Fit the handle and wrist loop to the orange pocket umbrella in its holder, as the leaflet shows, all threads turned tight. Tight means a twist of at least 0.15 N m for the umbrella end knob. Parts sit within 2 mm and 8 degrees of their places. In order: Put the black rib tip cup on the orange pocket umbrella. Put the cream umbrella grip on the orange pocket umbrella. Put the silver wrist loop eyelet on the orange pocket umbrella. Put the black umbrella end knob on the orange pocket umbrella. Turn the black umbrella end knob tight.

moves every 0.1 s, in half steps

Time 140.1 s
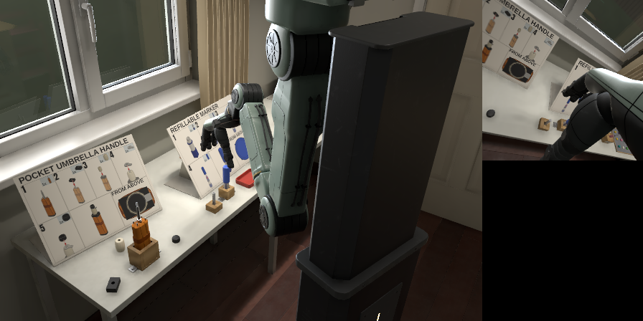C530 R487666543500600500440500580115t519487648i527625649m505626650r484626645e529655452

hold
Rm500498500
Ri497500500m500477498r500488501
Ri495500500m501448482r500451492
Ri493500499m502435455r502430465
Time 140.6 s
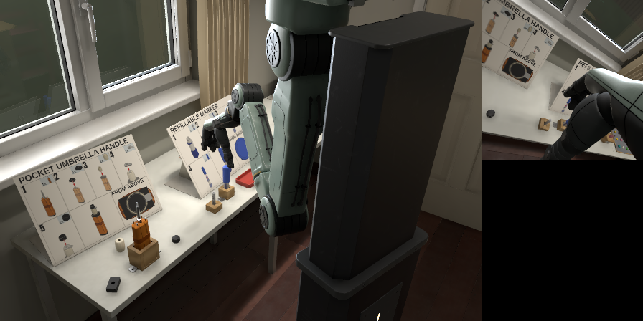C530 R487666543500600500440500580099t519487648i524624649m506587641r483593643e529655452

Rm502452449r503439437
Rm502479463r504471444
Rm501495485
Rm501498492r500500491
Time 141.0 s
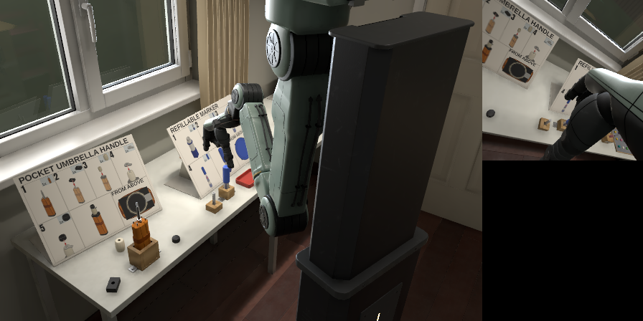C530 R487666543500600500440500580081t520487647i520621650m508553595r487549581e529655452

Ri499500500m500500494
R489502492500498500500t500503501i500497500m500500496
R473504480500496500500t500507501i500494500
R449506468500492500500t500510501i500491500
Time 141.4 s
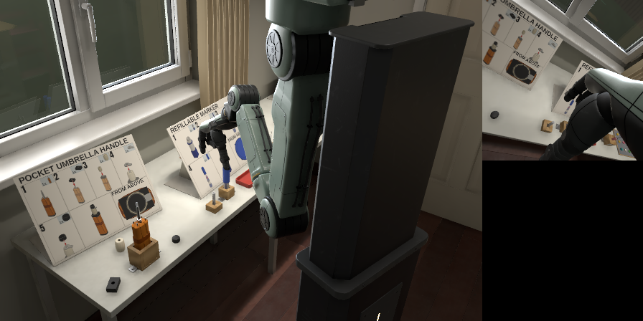C530 R483667540500600500439500579073t520492649i520615650m508553590r487548580e529655451

R429506458500486500500t500511501i500491500
R417508454500478500500t500510500i500490500
R410510454499474502500t500511500i500489500
R408510453499472502500t500510500i500489500
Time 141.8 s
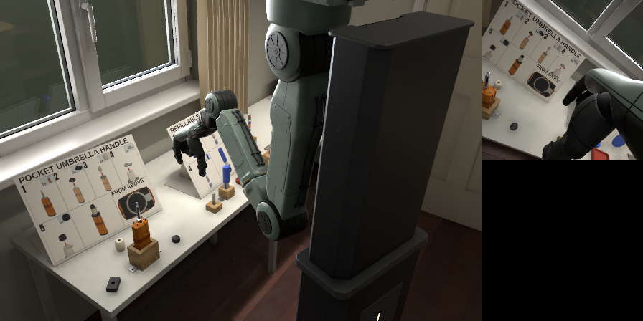C530 R464669530501600500426501568053t520505649i520602650m508553590r487548580e528655450

R409508451499472502500t500510500i500489500
R409508448500470503500t500510500i500489500
R411512445500470503500t500509500i500494500
R416516439499470502500t500509500i500495500
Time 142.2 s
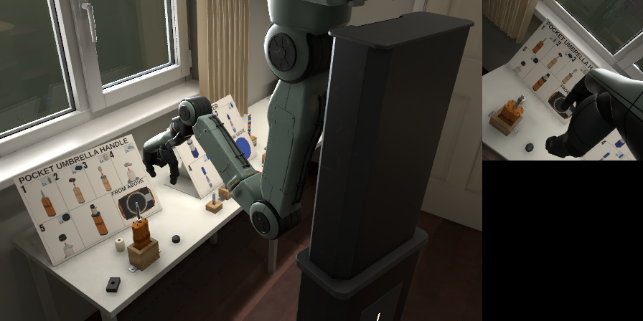C530 R444671518501600501413501549036t520517649i520591650m508553590r487548580e525655452

R421520435499470502500t500498500i500499500
R425528433499472502500t500505499i501490499m500500498r500500498
R430538434498472503500t500501500i500498500m500500499r500500499
R438550435498474503500t500505500m500500501
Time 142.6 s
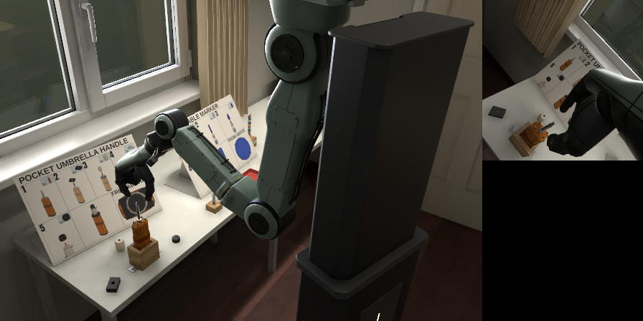C530 R428678503501600500404501529030t520520649i520586650m508552588r487548579e521654452

R445562440499478502500t500501500i499501500m500500501r500500501
R452574447499482502500t501510498i501491498m500500499r500500499
R454582454500486503500t500502500i499500500m500501500r500500501
R461588459500488503500t500503500i500499500m500500501
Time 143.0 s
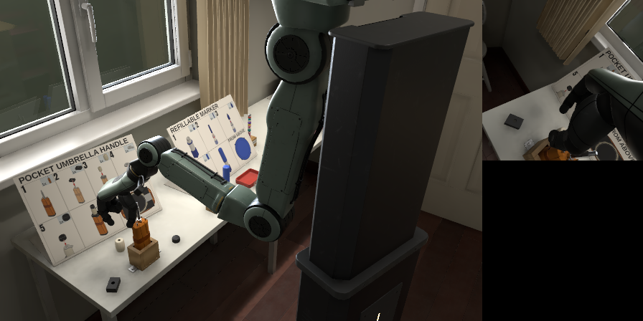C530 R417695492501600501401501517024t520526648i520584650m508553589r487548579e521654450

R467592464499490502500t499498501i499505501m500500501
R474592468499490502500
R480590473500492503500
R487576481499494504500
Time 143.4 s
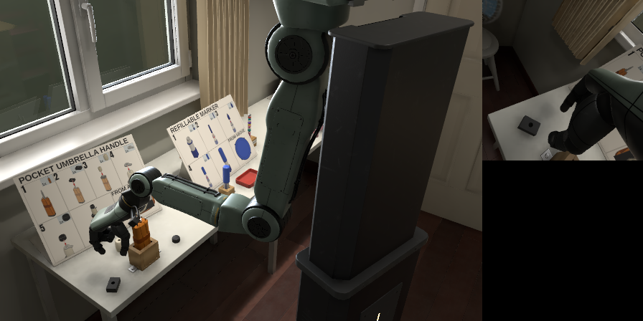C530 R412715484501600500400501510026t520525649i520587650m508552590r487548580e519654450

R493558485
R498534493500498503500
hold
R500502500500500500500
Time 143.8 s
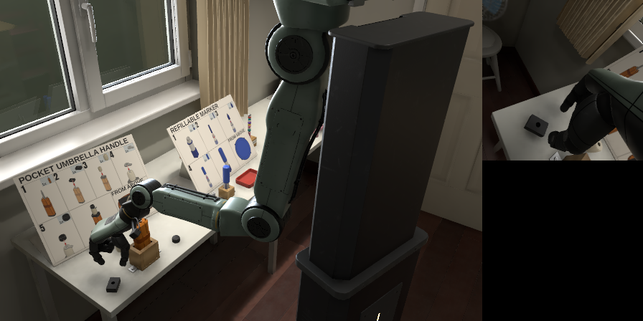C530 R411721483500600500400500508026t519525649i520587650m508552590r487548580e519654449

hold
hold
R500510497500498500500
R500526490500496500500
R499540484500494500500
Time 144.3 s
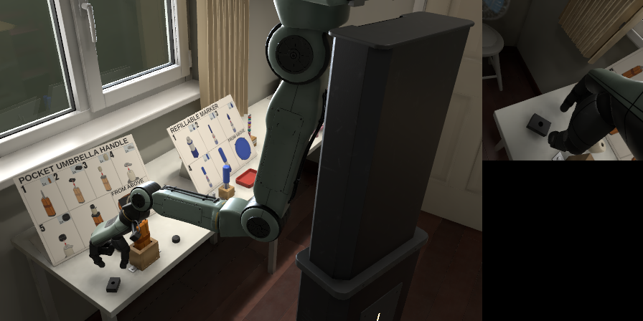C530 R411724482500600500400500507026t519525649i520587650m508552590r487548580e519654450

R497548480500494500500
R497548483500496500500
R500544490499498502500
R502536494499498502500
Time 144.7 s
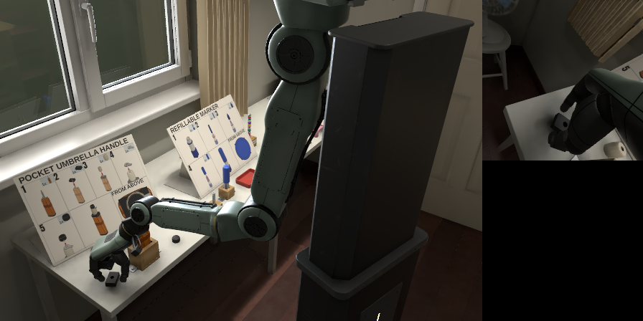C530 R410734479500600500400500503026t519525649i520587650m508552590r487548580e517654450

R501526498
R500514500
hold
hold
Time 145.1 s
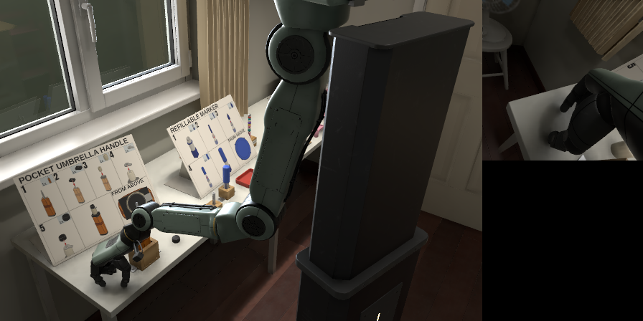C530 R410738478500600500400500503026t519525649i520587650m508552590r487548580e516654450

R502484501i500501500
R500464503503500500500i499502500
R495442511507500500500i500501500
R490434520511500498500
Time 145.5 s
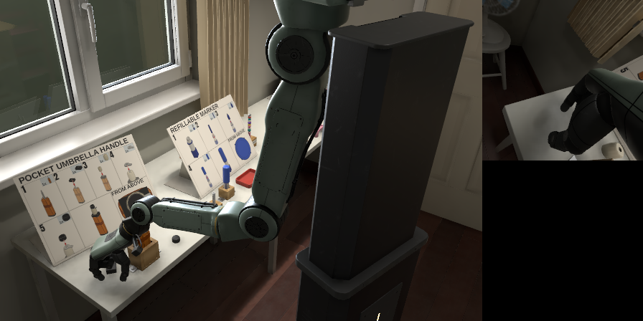C530 R410730480500600502400500503027t519524649i519588650m508552590r487548580e518654450

R484442538518500499500
R478460551521500498500
R480480547517500497500
R484494538511500498500
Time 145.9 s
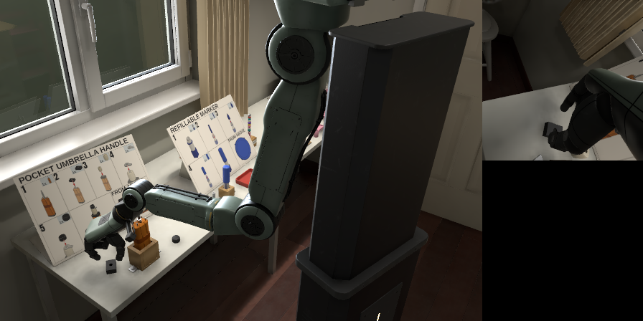C530 R406721489501599515400500503027t519524649i520588650m508552590r487548580e515653451

R493500520
R499500504502500501500
R500498500
hold
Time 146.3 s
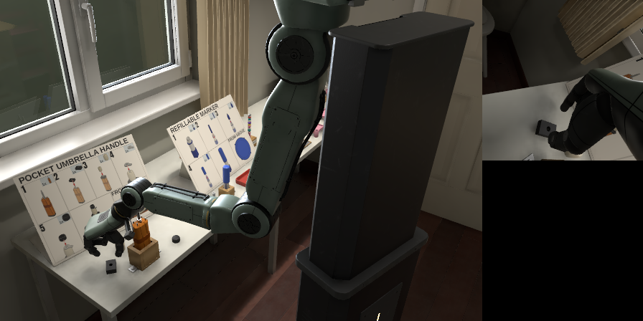C530 R405721492501598518400500503027t519524649i520588650m508552590r487548580e513653452

Rt500499500i500501500
R500494500500506500500t500495500i500505500
R500488500498514499500t500493500i500507500
R499488502497522500500
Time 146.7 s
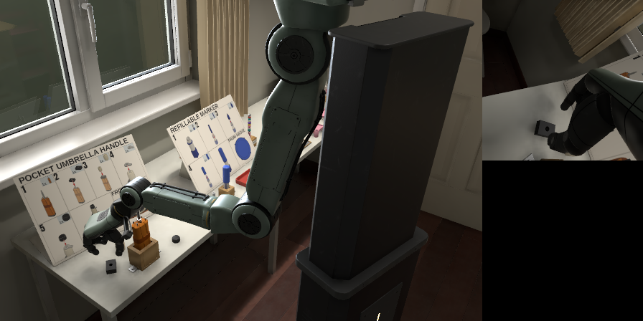C530 R405720492502599517400501508033t519521649i520592650m508552590r487548580e513653451

R498492503496528502500
R499496504496532502500
R498500506496534502500t500499500
R498500506497534500500
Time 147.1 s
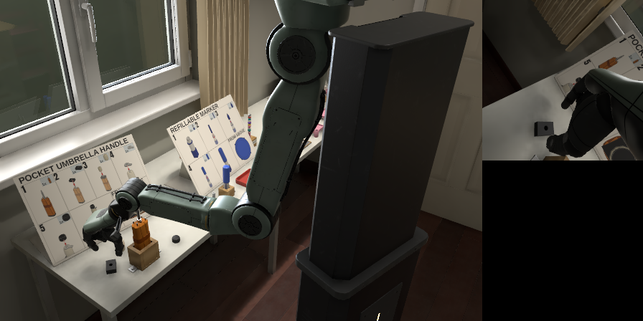C530 R405719493504599513405500532037t519518649i520595650m508552590r487548580e513653451

R498500506496534499500
R498502506496534502500
R499502504498534503500
R501502506498534503500
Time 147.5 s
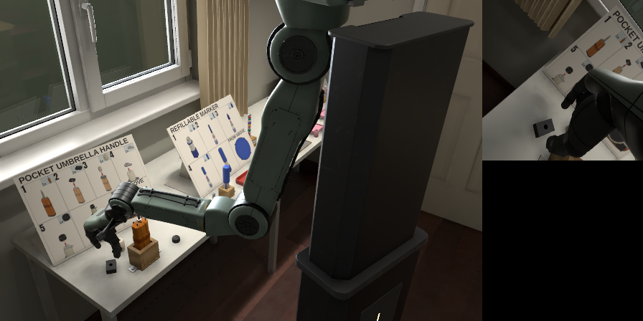C530 R405719494505599509417500556038t519517649i520595650m508552590r487548580e511653450

R500502507496534502500
R500504507496534502500
R498504506498534503500
R498502506498534503500
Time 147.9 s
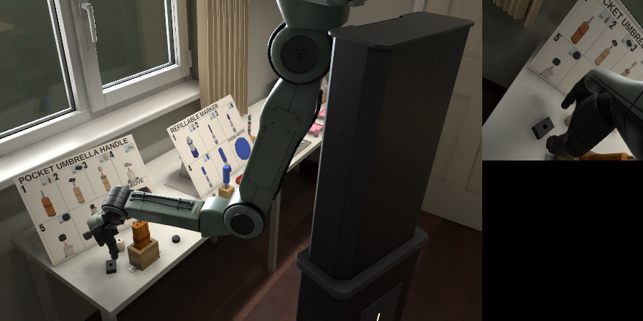C530 R404720496505600504434500576038t519517649i520595650m508552590r487548580e507652450

R499502504498534503500
R501506506498534503500
R500506507498534503500
R499510504499532502500
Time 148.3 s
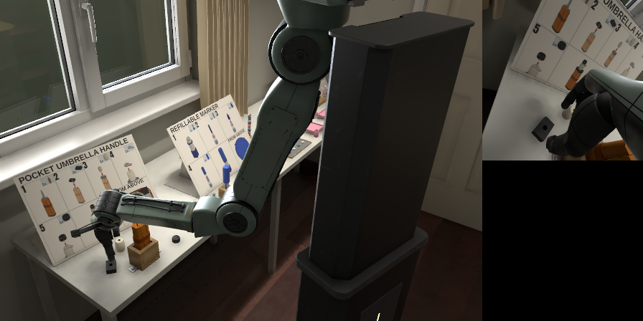C530 R404721497502600501457500590038t519517649i520595650m508552590r487548580e503651451

R499514504500528503500
R500518503500522503500
R502520501499516502500
hold
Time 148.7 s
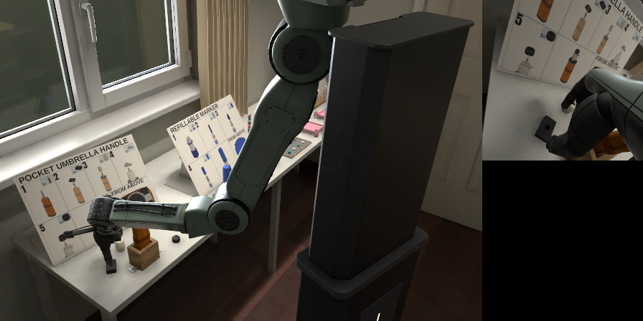C530 R404725497500600500474500596038t519517649i520595650m508552590r487548580e498649451

R500502500500502500500
R500500500
hold
R500504500
R500520500
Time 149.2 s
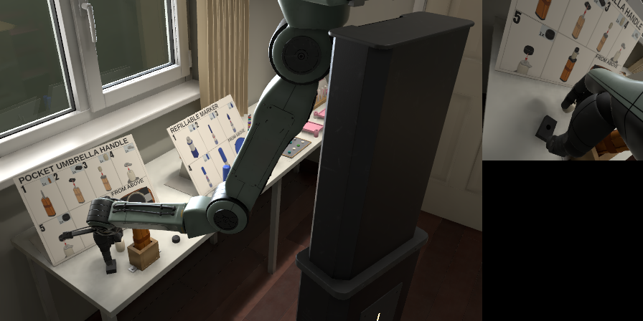C530 R404725497501600500474500597038t519517649i520595650m508552590r487548580e498649451

R500538500
R500546500
R500544500
R500534500
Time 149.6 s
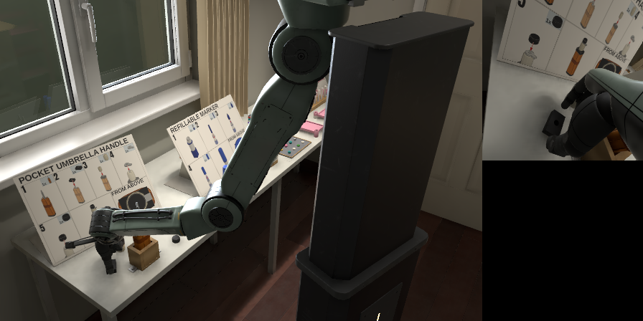C530 R404735497501600500474500597038t519517649i520595650m508552590r487548580e495648452

R501524498
R501512498
hold
hold
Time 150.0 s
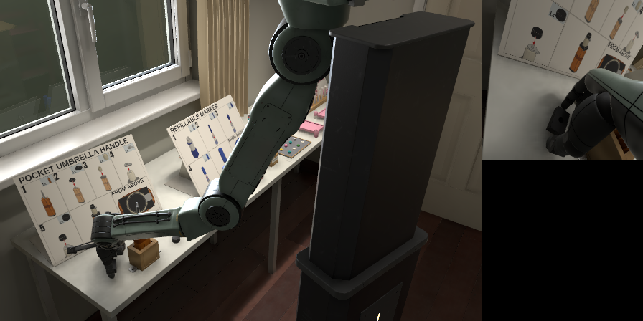C530 R404738497500600500474500597038t519517649i520595650m508552590r487548580e494647452

Rt500504500i500496500
Rt500505500i500495500
Rt500505500
Rt500505500i500495500
Rt500504500i500495500
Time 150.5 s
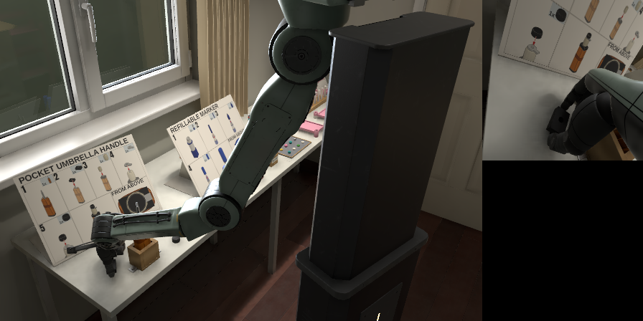C530 R404738497500600500474500597030t519522649i520590650m508552590r487548580e494647452

Rt500504500i500495500
Rt500504500i500495500
Rt500505500i500495500
Rt500501500i500494500
Rt500504499i500495499r500500499
Rt501508498i501491498m500500497r500500497
Rt501513497i502488497m500500496r500500496
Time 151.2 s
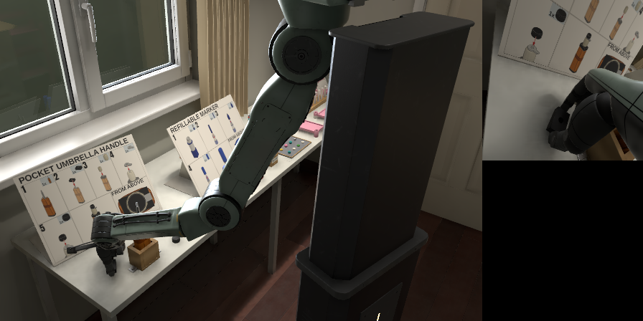C530 R404738497500600500474500597025t519525649i519586650m508552589r487548579e494647452

Rt501512498
Rt501512498m500500496r500500496
Rm500500496
Ri501488498m500500496r500500497
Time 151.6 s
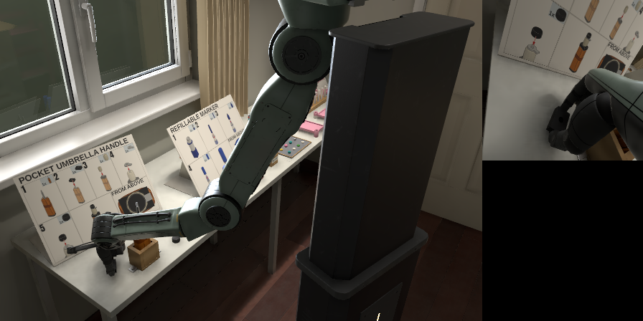C530 R404738497500600500474500597024t519526648i520586650m508552583r487549574e494647452

Rm500500496r500500497
R500498500
R500486500m500500496r500501497e502484501
R499468502e500468500
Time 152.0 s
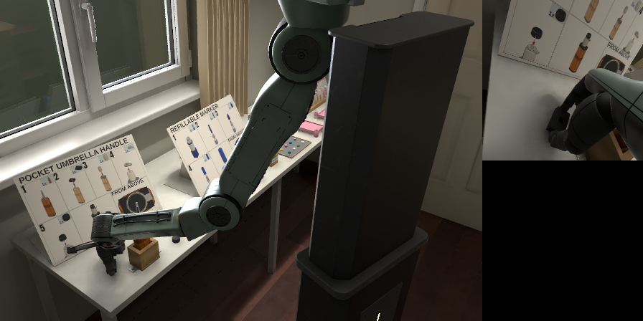C530 R404737497501600500474500597024t519526648i519586650m508553579r487549571e494646452

R499454502m500501497r500501497e503462500
R500452500e506464499
R500458500r499501498e503464500
R500464500e500462500
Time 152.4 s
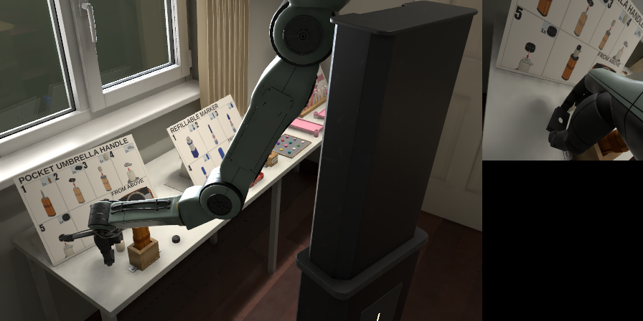C530 R404727497500600500474500597025t519526648i519586650m508553576r487550568e495638452

R500466500m500501499r500502499e500462500
R500462500e503462500
R500462500e503462500
R500470500e497460500
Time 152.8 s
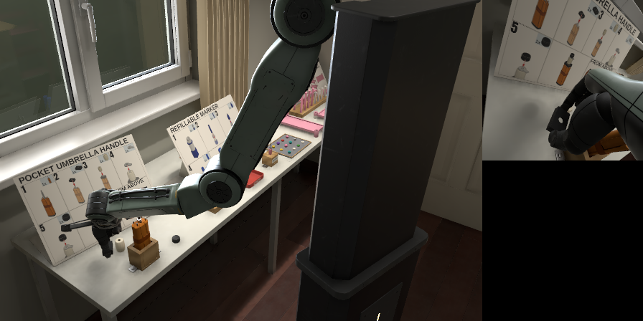C530 R404718497500600500474500597025t519526648i519586650m508554575r487552567e495630452

R500486500e494468501
Re497486500
R500500500
hold
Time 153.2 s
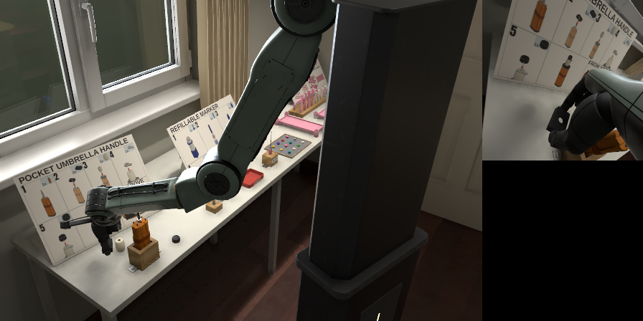C530 R404717497501600500474500597025t519526648i519586650m508554575r487552567e494626452

hold
R503476500500502500500
R504450501500506500500
R514428505500514500500
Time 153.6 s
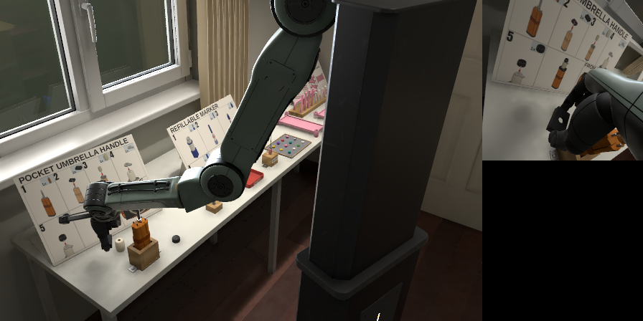C530 R405711497500600500476500597025t519526648i519586650m508554575r487552567e496627451

R526414509500520500500
R535406513500528500500
R545410516500536500500
R550418517498538499500
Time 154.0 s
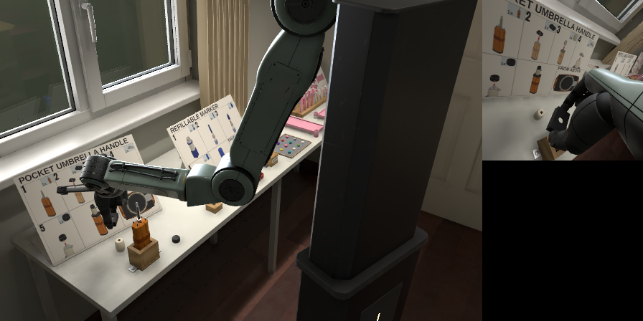C530 R412691500499600500497500600025t519526648i519586650m508554575r487552567e502629450

R551428518500538497500
R550438519500538497500
R549450518500538497500
R543466516500538497500
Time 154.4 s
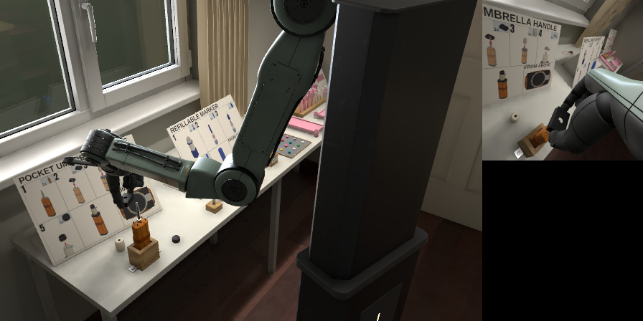C530 R423677504499600500525500597025t519526648i519586650m508554575r487552567e503629451

R533482512501538498500
R523498509501538498500
R514512505500534497500
R506520502500526497500
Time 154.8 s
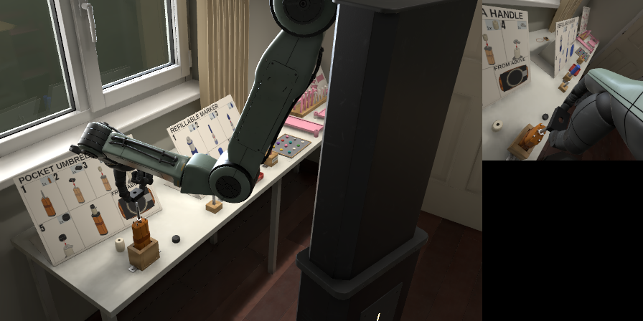C530 R429676505499600500551500586025t519526648i519586650m508554575r487552567e500628453

R502516501501518498500
R502508501500510500500
hold
hold
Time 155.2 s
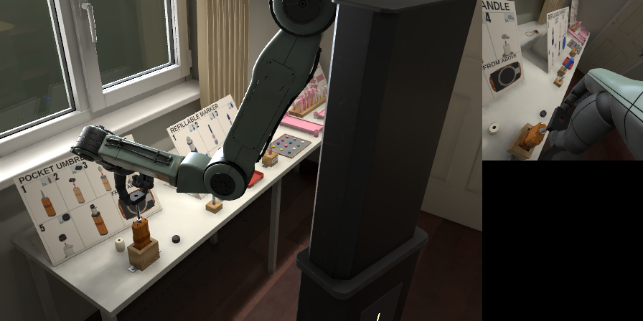C530 R429679506499600501558500581025t519526648i519586650m508554575r487552567e497627454

R500500500
R500504500498500499500t500511498i502488498
R500510500
R499510502498498499500
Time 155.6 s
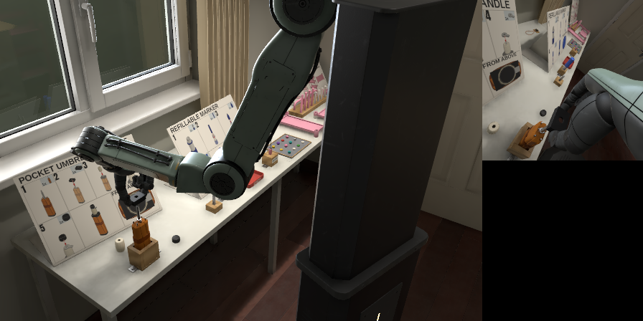C530 R429680506500600500558500581025t519526648i520586650m508554575r487552567e497627454

R500510500
R500510500
R500510500
R500510500
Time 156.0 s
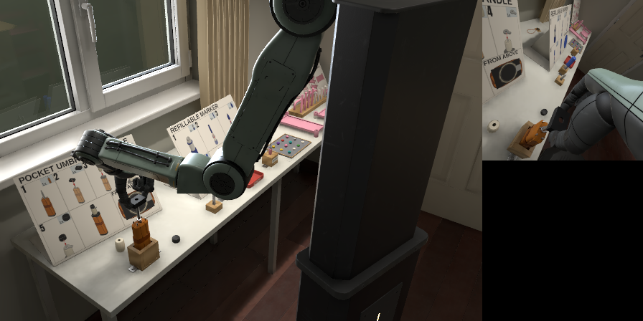C530 R429682506500600499558500582025t519526648i520586650m508554575r487552567e497627454

R500510500
R500510500
R500510500
R500510500
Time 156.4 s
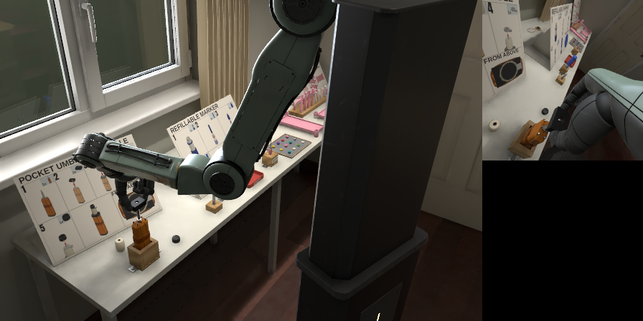C530 R429684506500600499558500582025t519526648i520586650m508554575r487552567e497627454

R500508500
R500504500
R500502500
hold
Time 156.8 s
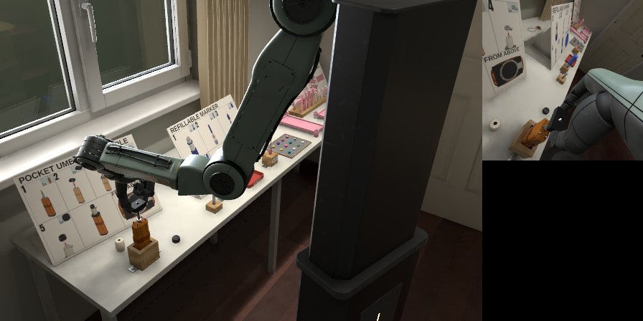C530 R429686506500600499558500582025t519526648i520586650m508554575r487552567e497627454

hold
R500514500
R500530500
R500536500
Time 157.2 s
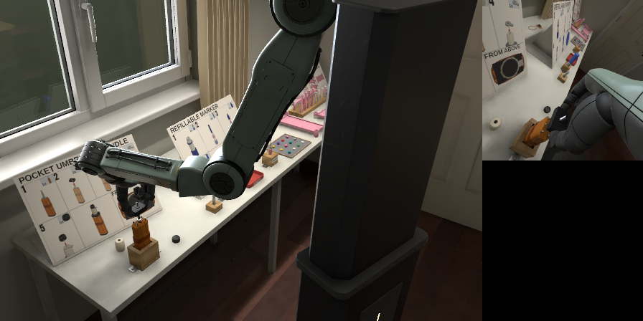C530 R429690506500600499558500582025t519526648i520586650m508554575r487552567e497627454

R500536500
R501532498
R503526500
R500518500
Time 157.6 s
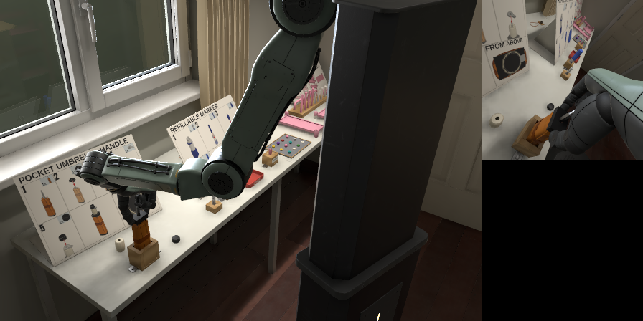C530 R429697506500600499558500582025t519526648i520586650m508554575r487552567e496627454

R500514500
R500512500
R500510500
hold
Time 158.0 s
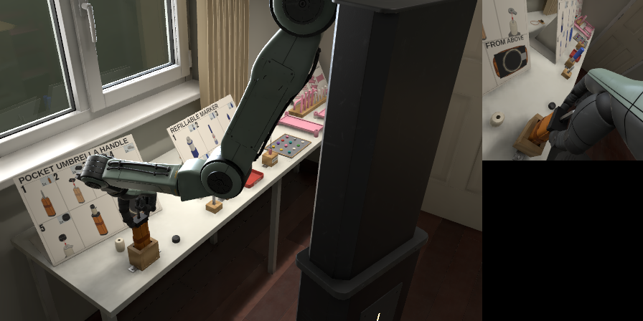C530 R429699506500600499558500582025t519526648i520586650m508554575r487552567e496627454

hold
Rt501509499i501491499
Rt500503500i500497500
Rt500499500i500501500
hold
Rt500499500i500501500
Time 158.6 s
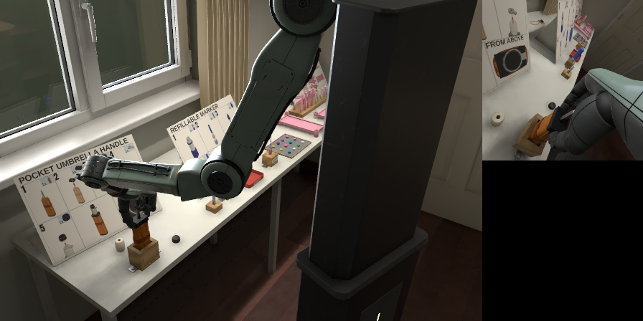C530 R429699506500600499558500582028t519524649i520588650m508554575r487552567e496627454

Rt500499500
Rt500497500i500503500
Rt500493500i500507500m500499504r500498504
Rt501494500m500499507r500497507
Rm500500508r500497509
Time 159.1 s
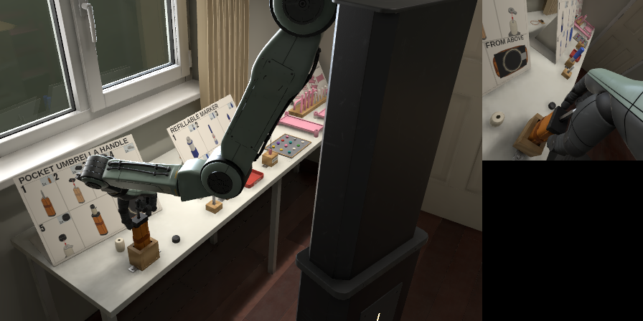C530 R429699506500600499558500582037t519518649i520594650m508553580r487549572e496627454

Rm500500507r500499507
Rm500500506r500500505
R500494500t500504500i500497500m500499506r500500504
R502476501t500506500i500495500
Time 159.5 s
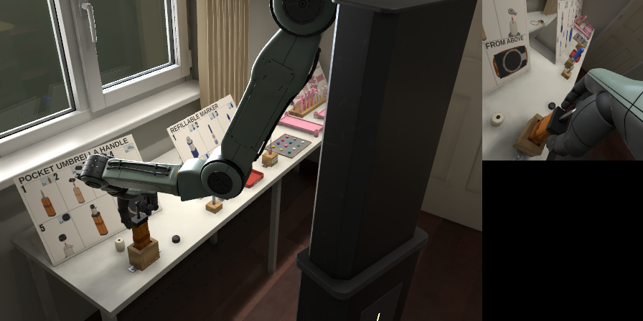C530 R429698506500600499558500582035t519519649i520593650m508553588r487549579e496627454

R502454501500498500500t500505500i500495500
R500434503500496500500t500504500i500495500
R492432511500492500500r500500499
R466460527501484498500t500499500i500499500r499500500
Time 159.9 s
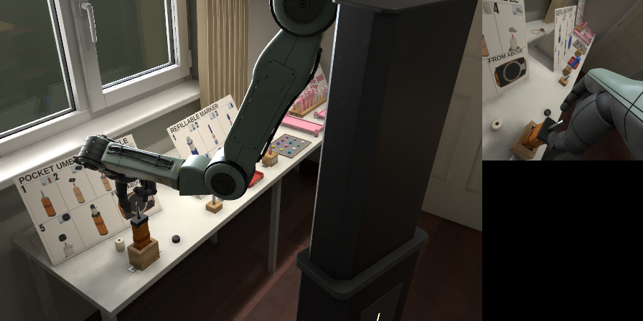C530 R427685507500600500553500585027t519524649i520588650m508553589r487548579e498627454

R439494540501478498500t500501500r499500500
R429516540500480500500i500499500r500500501
R432524532500484500500i500499500r501500500
R451524523500490500500
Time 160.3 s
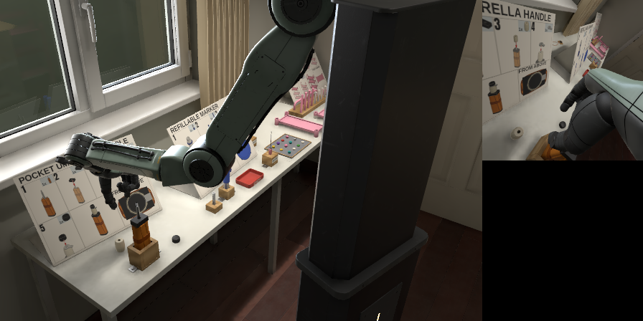C530 R413688515501600499541500591027t520524649i520588650m508553589r487548580e486622458

R469520515500494503500
R487512508
hold
hold
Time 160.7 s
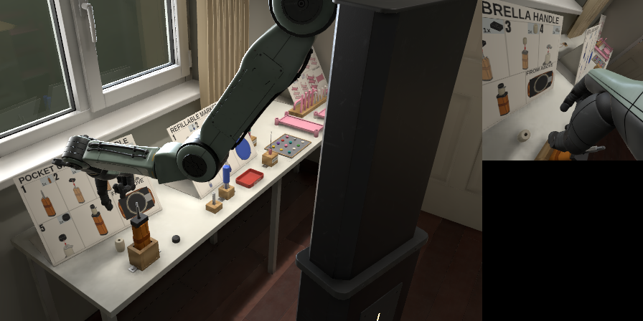C530 R410690517500600500540500592027t520524649i520588650m508553589r487548580e482620460

hold
R500504500
R500516500e500514500
R500530500e500532500
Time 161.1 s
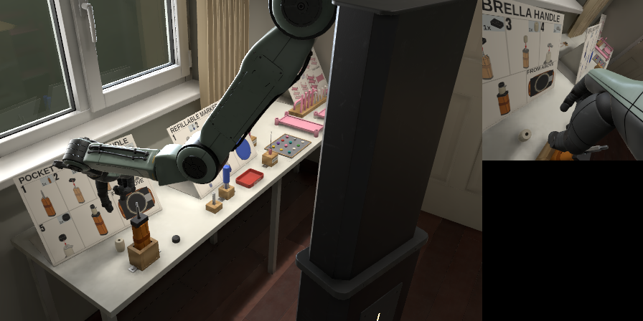C530 R410693517500600500540500592027t520524649i520588650m508553589r487548580e482621460

R501542498e500542500
R500552500e497540500
R500548500e497538500
R500538500e500538500
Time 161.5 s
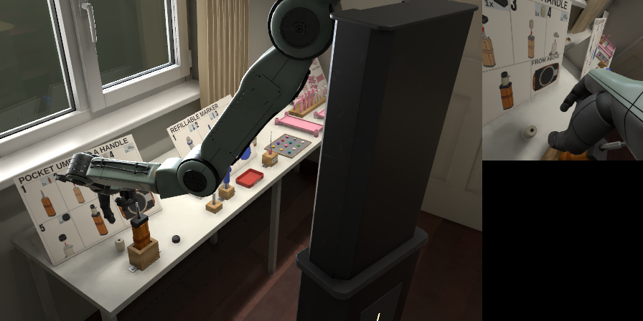C530 R410704517500600500540500592027t520524649i520588650m508553589r487548580e482629460

R500536500e500538500
R500538500e500538500
R500538500e500538500
R500536500e500538500
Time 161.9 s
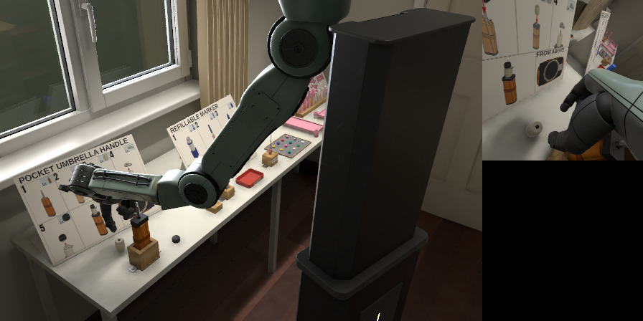C530 R410712517500600500540500592027t520524649i520588650m508553589r487548580e482638460

R500536500e500538500
R500536500e500538500
R500536500e500538500
R500530500e501540498
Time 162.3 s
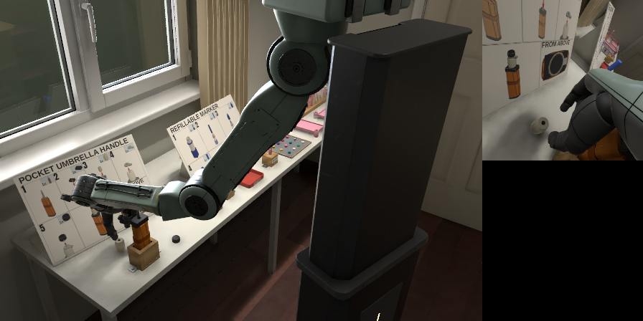C530 R410720517500600500540500592027t520524649i520588650m508553589r487548580e482646460

R500518500e503532500
hold
hold
hold
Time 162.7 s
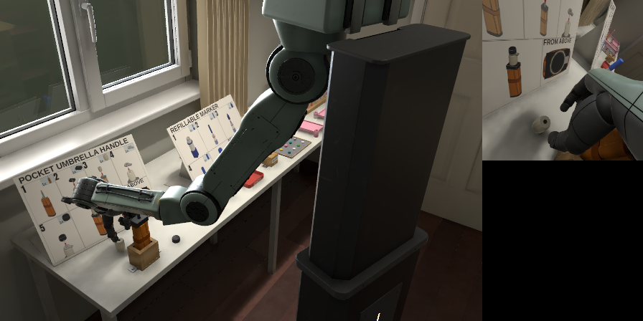C530 R410721517500600500540500592027t520524649i520588650m508553589r487548580e483650460

hold
hold
R499504502500492500500
R496506502501484498500
R492512504501476498500
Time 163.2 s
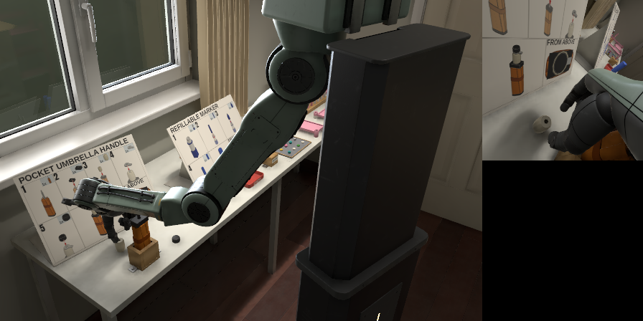C530 R410722517501600500534500594027t520524649i520588650m508553589r487548580e484651460

R489514505500470500500
R489518505499470502500
R489522505500470503500
R492532504502478501500
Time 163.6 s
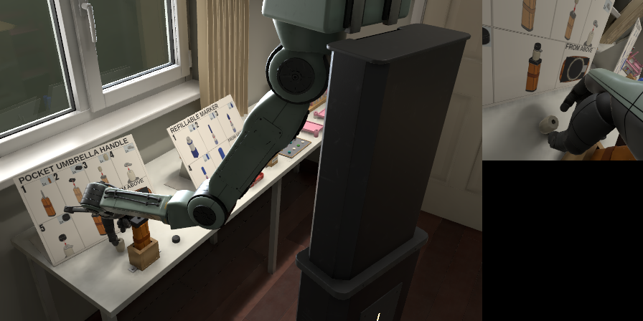C530 R407726518501600500512500599027t520524649i520588650m508553589r487548580e487653459

R496538502502486501500
R497532500
R500524500
R500512500
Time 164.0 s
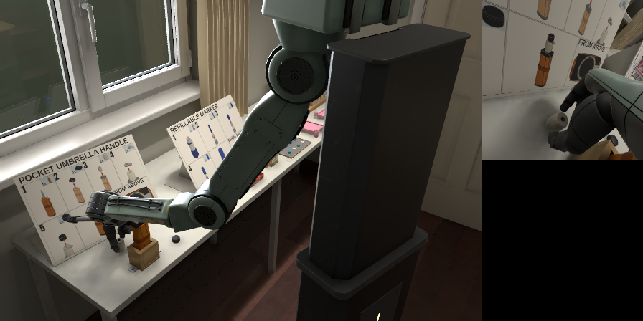C530 R407733518501600501505499600027t520524649i520588650m508553589r487548580e487653459

hold
R500500500
hold
Rt500501500i500497500
Rt500505500i500494500
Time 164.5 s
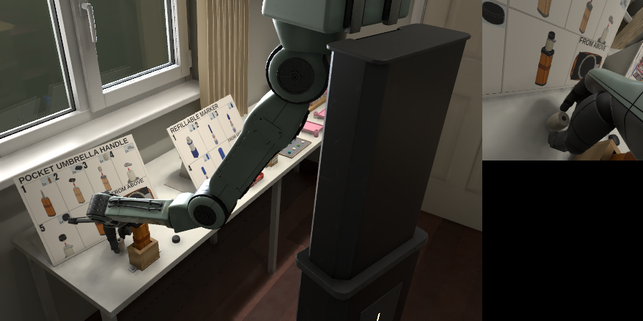C530 R407734518500600501506499600026t520525649i520586650m508553589r487548580e487653459

hold
Rt500505500i500494500
Rt500504500i501494500
Rt500504500i501494500
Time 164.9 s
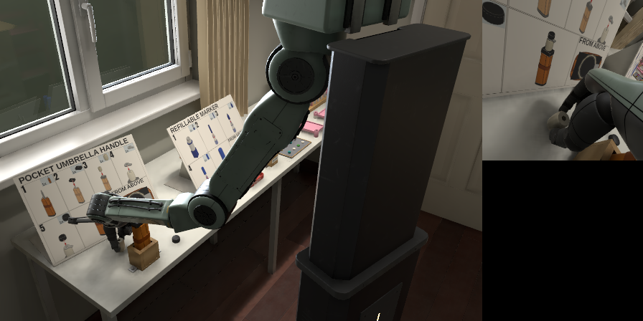C530 R407734518500600501506499600016t520531649i521579650m508553589r487548580e487653459

Rt500504500i501494500
Rt500505500i501494500
Rt500502499i500497499
Rt500506498i500493497m500500498r500500498
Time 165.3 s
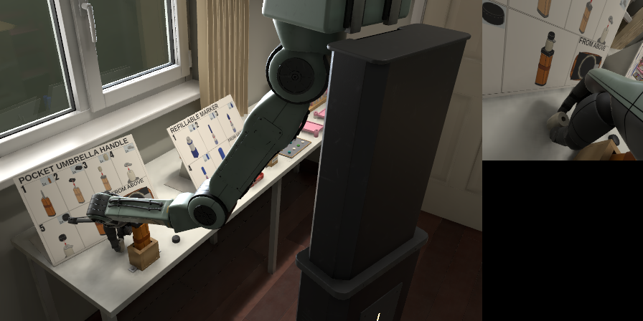C530 R407734518500600501506499600013t520532649i521576651m508553590r487548580e487653459

Rt501510497i501489496m500499496r500500496
Rt501512497
Rm500500496r500500496
Rm500500496r500500497
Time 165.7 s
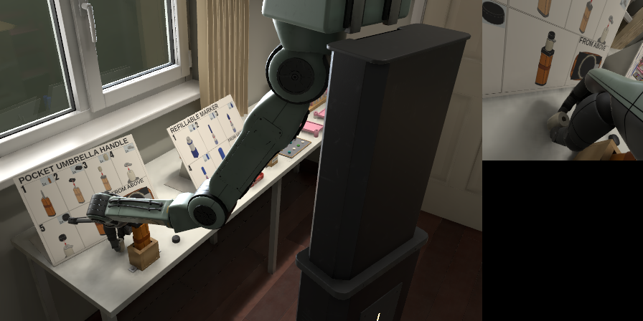C530 R407734518500600501506499600012t520533648i521575650m508552585r487549575e487653459

Rm500500496r500500497
Rm500500496r500500497
hold
R500496500m500500496r500501497
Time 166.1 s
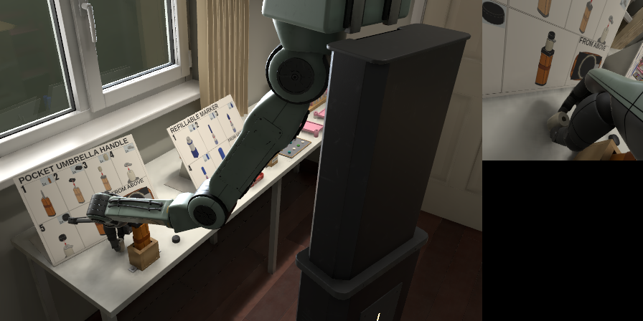C530 R407734518500600501506499600012t520533648i521575650m508552580r487549572e487653459

R500480500
R501460498500498500500m500500497r500501497
R507436498500494500500
R512420494498492499500m500501498r499501498
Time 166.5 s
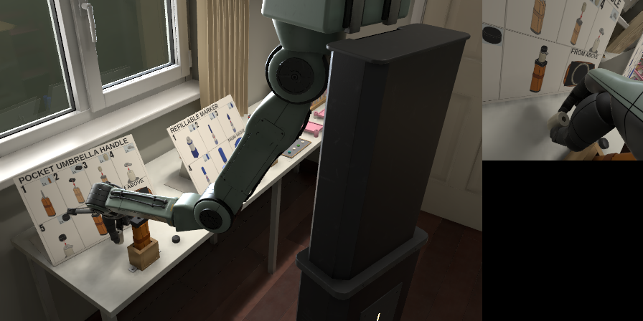C530 R407723518500600501503499600012t520533648i521575650m508553577r487550568e491655458

R517410490498490499500
R521406488500486500500
R528404486500484500500m500501500r500501500
R532402484500482497500
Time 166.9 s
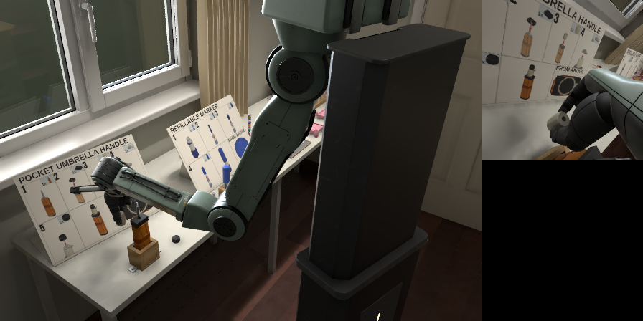C530 R413701515499600501492499600013t520533648i521575650m508554576r486551568e499658456

R533404482500480497500
R537404480498478499500
R541408478498476499500
R545412476500474497500
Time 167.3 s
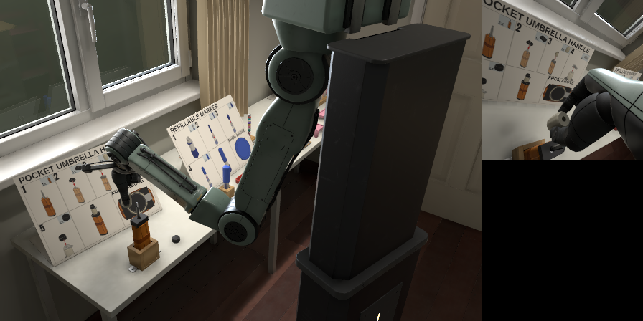C530 R421680510499600501474499597013t520533648i521575650m508554576r486551568e505661454

R543430475500474497500
R539452477498476499500
R528488486498482499500
R514516495498488499500
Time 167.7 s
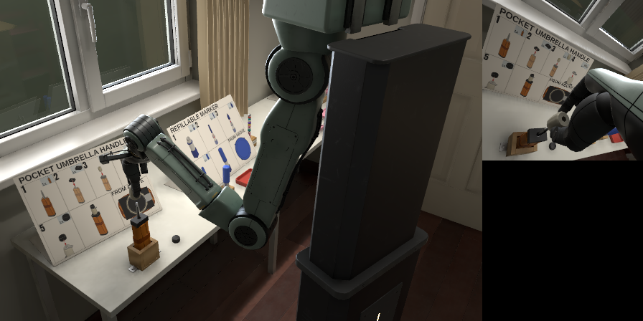C530 R429673506500600501459499591013t520533648i521575650m508554576r486551568e511662452

R504518498
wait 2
R500500500
hold
R499504502
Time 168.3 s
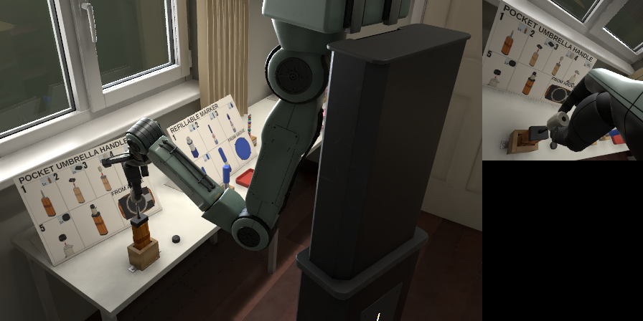C530 R429675506500600500458500591013t520533648i521575650m508554576r486551568e513663451

R500508503500502500500
R502510501
R500510500500502500500
R500510500
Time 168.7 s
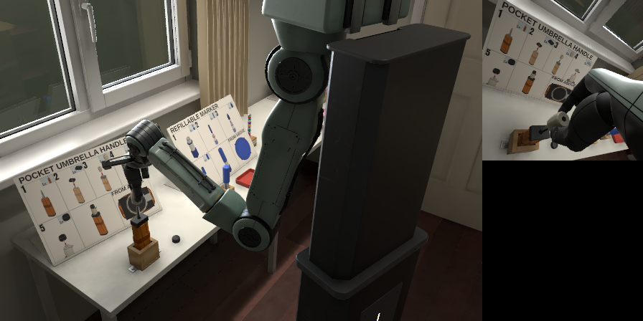C530 R429677506500600500459500591013t520533648i521575650m508554576r486551568e514663451

R500510500
R500512500
R500512500
R500510500
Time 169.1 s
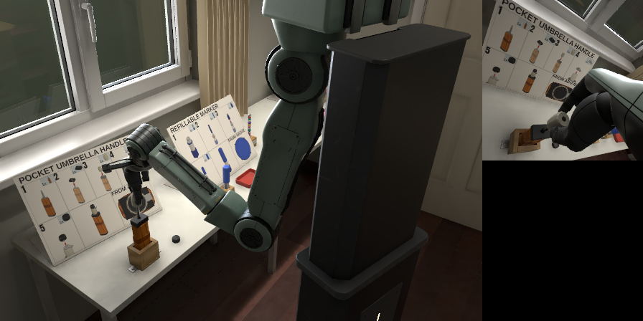C530 R429679506500600500459500591013t520533648i521575650m508554576r486551568e515663451

R500510500
R500510500
R500510500
R500510500
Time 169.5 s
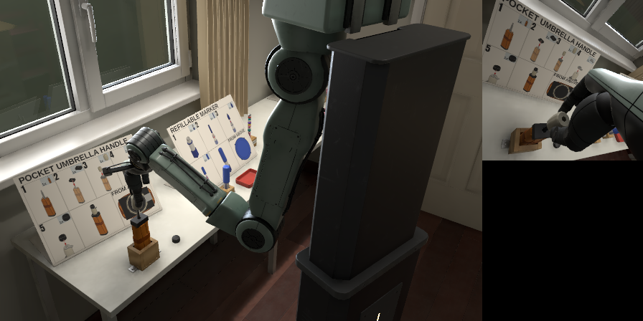C530 R429682506500600500459500591013t520533648i521575650m508554576r486551568e516663450

R500510500
R500510500
R500510500
R500510500
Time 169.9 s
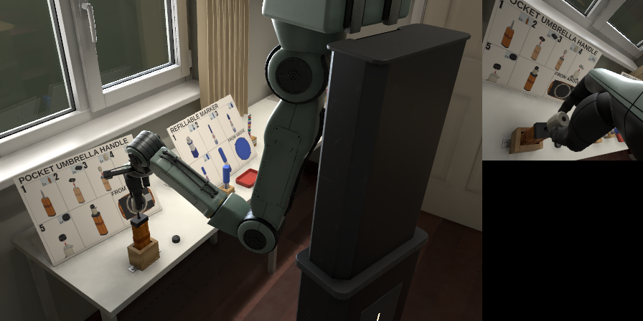C530 R429684506500600500459500591013t520533648i521575650m508554576r486551568e517663450

R501510498
R501510498
R500510500
R500510500
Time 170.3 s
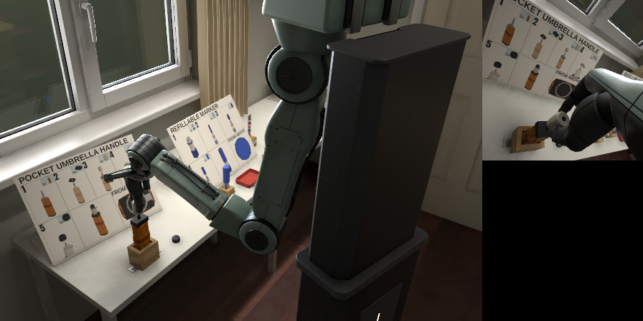C530 R429686506500600500459500591013t520533648i521575650m508554576r486551568e518663449

R502510501
R500510500
R500510500
R500510500
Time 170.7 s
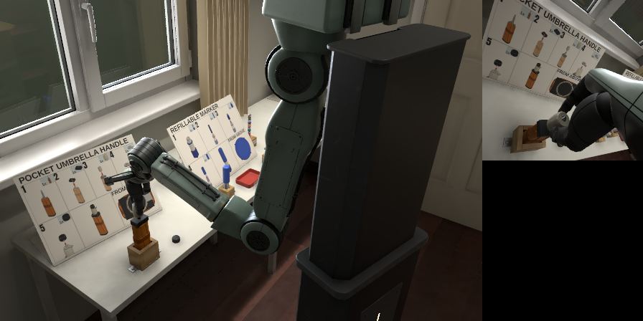C530 R429689506500600500459500591013t520533648i521575650m508554576r486551568e519664449

R500510500
R500510500
R500510500
hold
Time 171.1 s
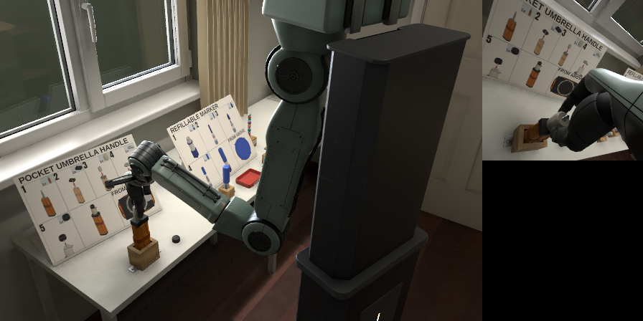C530 R429691506500600500459500591013t520533648i521575650m508554576r486551568e519664449

hold
Rt500509498i501492498
Rt500503499i500497499
Rt500499500i500501500
hold
Rt500499500
R500498500t500499500i500501500
R500488500t500497500i499502500
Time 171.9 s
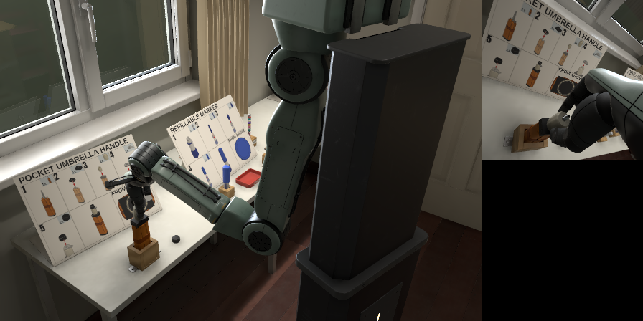C530 R429691506500600500459500591016t519531648i521577650m508554576r486551568e519664449

R500474500t500493500i499509500m500500502r500499503
R500460500t500493500i499510500m500498507r500499506
R502448501t500496500m500500507r500499506
R509444504m499500507r500499507
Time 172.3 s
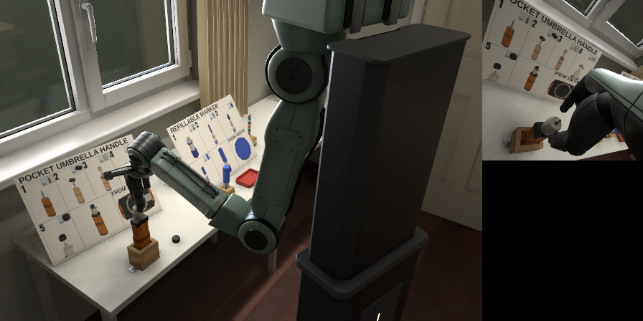C530 R429683506500600500459500591026t519525648i520587650m508553582r486550573e517663450

R519446509m499500507r500499506
R523458509m500500503r500499505
R523474509m500500503
R512488507m500500502
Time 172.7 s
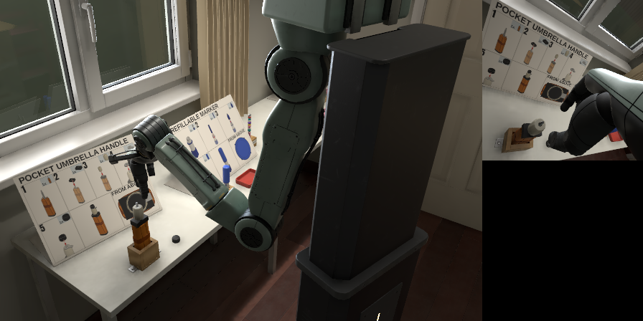C530 R433673508500600500459500591027t519524648i520588650m508553587r486549579e515663451

R503496502501498498500
hold
R500500500500500500500m500500501
R500500500
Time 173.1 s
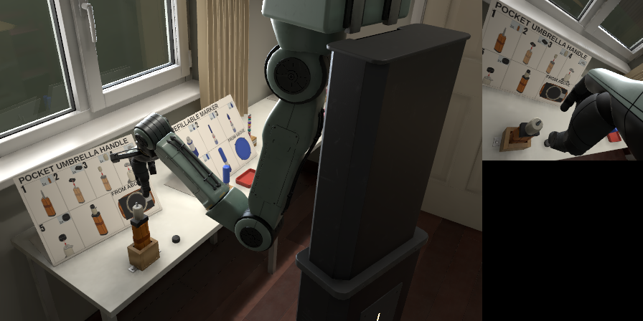C530 R434673508500600500459500591027t519524648i520588650m508552589r486549579e515663451

B500500497
B501500492
B501500486
B501500481
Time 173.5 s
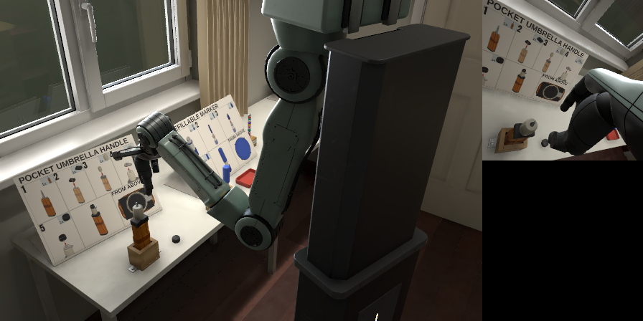C530 R436673512500600500461500592027t519524648i520588650m508552589r486549579e516663452

B502500475
B503500470
B503500465
R501500503 B503500461
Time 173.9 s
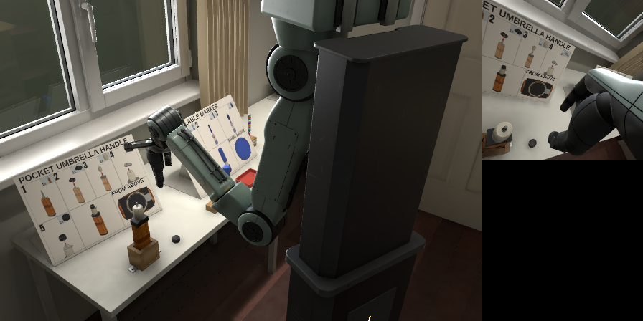C530 R444673523500600500471500596027t519524648i520588650m508552589r486549579e517663456

B503500456
B503500452
B504500448
B505500445
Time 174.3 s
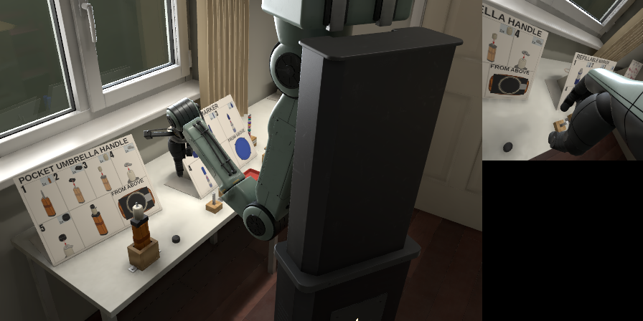C530 R459673538500600500486500599027t519524648i520588650m508552589r486549579e521663461

B505500441
B504500438
B505500436
R502500499 B505500435
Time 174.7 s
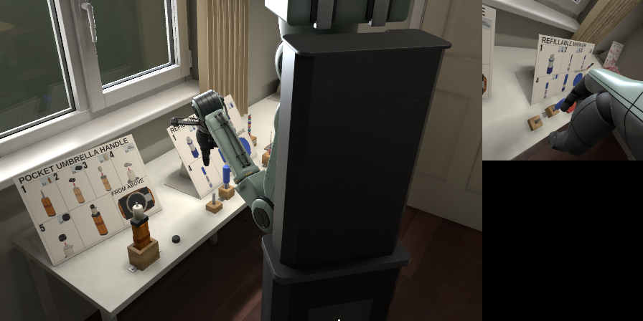C530 R481673555500600500505500600027t519524648i520588650m508552589r486549579e526663466

B505500433
B505500432
B506500431
B506500431
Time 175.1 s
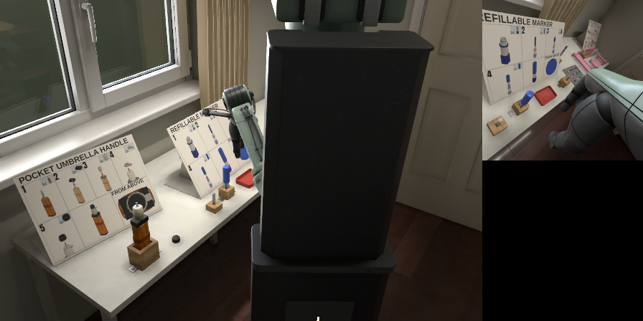C530 R508673567500600500526500597027t519524648i520588650m508552589r486549579e534663471

B505500432
B505500432
B505500433
B505500436
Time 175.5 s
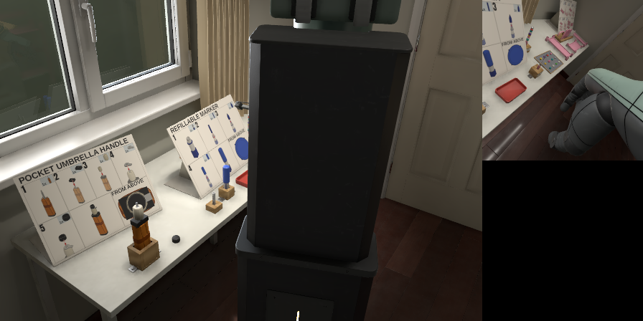C530 R537673573500600500545500589027t519524648i520588650m508552589r486549579e542663474

B505500438
B505500440
B505500443
B505500446
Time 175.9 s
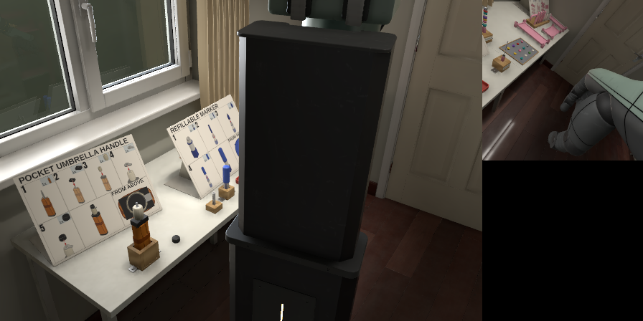C530 R562673574500600500561500580027t519524648i520588650m508552589r486549579e549663475

B504500450
B503500455
B503500459
B503500463
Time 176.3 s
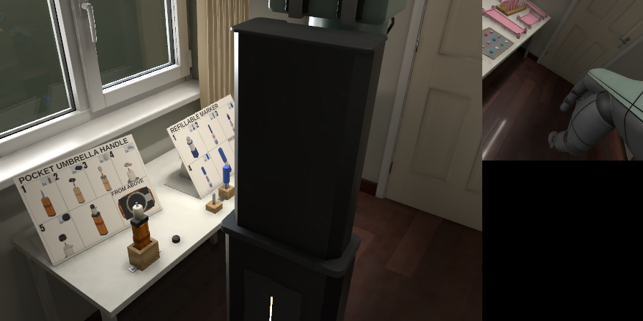C530 R581673571500600500571500570027t519524648i520588650m508552589r486549579e555663475

R498500501 B503500468
B502500473
B502500479
B502500484
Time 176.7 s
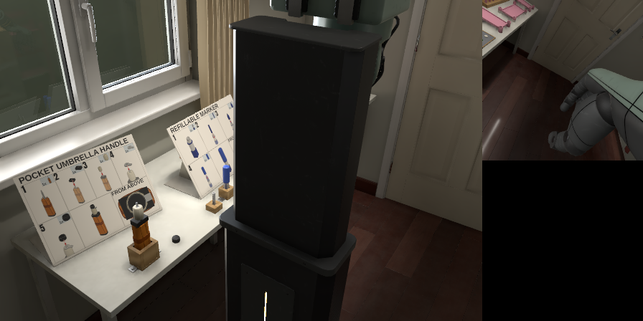C530 R592673569500600500576500565027t519524648i520588650m508552589r486549579e559663475

R497498500 B501500490
B500500495
B502500499
B506500500
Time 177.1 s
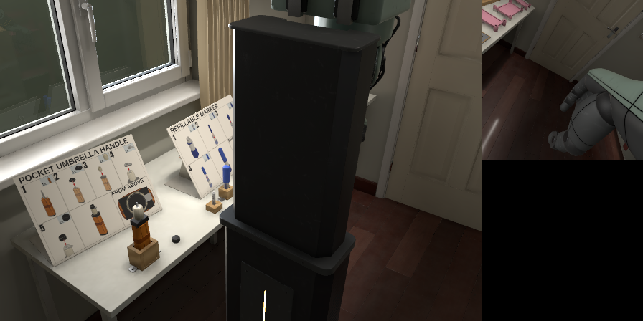C530 R594673568500600500577500564027t519524648i520588650m508552589r486549579e560663475

B511500501
B517500500
B522500500
B527500499
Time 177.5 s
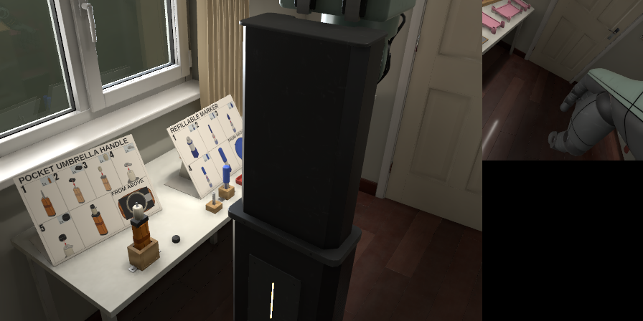C530 R598673575500600500577500564027t519524648i520588650m508552589r486549579e564663481

B532500499
B536500499
B540500499
B545500499
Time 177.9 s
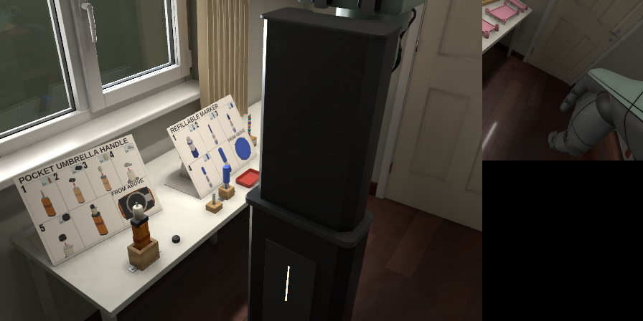C530 R609673588500600500577500564027t519524648i520588650m508552589r486549579e574663493

B549500500
B552500500
B555500500
B558500500
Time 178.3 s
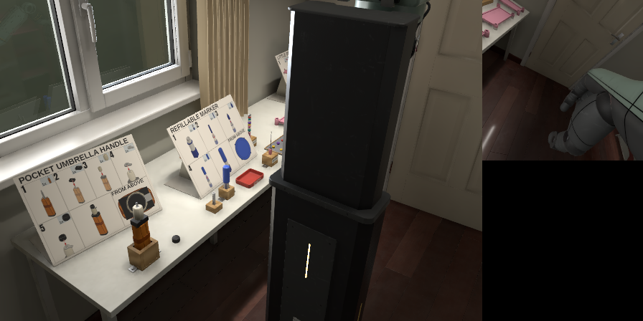C530 R624673607500600500577500564027t519524648i520588650m508552589r486549579e588663511

B560500500
B562500500
B563500501
B564500501
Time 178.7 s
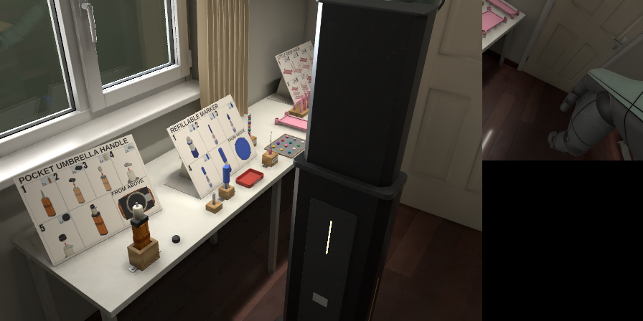C530 R641673629500600500577500564027t519524648i520588650m508552589r486549579e605663533

B565500500
B565500500
B565500500
B564500501
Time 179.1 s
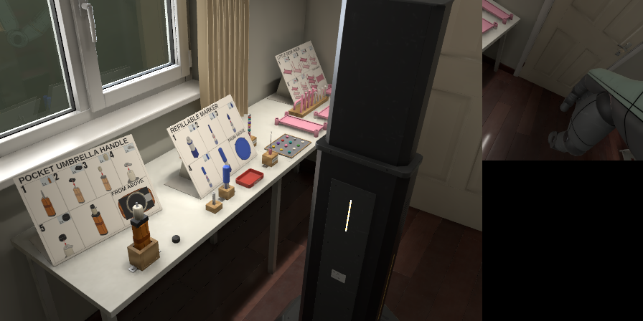C530 R658673652500600500577500564027t519524648i520588650m508552589r486549579e623663556

B562500501
B560500500
B559500500
B557500500
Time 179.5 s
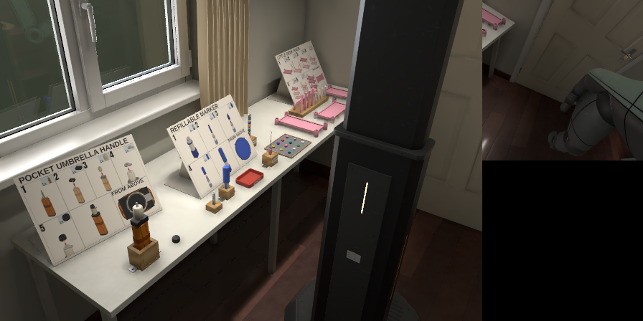C530 R675673673500600500577500564027t519524648i520588650m508552589r486549579e640663577

B553500500
B550500500
B547500500
B543500500
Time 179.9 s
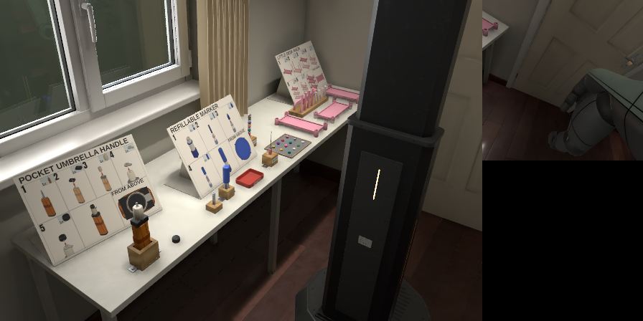C530 R688673690500600500577500564027t519524648i520588650m508552589r486549579e654663595

B538500501
B533500501
B529500500
B525500500
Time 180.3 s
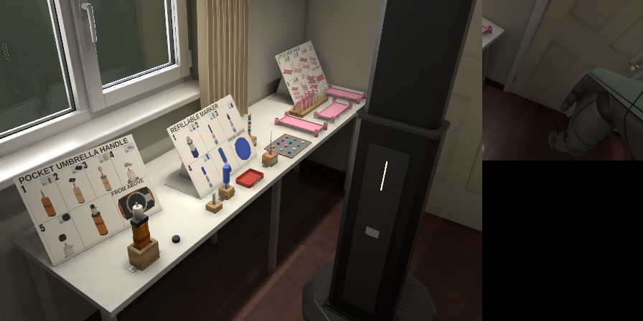C530 R697673701500600500577500564027t519524648i520588650m508552589r486549579e663663607

B519500500
B513500500
B508500500
hold
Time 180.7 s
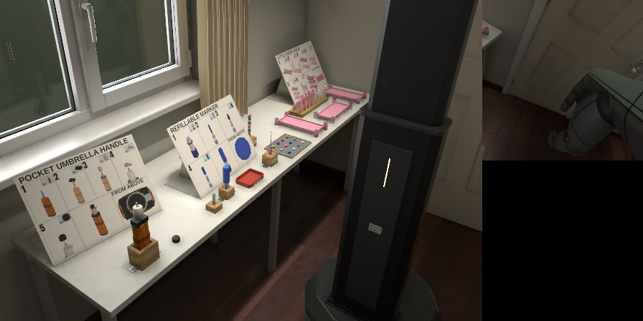C530 R700673706500600500577500564027t519524648i520588650m508552589r486549579e667663612

B501500503
B502500507
B503500512
B504500517
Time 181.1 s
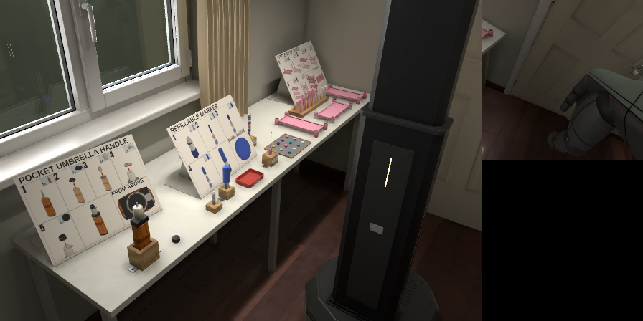C530 R698673707500600500575500566027t519524648i520588650m508552589r486549579e667663613

B505500522
B507500525
R498500501 B508500529
B508500533
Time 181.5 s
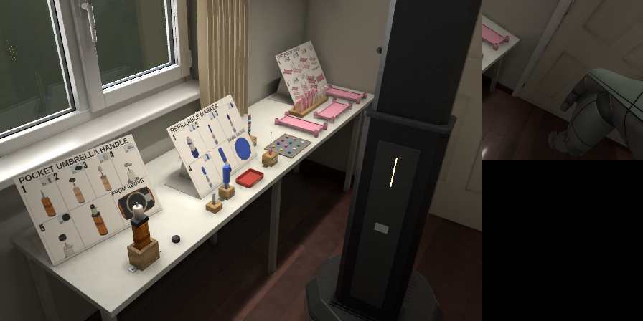C530 R688673713500600500570500572027t519524648i520588650m508552589r486549579e666663616

B509500538
B511500542
B512501545
B513501549
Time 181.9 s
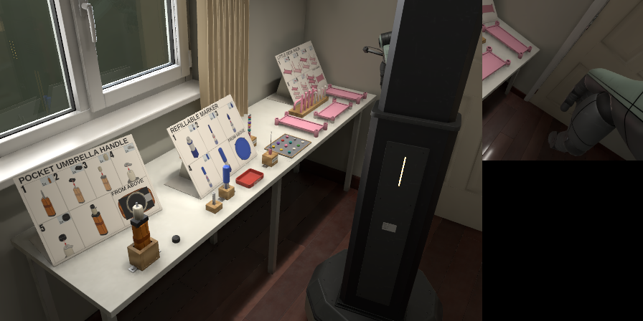C530 R673673721500600500559500581027t519524648i520588650m508552589r486549579e663663622

B514501551
B514501554
B515501557
R497500499 B516501559
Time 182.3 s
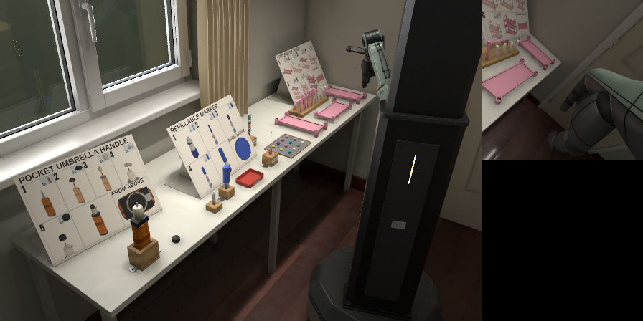C530 R651673728500600500545500589027t519524648i520588650m508552589r486549579e659663628

B516501562
B516501564
B517501566
B518501567
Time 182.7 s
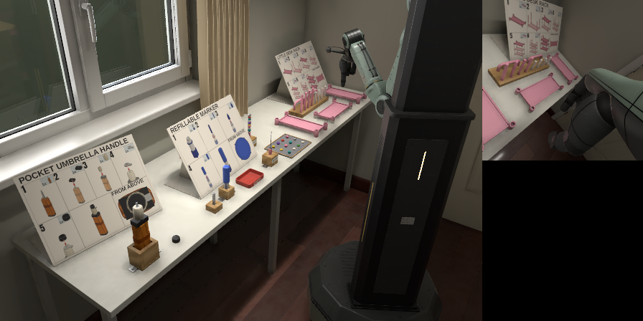C530 R625673731500600500526500597027t519524648i520588650m508552589r486549579e653663635

B518501568
B518501569
B518501570
B518501570
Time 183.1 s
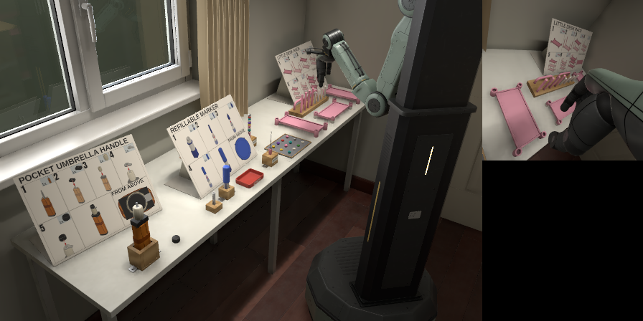C530 R597673729500600500505500600027t519524648i520588650m508552589r486549579e645663641

B518501570
B518501569
B518501568
B518501567
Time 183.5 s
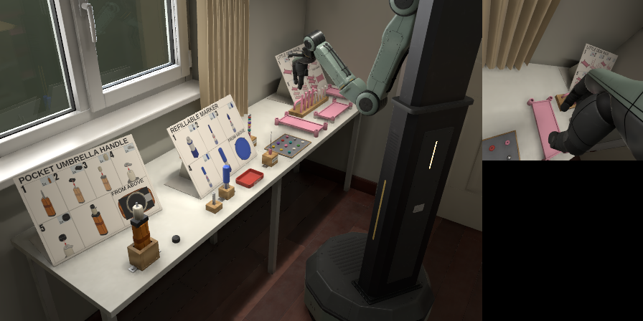C530 R570673721500600500483500599027t519524648i520588650m508552589r486549579e636663645

B517501566
B517501564
B516501562
B515501560
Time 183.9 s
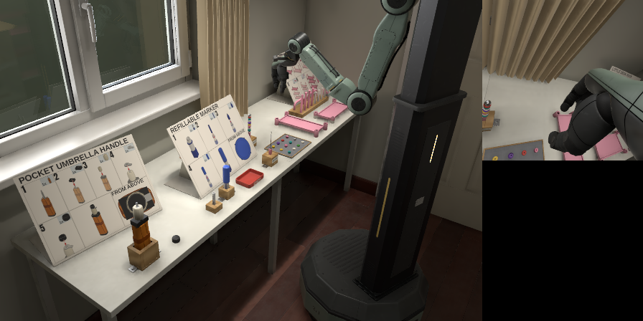C530 R548673709500600500464500593027t519524648i520588650m508552589r486549579e627663647

B515501558
B515501555
B514501551
B512501548
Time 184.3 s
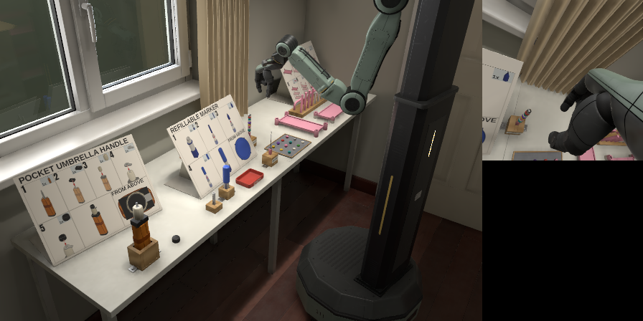C530 R531673695500600500449500586027t519524648i520588650m508552589r486549579e619663648

B511501544
B511501541
R501500501 B510501537
B509501533
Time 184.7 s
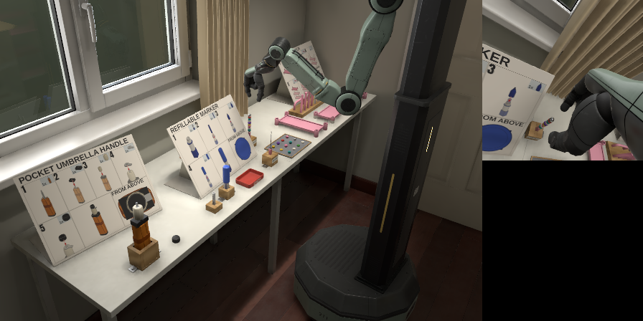C530 R520673683500600500439500579027t519524648i520588650m508552589r486549579e613663647

B508501529
B506501524
B505501520
B504501516
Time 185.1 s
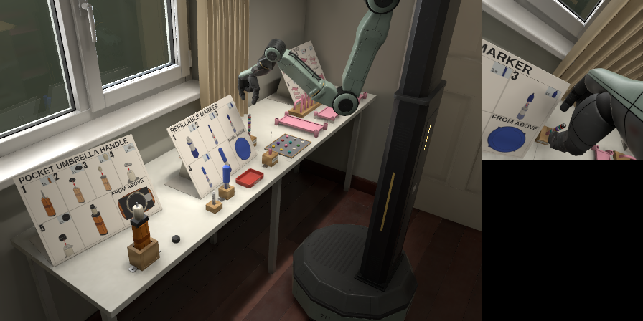C530 R515673675500600500433500574027t519524648i520588650m508552589r486549579e610663646

R501498502 B503501511
B501501506
hold
hold
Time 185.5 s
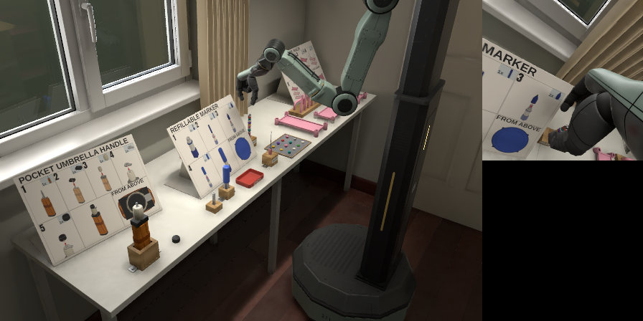C530 R514673674500600500432500573027t519524648i520588650m508552589r486549579e609663646

hold
hold
R494486502502492499500t500499500i500501500 B500500500
R490474503503484498500t500497500i500502500
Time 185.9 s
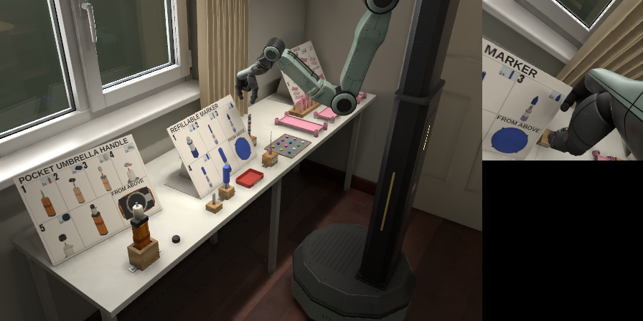C530 R513671674500600501429499570027t519524648i520589650m508552589r486549579e608663646

R483470504504476495500
R477474506505470494500
R473480507507466495500
R472486505507466495500
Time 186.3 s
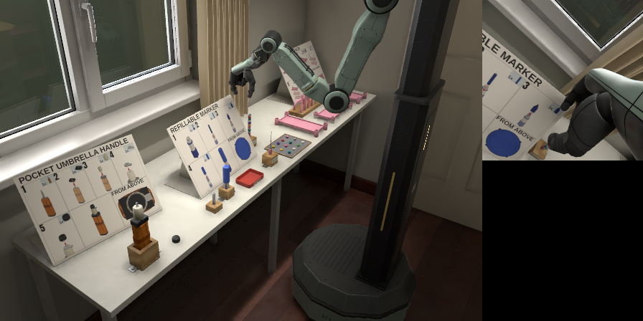C530 R508666676504600506415500552031t519522648i520590650m508553589r486549579e601661648

R473490504509466496500
R472490505509464496500
R472492505508464497500
R472494505507464500500
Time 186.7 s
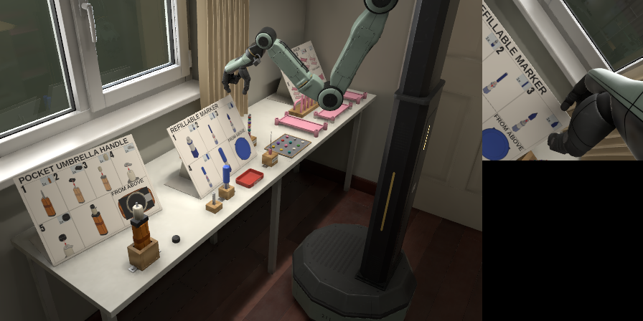C530 R501664677504599514404500526031t519522648i520590650m508553589r486549579e596659650

R475494506507464500500
R473494507507464500500
R472494505507466500500
R473496504508466501500
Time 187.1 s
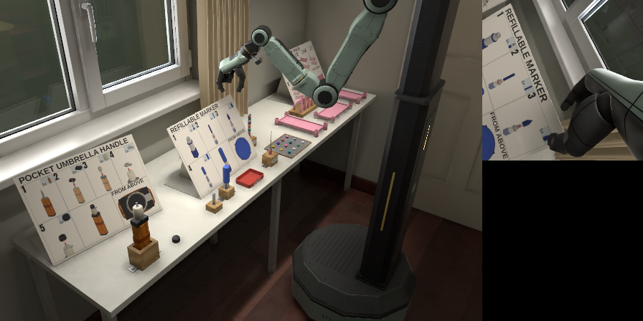C530 R495662678500598521400500499031t519522648i520590650m508553589r486549579e592658653

R472494505508464501500
R475496506508464501500
R473494507507464503500
R473496507507464503500
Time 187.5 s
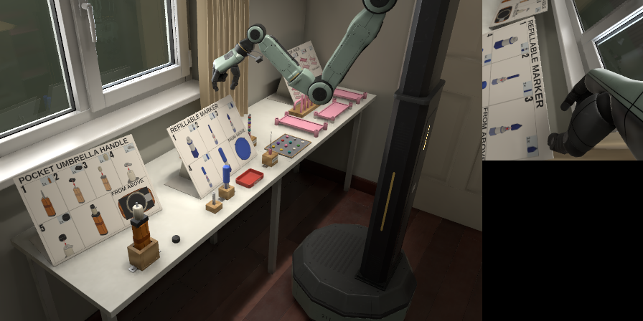C530 R489661680492596526404500471031t519522648i520590650m508553589r486549579e587656656

R473496507507464503500
R475496506508464504500
R475496506506466505500
R473496507506466505500
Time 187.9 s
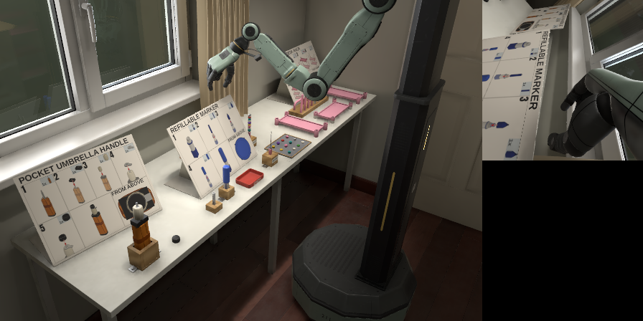C530 R482660681482594528416500446031t519522648i520590650m508553589r486549579e583653660

R473496507506464505500
R473496507506464505500
R474498509506464505500
R474498509505466507500
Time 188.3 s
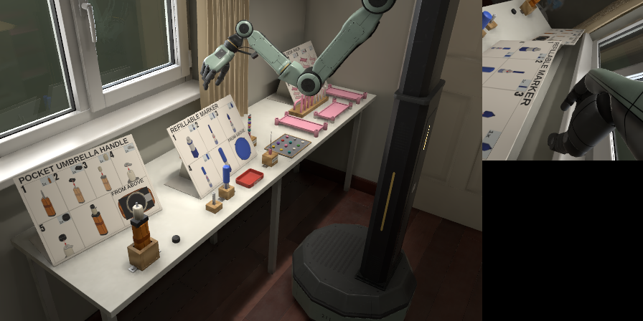C530 R476660683470592526434500425031t519522648i520590650m508553589r486549579e578649664

R474498509506466508500
R474498511506464508500
R472500512503464508500
R470502514503466508500
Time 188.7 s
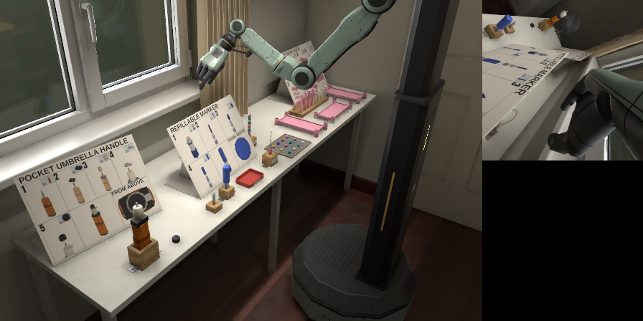C530 R469660685458589520457500410031t519522648i520590650m508553589r486549579e572645669

R469506515503466508500
R470510516503470508500
R473512517502476506500
R477512516501482504500
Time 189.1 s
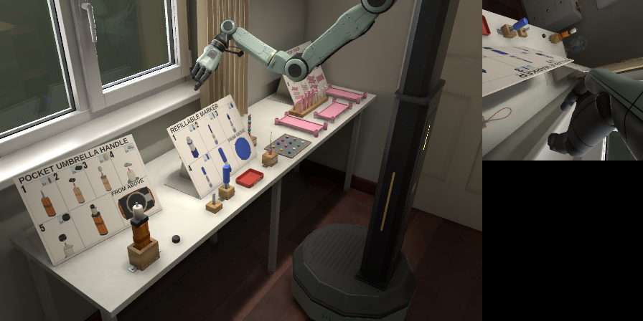C530 R462662688451586512477500403031t519522648i520590650m508553589r486549579e566638675

R487508509
R497504502500498503500
hold
hold
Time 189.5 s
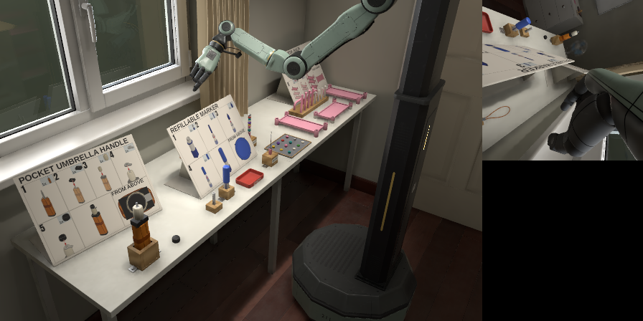C530 R461663689449585510480500402031t519522648i520590650m508553589r486549579e565636676

hold
R500508500e500508500
R500520500e500522500
R500534500e500536500
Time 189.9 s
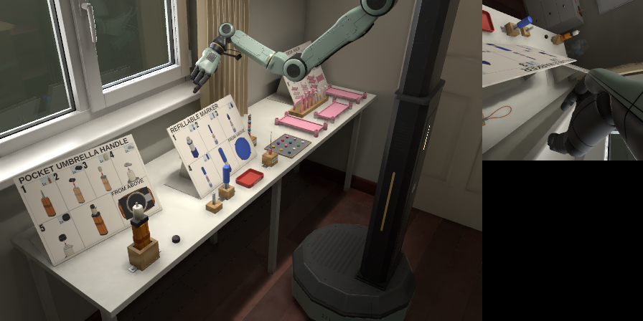C530 R461666689449586510479500402031t519522648i520590650m508553589r486549579e565639676

R500546500e500542500
R500554500e503544498
R500548500e502542499
R502540499e500540500
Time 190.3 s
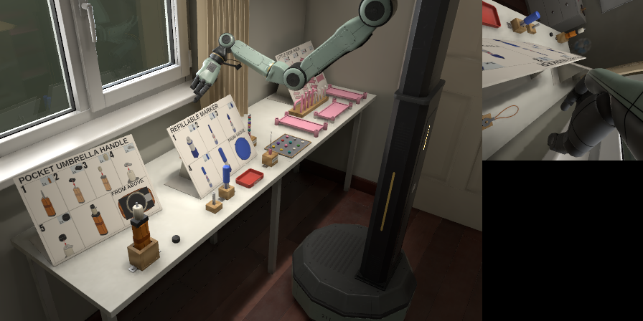C530 R461677689449586510479500402031t519522648i520590650m508553589r486549579e565648676

R500536500e500538500
R500538500e500538500
R500536500e500538500
R500536500e500538500
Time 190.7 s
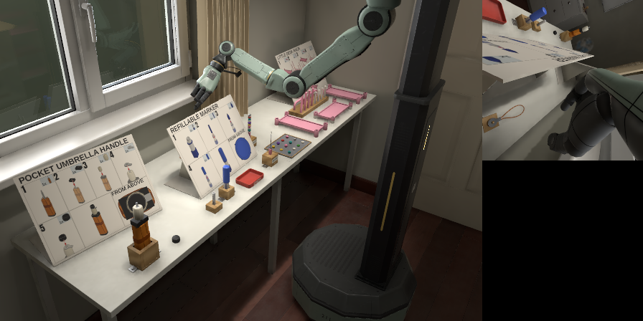C530 R461685689449586510479500402031t519522648i520590650m508553589r486549579e565657676

R500538500e500538500
R500538500e500538500
R500530500e498538501
R500516500e497528502
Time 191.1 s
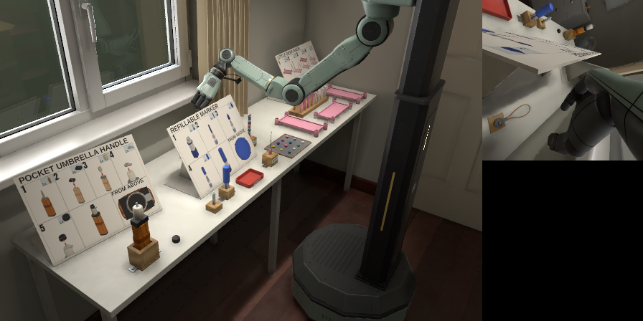C530 R461693689449586510479500402031t519522648i520590650m508553589r486549579e565665676

hold
hold
hold
hold
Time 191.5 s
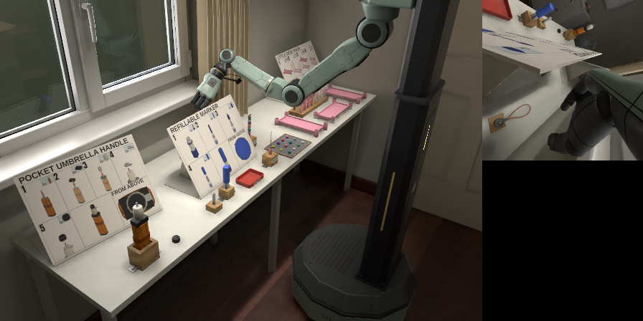C530 R461692689449585510479500402031t519522648i520590650m508553589r486549579e565667676

R500504500
R501516502
R501532502
R501542502
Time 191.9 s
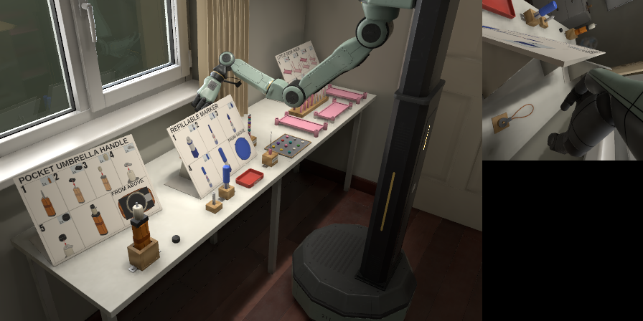C530 R461697689449586510480500402031t519522648i520590650m508553589r486549579e565667676

R501546502500498500500
R501548502
R500548503501498502500
R500548503
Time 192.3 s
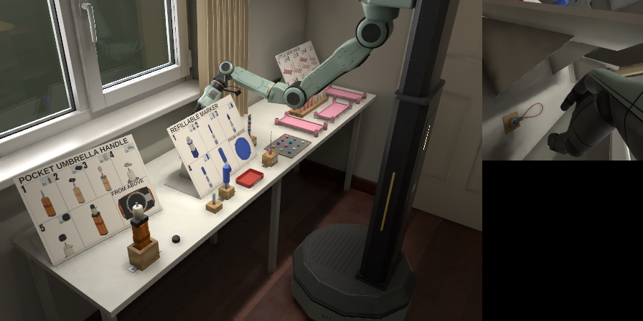C530 R461708690449585510481500402031t519522648i520590650m508553589r486549579e567669675

R501546502
R501548502
R501548502
R501546502501498502500
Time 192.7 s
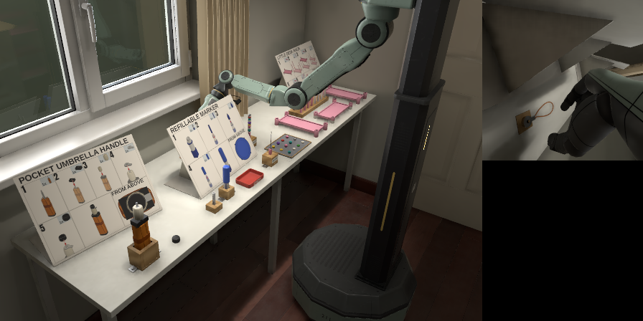C530 R461719690449585510481500402031t519522648i520590650m508553589r486549579e568669675

R501544502
R500542503
R500536503
R501528502
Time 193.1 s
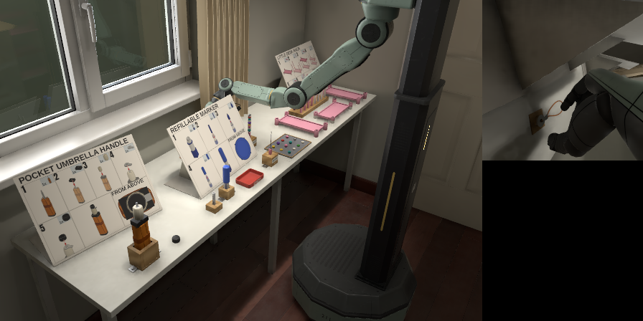C530 R461728690448585509482500402031t519522648i520590650m508553589r486549579e567669676

R501522502
hold
R500502500
hold
hold
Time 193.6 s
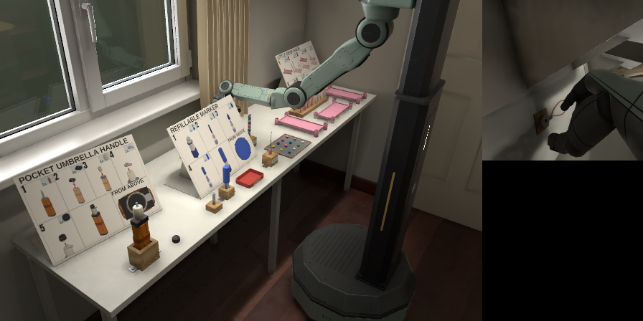C530 R461730691448585510482500402031t519522648i520590650m508553589r486549579e567669676

R500512500500498500500t501502501i500498500
R498524501t500503500i500497500
R498528501t501507499i501493499m500500497r500500498
R500526500t500501500i500499500m500500501r500499500
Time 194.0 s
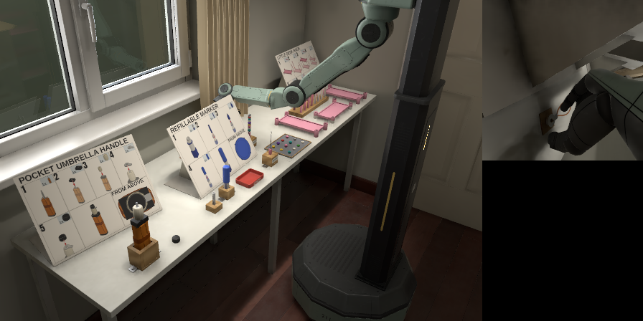C530 R461734691448585509483500401026t520525648i520587650m508553589r486549579e566667677

R502522499m500500501
R500514500
R500508500r500500501
hold
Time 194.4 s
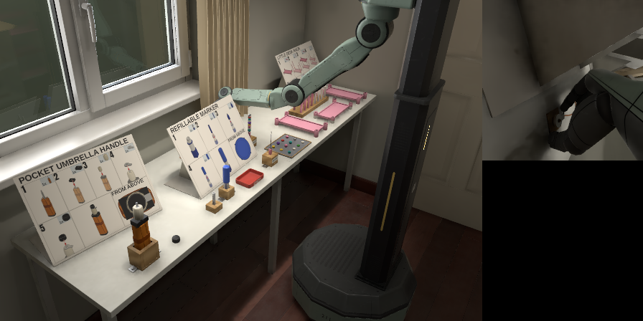C530 R461738691448585509483500401027t520524649i520588650m508552590r486548579e565667677

hold
hold
Rt500504500i500497500
Rt500505500i500495500
Rt500505500
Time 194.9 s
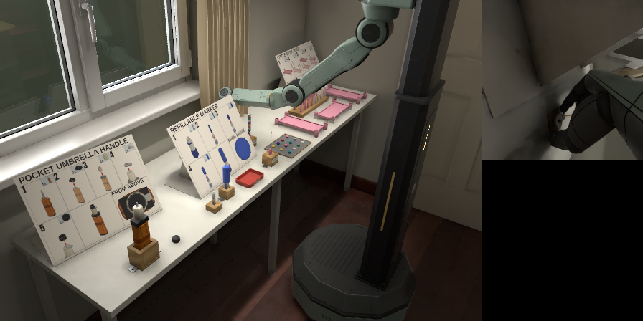C530 R461738691448585509483500401022t520528649i520585650m508552590r486548580e565667677

Rt500504500i500495500
Rt500504500i500495500
Rt500504500i500495500
Rt500504500i501495500
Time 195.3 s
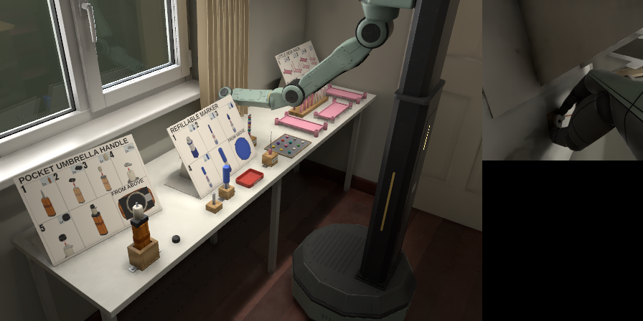C530 R461738691448585509483500401015t520532649i520580650m508552590r486548580e565667677

Rt500504500i501494500
Rt500505500i501494500
Rt500499500i500494500
Rt500503499i500496499m500500499r500500499
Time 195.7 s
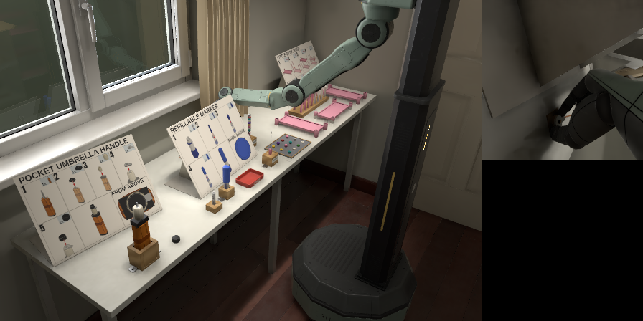C530 R461738691448585509483500401011t519533649i521575651m508552590r486548580e565667677

Rt500505498i500495498m500500496r500500497
Rr500500496
Ri501497499m500500496
Rm500500496r500500496
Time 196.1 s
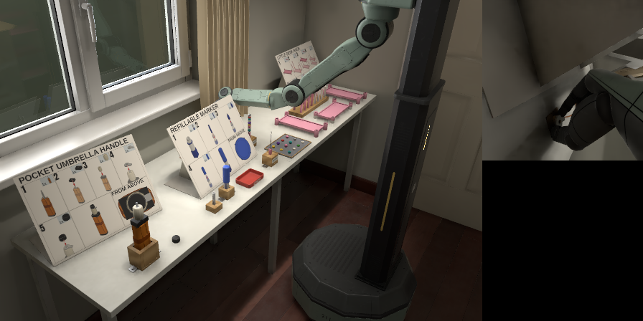C530 R461738691448585509483500401010t519535648i521574650m508553585r486548576e565667677

Rt501504500i501496499m500500496r500501497
Ri500496499
Rr500501499
R500498500
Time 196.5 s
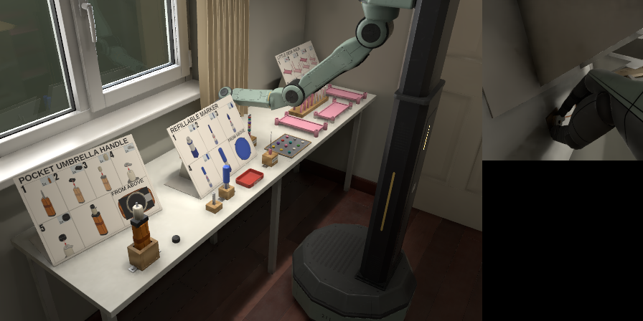C530 R461738691448585509483500401009t519535649i521574650m508553582r486549573e565667677

R500496500
R500494500
hold
R500498500
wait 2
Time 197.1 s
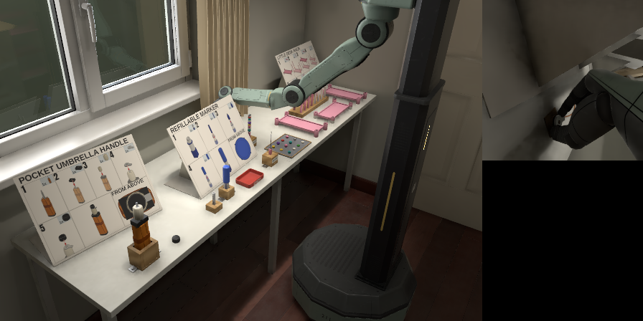C530 R461737691448585509483500401009t519535649i521574650m508553582r486549573e566667677

R500494500
R500488500
R500480500
R500474500
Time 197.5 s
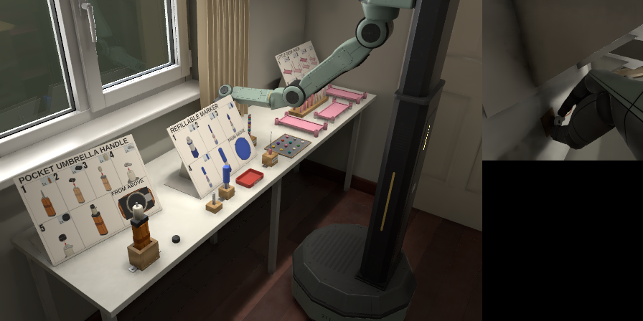C530 R461734691448585509483500401009t519535649i521574650m508553582r486549573e566668676

R500464500
R500456500
R502452499
R502452499
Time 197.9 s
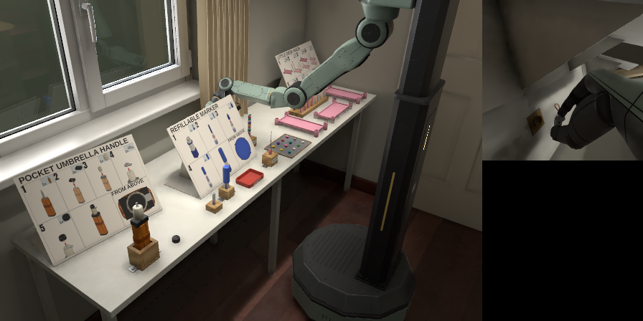C530 R461725691448585509483500401009t519535649i521574650m508553582r486549573e568669676

R502454499
R500454497t500505499i501495499
R500454497i501496499m500500499r500501499
R502456499
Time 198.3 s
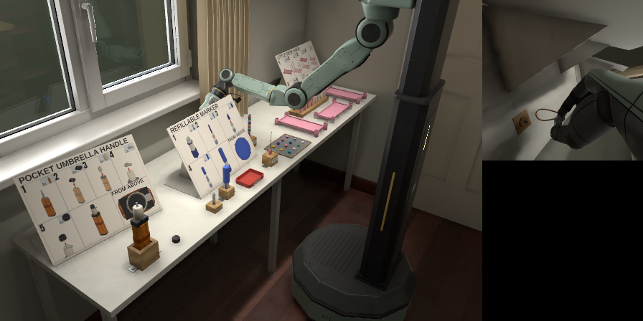C530 R462714690448585509483500401009t519535649i521574650m508553582r486550573e568669675

R502462499i500497499
R500470500m500500501
R500484500
hold
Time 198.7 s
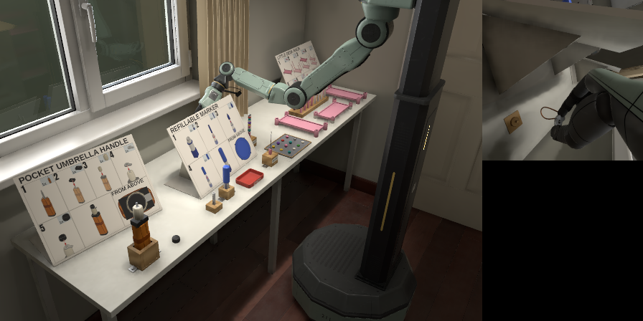C530 R462708690448585509483500401009t519536649i521574650m508553582r486550572e567669676

R500500500
hold
hold
hold
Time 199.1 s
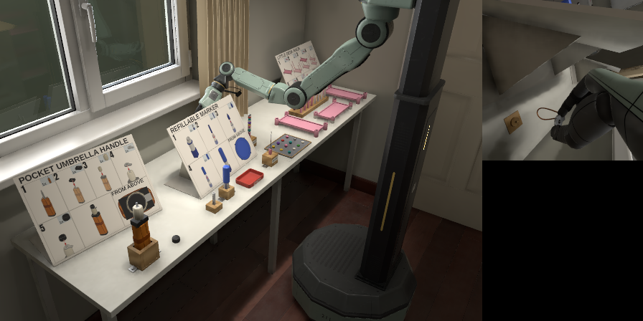C530 R462708690448585509483500401009t519536649i521574650m508553582r486550572e567669676

hold
hold
hold
hold
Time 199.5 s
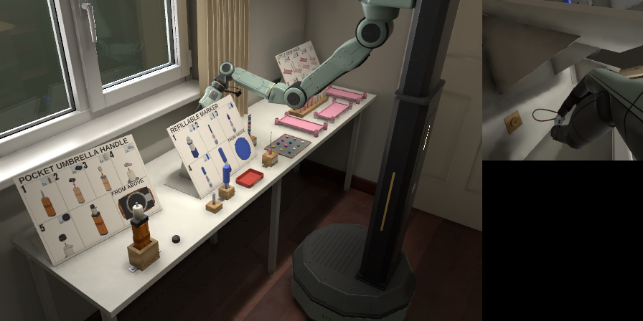C530 R462708690448585509483500401009t519536649i521574650m508553582r486550572e567669676

hold
R500498500
R500492500e500492500
R500484500e500482500
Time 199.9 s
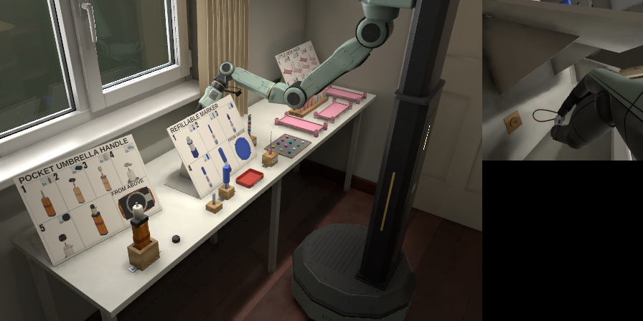C530 R462707690448585509483500401009t519536649i521574650m508553582r486550572e567668676

R500474500e500472500
R500466500e500464500
R500458500e500460500
R500450500e500460500
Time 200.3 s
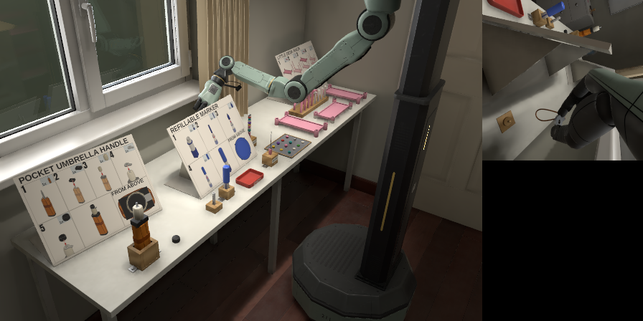C530 R462700690448585509483500401009t519536649i521574650m508553582r486550572e567661676

R500452500e500460500
R500456500e500460500
R500460500e500460500
R500462500e500460500
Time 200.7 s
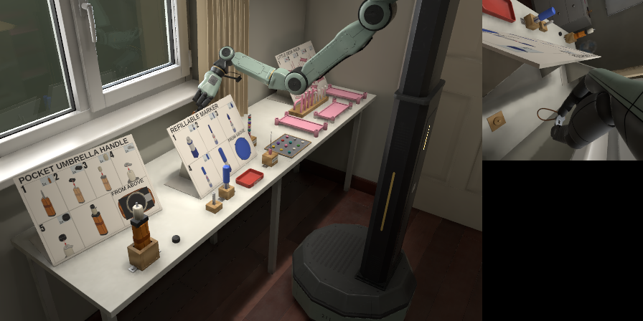C530 R462689690448585509483500401009t519536649i521574650m508553582r486550572e567652676

R500462500e500460500
R500458500e500460500
R500460500e500460500
R500460500e500460500
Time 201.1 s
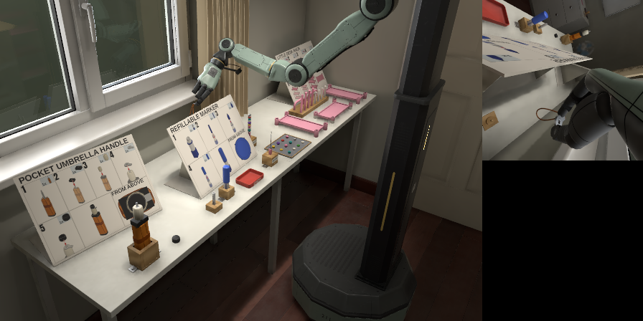C530 R462681690448585509483500401009t519536649i521574650m508553582r486550572e567643676

R500462500e500460500
R500462500e502460499
R500460500e502460499
R502458499e500460500
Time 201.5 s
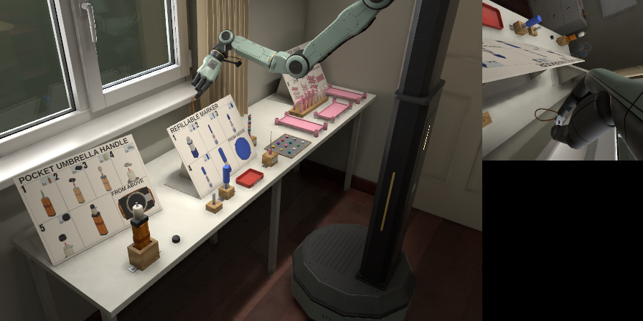C530 R462672690448585509483500401009t519536649i521574650m508553582r486550572e567634676

R500458500e500460500
R500462500e500460500
R500460500e500460500
R500460500e500460500
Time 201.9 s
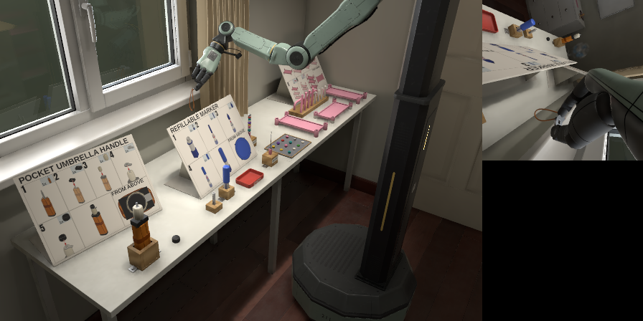C530 R462663690448585509483500401009t519536649i521574650m508553582r486550572e567625676

R500460500e500460500
R500460500e500460500
R500460500e500460500
R500460500e500460500
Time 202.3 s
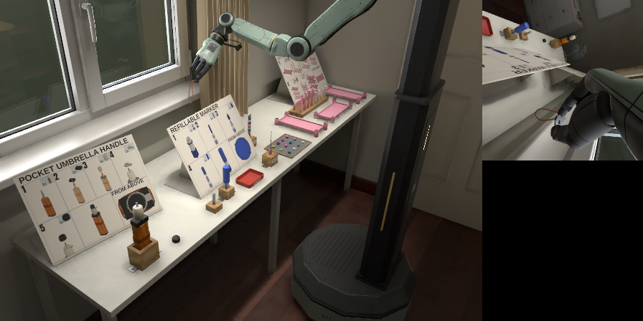C530 R462654690448585509483500401009t519536649i521574650m508553582r486550572e567616676

R500464500e502462499
R500470500e502462499
R500480500e502470499
R500488500e502484499
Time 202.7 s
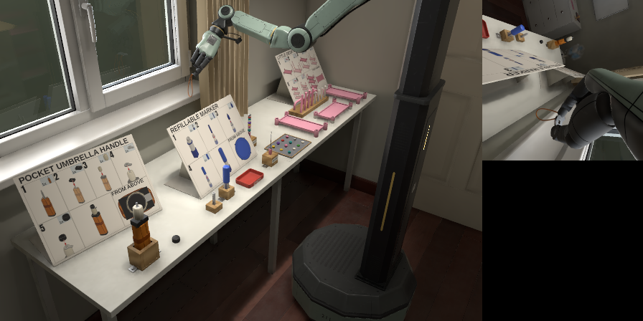C530 R462647690448585509483500401009t519536649i521574650m508553582r486550572e567608676

hold
hold
hold
hold
hold
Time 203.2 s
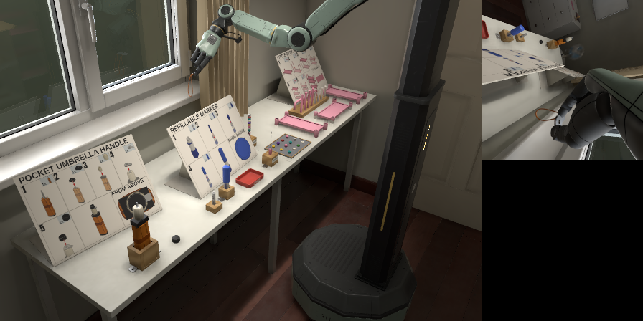C530 R462647690448585509483500401009t519536649i521574650m508553582r486550572e567608676

R509488499500508500500
R519478496500516500500
R532480500500524500500
R538482505500530500500
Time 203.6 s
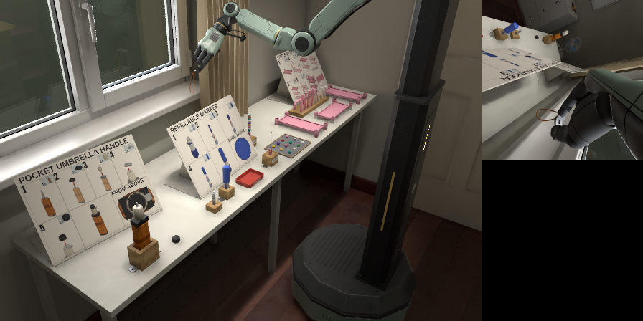C530 R466644690449585515472500404009t519536649i521574650m508553582r486550572e573613673

R543488511500534500500
R545494515500536500500t500505499i501495499m500500499
R546500516500538500500t500506499
R546502516500538500500i501494499m500500498r500500499
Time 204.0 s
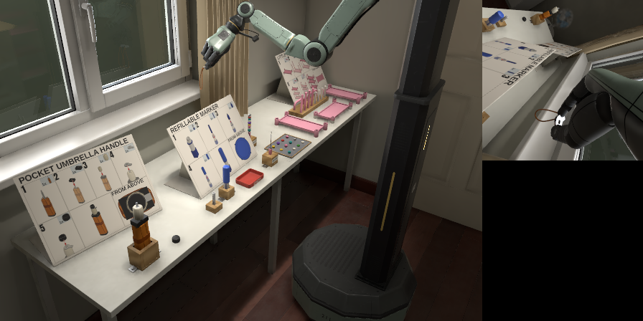C530 R476642694455585528447500415008t519536649i521574650m508553582r486550572e584621667

R547502518502536499500t501507498m500500497r500500498
R546504519502536499500i501493498
R546506519501538502500m500501498
R547506521500538500500r500501499
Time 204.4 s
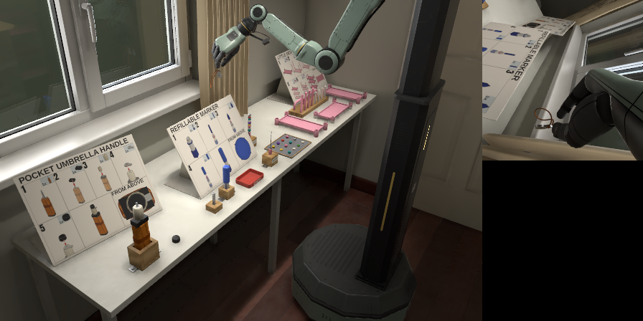C530 R486643698465585540425500434000t520542647i522568649m508553579r486550570e595627661

R547506521502536499500
R543506519502534499500t500495502i499505502m500499511r500498510
R525504511502522499500t499499502i499502502
R508500504t499501502
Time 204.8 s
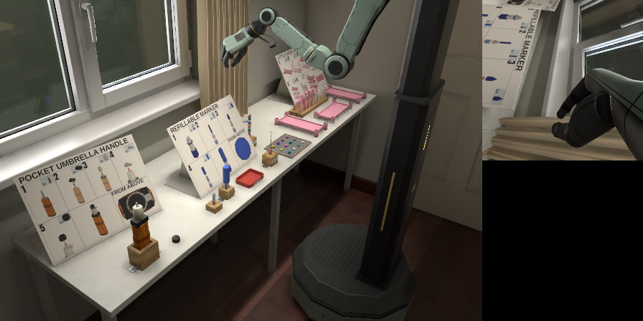C530 R496644703476585547411500454003t520540648i522571650m508552587r486549577e602630657

Rt500505500i500496500
R498500501500500500500t500506500i501495500
Rt500506500i501495500
Rt500505500i501495500
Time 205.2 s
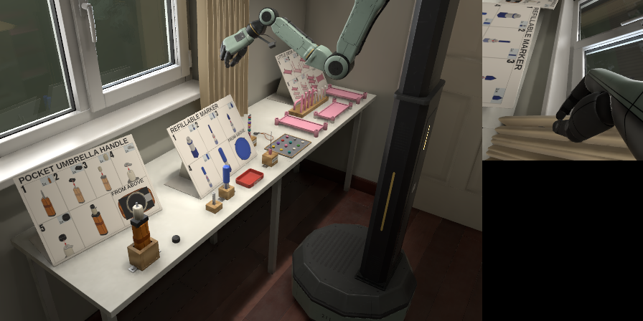C530 R496644703476585547411500454000t519546649i522566650m508552589r486549580e602630657

R502500499t500502500i500497500
Rt500505498i500495498m500500499r500500499
Rt501508498i501492498m500500496r500500496
Ri501493498
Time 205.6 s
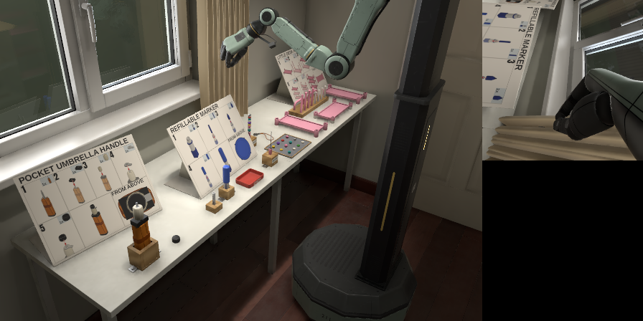C530 R496644703476585547411500454000t519548649i522564650m508553588r486549579e603630657

Rt501500500i500503501
Rt499480503i498521503m500500501r501500500
Rt498460502i496551501m500500503r500500502
Rt500449500i497556499m500500504r500500503
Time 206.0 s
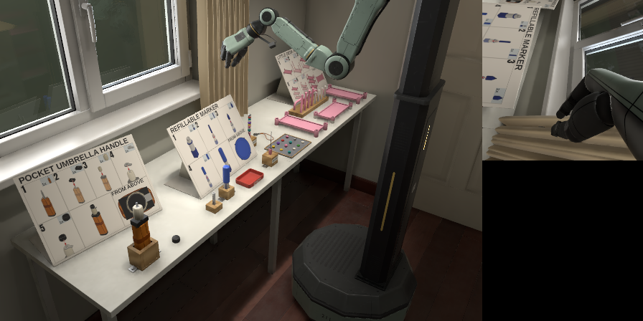C530 R496644703476585547411500454016t519531652i521580654m508552587r487549577e603630657

Rt502463497i499541496r500500503
Rt502475495
Rt500487497i500511497
hold
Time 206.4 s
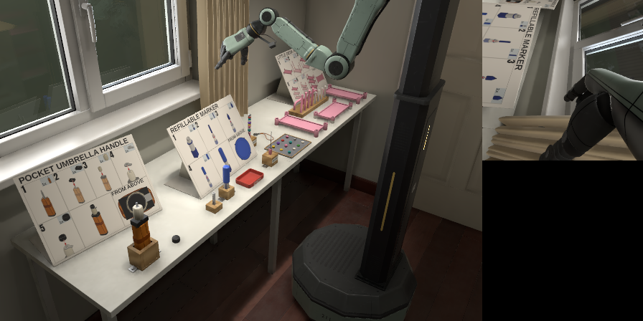C530 R496644703476585547411500454076t520490648i520618650m508552589r487549580e603630657

Ri500507498
hold
hold
R510510510497506500500t500507501i500497501
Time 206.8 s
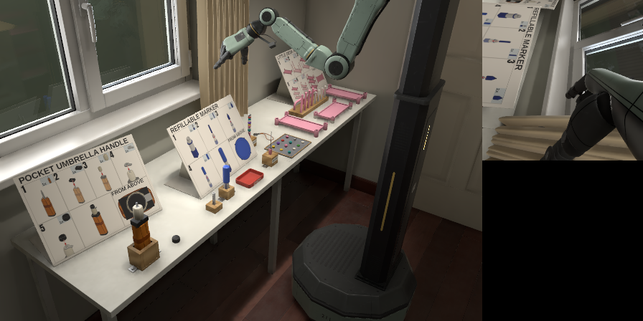C530 R496644703476585547411500454083t519487647i520625648m508552589r487549580e603630657

R522524521493514497500t500511501i500494501
R529540526489522495500t500513501i500490501
R529552526489526495500t500512500i500490500
R526562526488530496500t500511500i500490500
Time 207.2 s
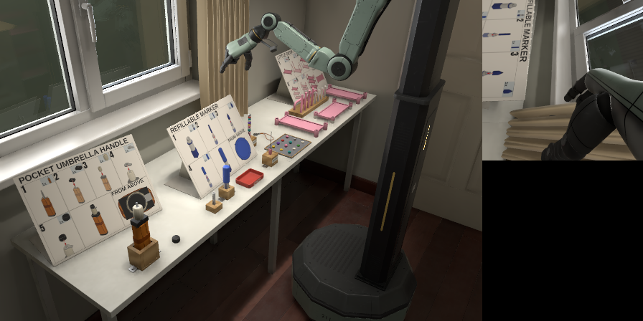C530 R502652708485589544405500468064t519501649i520614650m508552589r487549580e606631656

R526566526487532495500t500510499i500490500
R525566524485532496500t500510495i500490500
R523566523486532498500t501511488i500489494
R525566524487532499500t502511482i500489488
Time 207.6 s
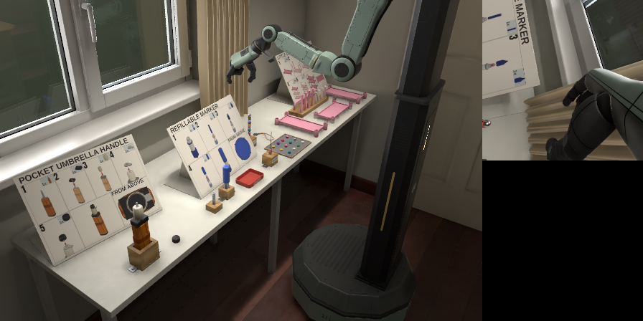C530 R508667713498594535400501492043t520515644i520601649m508552589r487549580e609631655

R525566524488532501500t502506487i502490483
R525568524487532502500t501506491i502491486
R525568524487532502500t501507497i502491493
R527568525487532502500i501496498
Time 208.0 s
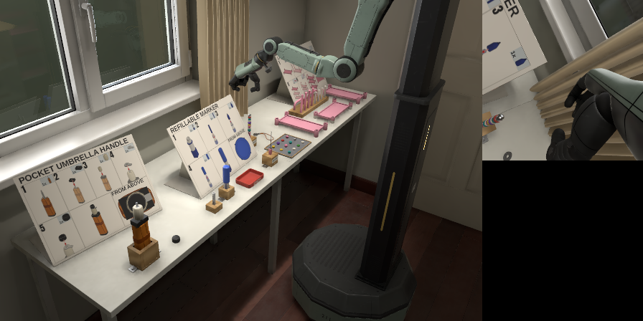C530 R513683718505597524402500517027t522524629i522587631m508552589r487549580e611632655

R526568523488532504500t500502500i500497500
R527568525489532505500t500499500i500498500
R527568525487532506500t500499500
R527566525487532506500i500499499
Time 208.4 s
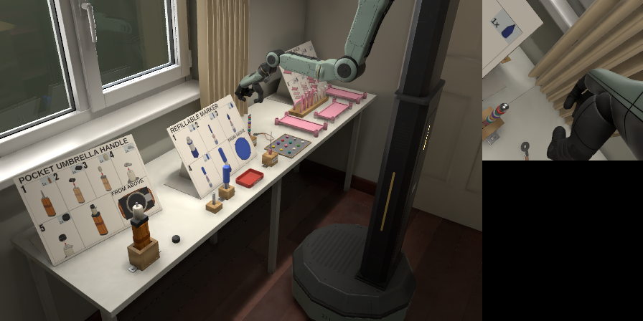C530 R519698723506599512409500541023t522526629i522584631m508552589r487549580e613632655

R529566526487532506500t500503499i500497499m500500498r500500498
R530564528489532508500t500501500i500500499m499500500r499500500
R531558527491528509500t500501500i500499500r499500500
R529544524495520506500t500501500i500501500m500500501r500500501
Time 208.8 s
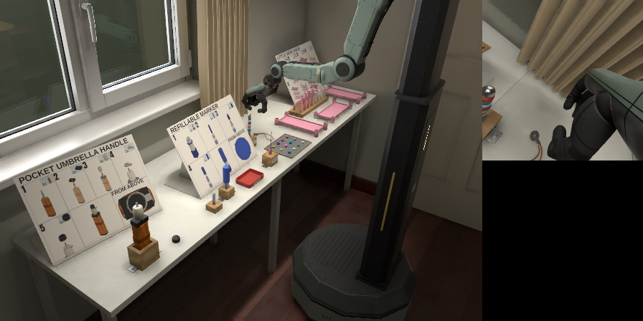C530 R526713729502600502421501561021t522528629i523583630m508552589r486548579e612632657

R525530521496514505500
R515514514
R503504505500502500500
hold
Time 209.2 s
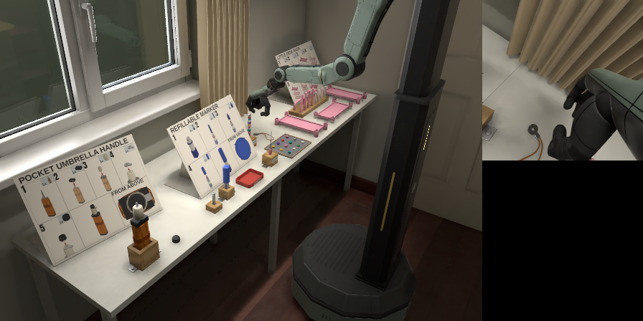C530 R529717732500600499425500566020t522529628i523583630m508552589r487549580e613631658

hold
hold
R500510500e502510499
R500526500e502528499
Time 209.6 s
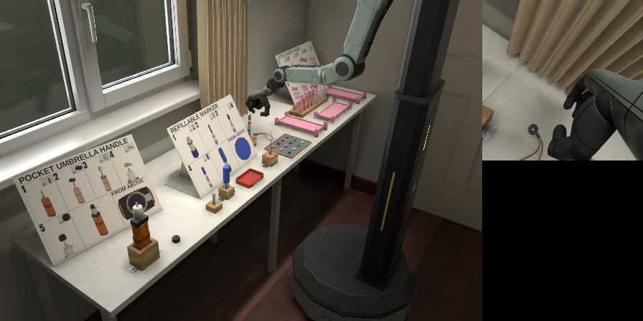C530 R529718732500600500425500566020t522529628i523583630m508552589r487549580e612632658

R500540500e502540499
R500546500e500542500
R500546500e498540501
R500538500e502540499
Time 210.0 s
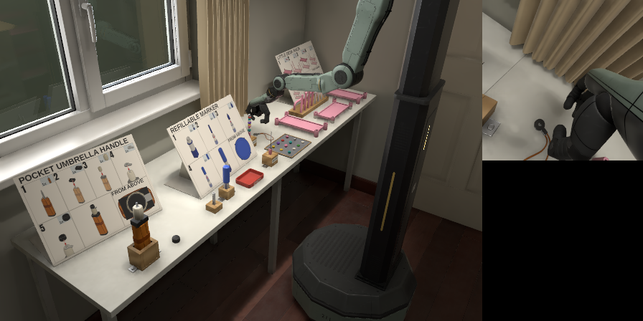C530 R529728732500600500425501566020t522529628i523583630m508552589r487549580e612641658

R500522500e503534498
hold
R500500500
hold
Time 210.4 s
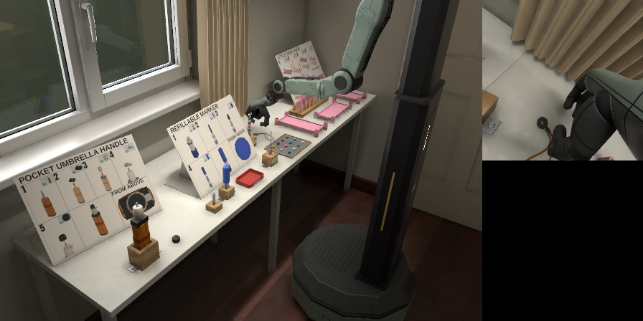C530 R529730732500600500425500566020t522529628i523583630m508552589r487549580e613645658

hold
hold
R495514493
R490530490
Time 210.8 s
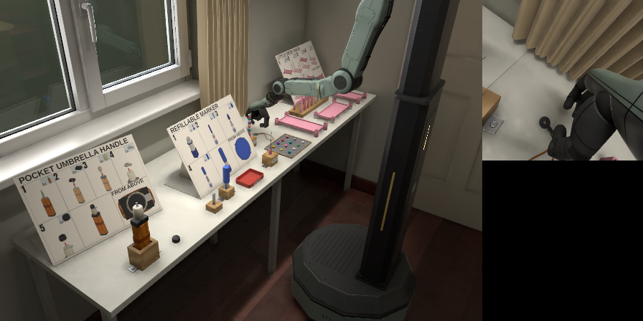C530 R529733731500600499425501566020t522529628i523583630m508552589r487549580e612645658

R489538488
R491538487
R494534492
R499526498501500502500
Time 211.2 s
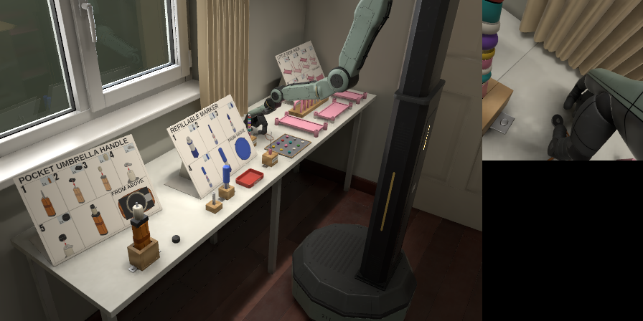C530 R527740729500600500425500566020t522529628i523583630m508553589r487549580e609644660

R500520500
R502516499
hold
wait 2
Rt500501500i500499500
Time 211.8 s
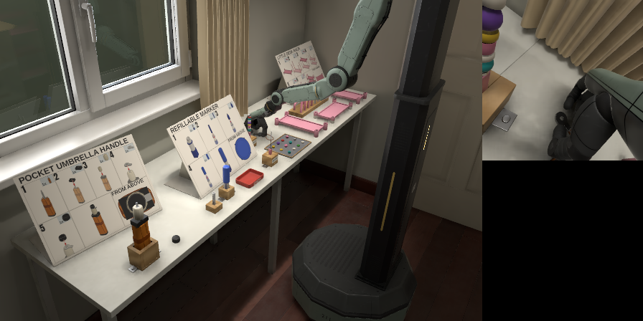C530 R527743729500600500425500566020t522529628i523583630m508553589r487549580e608644661

Rt500505500i500496501
hold
Ri501496500
Rt500502500i501495500
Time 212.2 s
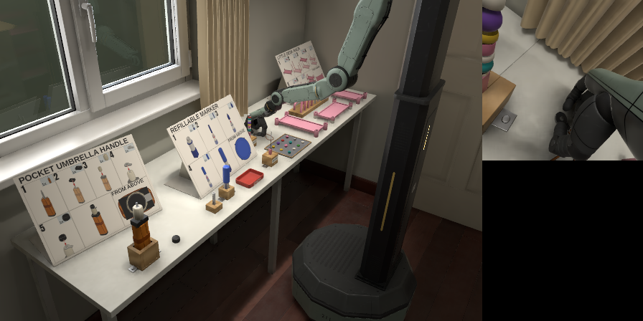C530 R527743729500600500425500566013t522534629i523579630m508553589r487549580e608644661

Ri501495500
Rt500502500i500495500
Rt500503500i500495500
Rt500503500i500495500
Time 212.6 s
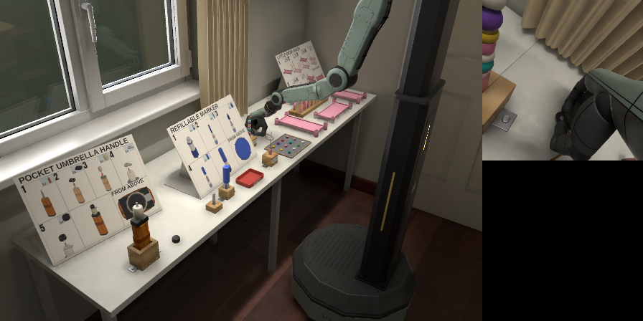C530 R527743729500600500425500566007t522536629i524573630m508552589r487549580e608644661

Rt500503500i501495500
Rt500500499i500499499
Rt500503498i500497498m500500498r500500498
Rm500500496r500500496
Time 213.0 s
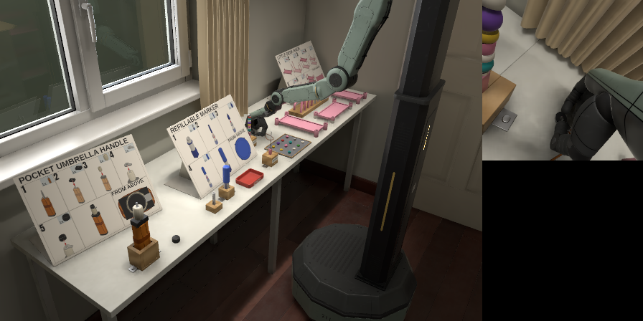C530 R527743729500600500425500566007t522536629i524572630m508553588r487549579e608644661

Rt501505498i501496498
Rm500500496r500500496
Ri501495498m500500496r500500497
Rt500504498m500500496r500500497
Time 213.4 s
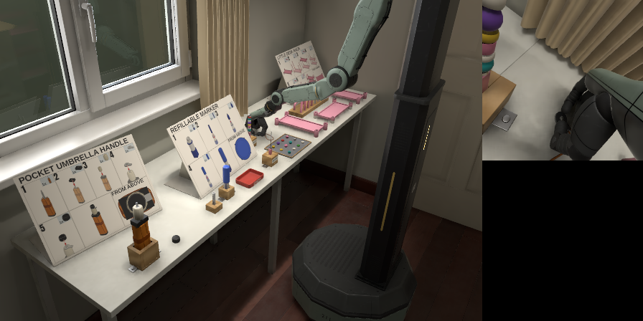C530 R527743729500600500425500566007t523536629i524572630m508553583r487549574e608644661

Rm500500496r500501497
R500490500
R500476500m500500496r500501497
R500460500500502500500
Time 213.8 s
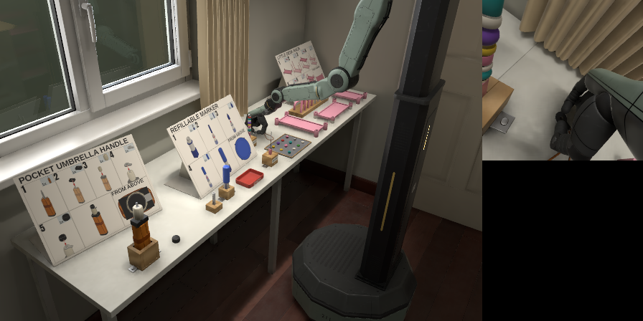C530 R527739729500600500425500567007t522536629i524572631m508553578r487550570e609644660

R504444502m500501497r500501497
R509424509500506500500
R518412514500510500500
R525408521499512498500r500501499
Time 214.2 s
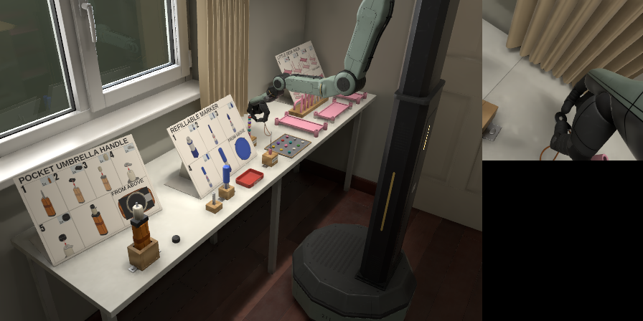C530 R530722731499600500429499571007t522537629i524572631m508554576r487551568e615646655

R531408527499514498500
R535408532499514498500
R536410533499516498500
R537410535499516498500
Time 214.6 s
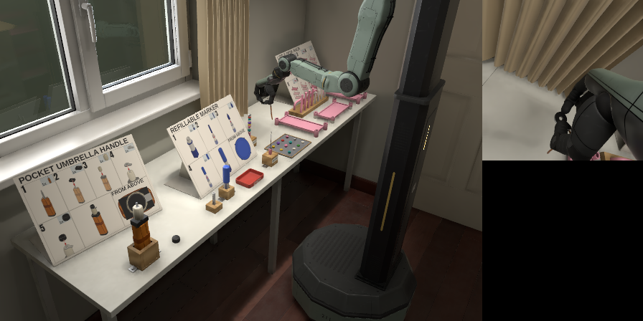C530 R537701738499600500438500578007t522537629i524572631m508554576r487551567e618647653

R540412535500516497500
R544414538500518497500
R545416539499520498500
R546416541500520500500
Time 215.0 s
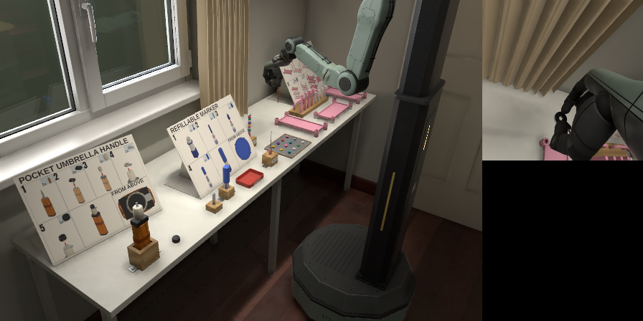C530 R547682746499600500449499586007t522537629i524572631m508554576r487551567e618646655

R547418542500520500500
R551422545499520498500
R554424548500520497500
R554432548500518497500
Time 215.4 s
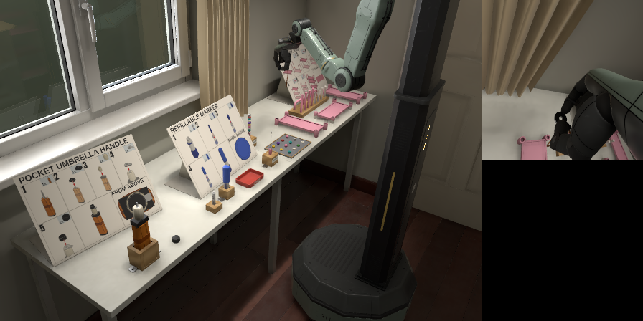C530 R558665756499600501463499593007t522537629i524572631m508554576r487551567e616645662

R550442546499514498500
R542458539499508498500
R531472527499504498500
R518486514t500503499
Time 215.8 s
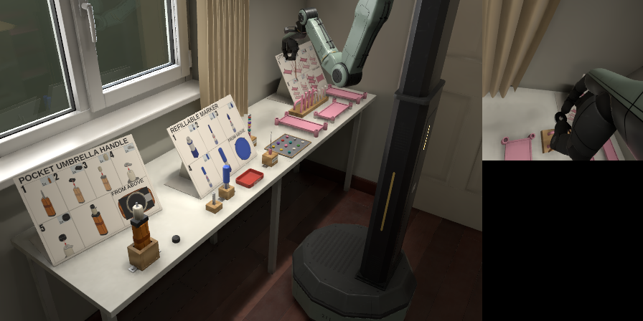C530 R567657763499600500468500595007t522537629i524572631m508554576r487551567e614643669

Ri500496498r500500501
Rt500502499i500497499m500500502r500499502
R497500500502502499500m500499504r500499503
Rm500499504r500499503
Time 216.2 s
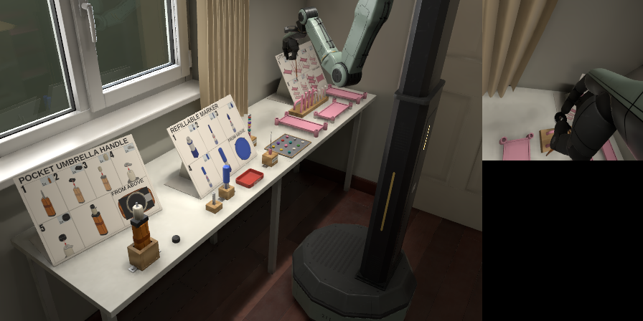C530 R567657763500600500469500595007t522536629i524572631m508553579r487551570e614643669

R500500500m500499503r500499503
hold
hold
hold
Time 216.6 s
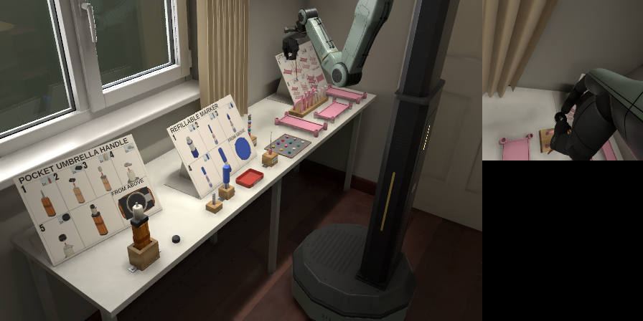C530 R567657763500600500469500595007t522536629i524572631m508552581r487550572e614643669

hold
hold
B500500502
B500500505
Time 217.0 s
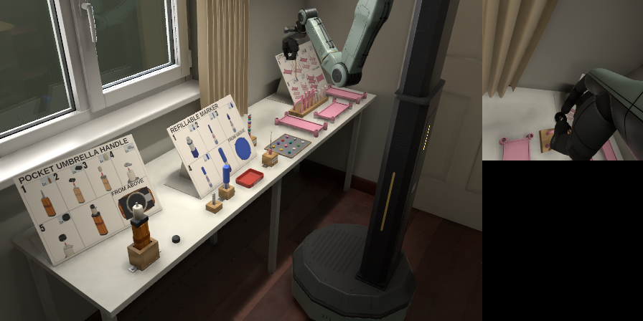C530 R567657763500600500469500595007t522536629i524572631m508552581r487550572e614643669

B500500509
B500500514
B500500518
B500500522
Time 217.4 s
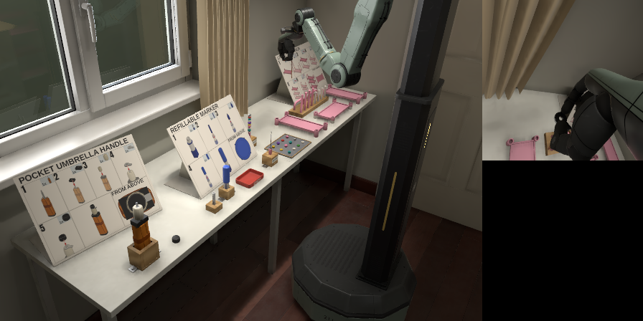C530 R562657760500600500465500594007t522536629i524572631m508552581r487550572e613643668

B500500526
R499500498500498500500 B500500530
B500500533
B500500537
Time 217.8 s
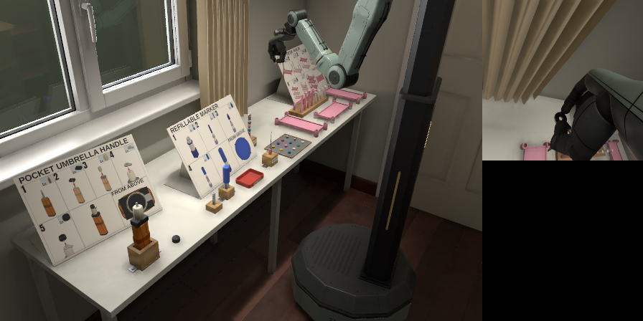C530 R549657750500600500455500589007t522536629i524572631m508552581r487550572e610643665

B500500540
B500500544
B500500547
B500500550
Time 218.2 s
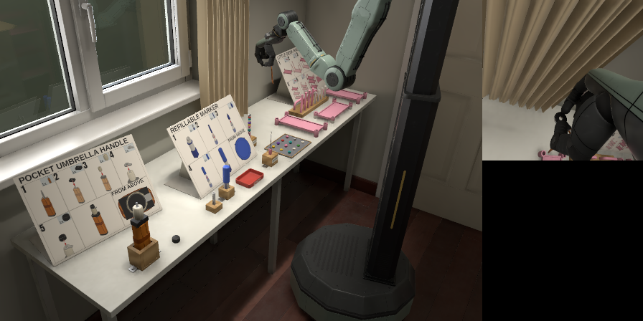C530 R533657736500600500443500582007t522536629i524572631m508552581r487550572e605643660

B500500553
R499498498 B500500556
B500500558
B500500560
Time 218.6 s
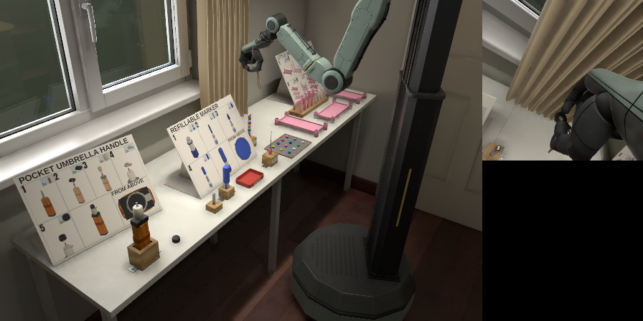C530 R517657715500600500429500571007t522536629i524572631m508552581r487550572e601643653

B500500562
B500500564
B500500566
B500500567
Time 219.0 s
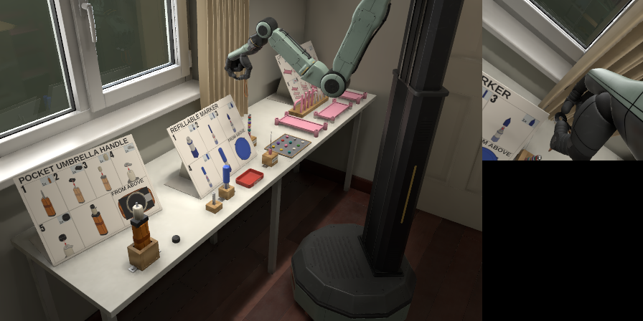C530 R502657688500600500417500555007t522536629i524572631m508552581r487550572e598643645

B500500569
R500500500 B500500569
B500500570
B500500570
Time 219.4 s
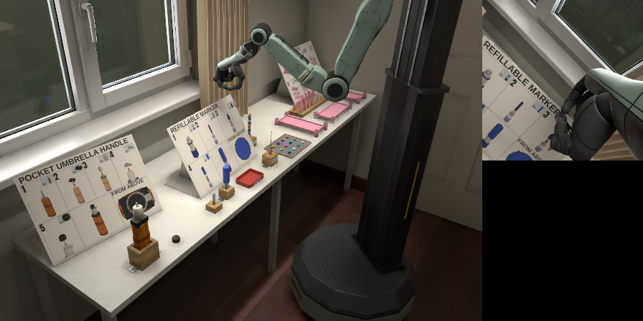C530 R494657656500600500407500536007t522536629i524572631m508552581r487550572e596643634

B500500571
B500500570
B500500570
B500500569
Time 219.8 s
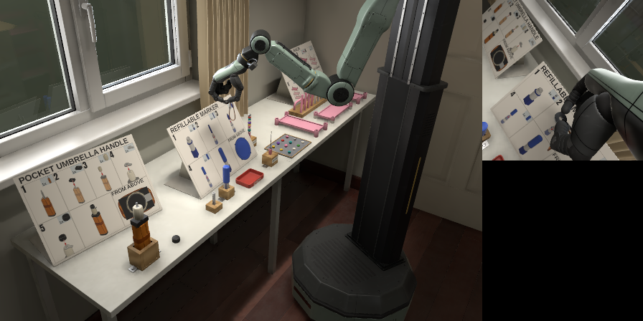C530 R492657623500600500401500515007t522536629i524572631m508552581r487550572e597643624

B500500569
B500500567
B500500566
B500500564
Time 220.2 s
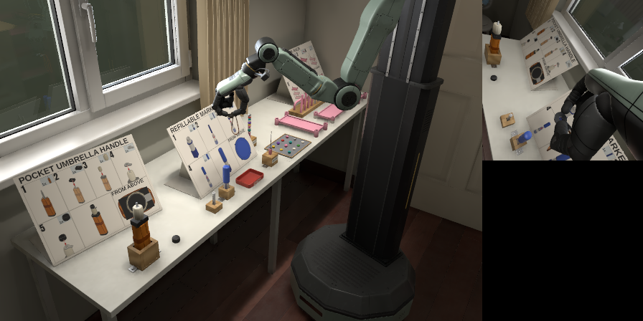C530 R497657592500600500400500494007t522536629i524572631m508552581r487550572e599643614

B500500563
R500500500 B500500561
B500500558
B500500556
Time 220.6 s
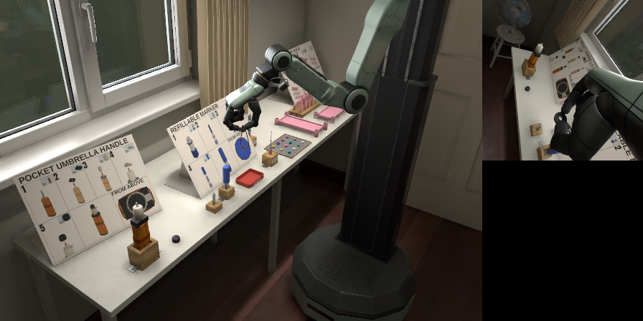C530 R507657565500600500403500476007t522536629i524572631m508552581r487550572e603643606

B500500553
B500500550
B500500548
B500500545
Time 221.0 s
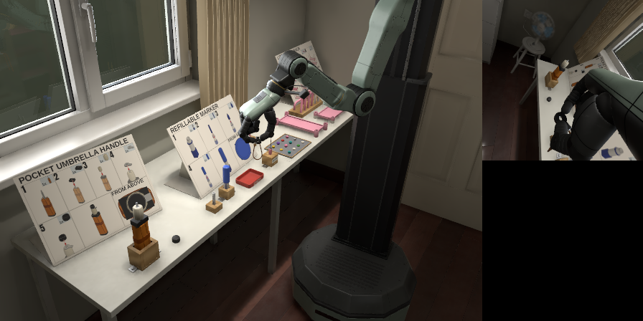C530 R519657545500600500408500461007t522536629i524572631m508552581r487550572e608643600

B500500541
B500500537
B500500534
R498500501 B500500530
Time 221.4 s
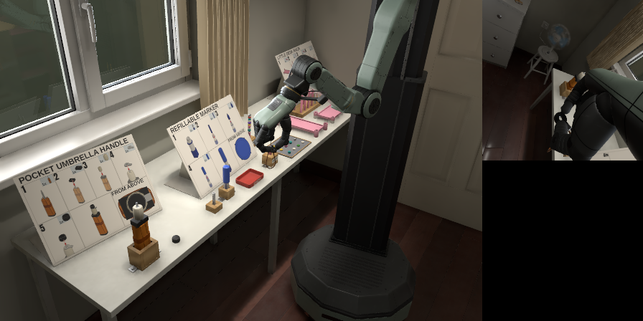C530 R529657532500600500413500451007t522536629i524572631m508552581r487550572e612643596

B500500526
B500500522
B500500518
R499500503 B500500514
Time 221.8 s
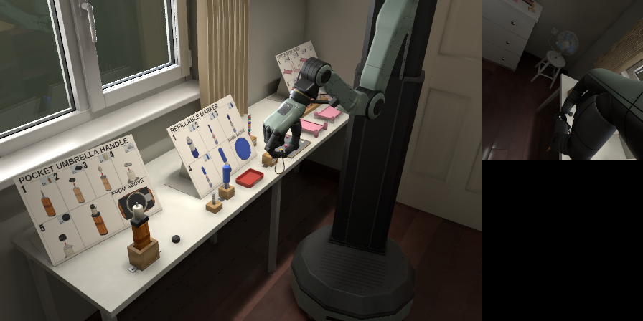C530 R536657525500600500416500446007t522536629i524572631m508552581r487550572e614643594

B500500510
B500500506
B501500502
B505500496
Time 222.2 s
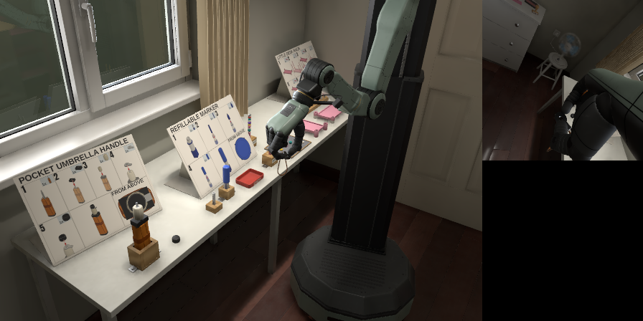C530 R537657523500600500417500444007t522536629i524572631m508552581r487550572e615643594

B512500490
B521500485
B529500479
R496502495 B535499474
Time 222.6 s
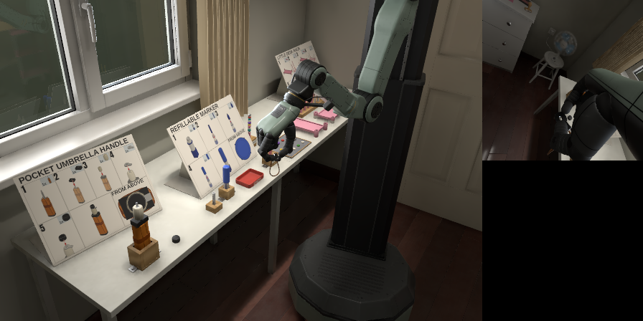C530 R528657519499600500414499449007t522536629i524572631m508552581r487550572e611643587

B541499469
B547499467
B552498463
R499502498 B556498459
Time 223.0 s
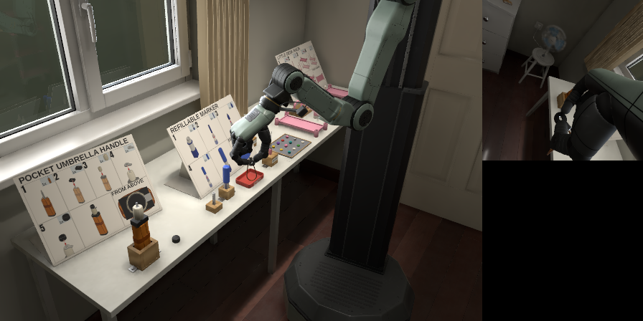C530 R508657513499600500409500458007t522536629i524572631m508552581r487550572e598643572

B559498458
R497500499500502500500 B560497457
B561497456
B562497458
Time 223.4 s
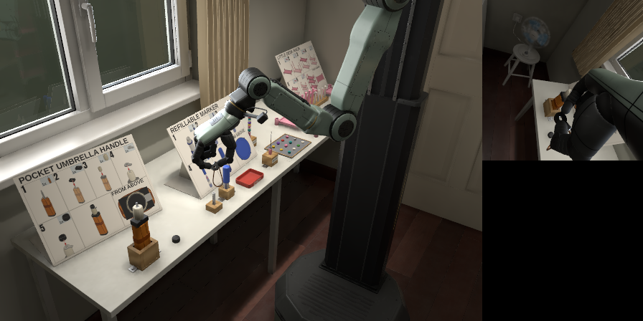C530 R482657508500600500404500472007t522536629i524572631m508552581r487550572e580643554

R501500502 B560498458
B558498460
B555498461
B550498464
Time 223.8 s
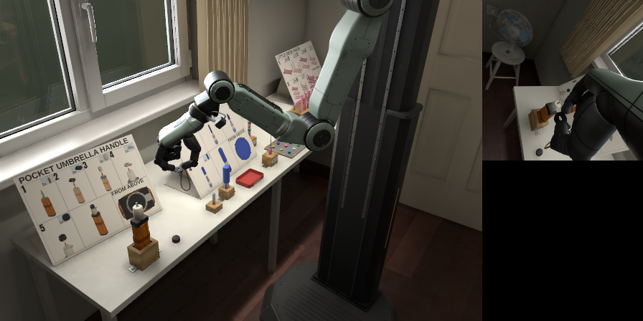C530 R458657505500600500401500484007t522536629i524572631m508552581r487550572e560643539

B545498468
B539499473
B533499478
R503498500 B526499482
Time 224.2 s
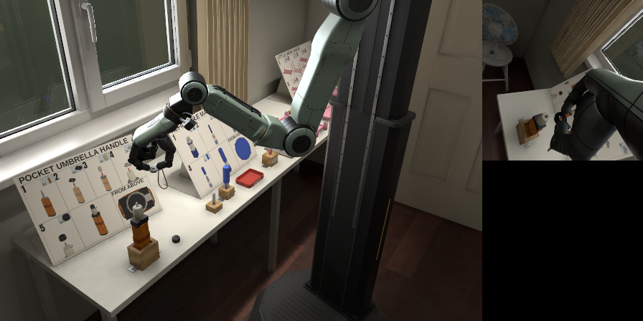C530 R442657506500600500400500492007t522536629i524572631m508552581r487550572e545643530

R503498500 B518499487
R503498500 B510499493
hold
hold
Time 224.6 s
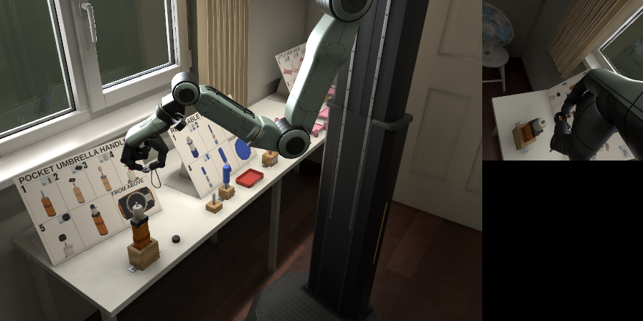C530 R438657506500600500400500494007t522536629i524572631m508552581r487550572e541643528

hold
hold
hold
hold
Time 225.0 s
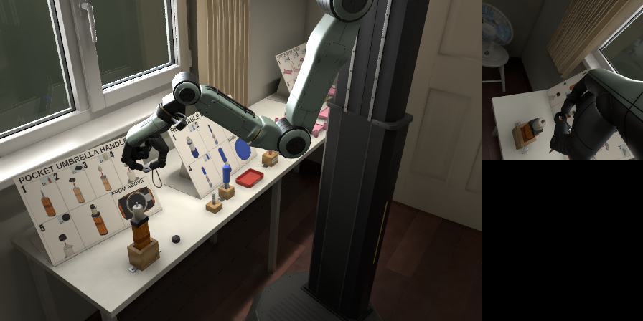C530 R438657506500600500400500494007t522536629i524572631m508552581r487550572e541643528

hold
hold
B500500500
hold
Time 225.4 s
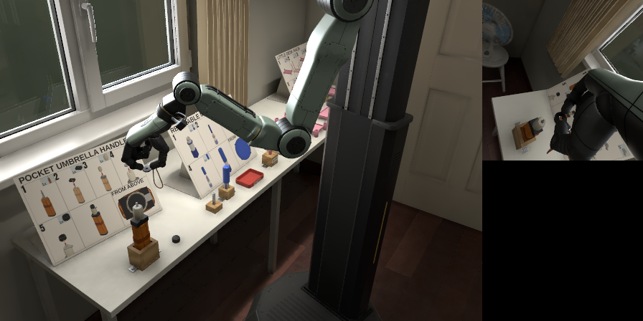C530 R439657506500600500400500494007t522536629i524572631m508552581r487550572e541643528

hold
hold
R497508503500502500500
R494518508500506500500
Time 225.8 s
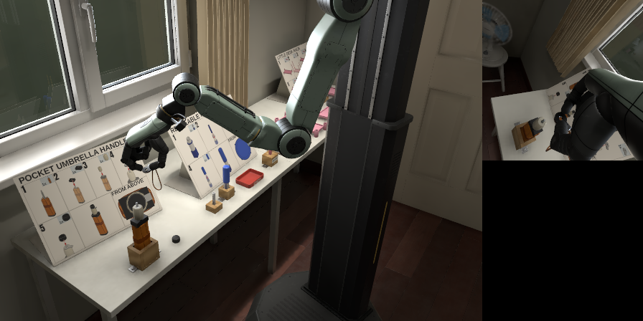C530 R438658506500600500400500495007t522536629i524572631m508552581r487550572e541643528

R494530516500508500500
R496542523500510500500
R497558529500516500500
R494570532500518500500
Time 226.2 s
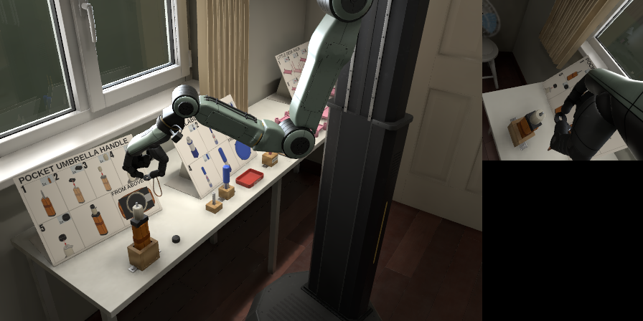C530 R437669512500600500400500505007t522536629i524572631m508552581r487550572e545644529

R486576520500518500500
R477572502502518501500i501497498m500500501
R471550481502512501500i501496498m500501500
R469528469t500503499m500501499r500501499
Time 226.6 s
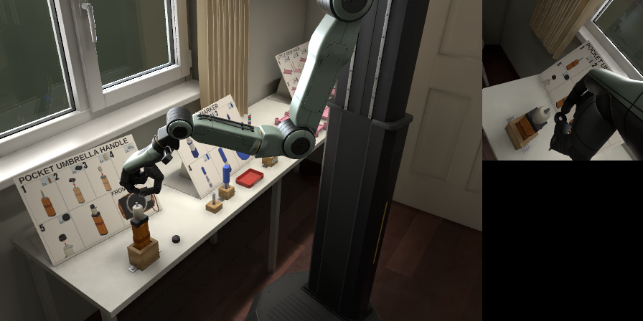C530 R432682511501600500401501516007t522536629i524572631m508553581r487550572e545644529

R474514468500502503500i501495498m500501497r500501498
R484508476t500504498m500500497r500501497
R492504488m500500497r500501497
Rm500500497
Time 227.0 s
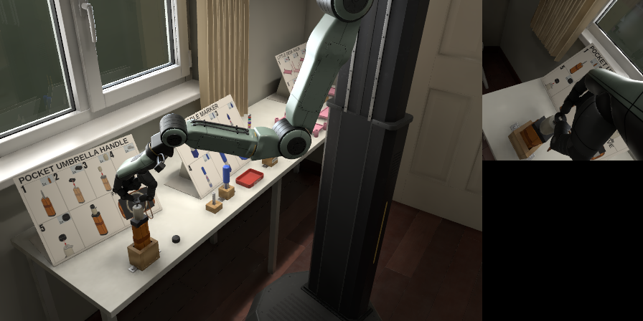C530 R428684507500600500401500516007t522536629i525571631m508553578r487551569e541643527

R500500500m500501498r500501498
hold
hold
hold
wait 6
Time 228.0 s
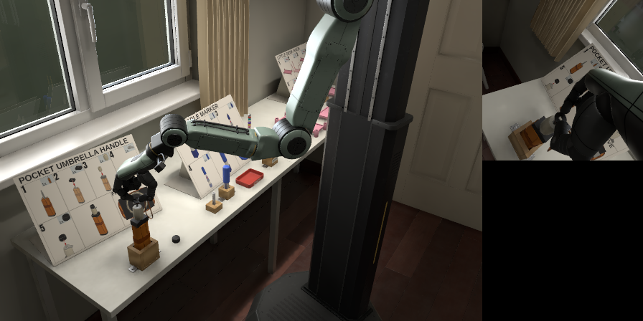C530 R428684507500600500401500516008t522536629i525571631m508554576r486552567e541643527

R500504500
R499508502498500499500
R499510502
R500510500
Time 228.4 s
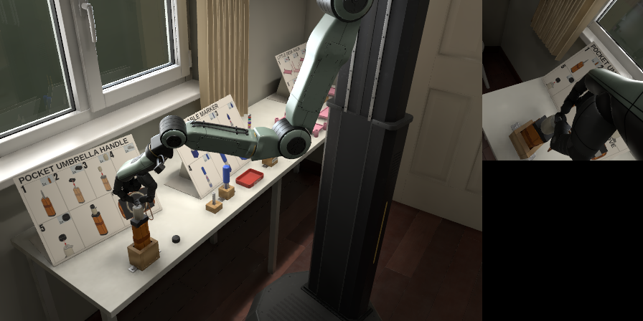C530 R428686507500600500401500516008t522536629i525571631m508554576r486552567e541643527

R500510500
R500508500
R500508500
R501510498
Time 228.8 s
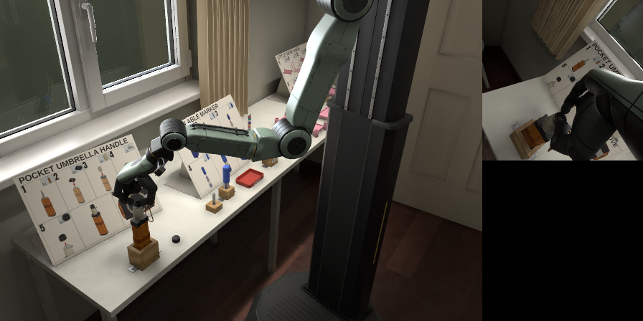C530 R428688507500600500401500516008t522536629i525571631m508554576r486552567e541643527

R501510498
R500508500
hold
hold
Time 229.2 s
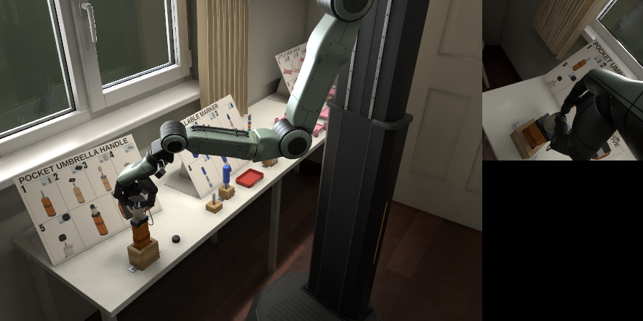C530 R428689507500600500401500516008t522536629i525572631m508554576r486552567e542643527

R500502500
hold
Rt501503499i500496498
Rt500501499i500498499
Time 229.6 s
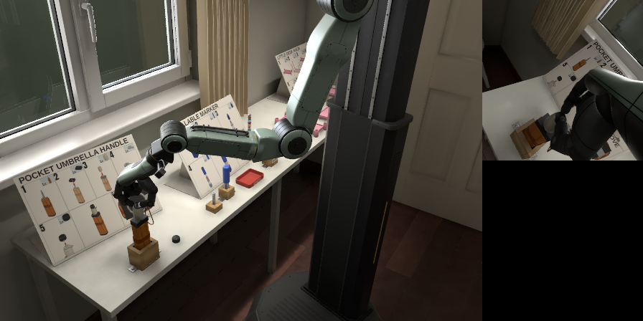C530 R428689507500600500401500516008t522536629i524572631m508554576r486552567e542643527

Rt500499500i500501500
hold
Ri500501500
Rt500498500i500502500
R500498500t500497500i500503500
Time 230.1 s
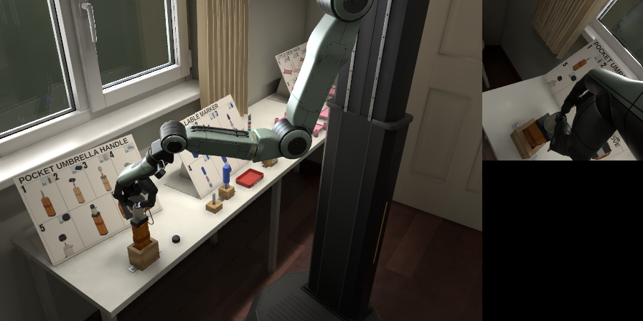C530 R428690507500600500401500516009t522535629i524573631m508554576r486552567e542643527

R500484500t500494501i499507500m500499503r500499502
R500466500t500492502i499510500m500499507r500497507
R501448506t500496500i499508500m500500507r500497508
R503434513t500499499i499504500m500500507r500498508
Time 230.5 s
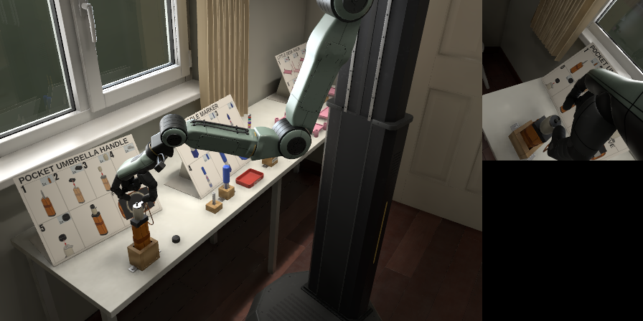C530 R428683507500600500401500516021t522527630i523582631m508553582r487549573e541643527

R503438521m500500506r500499506
R505456528t500501499m500499505r500500504
R503476521m500499504
hold
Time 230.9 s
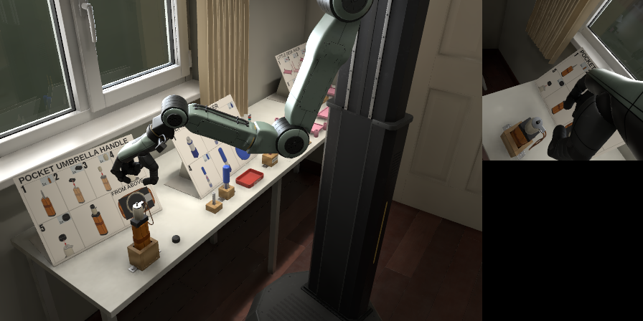C530 R429673512500600499401500516020t522529629i523583631m508552589r487548579e540643528

hold
hold
R500500500
Rt500499503i500503504m500500502
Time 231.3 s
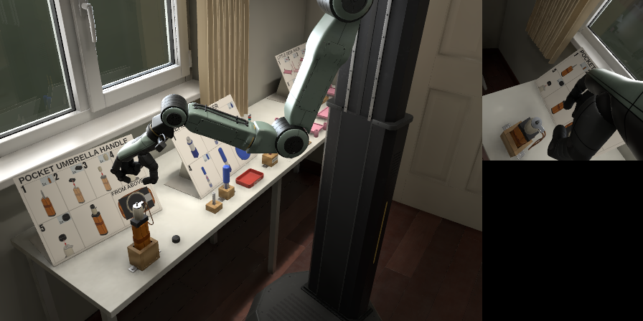C530 R429673512500600500401500516020t522529629i523583631m508552590r487549579e540643528

Rt500490513i500514515m499502519
Rt500475520i501530519m498523546
Rt499465516i507532514m499552555
Rt500469506i508522504m501564540
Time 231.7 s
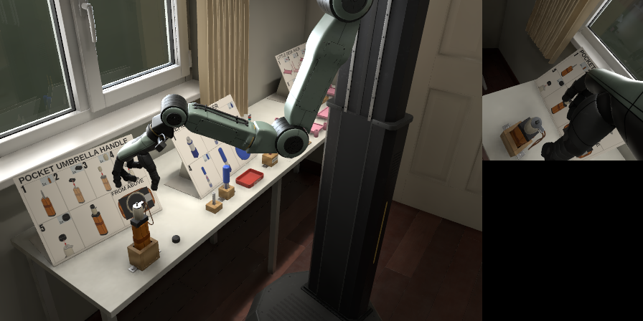C530 R429673512500600500401500516083t522499650i526618651m506585644r487549579e540643528

Rt498482499m502550515
Rt498493498i503505498m502528501
hold
hold
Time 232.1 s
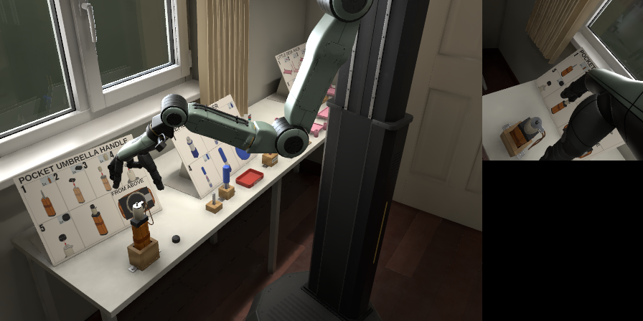C530 R429673512500600500401500516115t520487647i530620651m509625650r487549579e540643528

Rm500502500
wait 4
R507510514500492500500t500507501i500502499m500498500
R514520527500484500500t500510501i500498499m500494500
R516532540500478500500t500512501i500495499m500491500
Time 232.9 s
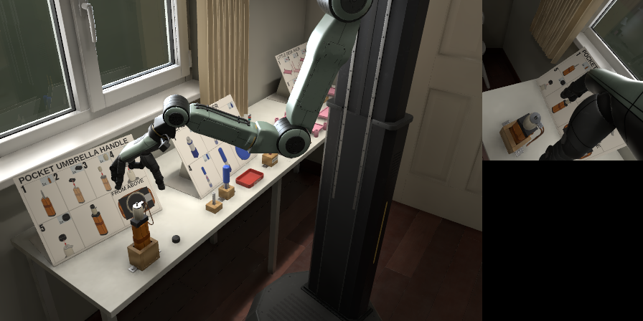C530 R431675515500600500401500510109t520493648i530619651m508624650r487549579e542644529

R515540544500472500500t500511500i500493499m500489500
R514546543500470500500t500511500i500492499m500489500
R515552541500468500500t500511500i500491500m500489500
R519556539502466501500t500511500i500490500m500489500
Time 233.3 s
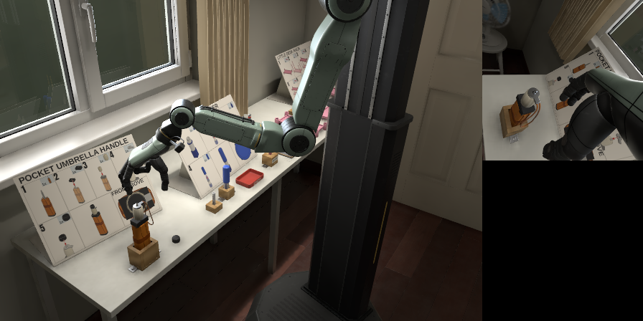C530 R434685525501600500401501487083t520507649i530608650m508610650r487549579e547645534

R523560535502466501500t500512500i501490500m500489500
R528568532500466500500t500511500i500489500m500489500
R532576527500466500500t500510500i500489500m500489500
R536584520500466500500t500508500i500489500m500489500
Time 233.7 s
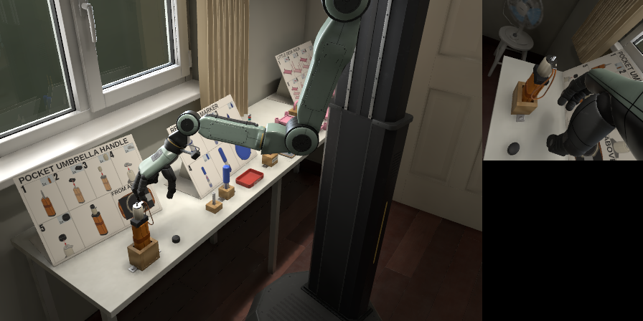C530 R440700532500600501408501461056t520520649i530595650m508596650r487549579e551646536

R538588514500468500500t500501500i500498500m500493500
R535586505500474500500t500501500i500498500m500498500r500500499
R527578499499480502500t500498500i500498500m500499500r500500501
R518562494499488502500t500503500i500494500m500496500
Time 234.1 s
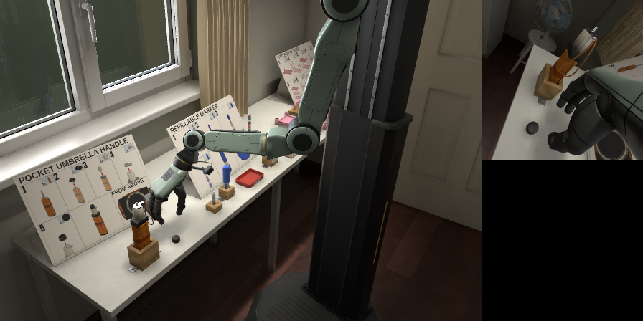C530 R447719533500600500418500443048t520523649i531590650m508590650r487549579e552646537

R511544493500494500500t500501500i500499500m500498500r500500501
R507522495t500506499i500498499m500496499r500500498
Rt500502500i500499500m500499500r500500499
Ri500498500m500499500
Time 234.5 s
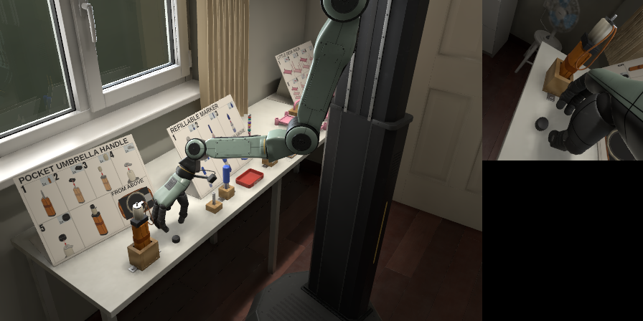C530 R449725532500600500420500441040t520527648i531587650m508586649r487549579e552646537

R500500500t500504500i500496500m500498500r500500498
R501504498t499500500i500499500m500499500r500500501
R504518493500498500500
R509534486t500498500m500501500
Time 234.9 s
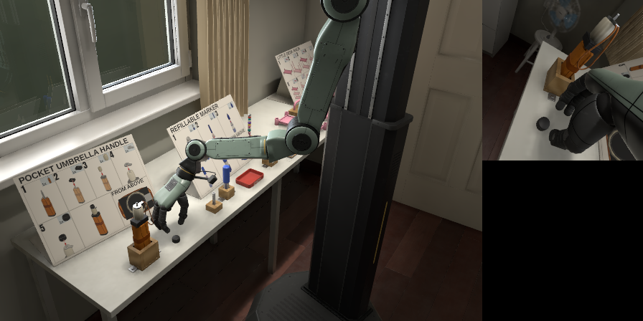C530 R449727532500600500420500440038t519528648i531585650m508585650r487548579e552646537

R509542486t500499500i500501500
R509544489
R505536494
R501524498
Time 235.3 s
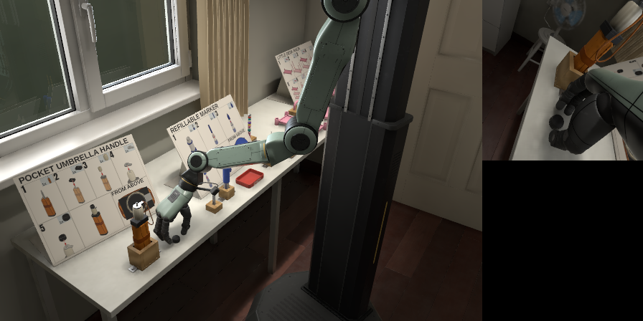C530 R451736529500600500420500440040t519527648i531585650m508586650r487549580e550646537

R500512500
hold
hold
Rt500501500i500498500m500499500
Rt500505500i500495500m500495500
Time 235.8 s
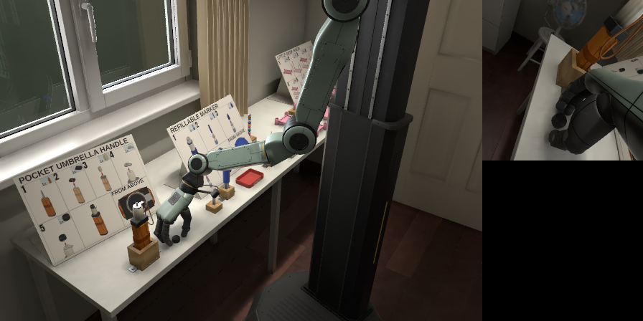C530 R451738529500600500420500440039t519527648i531585650m508586650r487549580e549645537

hold
Ri500495500m500495500
Rt500503500i500495500m500495500
Rt500503500i500495500m500495500
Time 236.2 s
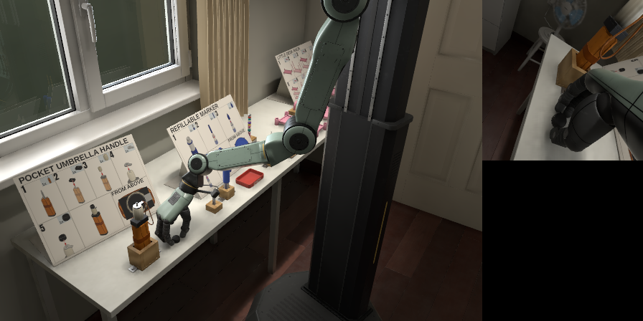C530 R451738529500600500420500440028t520532648i531579650m508579650r487549580e550645537

Rt500504500i500495500m500495500
Rt500504500i500495500m500495500
Rt500504500i500495500m500495500
Rt500501500i500499500m500499500
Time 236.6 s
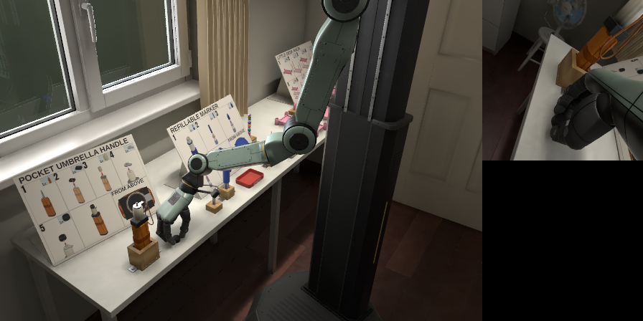C530 R451738529500600500420500440021t520534649i531574650m508574650r487549580e550645537

Rt500505499i500498499m500499499r500500499
Rt501511497i499496498m500497498r500500496
Rt501513496i499494498m499495497
Rr500500496
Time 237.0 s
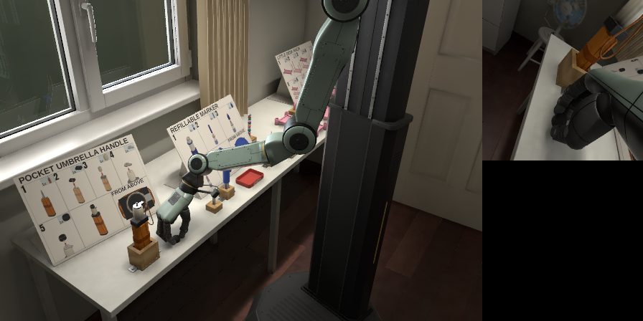C530 R451738529500600500420500440019t520536648i531574650m508574649r487549577e550645537

Rt501512497i499493498m499494498r500500497
Rr500500497
Rr500500497
R500496500r500501497
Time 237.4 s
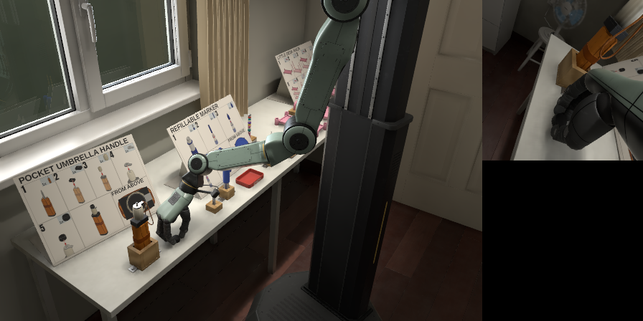C530 R451738529500600500420500440018t520536648i531573650m508573649r487549573e550645537

R500480500
R498462499500498500500m500495498r500501497
R497442500500494500500
R496424502501492498500r500501497
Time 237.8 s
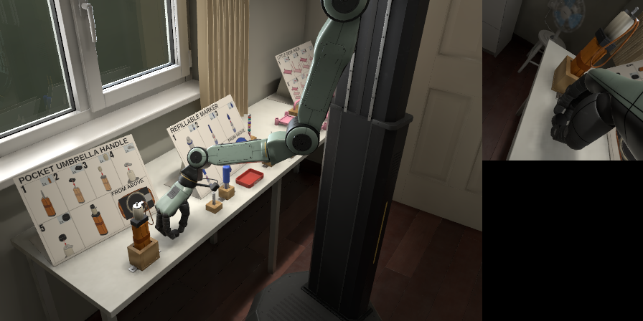C530 R451730529499600500421500438018t520536648i531573650m508573649r487550569e552646537

R493412502501488498500
R490404502500484500500
R487400503498482499500
R484400500500480497500
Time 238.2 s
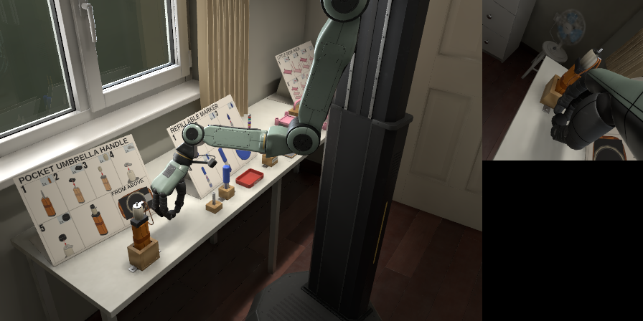C530 R449709530499600501429500430018t520536648i531573650m508573649r487551568e552646537

R481402495500476497500
R476406488498474499500
R470416477498470499500
R465426463500466497500
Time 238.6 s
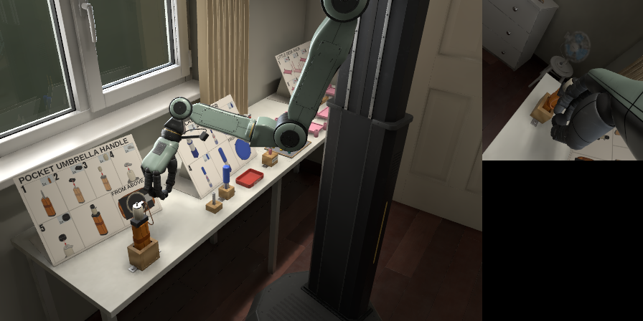C530 R444688527499600501444500417018t520536648i531573650m508573649r487551568e541643539

R460440451500464497500
R457452443498464499500
R456462440498466499500
R459470443500466500500
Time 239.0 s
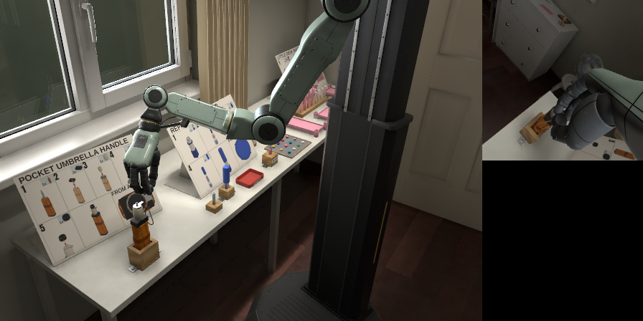C530 R435677515500600501468501405018t520536648i531573650m508573649r487551568e524637538

R467482452500470500500
R475498461498476499500
R486514476497484500500
R493522489499490502500
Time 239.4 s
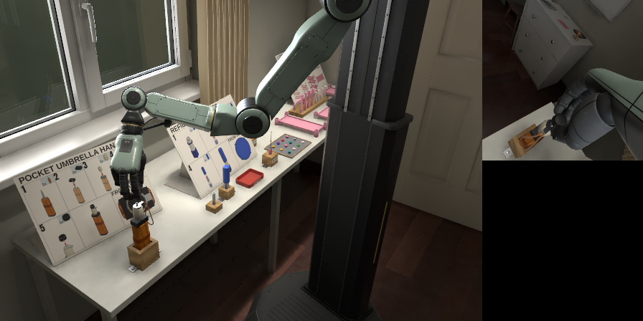C530 R429677506500600500487501401018t520536648i531573650m508573649r487551568e513631535

R497516497
hold
hold
hold
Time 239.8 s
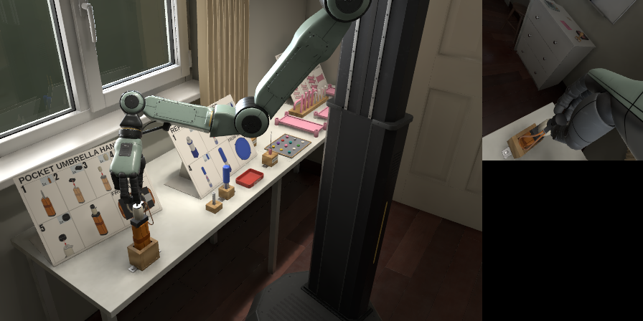C530 R429679506500600500489500401018t520536648i531573650m508573649r487551568e513630535

R501504498
R500510497
R501514498
R500512500
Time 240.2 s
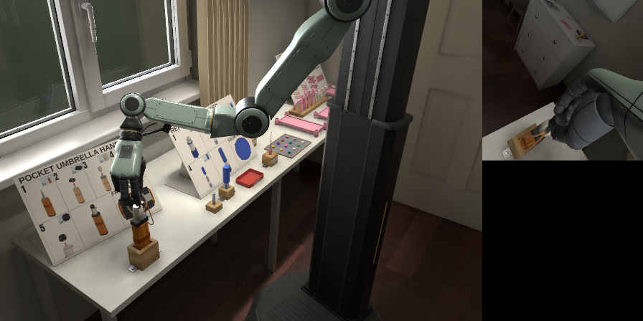C530 R429681506500600500489500401018t520536648i531573650m508573649r487551568e513630535

R500510500
R500508500
R500506500
hold
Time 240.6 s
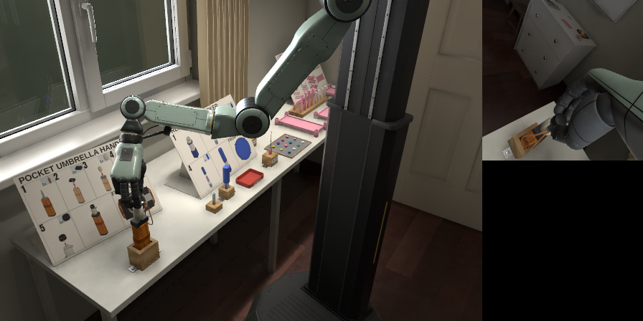C530 R429682506500600500489500401018t520536648i531573650m508573649r487551568e513630535

hold
hold
hold
R501500498500518500500
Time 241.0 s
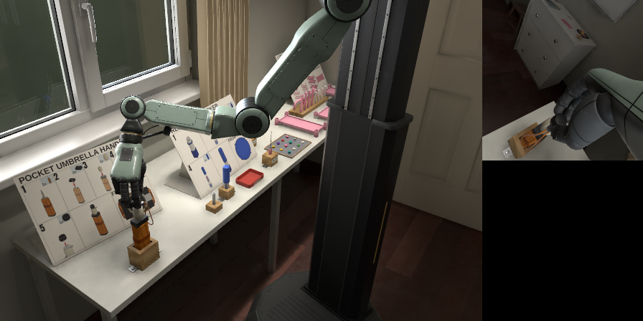C530 R429682506500600500489500401018t520536648i531573650m508573649r487551568e513630535

R501500498500538500500
R501500498500550500500
R500500500500558500500
R500502500499560502500
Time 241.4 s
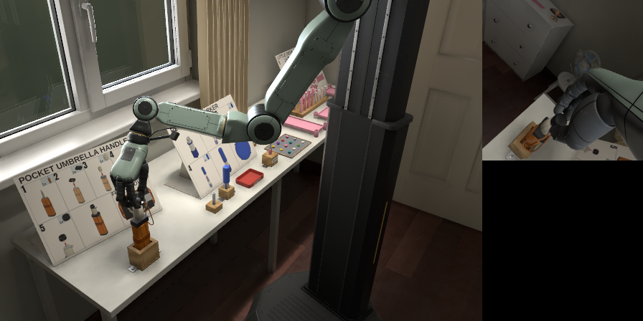C530 R429682506501600501454501411018t519536648i531573650m508574649r487551568e523636534

R500502500499558502500
R501500498500554500500
R501500498502552501500
R500500500502552501500
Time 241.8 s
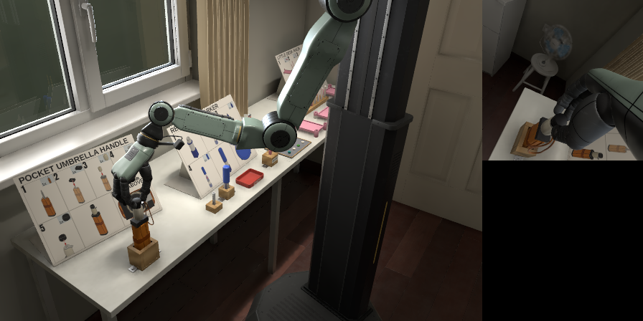C530 R429682506501600500422501438018t519536648i531573650m508574649r487551568e534641532

R500500500502550501500
R500502500499548502500
R498500499499548502500
R501500498502546501500
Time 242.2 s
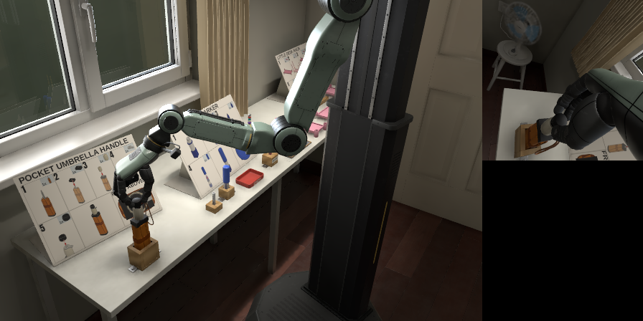C530 R429682506500600499404500471018t519536648i531573650m508574649r487551568e540643530

R500502500502546501500
R500500500500546500500
R501500498501546498500
R498500499503546500500
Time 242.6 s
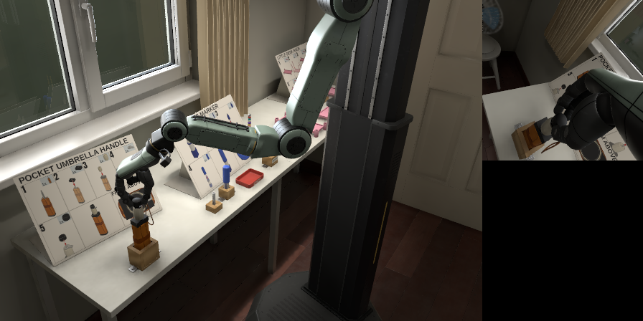C530 R429682506500600499400500507018t519536648i531573650m508574649r487551568e541643527

R498500499502548501500
R500500500500548500500
R500500500500550500500
R500500500501554498500
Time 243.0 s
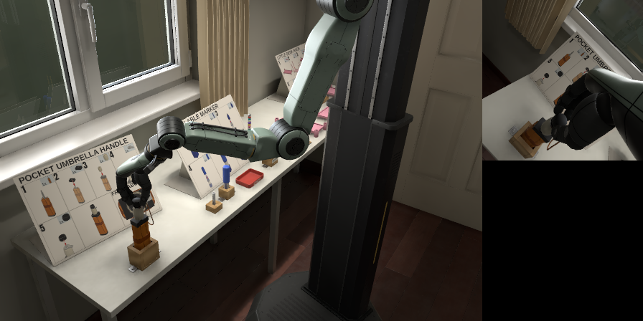C530 R429683506500600499410500543018t519536648i531573650m508574649r487551568e538642523

R498500499501554498500
R500502497500556500500t503512497i498493498r500501500
R501500498500558500500
R500500500501560498500
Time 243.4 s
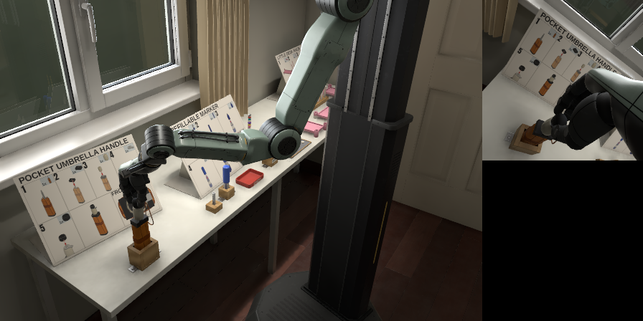C530 R429683506499600499437500577018t519536648i530573650m508574649r487551568e531638518

R500502500501562498500
R500500500501562498500
R500500500500560497500
R498500499500552497500
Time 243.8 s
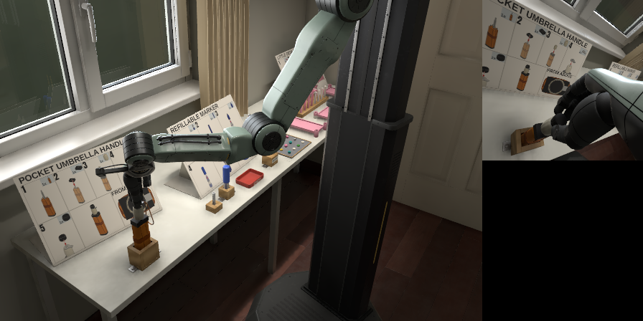C530 R429683506499600500479500598018t519536648i530573650m508574649r487552568e518631511

R500500500501542498500t502509498i499494498m500496499
R500500500500522500500t501503500i500498500m500499500
Rt500499500i500501500m500501500
hold
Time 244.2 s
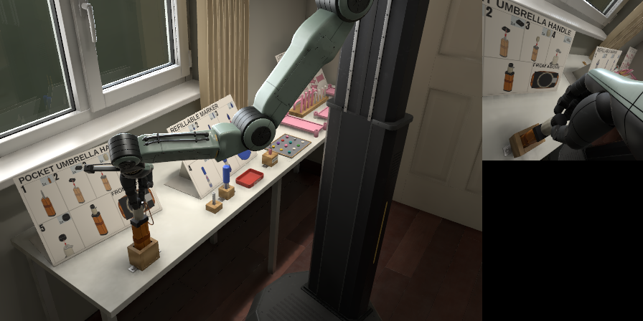C530 R429682506499600500498500600020t519535649i530574650m508574650r487552568e513627509

R501502498501496498500t500499500i500501500m500501500
R500500500501476498500i500501500m500501500
R500500500500454500500t500497500i500503500m500503500
R500500500499436502500t500495500i500508500m500507500r500499503
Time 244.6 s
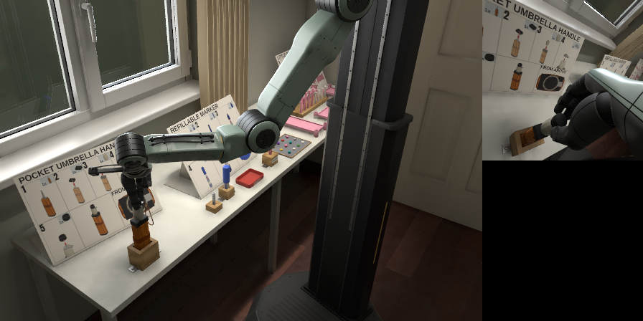C530 R429683505500600500480500598023t519534649i530576650m508576650r487552568e518630511

R503498500499426502500i500506500r500497507
R502498501500424500500t500498500r500497508
R500498500500424500500r500498508
R500500500499426502500
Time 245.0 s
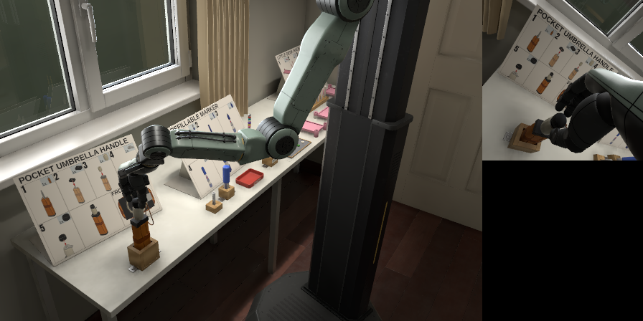C530 R429682505501600500430501571033t519530649i530582650m508582650r487548576e531639518

R500500500499428502500r500500503
R499498502499432502500r500500502
R499498502499434502500
R500500500499438502500
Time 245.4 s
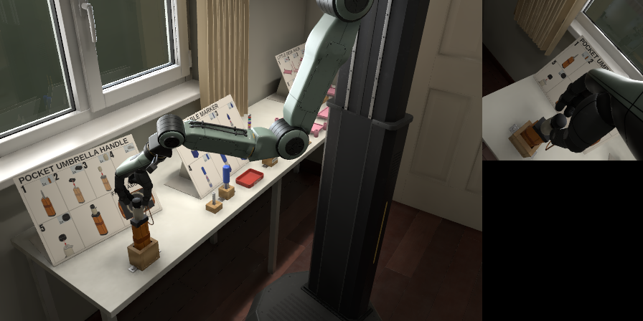C530 R429682505501600501403501526033t519530649i530582650m508582650r487548580e539643525

R500500500499440502500
R500498500497440500500
R499496502497442500500
R499498502497442500500
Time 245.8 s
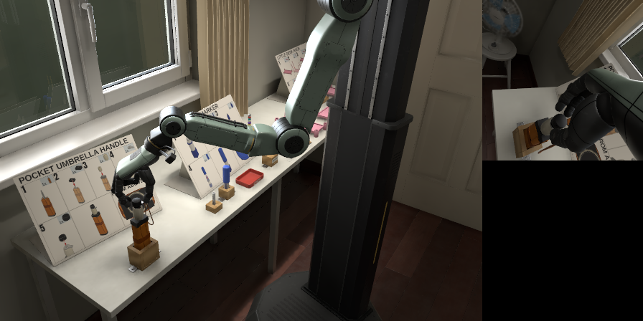C530 R429682505501600501402501480033t519530649i530582650m508582650r487548580e540643529

R500500500497440500500
R500498500499440502500
R499498502500438500500
R499498502498434499500
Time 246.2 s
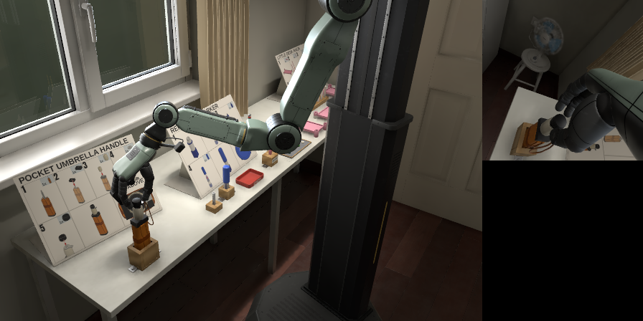C530 R429682505499600501422500438033t519530649i530582650m508582650r487548580e534641532

R500498500498432499500
R500500500498430499500
R499498502500426497500
R499498502500422497500
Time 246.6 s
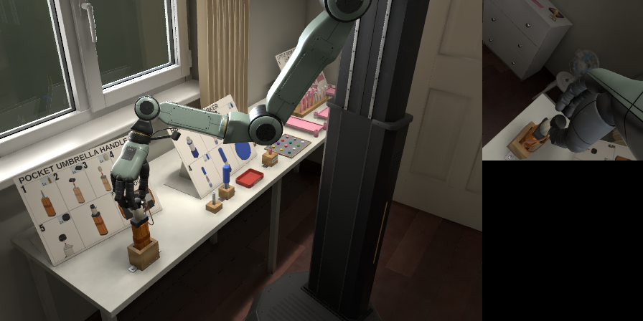C530 R429682505499600501465500406033t519530649i530582650m508582650r487548580e520635534

R497498500500420497500
R500498500500422497500
R500496500500424497500
R500496500500432497500
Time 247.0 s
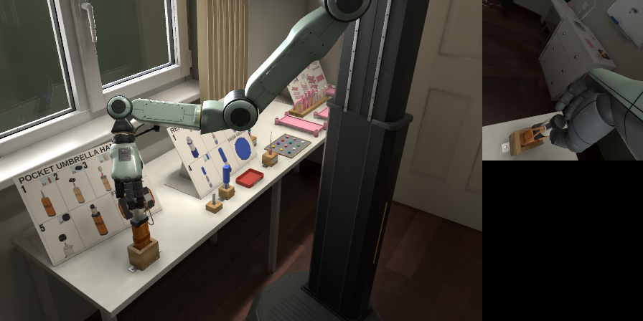C530 R429682506499600500525500403033t519530649i530582650m508582650r487548580e502622534

R501496498501446498500t500502500i500497500m500498500
R501496498500470500500t500505500i500494500m500495500
hold
Rt500505500i500494500m500495500
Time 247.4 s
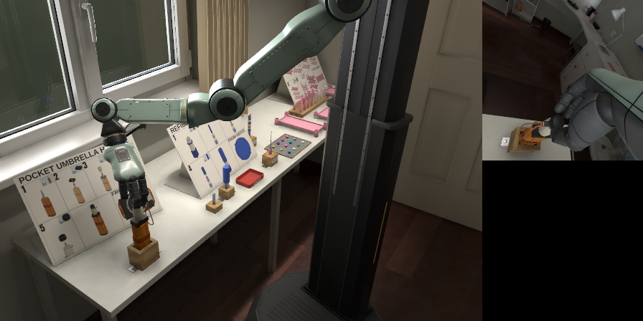C530 R429681505499600500549500413025t519533649i530577650m508578650r487548580e495615532

Rt500504500i500494500m500495500
Rt501504500i500494500m500495500
R500502500t501499500i500499500m500495500
Rm500495500
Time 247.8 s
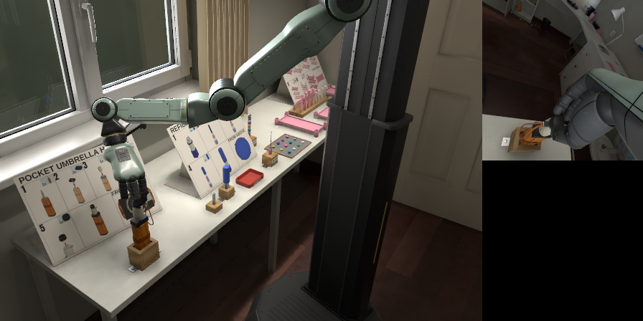C530 R429681505500600500549500413019t519535649i531573651m508573650r487548580e495615532

R500502500500510500500t501503499i500496499m500499500
R500500500500530500500t501509498i499494498m500499499r500500499
R502500501500552500500t501514497i499492498m500497498r500500496
R502502501500568500500t502516496i499492497m500495497
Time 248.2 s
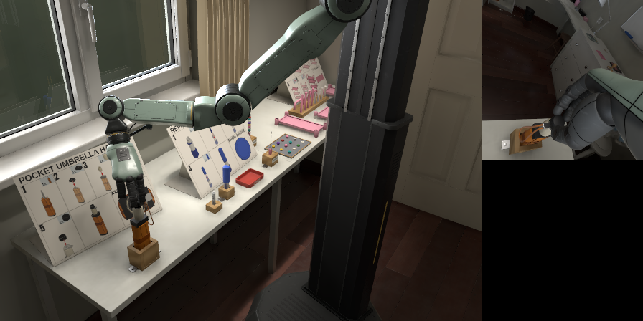C530 R429681506500600500528500404017t518536649i531572650m508572650r487548578e501621534

R501502498500578500500i499492498r500500496
R500502500500580500500t503513497r500500497
R500502500500580500500r500500497
R501502498499580502500t504513497m500494498r500500497
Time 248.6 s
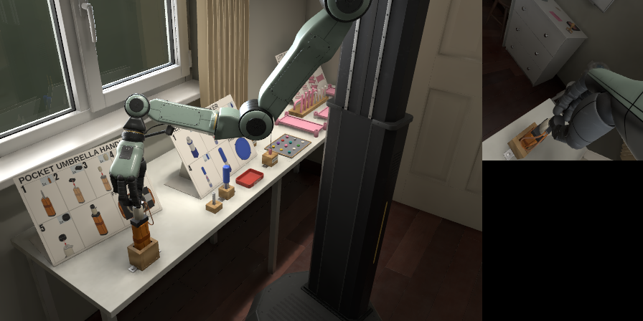C530 R429681506501600500469501405016t518537648i532571651m508572649r487548574e518633535

R501502498500578503500r500501497
R503502500502574501500
R501502498500570500500r500501497
R501502498500568500500
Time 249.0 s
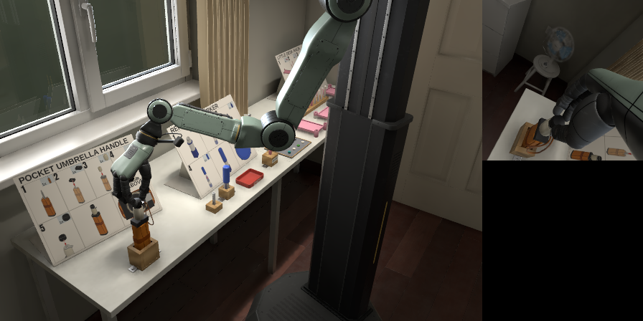C530 R429681506501600500423501436016t518537649i532571651m508572650r487549571e532641532

R500502500502566501500
R500502500502562501500i498492497r500501498
R501502498502560501500
R501502498502560501500
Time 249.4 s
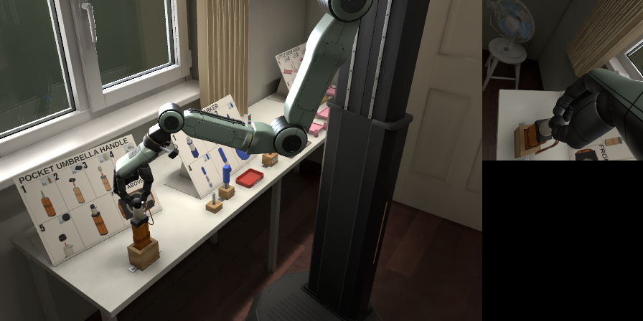C530 R429681506501600500402501480016t518537649i531571650m508572650r487550568e540643529

R501502498502560501500t504513497r500502499
R501502498502560501500
R501502498501562498500
R500502497501564498500
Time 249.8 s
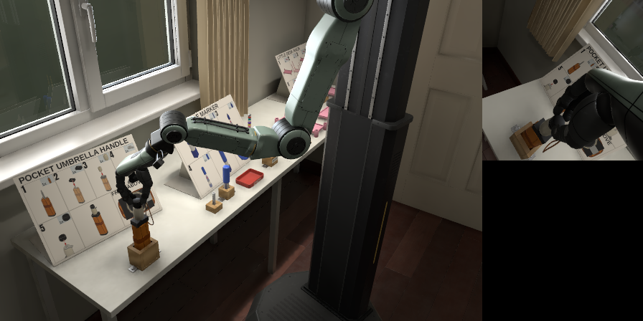C530 R429681506500600499403501526016t519537649i531572650m508572650r487552567e540643525

R498502499503568500500
R500502500503570500500
R500502497501574498500
R500500497501578498500
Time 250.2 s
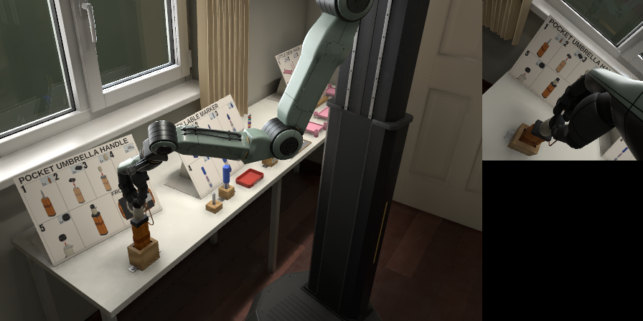C530 R429681506500600499430501572016t519537649i531571650m508572650r487552567e532639519

R500500497501576498500
R500502497501566498500
R500500500501550498500t503508498i499495499m500497499
R500500500501524498500t500501500i500499500m500499500
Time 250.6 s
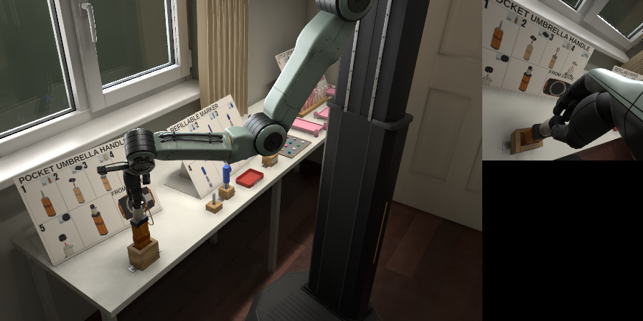C530 R429681506500600500473500596016t519536649i531572650m508572650r487552567e520632512

Rt500499500i500501500m500501500
hold
R501502498500490500500t500499500i500501500m500501500
R500502497500468500500i500501500m500501500
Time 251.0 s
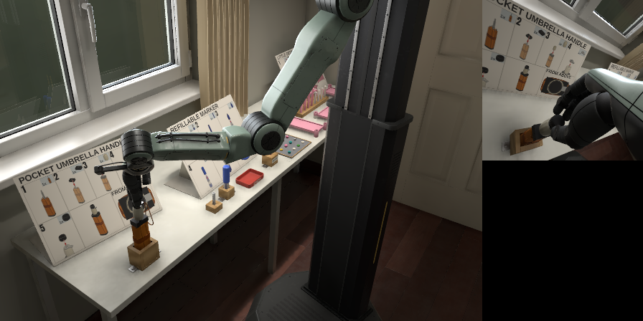C530 R429681506500600500472500596020t519535649i532573651m508573650r487552567e520632512

R500500500500448500500t500496500i500504500m500505500
R500500500500432500500t501493500i500510499m500510500r500498505
R500500500499424502500t501495500i499510499m500510500r500498506
R502500501499424502500t501498500i499506500m500505500r500499506
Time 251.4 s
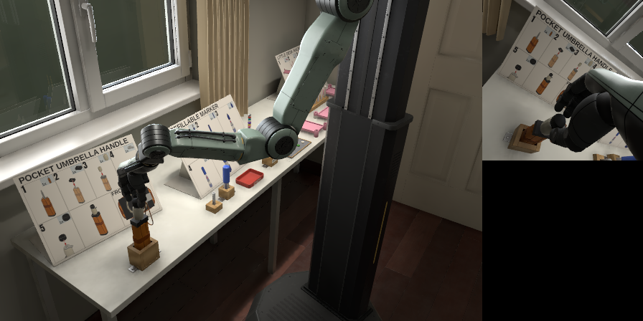C530 R429681505501600500431501572034t519529649i532582650m508582650r487550571e531639518

R502500501499426502500t500501500i499501500r500499507
R499500502499430502500i500498500m500499500r500499506
R499498502499434502500r500498505
R500498500499436502500r500499503
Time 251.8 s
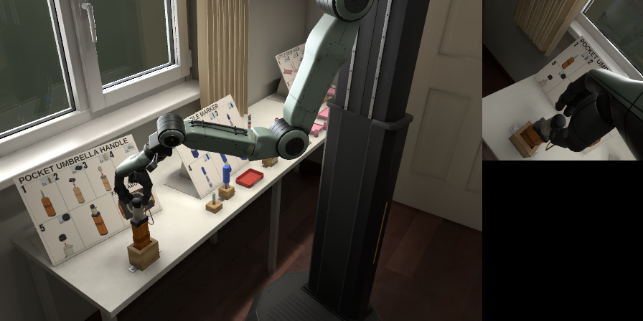C530 R429681505501600500403501526034t519530649i531582650m508583650r487549578e539643525

R500500500499440502500
R499500502499440502500
R499500502499440502500
R499500502499440502500
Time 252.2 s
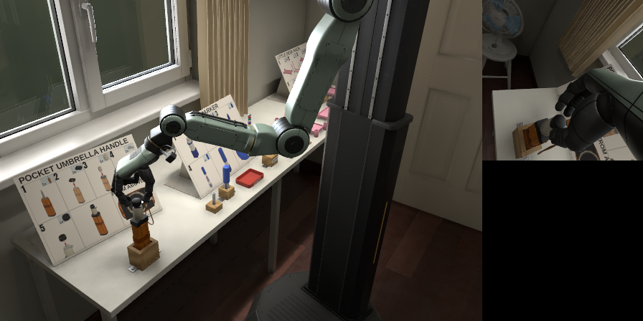C530 R429681505500600501402500479033t519530649i531582650m508583650r487548580e540643529

R500498500498440499500
R500498500498438499500
R499500502498436499500
R499498502498434499500
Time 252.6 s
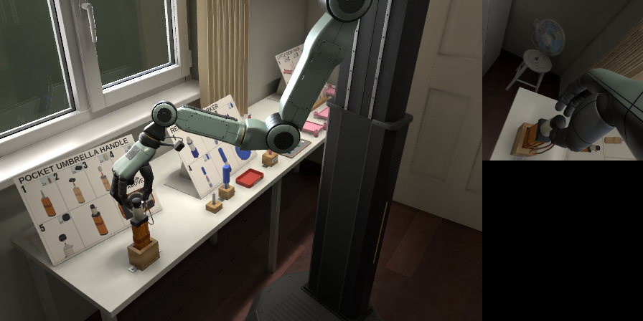C530 R429681505500600501423501437033t519530649i531582650m508583650r487548580e533641532

R499498502498430499500
R499500502498426499500
R500500500498424499500
R500498500500422500500
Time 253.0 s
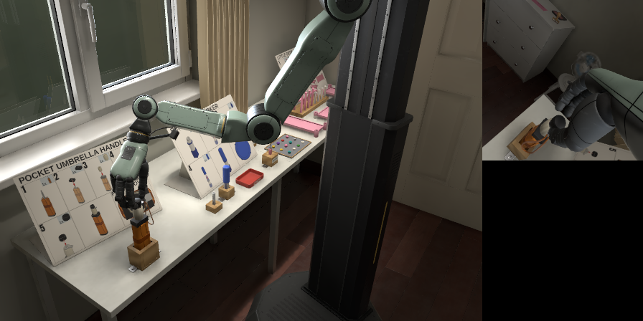C530 R429682505500600500469500405033t519530649i531582650m508583650r487548580e519634534

R499498502500420500500
R499498502500418497500
R500498500500424497500
R500498500501436498500
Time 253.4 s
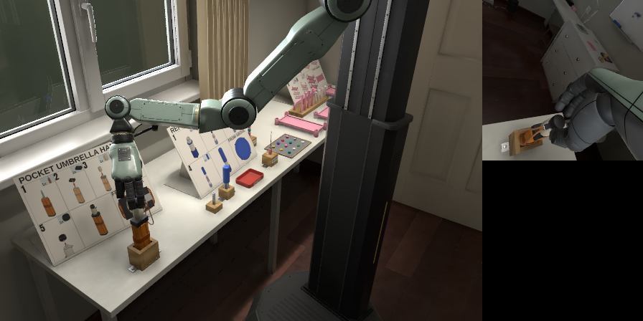C530 R429682505499600500528500404033t519530649i531582650m508583650r487548580e501621534

R502498501501452498500t500504500i500497500m500497500
R501496498501476498500t500506500i500495500m500495500
Rt500506500i500495500m500495500
Rt500506500i500495500m500495500
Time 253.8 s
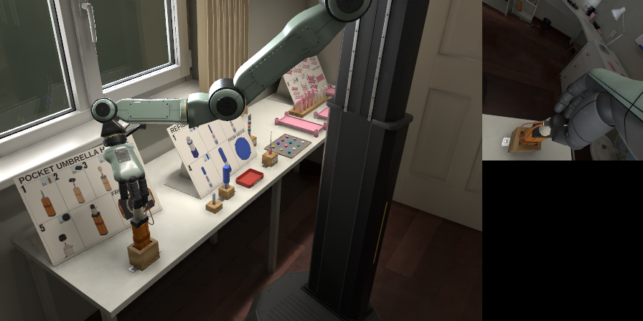C530 R429681505500600500549500413024t520535649i531578650m508578650r487548580e495615532

Rt500505500i500495500m500495500
Rt500501500i500495500m500495500
Ri499500500m500495500
Rt500506498i499498499m500499499
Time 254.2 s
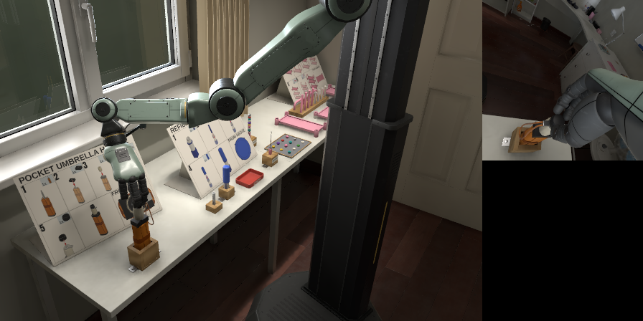C530 R429681505500600500548500413020t519535650i531574650m508573650r487548580e495615532

R500502500500512500500t501513497i499497499m500498499r500500498
R500502500500534500500t501516496i499494498m500497498r500500496
R502500501500556500500t501512497
R503502500500572500500t502512497m499495498r500500496
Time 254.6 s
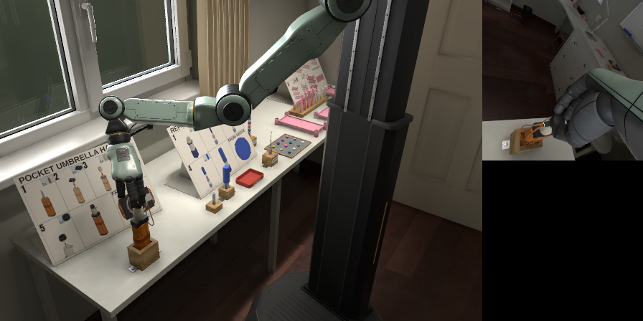C530 R428681506500600501526501403017t518538649i531575650m508574650r487548576e501621534

R503502500499578502500t503513496i499493498m499494497r500500497
R501502498499580502500t503514496r500500497
R501502498500580500500r500501497
R501502498500580500500r500501497
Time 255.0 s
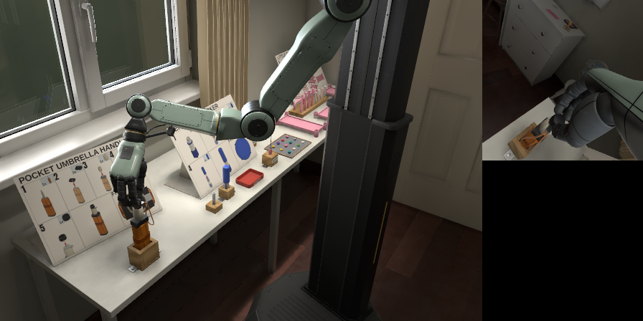C530 R429681506501600501466501406016t518539649i531575650m508573649r487549573e519634534

R500502500499576502500r500501497
R500500500500572503500
R501500498502570501500r500501497
R501502498502568501500
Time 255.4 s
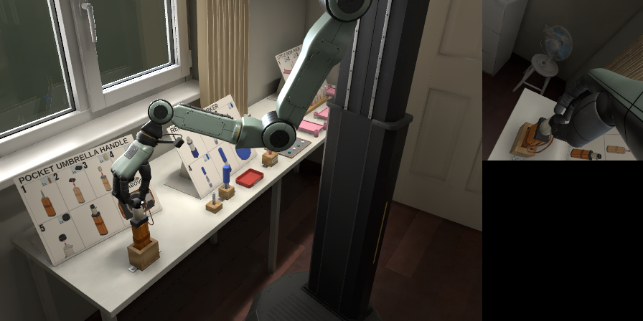C530 R429681506501600500421501438016t518539649i531575650m508573649r487550569e533641532

R501502498502564501500
R501500498502562501500r500501499
R500500497502560501500
R498500499500560500500
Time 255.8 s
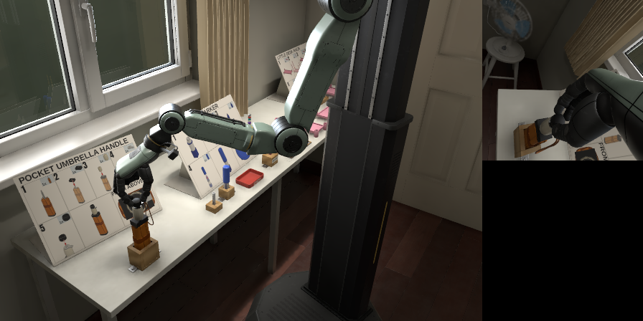C530 R429681506501600500402501482016t518539649i531575650m508573649r487551567e540643529

R500500500500560500500
R501500498502560501500
R500500497502562501500
R498500499503566500500
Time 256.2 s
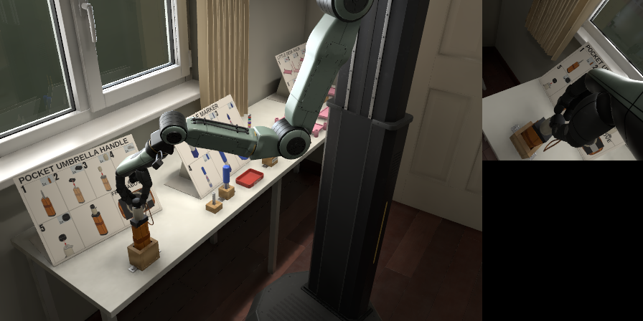C530 R429681506500600499404500528016t518539649i531575650m508573649r487551567e540643525

R498500499501568498500
R498500499500572500500
R498500499503574500500
R498500499501578498500
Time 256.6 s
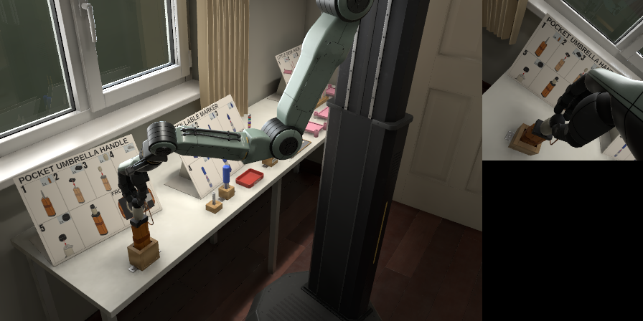C530 R429681506500600499432500574016t518539649i531575650m508573649r487551567e531639518

R500500500501574498500
R500500500501564498500t504513497i499492498
R500500500501546498500t502507498i499496499m500498499
Rt500501500i499500500m500499500
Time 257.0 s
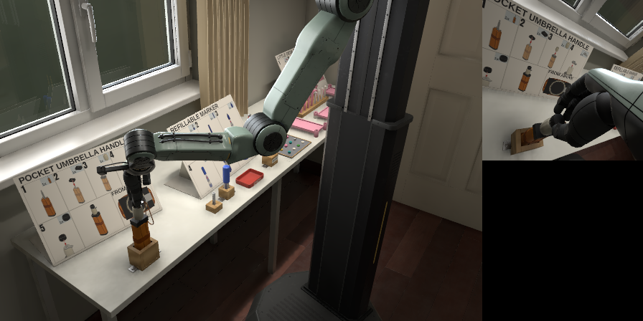C530 R429681506499600500473500596017t518538649i531575650m508573649r487551567e520632512

Rt500499500i500501500m500501500
Ri500501500m500501500
R500500500500486500500t500500499i500501500m500501500
R498500499500464500500t500499500i500502500m500502500
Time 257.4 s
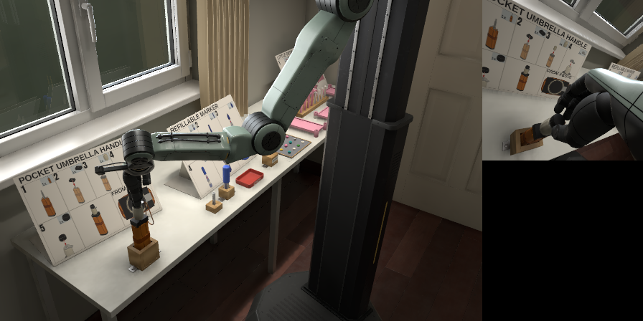C530 R429681506500600500471500596020t518536649i531576650m508575649r487551567e520632512

R500500500500444500500t500495500i500505500m500506500r500500501
R502500501500430500500t501492500i500507500m500509500r500498506
R502500501500424500500t501494500i500505500
R500500500499426502500t501497500i500502500m500502501r500499506
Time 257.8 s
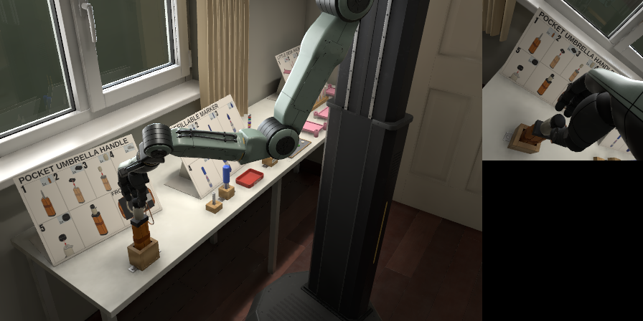C530 R429681505501600500428501570034t519530649i531583650m508583649r487550572e532639519

R500500500499428502500t501500500r500499507
R500500500499432502500i500499500
R500500500499434502500r500499504
R502500501499436502500r500500502
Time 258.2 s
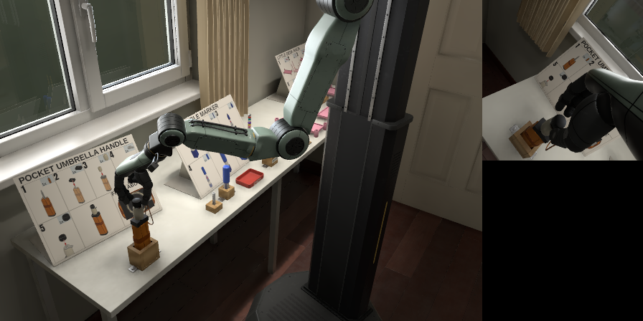C530 R429681505501600501403501523033t519530649i531582650m508582650r487548579e540643525

R500500503499440502500
R499498502499442502500
R500500500497440500500
R500500500498440499500
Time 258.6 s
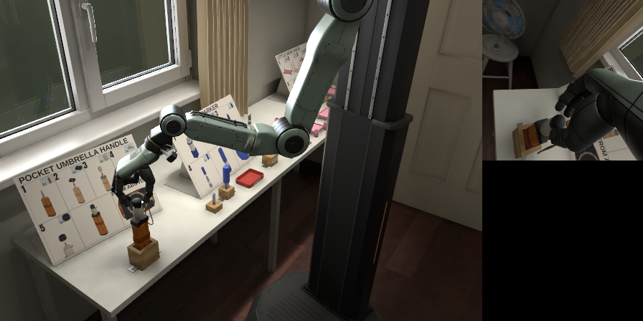C530 R429681505500600501403500477033t519530649i531582650m508582650r487549580e540643529

R499500502498440499500
R497500500498438499500
R500500500498436499500
R500498500498432499500
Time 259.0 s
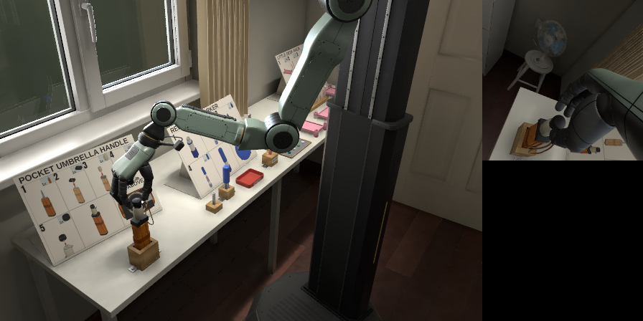C530 R429682505500600501424501435033t520530649i531582650m508582650r487549580e533641532

R499500502498428499500
R499500502498426499500
R500498500498424499500
R500498500498422499500
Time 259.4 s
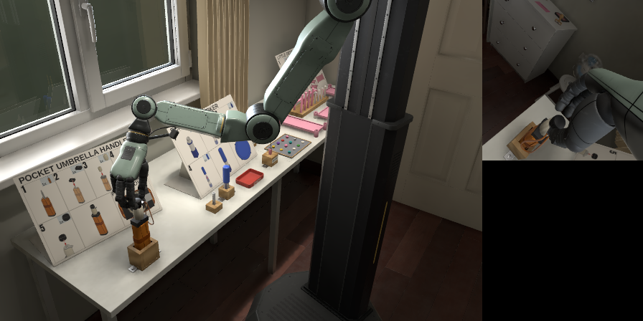C530 R429682505499600500471500404033t520530649i531582650m508582650r487549580e518634535

R500498500500420497500
R500498500501420498500
R500498500501426498500
R500498500500436497500
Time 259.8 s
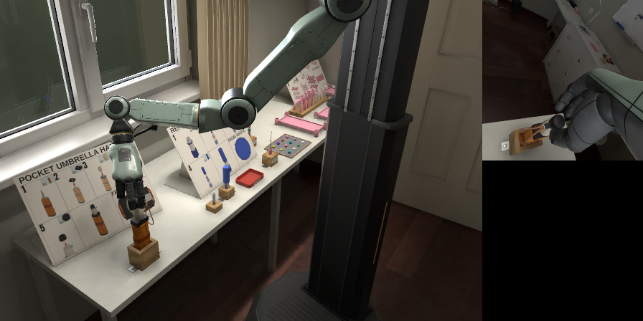C530 R429682506499600500531501405033t520530649i531582650m508582650r487549580e501621533

R501498498500456497500t500504500i500496500m501496500
Rt500505500i500494500m501494500
R500498500t500505500i500494500
Rt500505500i500494500m500494500
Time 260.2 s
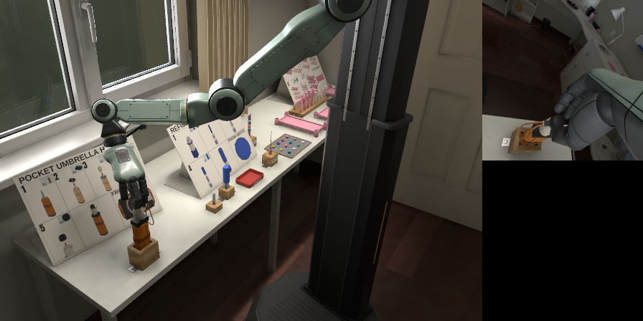C530 R429682505500600500549500413024t520534649i531577650m509577650r487549580e495615532

Rt500504500i500494500m500494500
Rt500499500i500494500m500494500
Rt500502499i500498499m500498499
Rt500508498i499497498m499498498r500500499
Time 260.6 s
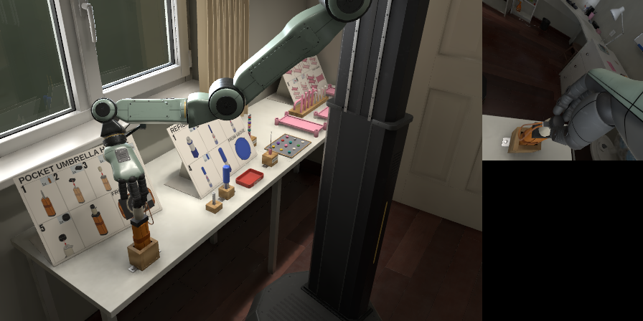C530 R429681505500600500548500412020t519533649i531572651m509572651r487549580e495615532

R502500501500516500500t501515497i499496498m499497498r500500496
R502500501500540500500t501516496i499494498m499495498
R502500501500558500500i499493498r500500496
R501500498500572500500i499492498m500494498r500500497
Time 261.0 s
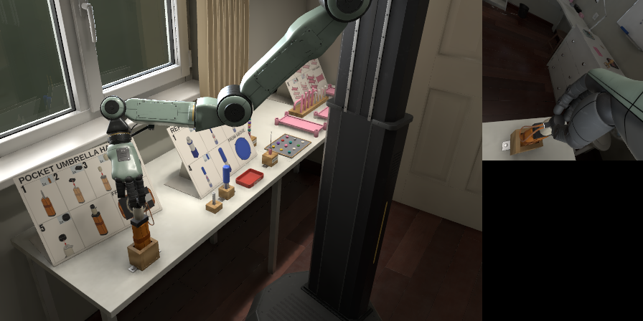C530 R429681506500600500523500403016t518537648i531573650m508572650r487549576e502622534

R501502498500580500500t503512497r500500497
R500502500500582503500i498492498r500500497
R500502500500580503500r500501497
R501502498500578500500
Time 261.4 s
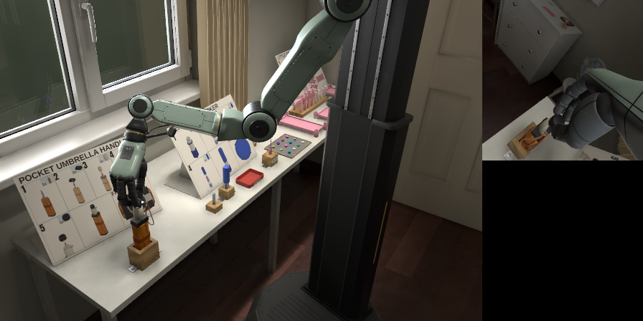C530 R429681506500600500463500407016t519537649i531573650m508572650r487549572e520635534

R501502498500574500500r500501497
R501502498500572503500
R501502498502570501500
R501500498500566500500r500501498
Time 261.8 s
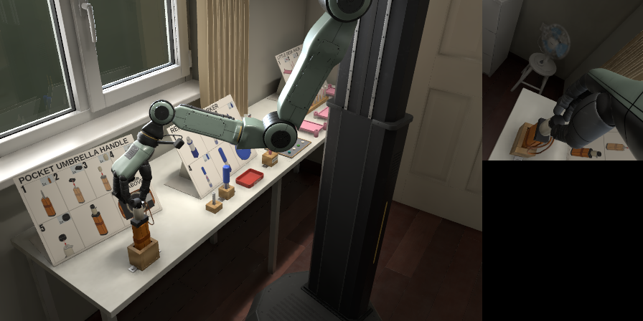C530 R429681506501600500419501441016t519537649i531573650m508572650r487550569e534641532

R501502498502562501500
R500502500502560501500
R498502499502560501500
R500500497502560501500
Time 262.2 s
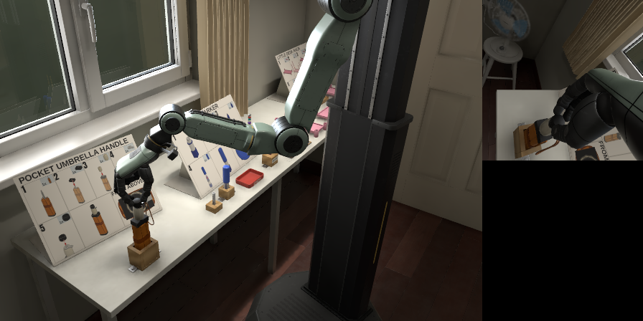C530 R429681506500600499401500484016t519537649i531573650m508572650r487551568e540643529

R501500498503560500500
R500502500501562498500
R498502499500564500500
R500500497503564500500
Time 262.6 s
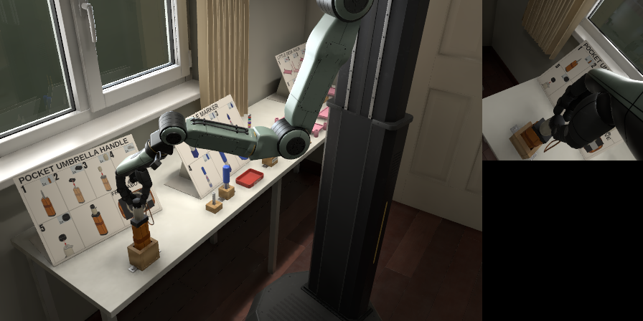C530 R429681506500600499405500531016t519537649i531573650m508572650r487551567e540643525

R500502497503568500500
R498502499501572498500t503513496r500501500
R500500500501576498500
R501502498501578498500
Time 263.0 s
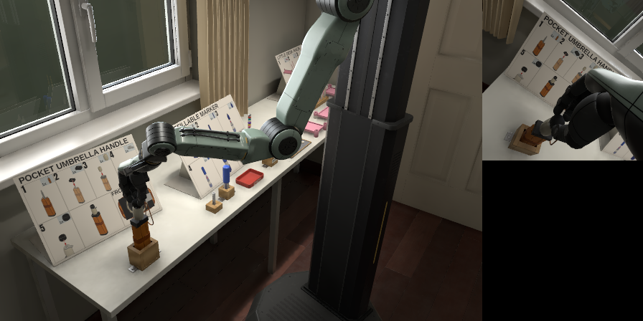C530 R429681506499600499435500576016t519537648i531573650m508572650r487552567e531639518

R500500497501572498500
R498500499501562498500t503512497i499493498m500496498
R500500500501540498500t501505499i499497499m500498499
R501500498t500499500i500501500m500501500
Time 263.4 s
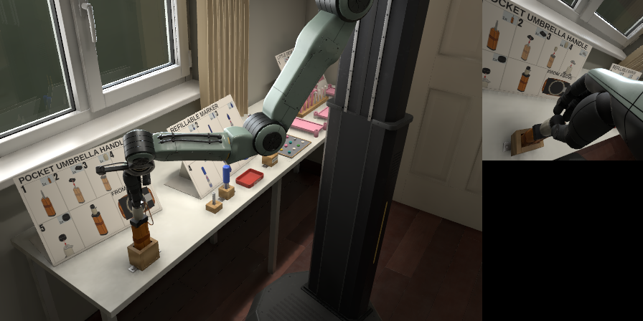C530 R429681506499600500474500597017t519537649i531573650m508572650r487552567e520632512

hold
R501500498500498497500i500501500m500501500
R500500500500482497500t500499500i500501500m500501500
R498500499500458500500t500498500i500502500m500502500
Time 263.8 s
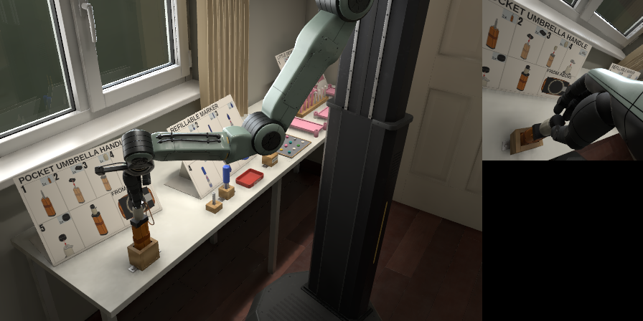C530 R429681505500600500469500595020t519535649i531575650m508573650r487552567e520632512

R500502500500440500500t500494500i500507500m500507500r500499502
R502500501500428500500t501493500i500508500m500511500r500498506
R502500501499424502500t501496500m500508500r500497508
R502500501499426502500t501500500i500502499m500503500r500498508
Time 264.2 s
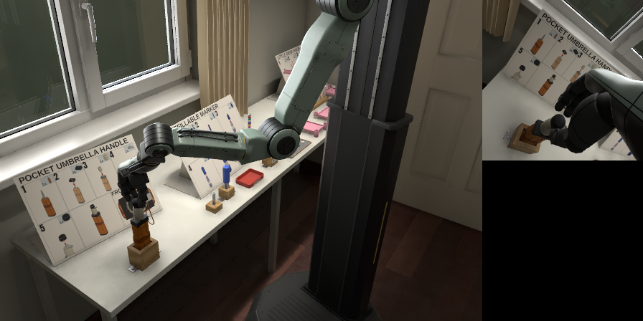C530 R429682505501600500426501567035t519529649i531582650m508583650r487549573e532639519

R500500500499430502500r500499506
R499500502499432502500t500501500r500500504
R499500502499434502500
R500498500499438502500
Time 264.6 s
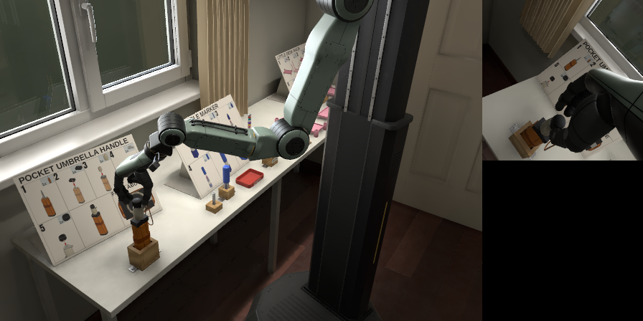C530 R429682505501600501402501521034t520530649i531582649m508583650r487549579e540643526

R502500501499440502500
R499500502499442502500
R499500502497442500500
R499500502498440499500
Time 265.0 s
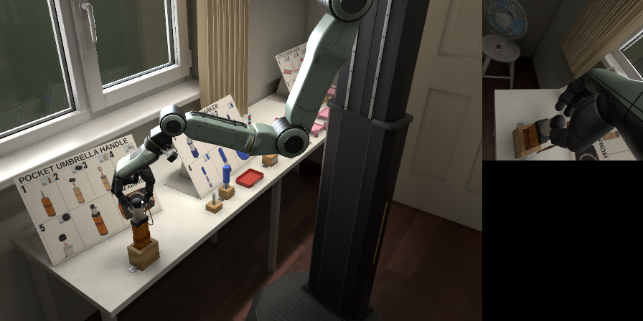C530 R429682505500600501403500475034t520530649i531582649m508583650r487549579e540643529

R499500502498438499500
R500500500498438499500
R500500500498436499500
R500498500498432499500
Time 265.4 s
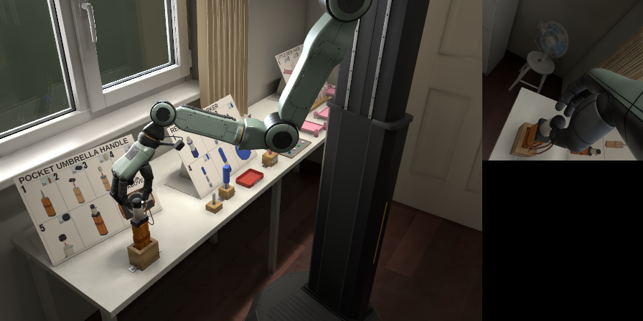C530 R429682505500600501426501433034t520530649i531582649m508583650r487549579e532640532

R499498502498428499500
R499500502498424499500
R500500500498422499500
R500500500500422497500
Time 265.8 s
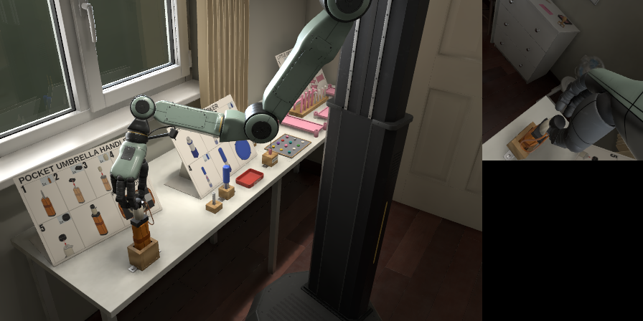C530 R429682505499600500475500403034t520530649i531582649m508583650r487549579e517633535

R500498500501420498500
R500498500501420498500
R500498500500428497500
R500496500500440497500i500501500
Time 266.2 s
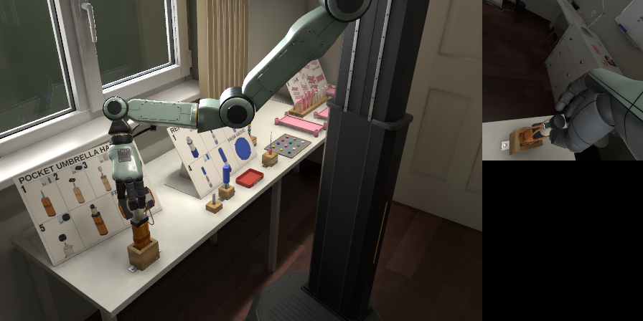C530 R429682505499600500533500406034t520530649i531582649m508583650r487549579e500620533

R500496500501462498500t500504500i500497500m500496500
R502498501501486498500t500505500m500495500
Ri500496500
Rt500504500i500496500m500495500
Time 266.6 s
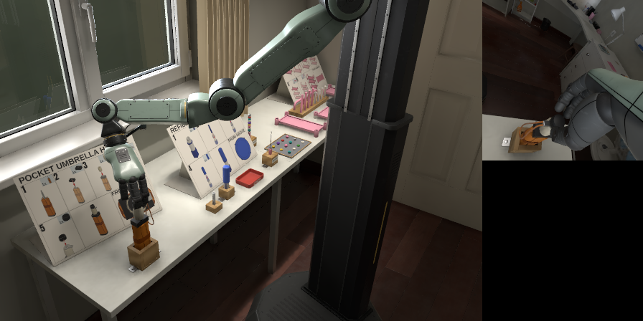C530 R429682506500600500549500413026t520534649i531579650m508578650r487549579e495615532

Rt500504500m500495500
R498500499t500504500i500496500m500495500
Rt500499500i500496500m500495500
R501500498500504500500m501500500
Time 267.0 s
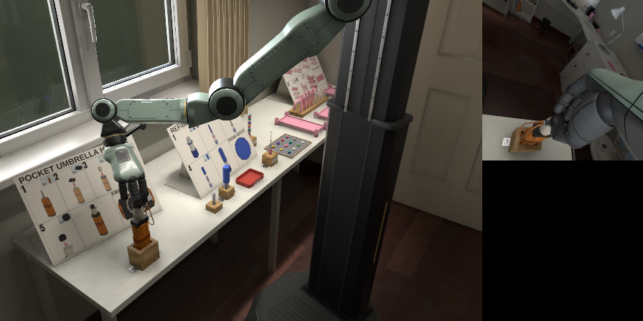C530 R429681505500600500548500412020t520536649i531575650m508574650r487549579e495615532

R500500500500522500500i500496500
R500500500500546500500i500496500
R502500501500564500500t500503499i499501500m500498499
R503502500500576500500t501508498i499500499m499496498r500500499
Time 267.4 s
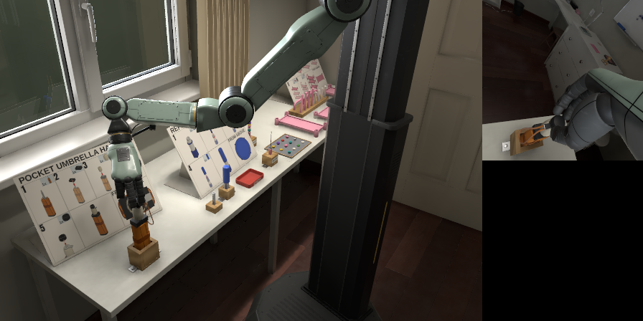C530 R429681506500600501519500402020t519534649i531572650m509575650r487549579e503623534

R501502498499580502500t501512497i499498499m499494498r500500496
R500502500500580503500t502514497i499494498m499493498
R500500500502580501500t502512497r500500496
R501502498500578500500r500500497
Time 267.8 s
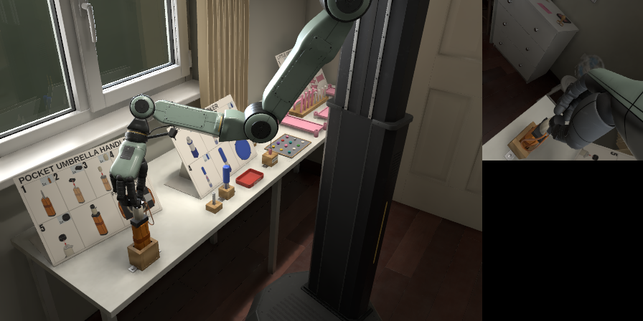C530 R429681506501600501459501409017t519537648i531573649m508573650r487549575e521635534

R501502498499574502500r500500497
R500502500500570503500r500501497
R500502500502568501500
R501502498502566501500t501512497r500501497
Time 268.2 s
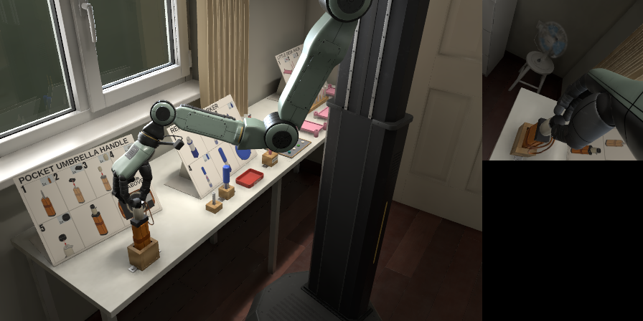C530 R429681506501600500417500444016t519537648i531572649m508573650r487550572e535641532

R501502498502562501500
R501500498500560500500r500501497
R500502500500560500500
R498502499502560501500
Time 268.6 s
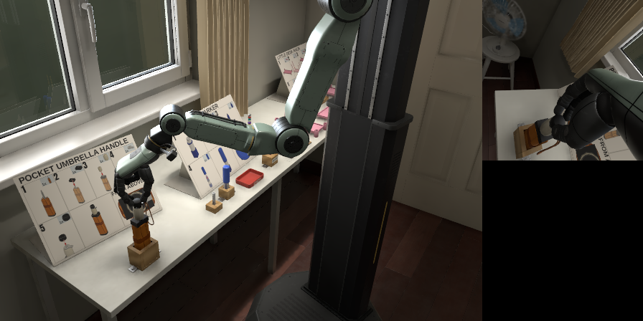C530 R429681506500600499401500488016t519537648i531572649m508573650r487551568e541643529

R500502497503560500500t502511497r500501499
R501502498503560500500
R500502500503564500500
R498500499501566498500
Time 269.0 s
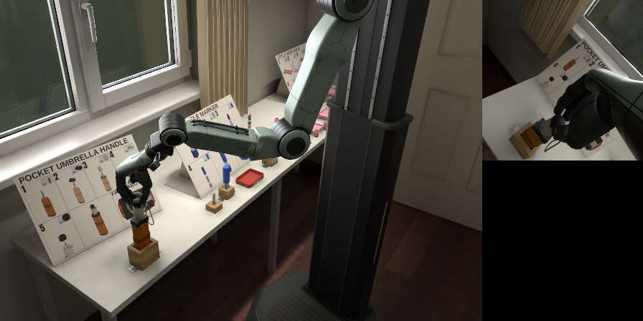C530 R429681506500600499406500534016t519537648i531572649m508573650r487552568e539642524

R500502497501570498500
R500502497501572498500
R500500500501576498500
R500500500501576498500
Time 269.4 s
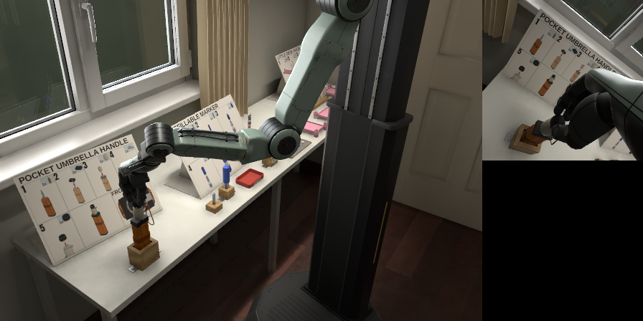C530 R429681506500600499438501579016t519537648i531572649m508573650r487552567e530638517

R500500497501570498500
R501500498501558498500t501508498i499496499m500495498
R500500500503532497500t500503499i500499499m500498499
Rt500499500i500501500m500501500
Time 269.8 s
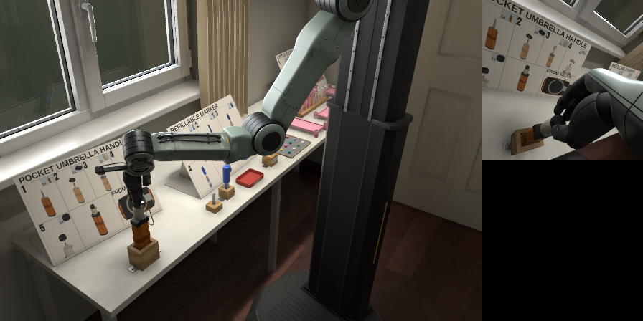C530 R429682506499600499474500596017t519537648i531573649m508573650r487552567e519632512

hold
R501500498500494500500t500499500i500501500m500501500
R501500498500474500500i500501500m500501500
R500500500500452500500t500497500i500503500m500503500
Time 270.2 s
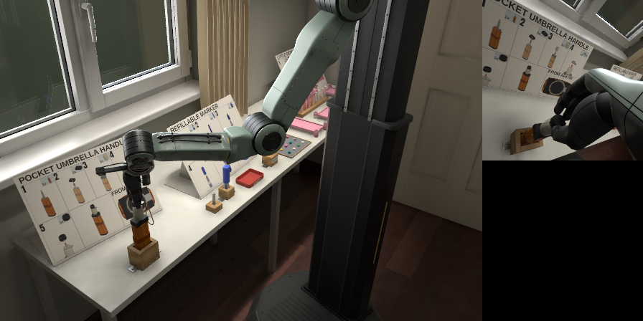C530 R429682505500600500467500594020t519535648i531574649m508575650r487552567e521633512

R500500500500436500500t501493500i500507500m500509500r500499503
R502500501499428502500t501494500i500507500r500499506
R502500501499426502500t501497501m500505500r500499506
R502500501499426502500m500501500r500499507
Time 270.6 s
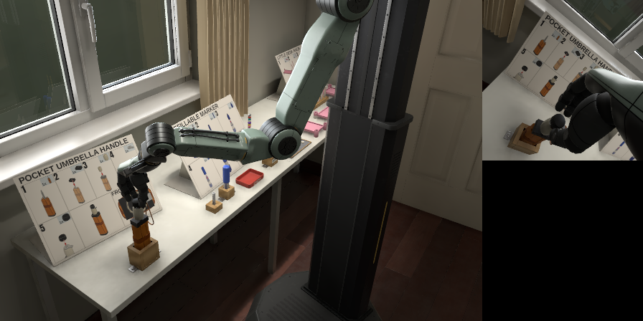C530 R429682505501600500424501565034t519529649i531582649m508583650r487550573e533640520

R500500500499428502500t500501500r500499506
R499500502499432502500r500498505
R499500502499436502500
R500500500499438502500i500500501
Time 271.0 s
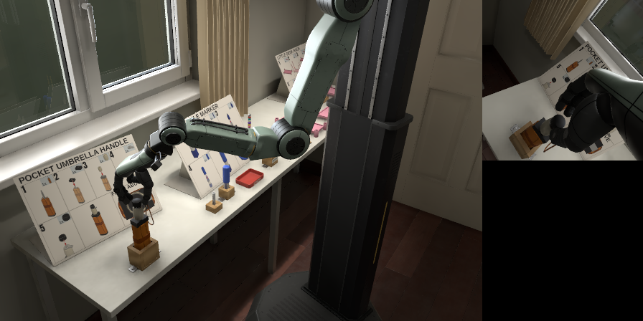C530 R429682505501600500401501517033t519530649i531582649m508583650r487548579e540643526

R500500500499440502500r500500501
R499500502499442502500
R500502503498442499500
R499500502498440499500
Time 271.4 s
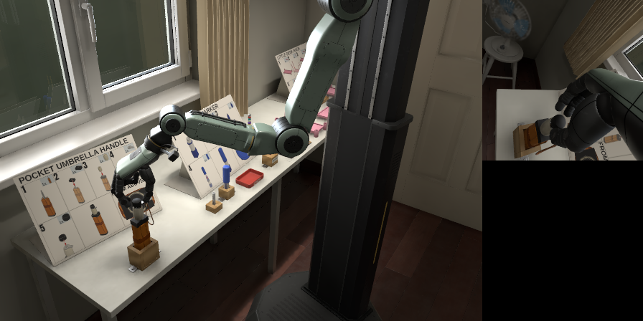C530 R429682505500600501404500472033t519530649i531582650m508583650r487548580e540643530

R499498502498438499500
R500500500498438499500
R500500500498434499500
R499500502498430499500
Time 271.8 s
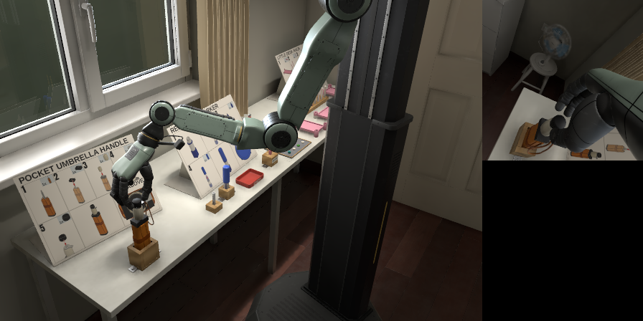C530 R429682505500600501429501430033t519530649i531582650m508583650r487548580e531640533

R499500502498428499500
R499500502498426499500
R500498500498422499500
R500498500500420497500
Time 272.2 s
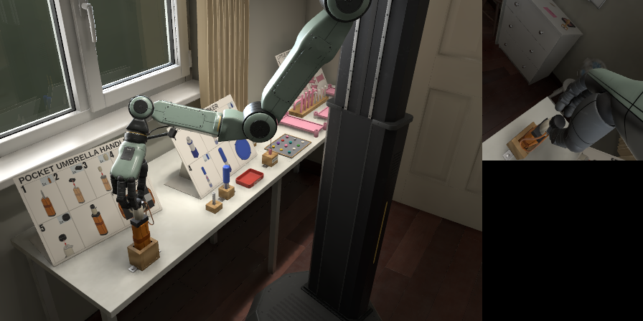C530 R429682505499600500479500402033t519530649i531582650m508583650r487548580e516632535

R500498500501420498500
R500498500501422498500
R500498500500432497500
R500498500500446497500t500501500i500497500m500498500
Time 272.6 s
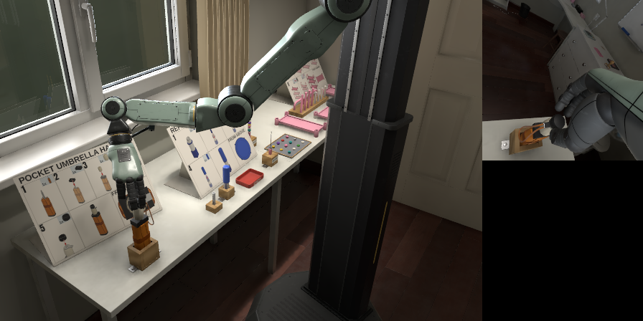C530 R429682505499600500536500407033t519530649i531582650m508583650r487548580e499619533

R501498498501468498500t500505500i500493500m500495500
Rm500495500
R502498501t500504500i500493500m500495500
Rt500504500i500493500m500495500
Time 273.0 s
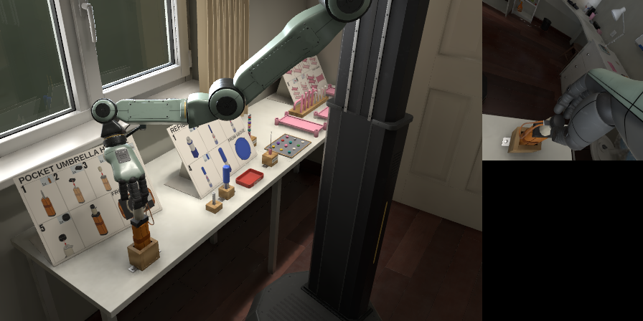C530 R429682505500600500549500413023t519534649i531575650m508578650r487548580e495615532

Rt500499500i500493500m500495500
Ri500498499m500495500
Rm500495500
R500502500500508500500m500495500
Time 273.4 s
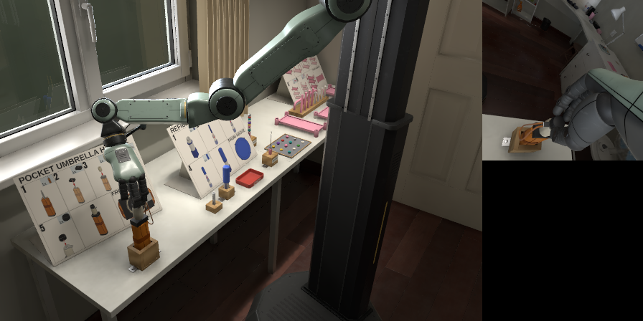C530 R429682505500600500549500413020t519532649i531572650m508572650r487548580e495615532

R500500500500528500500t501503499i499497499m500499499
R502500501500550500500t501508498i499495499m500498498r500500498
R502502501500566500500t501513497i499493498m500496497r500500496
R501500498500576500500t502514497i499493498m500495498
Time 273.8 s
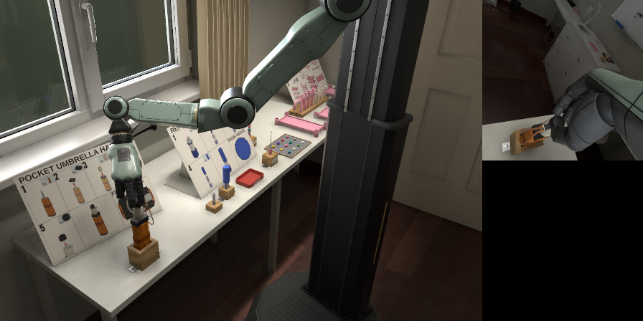C530 R429682505500600501516501401018t518534648i531571650m508571649r487548578e504624534

R501500498499580502500r500500496
R500502500499582502500m500495498r500500497
R502502501500580500500i498493498r500500497
R503502500502576501500r500500497
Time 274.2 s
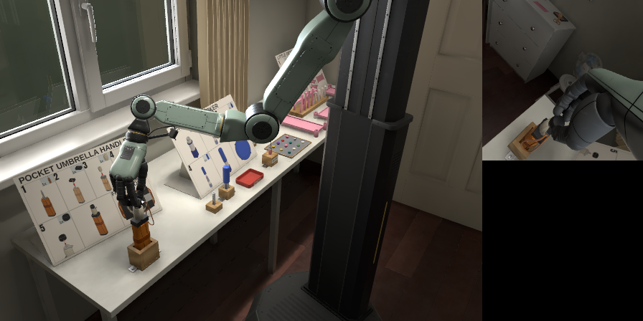C530 R429682506501600500456501410016t518535648i531571650m508571650r487548574e522636534

R501502498502574501500
R501502498499572502500m499494498r500501497
R500502500500568503500
R500502500502564501500r500501497
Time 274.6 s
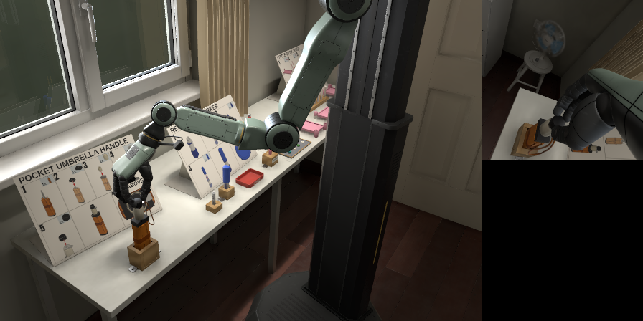C530 R429681506500600500416500446016t518535648i531571650m508571650r487549570e535642532

R501502498502562501500
R501502498502560501500t504512497r500501498
R501502498500560500500
R501502498501560498500
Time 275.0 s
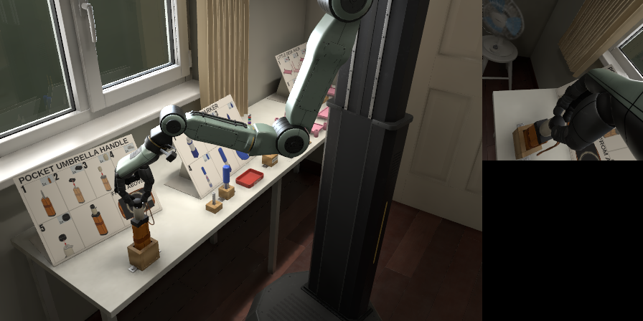C530 R429681506500600499401500490016t519535648i531571650m508570650r487550568e541643529

R501502498503560500500t503512497r500501499
R501502498503562500500
R500502497501564498500
R500502497501566498500
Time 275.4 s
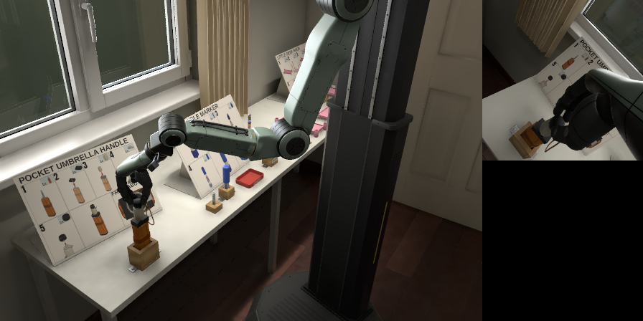C530 R429682506500600499407500537016t519535648i531571650m508570650r487551567e539642524

R501502498501570498500
R498502499501574498500
R498502499503576500500
R500502497501576498500
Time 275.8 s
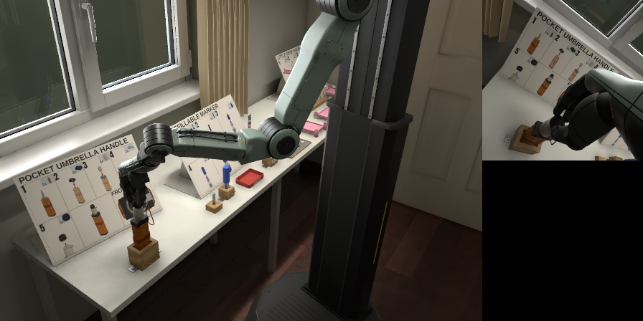C530 R429682506499600499440500580016t519535648i531571650m507570650r487551567e529638517

R500500497501568498500
R501500498503552497500t502508498i499495498m500497498
R501500498501526498500t500502500i500499500m500499500
Rt500499500i500501500m500501500
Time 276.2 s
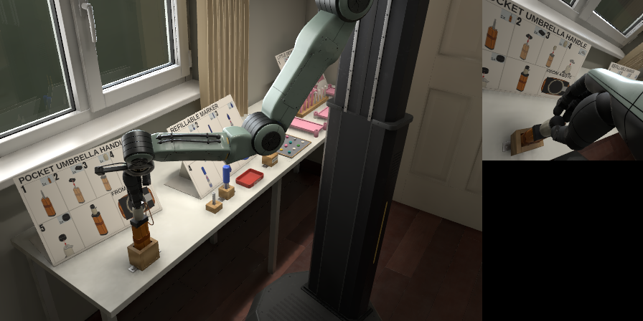C530 R429682506499600500475500597017t519535648i531571650m508571649r487551567e520632512

R501500498500500497500
R501502498500492497500t500499500i500501500m500501500
R500502500500470500500i500501500m500501500
R500502500500450500500t501496500i500504500m500504500
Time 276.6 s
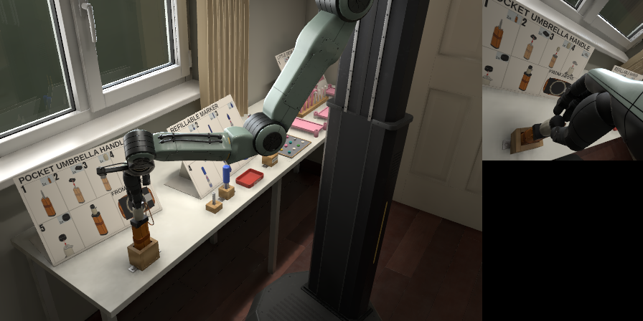C530 R429682505500600500465500594020t518533649i531573650m507572650r487551567e522633513

R500500500500434500500t501492500i500511500m500512500r500498505
R500500500500426500500t501494500i499512499m500513500r500497507
R502500501499424502500t500498500i500507500m500507500r500497508
R502500501499426502500t500502500i500501500m501501500r500499507
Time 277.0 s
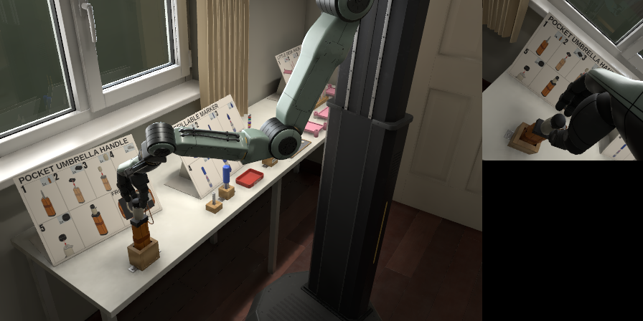C530 R429682505501600500422501562039t519527649i530584650m508584650r487548574e534640520

R499500502499430502500t500503500i500498500r500500505
R499498502499434502500r500501504
R500500500499436502500m500499500r500500502
R500500500499438502500t500501500
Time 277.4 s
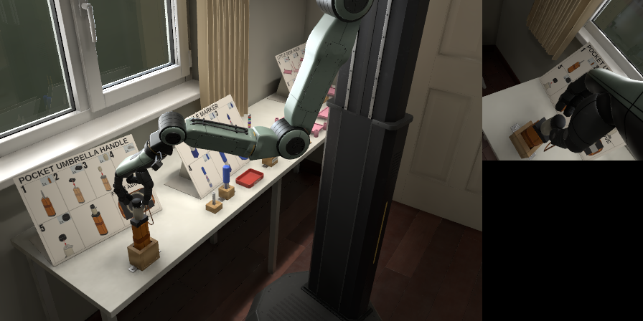C530 R429682505501600501401501515034t519529649i530582650m508583650r487549579e540643526

R499500502499440502500
R499498502499442502500
R500500500497442500500
R500500500497440500500
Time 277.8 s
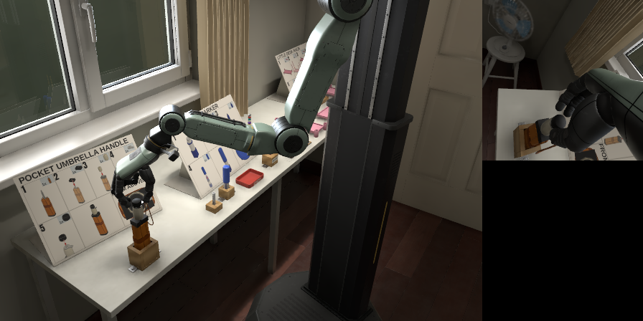C530 R429682505500600501405500470033t520530649i530582650m508582650r487548579e539643530

R499498502498438499500
R499500502498436499500
R499500502498432499500
R502500501498430499500
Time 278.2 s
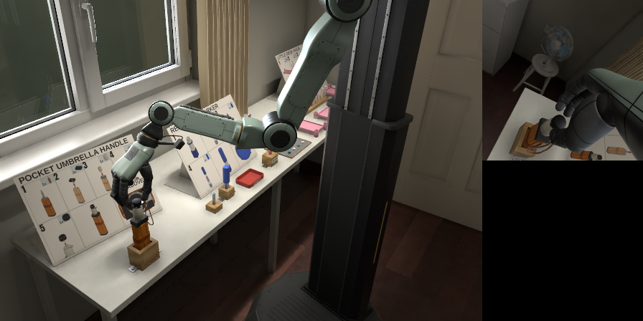C530 R429682505500600501431500428033t520530649i530582650m508582650r487548579e531640533

R500498500500428500500
R500500500501424498500
R499500502500420497500
R499498502500420497500
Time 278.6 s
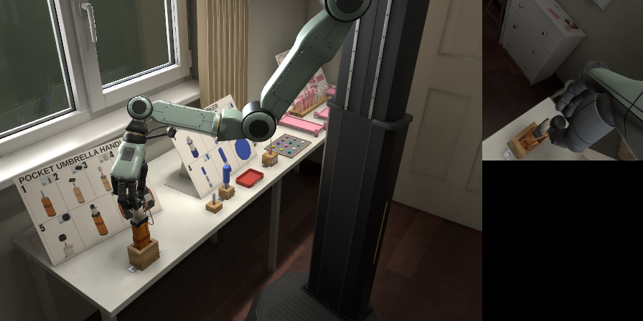C530 R429682505499600501482501402033t520530649i530582650m508582650r487548579e515632535

R499498502500420497500
R500498500500424497500
R501496498500434497500
R501496498501450498500t500502500i500498500m500498500
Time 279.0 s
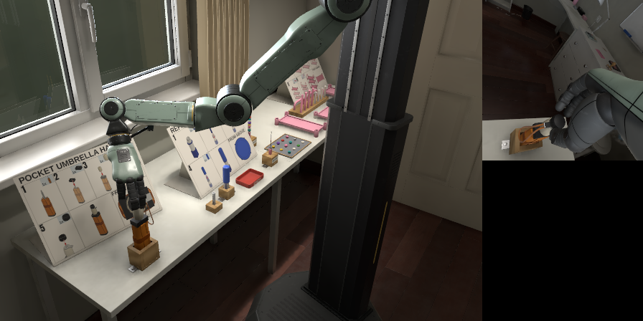C530 R429682505500600500538500408033t520530649i530582650m508582650r487548579e498618533

R500498500501474498500t500505500i500496500m500495500
R502498501i500496500
R502498501500500500500t500504500i500495500m500495500
Rt500504500i500495500m500495500
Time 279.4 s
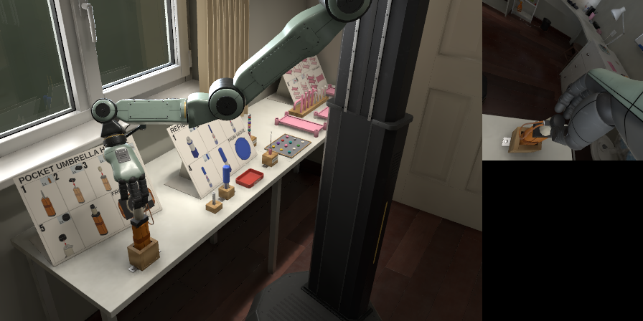C530 R429682505500600500549500413024t520534649i530578650m508577650r487548579e495615532

Rt500504500i500495500m500495500
Rt500504500i500495500m500495500
Rt500502500i500499500m500499500
R500502500500512500500t500507498i500498499m500498499r500500499
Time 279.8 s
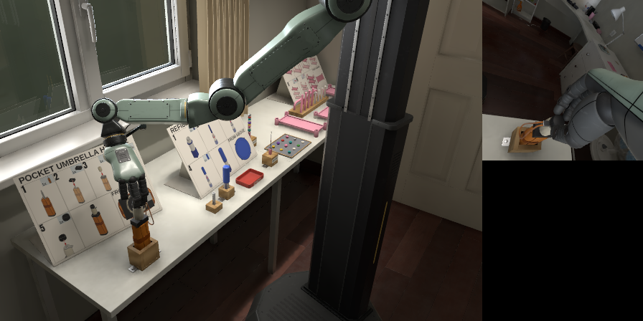C530 R429682505500600500549500413019t520535649i531574650m508573650r487548579e495615532

R500502500500534500500t501512496i499497498m500496497r500500496
R503502500500556500500t501514496i499495498m499495497
R503502500500572500500i499494498m499494497r500500496
R501500498500578500500t502512497r500500497
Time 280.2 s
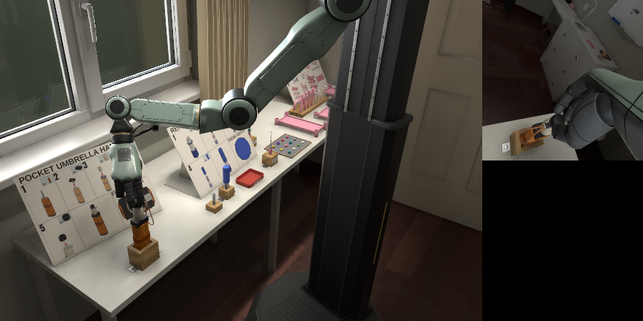C530 R429682506500600501512501401017t519538648i531574650m508573649r487548575e506625534

R500500500500582500500m500494498r500500497
R500502500499582502500r500501497
R501500498499580502500r500501497
R501500498500576500500
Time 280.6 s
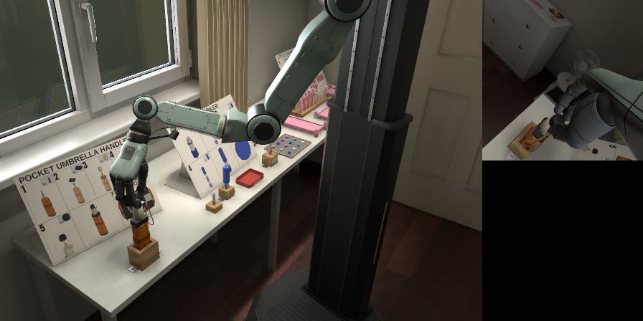C530 R429682506501600500452501412017t519538648i531574649m508573649r487549572e523636534

R501502498502572501500r500501497
R501502498500570503500
R501500498500568503500
R501500498500564500500t503512497r500501498
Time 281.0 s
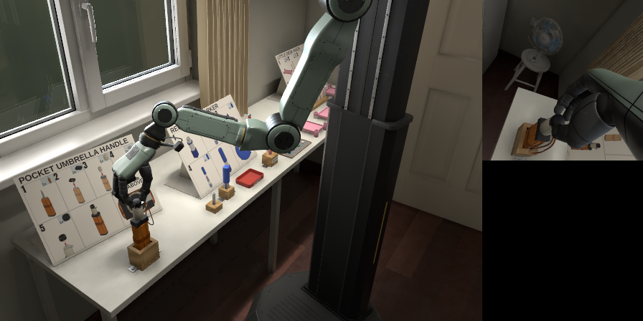C530 R429682506500600500414500449017t519538648i531574649m508573649r487550569e536642531

R501500498500562500500
R498500499502560501500
R498500499502560501500
R501500498502560501500
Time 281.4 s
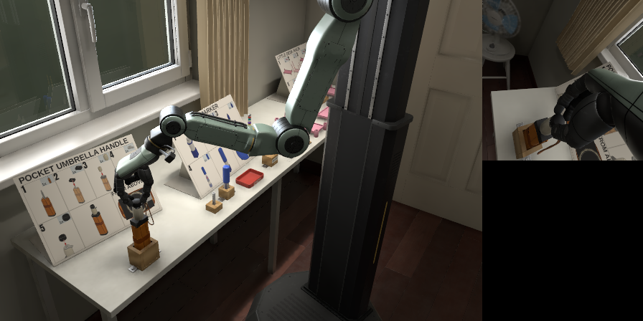C530 R429682506500600499400500493017t520538648i531574649m508573649r487551567e541643528

R501500498502560501500
R500500497500562500500
R498500499501566498500
R498500499501570498500
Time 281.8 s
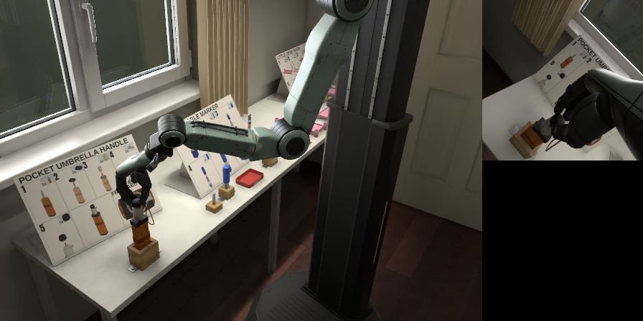C530 R429682506500600499408501540017t520538648i531574649m508573649r487551567e538642524

R500500497501572498500
R500500497501574498500
R498500499503578500500
R500500500503574500500
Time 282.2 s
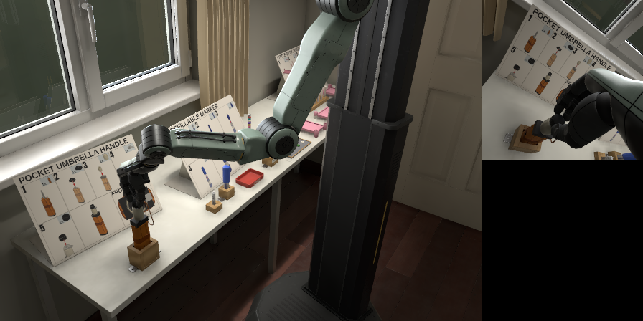C530 R429682506500600499438501578017t520538648i531574649m508573649r487551567e528637516

R500500500501564498500
R498500499501544498500t501506498i499497499m500497499
R498500499500520500500t501500500i500499500m500499500
Rt500499500i500501500m500501500
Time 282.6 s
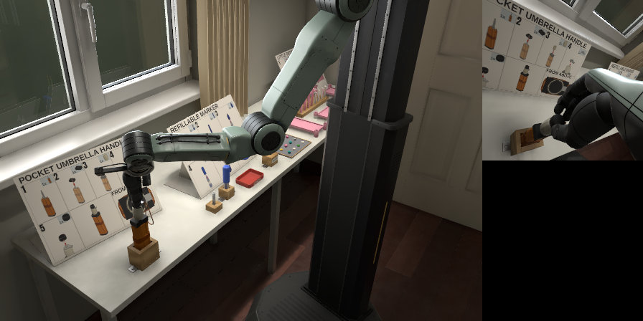C530 R429682505499600500475500597018t519537648i531574650m508573649r487551567e519632512

hold
R500500500500486497500t501500500i500502500m500502500
R500500500501464498500t500499500m500502500
R500502500500444500500t500495500i500505500m500506500r500500501
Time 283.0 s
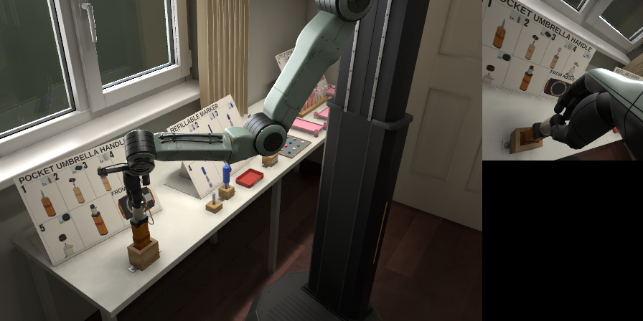C530 R429682506501600500463500593021t520536649i531576650m508575649r487551567e522634513

R503500500499430502500t500493500i500506500m500509500r500498506
R502500501499424502500t500495500r500497508
R502500501499424502500t500498500m500503500r500497508
R500500500499428502500r500500506
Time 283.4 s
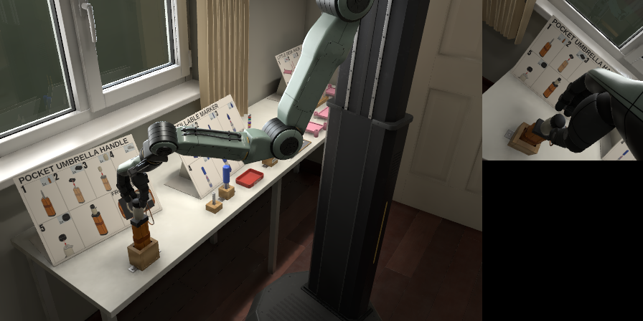C530 R429682505501600500419501558034t520530649i531582650m508583649r487548575e535641521

R500500500499432502500r500501504
R499500502499436502500m500500501r500501503
R499500502499438502500
R500500500499438502500
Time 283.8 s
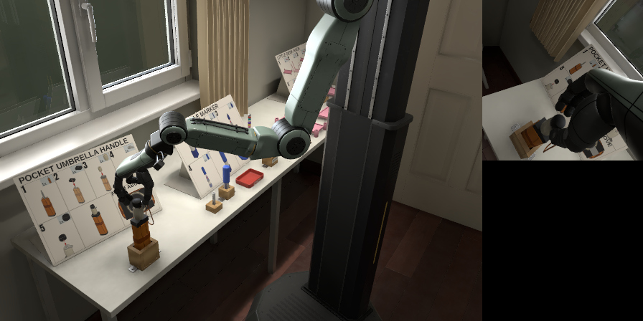C530 R429682505501600501401500512034t520530649i531582650m508583650r487549579e541643527

R500498500499440502500
R500500500498442499500
R499500502498442499500
R499500502497440500500
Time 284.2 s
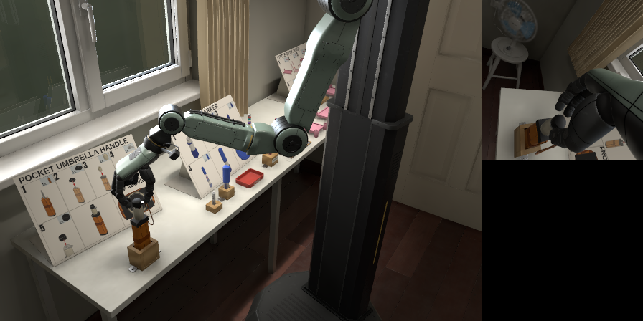C530 R429682505500600501406501466034t520530649i531582650m508583650r487549579e539643530

R500500500498438499500
R500500500498436499500
R499500502498432499500
R499500502498428499500
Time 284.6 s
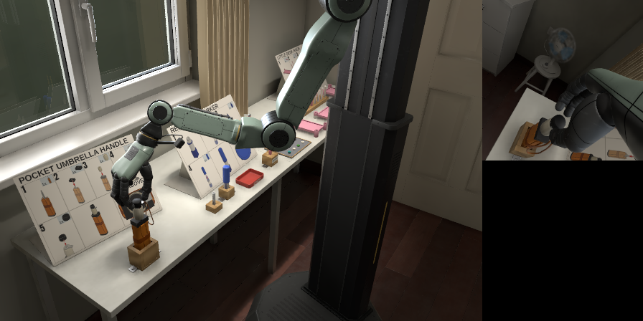C530 R429682505500600501434500425034t520530649i531582650m508583650r487549579e530640533

R500500500498426499500
R500498500498424499500
R500498500500422497500
R500498500501420498500
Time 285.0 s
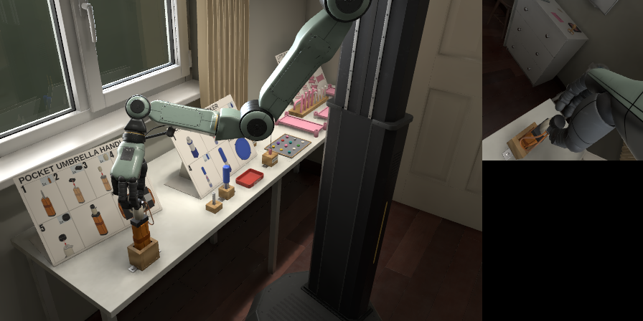C530 R429682506499600500486500401034t520530649i531582650m508583650r487549579e514631535

R498498499501420498500
R500498500500426497500
R502498501500436497500
R500498500501456498500t500504500i500497500m500496500
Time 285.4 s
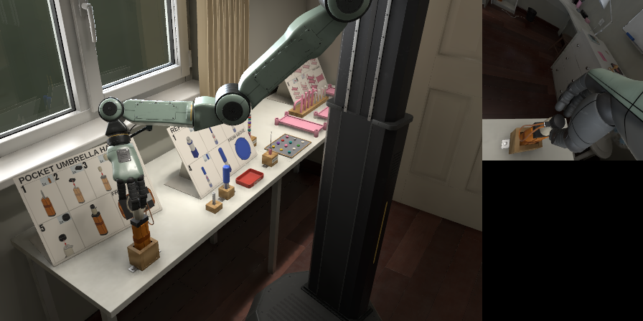C530 R429682506499600500541500409034t520530649i531582650m508583650r487549579e497618533

R501498498501482498500t500505500i500496500m500494500
Rt500505500i500496500
Rt500504500i500496500m500494500
Rt500504500i500496500m500494500
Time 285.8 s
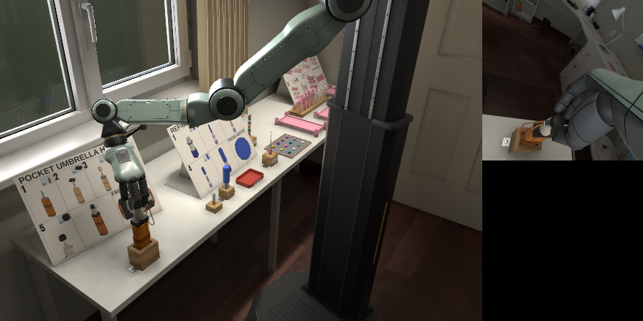C530 R429682505500600500549500413024t520534649i531578650m508576650r487549579e495615532

Rt500499500i500496500m500494500
Ri500496500m500499499
R500500500500512500500i500495500
R500500500500534500500i500495500
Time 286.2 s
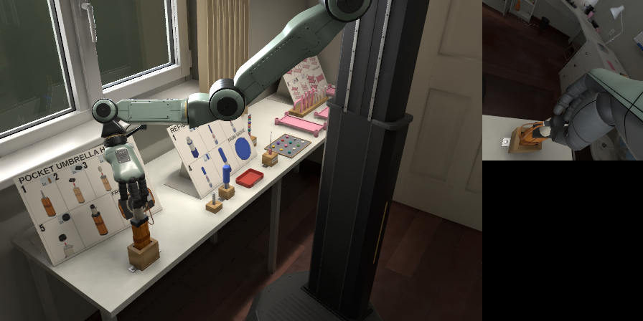C530 R429682505500600500545500411021t519533649i531573650m508573650r487549579e496616532

R502500501500556500500t500503500i499500500m500499500
R502500501500572500500t501508498i499499499m500497499r500500499
R500500500500578500500t501513497i499498498m500495498r500500496
R500502500500580500500t502514496i499495498m500493497
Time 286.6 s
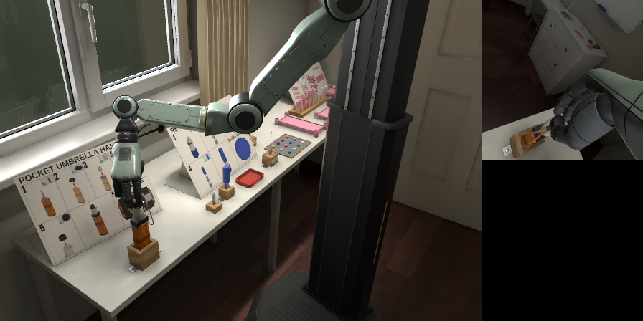C530 R429682506501600500496500400018t519536648i531572650m508573650r487549578e510628535

R500502500500580503500t501512497r500500496
R500500500500578503500r500500497
R501500498499576502500i499495499r500500497
R501502498500574500500r500500497
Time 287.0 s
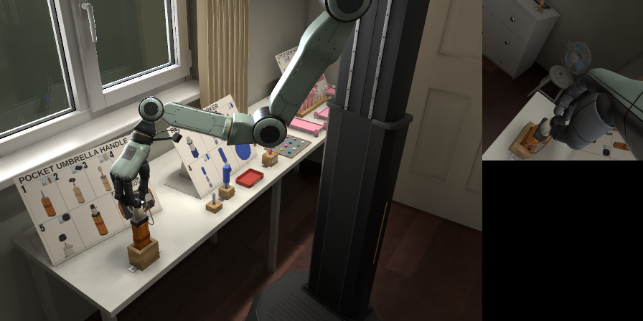C530 R429682505501600500441500420017t519536648i530572649m508573649r487549573e527638534

R500502500502570501500r500501497
R500502500502566501500
R500500500502564501500t502511497r500501497
R500502500502562501500
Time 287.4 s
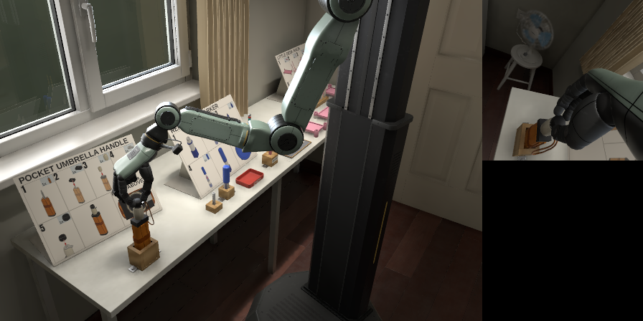C530 R429682506501600500408501460017t519536648i530571650m508573649r487550570e538642531

R498502499502560501500
R501500498502560501500m499493497r500501498
R501500498502560501500
R500502500500560500500
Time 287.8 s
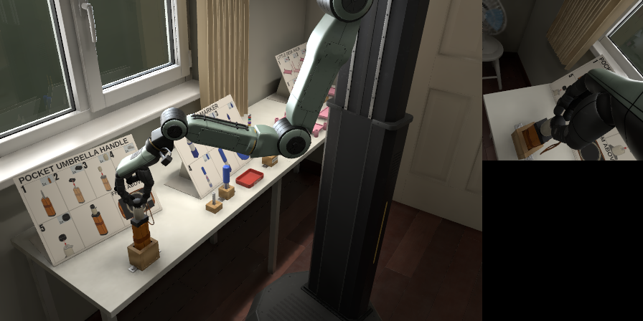C530 R429682506500600499400500505017t519537648i530572650m508573649r487551567e541643527

R500502500501562498500
R500500500503564500500
R500502497503568500500
R500502497501570498500
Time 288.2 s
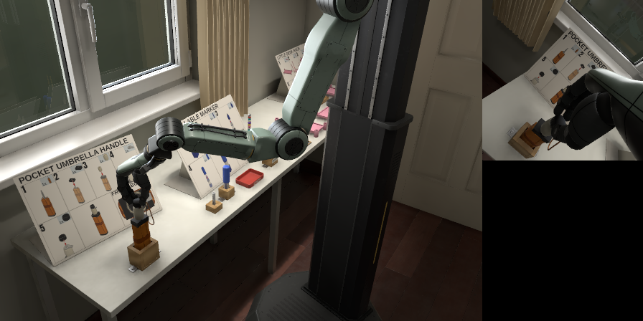C530 R429682506499600499415500552017t519537648i530572650m508573649r487551567e537641522

R501500498501574498500
R500500500501576498500
R498500499501572498500
R501500498500564497500
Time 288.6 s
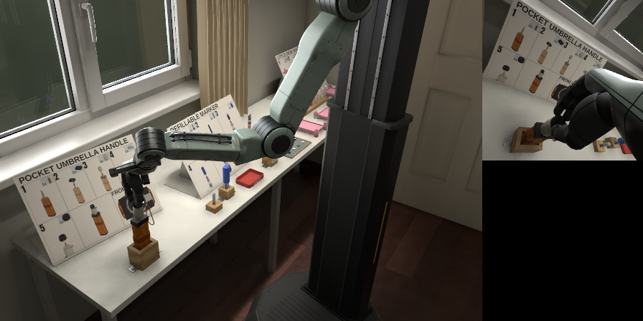C530 R429682506499600499456500590016t519537648i530572650m508573649r487551567e525635514

R501500498500544497500t501505499i500497499m500497499
R501500498501520498500t499500500i500499500m500499500
R501500498501504498500t500499500i500501500m500501500
hold
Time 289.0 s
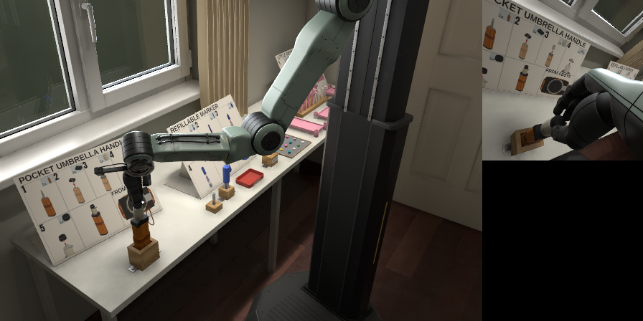C530 R429682505499600500475500597019t518535648i531572650m508574650r487551567e519632511

R500502500500486497500t501500500i500502500m500501500
R500502500498462499500t501499500i500502500m500501500
R502502501500442500500t500495500i500506500m500506500r500500501
R502502501500430500500t500493500i500510500m500509500r500498506
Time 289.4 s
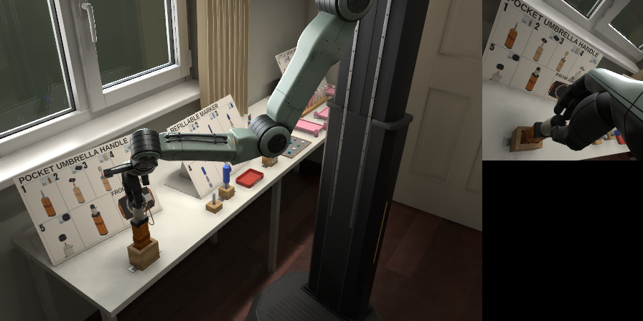C530 R429682505501600500451500587023t519533648i531575650m508576650r487551567e526636515

R500502500499424502500r500497508
R500502500499424502500t500499500i500504500m500503500r500497508
R500502500500428503500r500500506
R499502502499430502500i500499500r500500504
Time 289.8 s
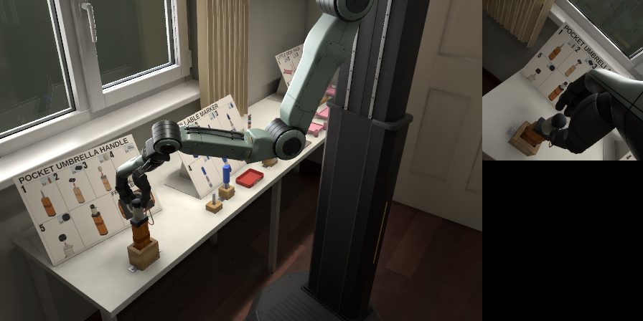C530 R429683505501600500412501547035t519529648i531583650m508583650r487548577e537642522

R499500502499432502500t500501500r500501503
R499500502499436502500
R502502501499440502500
R500500500499440502500
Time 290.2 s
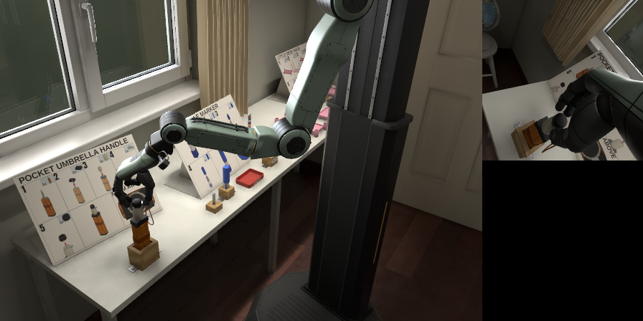C530 R429683505501600501400501500034t519530648i531582650m508583649r487549579e541643528

R499500502499444502500
R499500502497452500500
R499502502497466500500
hold
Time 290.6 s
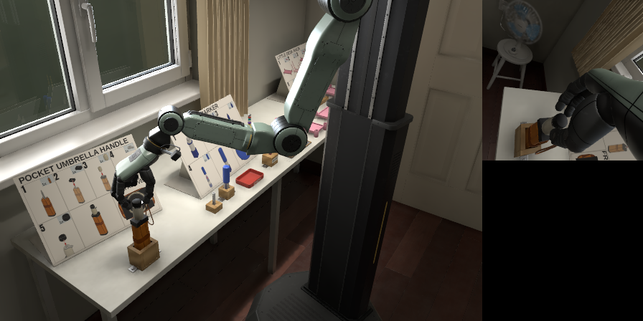C530 R429684505500600500407500464033t519530648i531582650m508583649r487549579e539643530

R500500500500498500500
hold
Rt500503500i500497500m501497500
Rt500504500i500495500m501496500
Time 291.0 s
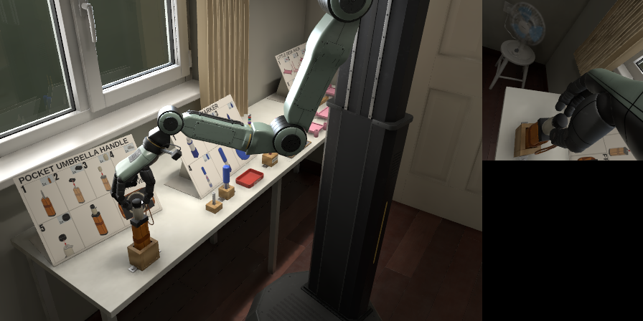C530 R429684505500600500407500464032t519530648i531582650m508582649r487549579e539643530

Rt500504500m500496500
Rt500504500i500495500m500496500
R500500500t500504500i500495500m500496500
Ri500495500m500496500
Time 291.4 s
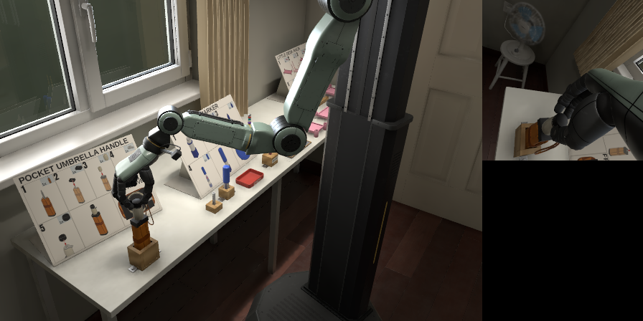C530 R429684505500600500407500464022t519535649i531575650m508577650r487549579e539643530

Rt500499500i500495500m500499500
Ri500497500m500501500
Rt500505499i499499499m500498499
Rt501511498i499498499m500496499r500500497
Rt501509498
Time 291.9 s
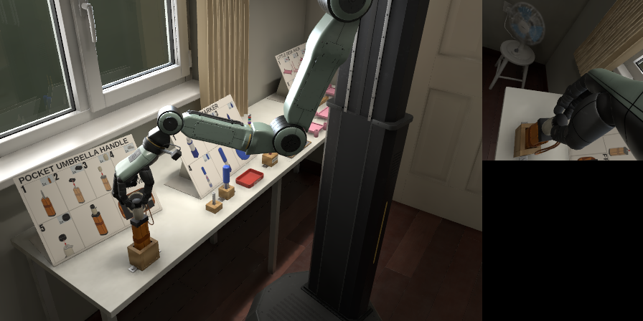C530 R429684505500600500407500464019t519536649i530573650m508576650r487549579e539643530

Rt501506498m500497499r500500496
Rt501506499m499496499r500500497
Rt501508498i500496499m499496498r500500497
Rr500500497
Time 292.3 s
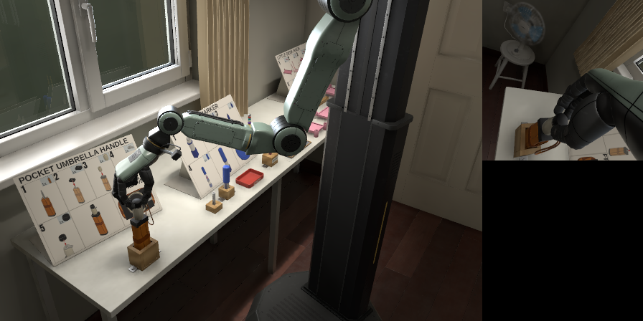C530 R429684505500600500407500464019t520536648i531573650m508575650r487549574e539643530

Rt501509498i499496499m500495499r500500497
Rt500509498m500495499r500501497
Rt501515496i499493498m500492498r500501497
Rt502523492i498489496m500489495
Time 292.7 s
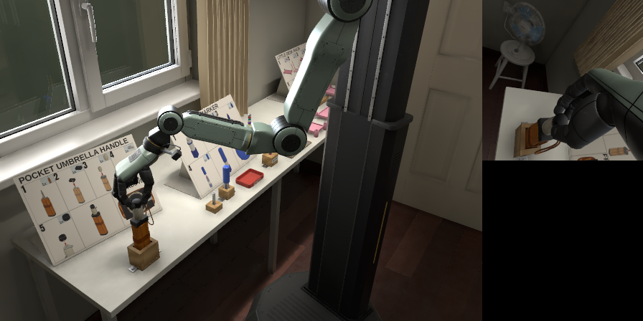C530 R429684505500600500407500464018t520537648i530572650m508575650r487550571e539643530

R500500500500508500500t502524492r500501498
R500498500500522500500t502524492i498488496m500488495r500501498
R500498500500534500500t502524492
R500498500500544500500t503525491r500501499
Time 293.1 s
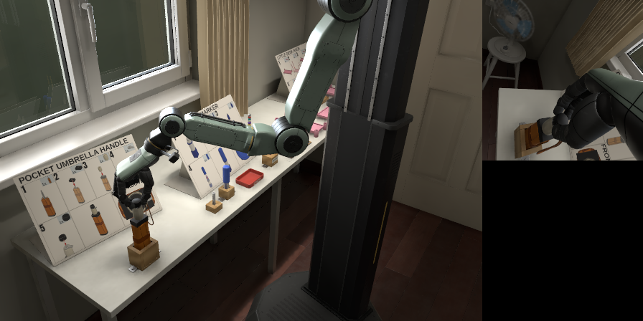C530 R429684506500600500402500478016t518538648i531571650m508574650r487551568e541643529

R501498498500548500500t504526491m499487495
R501498498500548500500t505527490i498488495m499486494
R500498500501548498500t505528490
R500498500501550498500
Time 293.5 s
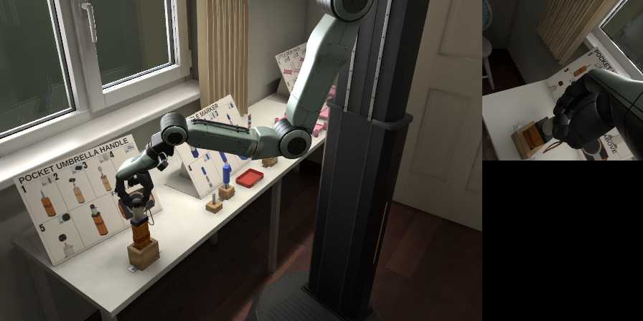C530 R429684505500600499401500515015t518538648i531570649m508575650r487551568e541643527

R500498500501552498500i497488496
R500498500501554498500
R500498500500556500500
R501498498500558500500t507528490
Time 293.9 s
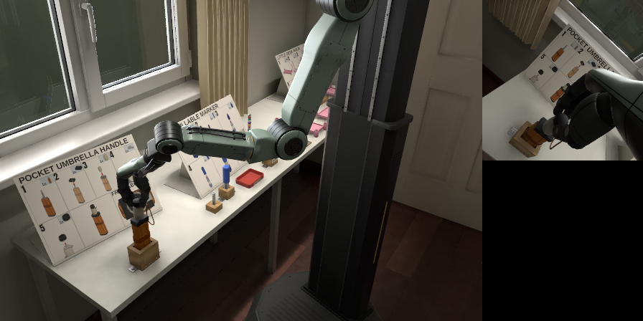C530 R429684506500600499416500554015t517538648i531570649m509575650r487551568e537641522

R500498500501556498500
R500498500501550498500
R500498500501536498500
R500498500501516498500t509528490m499485494
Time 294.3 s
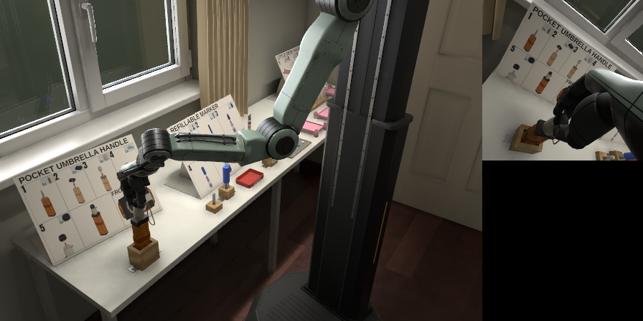C530 R429684505499600500441500580015t516538648i531570649m509575650r487551568e529638517

hold
hold
hold
Rt508522493i498492497m499488495
Rt503507498i499497499m499496498
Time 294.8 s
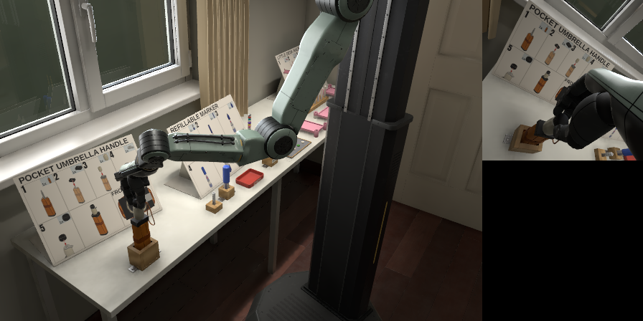C530 R429684505500600500441500581016t516538648i531570649m509575650r487551568e529637516

R503498500498500499500t500499500i500501500m500501500
R503498500498496499500
R502500501500478500500t500499500i500501500
R502500501500456500500t501500500i500501500m500501500
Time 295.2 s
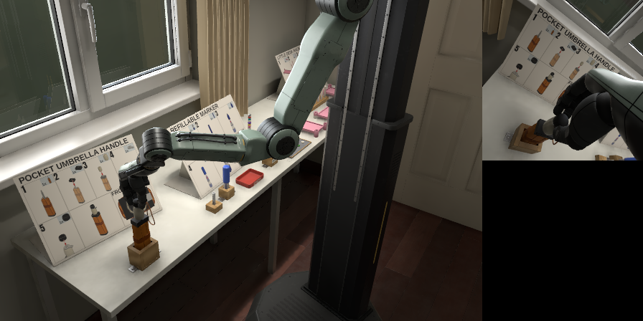C530 R429684505500600500432500573020t515535648i531572650m509577650r487551568e530638518

R500498500500442500500t501498500i500503500m500503500
R500500500500434500500t501494500i500509500m500507500r500499503
R500500500499434502500t503493500i499510500m500507500r500498507
R500500500499436502500t503496500m500503500r500497508
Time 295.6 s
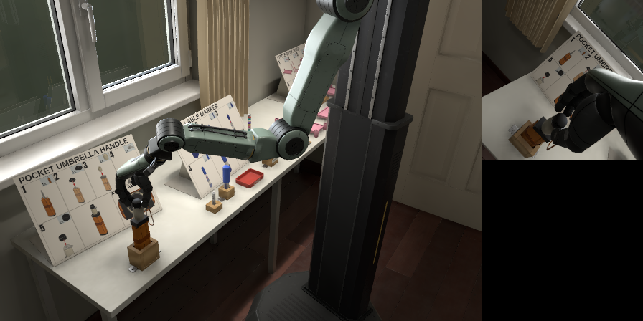C530 R429684505501600500405501533034t518530648i531581650m509584650r487550572e538642524

R500500500499438502500i500503500r500498508
R502500501499440502500t501501500
R500498500499442502500m499499500r500500503
R500500500498444499500
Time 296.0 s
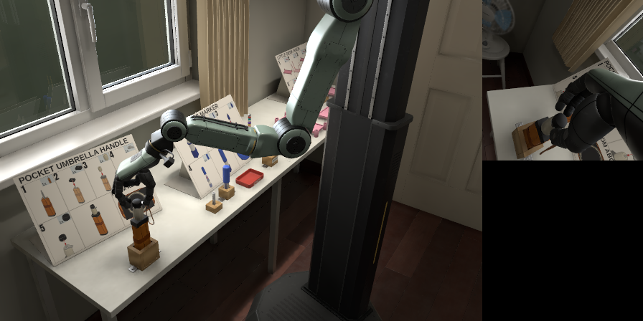C530 R429684505500600501401500487034t519530648i531582650m508583650r487548579e541643528

R500500500498450499500r500500501
R500500500499460502500
R500500500499476502500
hold
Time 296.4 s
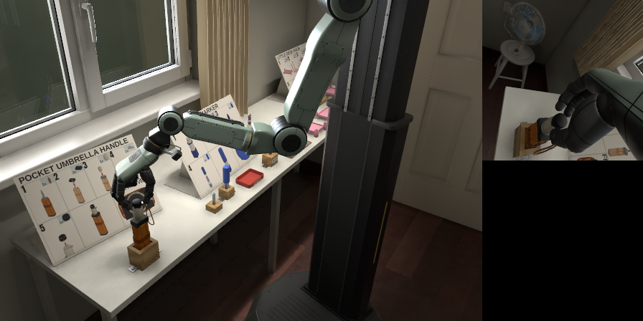C530 R429684505500600500407500463034t519530648i531582650m508583650r487548579e539643530

hold
Rt500501500i500499500m500498500
Rt500504500i500496500m500495500
Rm500495500
Rt500504500i500496500m500495500
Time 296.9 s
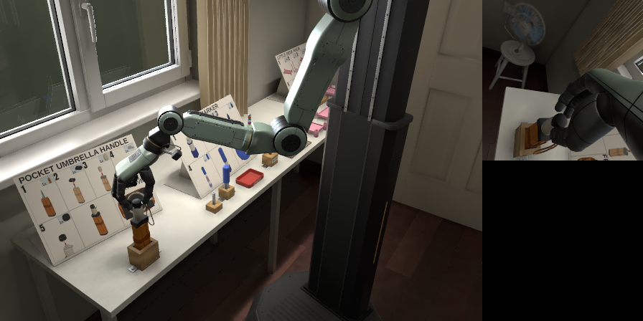C530 R429684505500600500407500463027t519533648i531579650m508579650r487548579e539643530

Rt500503500i500496500m500495500
Rt500503500i500496500m500495500
Rt500500501i500496500m500494499
Rt500499500i500495500m500500499
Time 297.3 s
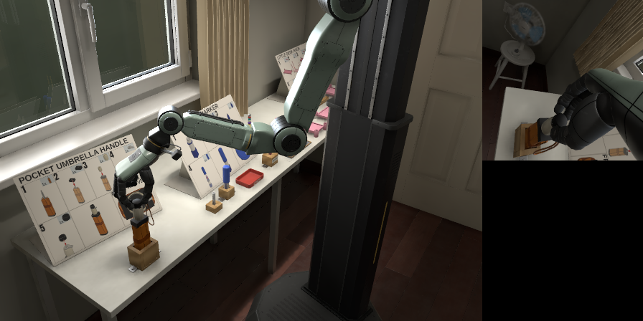C530 R429684505500600500407500463021t519534649i531575650m508574650r487548579e539643530

hold
Ri500495500
Rt501505499i499499500m500498500
Rt501510498i499498499m500496499r500501498
Rt501509499i499499499r500500496
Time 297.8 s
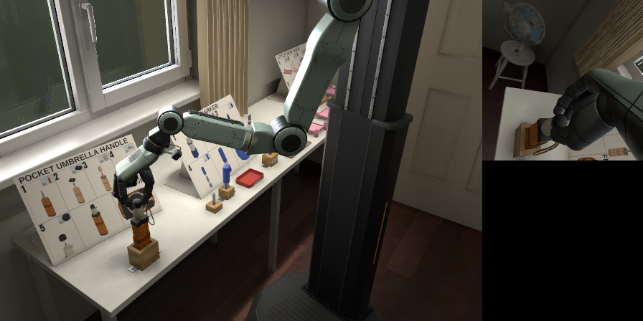C530 R429684505500600500407500463020t519534649i531572650m508574650r487548579e539643530

Ri499497499
Rt500508499i499496499m500496499r500500497
Rt501509497i499495498m500495498r500500497
Rr500500497
Rr500500497
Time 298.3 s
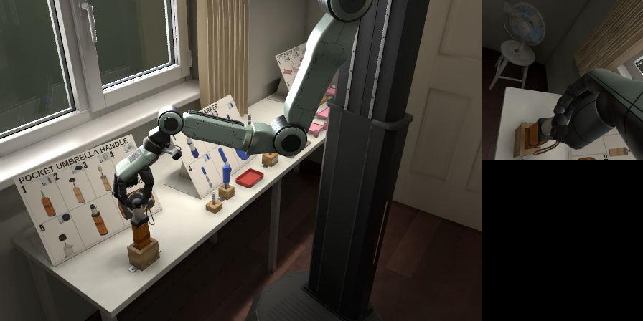C530 R429684505500600500407500463018t519535648i530572650m508574650r487548573e539643530

Rt501513497i499494498m500493498r500501497
Rt502519494i499491497m499490496r500501497
R500498500500506500500t502520494r500501497
R500498500500520500500r500501498
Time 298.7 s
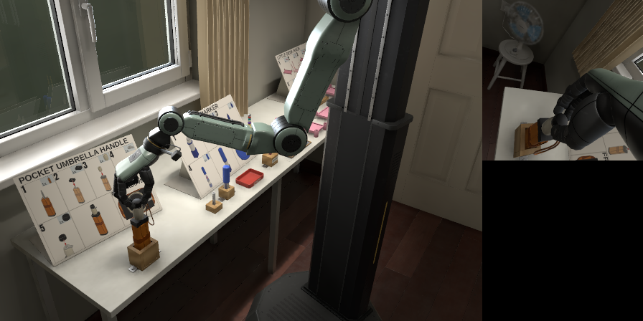C530 R429684506500600500406500465017t520536648i531572649m508573649r487550570e539643530

R500498500500532500500m500490496r500501498
R500498500500540500500r500502499
R501498498500546500500
R500498500500548500500t505521494i498492497m499488495
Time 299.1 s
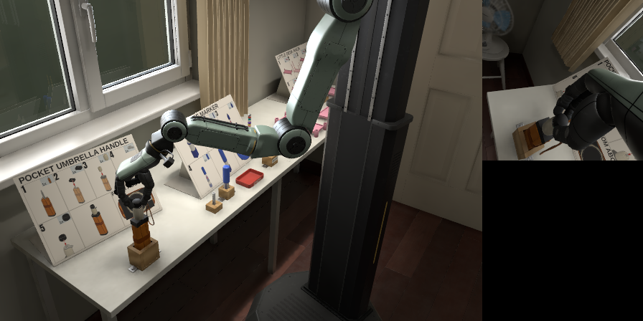C530 R429684505500600500400500498016t515537648i531570649m508574650r487552568e542643528

R500498500500548500500r499500499
R500498500501548498500t508522494
R500498500501550498500t510524493i498490497m500486494
R500498500500552500500t511527491i498489496m500485493
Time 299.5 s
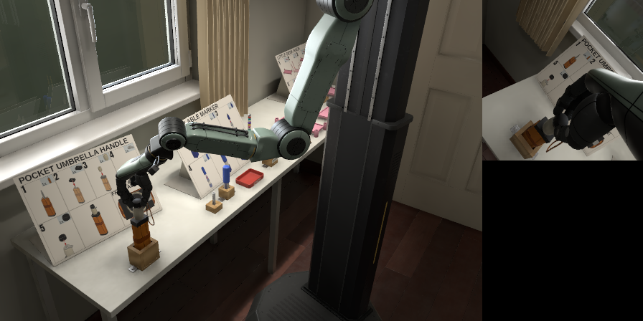C530 R429684505500600499406500535015t514538648i531570649m508574650r486552567e540643525

R500498500500552500500
R500498500501546498500m499484493
R500498500501536498500t512526491i497490496
R502498501501520498500
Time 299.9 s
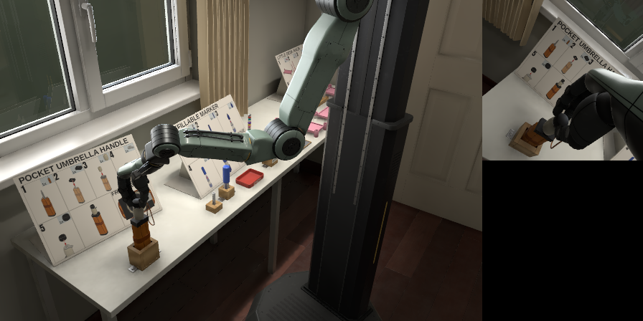C530 R429684505500600500421500561014t513538648i532569649m508574650r486551567e535641521

Rt514527491
hold
Rt515527490i497490496
Rt510516496i498494498m500490496
Rt502503500i500499500m500498500
Rt500499500i500501500m500501500
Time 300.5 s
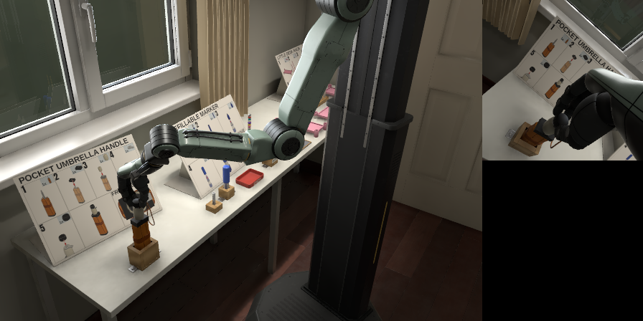C530 R429684505500600500421500562015t513537648i532569649m508574650r486551567e535640520

hold
Rt501500499i500501499m500500499
Rt501500500i500501500m500500499
R500494500500500500500t501497500i500504500m500504500
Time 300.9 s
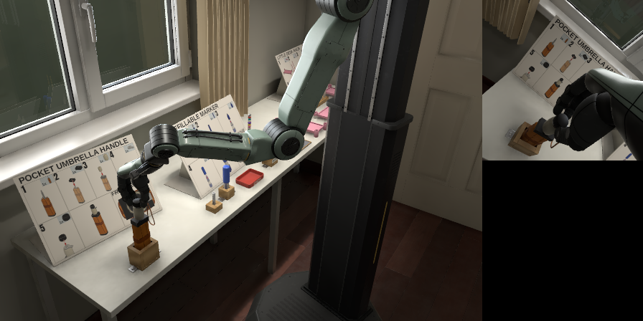C530 R429684505500600500422500562020t513535648i532571649m508576650r486551567e535640520

R500480500t504493501i500511501m500508500r500498505
R502462501t506488500i500516500m500511500r501497508
R505446504t505489501i499516501m500511500r501497508
R508436509t503492500r501499507
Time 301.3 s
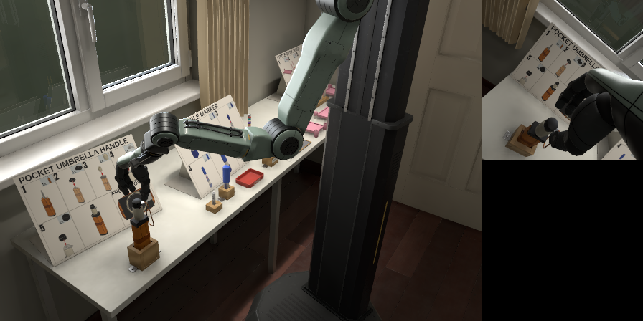C530 R429674506500600500422500562046t518524649i532589650m508588650r487548575e534640520

R515432520r500500505
R521438525i499501500
R519454521
R511470515r500500501
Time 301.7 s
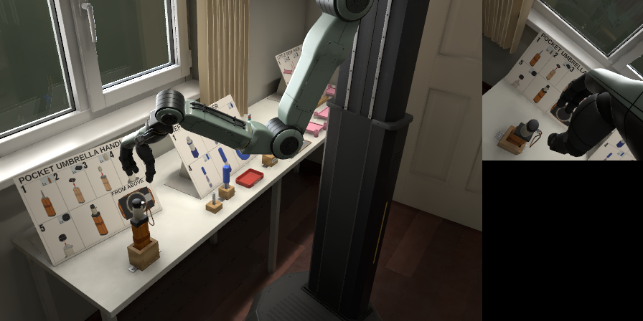C530 R433662511500600500422500562050t519521648i530591650m508590650r487548579e534640521

R505488507
hold
hold
hold
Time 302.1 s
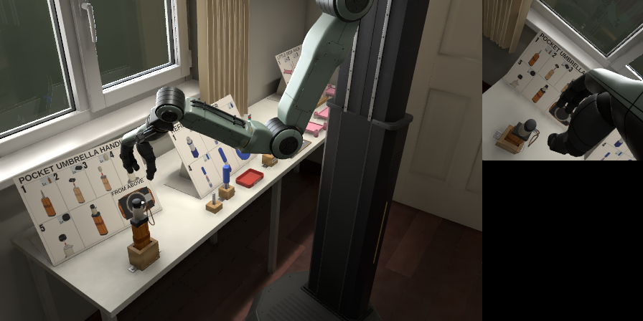C530 R433661511500600500422500562050t519521648i530591650m508590650r487548580e534640521

R511504515502500501500
R522514529506498502500
R530532538515498504500
R532548540524498509500
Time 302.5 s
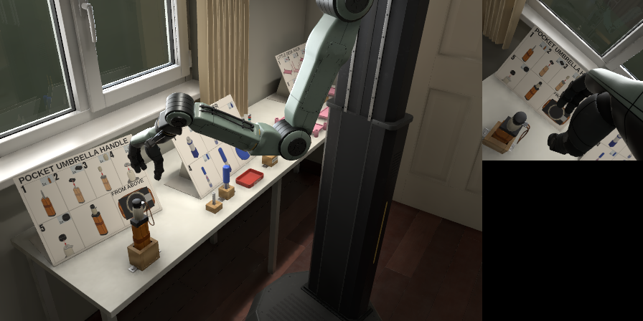C530 R438666518497600508421493561050t519521648i530591650m508591650r487548580e540643524

R529562537527494512500
R526568535529494512500
R526574532531494513500
R522576529530492514500
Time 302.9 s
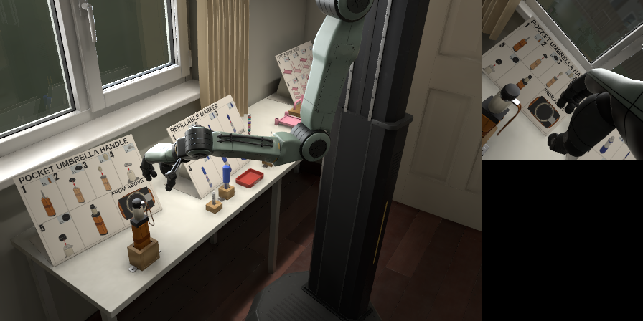C530 R444682527487595530420473553050t519521648i530591650m508591650r487548580e555646528

R518578525527492512500
R513576516521494510500
R508562509513496506500
R505544504506496502500
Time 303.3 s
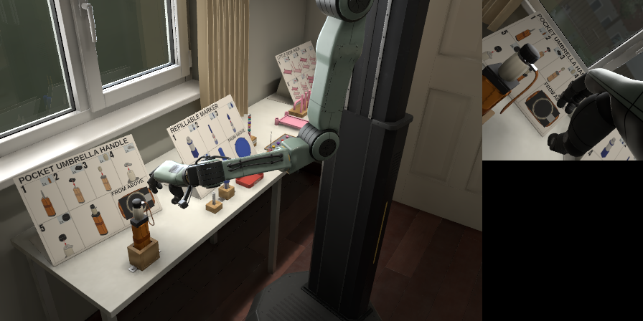C530 R446696531481589542420461545050t519521648i530591650m508591650r487548580e562647531

R500522500502498501500
R500508500
hold
hold
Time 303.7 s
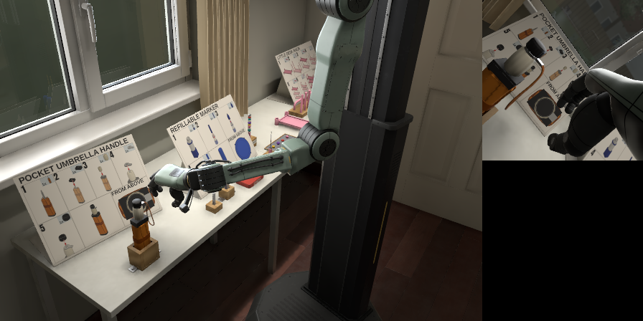C530 R446698531480589542420461545050t519521648i530591650m508591650r487548580e562647531

hold
hold
hold
hold
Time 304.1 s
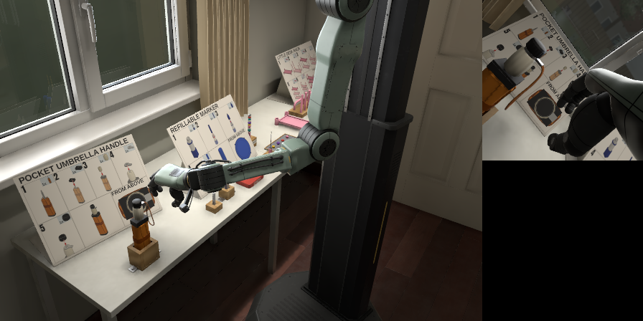C530 R446698531480589542420461545050t519521648i530591650m508591650r487548580e562647531

hold
hold
hold
hold
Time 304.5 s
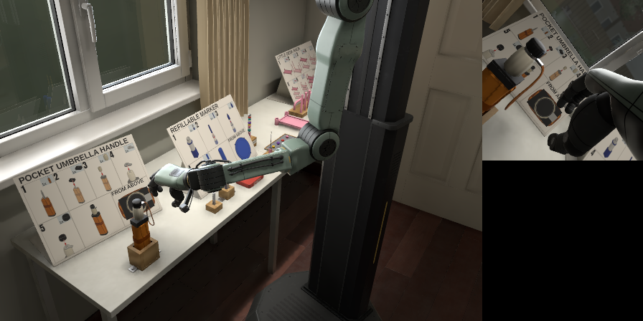C530 R446698531480589542420461545050t519521648i530591650m508591650r487548580e562647531

done
